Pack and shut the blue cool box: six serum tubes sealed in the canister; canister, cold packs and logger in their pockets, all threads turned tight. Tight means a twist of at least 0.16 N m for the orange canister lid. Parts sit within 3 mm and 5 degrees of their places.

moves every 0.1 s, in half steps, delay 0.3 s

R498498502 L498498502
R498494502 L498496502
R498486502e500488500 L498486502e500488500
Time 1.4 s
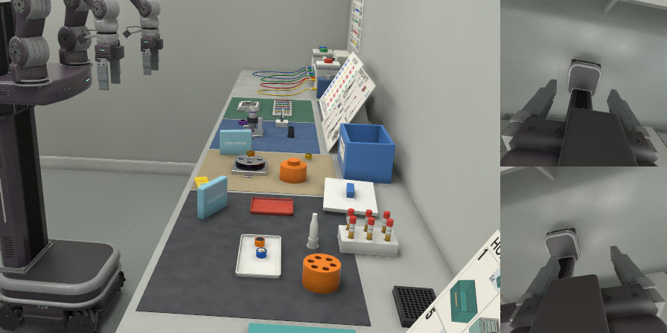C520 R394588670499600500490500400094e342495700 L409592771500600500490500400094e356497795

R498472502e502472500 L498472502e502472500
R498460502e502460498 L498460502e502460500
R497450503e500456500 L498452502e500456500
R497446503e498456502 L498446502e498454502
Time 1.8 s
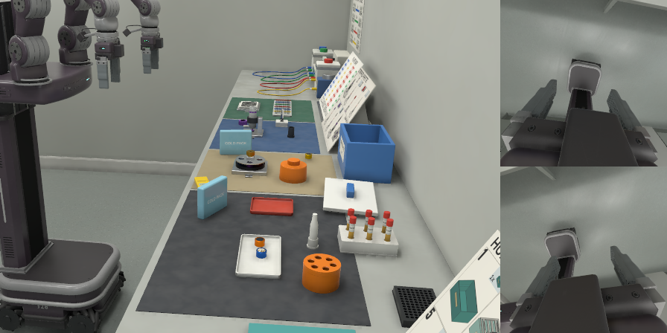C520 R394586670499600500490500400094e342494700 L409590771500600500490500400094e356497795

R498446502e498456502 L498446502e498456502
R498452502e500458500 L498452502e500458502
R500460502e502460498 L500460502e502460500
R500460502e502460498 L500462502e502460498
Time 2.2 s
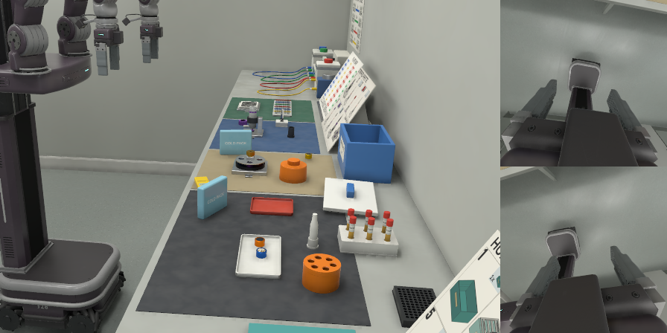C520 R394575671499600500490500400094e341485701 L409580771500600500490500400094e355487795

R498458502e500458500 L498458502e500458500
R498456502e500458500 L498456502e500458500
R498456502e500458500 L498456502e500458500
R498456502e500458500 L498456502e500458500
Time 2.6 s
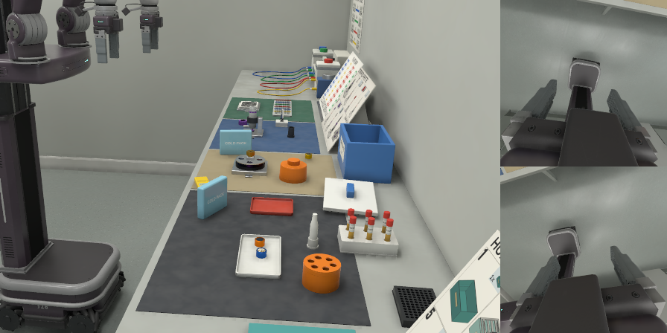C520 R394565670499600500490500400094e341473701 L409570771500600500490500400094e355476795

R498458502e500458500 L498458502e500458500
R498458502e500458500 L498458502e500458500
R498458502e502458498 L497460503e502458500
R498466502e505460497 L497466503e504460499
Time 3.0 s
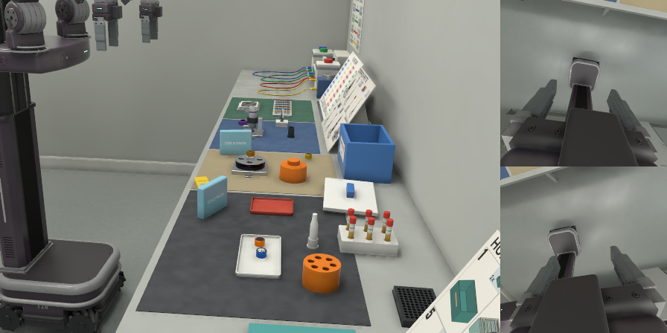C520 R394556670499600500490500400094e341464701 L409561771500600500490500400094e355467795

R498478502e505472497 L498478502e507472497
hold
hold
hold
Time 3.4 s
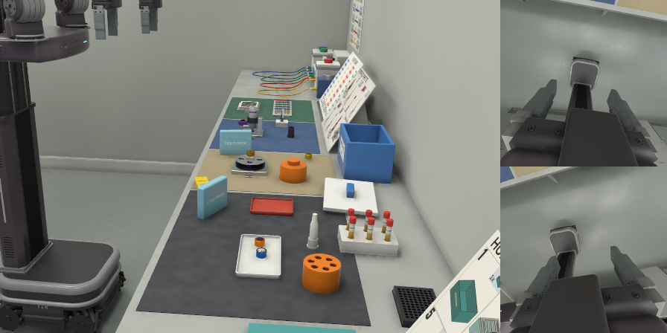C520 R394550670499600500490500400094e342458700 L409554771500600500490500400094e356460795

R497496503
hold
hold
B503498499
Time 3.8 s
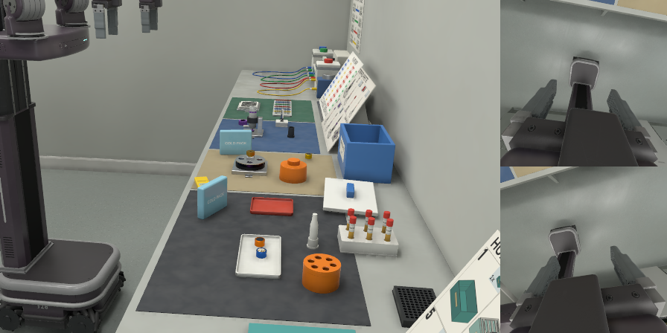C520 R394549670499600500490500400094e342456700 L409554771500600500490500400094e356459795

B506495497
B510492495
B514488494
B519485492
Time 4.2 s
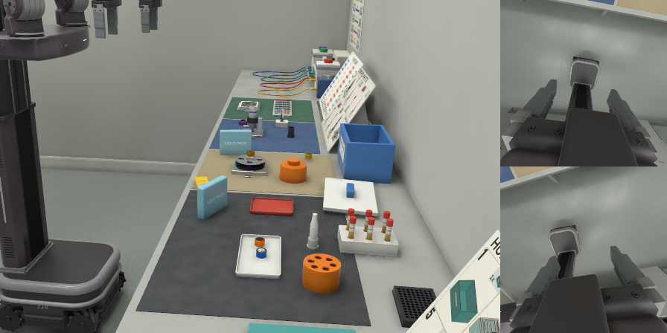C520 R394549670499600500490500401094e343456699 L409554770500600500490500401094e357459794

B522482490
B526479488
B529476487
B532473486
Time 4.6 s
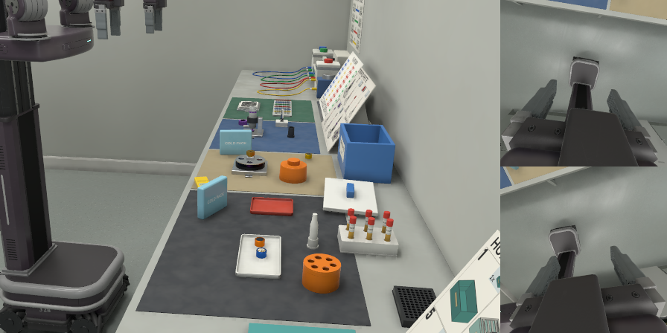C520 R398549662499600500488500401094e346456694 L415554762500600500488500401094e362459788

B536471484
B539468483
B542466481
B544463480
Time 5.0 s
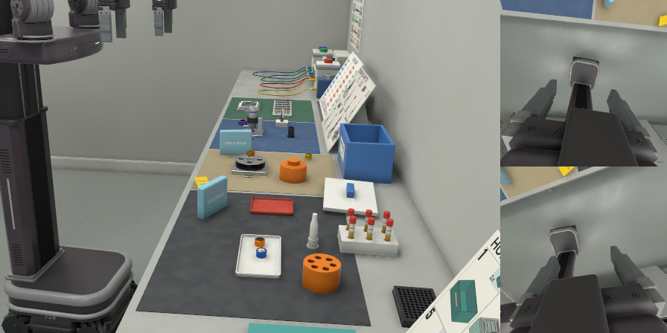C520 R406549647499600500484500401094e354456681 L427554746500600500484500401094e374459775

B547461479
B549459478
B551458477
B552456476
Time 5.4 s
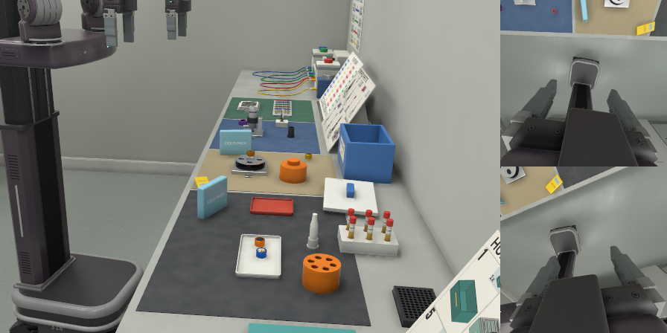C520 R415549624499600500478500402094e366456662 L442554721500600500478500402094e390459754

B554454476
L498498502 B556453475
B557453474
B558452474
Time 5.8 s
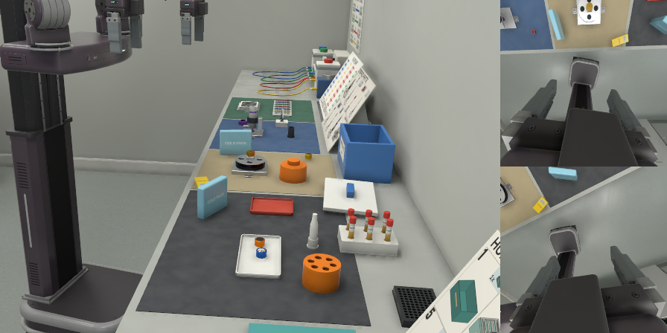C520 R426549592499600500471500404094e381456631 L461554687500600500471500404094e414459721

B558451474
B558451474
B558451474
B558452474
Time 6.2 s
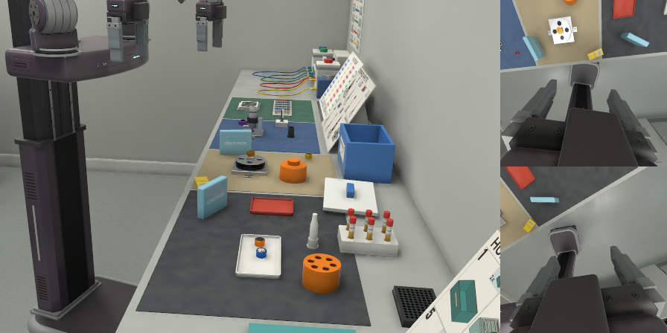C520 R435549559499600501464500407094e393456602 L476554651500600500463500407094e432459689

B557452474
B556452474
B556453475
B554455476
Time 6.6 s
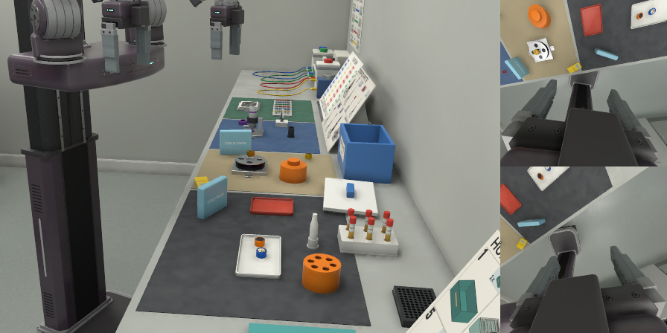C520 R440549526499600501456500410094e402456572 L489554615500600500456500410094e448459656

B553456476
B551458477
B549459478
B546461479
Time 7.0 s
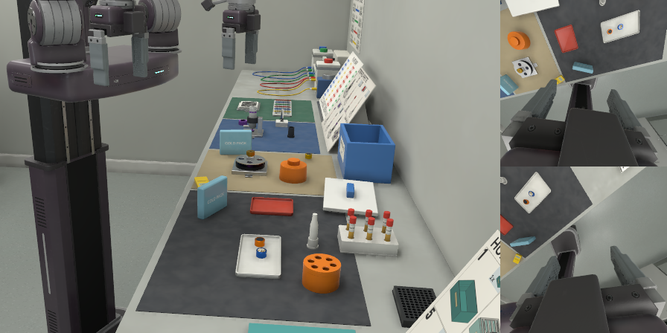C520 R443549494499600501450500413094e408456543 L498554579500600500450500414094e460459623

B544463480
B541466481
B539468483
B536471484
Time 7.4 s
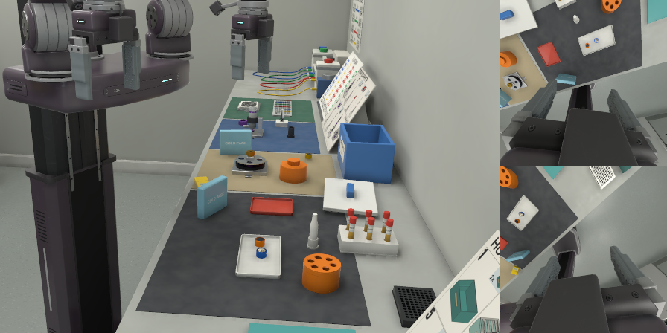C520 R444549470499600501445500416094e411456524 L504554552500600500445500417094e467459601

B532474485
B528477487
B525479489
B522482491
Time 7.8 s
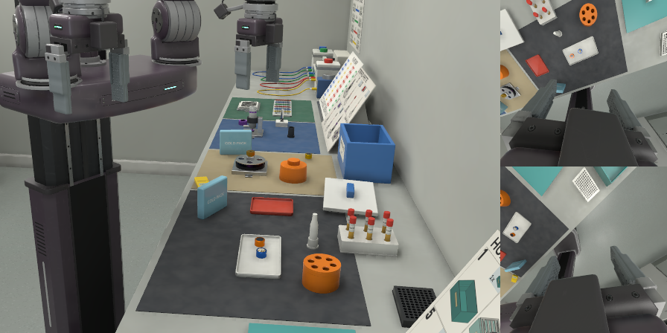C520 R443549446500600501440500420094e414456499 L508554524500600500440500420094e475459573

B518485492
B514489494
B510492495
B506495497
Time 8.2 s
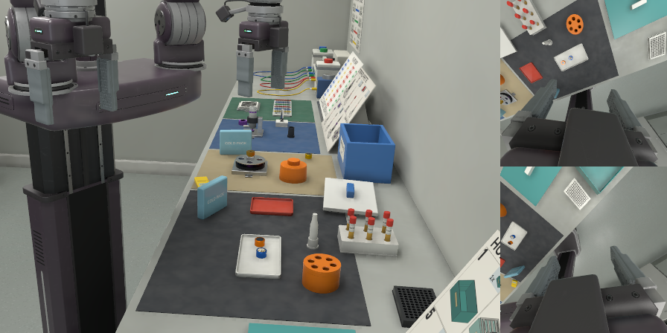C520 R442549433500600501438500421094e414456487 L509554509500600500438500422094e478459559

hold
hold
hold
hold
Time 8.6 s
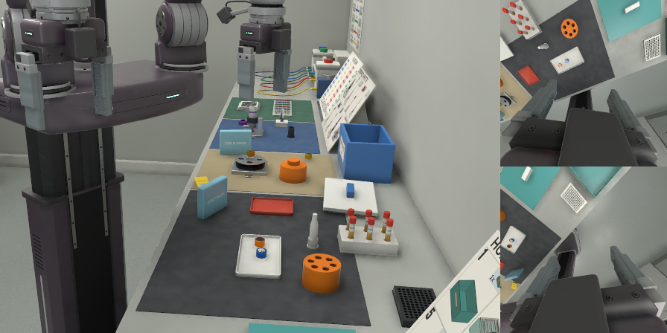C520 R442549429500600501437500422094e414456483 L509554505500600500437500422094e478459555

hold
hold
hold
hold
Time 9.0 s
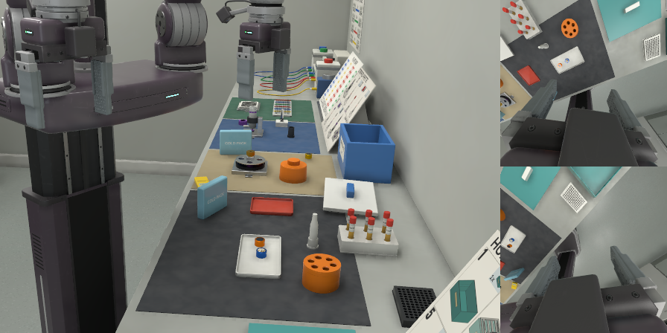C520 R442549430500600501437500422094e415456483 L509554505500600500437500422094e478459554

L501500506
L508510510
L517524516
L531542525500498500500
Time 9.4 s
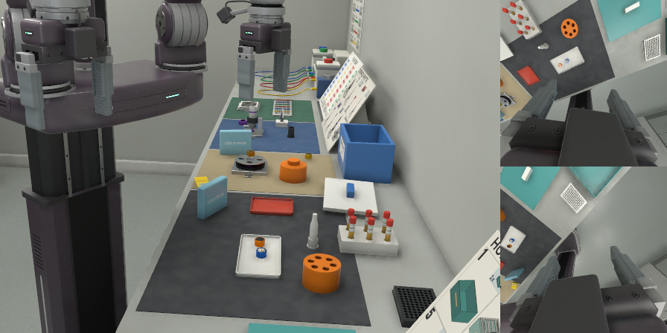C520 R442549430500600501437500422094e415456483 L509554505500600500437500422094e478459554

L544558534
L553568540500498500500
L554572544500496500500
L556574545
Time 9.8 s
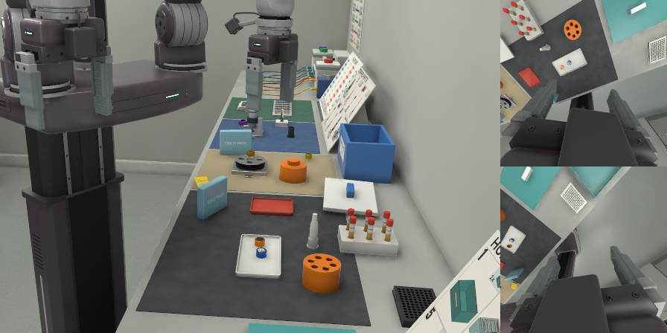C520 R442549429500600501437500422094e415456483 L514561509500600500438500422094e481461553

L556576545498498498500
L556574543498498498500
L556574543500496498500
L556576545
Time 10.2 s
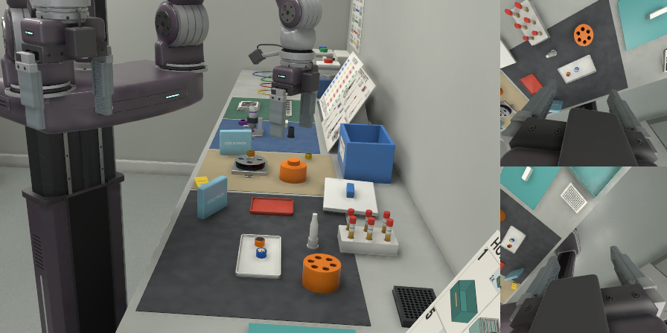C520 R442549430500600501437500422094e415456483 L528579518499600500439499420094e495469550

L558576545500498498460
L558574543498498498460
L556574543498496498460
L556574543500496498470
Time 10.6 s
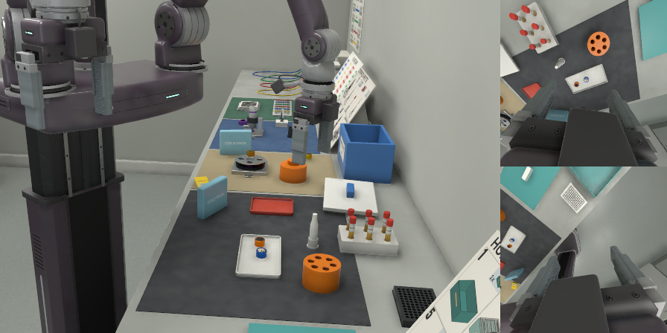C520 R442549429500600501437500422094e415456483 L540595527499600500441499419093e508481549

L556576543
L556576543501498496500
L556574543
L555570540498496498500
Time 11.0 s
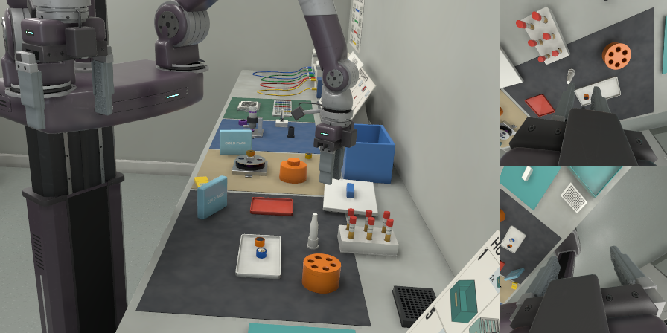C520 R442549430500600501437500422094e415456483 L552612536499600500443499418032e521495552

L550564535
L537548528
L524532520
L512514509
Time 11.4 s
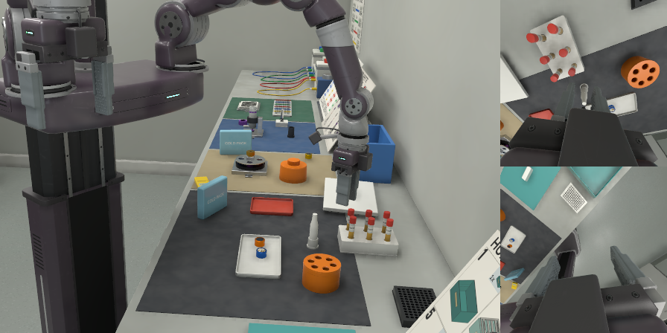C520 R442549430500600501437500422094e415456483 L562625544499600500445499417032e528507556

hold
hold
hold
hold
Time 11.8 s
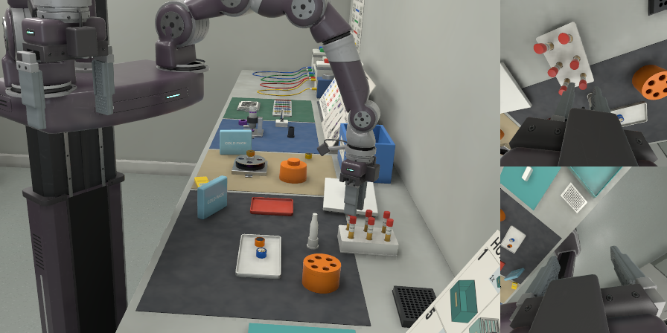C520 R442549430500600501437500422094e415456483 L567632547500600499445499417032e532516559

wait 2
L498496502
hold
L498498502
hold
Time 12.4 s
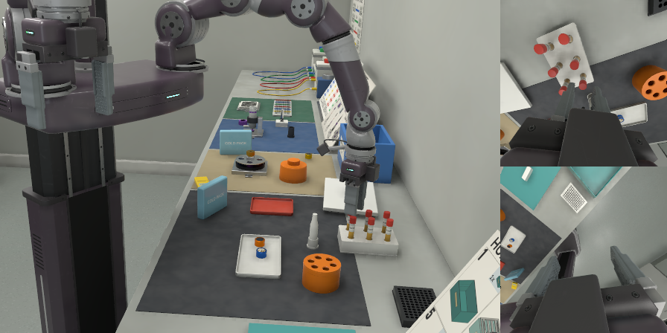C520 R442549430499600501437500422094e415456483 L567632547500600500445500417032e532515559

hold
L500508502
L502518502502498500500
L502522502
L500524502
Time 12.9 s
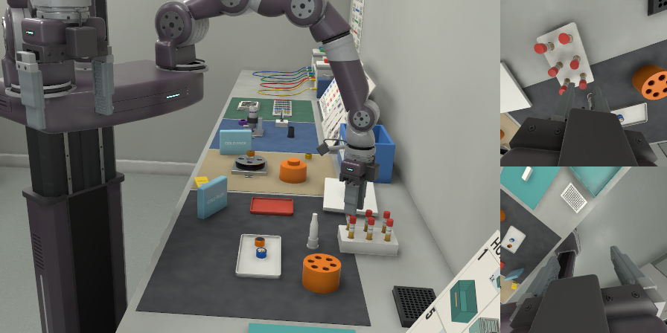C520 R442549430500600501437500422094e415456483 L567632547500600500445500417032e532515559

L500522502
L498518502
L498510500
hold
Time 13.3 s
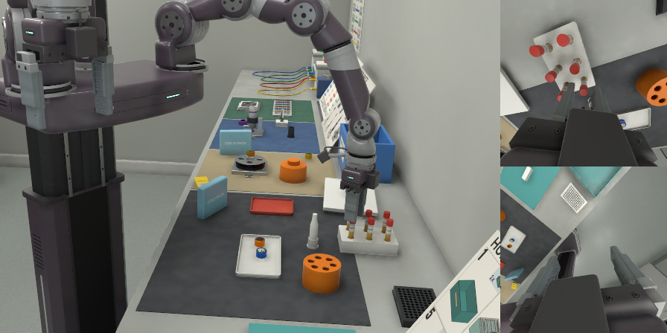C520 R442549430500600501437500422094e415456483 L568637547499600501446500416032e533520558

hold
L498498502500500498468
hold
hold
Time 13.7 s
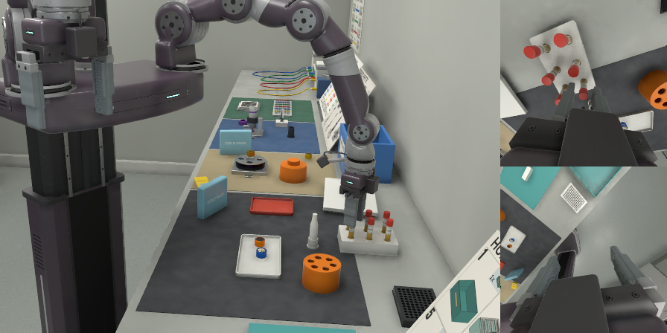C520 R442549430500600501437500422094e415456483 L568639547500600500446500416032e533523558

hold
L500494502
L500480502
L498462500
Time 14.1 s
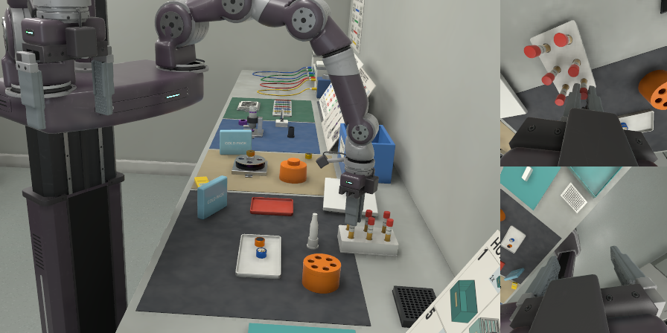C520 R442549430500600501437500422094e415456483 L567639547500600501446501416015e533522558

L498436498
L495418493
L484418468500502502500
L472432439
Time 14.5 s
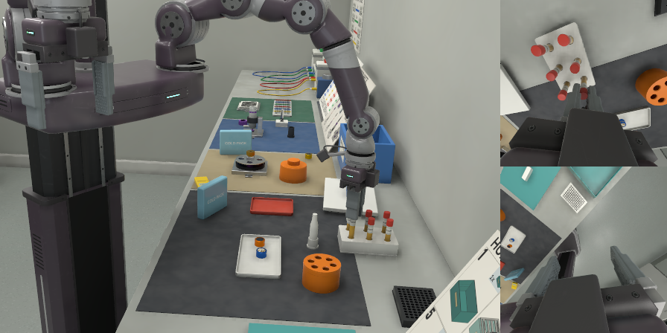C520 R442549430499600501437500422094e415456483 L567634547500600501446501416015e532519558

L465460415500504502500
L459486403500504500500
L458498401500504500500
L456500401498504502500
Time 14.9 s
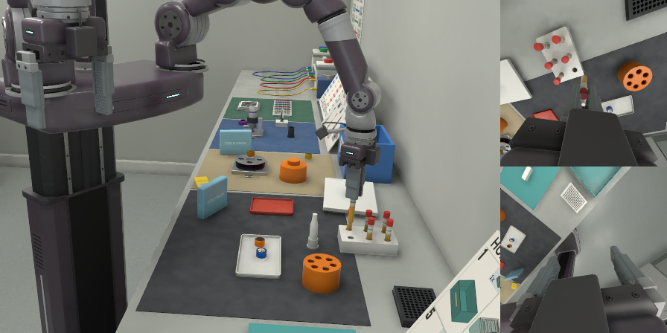C520 R442549430499600501437500422094e415456483 L563618535500600501444501417015e526504552

L459500405498504502500
L461500414498504500500
L473506437
L483512464498502500500
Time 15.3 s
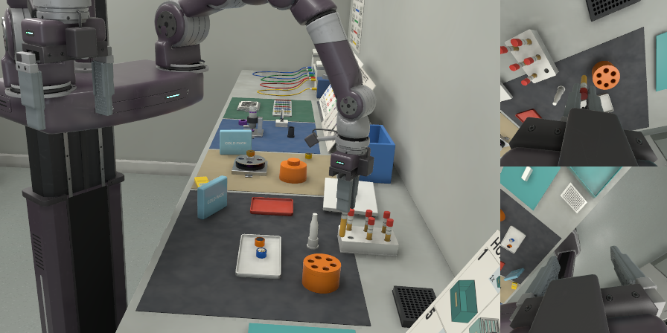C520 R442549429499600501437500422094e415456483 L555618517500600501442501418015e521505542

L493510486
L498502498
hold
hold
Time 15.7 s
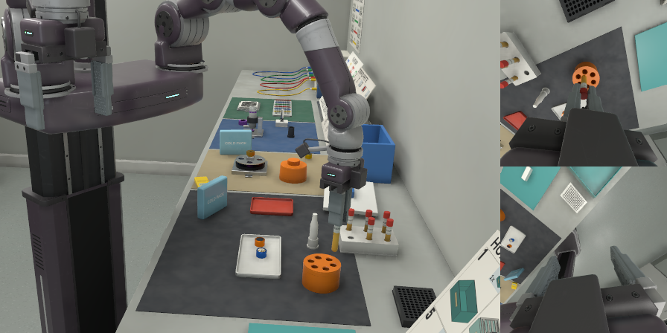C520 R442549429500600501437500422094e415456483 L551620505500600500441501420015e516509534

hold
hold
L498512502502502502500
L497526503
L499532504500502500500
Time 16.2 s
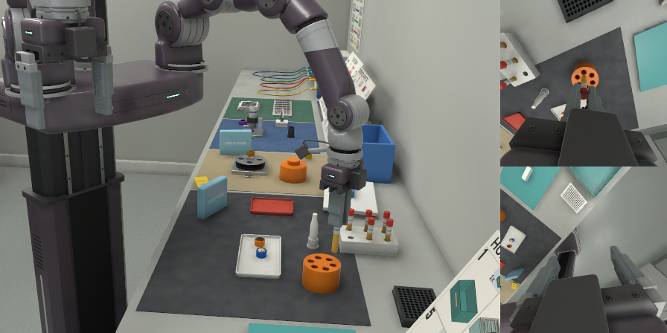C520 R442549430500600501437500422094e415456483 L551620505500600500441500420015e516509534

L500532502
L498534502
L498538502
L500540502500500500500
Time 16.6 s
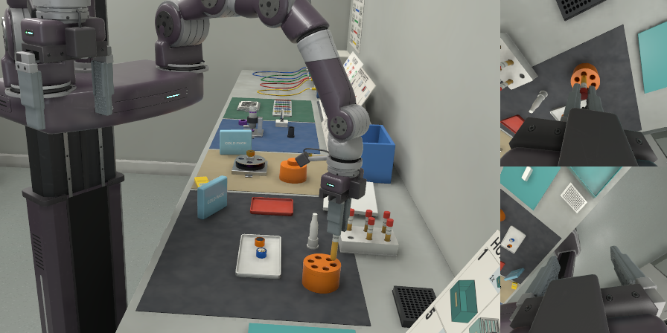C520 R442549429500600501437500422094e415456483 L550625505499600501439500420015e517514533

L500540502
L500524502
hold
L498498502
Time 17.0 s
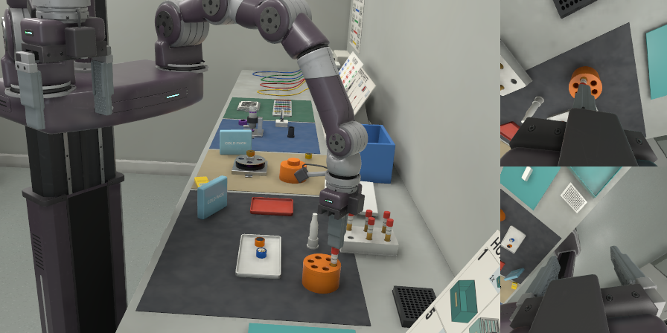C520 R442549430500600501437500422094e414456483 L551635505499600501439500420000e518523532

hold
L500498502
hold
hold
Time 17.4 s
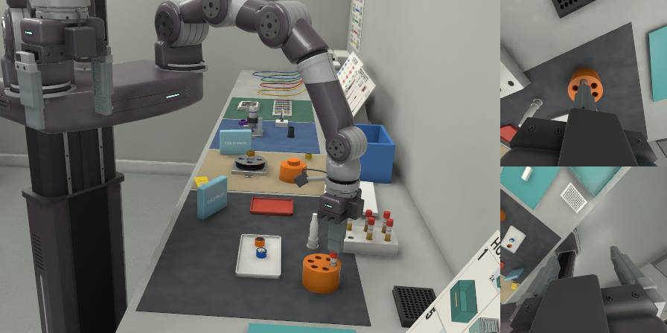C520 R442549430500600501437500422094e415456483 L551635504499600501439501420000e518524532

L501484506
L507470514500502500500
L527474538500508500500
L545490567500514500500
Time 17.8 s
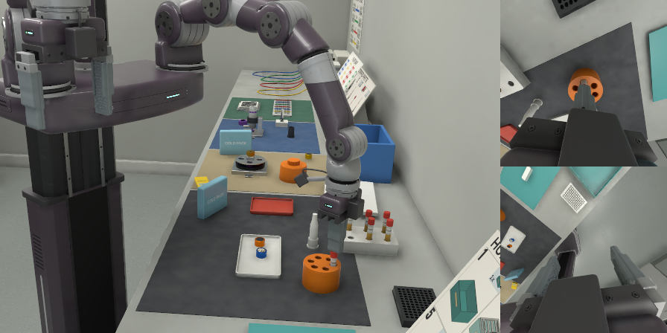C520 R442549430500600501437500422094e415456483 L551635505499600501439500420000e518523532

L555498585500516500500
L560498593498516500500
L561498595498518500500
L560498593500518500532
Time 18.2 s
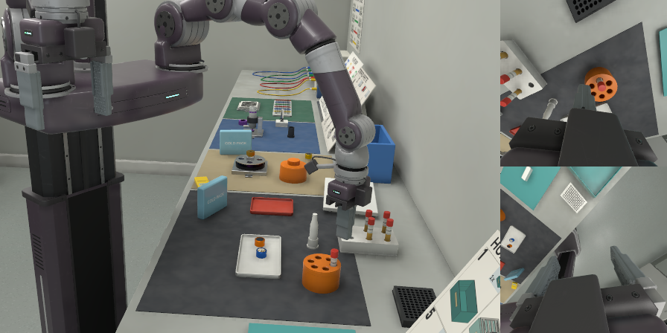C520 R442549429500600501437500422094e415456483 L557631515499600501434500425000e522519537

L557498588500516500500
L552498581500516498500
L541498564500512498500
L528498543502508498500
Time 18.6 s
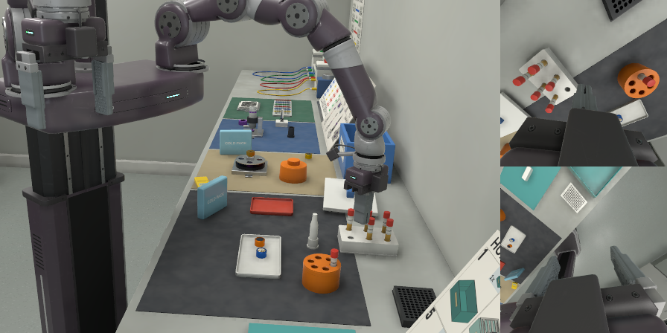C520 R442549430500600501437500422094e414456483 L572631537499600499424499435032e531520554

L514498521
hold
hold
hold
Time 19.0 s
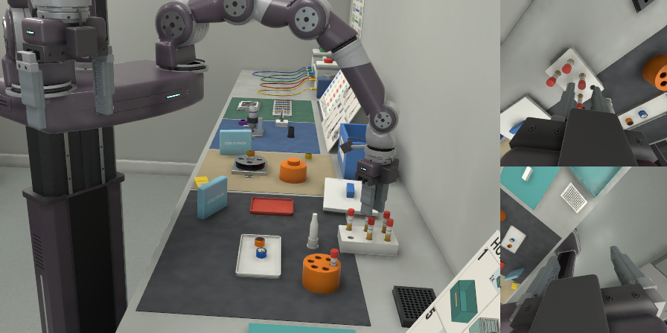C520 R442549430500600501437500422094e415456483 L578631546499600500420499440032e534522560

L498508500498500500500
L498518500
L496524501
L496524501
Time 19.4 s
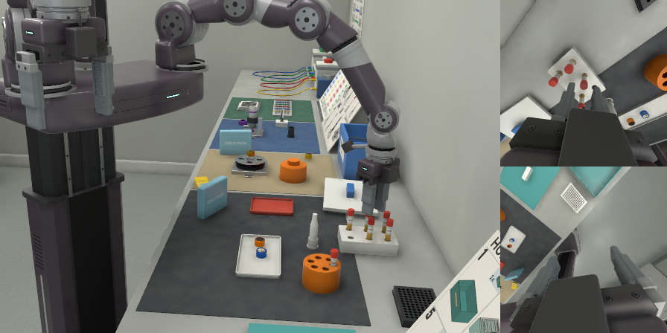C520 R442549430500600501437500422094e415456483 L579631546500600500420500440032e534522560

L498522500
L498518500
L498510502
hold
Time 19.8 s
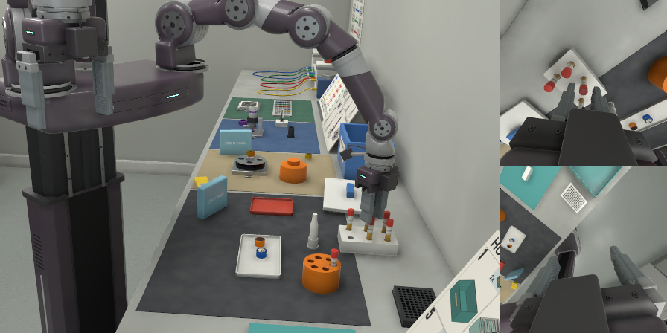C520 R442549430500600501437500422094e415456483 L578637546500600500420499440032e535527560

L498498502
L498498502500500498468
L498498500
L498498500
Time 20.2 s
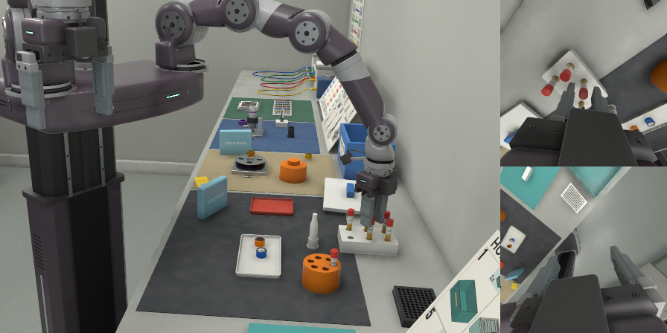C520 R442549430500600501437500422094e415456483 L579639546500600500420500440032e535529560

hold
L500494502
L500480502
L498462500
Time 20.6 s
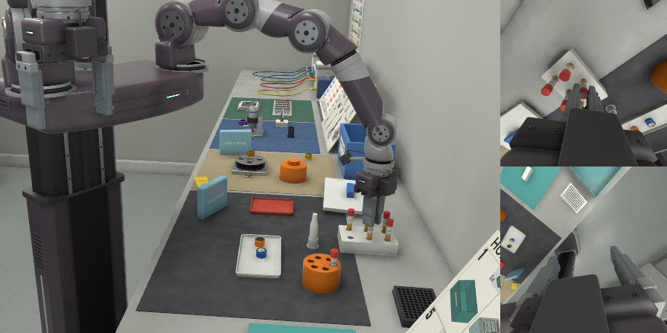C520 R442549430500600501437500422094e415456483 L578639546500600500420500440015e535529560

L496436499
L491416494500502500500
L475416474500510502500
L457428452500518502500
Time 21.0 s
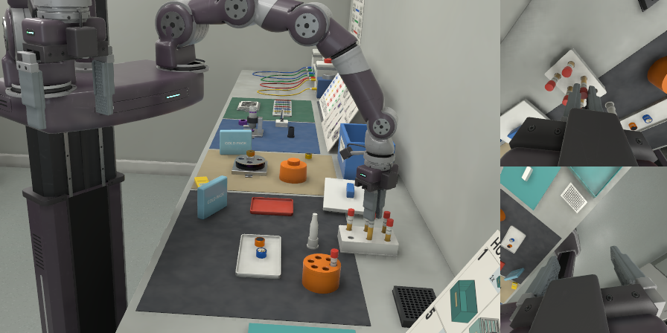C520 R442549430499600501437500422094e415456483 L578634546501600500420500440015e534525560

L440454434502524502500
L431478422502526502500
L428490417500528502500
L427490419498528502500
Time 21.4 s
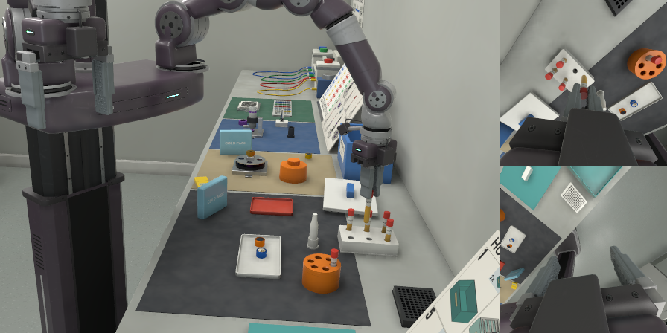C520 R442549430499600501437500422094e415456483 L573617539501600499415501448015e530509557

L430492424498526500500
L437492429500524500500
L450494446500520502500
L467494464500514502500
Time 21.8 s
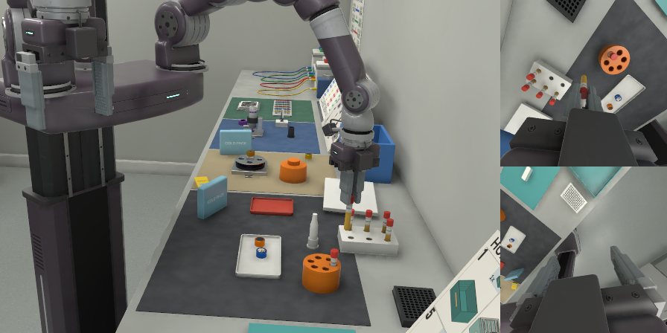C520 R442549430499600501437500422094e415456483 L556615520501600500405501468015e520503543

L483496482
L495498495
hold
hold
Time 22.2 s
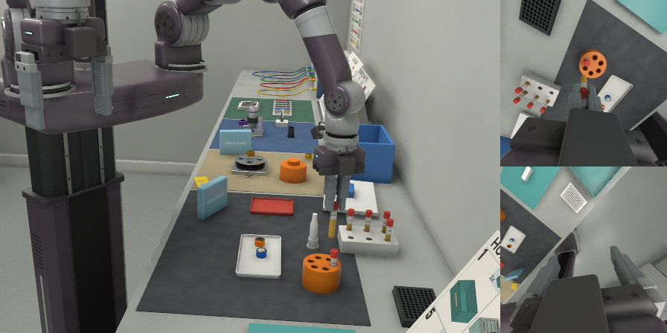C520 R442549429500600501437500422094e415456483 L549614511500600500402500478015e516502538

hold
hold
L500516500
L500534500500502498500
L500548500
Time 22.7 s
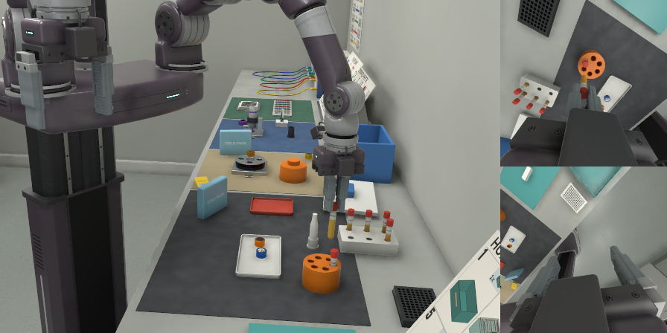C520 R442549430500600501437500422094e415456483 L549614511500600500402500478015e515502538

L500554500
L498550502
L498542502
L500544502
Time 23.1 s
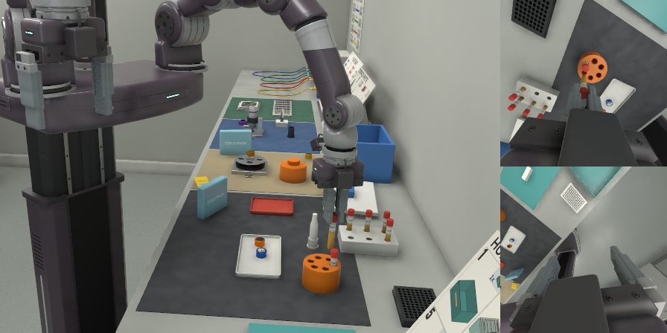C520 R442549429500600501437500422094e415456483 L549624510500600501402501479015e517511536

L499550504
L500544502
L498532502
L498514502
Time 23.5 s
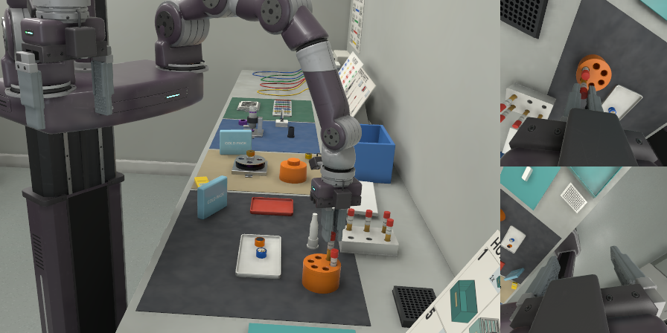C520 R442549430500600501437500422094e414456483 L549635510500600501402501479015e518520535

hold
L500500502
hold
hold
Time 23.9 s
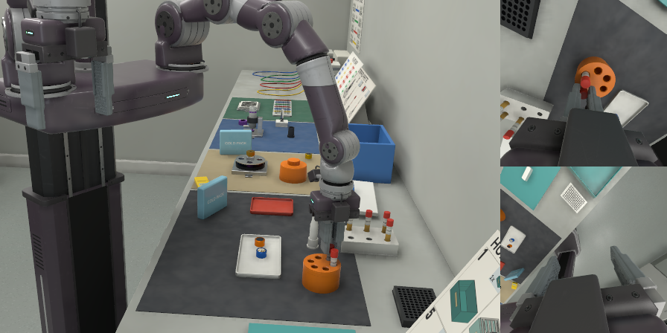C520 R442549430500600501437500422094e415456483 L549639510501600500402501479015e519524534

hold
hold
hold
hold
L500500502500500500510
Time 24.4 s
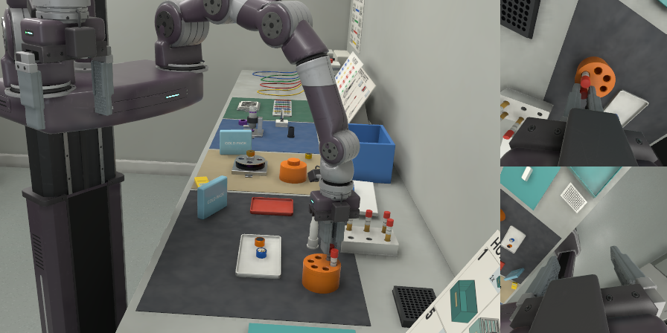C520 R442549430500600501437500422094e415456483 L549639510501600500402501479015e519524534

L500500502500500500506
hold
hold
L498490502
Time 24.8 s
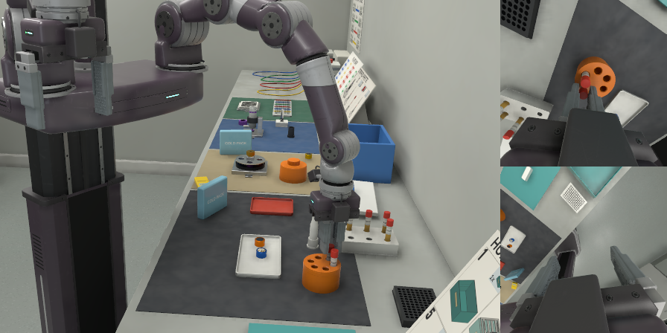C520 R442549430500600501437500422094e415456483 L549639510500600501402501479024e519524534

L498476502
L505468515500494500500
L516472540500486500500
L525480565500478500500
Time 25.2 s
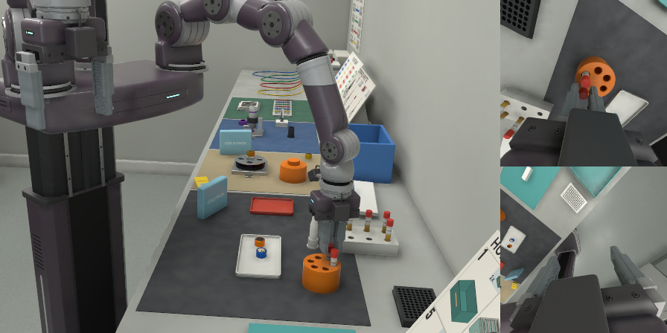C520 R442549430500600501437500422094e415456483 L549638510501600500402501479021e519523534

L531488582500472500500
L536492591500468500500
L537496594500466500500
L538494592500466500500
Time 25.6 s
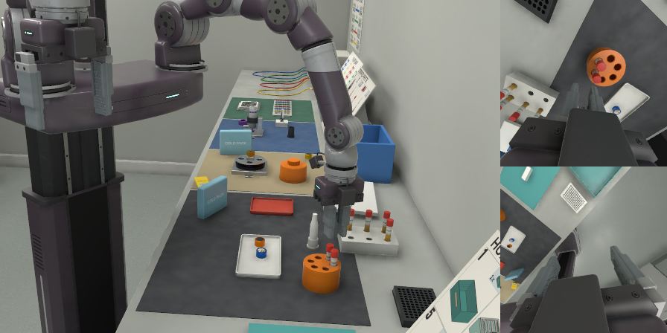C520 R442549429500600501437500422094e415456483 L554633522501600500407501464021e523516542

L538494592500468500500
L534494587500468500511
L531496582500470500500
L526496569500476500500
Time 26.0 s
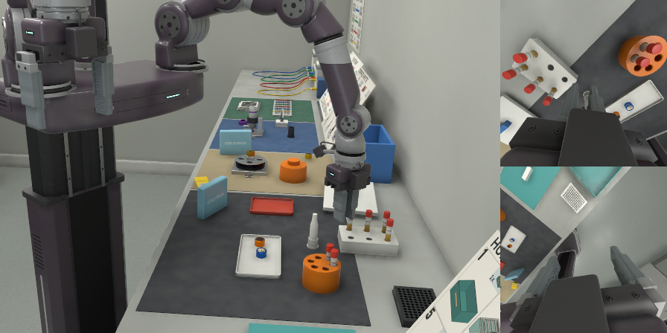C520 R442549430500600501437500422094e415456483 L561632539500600500416500445021e528515552

L520496549502484500500
L512496529502490500500
hold
hold
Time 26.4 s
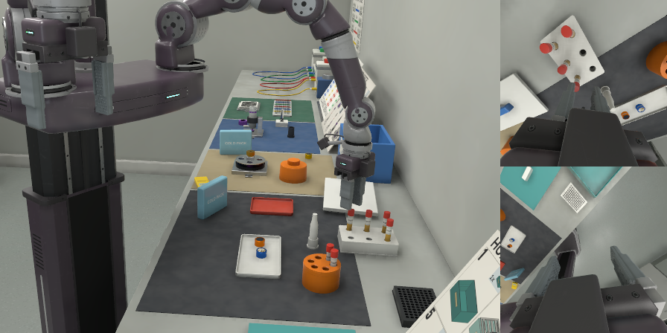C520 R442549430500600501437500422094e415456483 L568631557500600499430499429032e533515565

L498498500500500498500
hold
L498498502
hold
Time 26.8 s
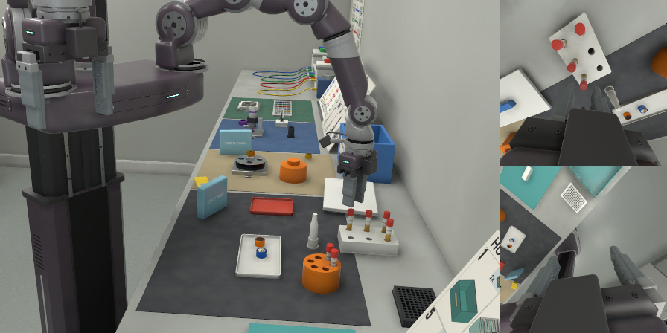C520 R442549430499600501437500422094e415456483 L569631558500600500431500428032e533515566

L498504502
L498512500
L498520500
L498524502
L498522502500500500500
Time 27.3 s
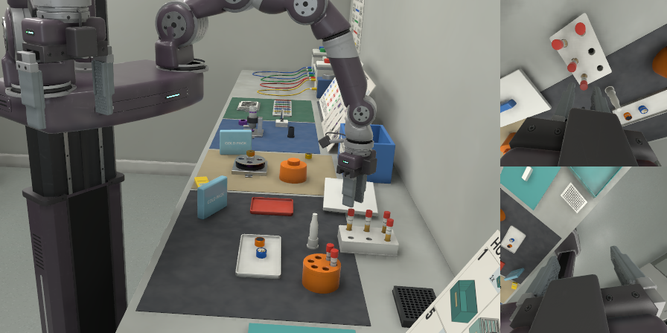C520 R442549430500600501437500422094e415456483 L568632558500600500431500428032e533516566

L498520502
L498514500
hold
L498500502
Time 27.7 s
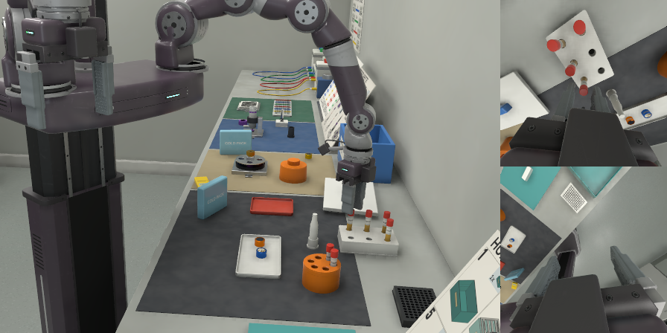C520 R442549430500600501437500422094e415456483 L568637558500600500431500428032e534519566

L498498502500500500468
hold
hold
hold
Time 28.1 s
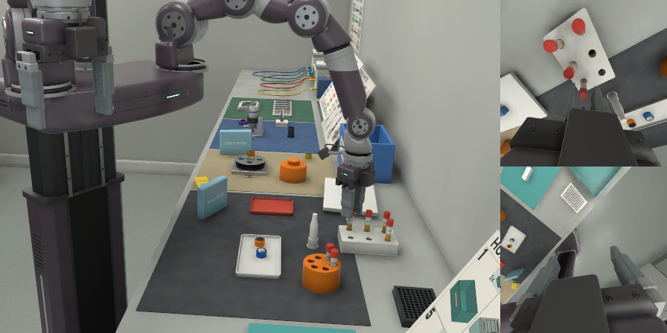C520 R442549430500600501437500422094e415456483 L568639558500600500431500428032e534521566

L498496500
L500484500
L500466502
L498442502
L495422497
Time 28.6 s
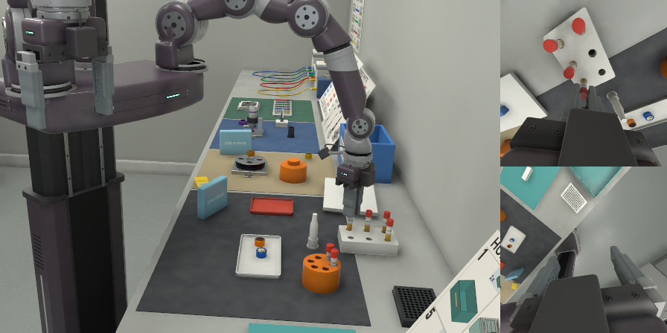C520 R442549430499600501437500422094e415456483 L568638558500600500431500428015e534520566

L485418476500494500500
L473426455502488502500
L461450434502480502500
L452474420500476502500
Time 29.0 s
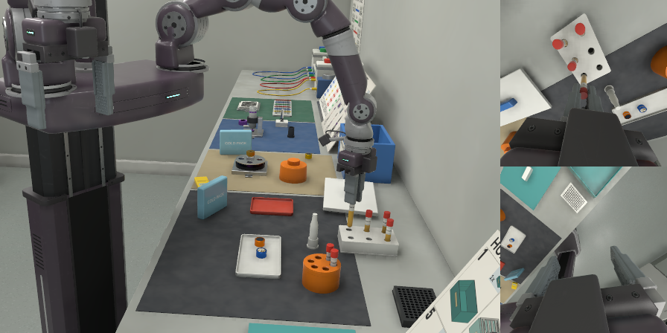C520 R442549430499600501437500422094e415456483 L568628558501600500431500427015e532511566

L449490413500474500500
L449492411500474500500
L447494411498474502500
L447492413498474502500
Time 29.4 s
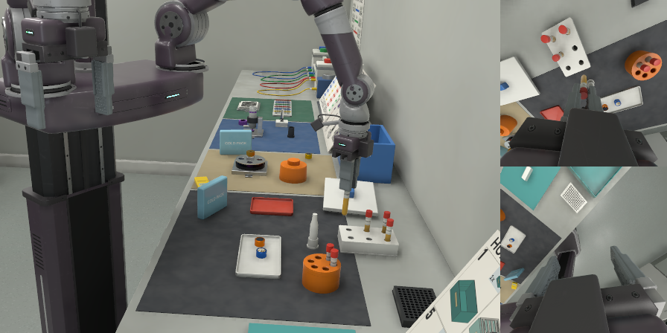C520 R442549430499600501437500422094e415456483 L561617545500600501441500419015e526501558

L452492418498476500500
L457494425498480500500
L467496442498484500500
L477496462500488500500
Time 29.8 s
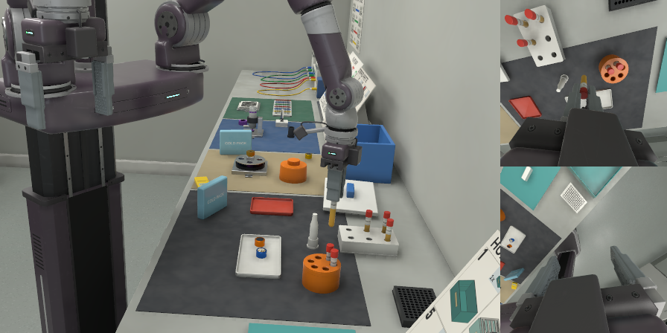C520 R442549430499600501437500422094e415456483 L550615526500600501458501409015e519500546

L487498483500494502500
hold
hold
hold
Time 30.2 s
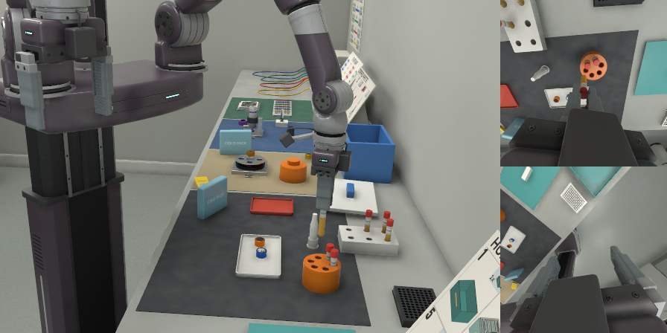C520 R442549429500600501437500422094e415456483 L543614512500600501470501405015e513500538

hold
hold
L500516502
L502534502
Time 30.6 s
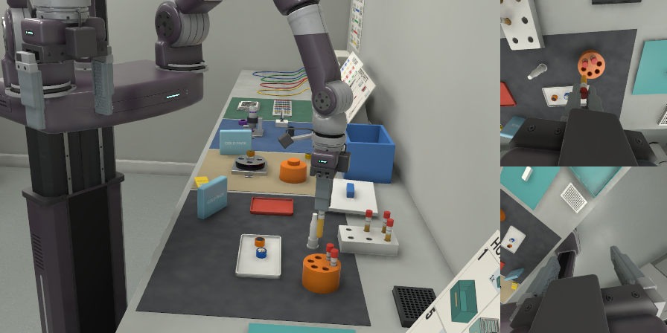C520 R442549430500600501437500422094e415456483 L543615512500600500470500405015e513500538

L502548502
L500552502500500498500
L500548502
L500542502
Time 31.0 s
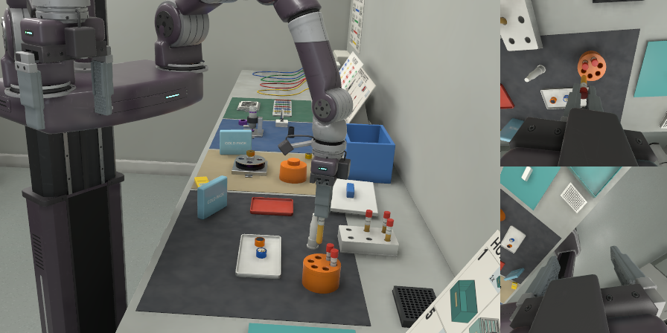C520 R442549430500600501437500422094e415456483 L543621512499600500470500405015e515506536

L497544503
L497550503
L500544502
L500532502
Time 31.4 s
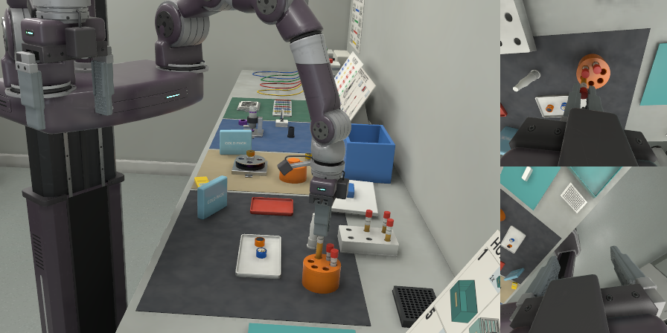C520 R442549430500600501437500422094e415456483 L543632512500600501470501405015e516514535

L500514502
hold
hold
hold
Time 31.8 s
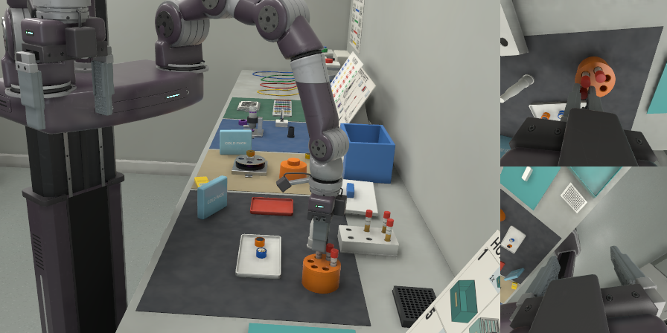C520 R442549429500600501437500422094e415456483 L544639512500600501470501405015e517521534

L498500502500500500510
L498500502500500500506
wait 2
L500498502
hold
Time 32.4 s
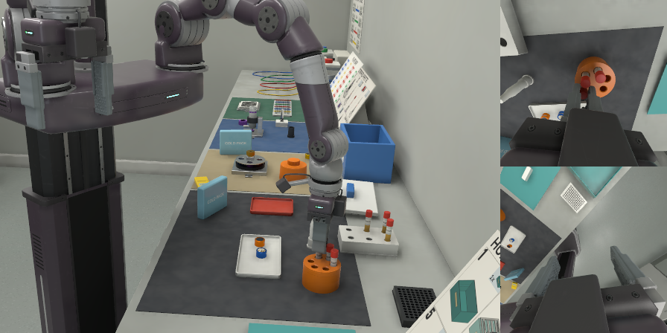C520 R442549430500600501437500422094e415456483 L543639512500600501470501405015e517521534

L500496502
L500482502
L503468505500498500500
L528468520500490500500
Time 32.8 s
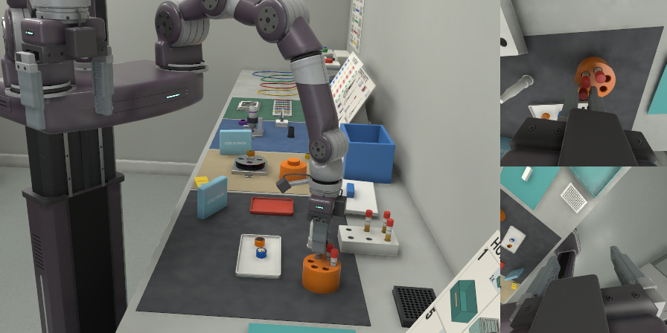C520 R442549430500600501437500422094e415456483 L544639512500600501470501405021e517521534

L555478540500480500500
L574488555500472500500
L583494561500470500500
L585496563500468500500
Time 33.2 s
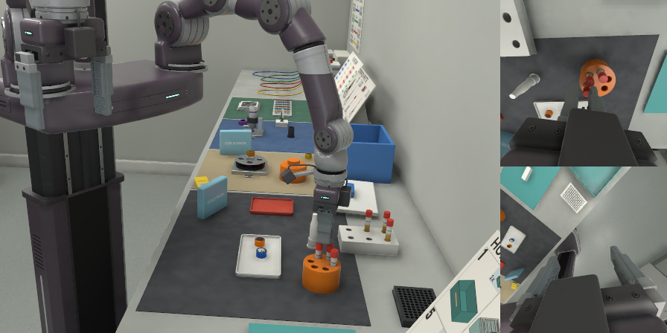C520 R442549429500600501437500422094e415456483 L549633516500600501477501403021e520517538

L585494563498468500511
L585494561500468498500
L585494561500468498500
L582496558500470498500
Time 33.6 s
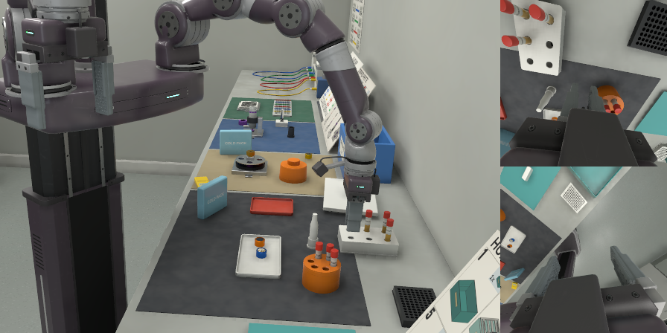C520 R442549430500600501437500422094e415456483 L565632528499600500497500400021e526520546

L575496553500474498500
L557496541500480498500
L537496528500486498500
L517498516500492498500
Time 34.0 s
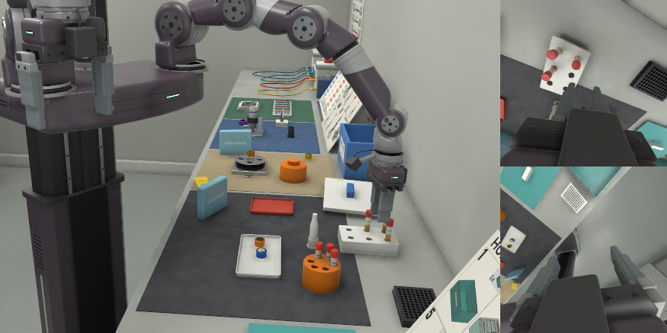C520 R442549430500600501437500422094e414456483 L585631542499600500522500402032e535529558

L503498505
hold
hold
hold
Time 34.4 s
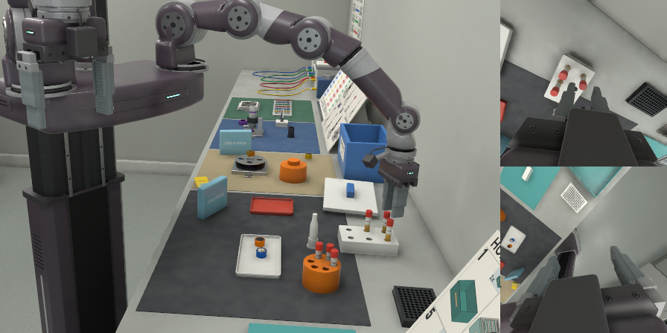C520 R442549430500600501437500422094e414456483 L590631546500600500529500404032e536533561

hold
L496508501
L496518501
L496524501
L498524502
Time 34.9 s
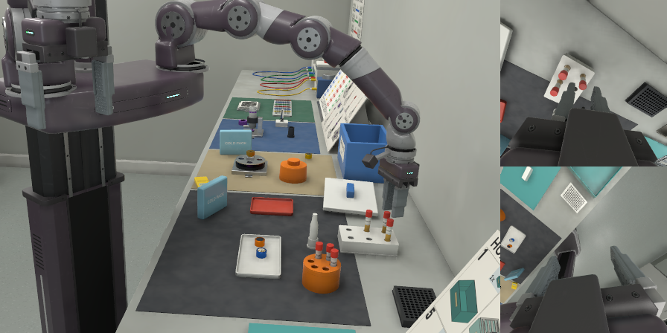C520 R442549430499600501437500422094e415456483 L590631546500600500529500404032e536533561

L498522502
L498518502
L498510502
hold
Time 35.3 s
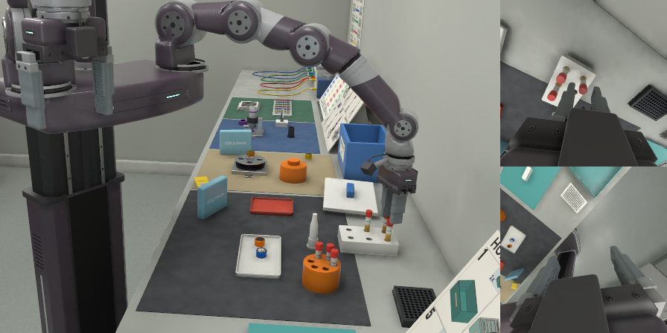C520 R442549430500600501437500422094e415456483 L590637546500600500529500404032e536539561

hold
L498496500500500500468
hold
hold
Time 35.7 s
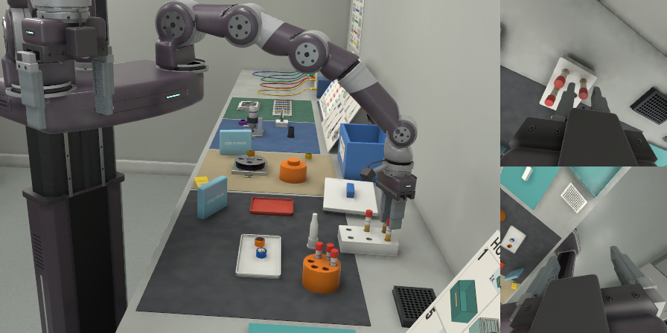C520 R442549430500600501437500422094e415456483 L590639546500600500529500404032e535541561

hold
L498494502
L498480502
L498460500
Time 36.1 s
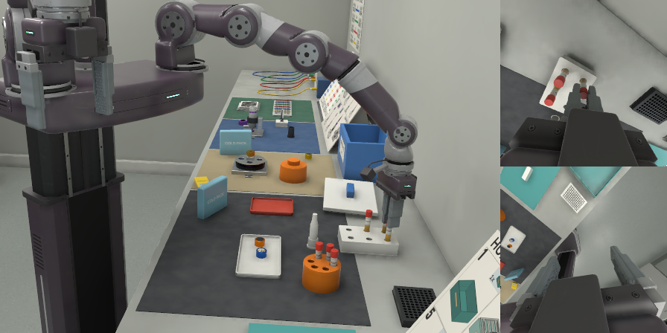C520 R442549430500600501437500422094e415456483 L590639546500600500529500404015e535541561

L494430499
L490410492500498500500
L467414471500492502500
L444434447502484502500
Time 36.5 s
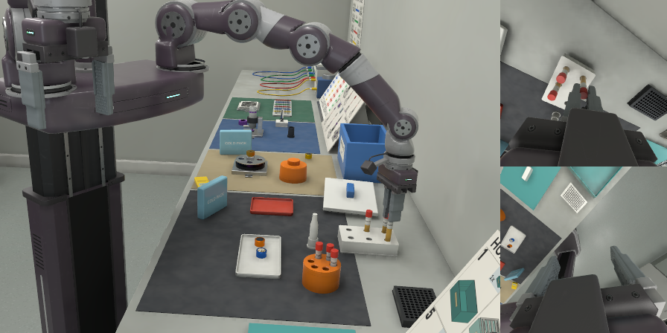C520 R442549430499600501437500422094e415456483 L590633546500600500529500404015e536536561

L427460431502478502500
L419480421500476502500
L417490419500476500500
L417494419500476500500
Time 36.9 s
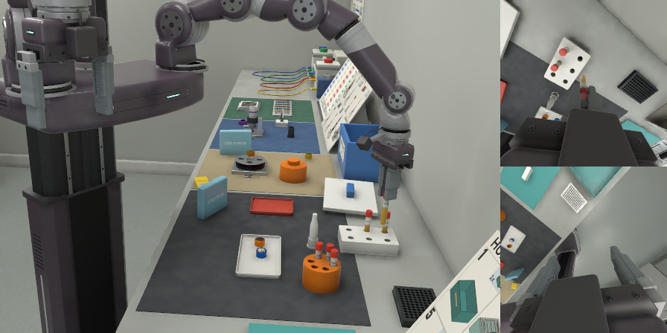C520 R442549430499600501437500422094e415456483 L582618538501600500536500407015e533517557

L417494421500476502500
L419494421498476502500
L420494424498478502500
L426494427500480502500
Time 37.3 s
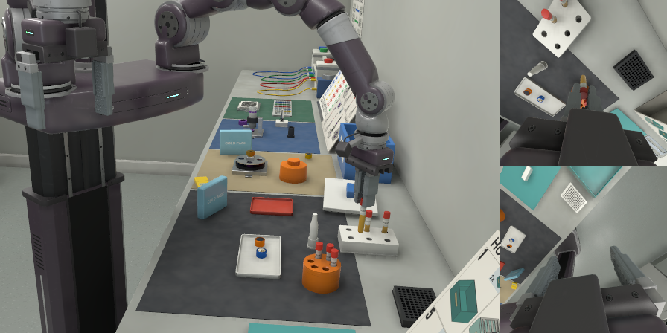C520 R442549430499600501437500422094e415456483 L565616520501600501552500415015e524509546

L442496445500484500500
L461496463500488500500
L479498481
hold
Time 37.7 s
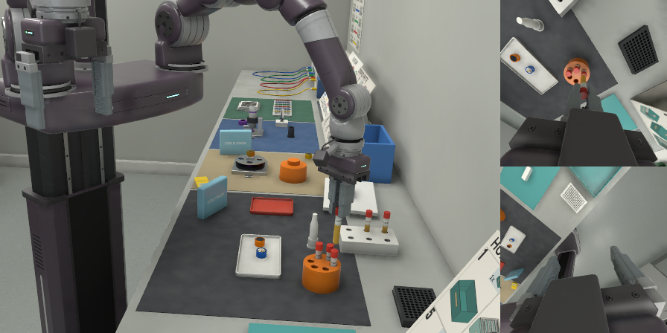C520 R442549430499600501437500422094e415456483 L549615504500600501565500424015e515506536

hold
L499498504
L499500504
L499514504498500498500
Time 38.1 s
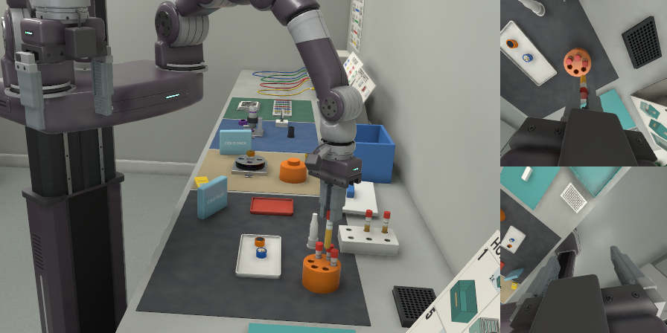C520 R442549430500600501437500422094e415456483 L546615500500600501568500426015e512506532

L499532504499498496500
L499546504
L500550502500500498500
L499548504
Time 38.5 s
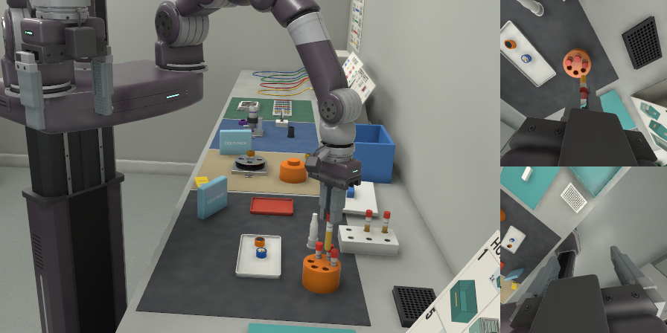C520 R442549430500600501437500422094e415456483 L546617501501600500568499426015e512506532

L500542502
L500544502
L498550502
L498544502
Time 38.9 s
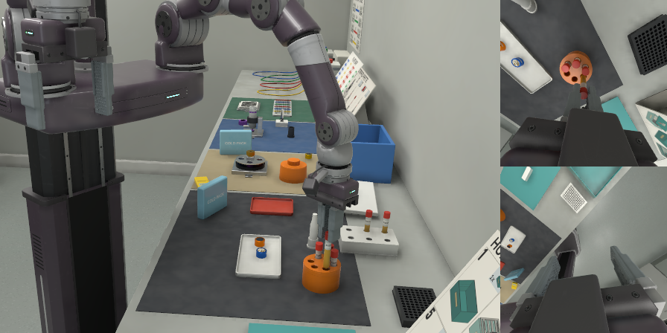C520 R442549429500600501437500422094e415456483 L546628501502600501568499427015e513515531

L500530502
L500514502
hold
hold
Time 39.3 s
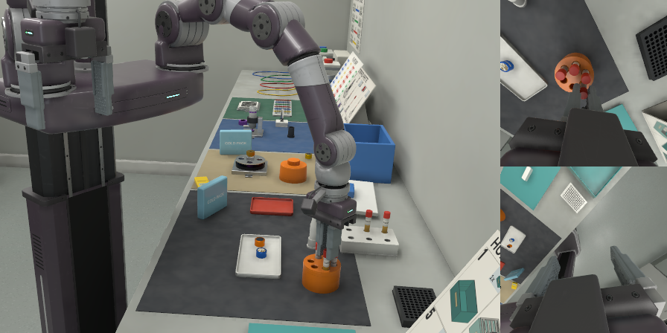C520 R442549429500600501437500422094e414456483 L546638501502600501568499427015e514525530

hold
hold
hold
hold
L499498504500500500510
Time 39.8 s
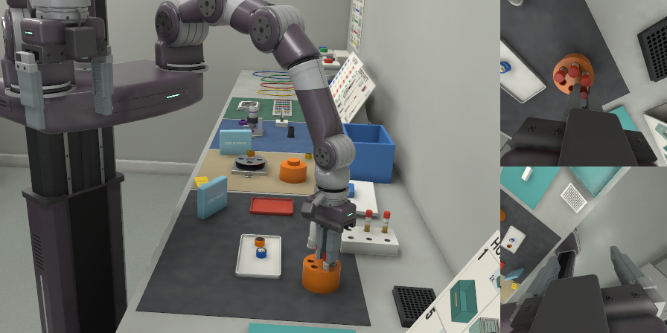C520 R442549430500600501437500422094e415456483 L546638501502600501568499427015e514526529

L499498504500500500506
L500496502
L500484502
L501470506
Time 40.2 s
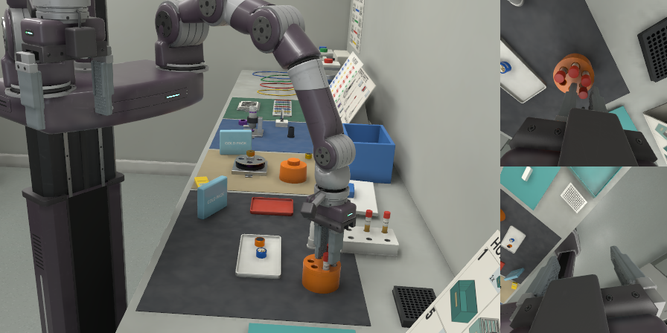C520 R442549429500600501437500422094e415456483 L546638501502600501568499427021e514526530

L516470530
L533480558500498500500
L545488577500498502500
L551494587500496502500
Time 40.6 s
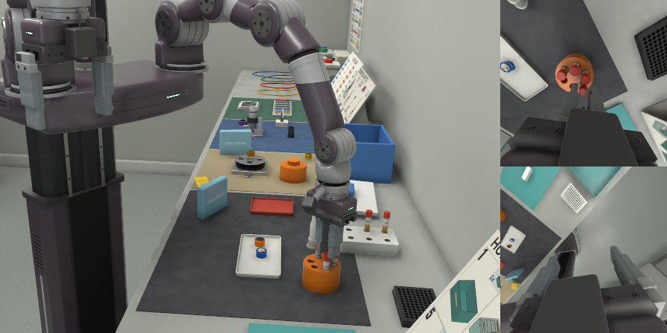C520 R442549429500600501437500422094e415456483 L547635502502600501568499427021e514523530

L550496591
Re502502498 L550496591500498500500e542492552
L551496589500496500500
L551496589500496500511
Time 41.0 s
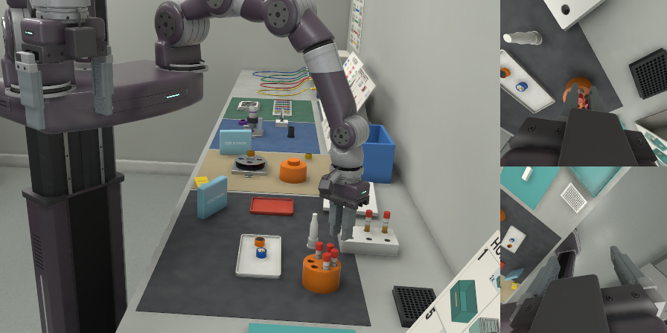C520 R442549430500600501437500422094e415456483 L558633521501600500570499428021e523518542

L553494589
L551494589500498500500
L547496584500496500500
L543498575
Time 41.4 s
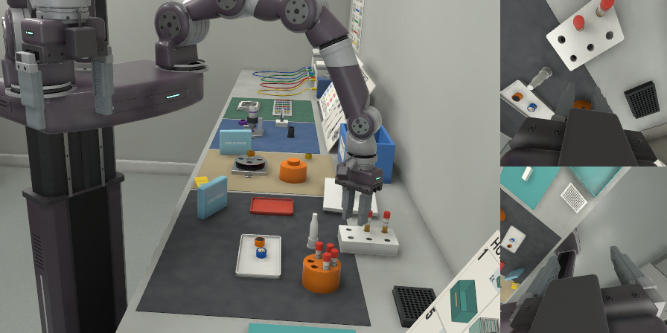C520 R442549430500600501437500422094e414456483 L569632540501600499571499430032e531518555

L533498558502498500500
L523496538
L510496519
hold
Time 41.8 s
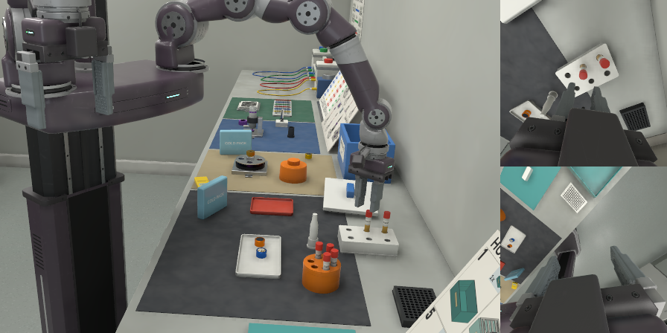C520 R442549430500600501437500422094e414456483 L577632554500600499572499431032e535519564

L498498502
hold
L498500502
L498508500
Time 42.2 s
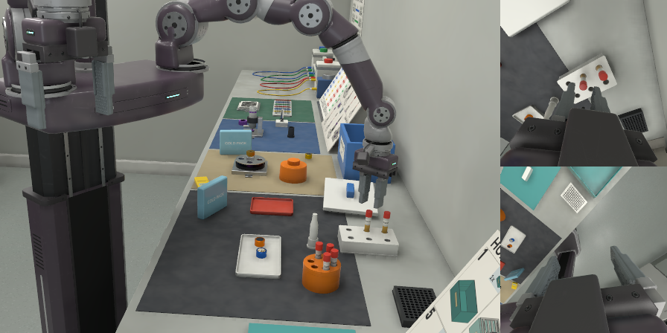C520 R442549430499600501437500422094e415456483 L579631558500600500573500431032e536521567

L496516499
L496522499
L498522500
L500522500
L498518502
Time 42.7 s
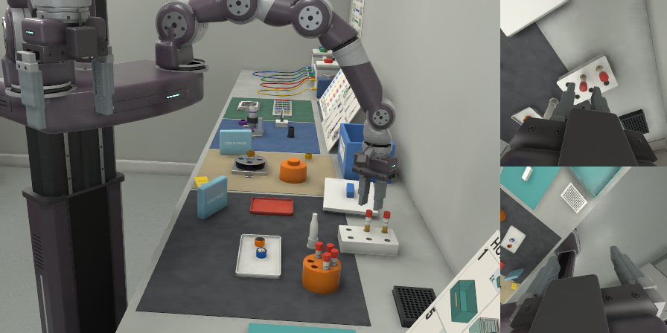C520 R442549430500600501437500422094e415456483 L579633558500600500573500431032e536522567

L498510502
hold
hold
L498496500500498500468
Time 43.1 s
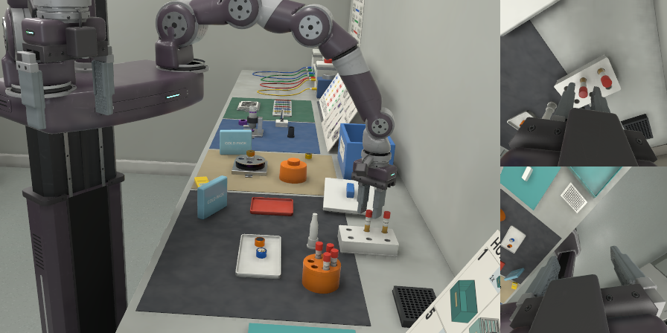C520 R442549430500600501437500422094e415456483 L579639558500600500573500431032e536527567

hold
L498498500500500500500
hold
L498496502
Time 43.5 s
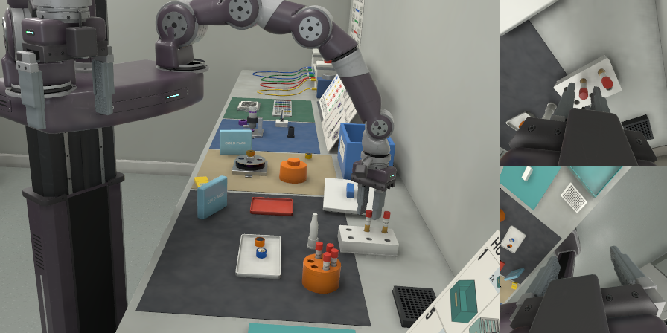C520 R442549430500600501437500422094e415456483 L579639558500600500573500432018e536527567

L498484502
L500466502
L498440500
L495422497
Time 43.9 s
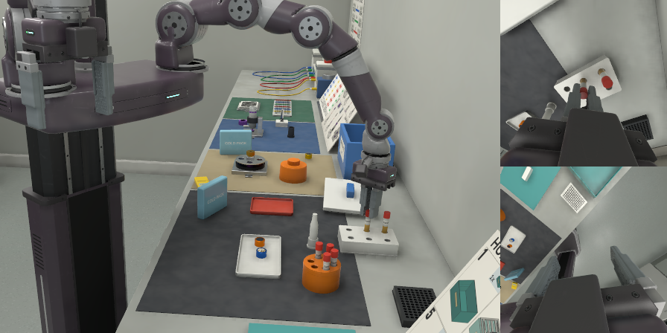C520 R442549430499600501437500422094e415456483 L579638558500600500573500432014e536526567

L480418479
L464426459500502502500
L447450440
L438474427500504502500
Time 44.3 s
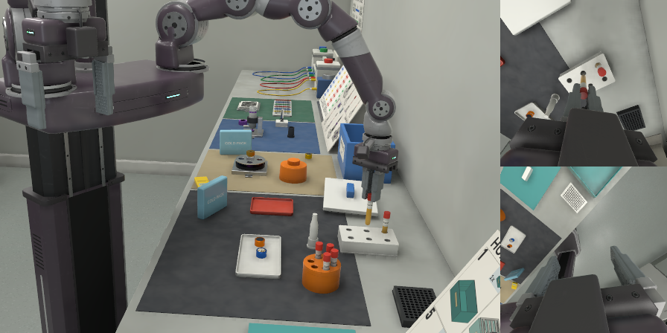C520 R442549430499600501437500422094e415456483 L578623556501600500573499432014e534513566

L433488422
L431494422500504502500
L433494422500504500500
L433494422
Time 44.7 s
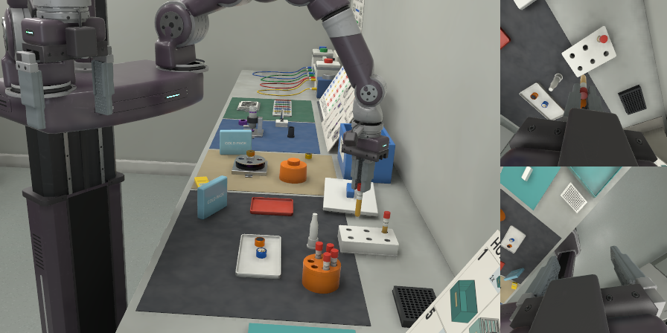C520 R442549430499600501437500422094e415456483 L568617544500600500572500430014e529504559

L433494422500504502500
L433494422
L436494427498504500500
L442494434
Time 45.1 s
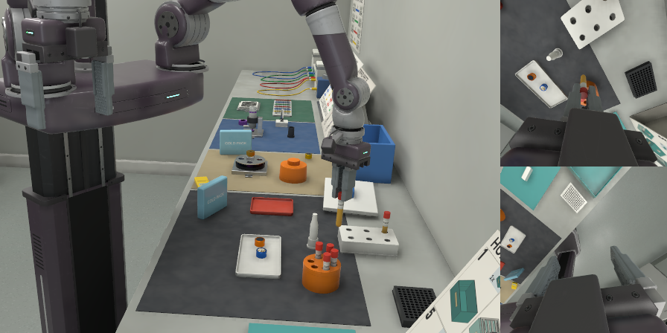C520 R442549430499600501437500422094e415456483 L554616527501600500570500429014e521501548

L456496450500502502500
L468498467500502502500
L483498484
hold
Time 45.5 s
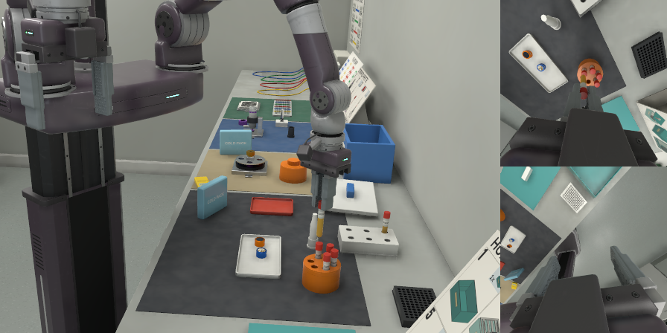C520 R442549429500600501437500422094e415456483 L541614511500600500568500427014e512499536

hold
hold
hold
L500516502500500498500
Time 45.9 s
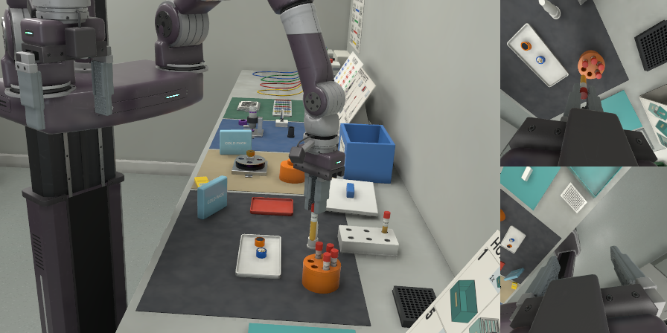C520 R442549430500600501437500422094e415456483 L539614508500600500568500427014e511499535

L500534502501500496500
L500546502
L500552502
L500548502
L500542502
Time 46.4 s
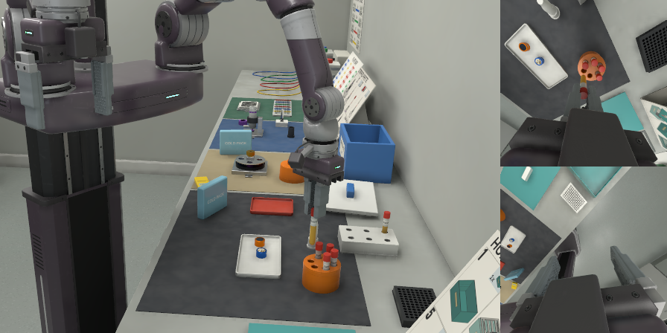C520 R442549430500600501437500422094e415456483 L539618508501600500568500427014e511502534

L500544502
L500550502
L498544502
L498530502
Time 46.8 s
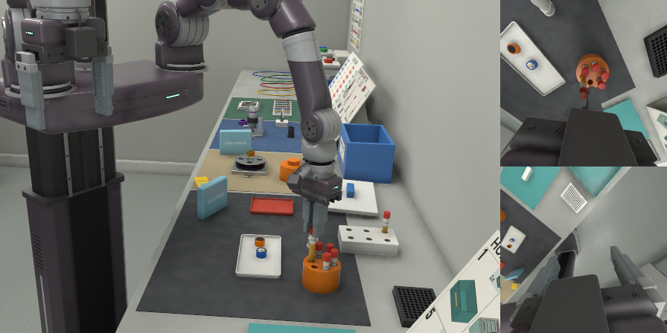C520 R442549429500600501437500422094e415456483 L539629508501600501568500427014e513511532

L500514502
hold
hold
hold
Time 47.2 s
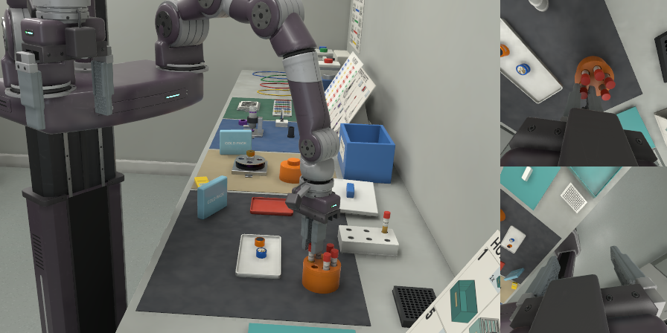C520 R442549429500600501437500422094e414456483 L539638508501600501568499427014e514520531

L500498502500502500510
L500500502500502500506
L500500502500500500500
L498498502
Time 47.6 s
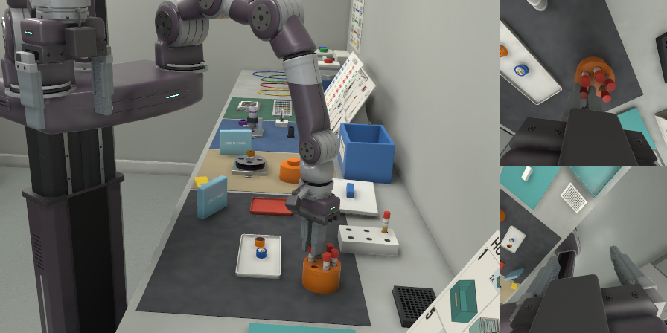C520 R442549430500600501437500422094e414456483 L539639508502600500568499427014e514520531

L498488502
L500474502
L513468515
L539476539
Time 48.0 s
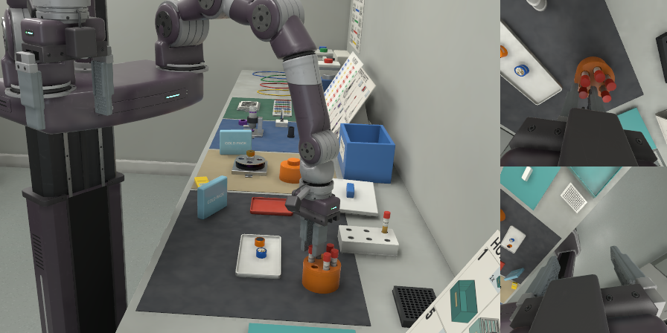C520 R442549429500600501437500422094e415456483 L539638508502600500568499426020e514519531

L559486558
L571492568
L574496573502500502500
L576496574
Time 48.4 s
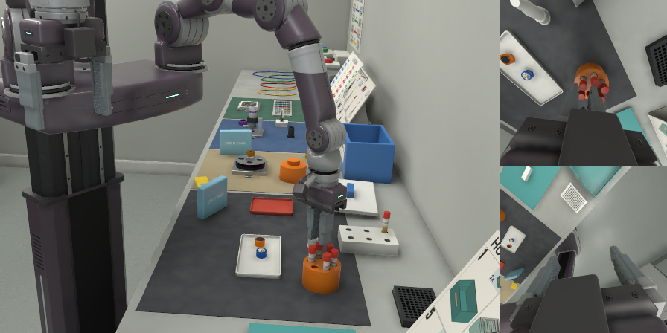C520 R442549429500600501437500422094e415456483 L546633515502600500568499426020e518515536

L576496574500502500500
L576496574
L574496573500500500511
L577494572
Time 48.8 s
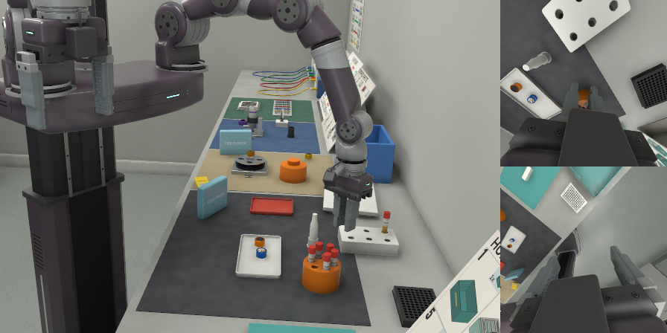C520 R442549430500600501437500422094e415456483 L560632528500600500567500426020e525517545

L573496571
L569496568500502498500
L558496555
L541498539
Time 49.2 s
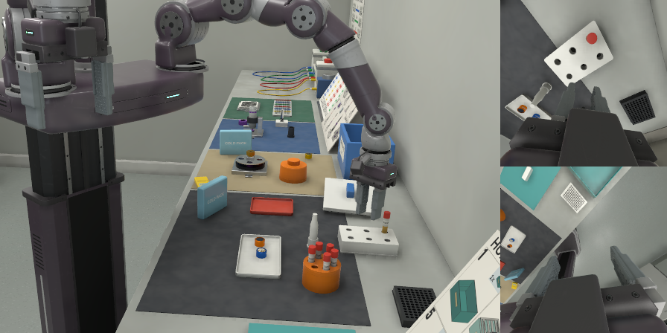C520 R442549430500600501437500422094e414456483 L577632544500600500567500426031e533521557

L524498523
hold
L500498502500500500500
hold
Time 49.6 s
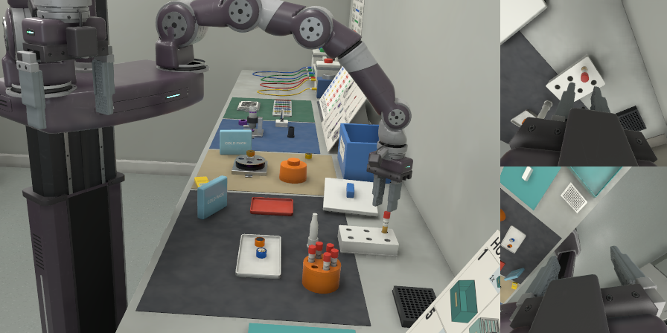C520 R442549430500600501437500422094e414456483 L588632555500600500567500425031e537528565

hold
L498510500
L496524499
L496530501
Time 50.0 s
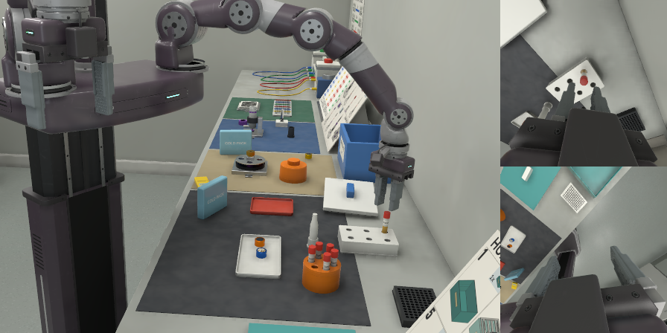C520 R442549430500600501437500422094e414456483 L588632555500600500566500425031e537529566

L498524502
L498514502
hold
hold
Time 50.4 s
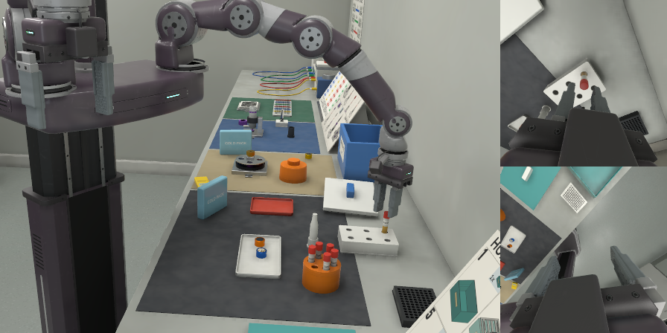C520 R442549430500600501437500422094e415456483 L588637555500600500566500425031e537533566

L498498500500500498468
hold
hold
hold
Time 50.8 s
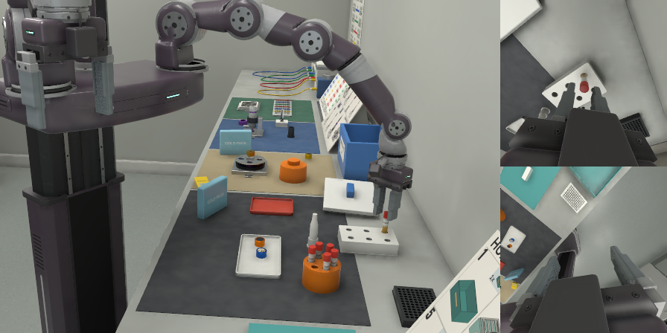C520 R442549430500600501437500422094e414456483 L588638555500600500567500425018e537535566

L498494502
L498478502
L498458500
L497430497
L489410494
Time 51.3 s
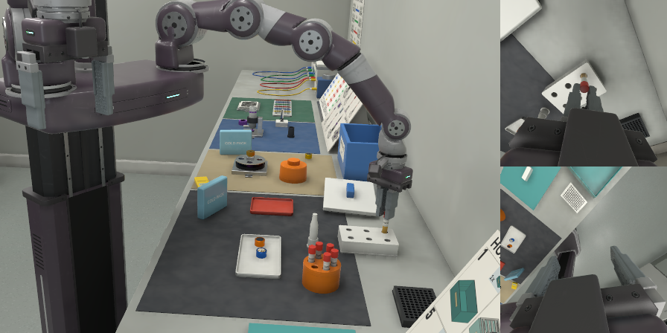C520 R442549430499600501437500422094e415456483 L588637555501600500566500425015e537533566

L473406474502500502500
L451420451
L435450433
L423478422
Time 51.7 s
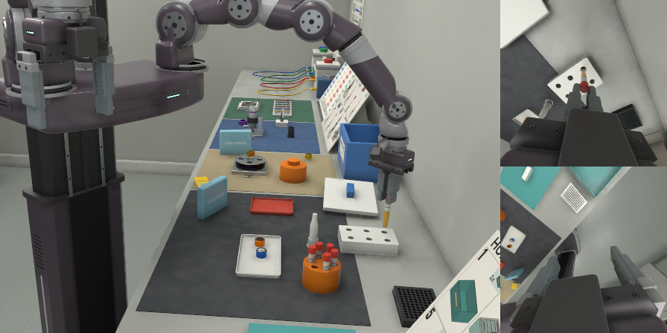C520 R442549430499600501437500422094e414456483 L588625555501600500566499425015e536521566

L420494417500498502500
L420498417
L418500417
L418498417
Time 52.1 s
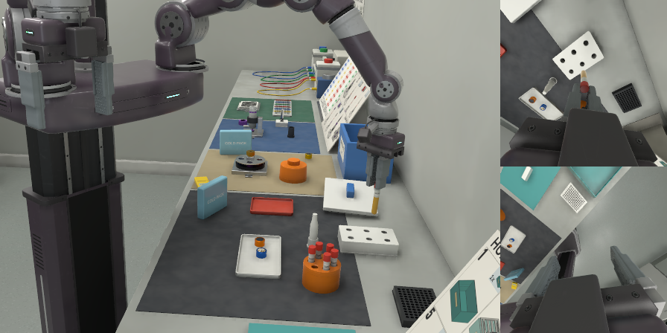C520 R442549430499600501437500422094e415456483 L575614541501600501566500425015e530507557

L420498417
L420500417
L421500420
L428498425498498500500
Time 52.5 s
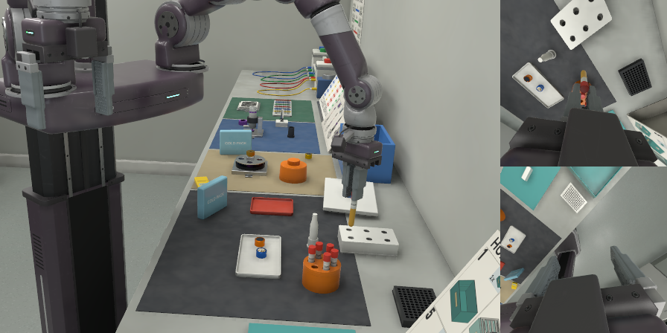C520 R442549430499600501437500422094e415456483 L557613521500600501567500426015e519502543

L445498441
L461500461
L479500481
hold
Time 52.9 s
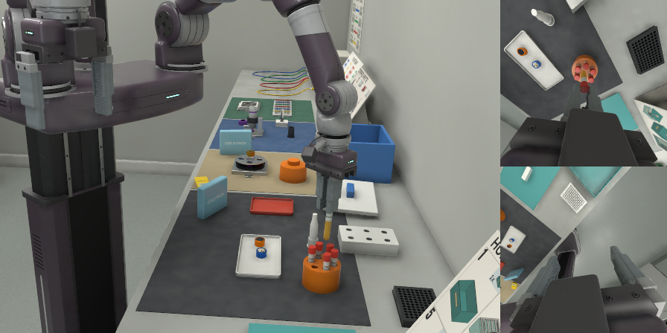C520 R442549429499600501437500422094e415456483 L542613504501600501568500426015e510501533

hold
hold
hold
hold
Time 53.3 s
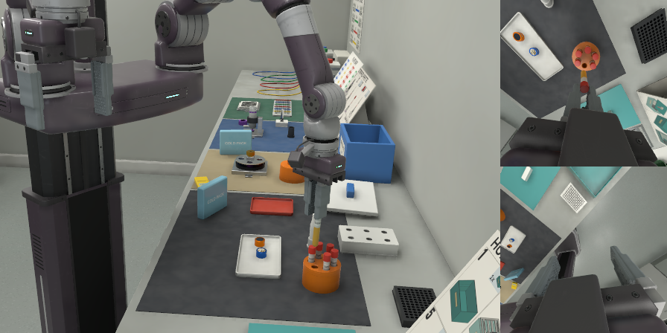C520 R442549429500600501437500422094e415456483 L538614500500600500568500427015e508501531

L500508502503500497500
L500522502504500493500
L500542502
L500556502501500496500
L499552504
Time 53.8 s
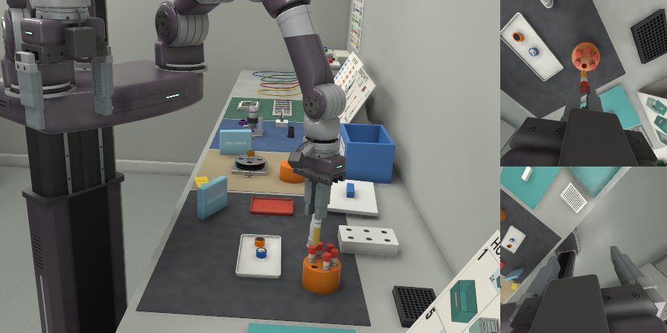C520 R442549430500600501437500422094e415456483 L538614500501600501568500426015e508502531

L497544503
L498546502
L498552502
L500546502
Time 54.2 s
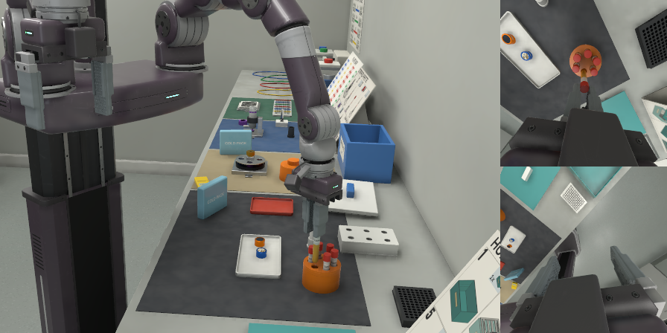C520 R442549429500600501437500422094e415456483 L538625500504600503568499427015e509510528

L500532502
L500514502
hold
hold
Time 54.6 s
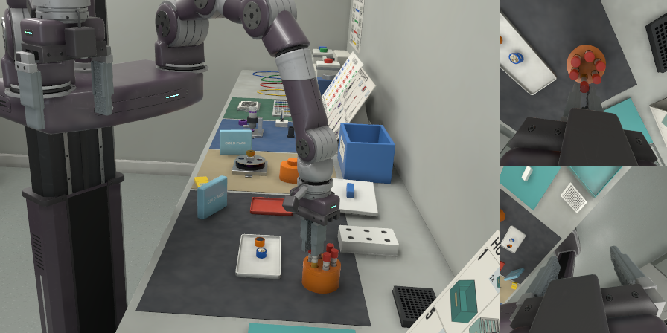C520 R442549429500600501437500422094e414456483 L538635500504600503568499427015e510520527

hold
hold
L499500504
hold
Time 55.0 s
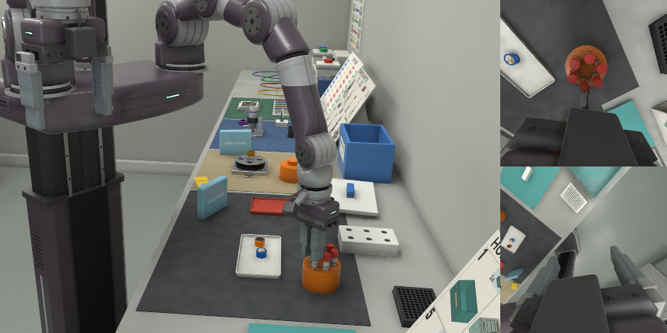C520 R442549430500600501437500422094e414456483 L538637500504600502568499427015e510521527

hold
hold
hold
hold
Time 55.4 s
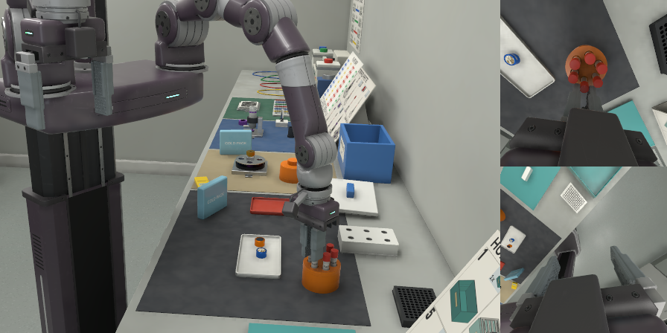C520 R442549429500600501437500422094e415456483 L538638500504600502568499426015e510522527

hold
hold
hold
hold
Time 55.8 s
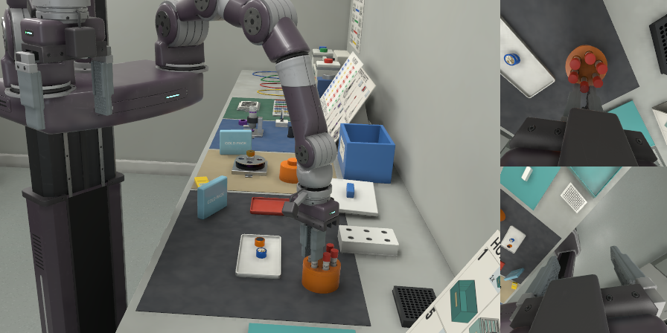C520 R442549429500600501437500422094e414456483 L538638500504600502568499426015e510522527

hold
hold
hold
hold
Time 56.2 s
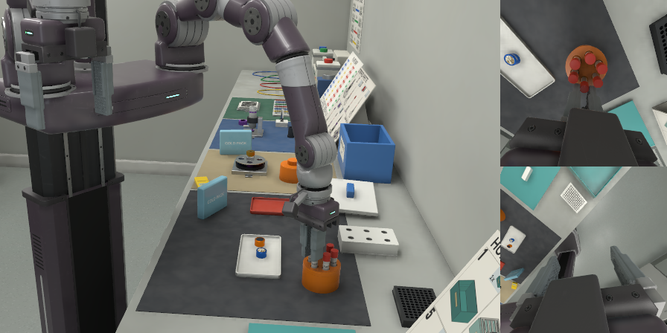C520 R442549429500600501437500422094e414456483 L538638500504600502568499427015e510522527

hold
hold
hold
hold
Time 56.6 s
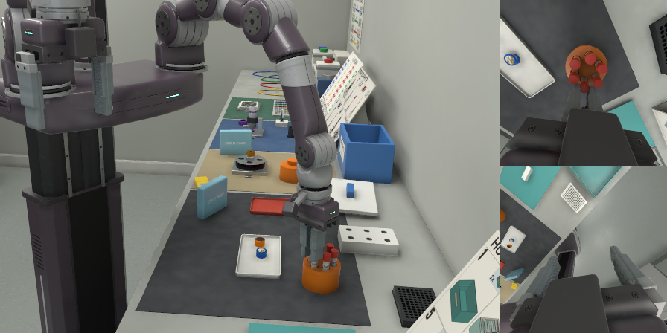C520 R442549429500600501437500422094e414456483 L538638500504600502568499427015e510522527

hold
L500498502500500500510
L500498502500500500506
L500496502
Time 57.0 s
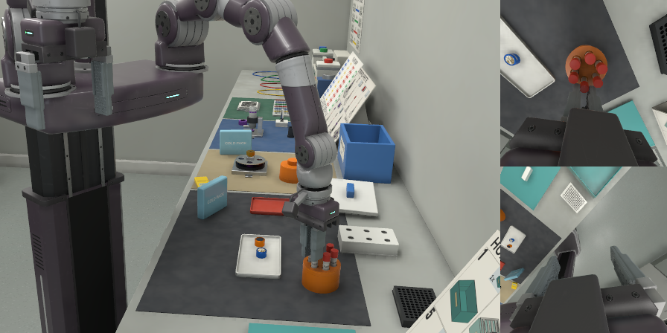C520 R442549429500600501437500422094e414456483 L538638500504600502568499427015e510522527

L500482502
L501468506500498500500
L514464530500492500500
L529470557500486502500
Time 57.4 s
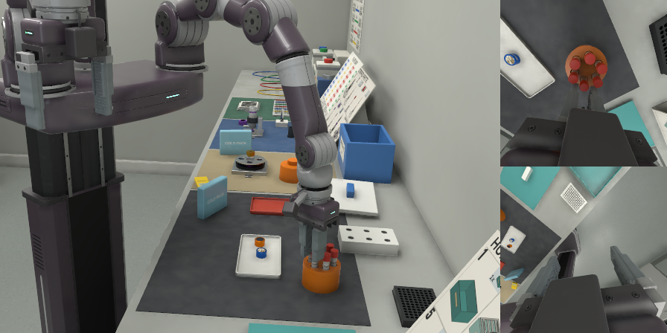C520 R442549429500600501437500422094e415456483 L538637500504600502568499427021e510521527

L540482580500480502500
L545492596500476500500
L544498601500474500500
L539498603500474500500
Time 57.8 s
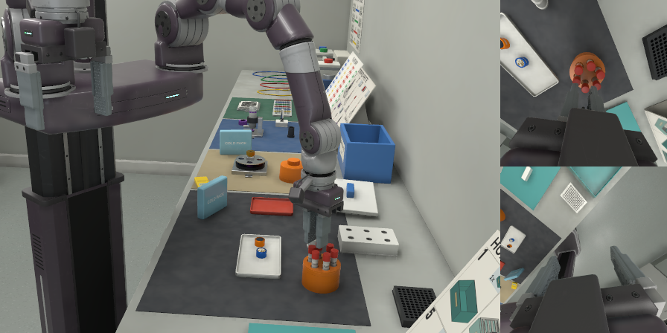C520 R442549429500600501437500422094e415456483 L541631506504600502572499430021e513515531

L535498604500476500500
L531498605502476500500
Re500500500 L526500606502474500500e538492563
L526498606500474500500
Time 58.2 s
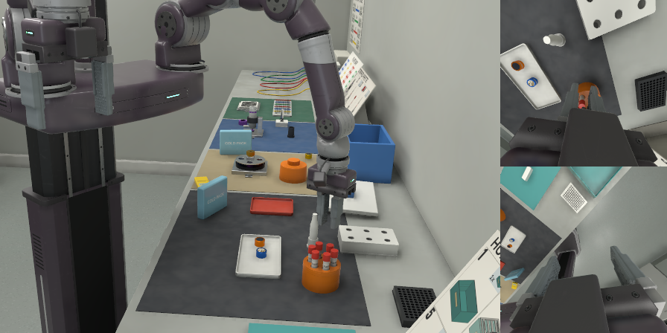C520 R442549430500600501437500422094e415456483 L550630527503600502583499445021e521511543

L522500609500474500500
L518500608502474500500
L516498608502474500500
L511498609500476500540
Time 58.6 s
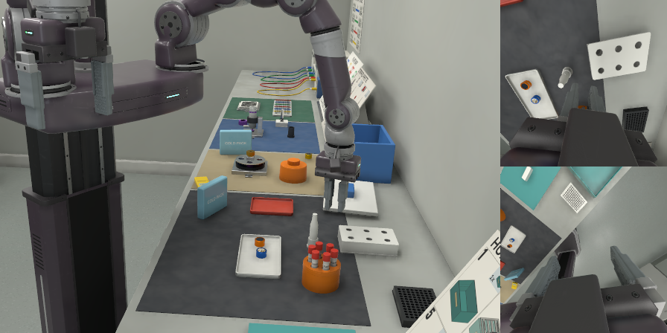C520 R442549430500600501437500422094e414456483 L556630549502600502592499461021e529509558

L507498610500476500540
L503498611500474500527
L499498610502474500500
L495498609502474500500
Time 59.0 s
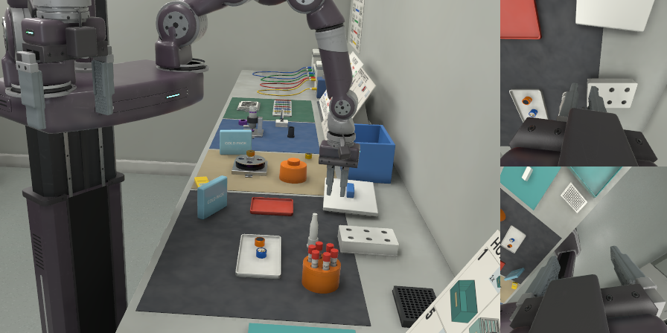C520 R442549430500600501437500422094e415456483 L560630573501600502598500479037e532509574

L493498609500474500500
L489498608500474500500
L485498609502476500500
L481498608502474498500
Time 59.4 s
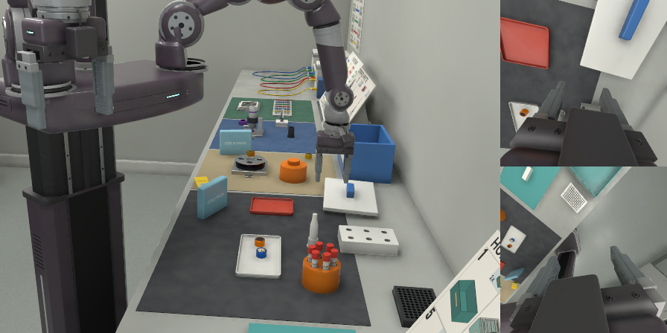C520 R442549430500600501437500422094e415456483 L559630599500600501600500500064e532509596

L477498608500474498500
L475498605500474500500
L471498606502474500500
L467500605502476500500
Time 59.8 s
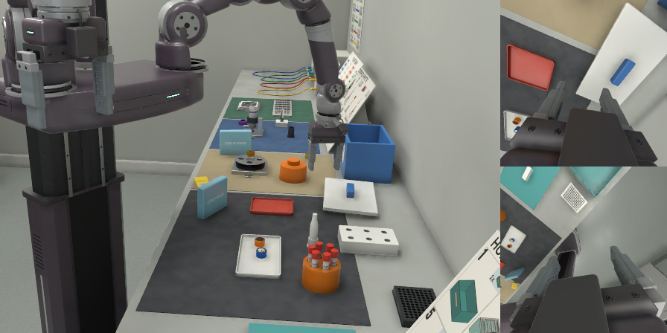C520 R442549430500600501437500422094e415456483 L557630619500600501599500516064e529510608

L462500602500476500500
L460498602500474500500
L457500595502474500500
L459504587502476500500
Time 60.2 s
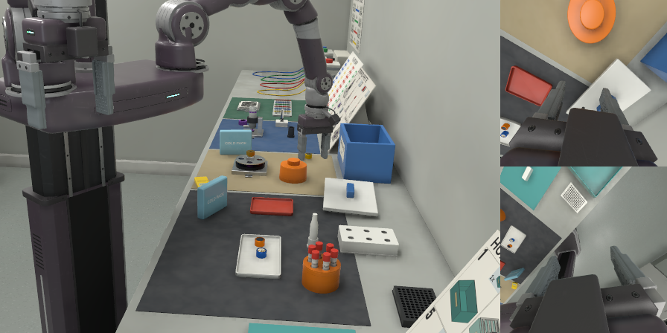C520 R442549430500600501437500422094e415457483 L550630641500600500594500535064e523512623

L471518559500482500500
L485526530500486500500
L494520509
hold
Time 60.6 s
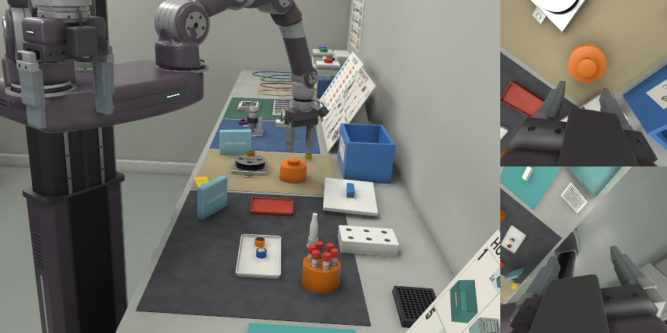C520 R442549430500600501437500422094e415457483 L542631662500600500586501551064e515515636

hold
hold
hold
hold
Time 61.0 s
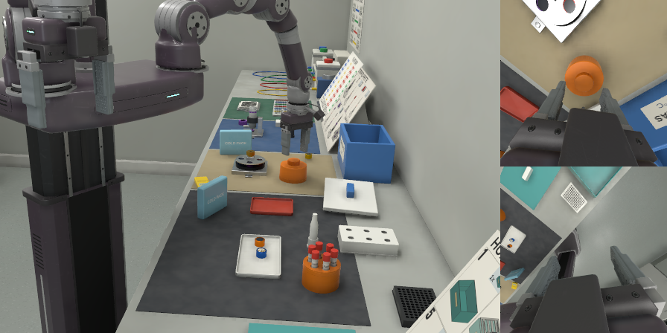C520 R442549430499600501437500422094e415457483 L540635666499600499583501556064e514519638

hold
L498498498
hold
hold
hold
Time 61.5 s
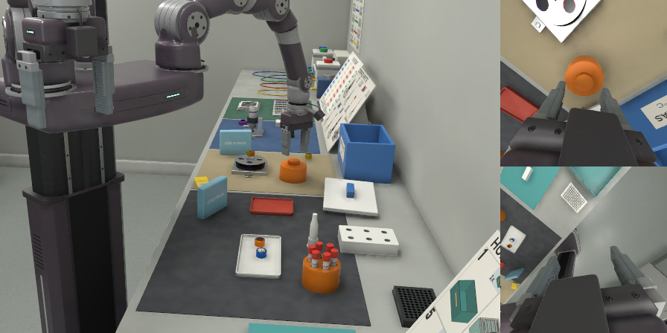C520 R442549430499600501437500422094e415457483 L540635666499600500583501556064e514519638

L496510501502498498500
L495524505
L495528505
L497526503
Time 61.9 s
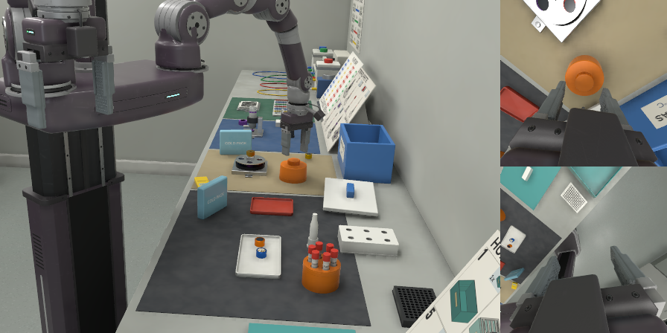C520 R442549430499600501437500422094e415457483 L540635665500600500583500556064e514519638

L498524500
L498522498
L498512498
hold
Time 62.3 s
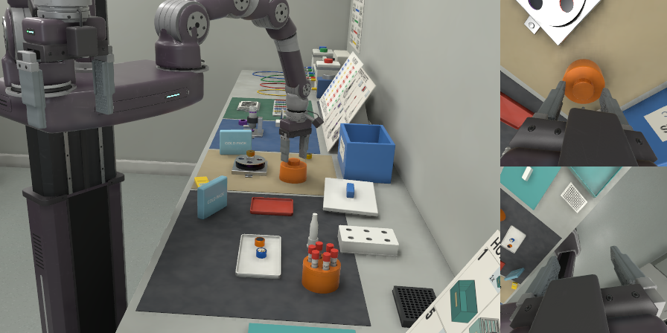C520 R442549430499600501437500422094e415457483 L539642666500600500582500557064e514526639

hold
L500498500500500498460
L500498500500500500460
L498498500500500500460
L498498500500500500490
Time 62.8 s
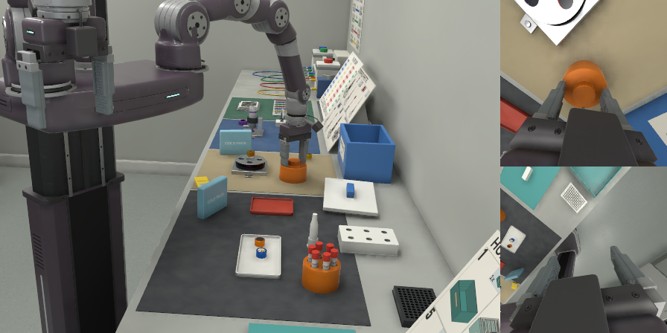C520 R442549430500600501437500422094e415457483 L539644666500600501582500557064e514528639

L498494500500500500490
L498480500500500500490
L498460500
L499434494
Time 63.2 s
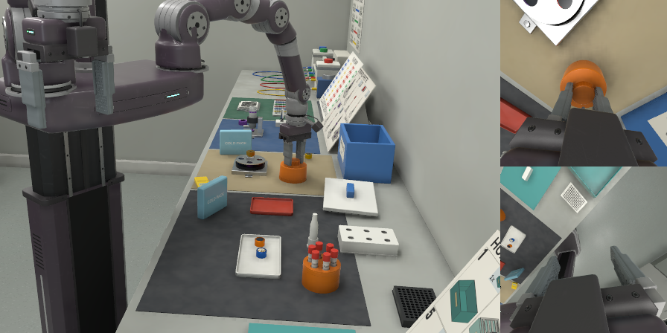C520 R442549430499600501437500422094e415457483 L540644666500600501582500557038e514528639

L503412486
L510408463
L519420439
L526448416
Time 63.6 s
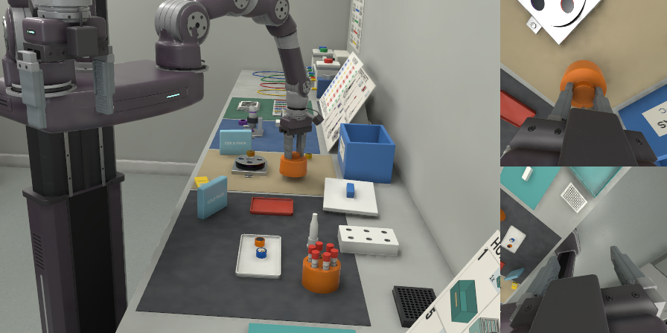C520 R442549430499600501437500422094e415457483 L540634666501600501582499557038e514515637

L531474402
L531490394498502500500
L527496391
L522498390498502500500
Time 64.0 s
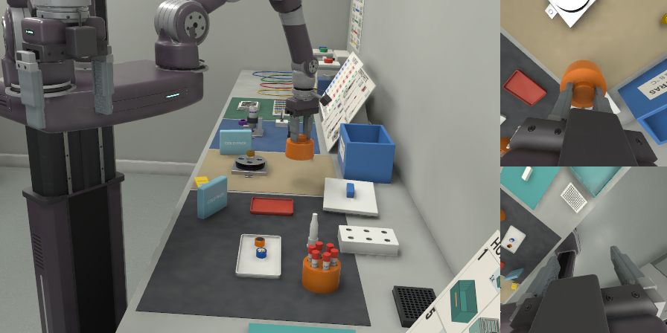C520 R442549430499600501437500422094e415457483 L545620652500600501582499557038e518503627

L520498390
L514498388498502500500
L512498388
L508498387498502500500
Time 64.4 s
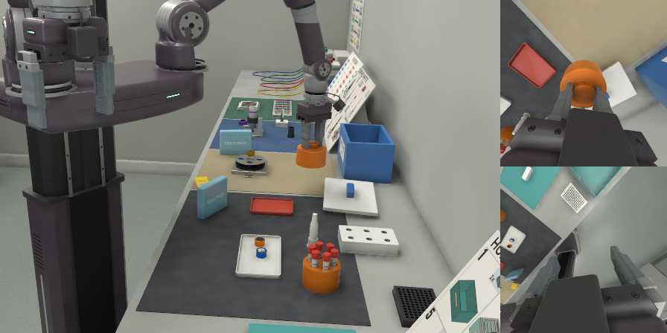C520 R442549430499600501437500422094e415457483 L550619632500600501583499556038e522500616

L505498389
L502498388500502500500
L499498389
L495498389498502500500
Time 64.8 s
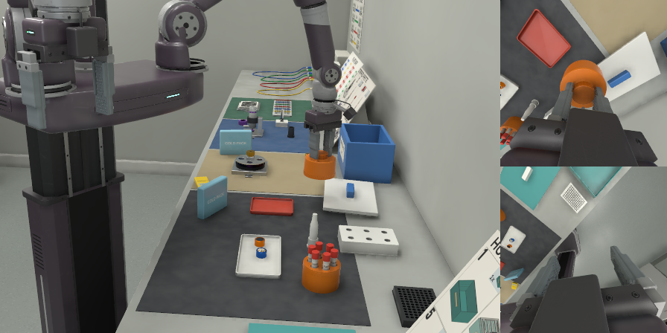C520 R442549430499600501437500422094e415457483 L554619605500600501584499555038e527498596

L491498388
L487498389
L485498390498502502500
L483498390
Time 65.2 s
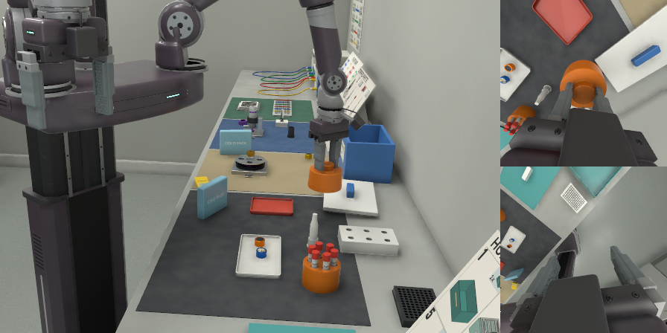C520 R442549430499600501437500422094e415456483 L554619582501600501584499554038e528498579

L481500390498502500500
L476500391
L472498392498502500500
L470498393
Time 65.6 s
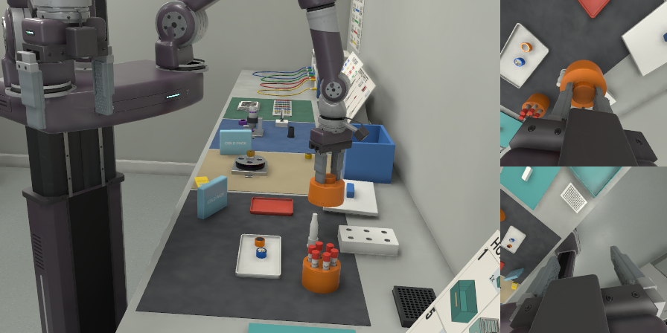C520 R442549430499600501437500422094e415456483 L552619558500600501585499553038e525498563

L467498395
L465498398500502500500
L465498407
L472500429498502502500
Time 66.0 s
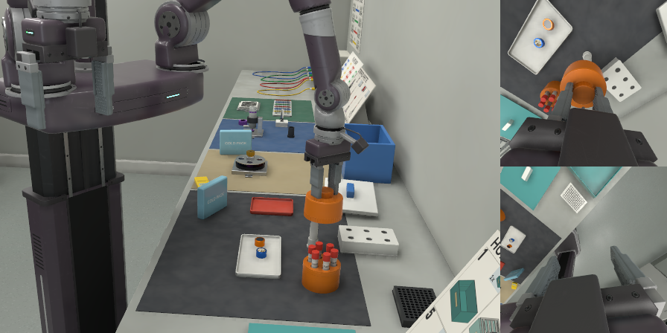C520 R442549430499600501437500422094e415456483 L547619538501600501585499552038e520499551

L479500453
L489500477
hold
L500498502
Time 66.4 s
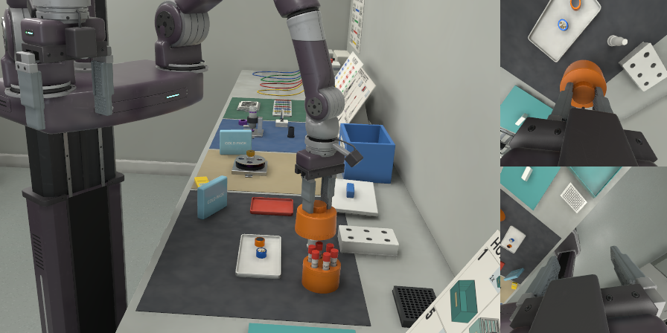C520 R442549429500600501437500422094e415456483 L540619518500600501586499551038e513501538

hold
hold
hold
hold
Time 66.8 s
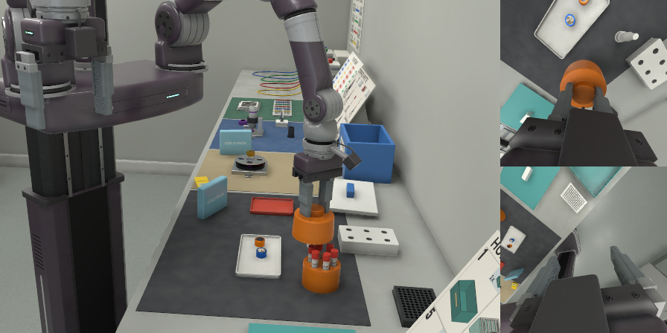C520 R442549430500600501437500422094e415456483 L540619516500600500586500551038e513501538

L499498504
hold
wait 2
L504500489
L511500476
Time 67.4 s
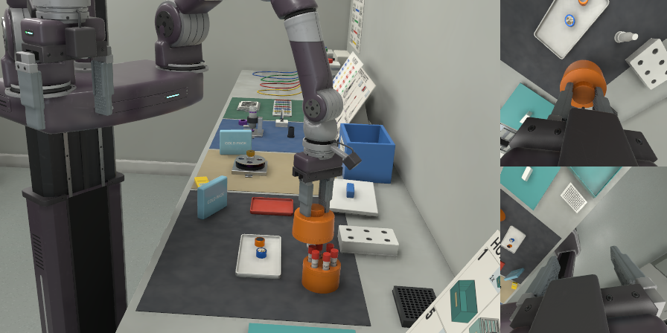C520 R442549430500600501437500422094e415456483 L540619516500600500586500551038e513501538

L520502463
L524506456500500500500
L515526468
L507542487
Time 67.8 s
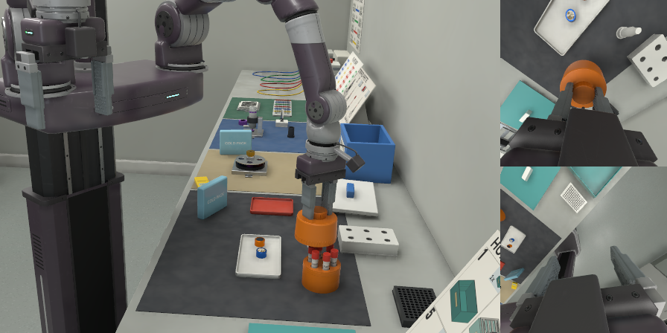C520 R442549430500600501437500422094e415456483 L542620511500600501586500551038e514504536

L500542498
L500534502
L499524504
L499520504
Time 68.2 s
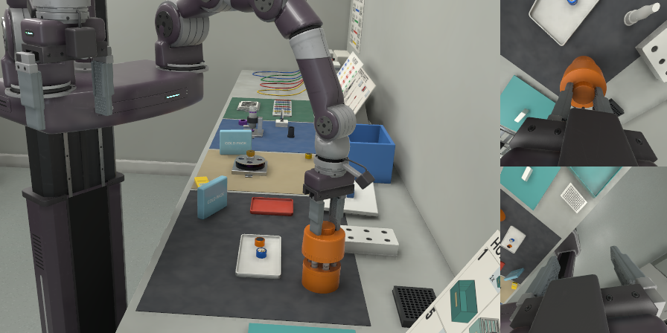C520 R442549429500600501437500422094e415456483 L545626506500600501586500551038e515511533

L500516502
L500516502
L500508502
L498508502500508500500
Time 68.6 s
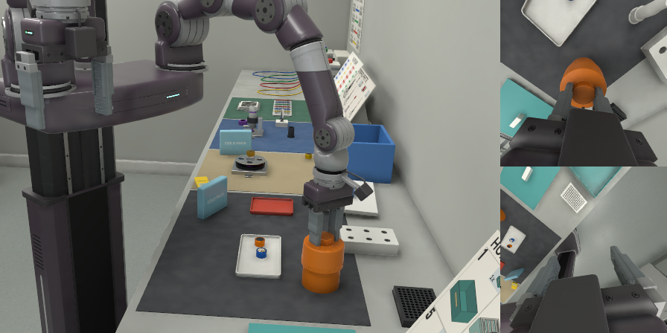C520 R442549430500600501437500422094e414456483 L544632507500600501586500551038e515516532

L500508502500546500500
L500508502500586502500
L500508502500606502500
L498506502500610502500
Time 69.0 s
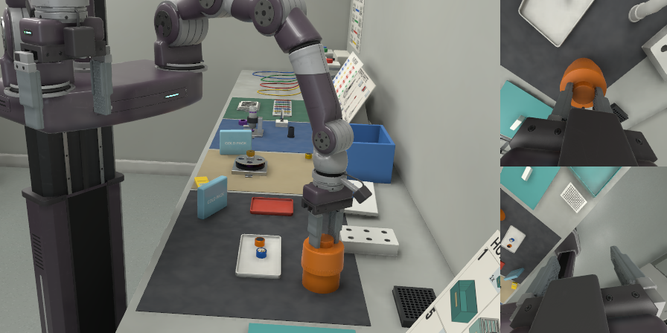C520 R442549430500600501437500422094e415456483 L544633507501600501592499539038e516518532

L497506503502610502500
L497506503502610502500
L497506503502610502500
L497506503501612504500
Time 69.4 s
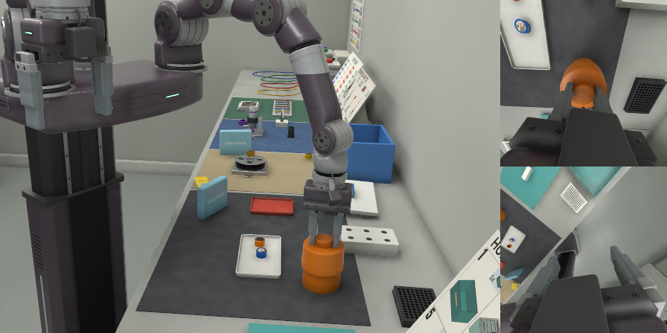C520 R442549430500600501437500422094e415457483 L545633507501600501596499471038e516518532

L497506503501612504500
L497506503502610502500
L495506505502610502500
L495506505502610502500
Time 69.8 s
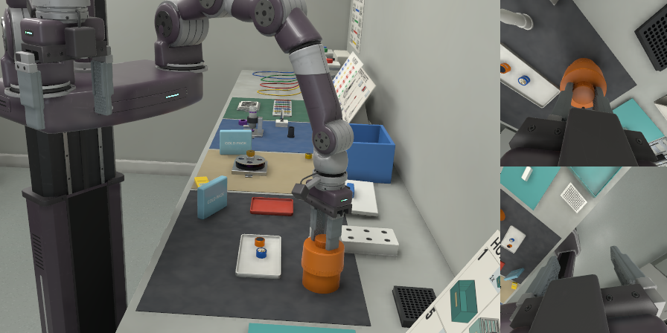C520 R442549430500600501437500422094e415456483 L545633506501600500545500411038e516518532

L495506505503612503500
L497504505504612501500
L497504505502610500500
L497504505502610500500
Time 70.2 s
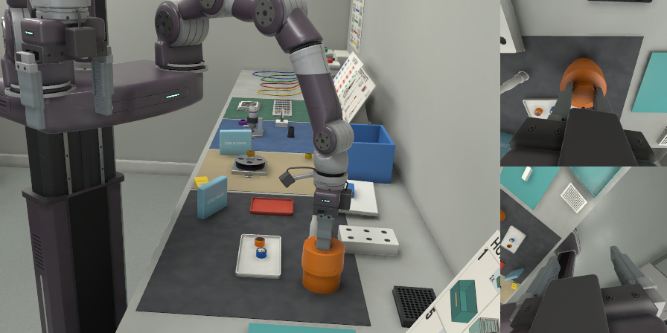C520 R442549429500600501437500422094e415456483 L545633506500600500456500410038e516518532

L497504505502610500500
L497504505502610500500
L497504505502610500500
L497504505502612500500
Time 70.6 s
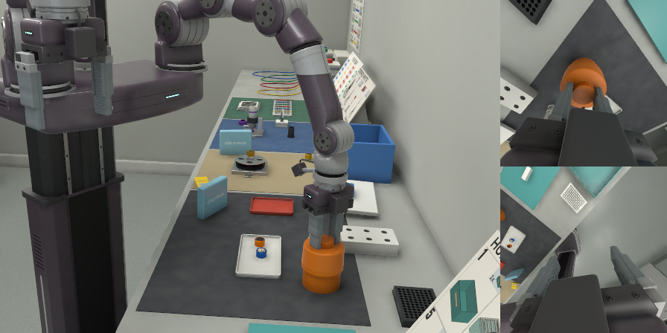C520 R442549429500600501437500422094e415456483 L545633506500600500408500460038e516518532

L497504505502612500500
L499504506502610500500
L499504506502610502500
L499504506502612502500
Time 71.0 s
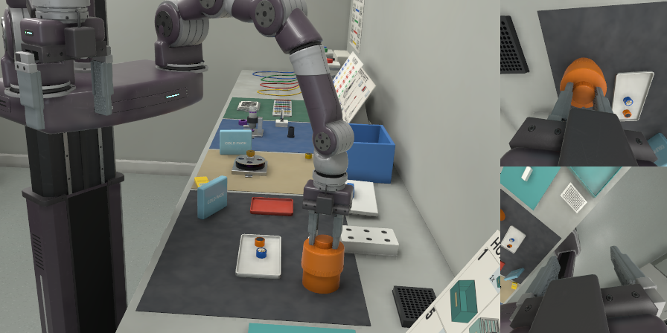C520 R442549429500600501437500422094e415456483 L545633506500600500408500539038e516518532

L497502505502612502500
L497502503502610502500
L497502503502610502500
L497502503502604500500
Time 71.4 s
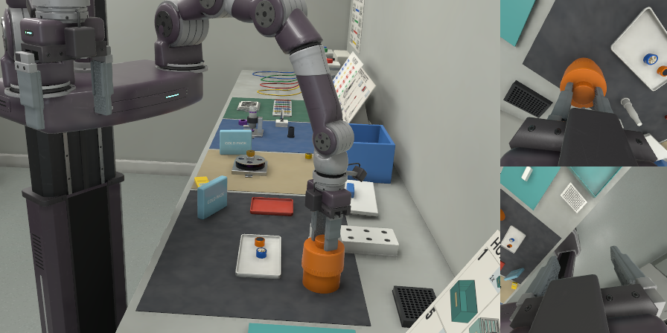C520 R442549430500600501437500422094e415456483 L545633506500600500465500594038e516518532

L497502503500566500500
L497502503500526500500
hold
hold
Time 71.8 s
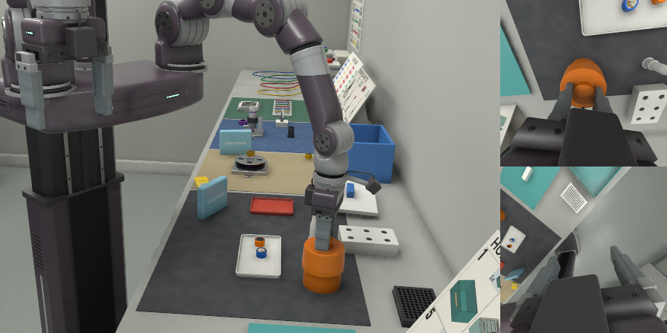C520 R442549430500600501437500422094e415456483 L545633506500600501539499592038e516518532

L497500505502500500500
L497498505502500500532
L497498503
hold
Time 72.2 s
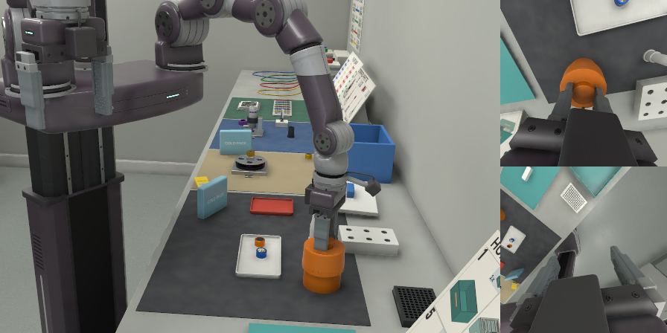C520 R442549430500600501437500422094e415456483 L545633506500600500543500590038e516518532

hold
L500498502500492500500
L500498502500454500500
L500498502500414498500
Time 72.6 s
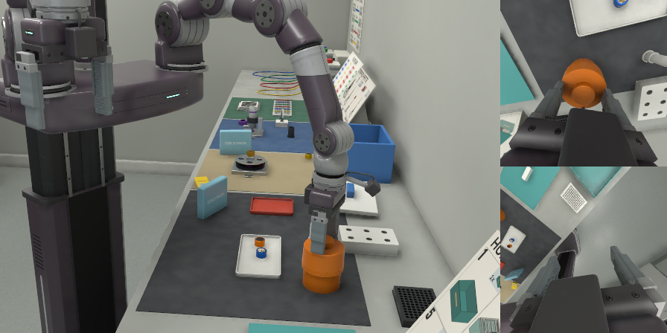C520 R442549430500600501437500422094e414456483 L545633507500600501543499590070e516518532

L500498502500396498500
L498498502500392498500
L498498502500390498500
L500500502500390498500
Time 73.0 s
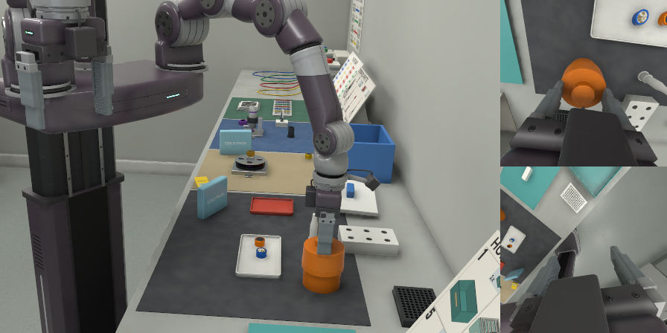C520 R442549430500600501437500422094e414456483 L545633507500600501502499600070e516518532

Re500500500 L500500502500390498500e505498497
L499498504500390498500
L497498503500390498500
L500498502498390498500
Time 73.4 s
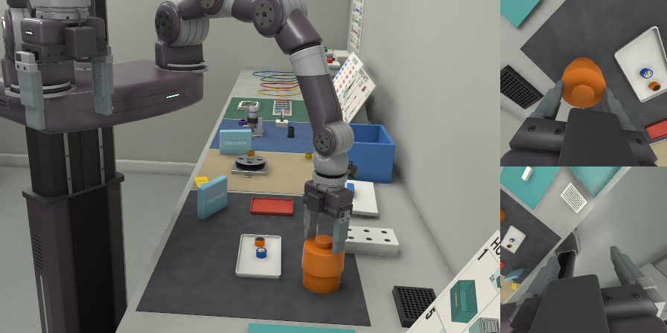C520 R442549430500600501437500422094e414456483 L545633507500600501422499563070e516518532

L500498502498392498500
L500498502500392500500
L498498502500390500500
L498500502500390498500
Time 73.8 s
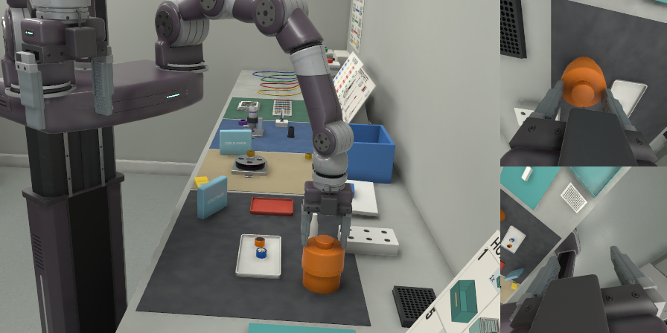C520 R442549430500600501437500422094e414456483 L545633507501600501401501487070e516518532

L500500502500390498500
L500498502500390498500
L500498502498390498500
L500498502498392498500
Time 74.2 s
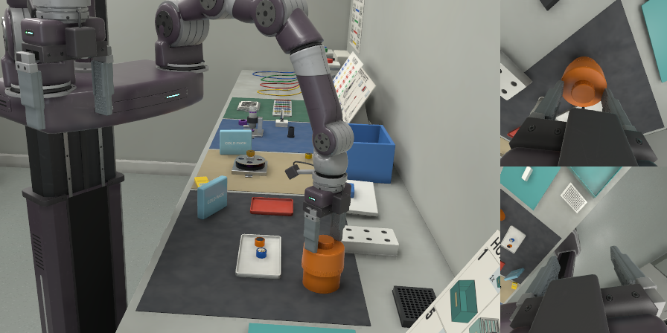C520 R442549430500600501437500422094e414456483 L544633507500600502434501425070e516518532

L500498502500392500500
L500498502500390500500
L498498502500390498500
L498498502500392498500
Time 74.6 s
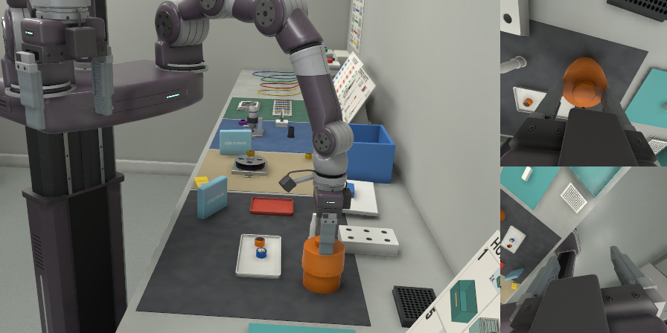C520 R442549430500600501437500422094e414456483 L545633507500600501519501402070e516518532

L498498502500392498500
L500498502500390498500
L500498502500390498500
L500500502498390498500
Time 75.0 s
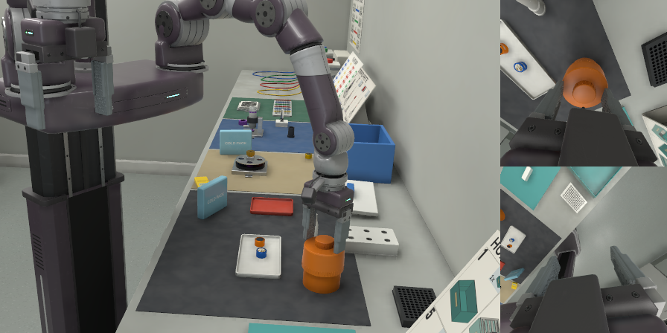C520 R442549430500600501437500422094e414456483 L544633507500600501578501438070e516518532

L500500502498390498500
L499498504500398498500
L500500502500436498500
L500502500498476500500
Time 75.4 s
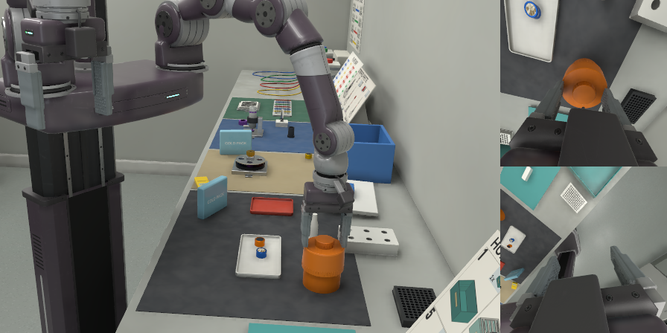C520 R442549430500600501437500422094e414456483 L545633506500600501599500514070e516518532

hold
L500502502
hold
L500500502500502500460
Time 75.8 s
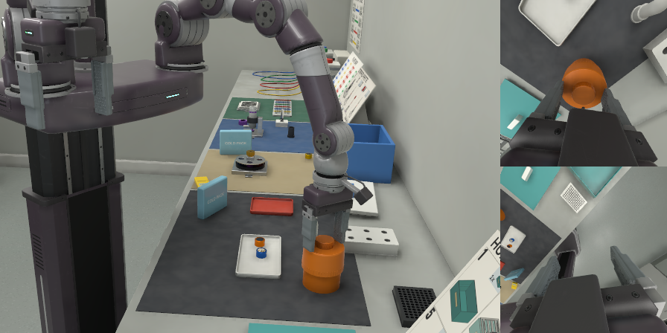C520 R442549430500600501437500422094e414456483 L545634506500600500586500551070e516518532

L500500502500502500460
L500502502500500500460
L498502502500500500490
L498504502500500500490
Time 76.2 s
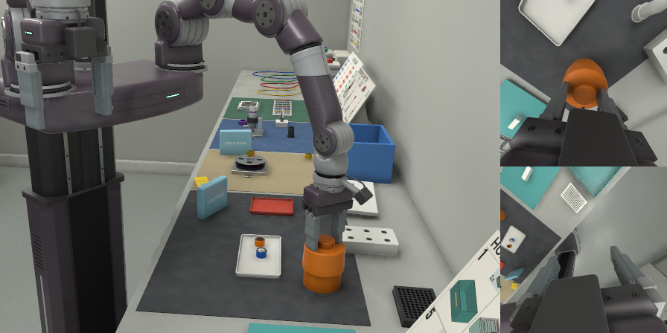C520 R442549430500600501437500422094e415456483 L545634506500600500586500551040e516518532

L498508502500500500490
L498510502500524500500
L498510502500568500500
L498510502500600500500
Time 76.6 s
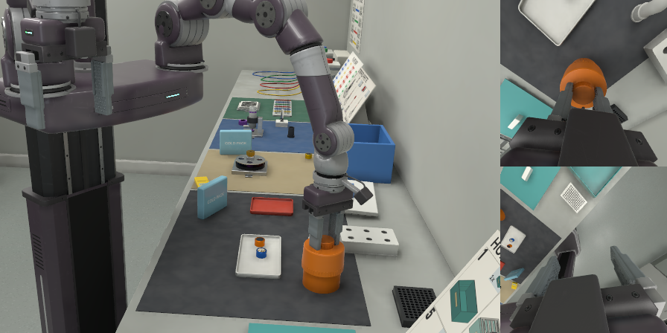C520 R442549430500600501437500422094e415456483 L545634506500600500586500551038e516519532

L498510502500610500500
L498510502500612500500
L498510502500612500500
L497510503500612500500
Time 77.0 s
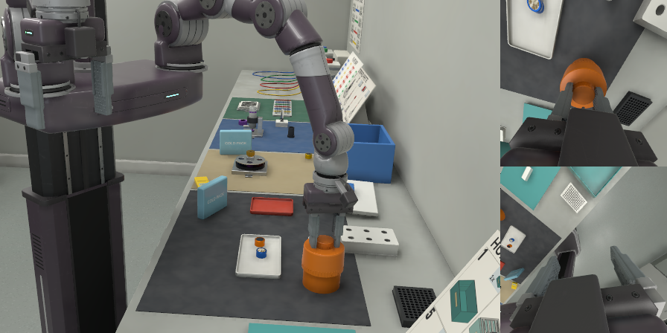C520 R442549430500600501437500422094e415457483 L545634506500600500600500501038e516519532

L497510503500610500500
L497508503500610500500
L497508503500612500500
L497508503500612500500
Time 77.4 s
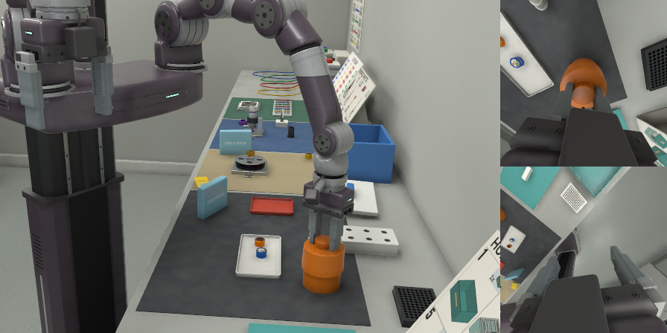C520 R442549430500600501437500422094e415457483 L545634506500600500562500422038e516519532

L497508503500612500500
L497508503500612500500
L497508503502610500500
L497508503502610500500
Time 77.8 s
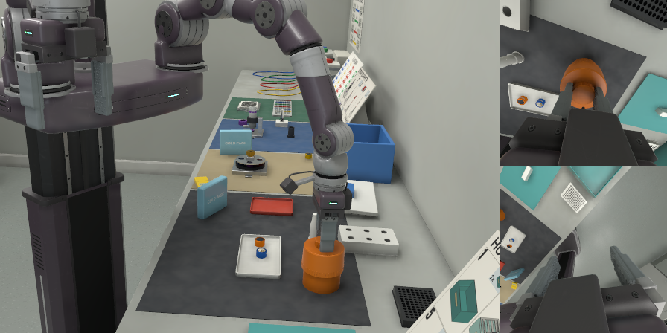C520 R442549430500600501437500422094e415457483 L545634506501600500486500401038e516519532

L497508503502612500500
L497508503502612500500
L497508505502612500500
L497506505502612500500
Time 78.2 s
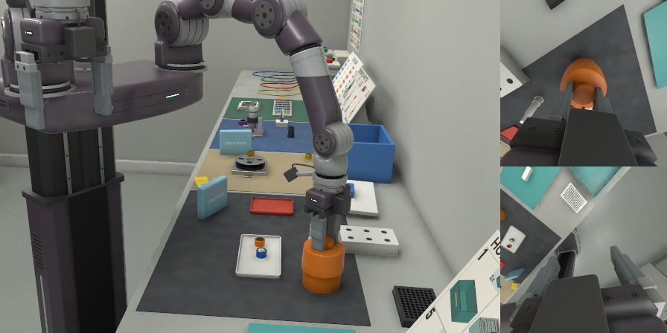C520 R442549430500600501437500422094e415456483 L545634506501600500425500434038e516519532

L497506505502612500500
L499506506502610500500
L499506506500610500500
L499506504500612500500
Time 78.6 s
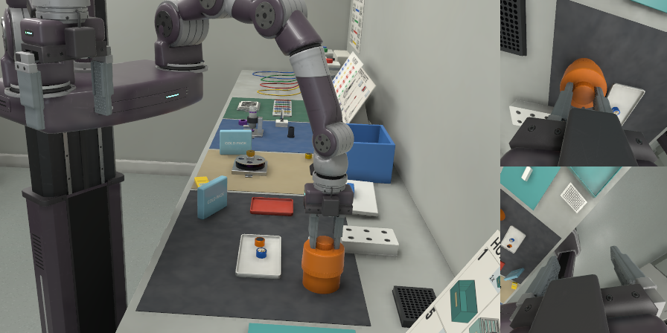C520 R442549429500600501437500422094e415457483 L545634506500600500400500510038e516519532

L499506504502612500500
L499506504500612500500
L499506504500610500500
L499506504502610500500
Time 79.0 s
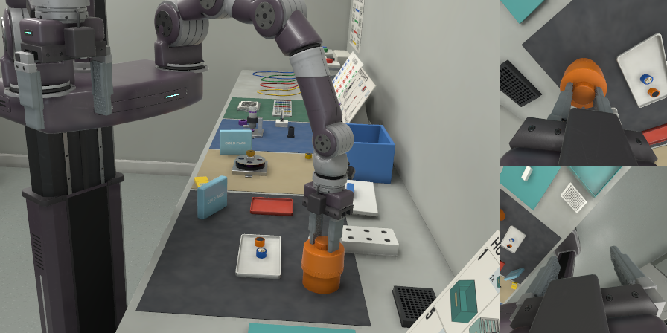C520 R442549430500600501437500422094e415456483 L545634506500600500439500579038e516519532

L499506504500612500500
L499506504500588500500
L499504504500544500500
hold
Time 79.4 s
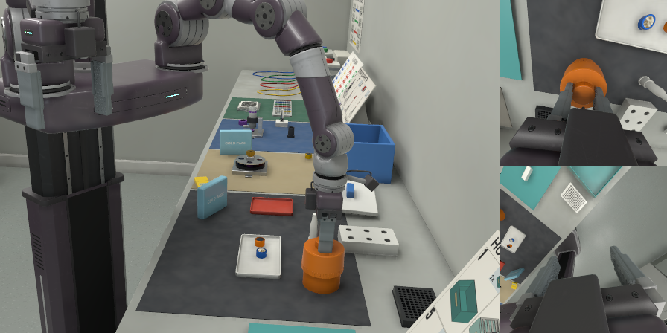C520 R442549430500600501437500422094e415456483 L545634506500600500525500597038e516519532

hold
L497492503
L499476504
L500450500
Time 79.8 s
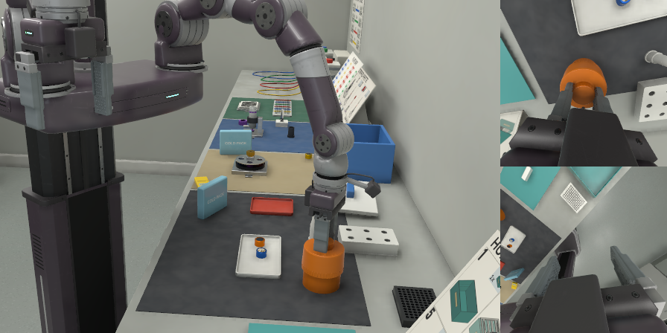C520 R442549429500600501437500422094e415457483 L545634506500600500543500590038e516519532

L500430502
L498416502
L498410502
L500414500
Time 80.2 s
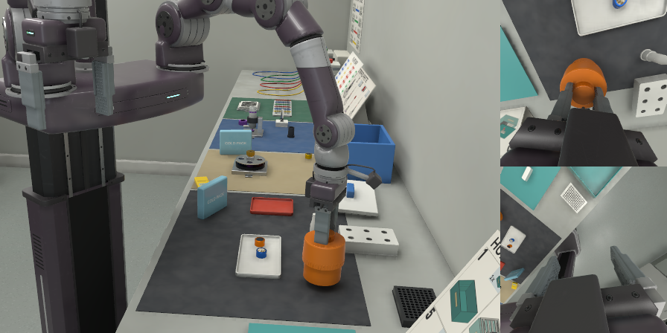C520 R442549429499600501437500422094e414456483 L545626506500600500543500590038e515511533

L500424500
L500442500
L500460502
L500478502
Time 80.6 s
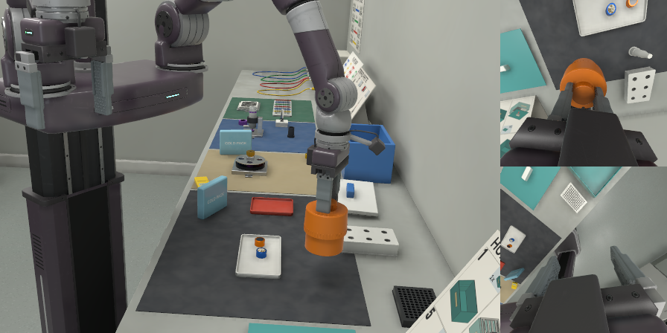C520 R442549430500600501437500422094e414456483 L544610506500600500543500590038e512500536

hold
hold
hold
hold
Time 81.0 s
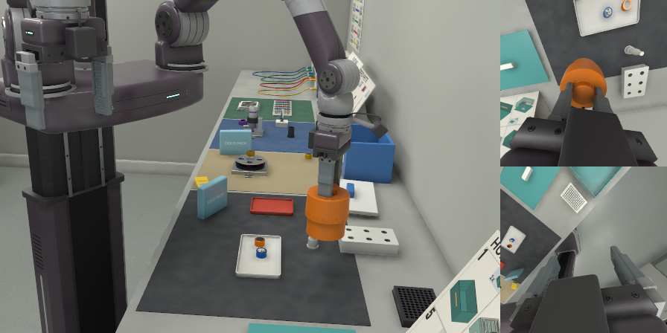C520 R442549430500600501437500422094e415456483 L545603506500600500543500590038e510494538

hold
hold
B498505502
B495515506
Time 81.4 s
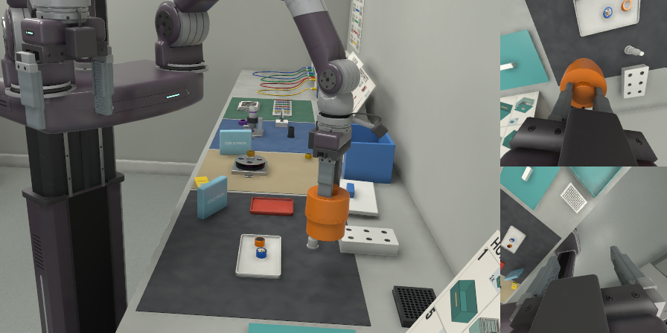C520 R442549430500600501437500422094e414456483 L545603506500600500543500590038e510494538

L501496506500500500500 B491526510
B488536514
L503498513 B484545518
L501498506 B482552521
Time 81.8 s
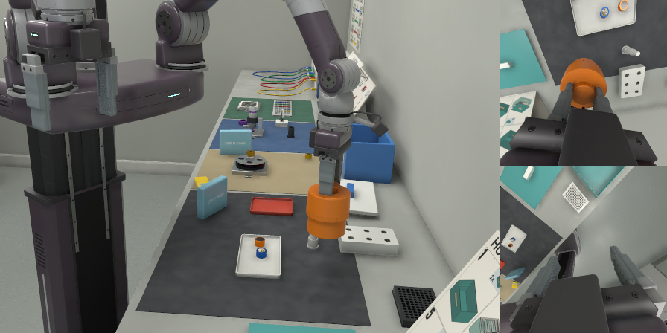C520 R444550432500600501438501421094e416456486 L546603510500600500542499591038e511494541

B480557523
B478561525
B477563526
B477563525
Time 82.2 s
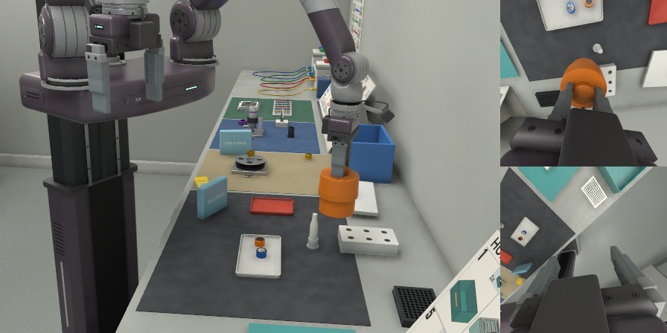C520 R459549456499600501443500418094e426456504 L556603539500600500537500593038e518494564

B478561524
B480557523
B482552521
B484545518
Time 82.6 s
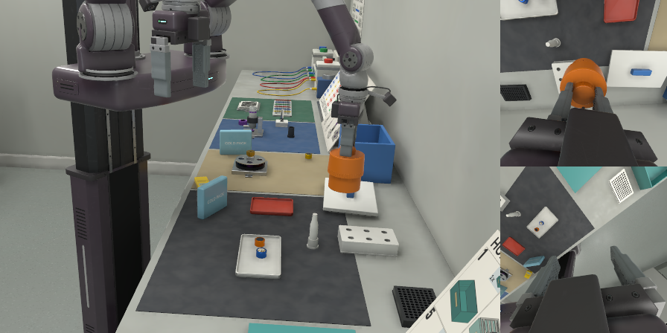C520 R477549490499600501450500414094e442456538 L567603581500600500529500596038e528494606

B487536515
B491526511
B495515506
hold
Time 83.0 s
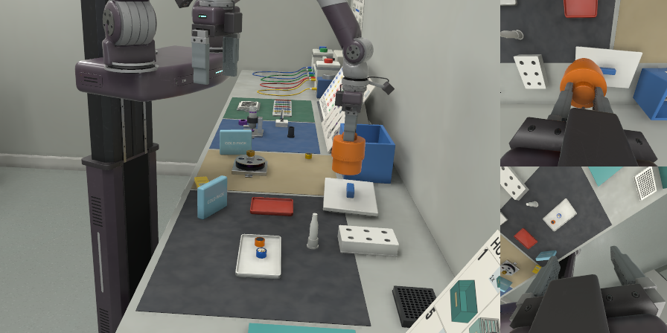C520 R488549513499600500455500411094e450456559 L573603609500600500524500597038e532494632

hold
hold
hold
hold
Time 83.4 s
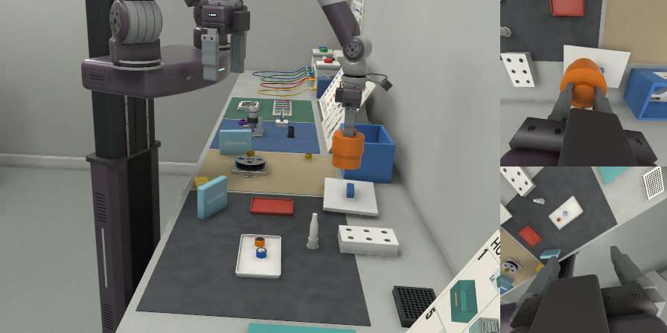C520 R490549518499600500456500410094e451457563 L573603615500600500523500597038e533494637

hold
hold
hold
hold
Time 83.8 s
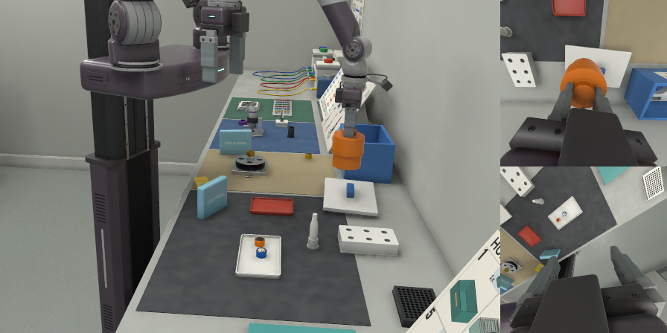C520 R489549517499600501456500410094e451456563 L573603614500600500523500597038e533494637

hold
hold
hold
hold
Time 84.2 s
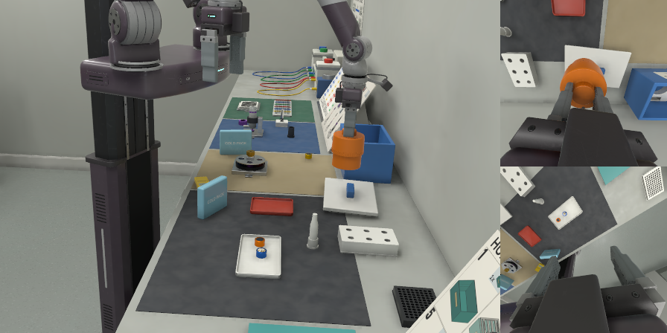C520 R490549517499600501456500410094e451456563 L573603614500600500523500597038e533494637

hold
hold
hold
hold
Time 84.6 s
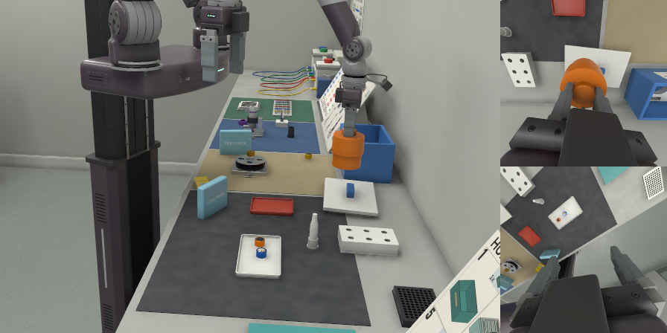C520 R489549517499600501456500410094e451456563 L573603614500600500523500597038e533494637

hold
hold
hold
hold
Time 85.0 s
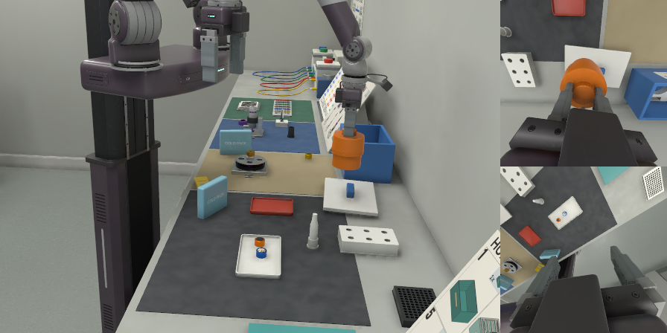C520 R489549517499600501456500410094e451456563 L573603614500600500523500597038e533494637

hold
hold
hold
hold
L498496502500498500500
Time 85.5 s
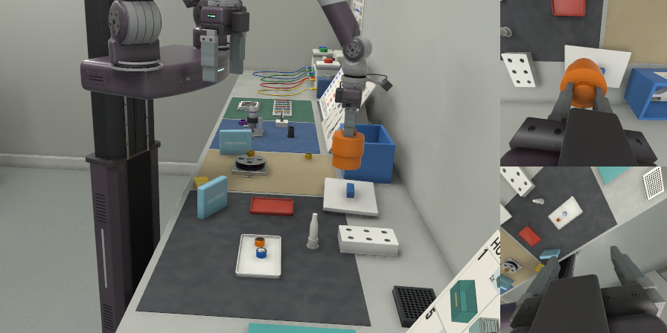C520 R489549517499600501456500410094e451456563 L573603614500600500523500597038e533494637

L496496501498488500500
L494494499494476499500
L489492496490458500500
L487492493486442499500
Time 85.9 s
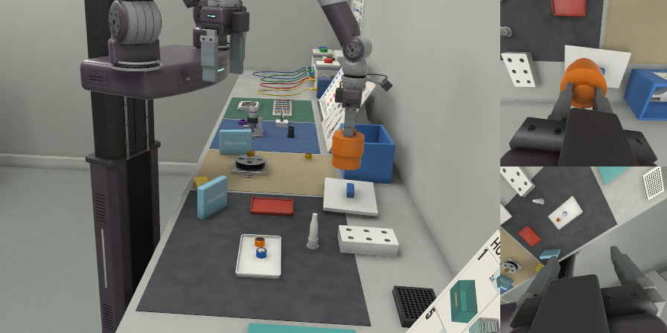C520 R489549517499600501456500410094e451456563 L573603614500600500521500598038e533494637

L485490493485434501500
L483490492485430505500
L484490490482430506500
L484490490482430508500
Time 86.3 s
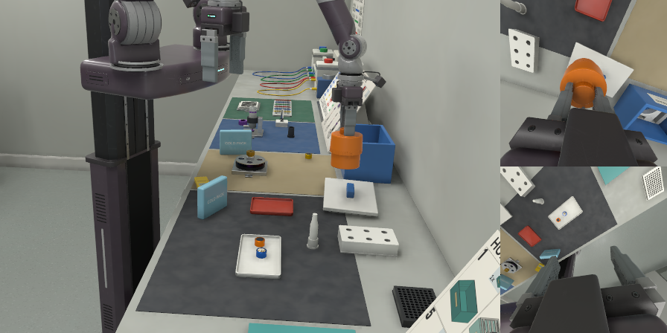C520 R489549517499600501456500410094e451456563 L571602612502600492486508599038e531492638

L483488492481430510500
L483490492481430514500
L483488492482432517500
R499500504 L483490492482432519500
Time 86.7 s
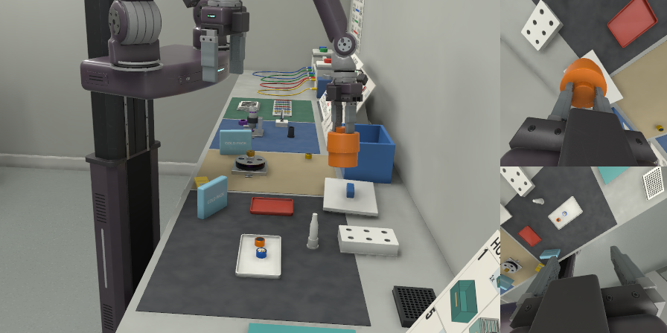C520 R489549517499600501456500410094e451456563 L568601610504598480438518576038e529489640

R508506510499508496500 L483490492481432521500
R518516520500518490500 L484488490479434522500
R531532535502530482500 L481488492480434524500
R545544547503538476500 L483490492480436528500
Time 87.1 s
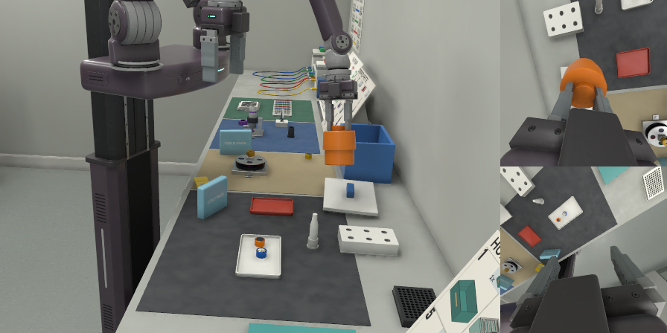C520 R490550517500600501455500411094e451456563 L565599608506595469407516532038e528487643

R552550554508544473500 L483490492479436530500
R557552559514546472500 L484488490479438532500
R558554562520546472500 L482488490480440535500
R557554559524546472500 L482488490482440537500
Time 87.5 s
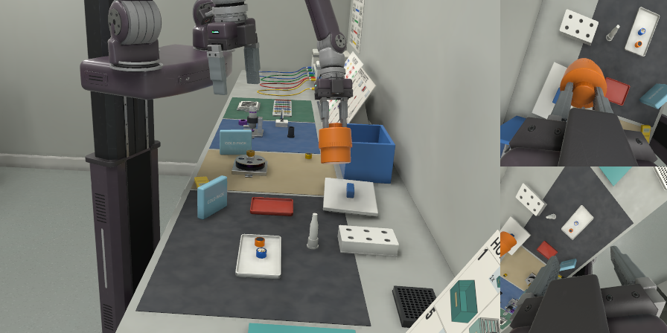C520 R499559526516599501433511427094e453457565 L561597605506590456403495477038e526486646

R555554559528544475500 L479488491481440539500
R554552561532540476500 L479488491481442541500e514498503
R556552561537538479500 L481490492481446543500
R556550561541536482500 L482490490482446545500
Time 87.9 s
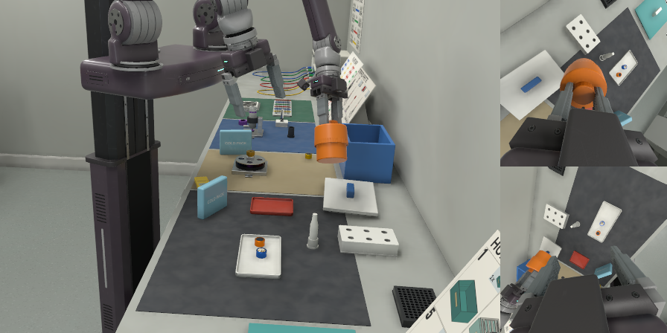C520 R512571539535593509417535457094e459462562 L558595602505584446428465440038e525486648

R554550561544532485500 L482488490484448548500
R554550563546530487500 L479488491483450550500
R552550562547528492500 L481488492483450550500
R552548562548524496500 L481488492485452552500
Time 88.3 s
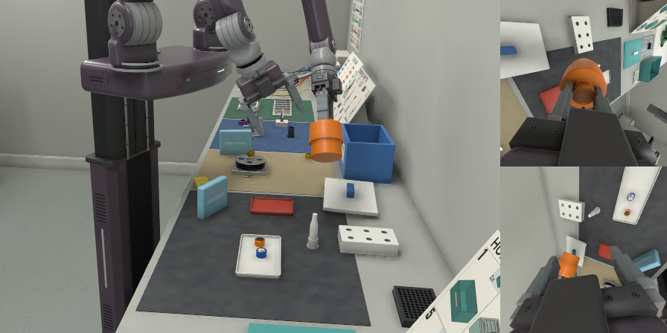C520 R524583552549584523415552492094e468473559 L554593600501577436473439426038e528485648

R549546560547520498500 L481488492487456552500
R544544554545518499500 L481488492487462550500
R534534542536512502500 L485490495492470539500
R522520529524508501500 L488492497494480527500
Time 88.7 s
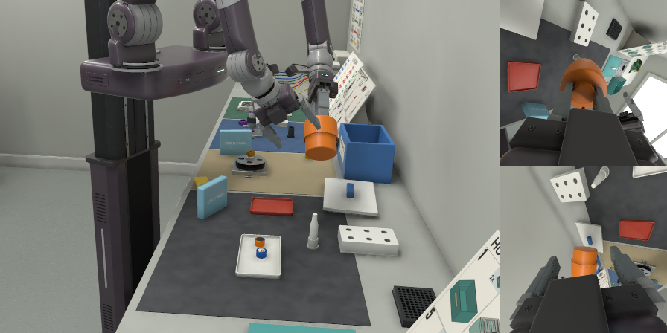C520 R535594565556572540417550526094e479487555 L550591598498569428525430433038e530486649

R511508517512504501500 L492494498497490514500
hold
R498498502500500498500 L498496502498500500500
hold
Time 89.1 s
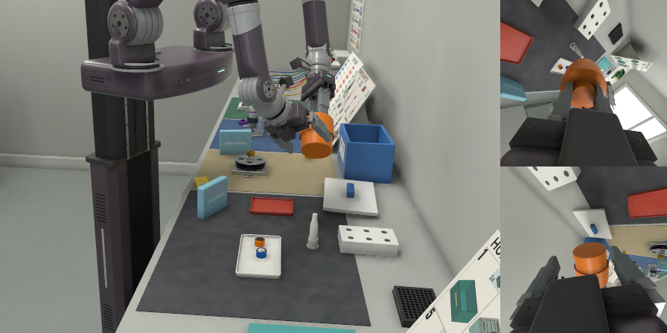C520 R540599571558565549419542540094e485495554 L548590597495565424549435442038e531487649

hold
hold
hold
L498498502
R496496501
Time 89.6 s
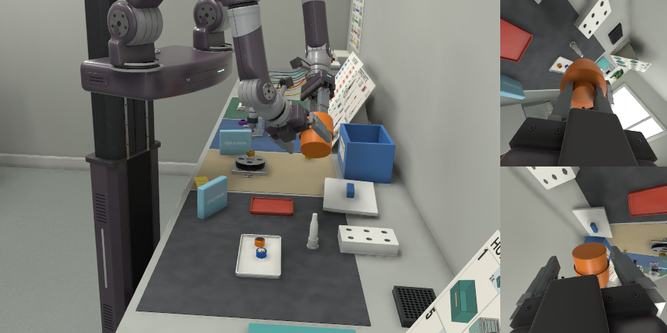C520 R540599572558564550419542541094e485496554 L548590597495564424550435442038e531487649

hold
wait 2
R501500515
R503502531
R509506545502502500500
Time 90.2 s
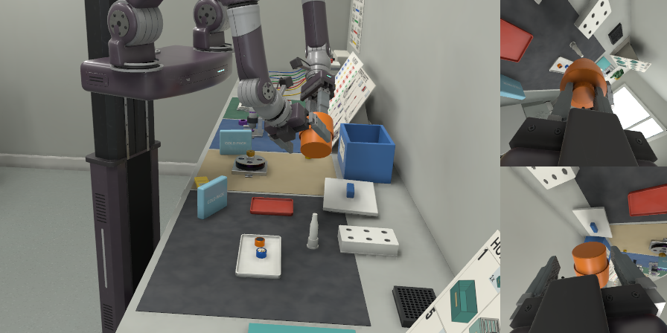C520 R540599572558564550419542541094e485496554 L548590597495564424550435442038e531487649

R512510548
R516516540
R520522529
R522522521
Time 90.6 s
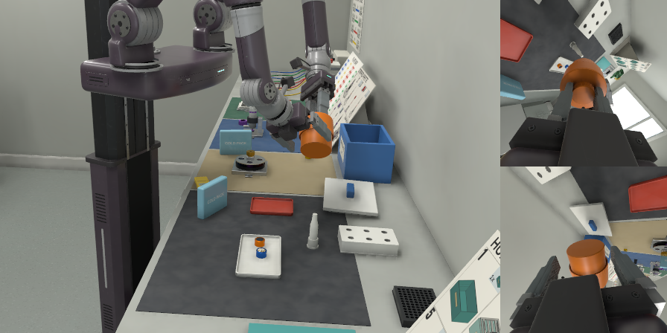C520 R542600578559564550419542542094e487497558 L548590597495564424550435442038e531487649

R517518516
R508510510
hold
hold
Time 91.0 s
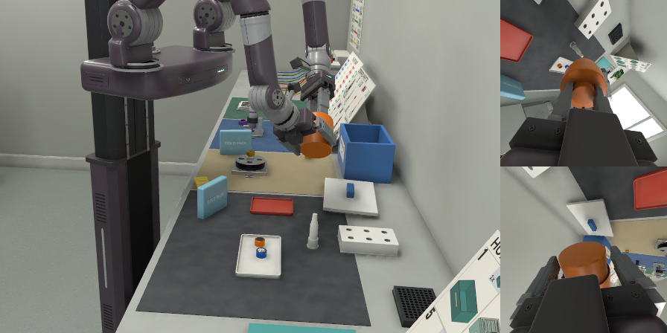C520 R546605584559564550419541542094e491501562 L548590597495564424550435442038e531487649

hold
R498498500500500500481
hold
hold
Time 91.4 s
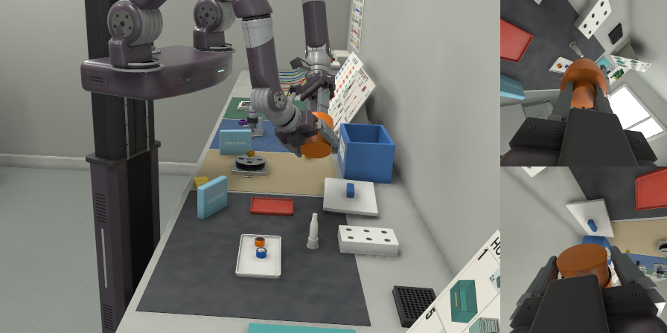C520 R547606585559564550419542542094e492503563 L548590597495564424550435442038e531487649

hold
L498496500497504495500
L498496500495522474500
L498496500494542450500
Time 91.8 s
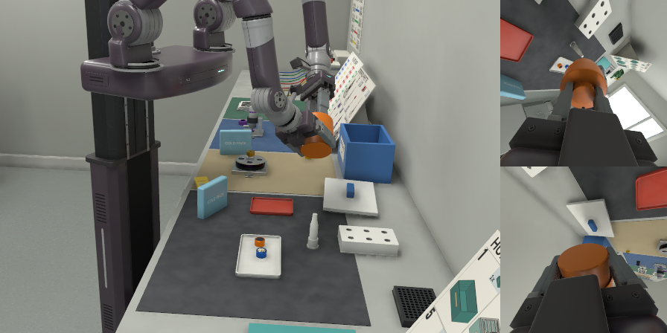C520 R547606585559564550419541542080e492503563 L548590597495565424550436442038e531487649

L498496502493552437500
R498498502 L498496500493554435500
L500496500493554435500
R498498502 L500496500493552437500
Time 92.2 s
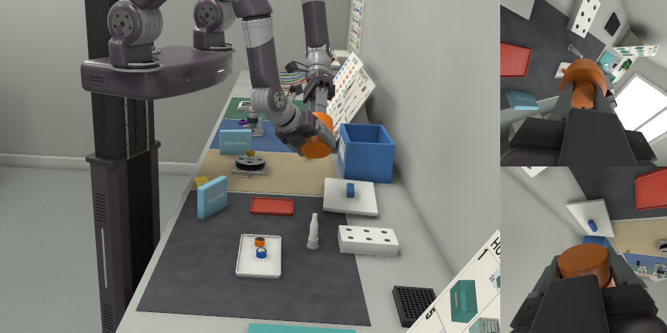C520 R547606585559564550419542542080e492503563 L548590597495564424519426436038e531487649

L498498502493544445500
L498496502496538454500
L498496500496534460500
L498498500496534460500
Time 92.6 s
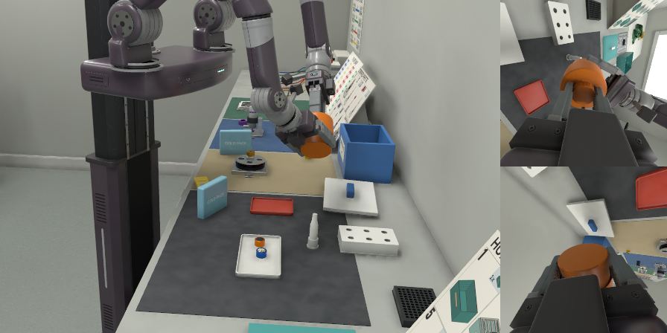C520 R547606585559564550419542542080e492503563 L548590597495564423460428443038e529488650

L498498502496534460500
L498496502496534460500
L498496502497534458500
L498498502496532460500
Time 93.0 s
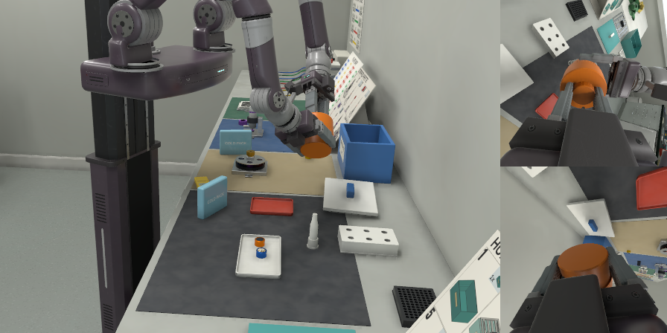C520 R547606585559564549420542542080e492503563 L548590597495564423425447461038e527489651

R496498501500498502505 L498498502498522473500
hold
hold
L498498500501502496500
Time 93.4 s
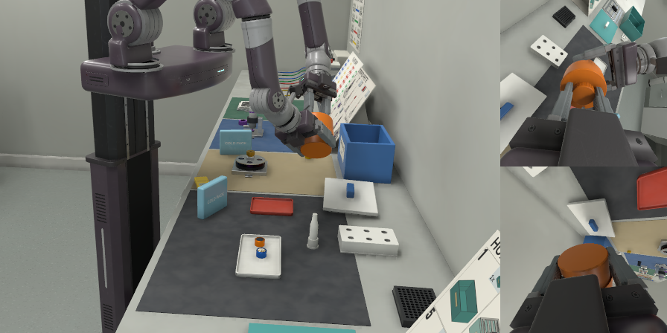C520 R547606585560563549420543542080e492503563 L548590597495564423408467479039e526489651

hold
hold
hold
hold
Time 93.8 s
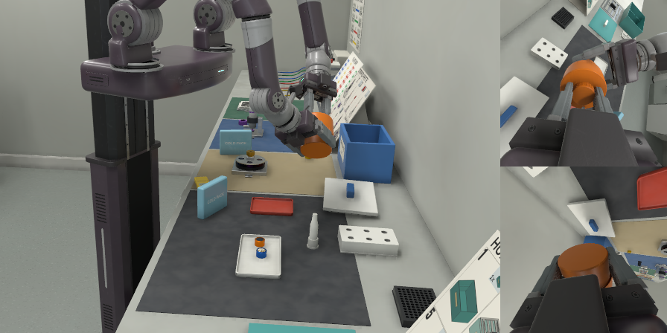C520 R547606585560563549420543543080e492503563 L548590597495564424408468479038e526489651

R497498503502498502514
hold
L498498502498502498500
R496498501500498502500 L498496502
R491492496
R484482488
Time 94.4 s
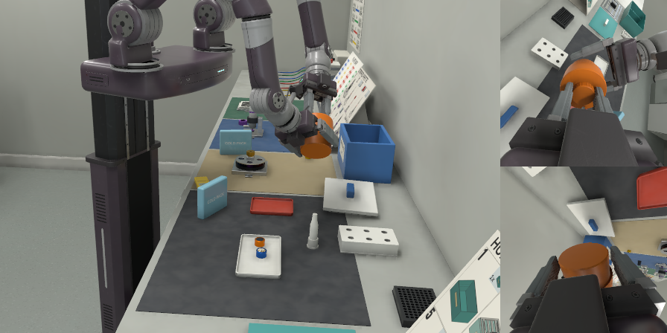C520 R547606585559563550420542543094e492503563 L548590597495565424407469480038e526489651

R469468475 L498496500500498502500
R453452463
R443454449494500501500 L500498508500500498500
R439472432482502500500 L508500520502500492500
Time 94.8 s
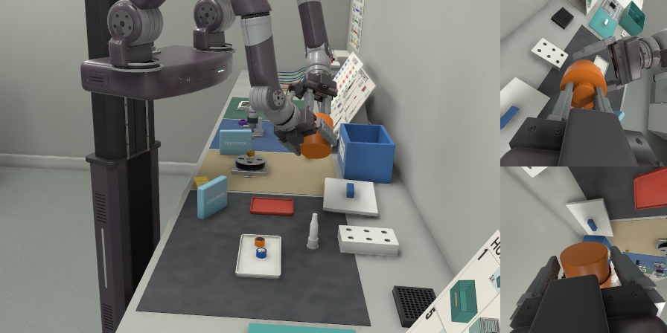C520 R545604583558564550419541542094e490499561 L548590597495564424407469480038e526489651

R439492421473504502500 L520502539507500485500
R440504418466504505500e462472478 L533504558513500476500
R440512416464502507500 L541506574518500473500
R439514413463500509500 L548506582522500472500
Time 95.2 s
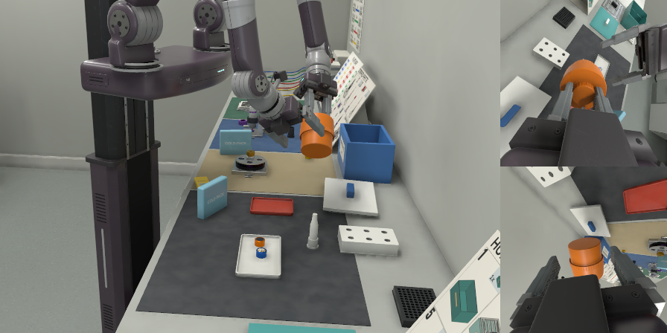C520 R535596573559566546420544540094e482491557 L549590599497565424407471479038e526489652

R437514413463498512500 L549506586526504473500
R435512412464496515500 L549506588528506473500
R431514412465496519500 L550506591530508476500
R429514409467494522500 L549506594531508478500
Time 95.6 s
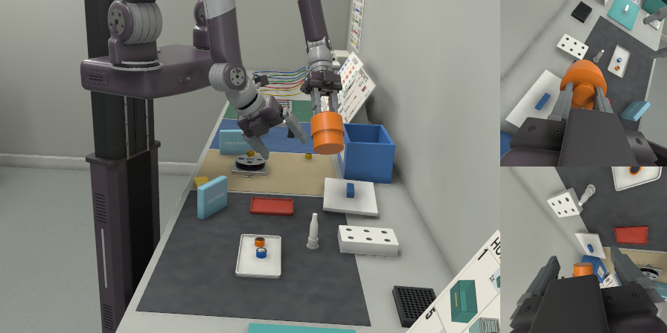C520 R523598555557577527419550529094e473487552 L558592613509574433403491477038e525486659

R429512409470490524500 L551506597532510482500
R427512411474488527500 L551506597534514487500
R423514410477488530500 L553506597533516491500
R423514412483486531500 L554506600534518493500
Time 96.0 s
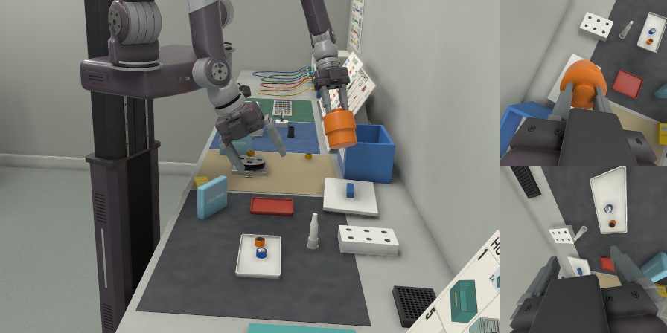C520 R507601534545589507411544512094e465484546 L570594635521585452402515484038e525484667

R424512416487484530500 L551506597531520497500
R429510421492484529500 L548504592529520500500
R432510426497484526500 L546504590526520503500
R430512428498484526500 L547504594525522507500
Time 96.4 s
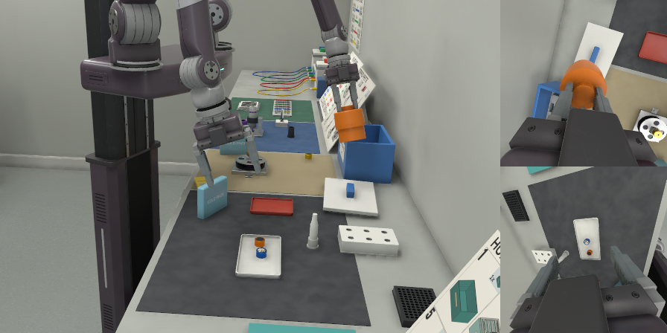C520 R494604517528596498404528499094e463483539 L579595653520593469402521499038e530483671

R430510434501484525500 L546504600527524510500
R443506449502488521500 L545504598524524511500
R462504467501492513500 L541504586520522512500
R483502484501496506500 L531502566514518511500
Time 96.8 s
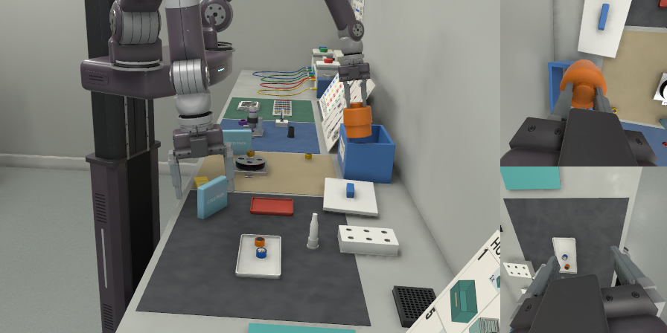C520 R480606501510599498402510486094e460484527 L589597673513598485403516518038e538487677

L519500543509512508500
L508498520
hold
hold
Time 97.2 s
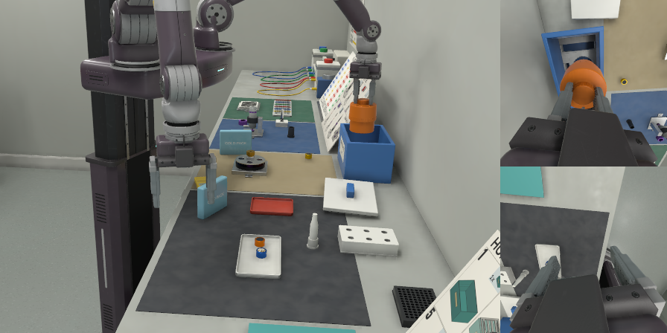C520 R472607493500600500402501479094e458488524 L598598692501600499407501536038e545497683

hold
L498498502
R498498502 L498498502
hold
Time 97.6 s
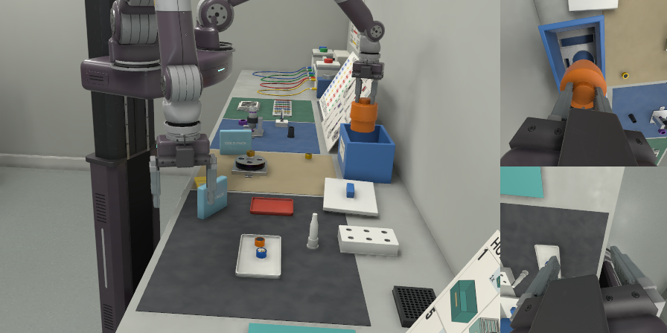C520 R472607493500600500402500479094e458488524 L599598693500600500407501537038e545498684

hold
hold
hold
hold
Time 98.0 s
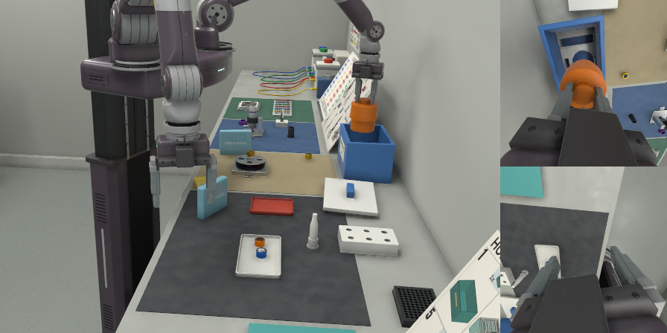C520 R472607493500600500402500479094e458488524 L598599693500600500407501537038e545498684

hold
hold
hold
hold
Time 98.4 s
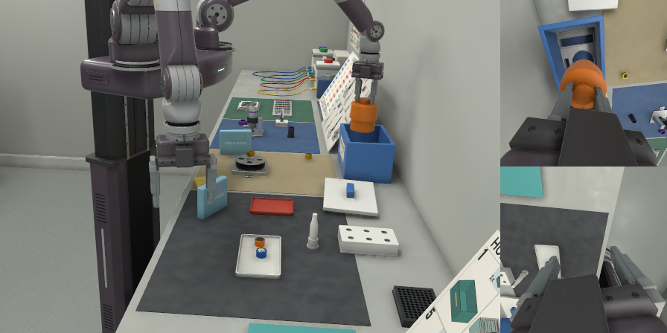C520 R472607493500600500402500479094e458488524 L598598693500600500407501537038e545498684

hold
hold
hold
hold
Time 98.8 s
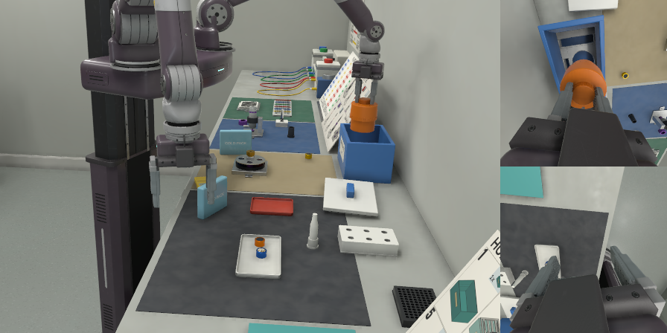C520 R472607493500600500402500479094e458488524 L598598693500600500407501537038e545498684

hold
L501510496498502502500
L503526495496504501500
L503548497
L500566500
L498576500
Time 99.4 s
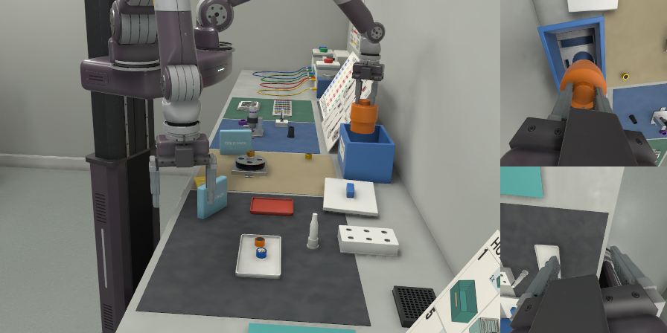C520 R472607493500600500402500479094e458488524 L599600693499600498407500538038e545499684

L496572501
L496556501
L498536502
L498516500
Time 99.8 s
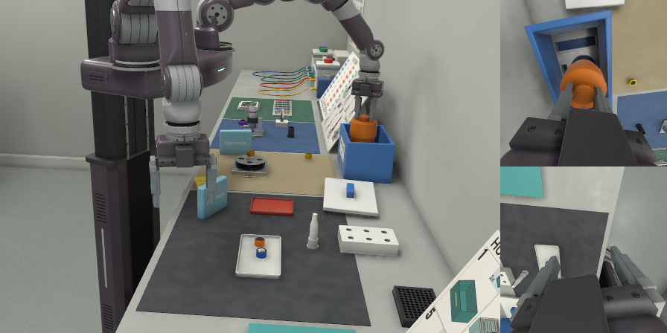C520 R472607493500600500402500479094e458488524 L599617692499600498408500539038e549512684

hold
hold
hold
hold
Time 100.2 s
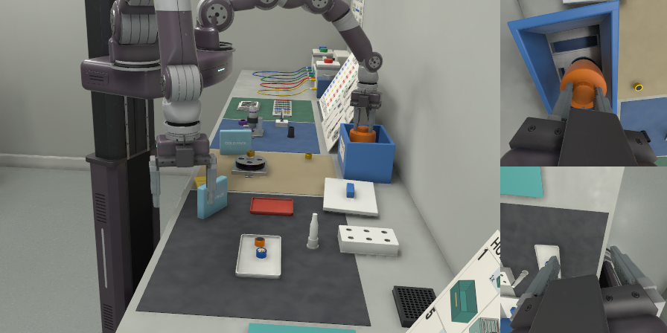C520 R472607493500600500402500479094e458488524 L599623692500600498408501538038e550517685

hold
hold
hold
hold
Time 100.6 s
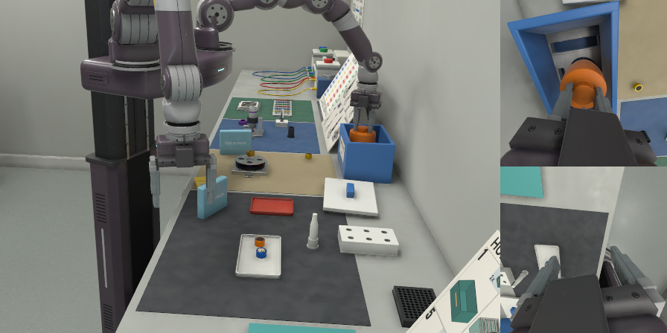C520 R472607493500600500402500479094e458488524 L599622692500600498408501538038e550517684

hold
hold
hold
hold
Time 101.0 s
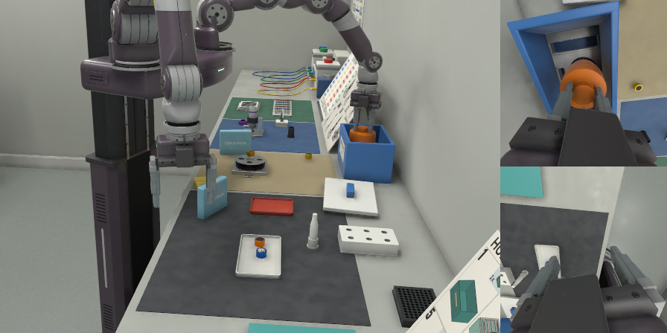C520 R472607493500600500402500479094e458488524 L599622692500600498408501538038e550517684

hold
hold
hold
hold
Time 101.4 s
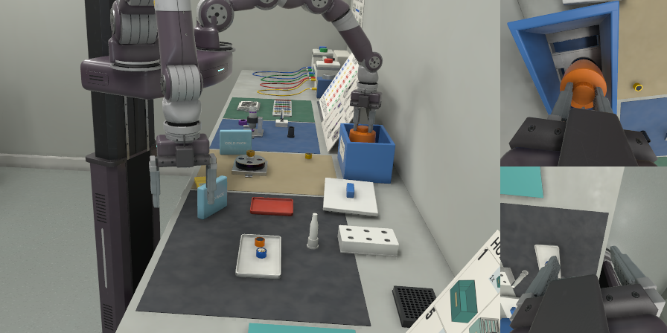C520 R472607493500600500402500479094e458488524 L599622692500600498408501538038e550517684

hold
hold
hold
L498506500500498502500
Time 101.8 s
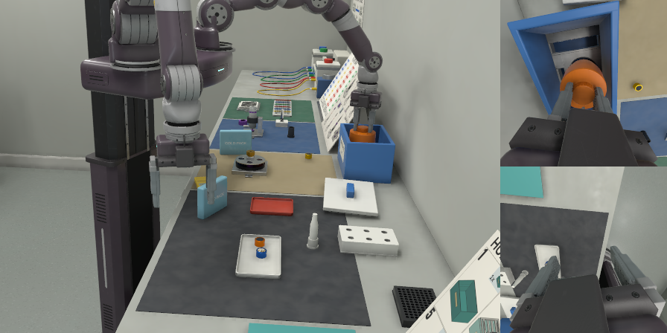C520 R472607493500600500402500479094e458488524 L599622692500600498408501538038e550517684

L497514497
L497522495
L498526498
L498530500498500500500
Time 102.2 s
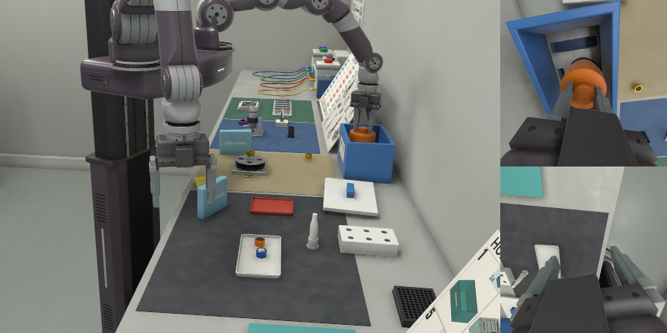C520 R472607493500600500402500479094e458488524 L599624692499600498407500538038e550518685

L498528502
L498516502
L498504500
hold
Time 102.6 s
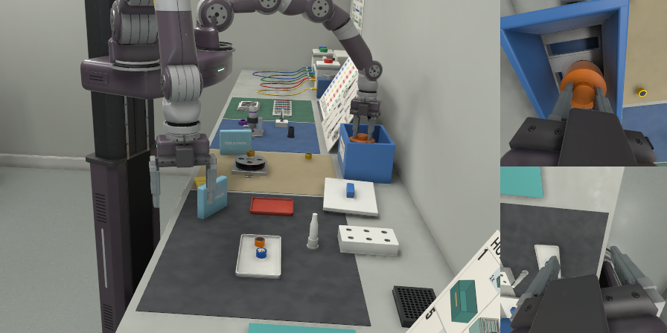C520 R472607493500600500402500479094e458488524 L599631692499600497407500538038e551525685

hold
hold
hold
hold
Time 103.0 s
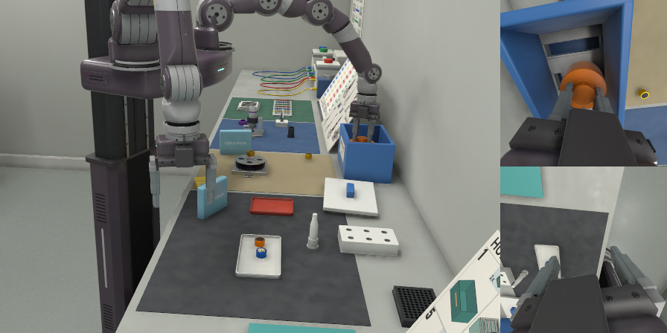C520 R472607493500600500402500479094e458488524 L599632692499600497407500538038e551525685

hold
hold
hold
hold
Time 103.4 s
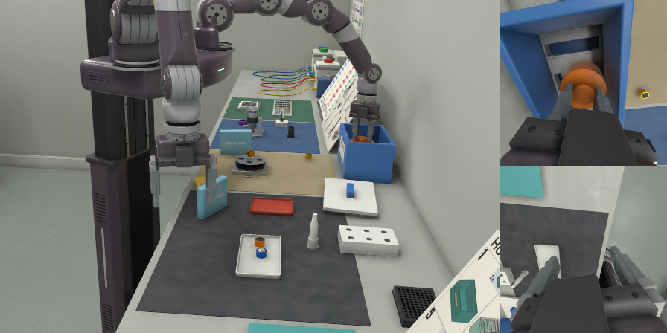C520 R472607493500600500402500479094e458488524 L599632692499600497407500538038e551525685

hold
hold
hold
hold
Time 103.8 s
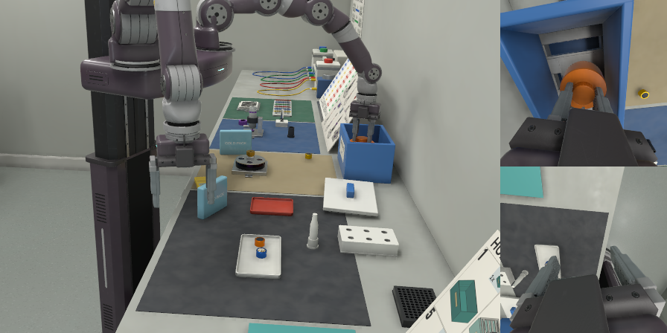C520 R472607493500600500402500479094e458488524 L599632692499600497407500538038e551525685

hold
hold
hold
hold
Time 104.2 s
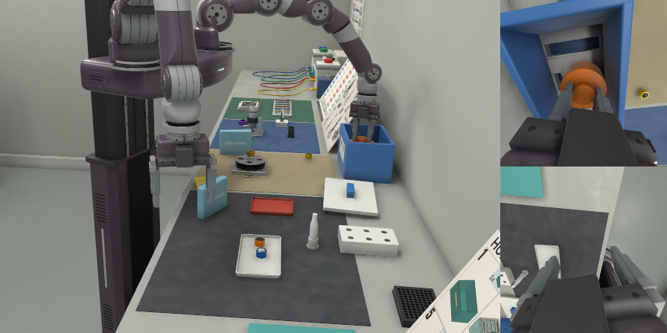C520 R472607493500600500402500479094e458488524 L599632692499600497407500538038e551525685

hold
hold
hold
hold
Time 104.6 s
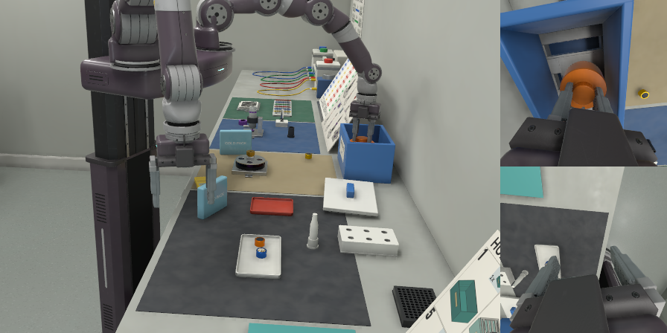C520 R472607493500600500402500479094e458488524 L599632692499600497407500538038e551525685

hold
hold
hold
hold
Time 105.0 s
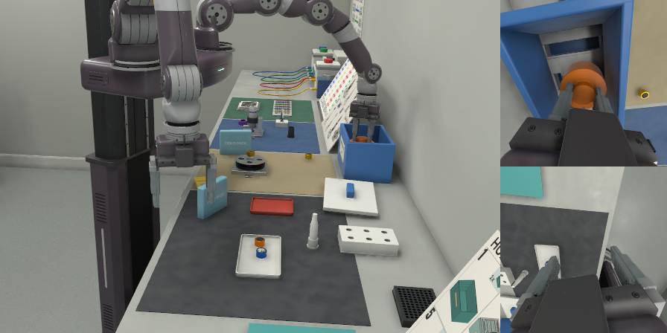C520 R472607493500600500402500479094e458488524 L599632692499600497407500538038e551525685

hold
hold
hold
hold
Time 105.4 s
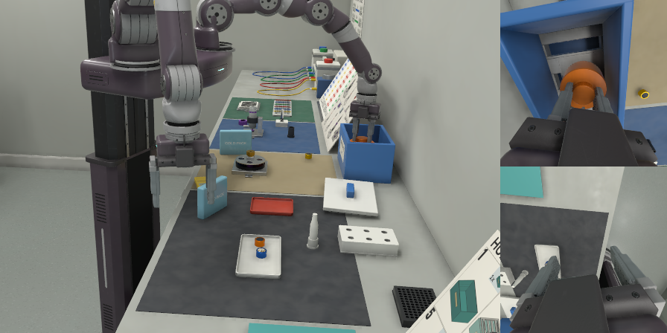C520 R472607493500600500402500479094e458488524 L599632692499600497407500538038e551525685

hold
hold
hold
hold
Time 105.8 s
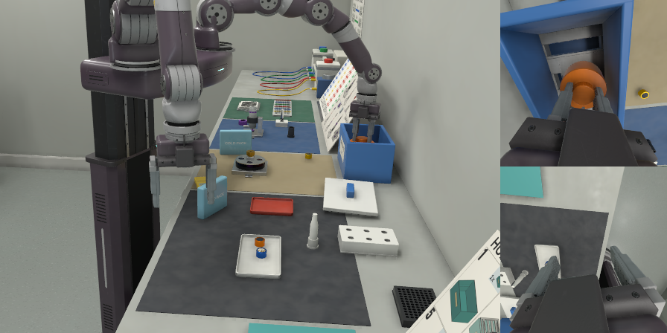C520 R472607493500600500402500479094e458488524 L599632692499600497407500538038e551525685

hold
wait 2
L498498500500500500514
L498500500
hold
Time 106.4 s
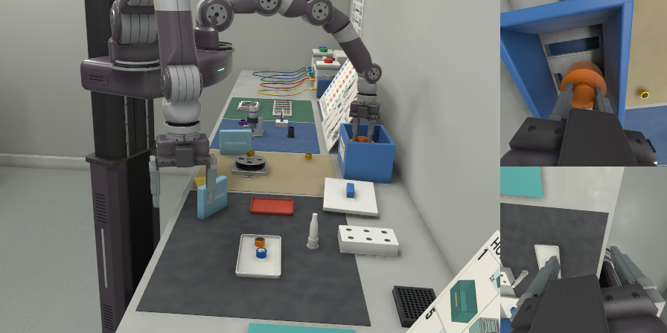C520 R472607493500600500402500479094e458488524 L599632692499600497407500538038e551525685

L498490502
L498474502
L500452500
L498434500
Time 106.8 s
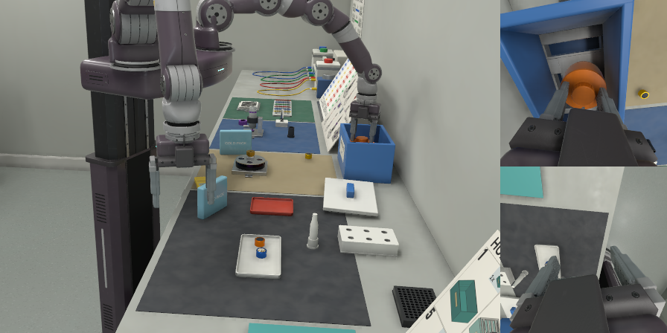C520 R472607493500600500402500479094e458488524 L599632692499600497407500538052e551526684

L498434500
L498446502
L500468502
L500486502
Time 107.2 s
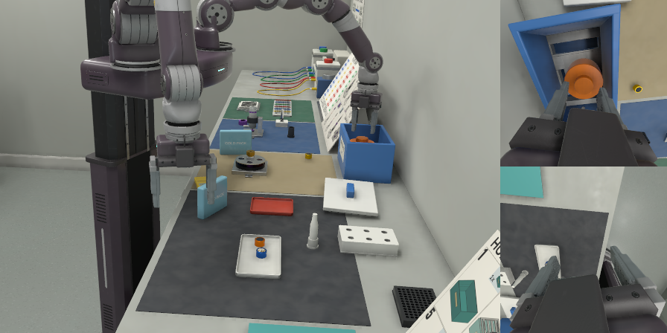C520 R472607493500600500402500479094e458488524 L599620692499600497407500538052e550515684

hold
hold
hold
B496500500
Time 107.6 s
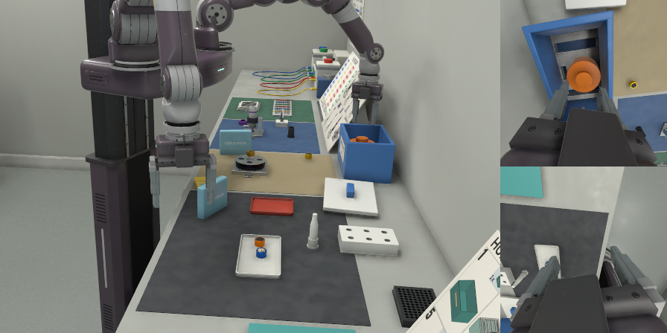C520 R472607493500600500402500479094e458488524 L599615692499600497407500538052e549512684

B484499499
B469497499
B456496498
B446495498
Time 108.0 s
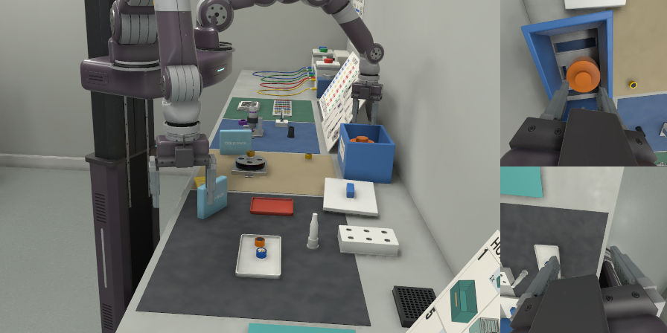C520 R471607493500600500402500479094e457488524 L599616692499600497407500538052e549512684

B441495497
B442495497
B448496498
B458496499
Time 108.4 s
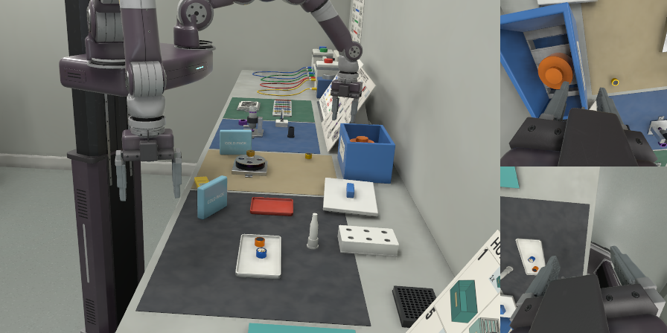C520 R451607501500600500402500480094e440487530 L580615699499600497408500538052e533511691

B471497499
B486499499
R505502497
hold
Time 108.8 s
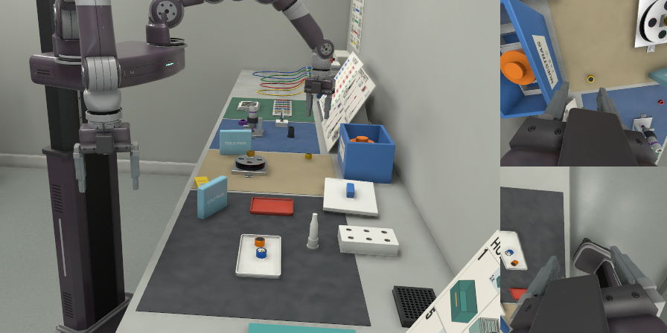C520 R430607509501600500402501480094e417488540 L559615706499600497408501539052e510512699

hold
hold
hold
hold
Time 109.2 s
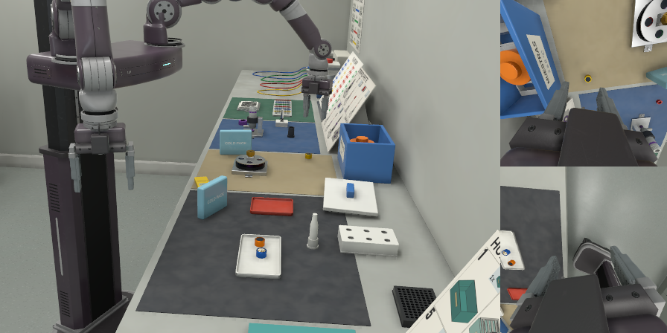C520 R430608509500600500402500480094e416488540 L560616706499600497408500539052e510512699

hold
hold
L493502484
L483502466
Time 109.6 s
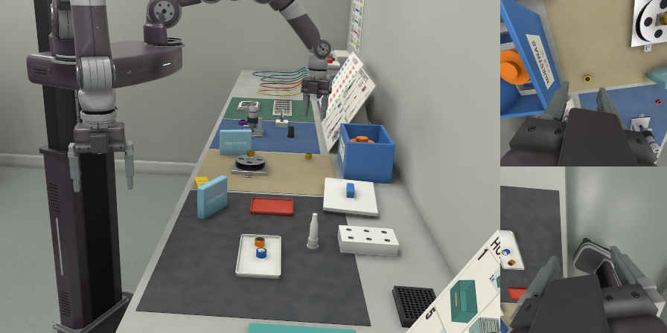C520 R429607509500600500402500480094e416488540 L559615706499600497408500539052e509511699

R496498501 L472502441500502500500
L462506420500504500500
L456508409
L451508404502504500500
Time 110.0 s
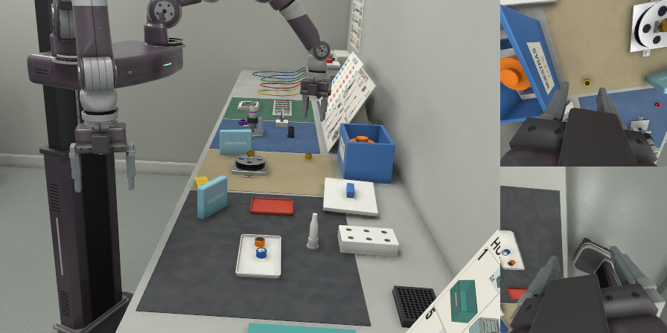C520 R430607509500600500402500480094e416488540 L558616701499600497408500539052e509510697

L449508403
L447508405500504500500
L442508406
L440510407500504502500
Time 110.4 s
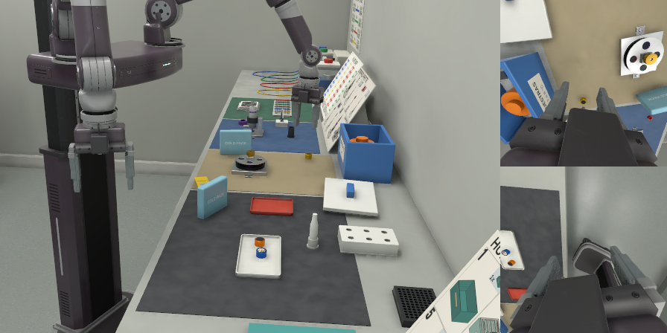C520 R430607509500600500402500480094e416488540 L547619678499600499409500542052e507505682

L440510409
L439510411500504500497
L437508413
L433508414498504500500
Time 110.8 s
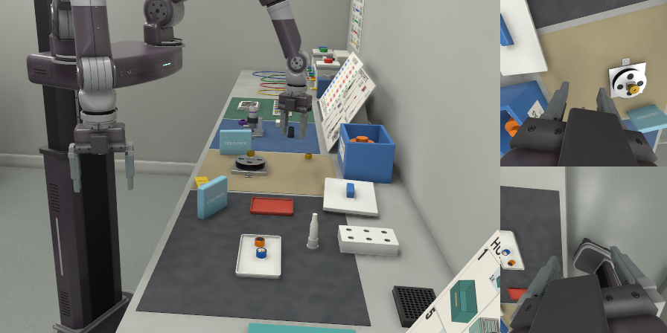C520 R429607509500600500402500480094e416488540 L537621660499600499410499544052e504503671

L430510415
L430510415500504500500
L430510417
L427510419500504502500
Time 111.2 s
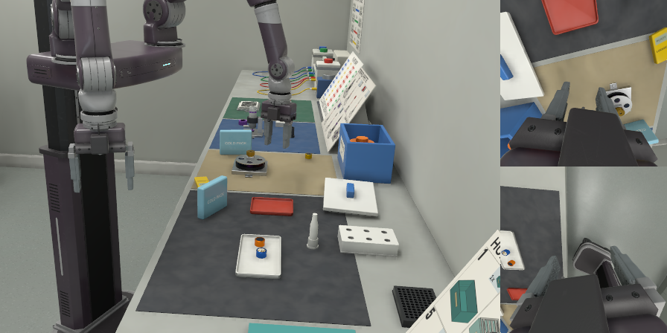C520 R429607509500600500402500480094e416488540 L523623641499600500411499546049e498503657

L425510421498504502500
L423510422498504500500
L422510426
L421510428498502500500
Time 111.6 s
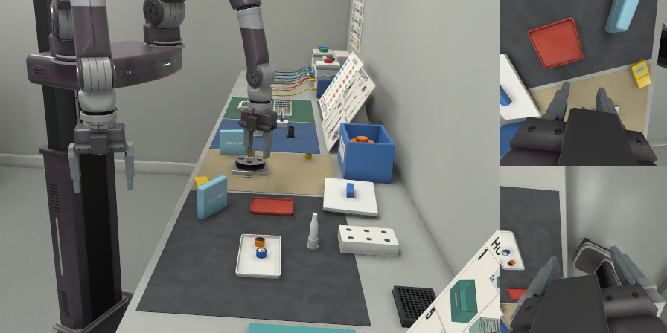C520 R429607509500600500402500480094e416488540 L508625623499600501413499549049e488504642

L423510430498504500500
L428508435
L443506453500502502500
L462504469
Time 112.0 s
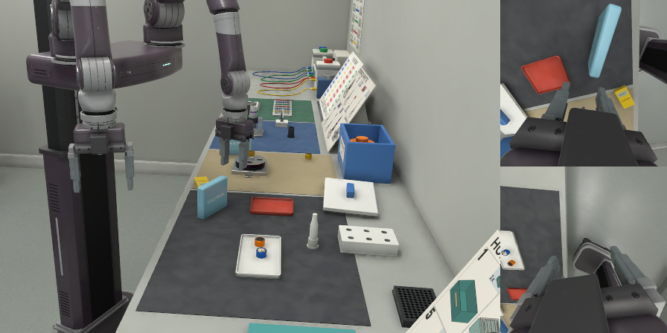C520 R429607509500600500402500480094e416488540 L490628605501600500414500551049e473507628

L481502486
hold
hold
L500498502
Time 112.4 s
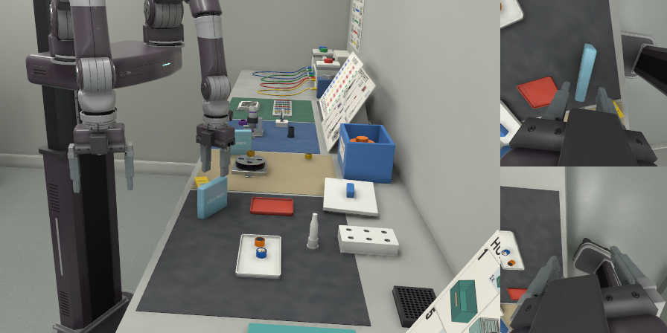C520 R429607509500600500402500480094e416488540 L481629597500600501414500552049e467509623

L498500500
L495510493498502500500
L494522489
L496534491
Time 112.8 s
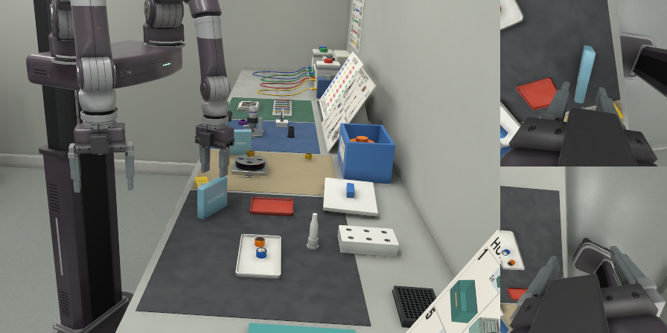C520 R429607509500600500402500480094e416488540 L481629597500600500414500552049e467509623

L497542495
L498538500
L499526504
L499512504
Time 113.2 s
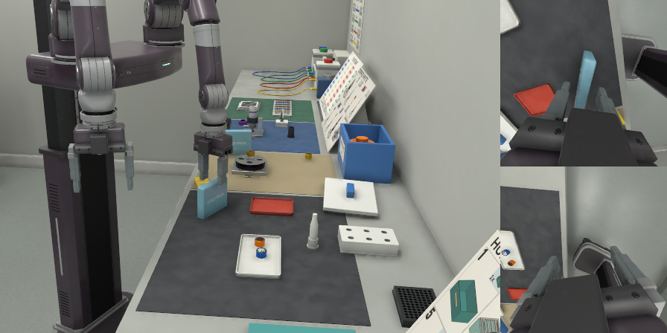C520 R429607509500600500402500480094e416488540 L480635594500600500415500552049e466514621

hold
hold
L499498504500500500460
L499498504500500500460
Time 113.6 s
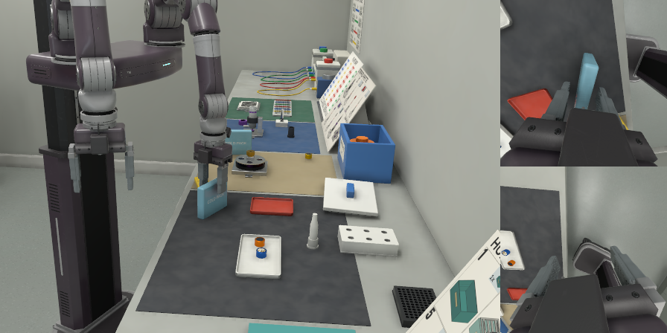C520 R429607509500600500402500480094e416488540 L480640594500600500415500552049e467520620

L500498502500500500460
L500498502500500500479
L500496502
L500482502
L500464502
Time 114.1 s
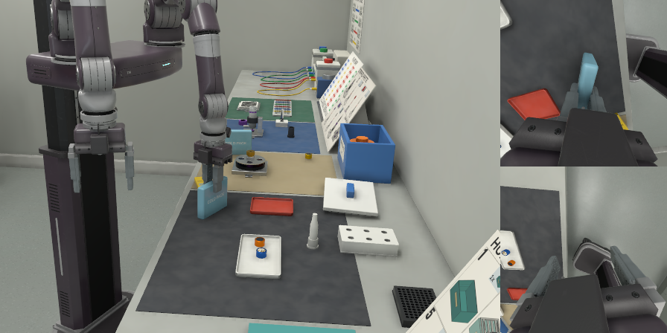C520 R429607509500600500402500480094e416488540 L480640594500600500415500552022e467520620

L500438502
L499416504
L500404502
L500408502
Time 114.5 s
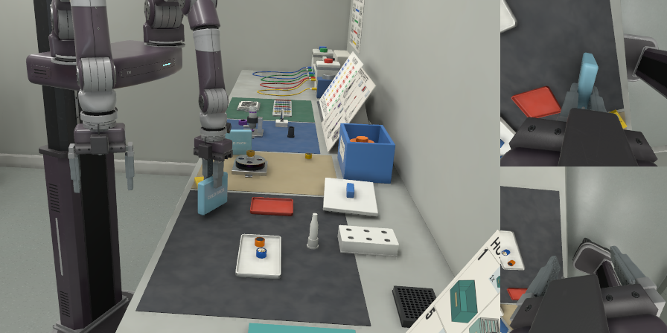C520 R429607509500600500402500480094e416488540 L480633594500600500415500552022e466513621

L500428502
L500450502
L500474502
hold
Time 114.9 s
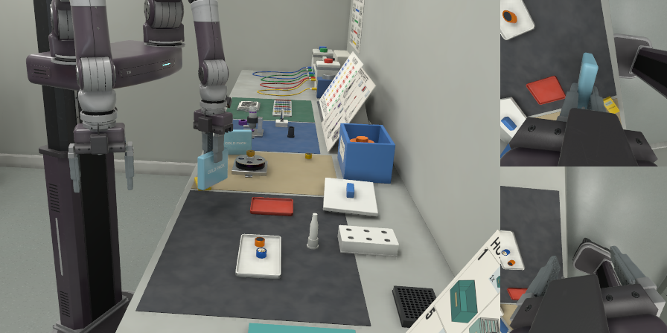C520 R429607509500600500402500480094e416488540 L480617594500600500415500552022e465501625

hold
B501500500
B507502500
B519505500
B533509500
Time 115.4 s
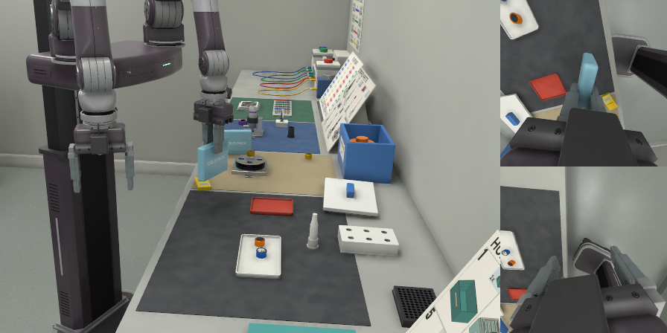C520 R429607509500600500402500480094e416488540 L480613594500600500415500552022e464496627

B544512500
B551514500
B554514500
B553514500
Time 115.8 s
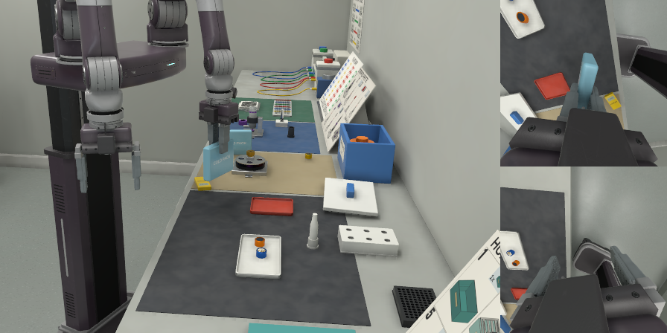C520 R438607507501600500402501480094e429488537 L489612593501600500415501552022e477496624

B548513500
B540510500
B528507500
B515504500
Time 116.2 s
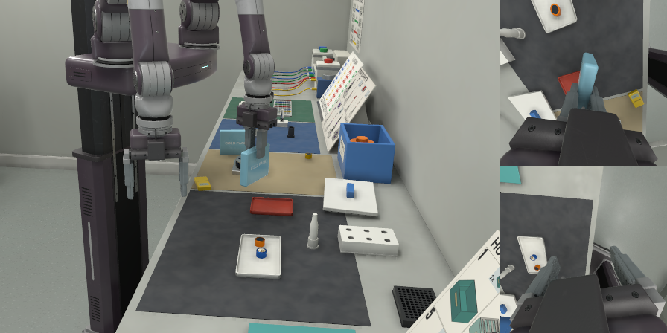C520 R460608502500600500402500480094e446488533 L511613587499600500415499552022e494496620

hold
hold
hold
hold
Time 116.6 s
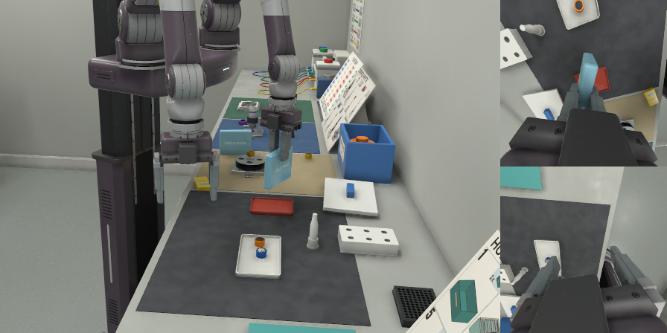C520 R473608499500600500402500480094e459487530 L524613584499600500415499552022e507495617

hold
hold
hold
hold
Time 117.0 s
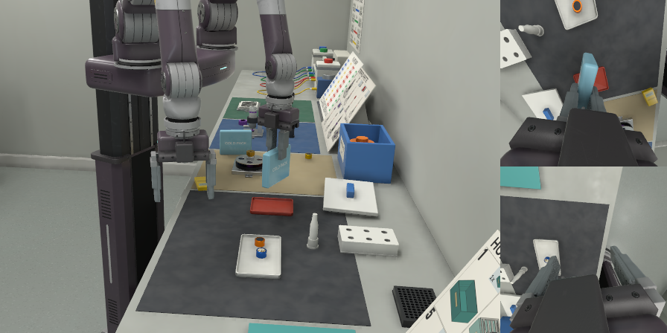C520 R472607499500600500402500480094e459488530 L523612585500600500415500552022e507496617

hold
L501496504500498500500
L511496515500492500500
L524494530500484500500
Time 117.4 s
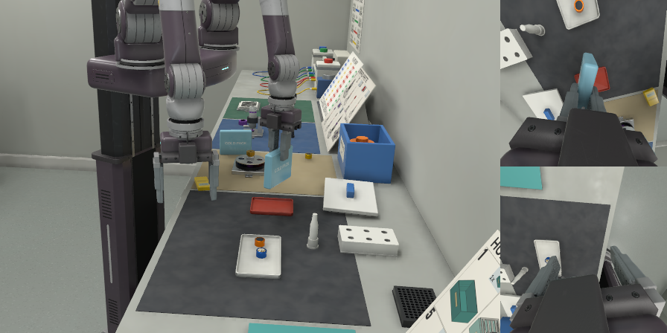C520 R472607499500600500402500480094e459488530 L523613585500600500415500552022e507496617

L541488550500470500500
L554486565500460500500
L564484575500454500500
L569484580500450500500
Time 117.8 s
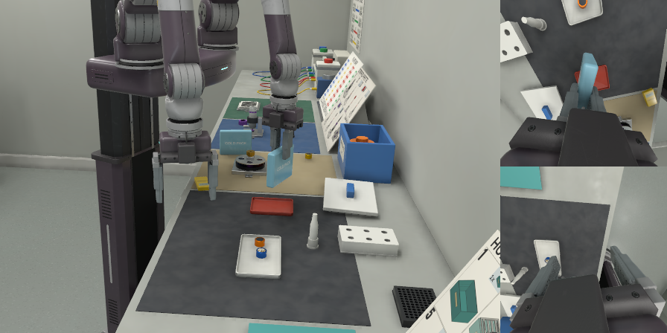C520 R472607499500600500402500480094e459488530 L526612587500600500412500547022e509495619

L570484583500448498500
L570484583502448498500
L570484583502448498500
L573482581500448498500
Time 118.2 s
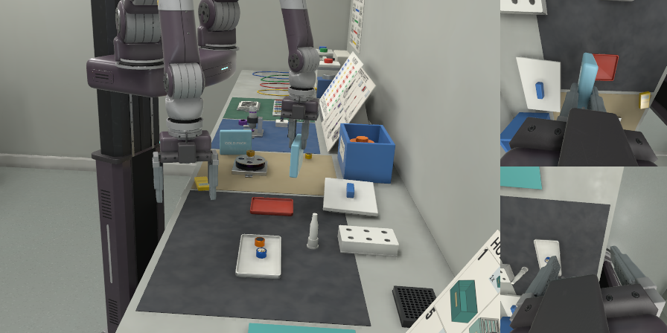C520 R472607499500600500402500480094e459488530 L539610602499600499401499516022e518491628

L573482581500448498500
L573484581500448500500
L570484583500448500500
L570484583502448498500
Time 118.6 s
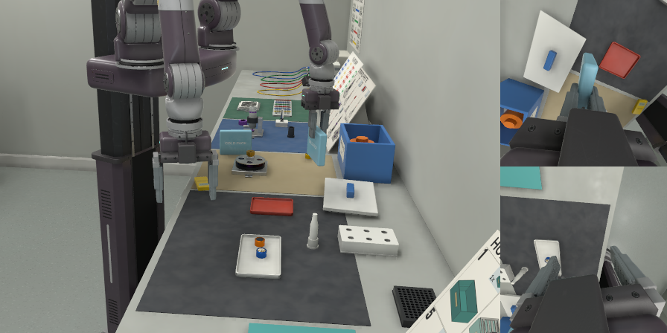C520 R472607499500600500402500480094e459488530 L556606622500600499404500473022e529488643

L573484581502448498500
L573484581500448498500
L573484581500448498500
L572482583500448498500
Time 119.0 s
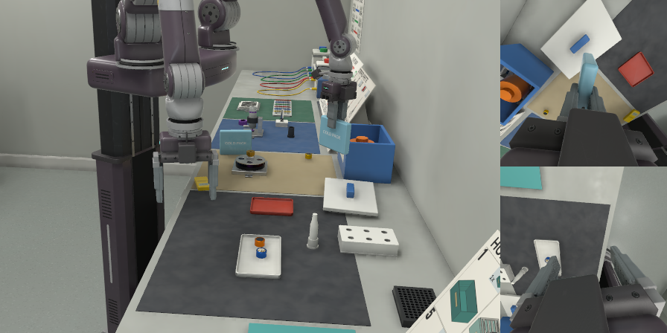C520 R473607499500600500402500480094e459488530 L571603639500600500421500439022e536488655

L572484583500448500500
L573484581500448500500
L568492576502448498500
L561500568502450498500
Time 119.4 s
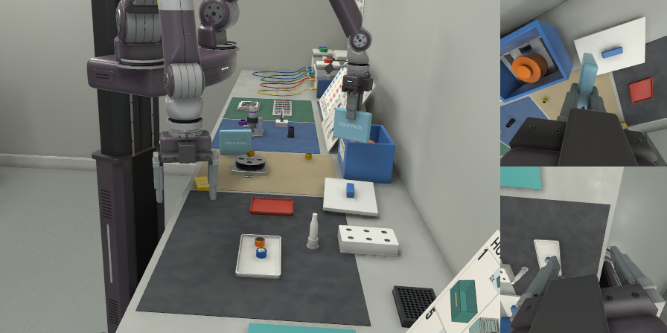C520 R473607499500600500402500480094e459488530 L586600656500600499450499413022e542491666

L539516545500460498500
L518526520500472498500
L503518507500484498500
hold
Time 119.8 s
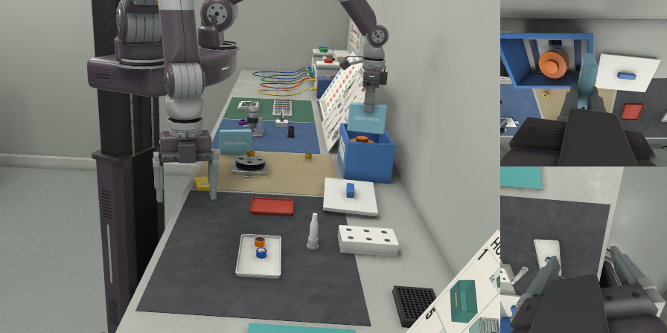C520 R473607499500600500402500480094e459488530 L598600670500600500481500402022e547496673

L498496500
hold
L500500502
L501510504
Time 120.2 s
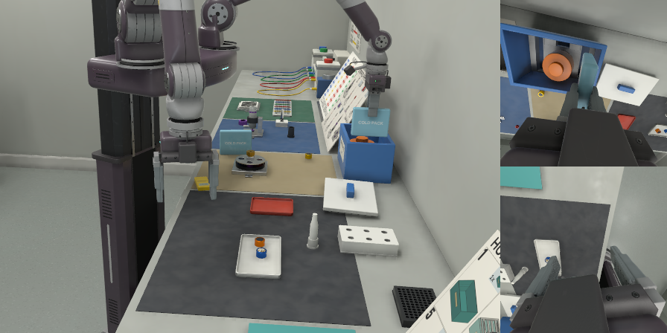C520 R473607499500600500402500480094e459488530 L601604673501600500495500400022e549500674

L505526507500500498500
L503550507
L501570504
L500580502
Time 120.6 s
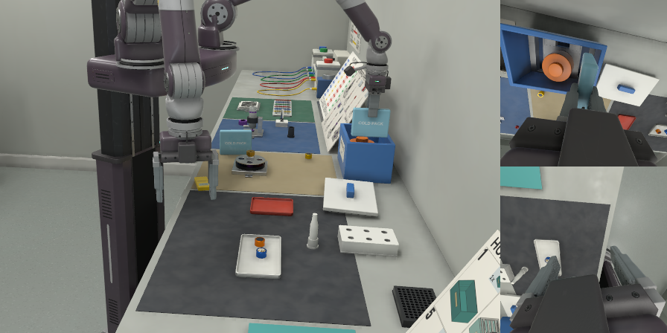C520 R473607499500600500402500480094e459488530 L601605673501600500494500400022e549501674

L498578500
L498560500
L498538502
L498516502
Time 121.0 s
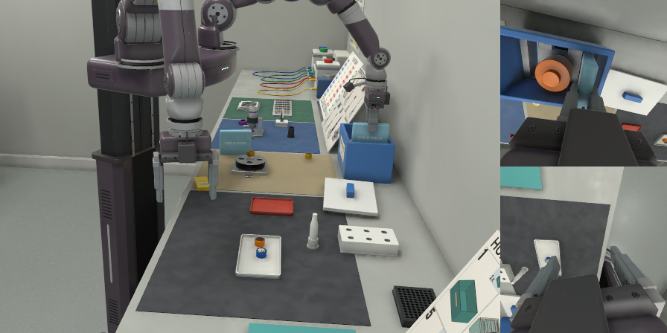C520 R473607499500600500402500480094e459488530 L602619673501600500495500400022e553512675

hold
hold
hold
hold
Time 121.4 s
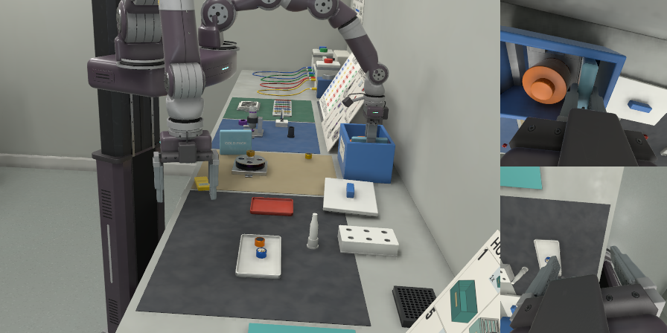C520 R473607499500600500402500480094e459488530 L602629673501600500495500400022e554520675

L498508502
L498518502
L498524502
L498524500
L498528500
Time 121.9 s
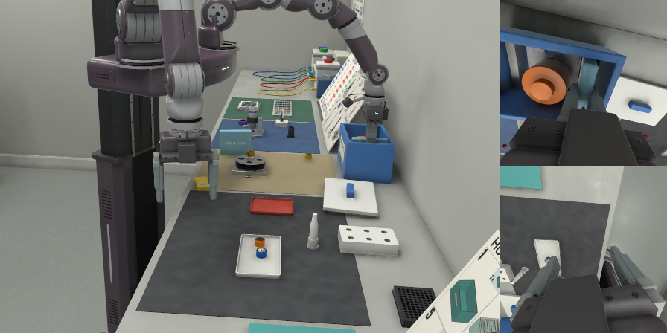C520 R473607499500600500402500480094e459488530 L602630673501600500494500400022e554522675

L498528502
L500516502
L498504502
hold
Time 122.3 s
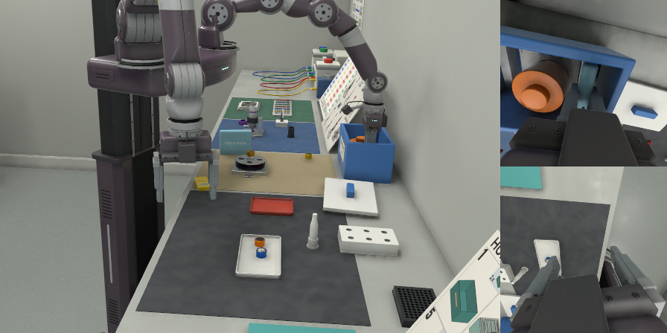C520 R473607499500600500402500480094e459488530 L602637673501600500494500400022e555528675

hold
hold
hold
L498504502500500500510
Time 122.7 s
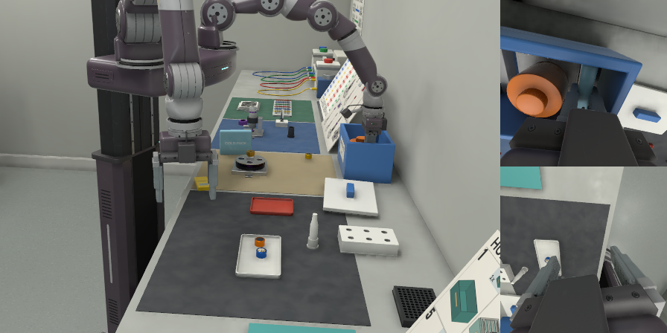C520 R473607499500600500402500480094e459488530 L602638673501600500494500400022e555529675

L498504502500500500506
hold
hold
L498496502
L498484502
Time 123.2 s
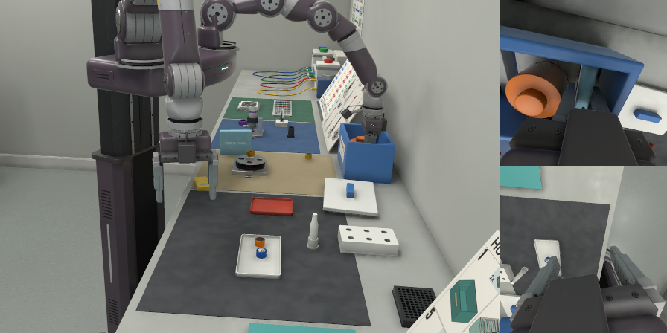C520 R473607499500600500402500480094e459488530 L602638673501600500494500400028e555530675

L498472502
L498452502
L498436502
L500428500
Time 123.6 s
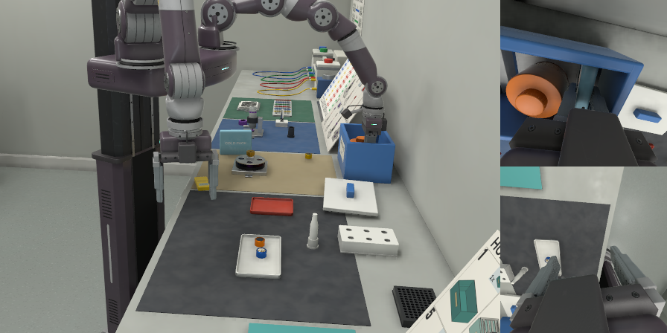C520 R473607499500600500402500480094e459488530 L602636673501600500494500400028e555527675

L498432500
L498446502
L498464502
L500482502
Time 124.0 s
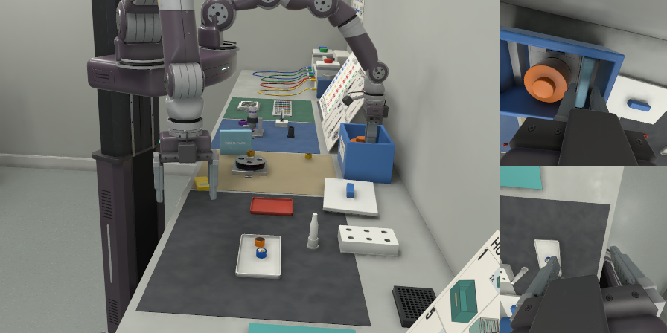C520 R473607499500600500402500480094e459488530 L602625673501600500494500400028e554517675

hold
hold
L498498502
hold
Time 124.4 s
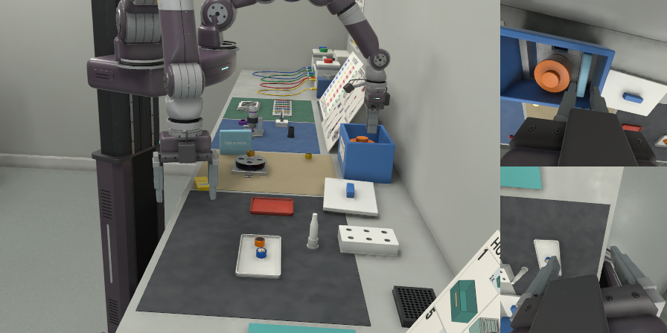C520 R473607499500600500402500480094e459488530 L602617673501600500494500400028e552511675

B494498503
B484495507
B472491511
B462488515
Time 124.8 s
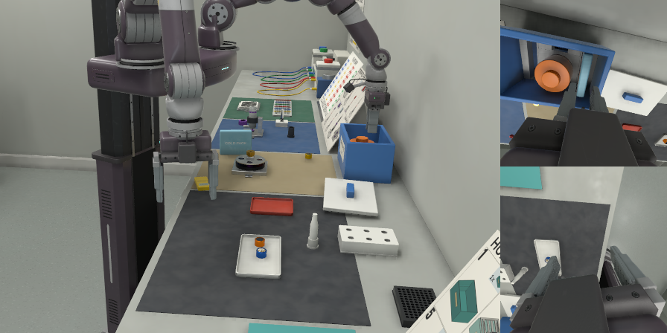C520 R473607499500600500402500480094e459488530 L602617673501600500495500400028e552510675

B453485520
B446482523
B441480525
B438479526
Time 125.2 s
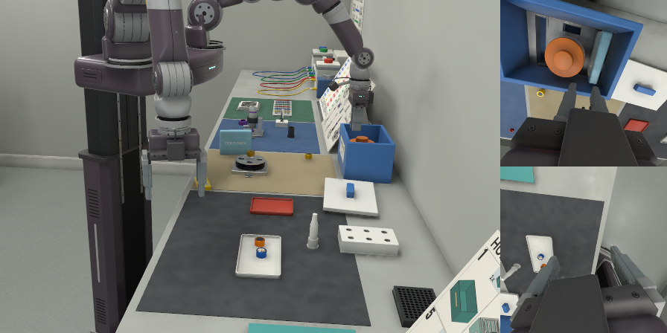C520 R465607503500600500403500477094e451487533 L587617682501600500498500400028e540510680

B438479526
B439480525
B443481524
B449483522
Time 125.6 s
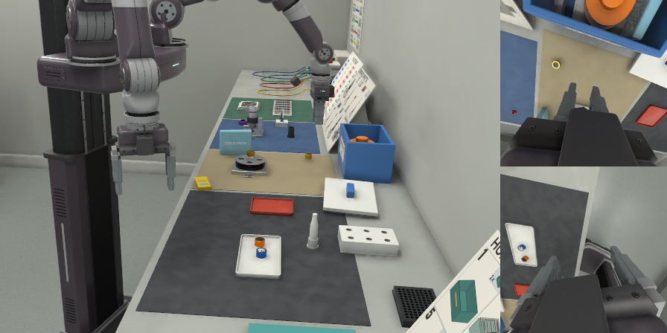C520 R446607509500600500405500468094e429488538 L553617698501600500507500400028e504510693

B457486518
B466489514
B476492510
B487496505
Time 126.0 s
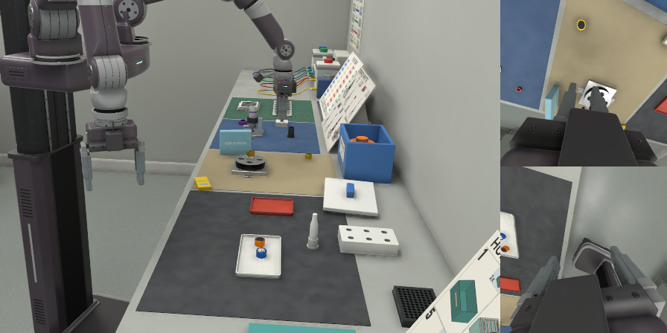C520 R431607513501600500407501462094e413488541 L525617709501600500513500401028e477511701

hold
hold
hold
hold
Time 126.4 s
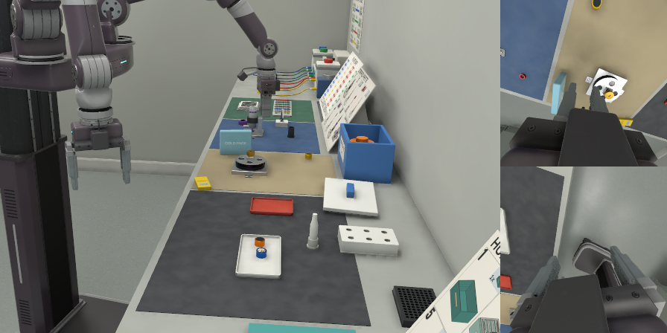C520 R426607514501600500408501461094e407488542 L517617711501600500515500401028e469511702

hold
hold
hold
hold
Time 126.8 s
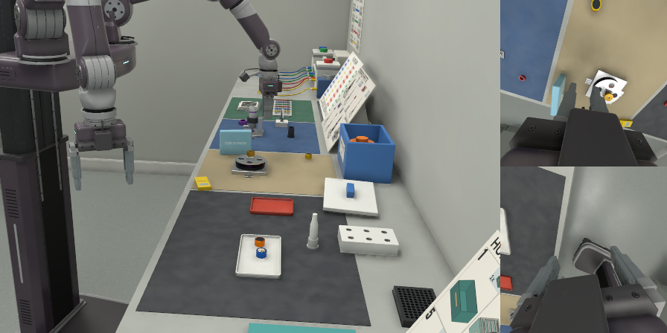C520 R428607514500600500408500461094e408488542 L519617711501600500515500401028e469511702

L498500502
L484506509
L465512519500502500500
L440522530
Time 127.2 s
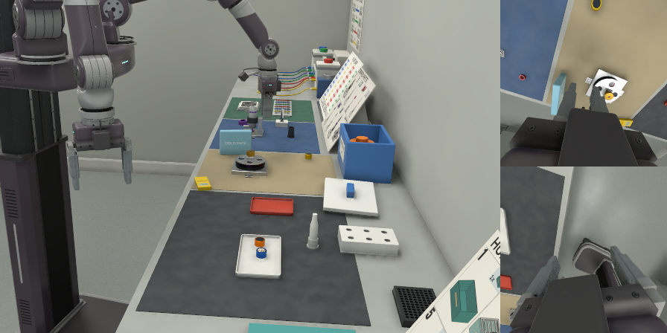C520 R427607514500600500408500461094e407488542 L518617711501600500515500401028e469511702

L422532541500502500500
L415536545500504502500
L417534544500504502522
L434528533
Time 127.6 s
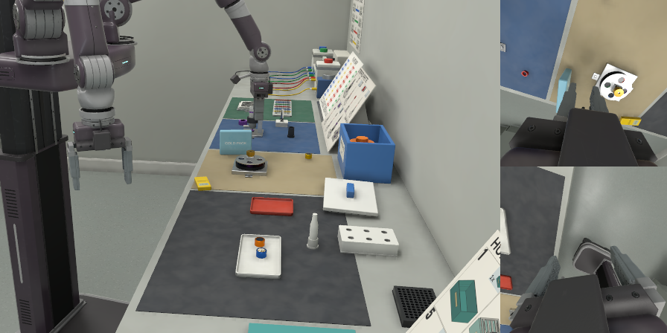C520 R427607514500600500408500461094e407488542 L509621716501600500514500401028e468509705

L454518523
L475508511
hold
hold
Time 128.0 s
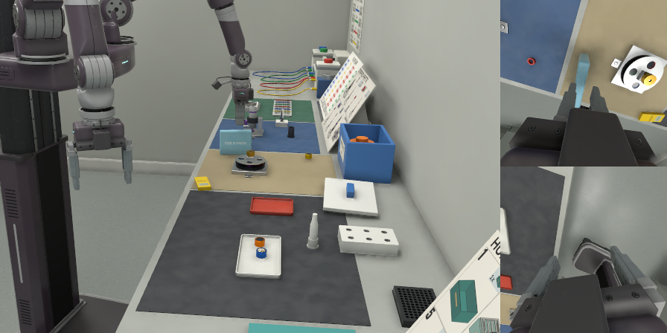C520 R427607514500600500408500461094e407488542 L494628724500600500512500401028e464509712

hold
hold
hold
R512502513500492500500 L501514506500502500500
R527506526500480500500 L504530511
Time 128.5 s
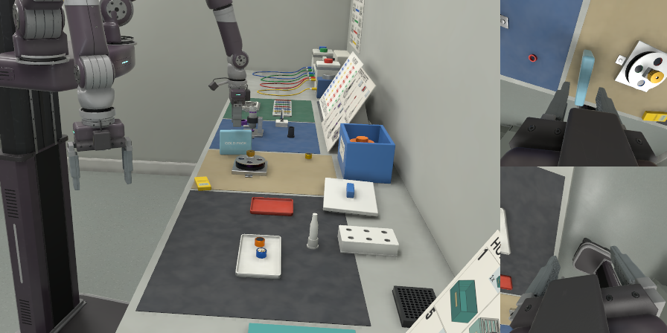C520 R427607514500600500408500461094e407488542 L492629724500600500512500401050e463509714

R550510545500466500500 L504544509
R564514563500454500500 L501548506
R572516575500446500500 L499542504
R572516583500444498500 L498528502
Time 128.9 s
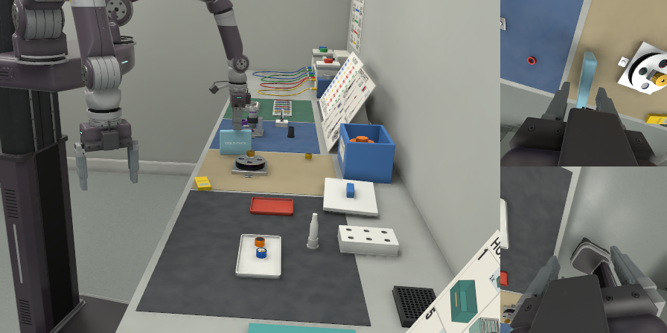C520 R431608518500600500412500452094e410488543 L493633726500600500511500401050e464512715

R569516586500442498500 L496514499
R565518590500442498500 L496504499500500500460
R560518595500442500500 L498498500500500500460
R555518598500442500500 L498494502500500500464
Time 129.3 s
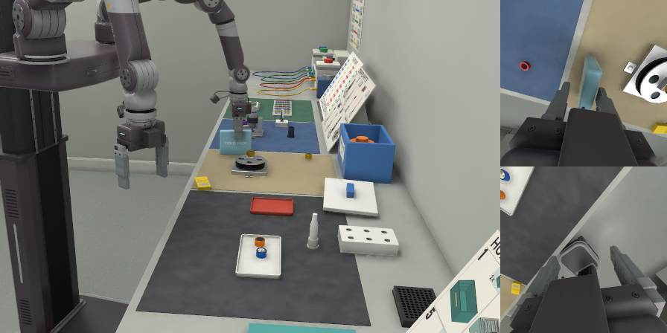C520 R447612534500600500438500422094e421491552 L493641726500600500511500401050e465521715

R552518599500442498500 L498480502
R548516600502444498500 L498460502
R541516603502444498500 L495432505500498500500
R537518604502442498472 L492408510500496500500
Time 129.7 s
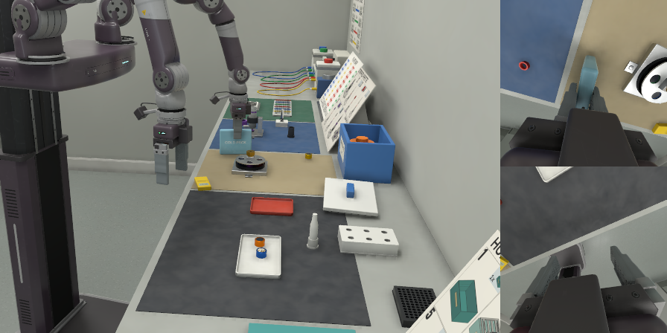C520 R461617557500600499481499402094e435495569 L493640726500600500511500401026e465520715

R533518605500442498500 L488394516500496500500
R526516608500442500500 L486390517500494500500
R521516611502442500500 L486394517500494500500
R517516610502442498500 L488402516500494500500
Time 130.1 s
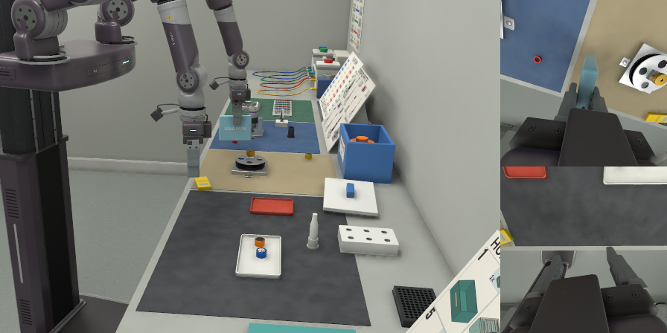C520 R468620576500600500518500402067e440497580 L492626728500600500513500401026e463509716

R513516609502442498500 L491422512
R507518610502442498500 L492446507500496502500
R502518613502442498500 L495472503
R497518612500442500500 L498488500500500500500
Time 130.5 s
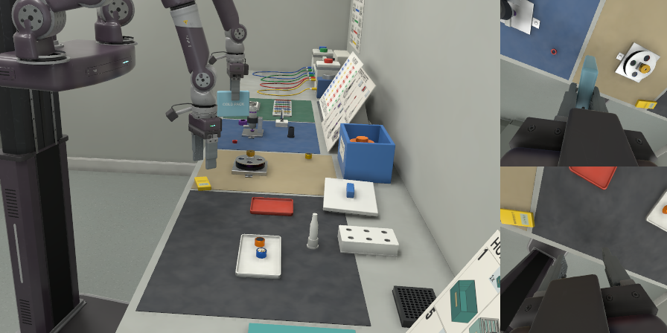C520 R473625603500600499562500421066e445503601 L489604732500600500517500401026e453489715

R490516612500442500500
R484518611502442500500
R479524606502440498500
R477536599502438498500
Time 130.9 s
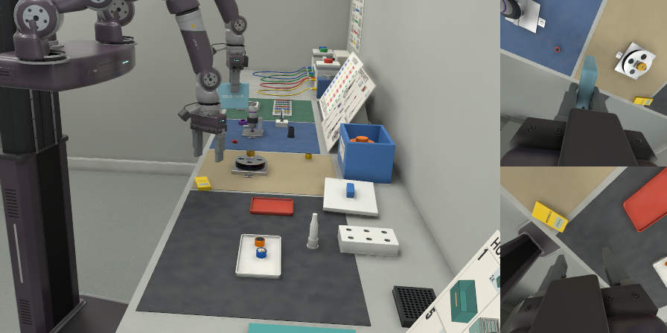C520 R473628623499600499586500449066e444506614 L489600733500600500518500402026e452487715

R479558579502436500500
R484574554502438500500
R492566529502452498500
R496548509502468498500
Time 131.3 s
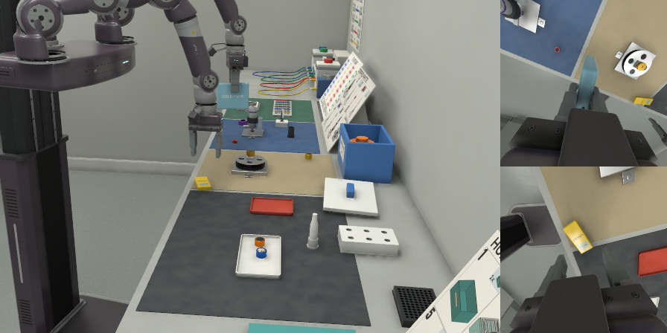C520 R469637647500600499600500498066e441517633 L489600733500600500518500402026e452486715

R498524502502484498500
L496496499
hold
hold
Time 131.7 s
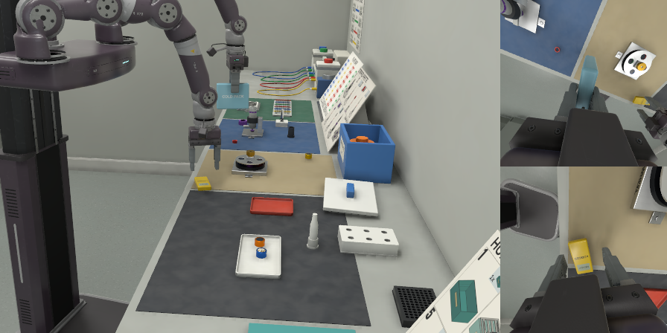C520 R468648651500600500597500524066e440528636 L489600732500600500518500402026e452486715

R498500498
hold
hold
L497494495
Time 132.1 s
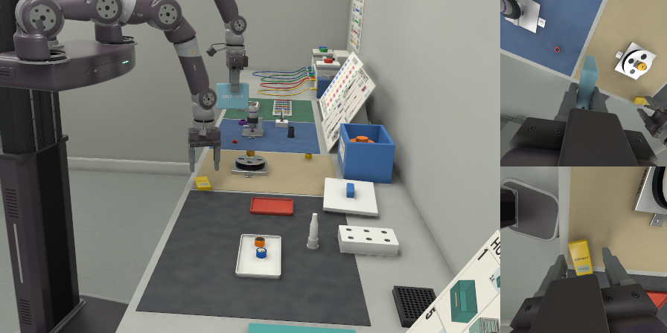C520 R468648651500600500597500524066e440528636 L489600733500600500518500402026e452487715

hold
L497496497
hold
hold
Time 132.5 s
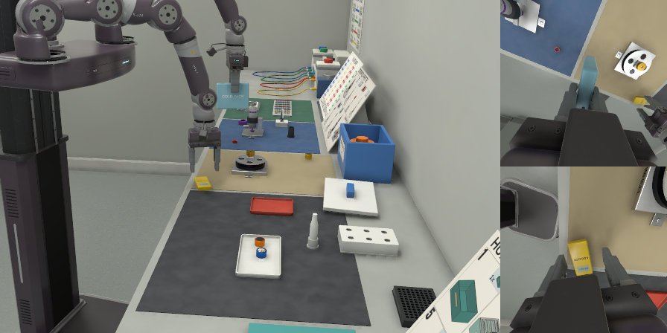C520 R468649651500600500597500524066e440528636 L489600732500600500518500402026e452486715

R491512496 L498478500
R485524495 L498458498
R485530495 L497432497
R491530496 L497420497
R493528496 L498428500
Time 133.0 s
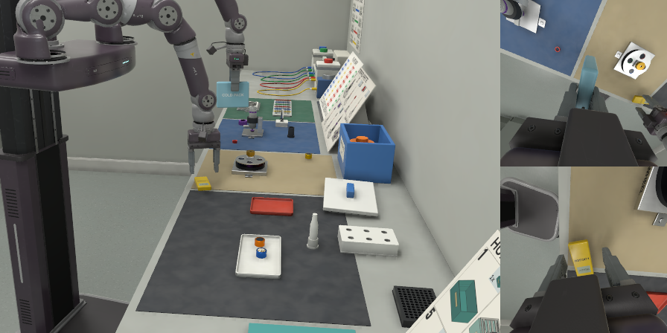C520 R467651650500600500597500524066e440530636 L489596732500600500518500402026e450484714

R496524499 L498448500
R498514500 L498470500
hold
hold
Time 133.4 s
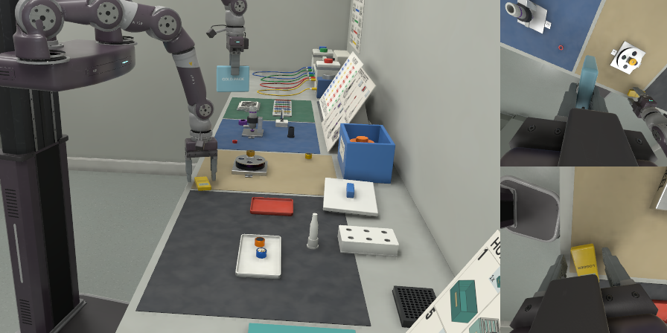C520 R465658650500600500597500524066e440536636 L489583732500600500518500402026e445475712

R498498500498500500460
R498498500498500500460
R498498500500500500460
R498498498502500500490
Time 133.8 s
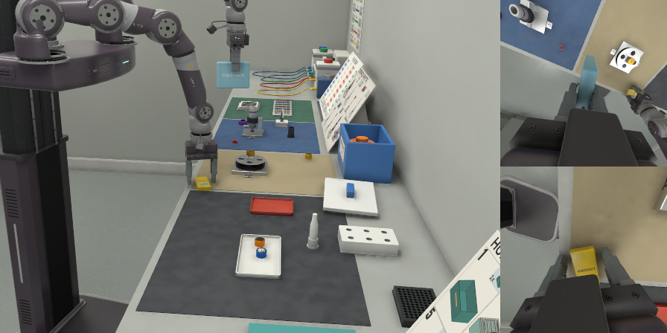C520 R465658650500600500597500524066e440537636 L489582732500600500518500402026e444475712

R498494498500500500490
R498480498500500500490
R498462500
R496436499
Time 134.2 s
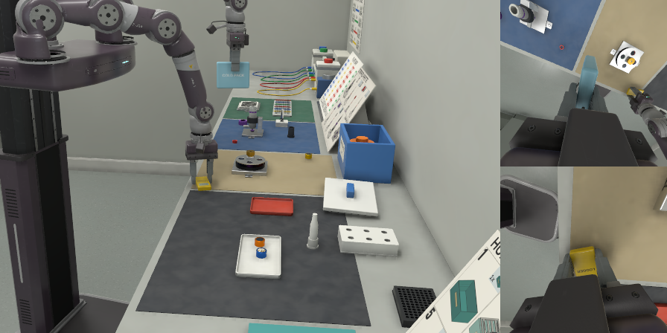C520 R465658650500600500597500524040e440537636 L489582732500600500518500402026e444475712

R496412499
R496402499
R497406497
R497426497
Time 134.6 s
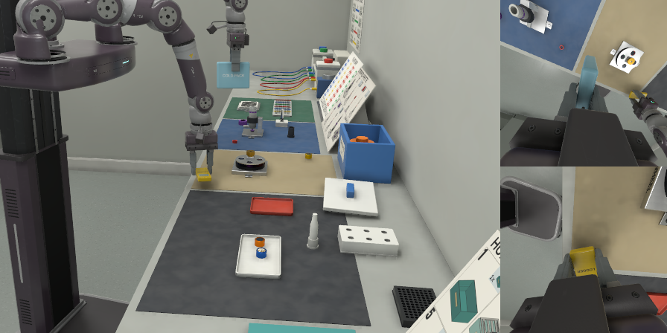C520 R466648650500600500597500524040e440529636 L489582732500600500518500402026e444475712

R497448497
R498472500
R498490500
hold
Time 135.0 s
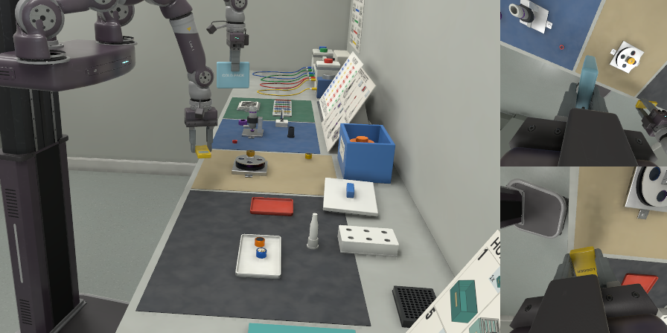C520 R465631650500600500597500524040e438511635 L489582732500600500518500402026e444475712

hold
hold
hold
R497498497
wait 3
B502500500
B508502500
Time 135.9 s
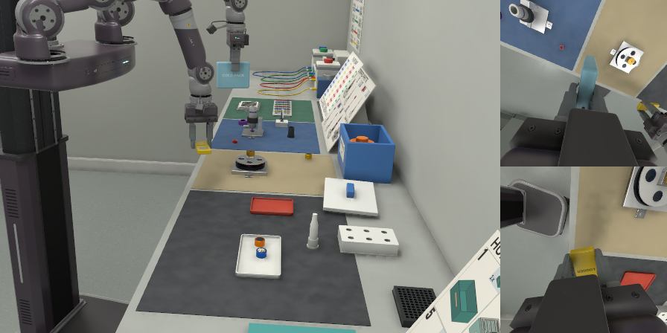C520 R465629650500600500597501524040e438509635 L489582732500600500518500402026e444475712

R498498498 B518504500
B528506500
B537508500
B544510500
B550511500
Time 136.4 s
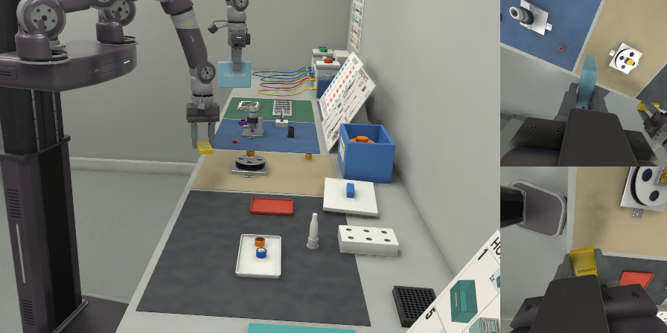C520 R469629650500600500597500524040e445509634 L493581732500600500518500402026e451475711

B555512501
B560512501
B563513500
B563513500
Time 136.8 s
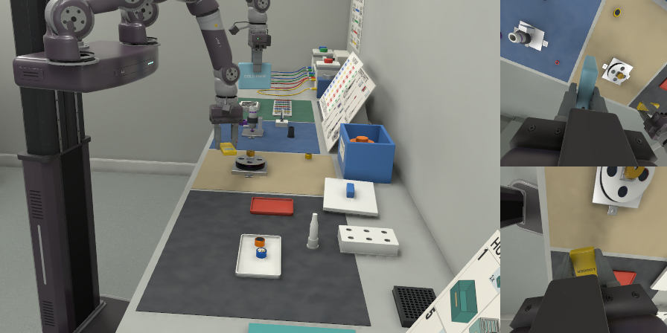C520 R487629649500600500597500524040e460509633 L511582731500600500518500402026e466475710

B562514500
B561513501
B558512501
B552511500
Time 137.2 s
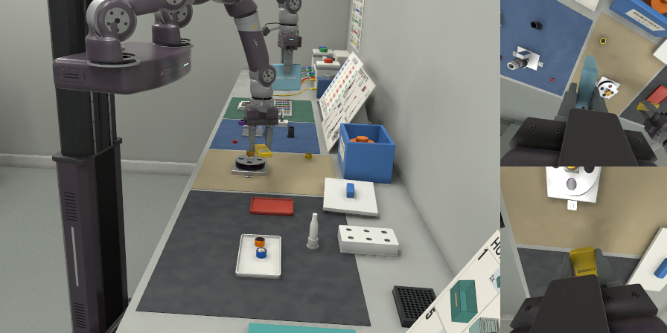C520 R514629647499600500597501524040e487509632 L538582729500600500518500402026e493475709

B546510500
B539508500
B530507500
B521505500
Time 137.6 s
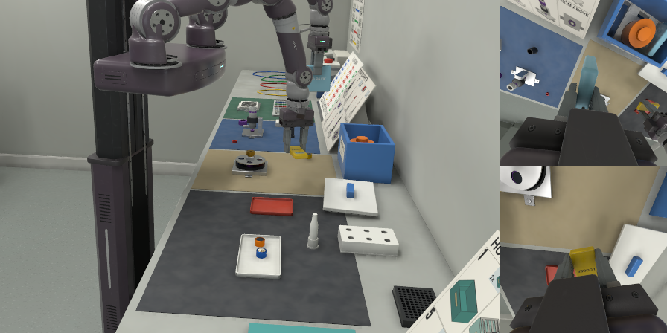C520 R542629645499600500597501524040e517508630 L566582728500600500518500402026e523475707

B512503500
hold
hold
hold
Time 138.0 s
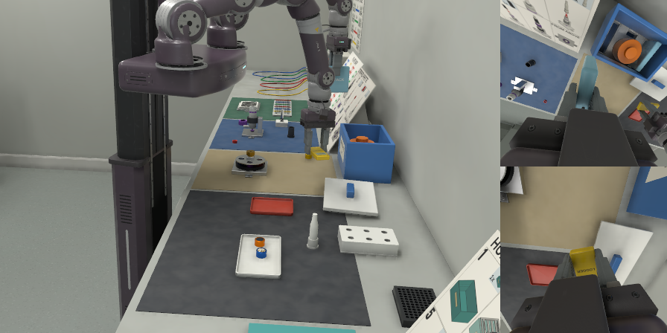C520 R554629645499600500597501524040e526508630 L577582727499600500518500402026e532475706

hold
hold
L512508492500502500500
L520516484500506500500
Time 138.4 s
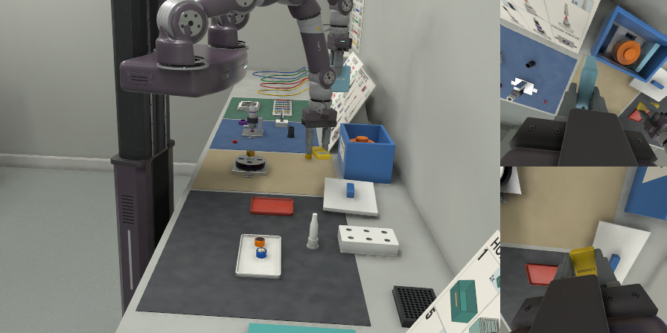C520 R554629645500600500597500524040e527508629 L577581727500600500518500402026e533475706

L535530473500512498500
L547542463500516498500
L558552457500518498500
L565556457500518498500
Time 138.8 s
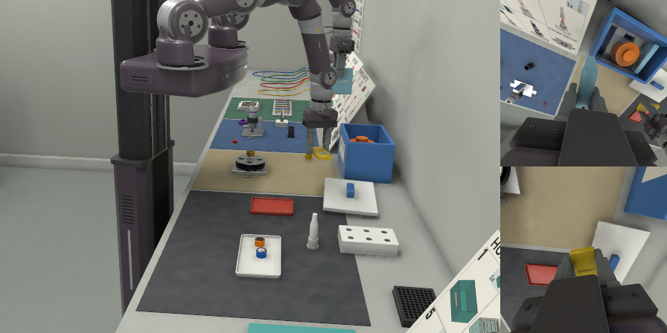C520 R555629645500600500597500524040e527509629 L581584725500600500515500401026e537479705

L563556456499518496500
L555550461499518496500
L541536470500514498500
L527522479500510498500
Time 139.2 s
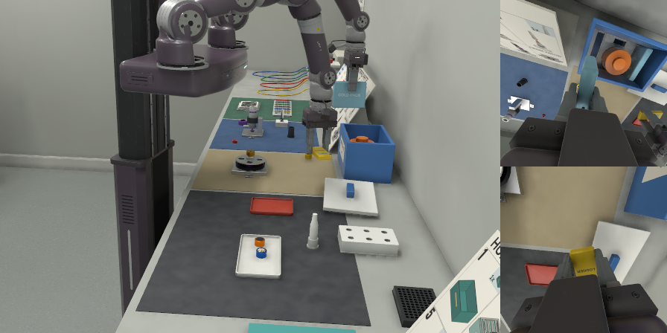C520 R555629645500600500597500524040e527509629 L592595718500600500504500400026e546488703

L513508488
hold
L497496497
hold
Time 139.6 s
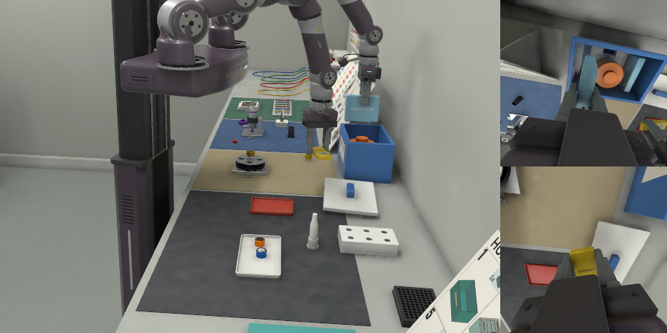C520 R555629645500600500597500524040e527508630 L602604712501600500493500400026e553498700

L498498498
L503510497500498502500
L506526493501496506500
L505552495
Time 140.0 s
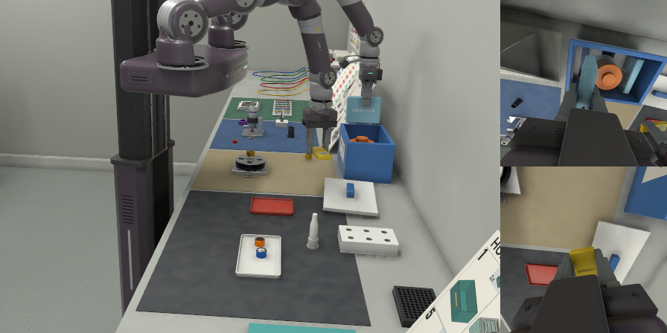C520 R555629645500600500597500524040e527508630 L603604711501600500493500400026e553499699

L500574498
L498586500
L498582500
L498564500
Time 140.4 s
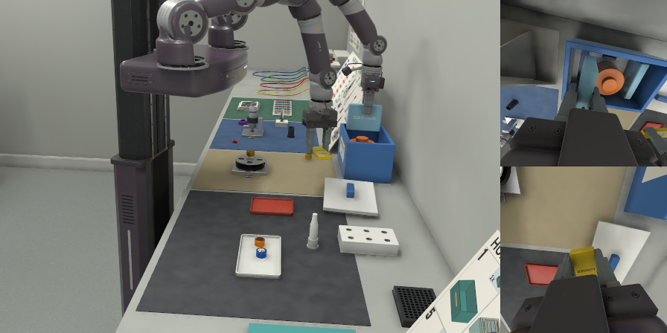C520 R555629645500600500597500524040e527508630 L605616710498600500495500400026e557509699

L498542500
L498518498
L497502497
hold
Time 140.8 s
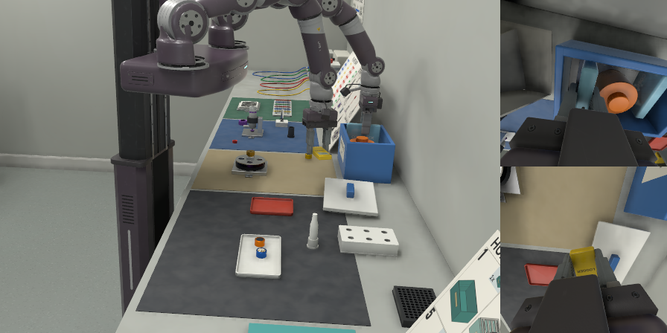C520 R555629645500600500597500524040e527508630 L605630710498600500495500400026e559520700

L496496499
hold
hold
L498502502498498500500
L498508502
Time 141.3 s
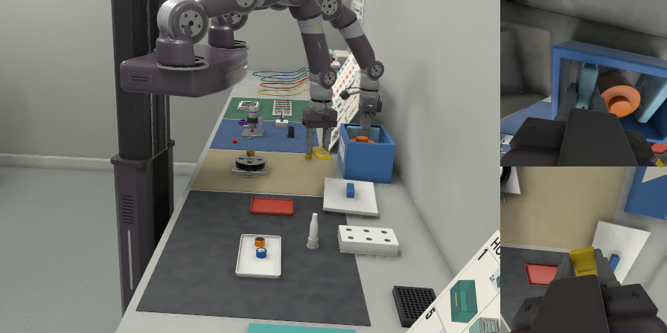C520 R555629645500600500597500524040e527508630 L605632710499600500495500400026e560522700

L498516502
L496528499500500502500
L495542497
L495554495
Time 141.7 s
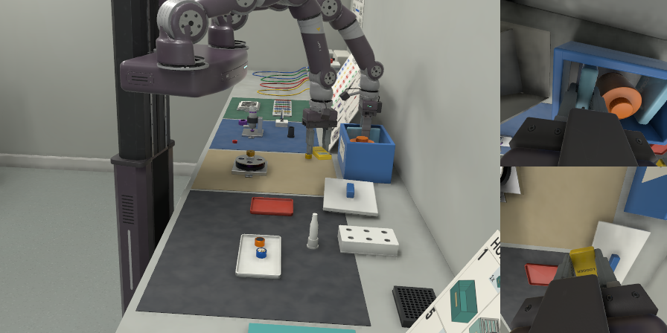C520 R554629645500600500597500524040e527508630 L605632711499600499495499400026e560523700

L495548497
hold
L492526498
hold
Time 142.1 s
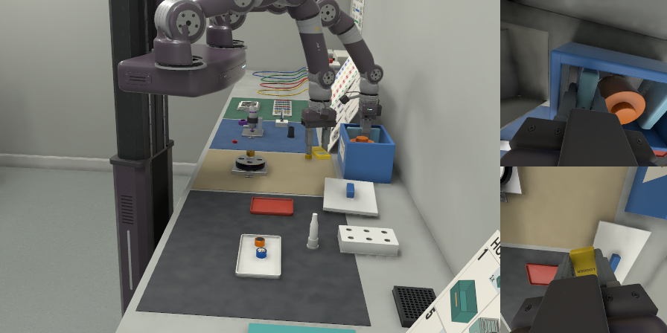C520 R554629645500600500597500524040e527509630 L605636711499600498495498400028e560528701

L494518501
L496508501502500500500
L496494501500500500500
L497484503502500498500
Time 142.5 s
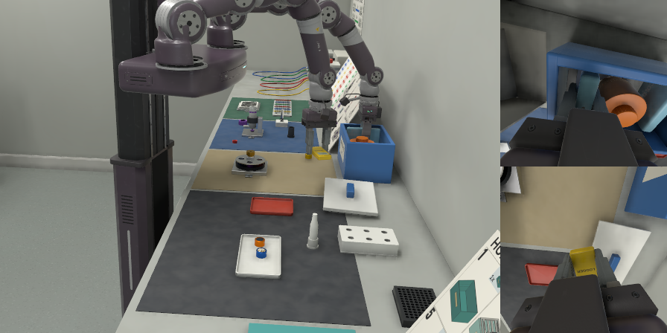C520 R554629645500600500597500524040e527509630 L605637710499600498495498400027e560529701

L497476503506502499500
L494480499
hold
hold
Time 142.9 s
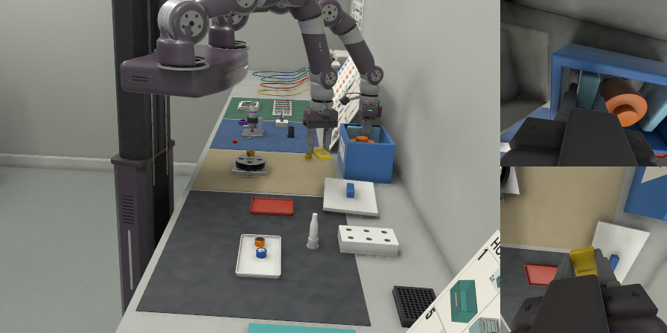C520 R555629645499600500597501524040e527509630 L606636711500600499495499400026e560527701

hold
L498496500
hold
L496500499
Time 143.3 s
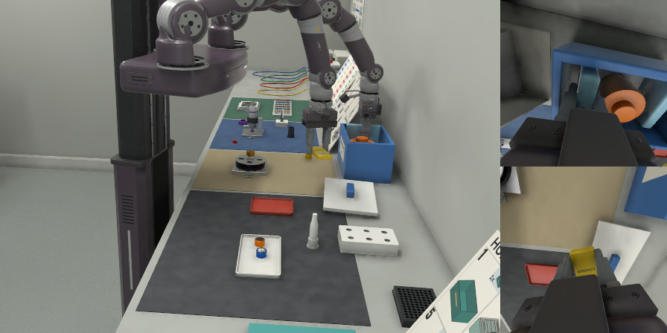C520 R555629645500600500597501524040e527508630 L605634711499600500494500400026e560525700

L496508499
L496512499
L496514499
L498516500
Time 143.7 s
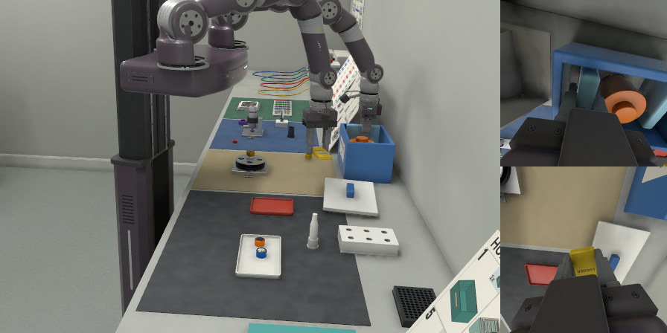C520 R555629645500600500597500524040e527508630 L605635711499600500494500400026e560525700

L497520497
L497522497
L498522498
L498516500
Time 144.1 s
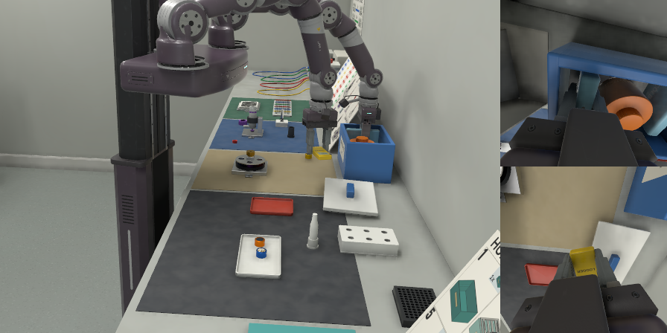C520 R555629645500600500597500524040e527508630 L605640711499600500494500400026e560530701

L498506500
hold
hold
R499496494502510498500
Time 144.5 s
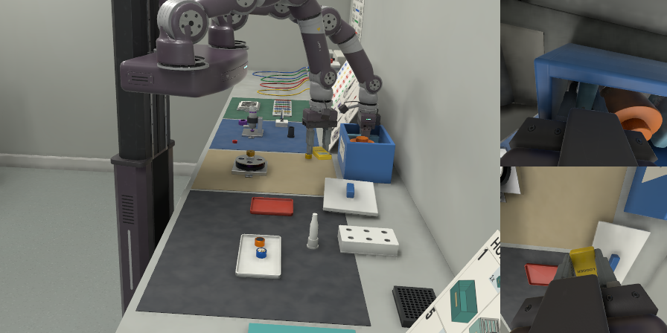C520 R555629645500600500597500524040e527508630 L605644711499600500494500400026e560534701

R502494490507524497500 L496498499500500500510
R506492483511540498500 L496498499500500500504
R507492477513554499500 L497496497
R510490473516562499500 L498482500
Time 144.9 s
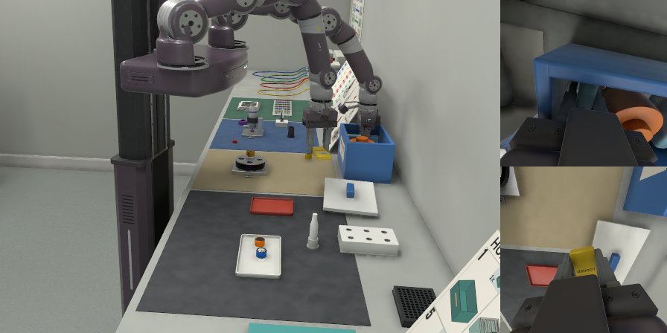C520 R555629644501600502599499516040e527508628 L605644711499600500494500400026e560535701

R510488472518566500500 L498462500
R512486472518568500500 L498436500
R510488472518568502500 L497416495500498498500
R510488472520568504500 L489414475497490495500
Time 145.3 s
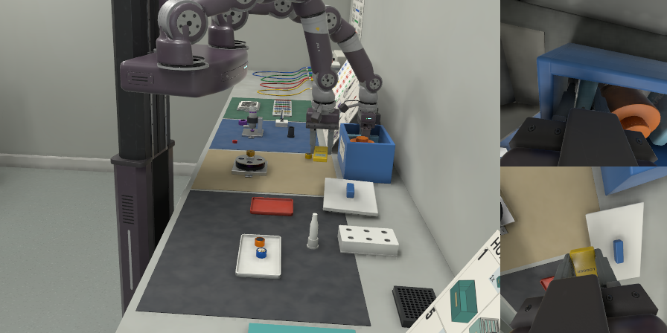C520 R557627640503599511598499478040e529506623 L605642711499600500494500400030e560534701

R511488470522566505500 L482424451492480490500
R513488470523566505500 L473442425485468484500
R512486472525566507500 L467458407479460483500
R513486470525566509500 L464466400473458484500
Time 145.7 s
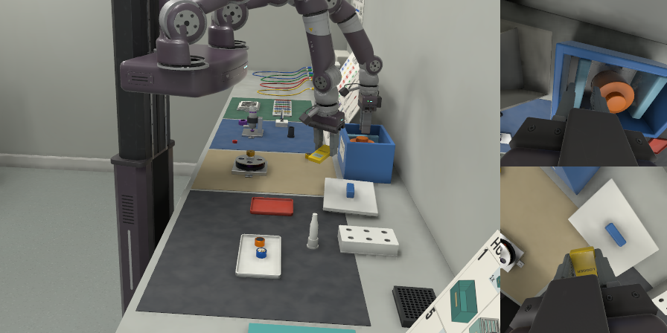C520 R560625634509597521575507434040e529504615 L604626708503600499499499400030e559518700

R513488470525564509500 L464468400470460487500
R512486472527564510500 L462466400467462493500
R511486470528562512500 L463466398464462496500
R513486468530562515500 L461466397461464500500
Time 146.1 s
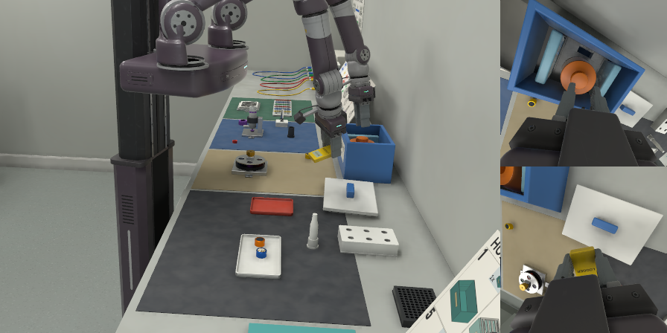C520 R564623628517593532534525409040e527504606 L598617689517597486526482405030e553503693

R513486468532560515500e508502461 L461466397460468504536
R513486470532560515500e508502461 L463466398459472508500
R513488470531558517500e506504462 L462468400458474514500
R515486470533558519500 L460468401457476517500
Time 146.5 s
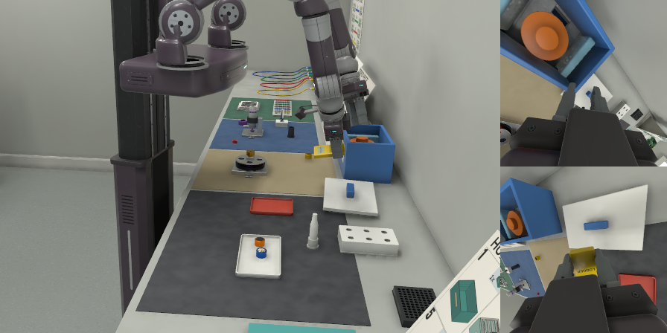C520 R567620621526587542482547414040e527504595 L590609665526590465551456426030e541497685

R515484468535556520500 L460466401459478522500
R513486468537554520500 L459466403460482526500
R513486468539554521500 L461466406461486528500
R513486468540554523500 L462470412465488531500
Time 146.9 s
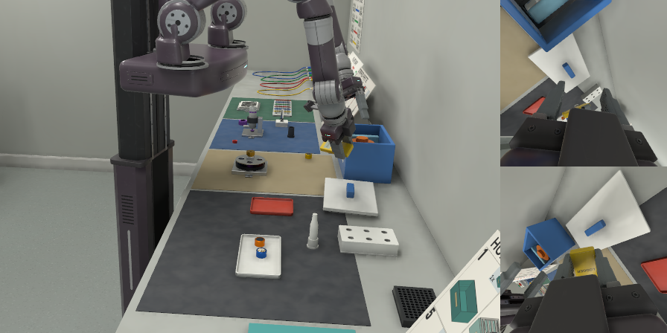C520 R570617616533581549446558439040e528504589 L583604646525581447566446448066e537496680

R513484470540550523500 L465472423471490531500
R513486470538546522500 L472476441477494524500
R512486472536542522500 L480484459484498517500
R509488479529534518500 L488492479492500510500
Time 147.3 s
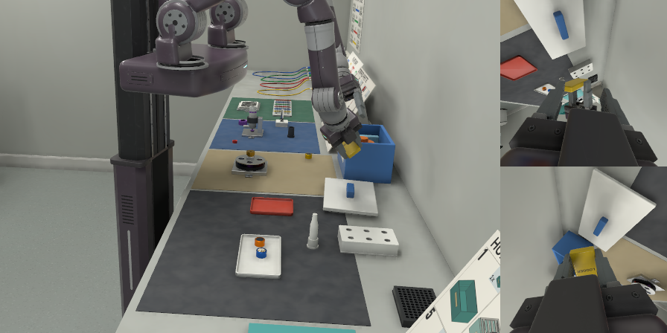C520 R574614609541572556420558484040e528506581 L576597627516570430582451470066e537495675

R505492487520522512500
R501496494511512504500
R498496498504504501500
hold
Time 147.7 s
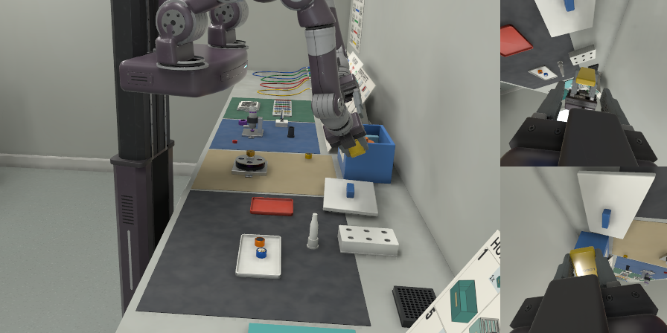C520 R576612603547565560413543522040e528508573 L573595620510564424587458476066e538495671

hold
L498498500
hold
R499498504
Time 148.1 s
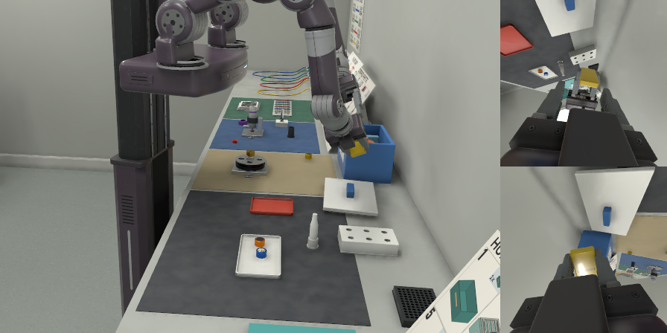C520 R576612603548564560413542524040e528508573 L573595620510564424587458476066e538496671

L498498502
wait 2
L498498502
hold
L501500496498500500500
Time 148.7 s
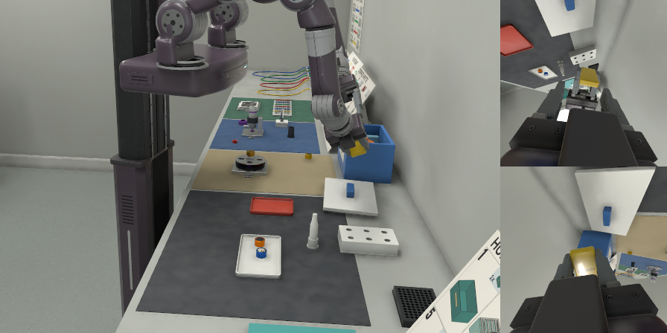C520 R577612603548564560413542524040e528508573 L573595620510564424587458476066e538496671

L507504487497500497500
L511508478
L512512474498498498500
L510514473498498498500
L505516477
L500514480
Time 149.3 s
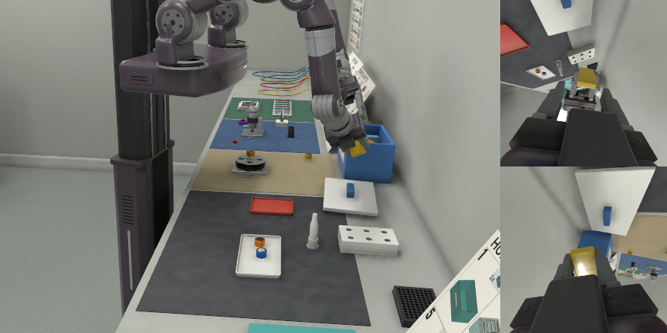C520 R577612603548564560413542524040e528508573 L575596617510563423587456476066e539499669

L500512482
L499510487
L499504494
hold
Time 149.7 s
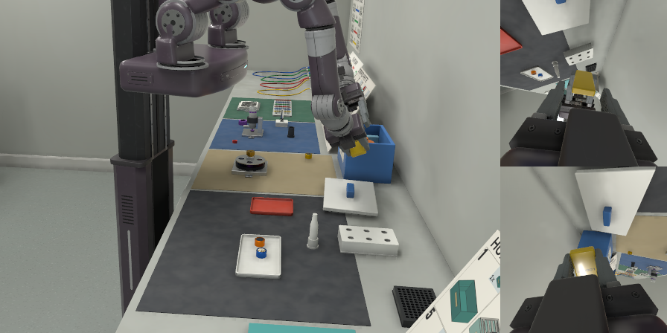C520 R577612603548564560413542524040e528508573 L576600612511562423587456477066e540502666

hold
L498498502500500500460
L498498502500500500460
L498498502500500500460
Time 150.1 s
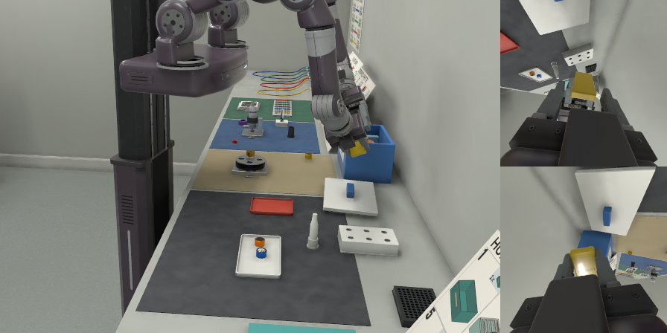C520 R577612603548564560413542524040e528508573 L576601610511562423587456477066e540503665

L498498502500500500490
L498498502500500500490
L498498502500500500490
hold
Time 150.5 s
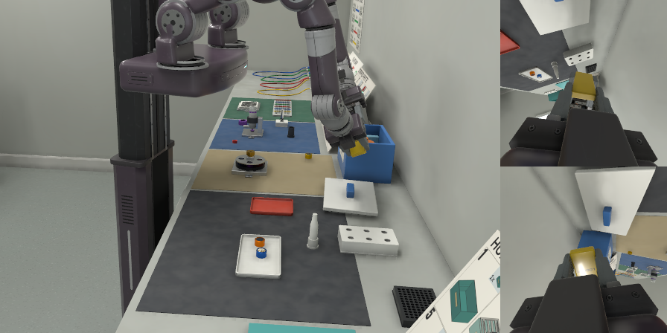C520 R577612603548564560413542524040e528508573 L576601610511562423587456477040e540503665

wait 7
R498500500500500500522
hold
hold
hold
R493492496
R484480486
R474470470498500500500 L498496502
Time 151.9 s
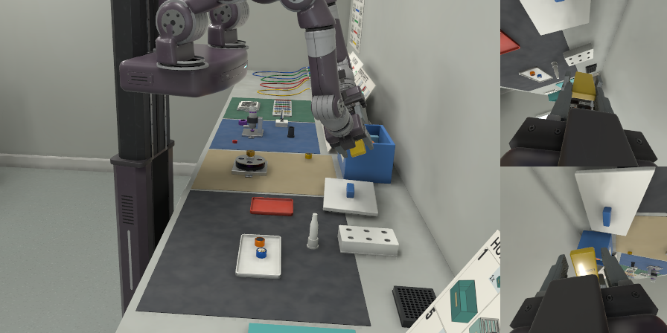C520 R577612603548564560413542524062e528508573 L576601610511563423587456477040e540503665

R462464449492500498500
R452472430484502499500 L502498509501502496500
R446488419472502498500 L508500520506502489500
R447500413465502499500 L518500539514504483500
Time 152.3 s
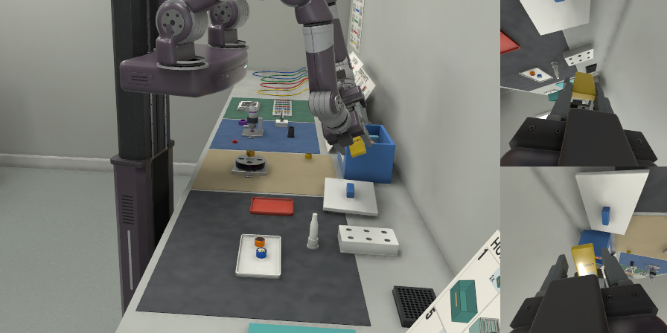C520 R574609599548564560413543524062e526504570 L576601610511562423587456477040e540503665

R446504411461500500500 L529502557523506476500
R444504408460498504500 L535504573531510472500
R444502408462498506500 L540502582535514469500
R442502406463496510500 L543502587537516471500
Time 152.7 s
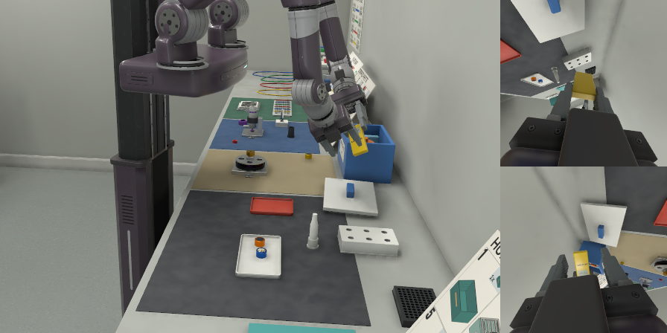C520 R564605583550573547414548517062e518496563 L579601615515565426583451473040e540502667

R440504405463492512500 L544502589538518475500
R439504405464490517500 L544502589541522478500
R437504405467490520500 L544504591543526483500
R435502402471488522500 L544502591542528486500
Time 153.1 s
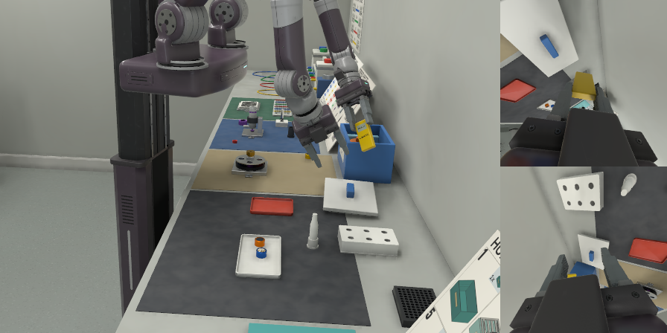C520 R552606563547584526412548502062e509490558 L587602631523577441568444453040e539498673

R435502402474484527500 L543502593541530490500
R438500407478484528500 L539502586538532496500
R444500418484484525500 L535502577533530501500
R448500428489484522500 L532500572528528502500
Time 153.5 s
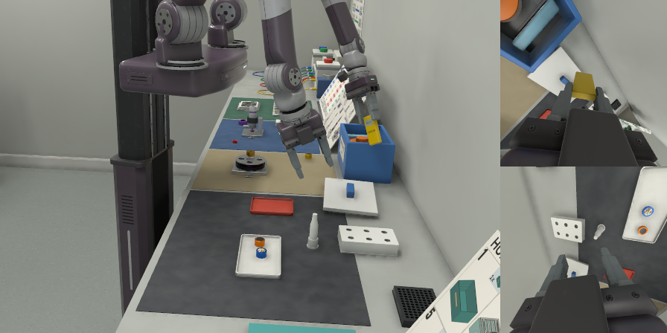C520 R540607542535593509408536484062e503487552 L596603650525589461550454427040e543494677

R446502427493484523500 L531500576527532506500
R443502424495484525500 L533500585529536508500
R449500434495486523500 L534500587528538512500
R461498451496488518500 L535500585525538516500
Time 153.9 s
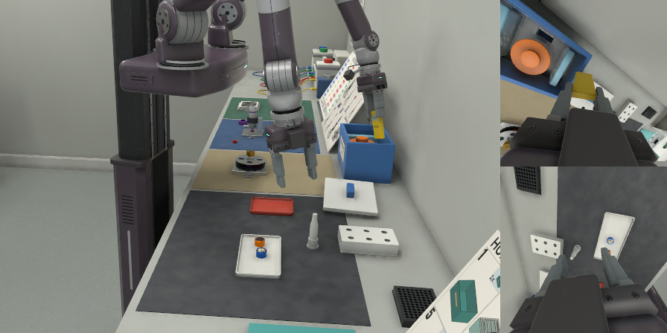C520 R527607522515599501406515468062e500485541 L605603669518596480529476407040e552494683

R477498473497492512500 L528500571519532514500
L520500551514524511500
R496500499500500502500 L510498531507514506500
hold
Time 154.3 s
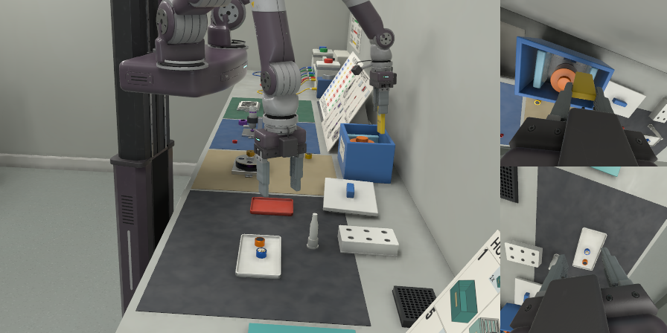C520 R518607510501600500409501459062e498488537 L612604687504600495503495400040e557502688

hold
hold
R498498502
hold
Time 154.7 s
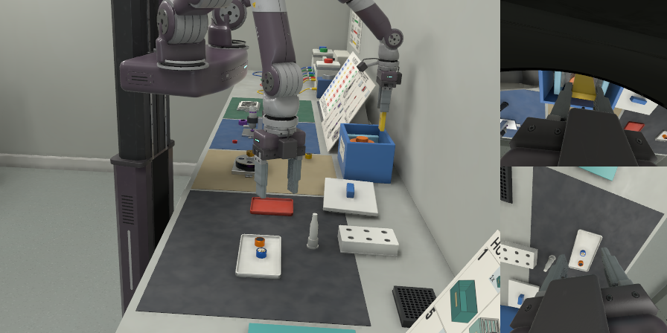C520 R518607509500600500409500458062e498488537 L614604692500600500494500400040e558504689

hold
R499498504 L498500500
hold
hold
L500512500
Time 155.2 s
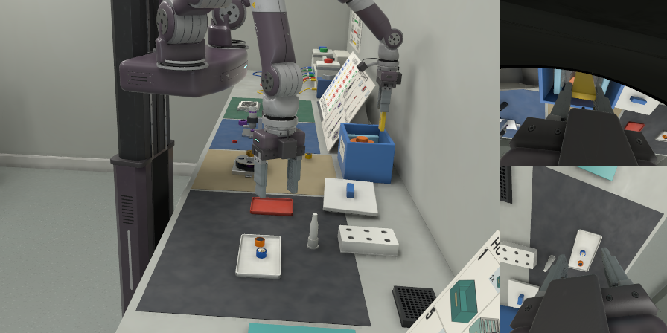C520 R518607509500600500409500458062e498488537 L614604692500600500494500400040e558505689

L500528500500500502500
L500552502
L500568502
L498578502
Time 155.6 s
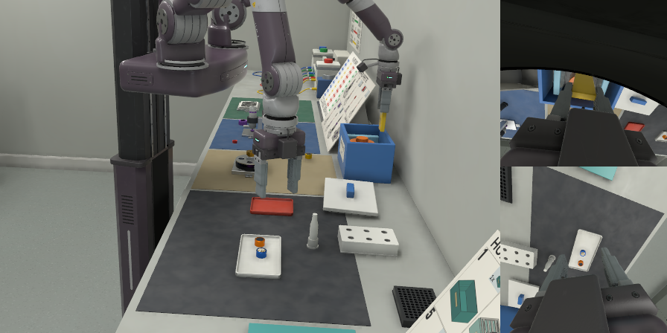C520 R518607509500600500409500458062e498488537 L614605692500600500495500400040e559506688

L496576501
L496558501
L498538502
L498518502
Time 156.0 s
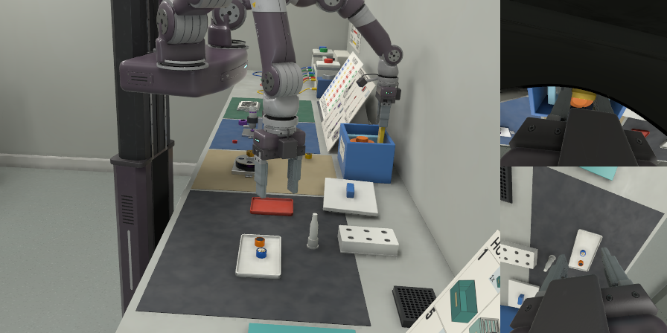C520 R518607509500600500409500458062e498488537 L614621692499600499495499400040e562521689

hold
hold
hold
hold
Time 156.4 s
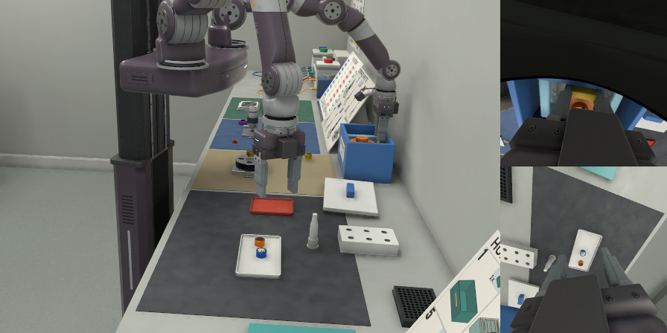C520 R518607509500600500409500458062e498488537 L614628692499600499495499400040e562525689

hold
hold
L498496502
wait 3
L498508502
L498518500
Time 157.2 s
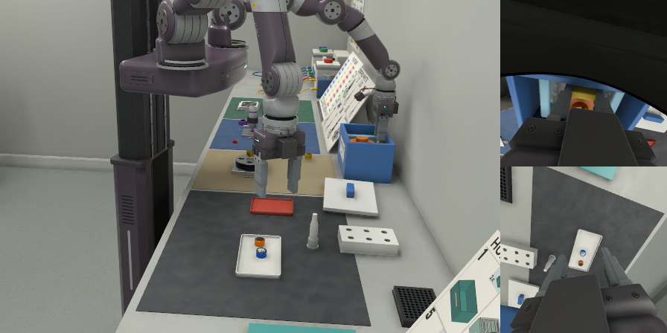C520 R518607509500600500409500458062e498488537 L614628692499600499495499400040e562525689

L500526500
L500528502
L498532502
L498530502500498498500
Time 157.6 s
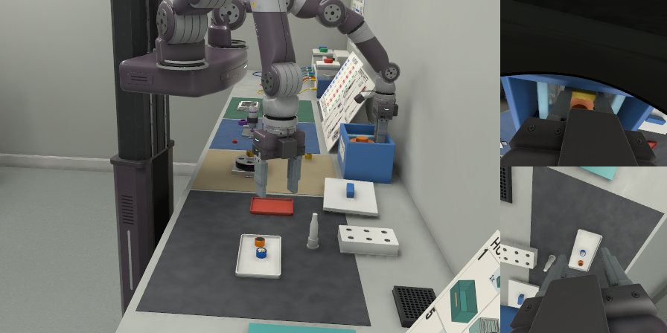C520 R518607509500600500409500458062e498488537 L614632692499600499495499400040e562529689

L498518502
hold
hold
hold
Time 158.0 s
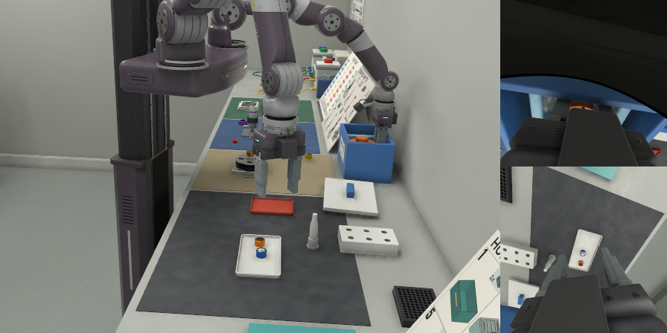C520 R518607509500600500409500458062e498488537 L614638692500600500495500400040e562534689

L498502500500500500510
hold
hold
hold
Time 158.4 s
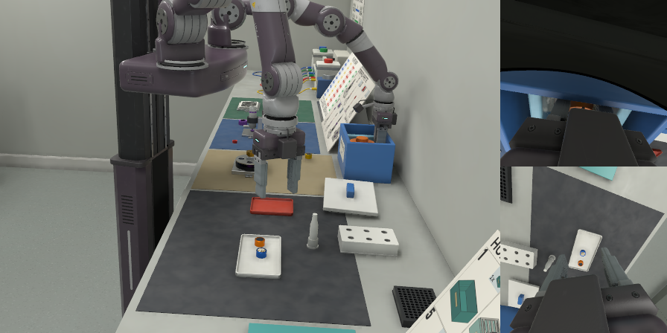C520 R518607509500600500409500458062e498488537 L614638692500600500495500400044e562534689

L498494502
L498478502
L498458502
L498432502
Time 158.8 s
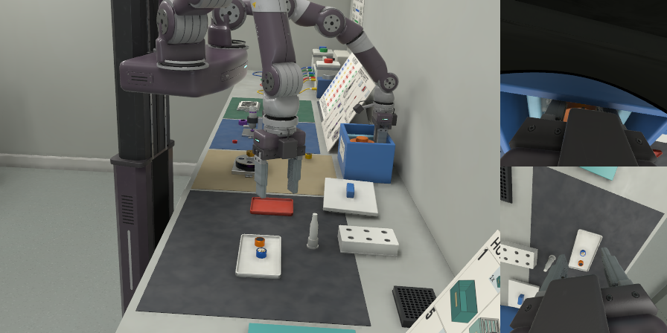C520 R518607509500600500409500458062e498488537 L614638692500600500495500400050e562534689

L498408500
L497392495
L489394485500498502500
L474420460500480502500
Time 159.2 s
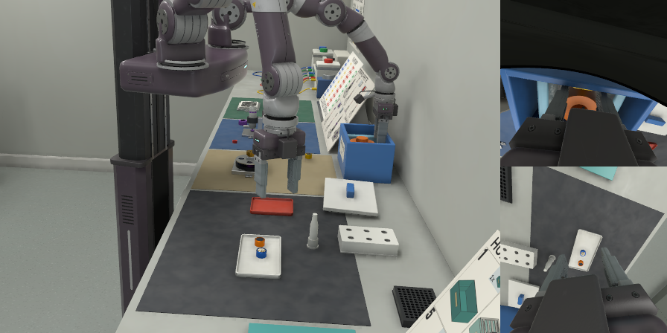C520 R518607509500600500409500458062e498488537 L614627692500600500495500400050e562526689

L461452432502458502500
L453494416502448502500
L450524409500446502500
L448540409500446500500
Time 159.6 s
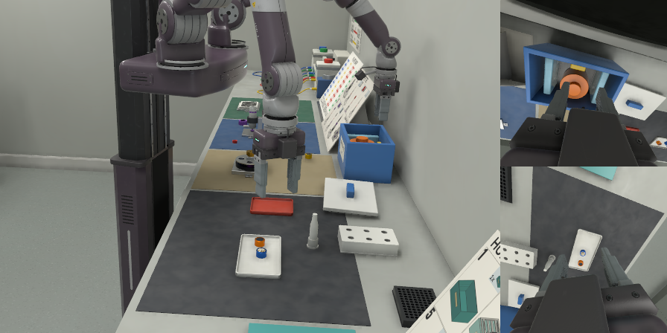C520 R518607509500600500409500458062e498488537 L610608683500600500510500401050e558504683

L448542409500446500500
L448544409498448500500
L447544411498448500503
L447544411498448500500
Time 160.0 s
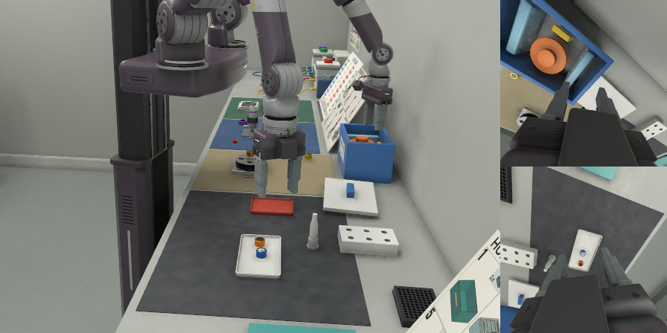C520 R518607509500600500409500458062e498488537 L601614666500600501544501410050e556504674

L450542409498448500500
L450544409500448500500
L449546413500448500500
L455556425498446500500
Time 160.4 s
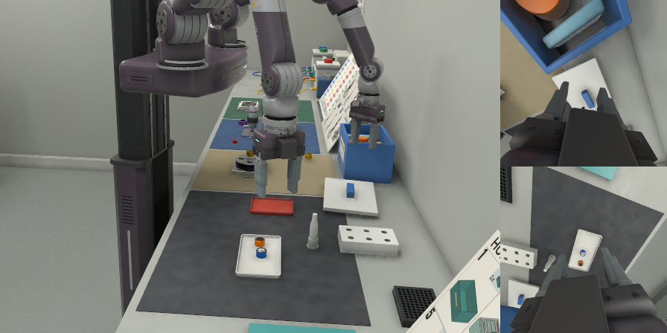C520 R518607509500600500409500458062e498488537 L589624644500600501578501437053e552510657

L466564440498448498500
L481558465498460498500
L491544486498472500500
L496526499
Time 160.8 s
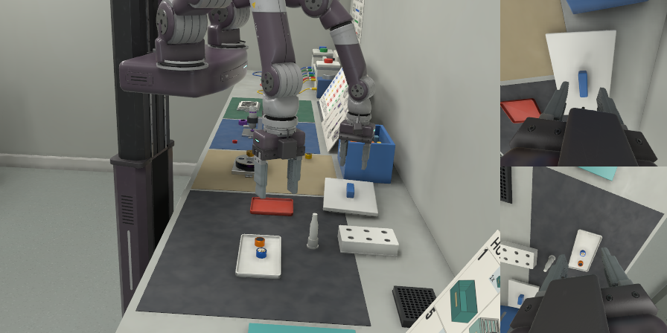C520 R518607509500600500409500458062e498488537 L581635628500600501595501468053e549517647

L498508502498496500500
L500498502
hold
hold
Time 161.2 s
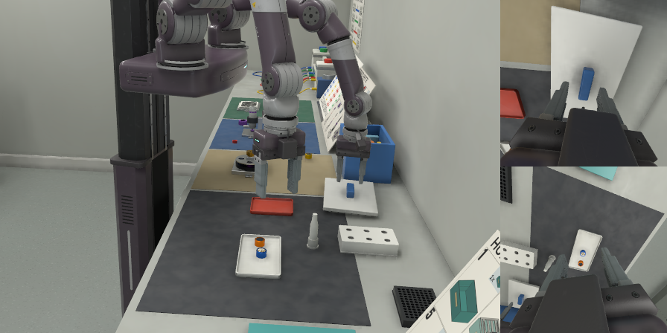C520 R518607509500600500409500458062e498488537 L579643625500600501599500485053e548526644

hold
hold
L499500504
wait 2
L500498502
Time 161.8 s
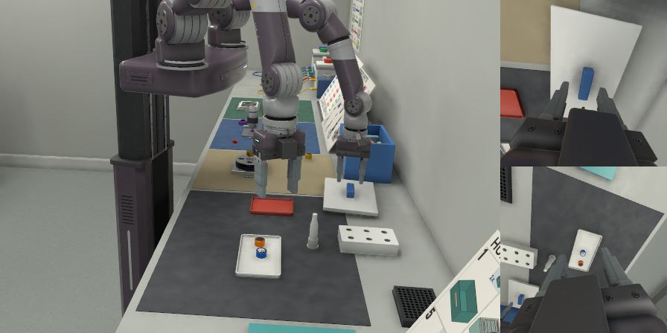C520 R518607509500600500409500458062e498488537 L579643625500600501599500484053e548526644

hold
L502504502
L504516501498498500500
L504526501
L502532502
L499532504
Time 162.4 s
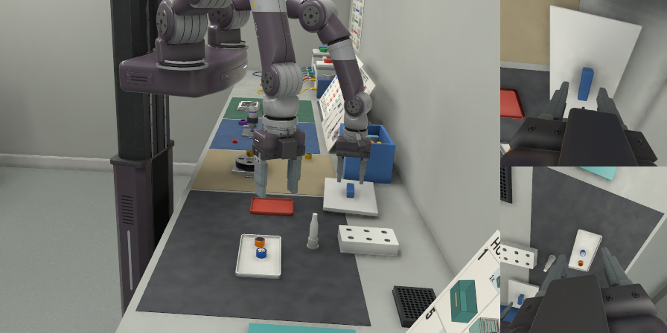C520 R518607509500600500409500458062e498488537 L580644625500600501599500485053e548528644

L497528503
L498518502
hold
hold
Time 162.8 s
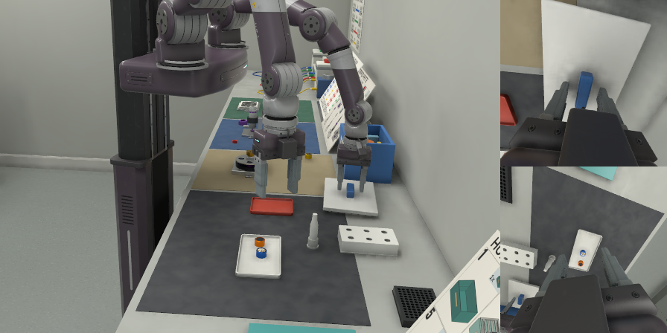C520 R518607509500600500409500458062e498488537 L580650625500600500599500485053e549534644

hold
L500500502500500498460
L500500502500500498460
L500500502500500500460
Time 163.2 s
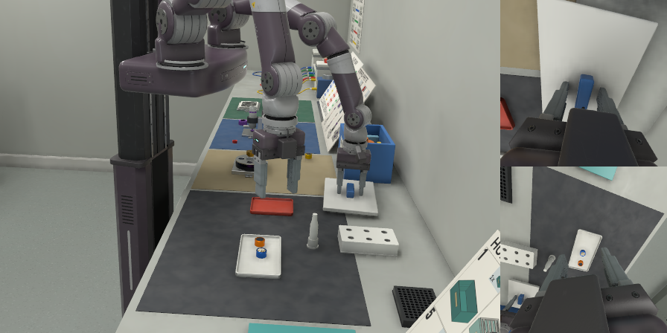C520 R518607509500600500409500458062e498488537 L580652625500600500599500485053e549536644

L497502503500500500478
L497498503
L497482503
L500460502
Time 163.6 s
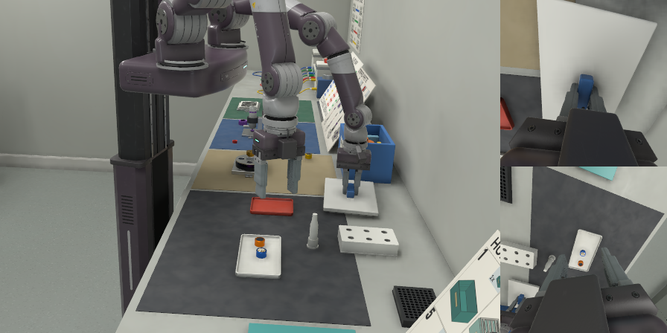C520 R518607509500600500409500458062e498488537 L581652625500600500599500485022e549536644

L500428500
L498402502
L500388502
L500386508
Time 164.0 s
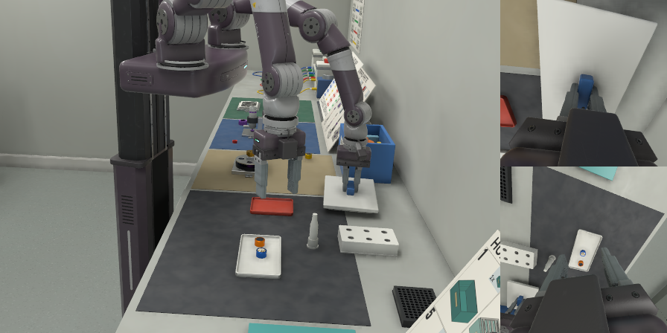C520 R518607509500600500409500458062e498488537 L580647625500600500599500485022e548528644

L508390528
L518404551
L526436577500496502500
L532466599500494500500
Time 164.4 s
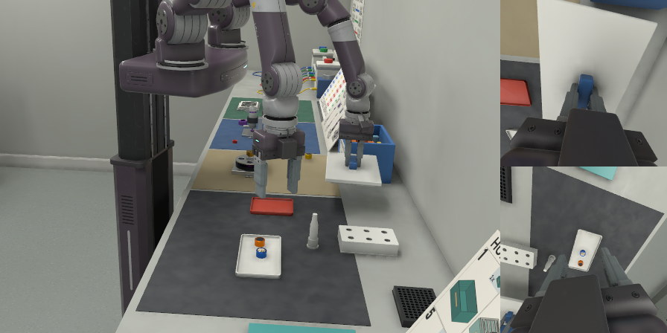C520 R518607509500600500409500458062e498488537 L580627625501600500599499485022e547512645

L536488610500494500500
L536498610
L536502610502496500500
L536502610502496500500
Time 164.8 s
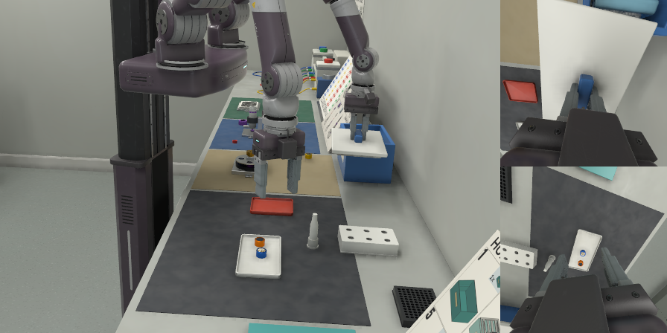C520 R518607509500600500409500458062e498488537 L585613640500600499599500487022e548500657

L538504610500496498500
L536504610500494498500
L536502608
L534502601502496500500
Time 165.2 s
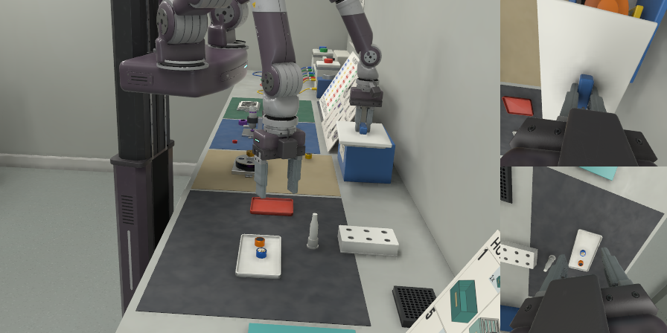C520 R518607509500600500409500458062e498488537 L594614666499600500600500490022e554501675

L524502579
L515500552
R498498500 L509498526500498498500
hold
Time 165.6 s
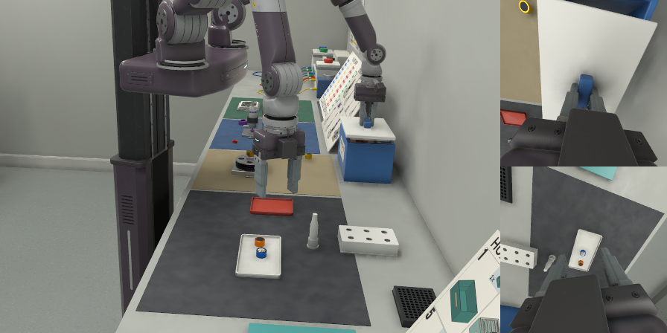C520 R518607509500600500409500458062e498488537 L601615688499600500600501494022e557505687

hold
hold
hold
hold
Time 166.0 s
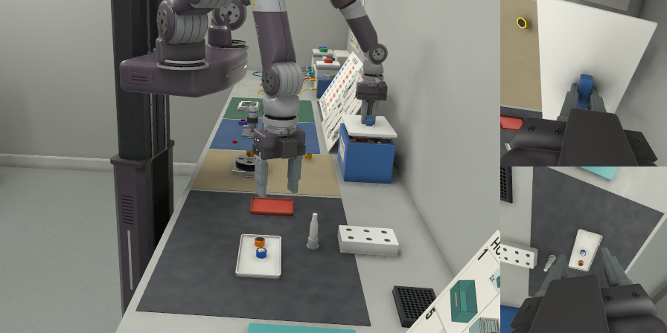C520 R518607509500600500409500458062e498488537 L603616693500600500600500495022e557506689

L496506507
L497514512502502500500
L498516510
L499514506
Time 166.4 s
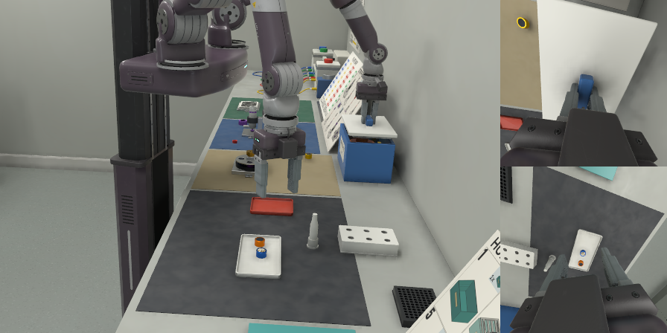C520 R518607509500600500409500458062e498488537 L603616693500600500600500495022e557506689

L498512502500500498500
L496512499
L496514499
L498516502
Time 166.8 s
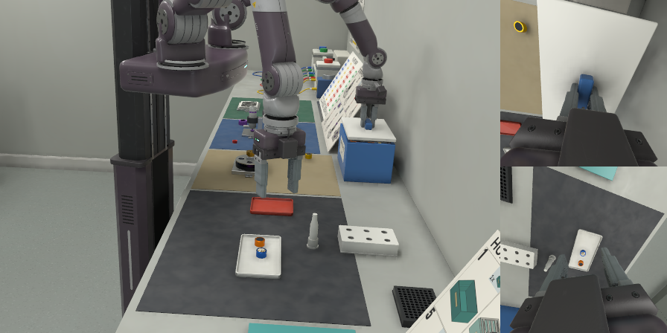C520 R518607509500600500409500458062e498488537 L603620694501600502600500493022e558509689

hold
hold
hold
hold
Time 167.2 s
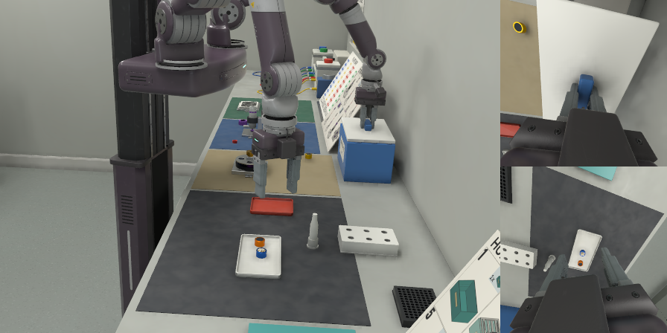C520 R517607509500600500409500458062e498488537 L603620694500600502600500493022e558510689

L498508502
L498498502
L497490497
L497484495
L495488493496498501500
L495496493
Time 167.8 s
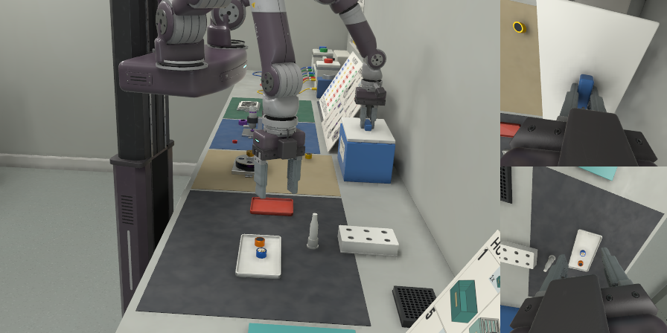C520 R518607509500600500409500458062e498488537 L603620694500600502600500493022e558510689

L497504497498500502500
L500508500
L500510502
L498510502
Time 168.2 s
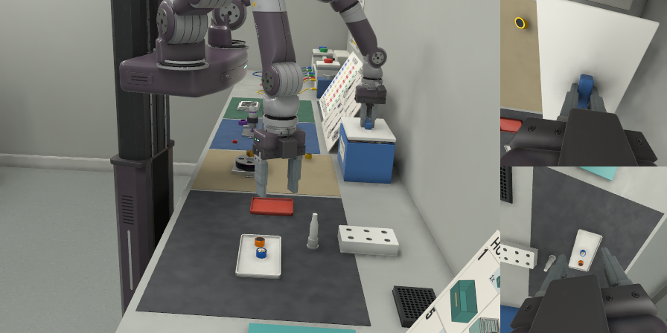C520 R518607509500600500409500458062e498488537 L603619693500600500600500494022e558509689

hold
L498502502500500500500
hold
hold
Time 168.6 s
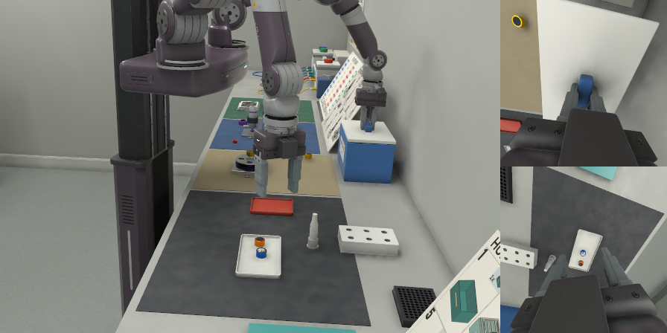C520 R518607509500600500409500458062e498488537 L603621692500600499600500494022e558511690

L498502502500500502528
hold
hold
hold
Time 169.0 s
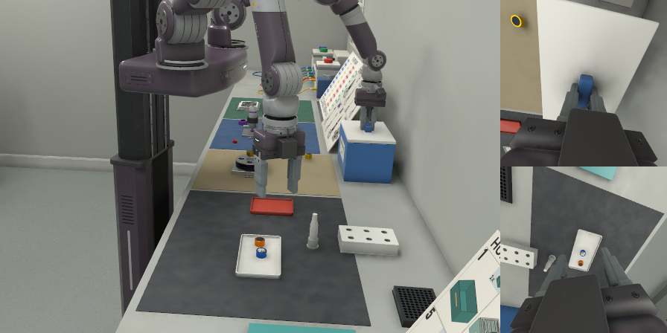C520 R518607509500600500409500458062e498488537 L603621692500600499600500494025e558511690

L498500502500500500500
L498488502
L496472501
L478454499
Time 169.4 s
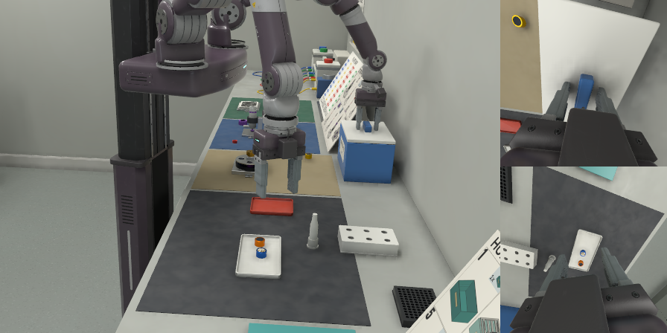C520 R518607509500600500409500458062e498488537 L603621692499600499600501495049e558511689

L455444499
L435438498
L425440498
L425444496
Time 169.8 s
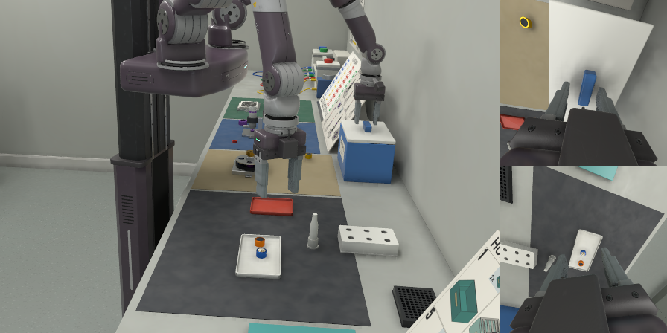C520 R518607509500600500409500458062e498488537 L600615692500600499600500495050e557505689

L431450497500500502530
L447460499
L463474500
L482486500
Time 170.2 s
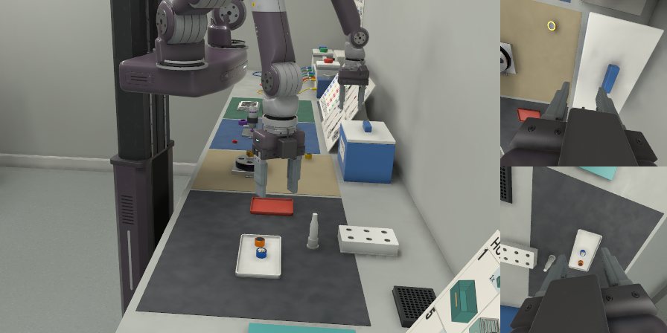C520 R518607509500600500409500458062e498488537 L585602691500600499600500495050e547489689

hold
hold
hold
hold
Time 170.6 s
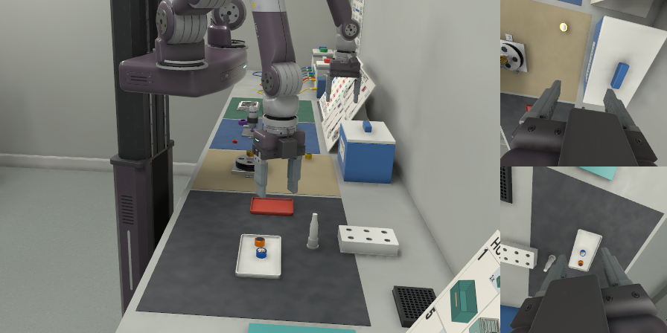C520 R518607509500600500409500458062e498488537 L579598691500600499600500495080e542482688

hold
hold
hold
hold
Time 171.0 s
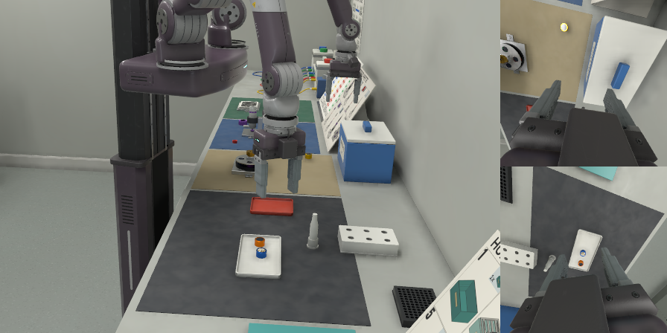C520 R518607509500600500409500458062e498488537 L579598691499600499600501495080e542482688

hold
hold
hold
hold
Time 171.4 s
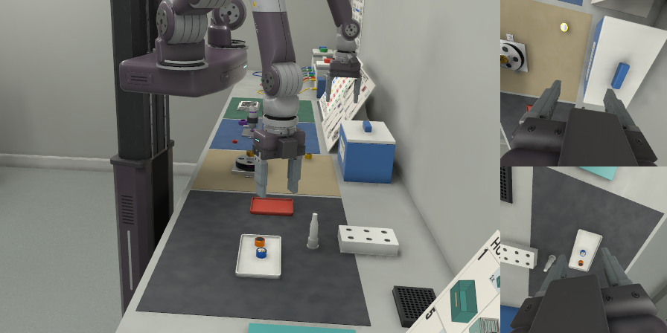C520 R518607509500600500409500458062e498488537 L579598691499600499600501495080e542482688

done
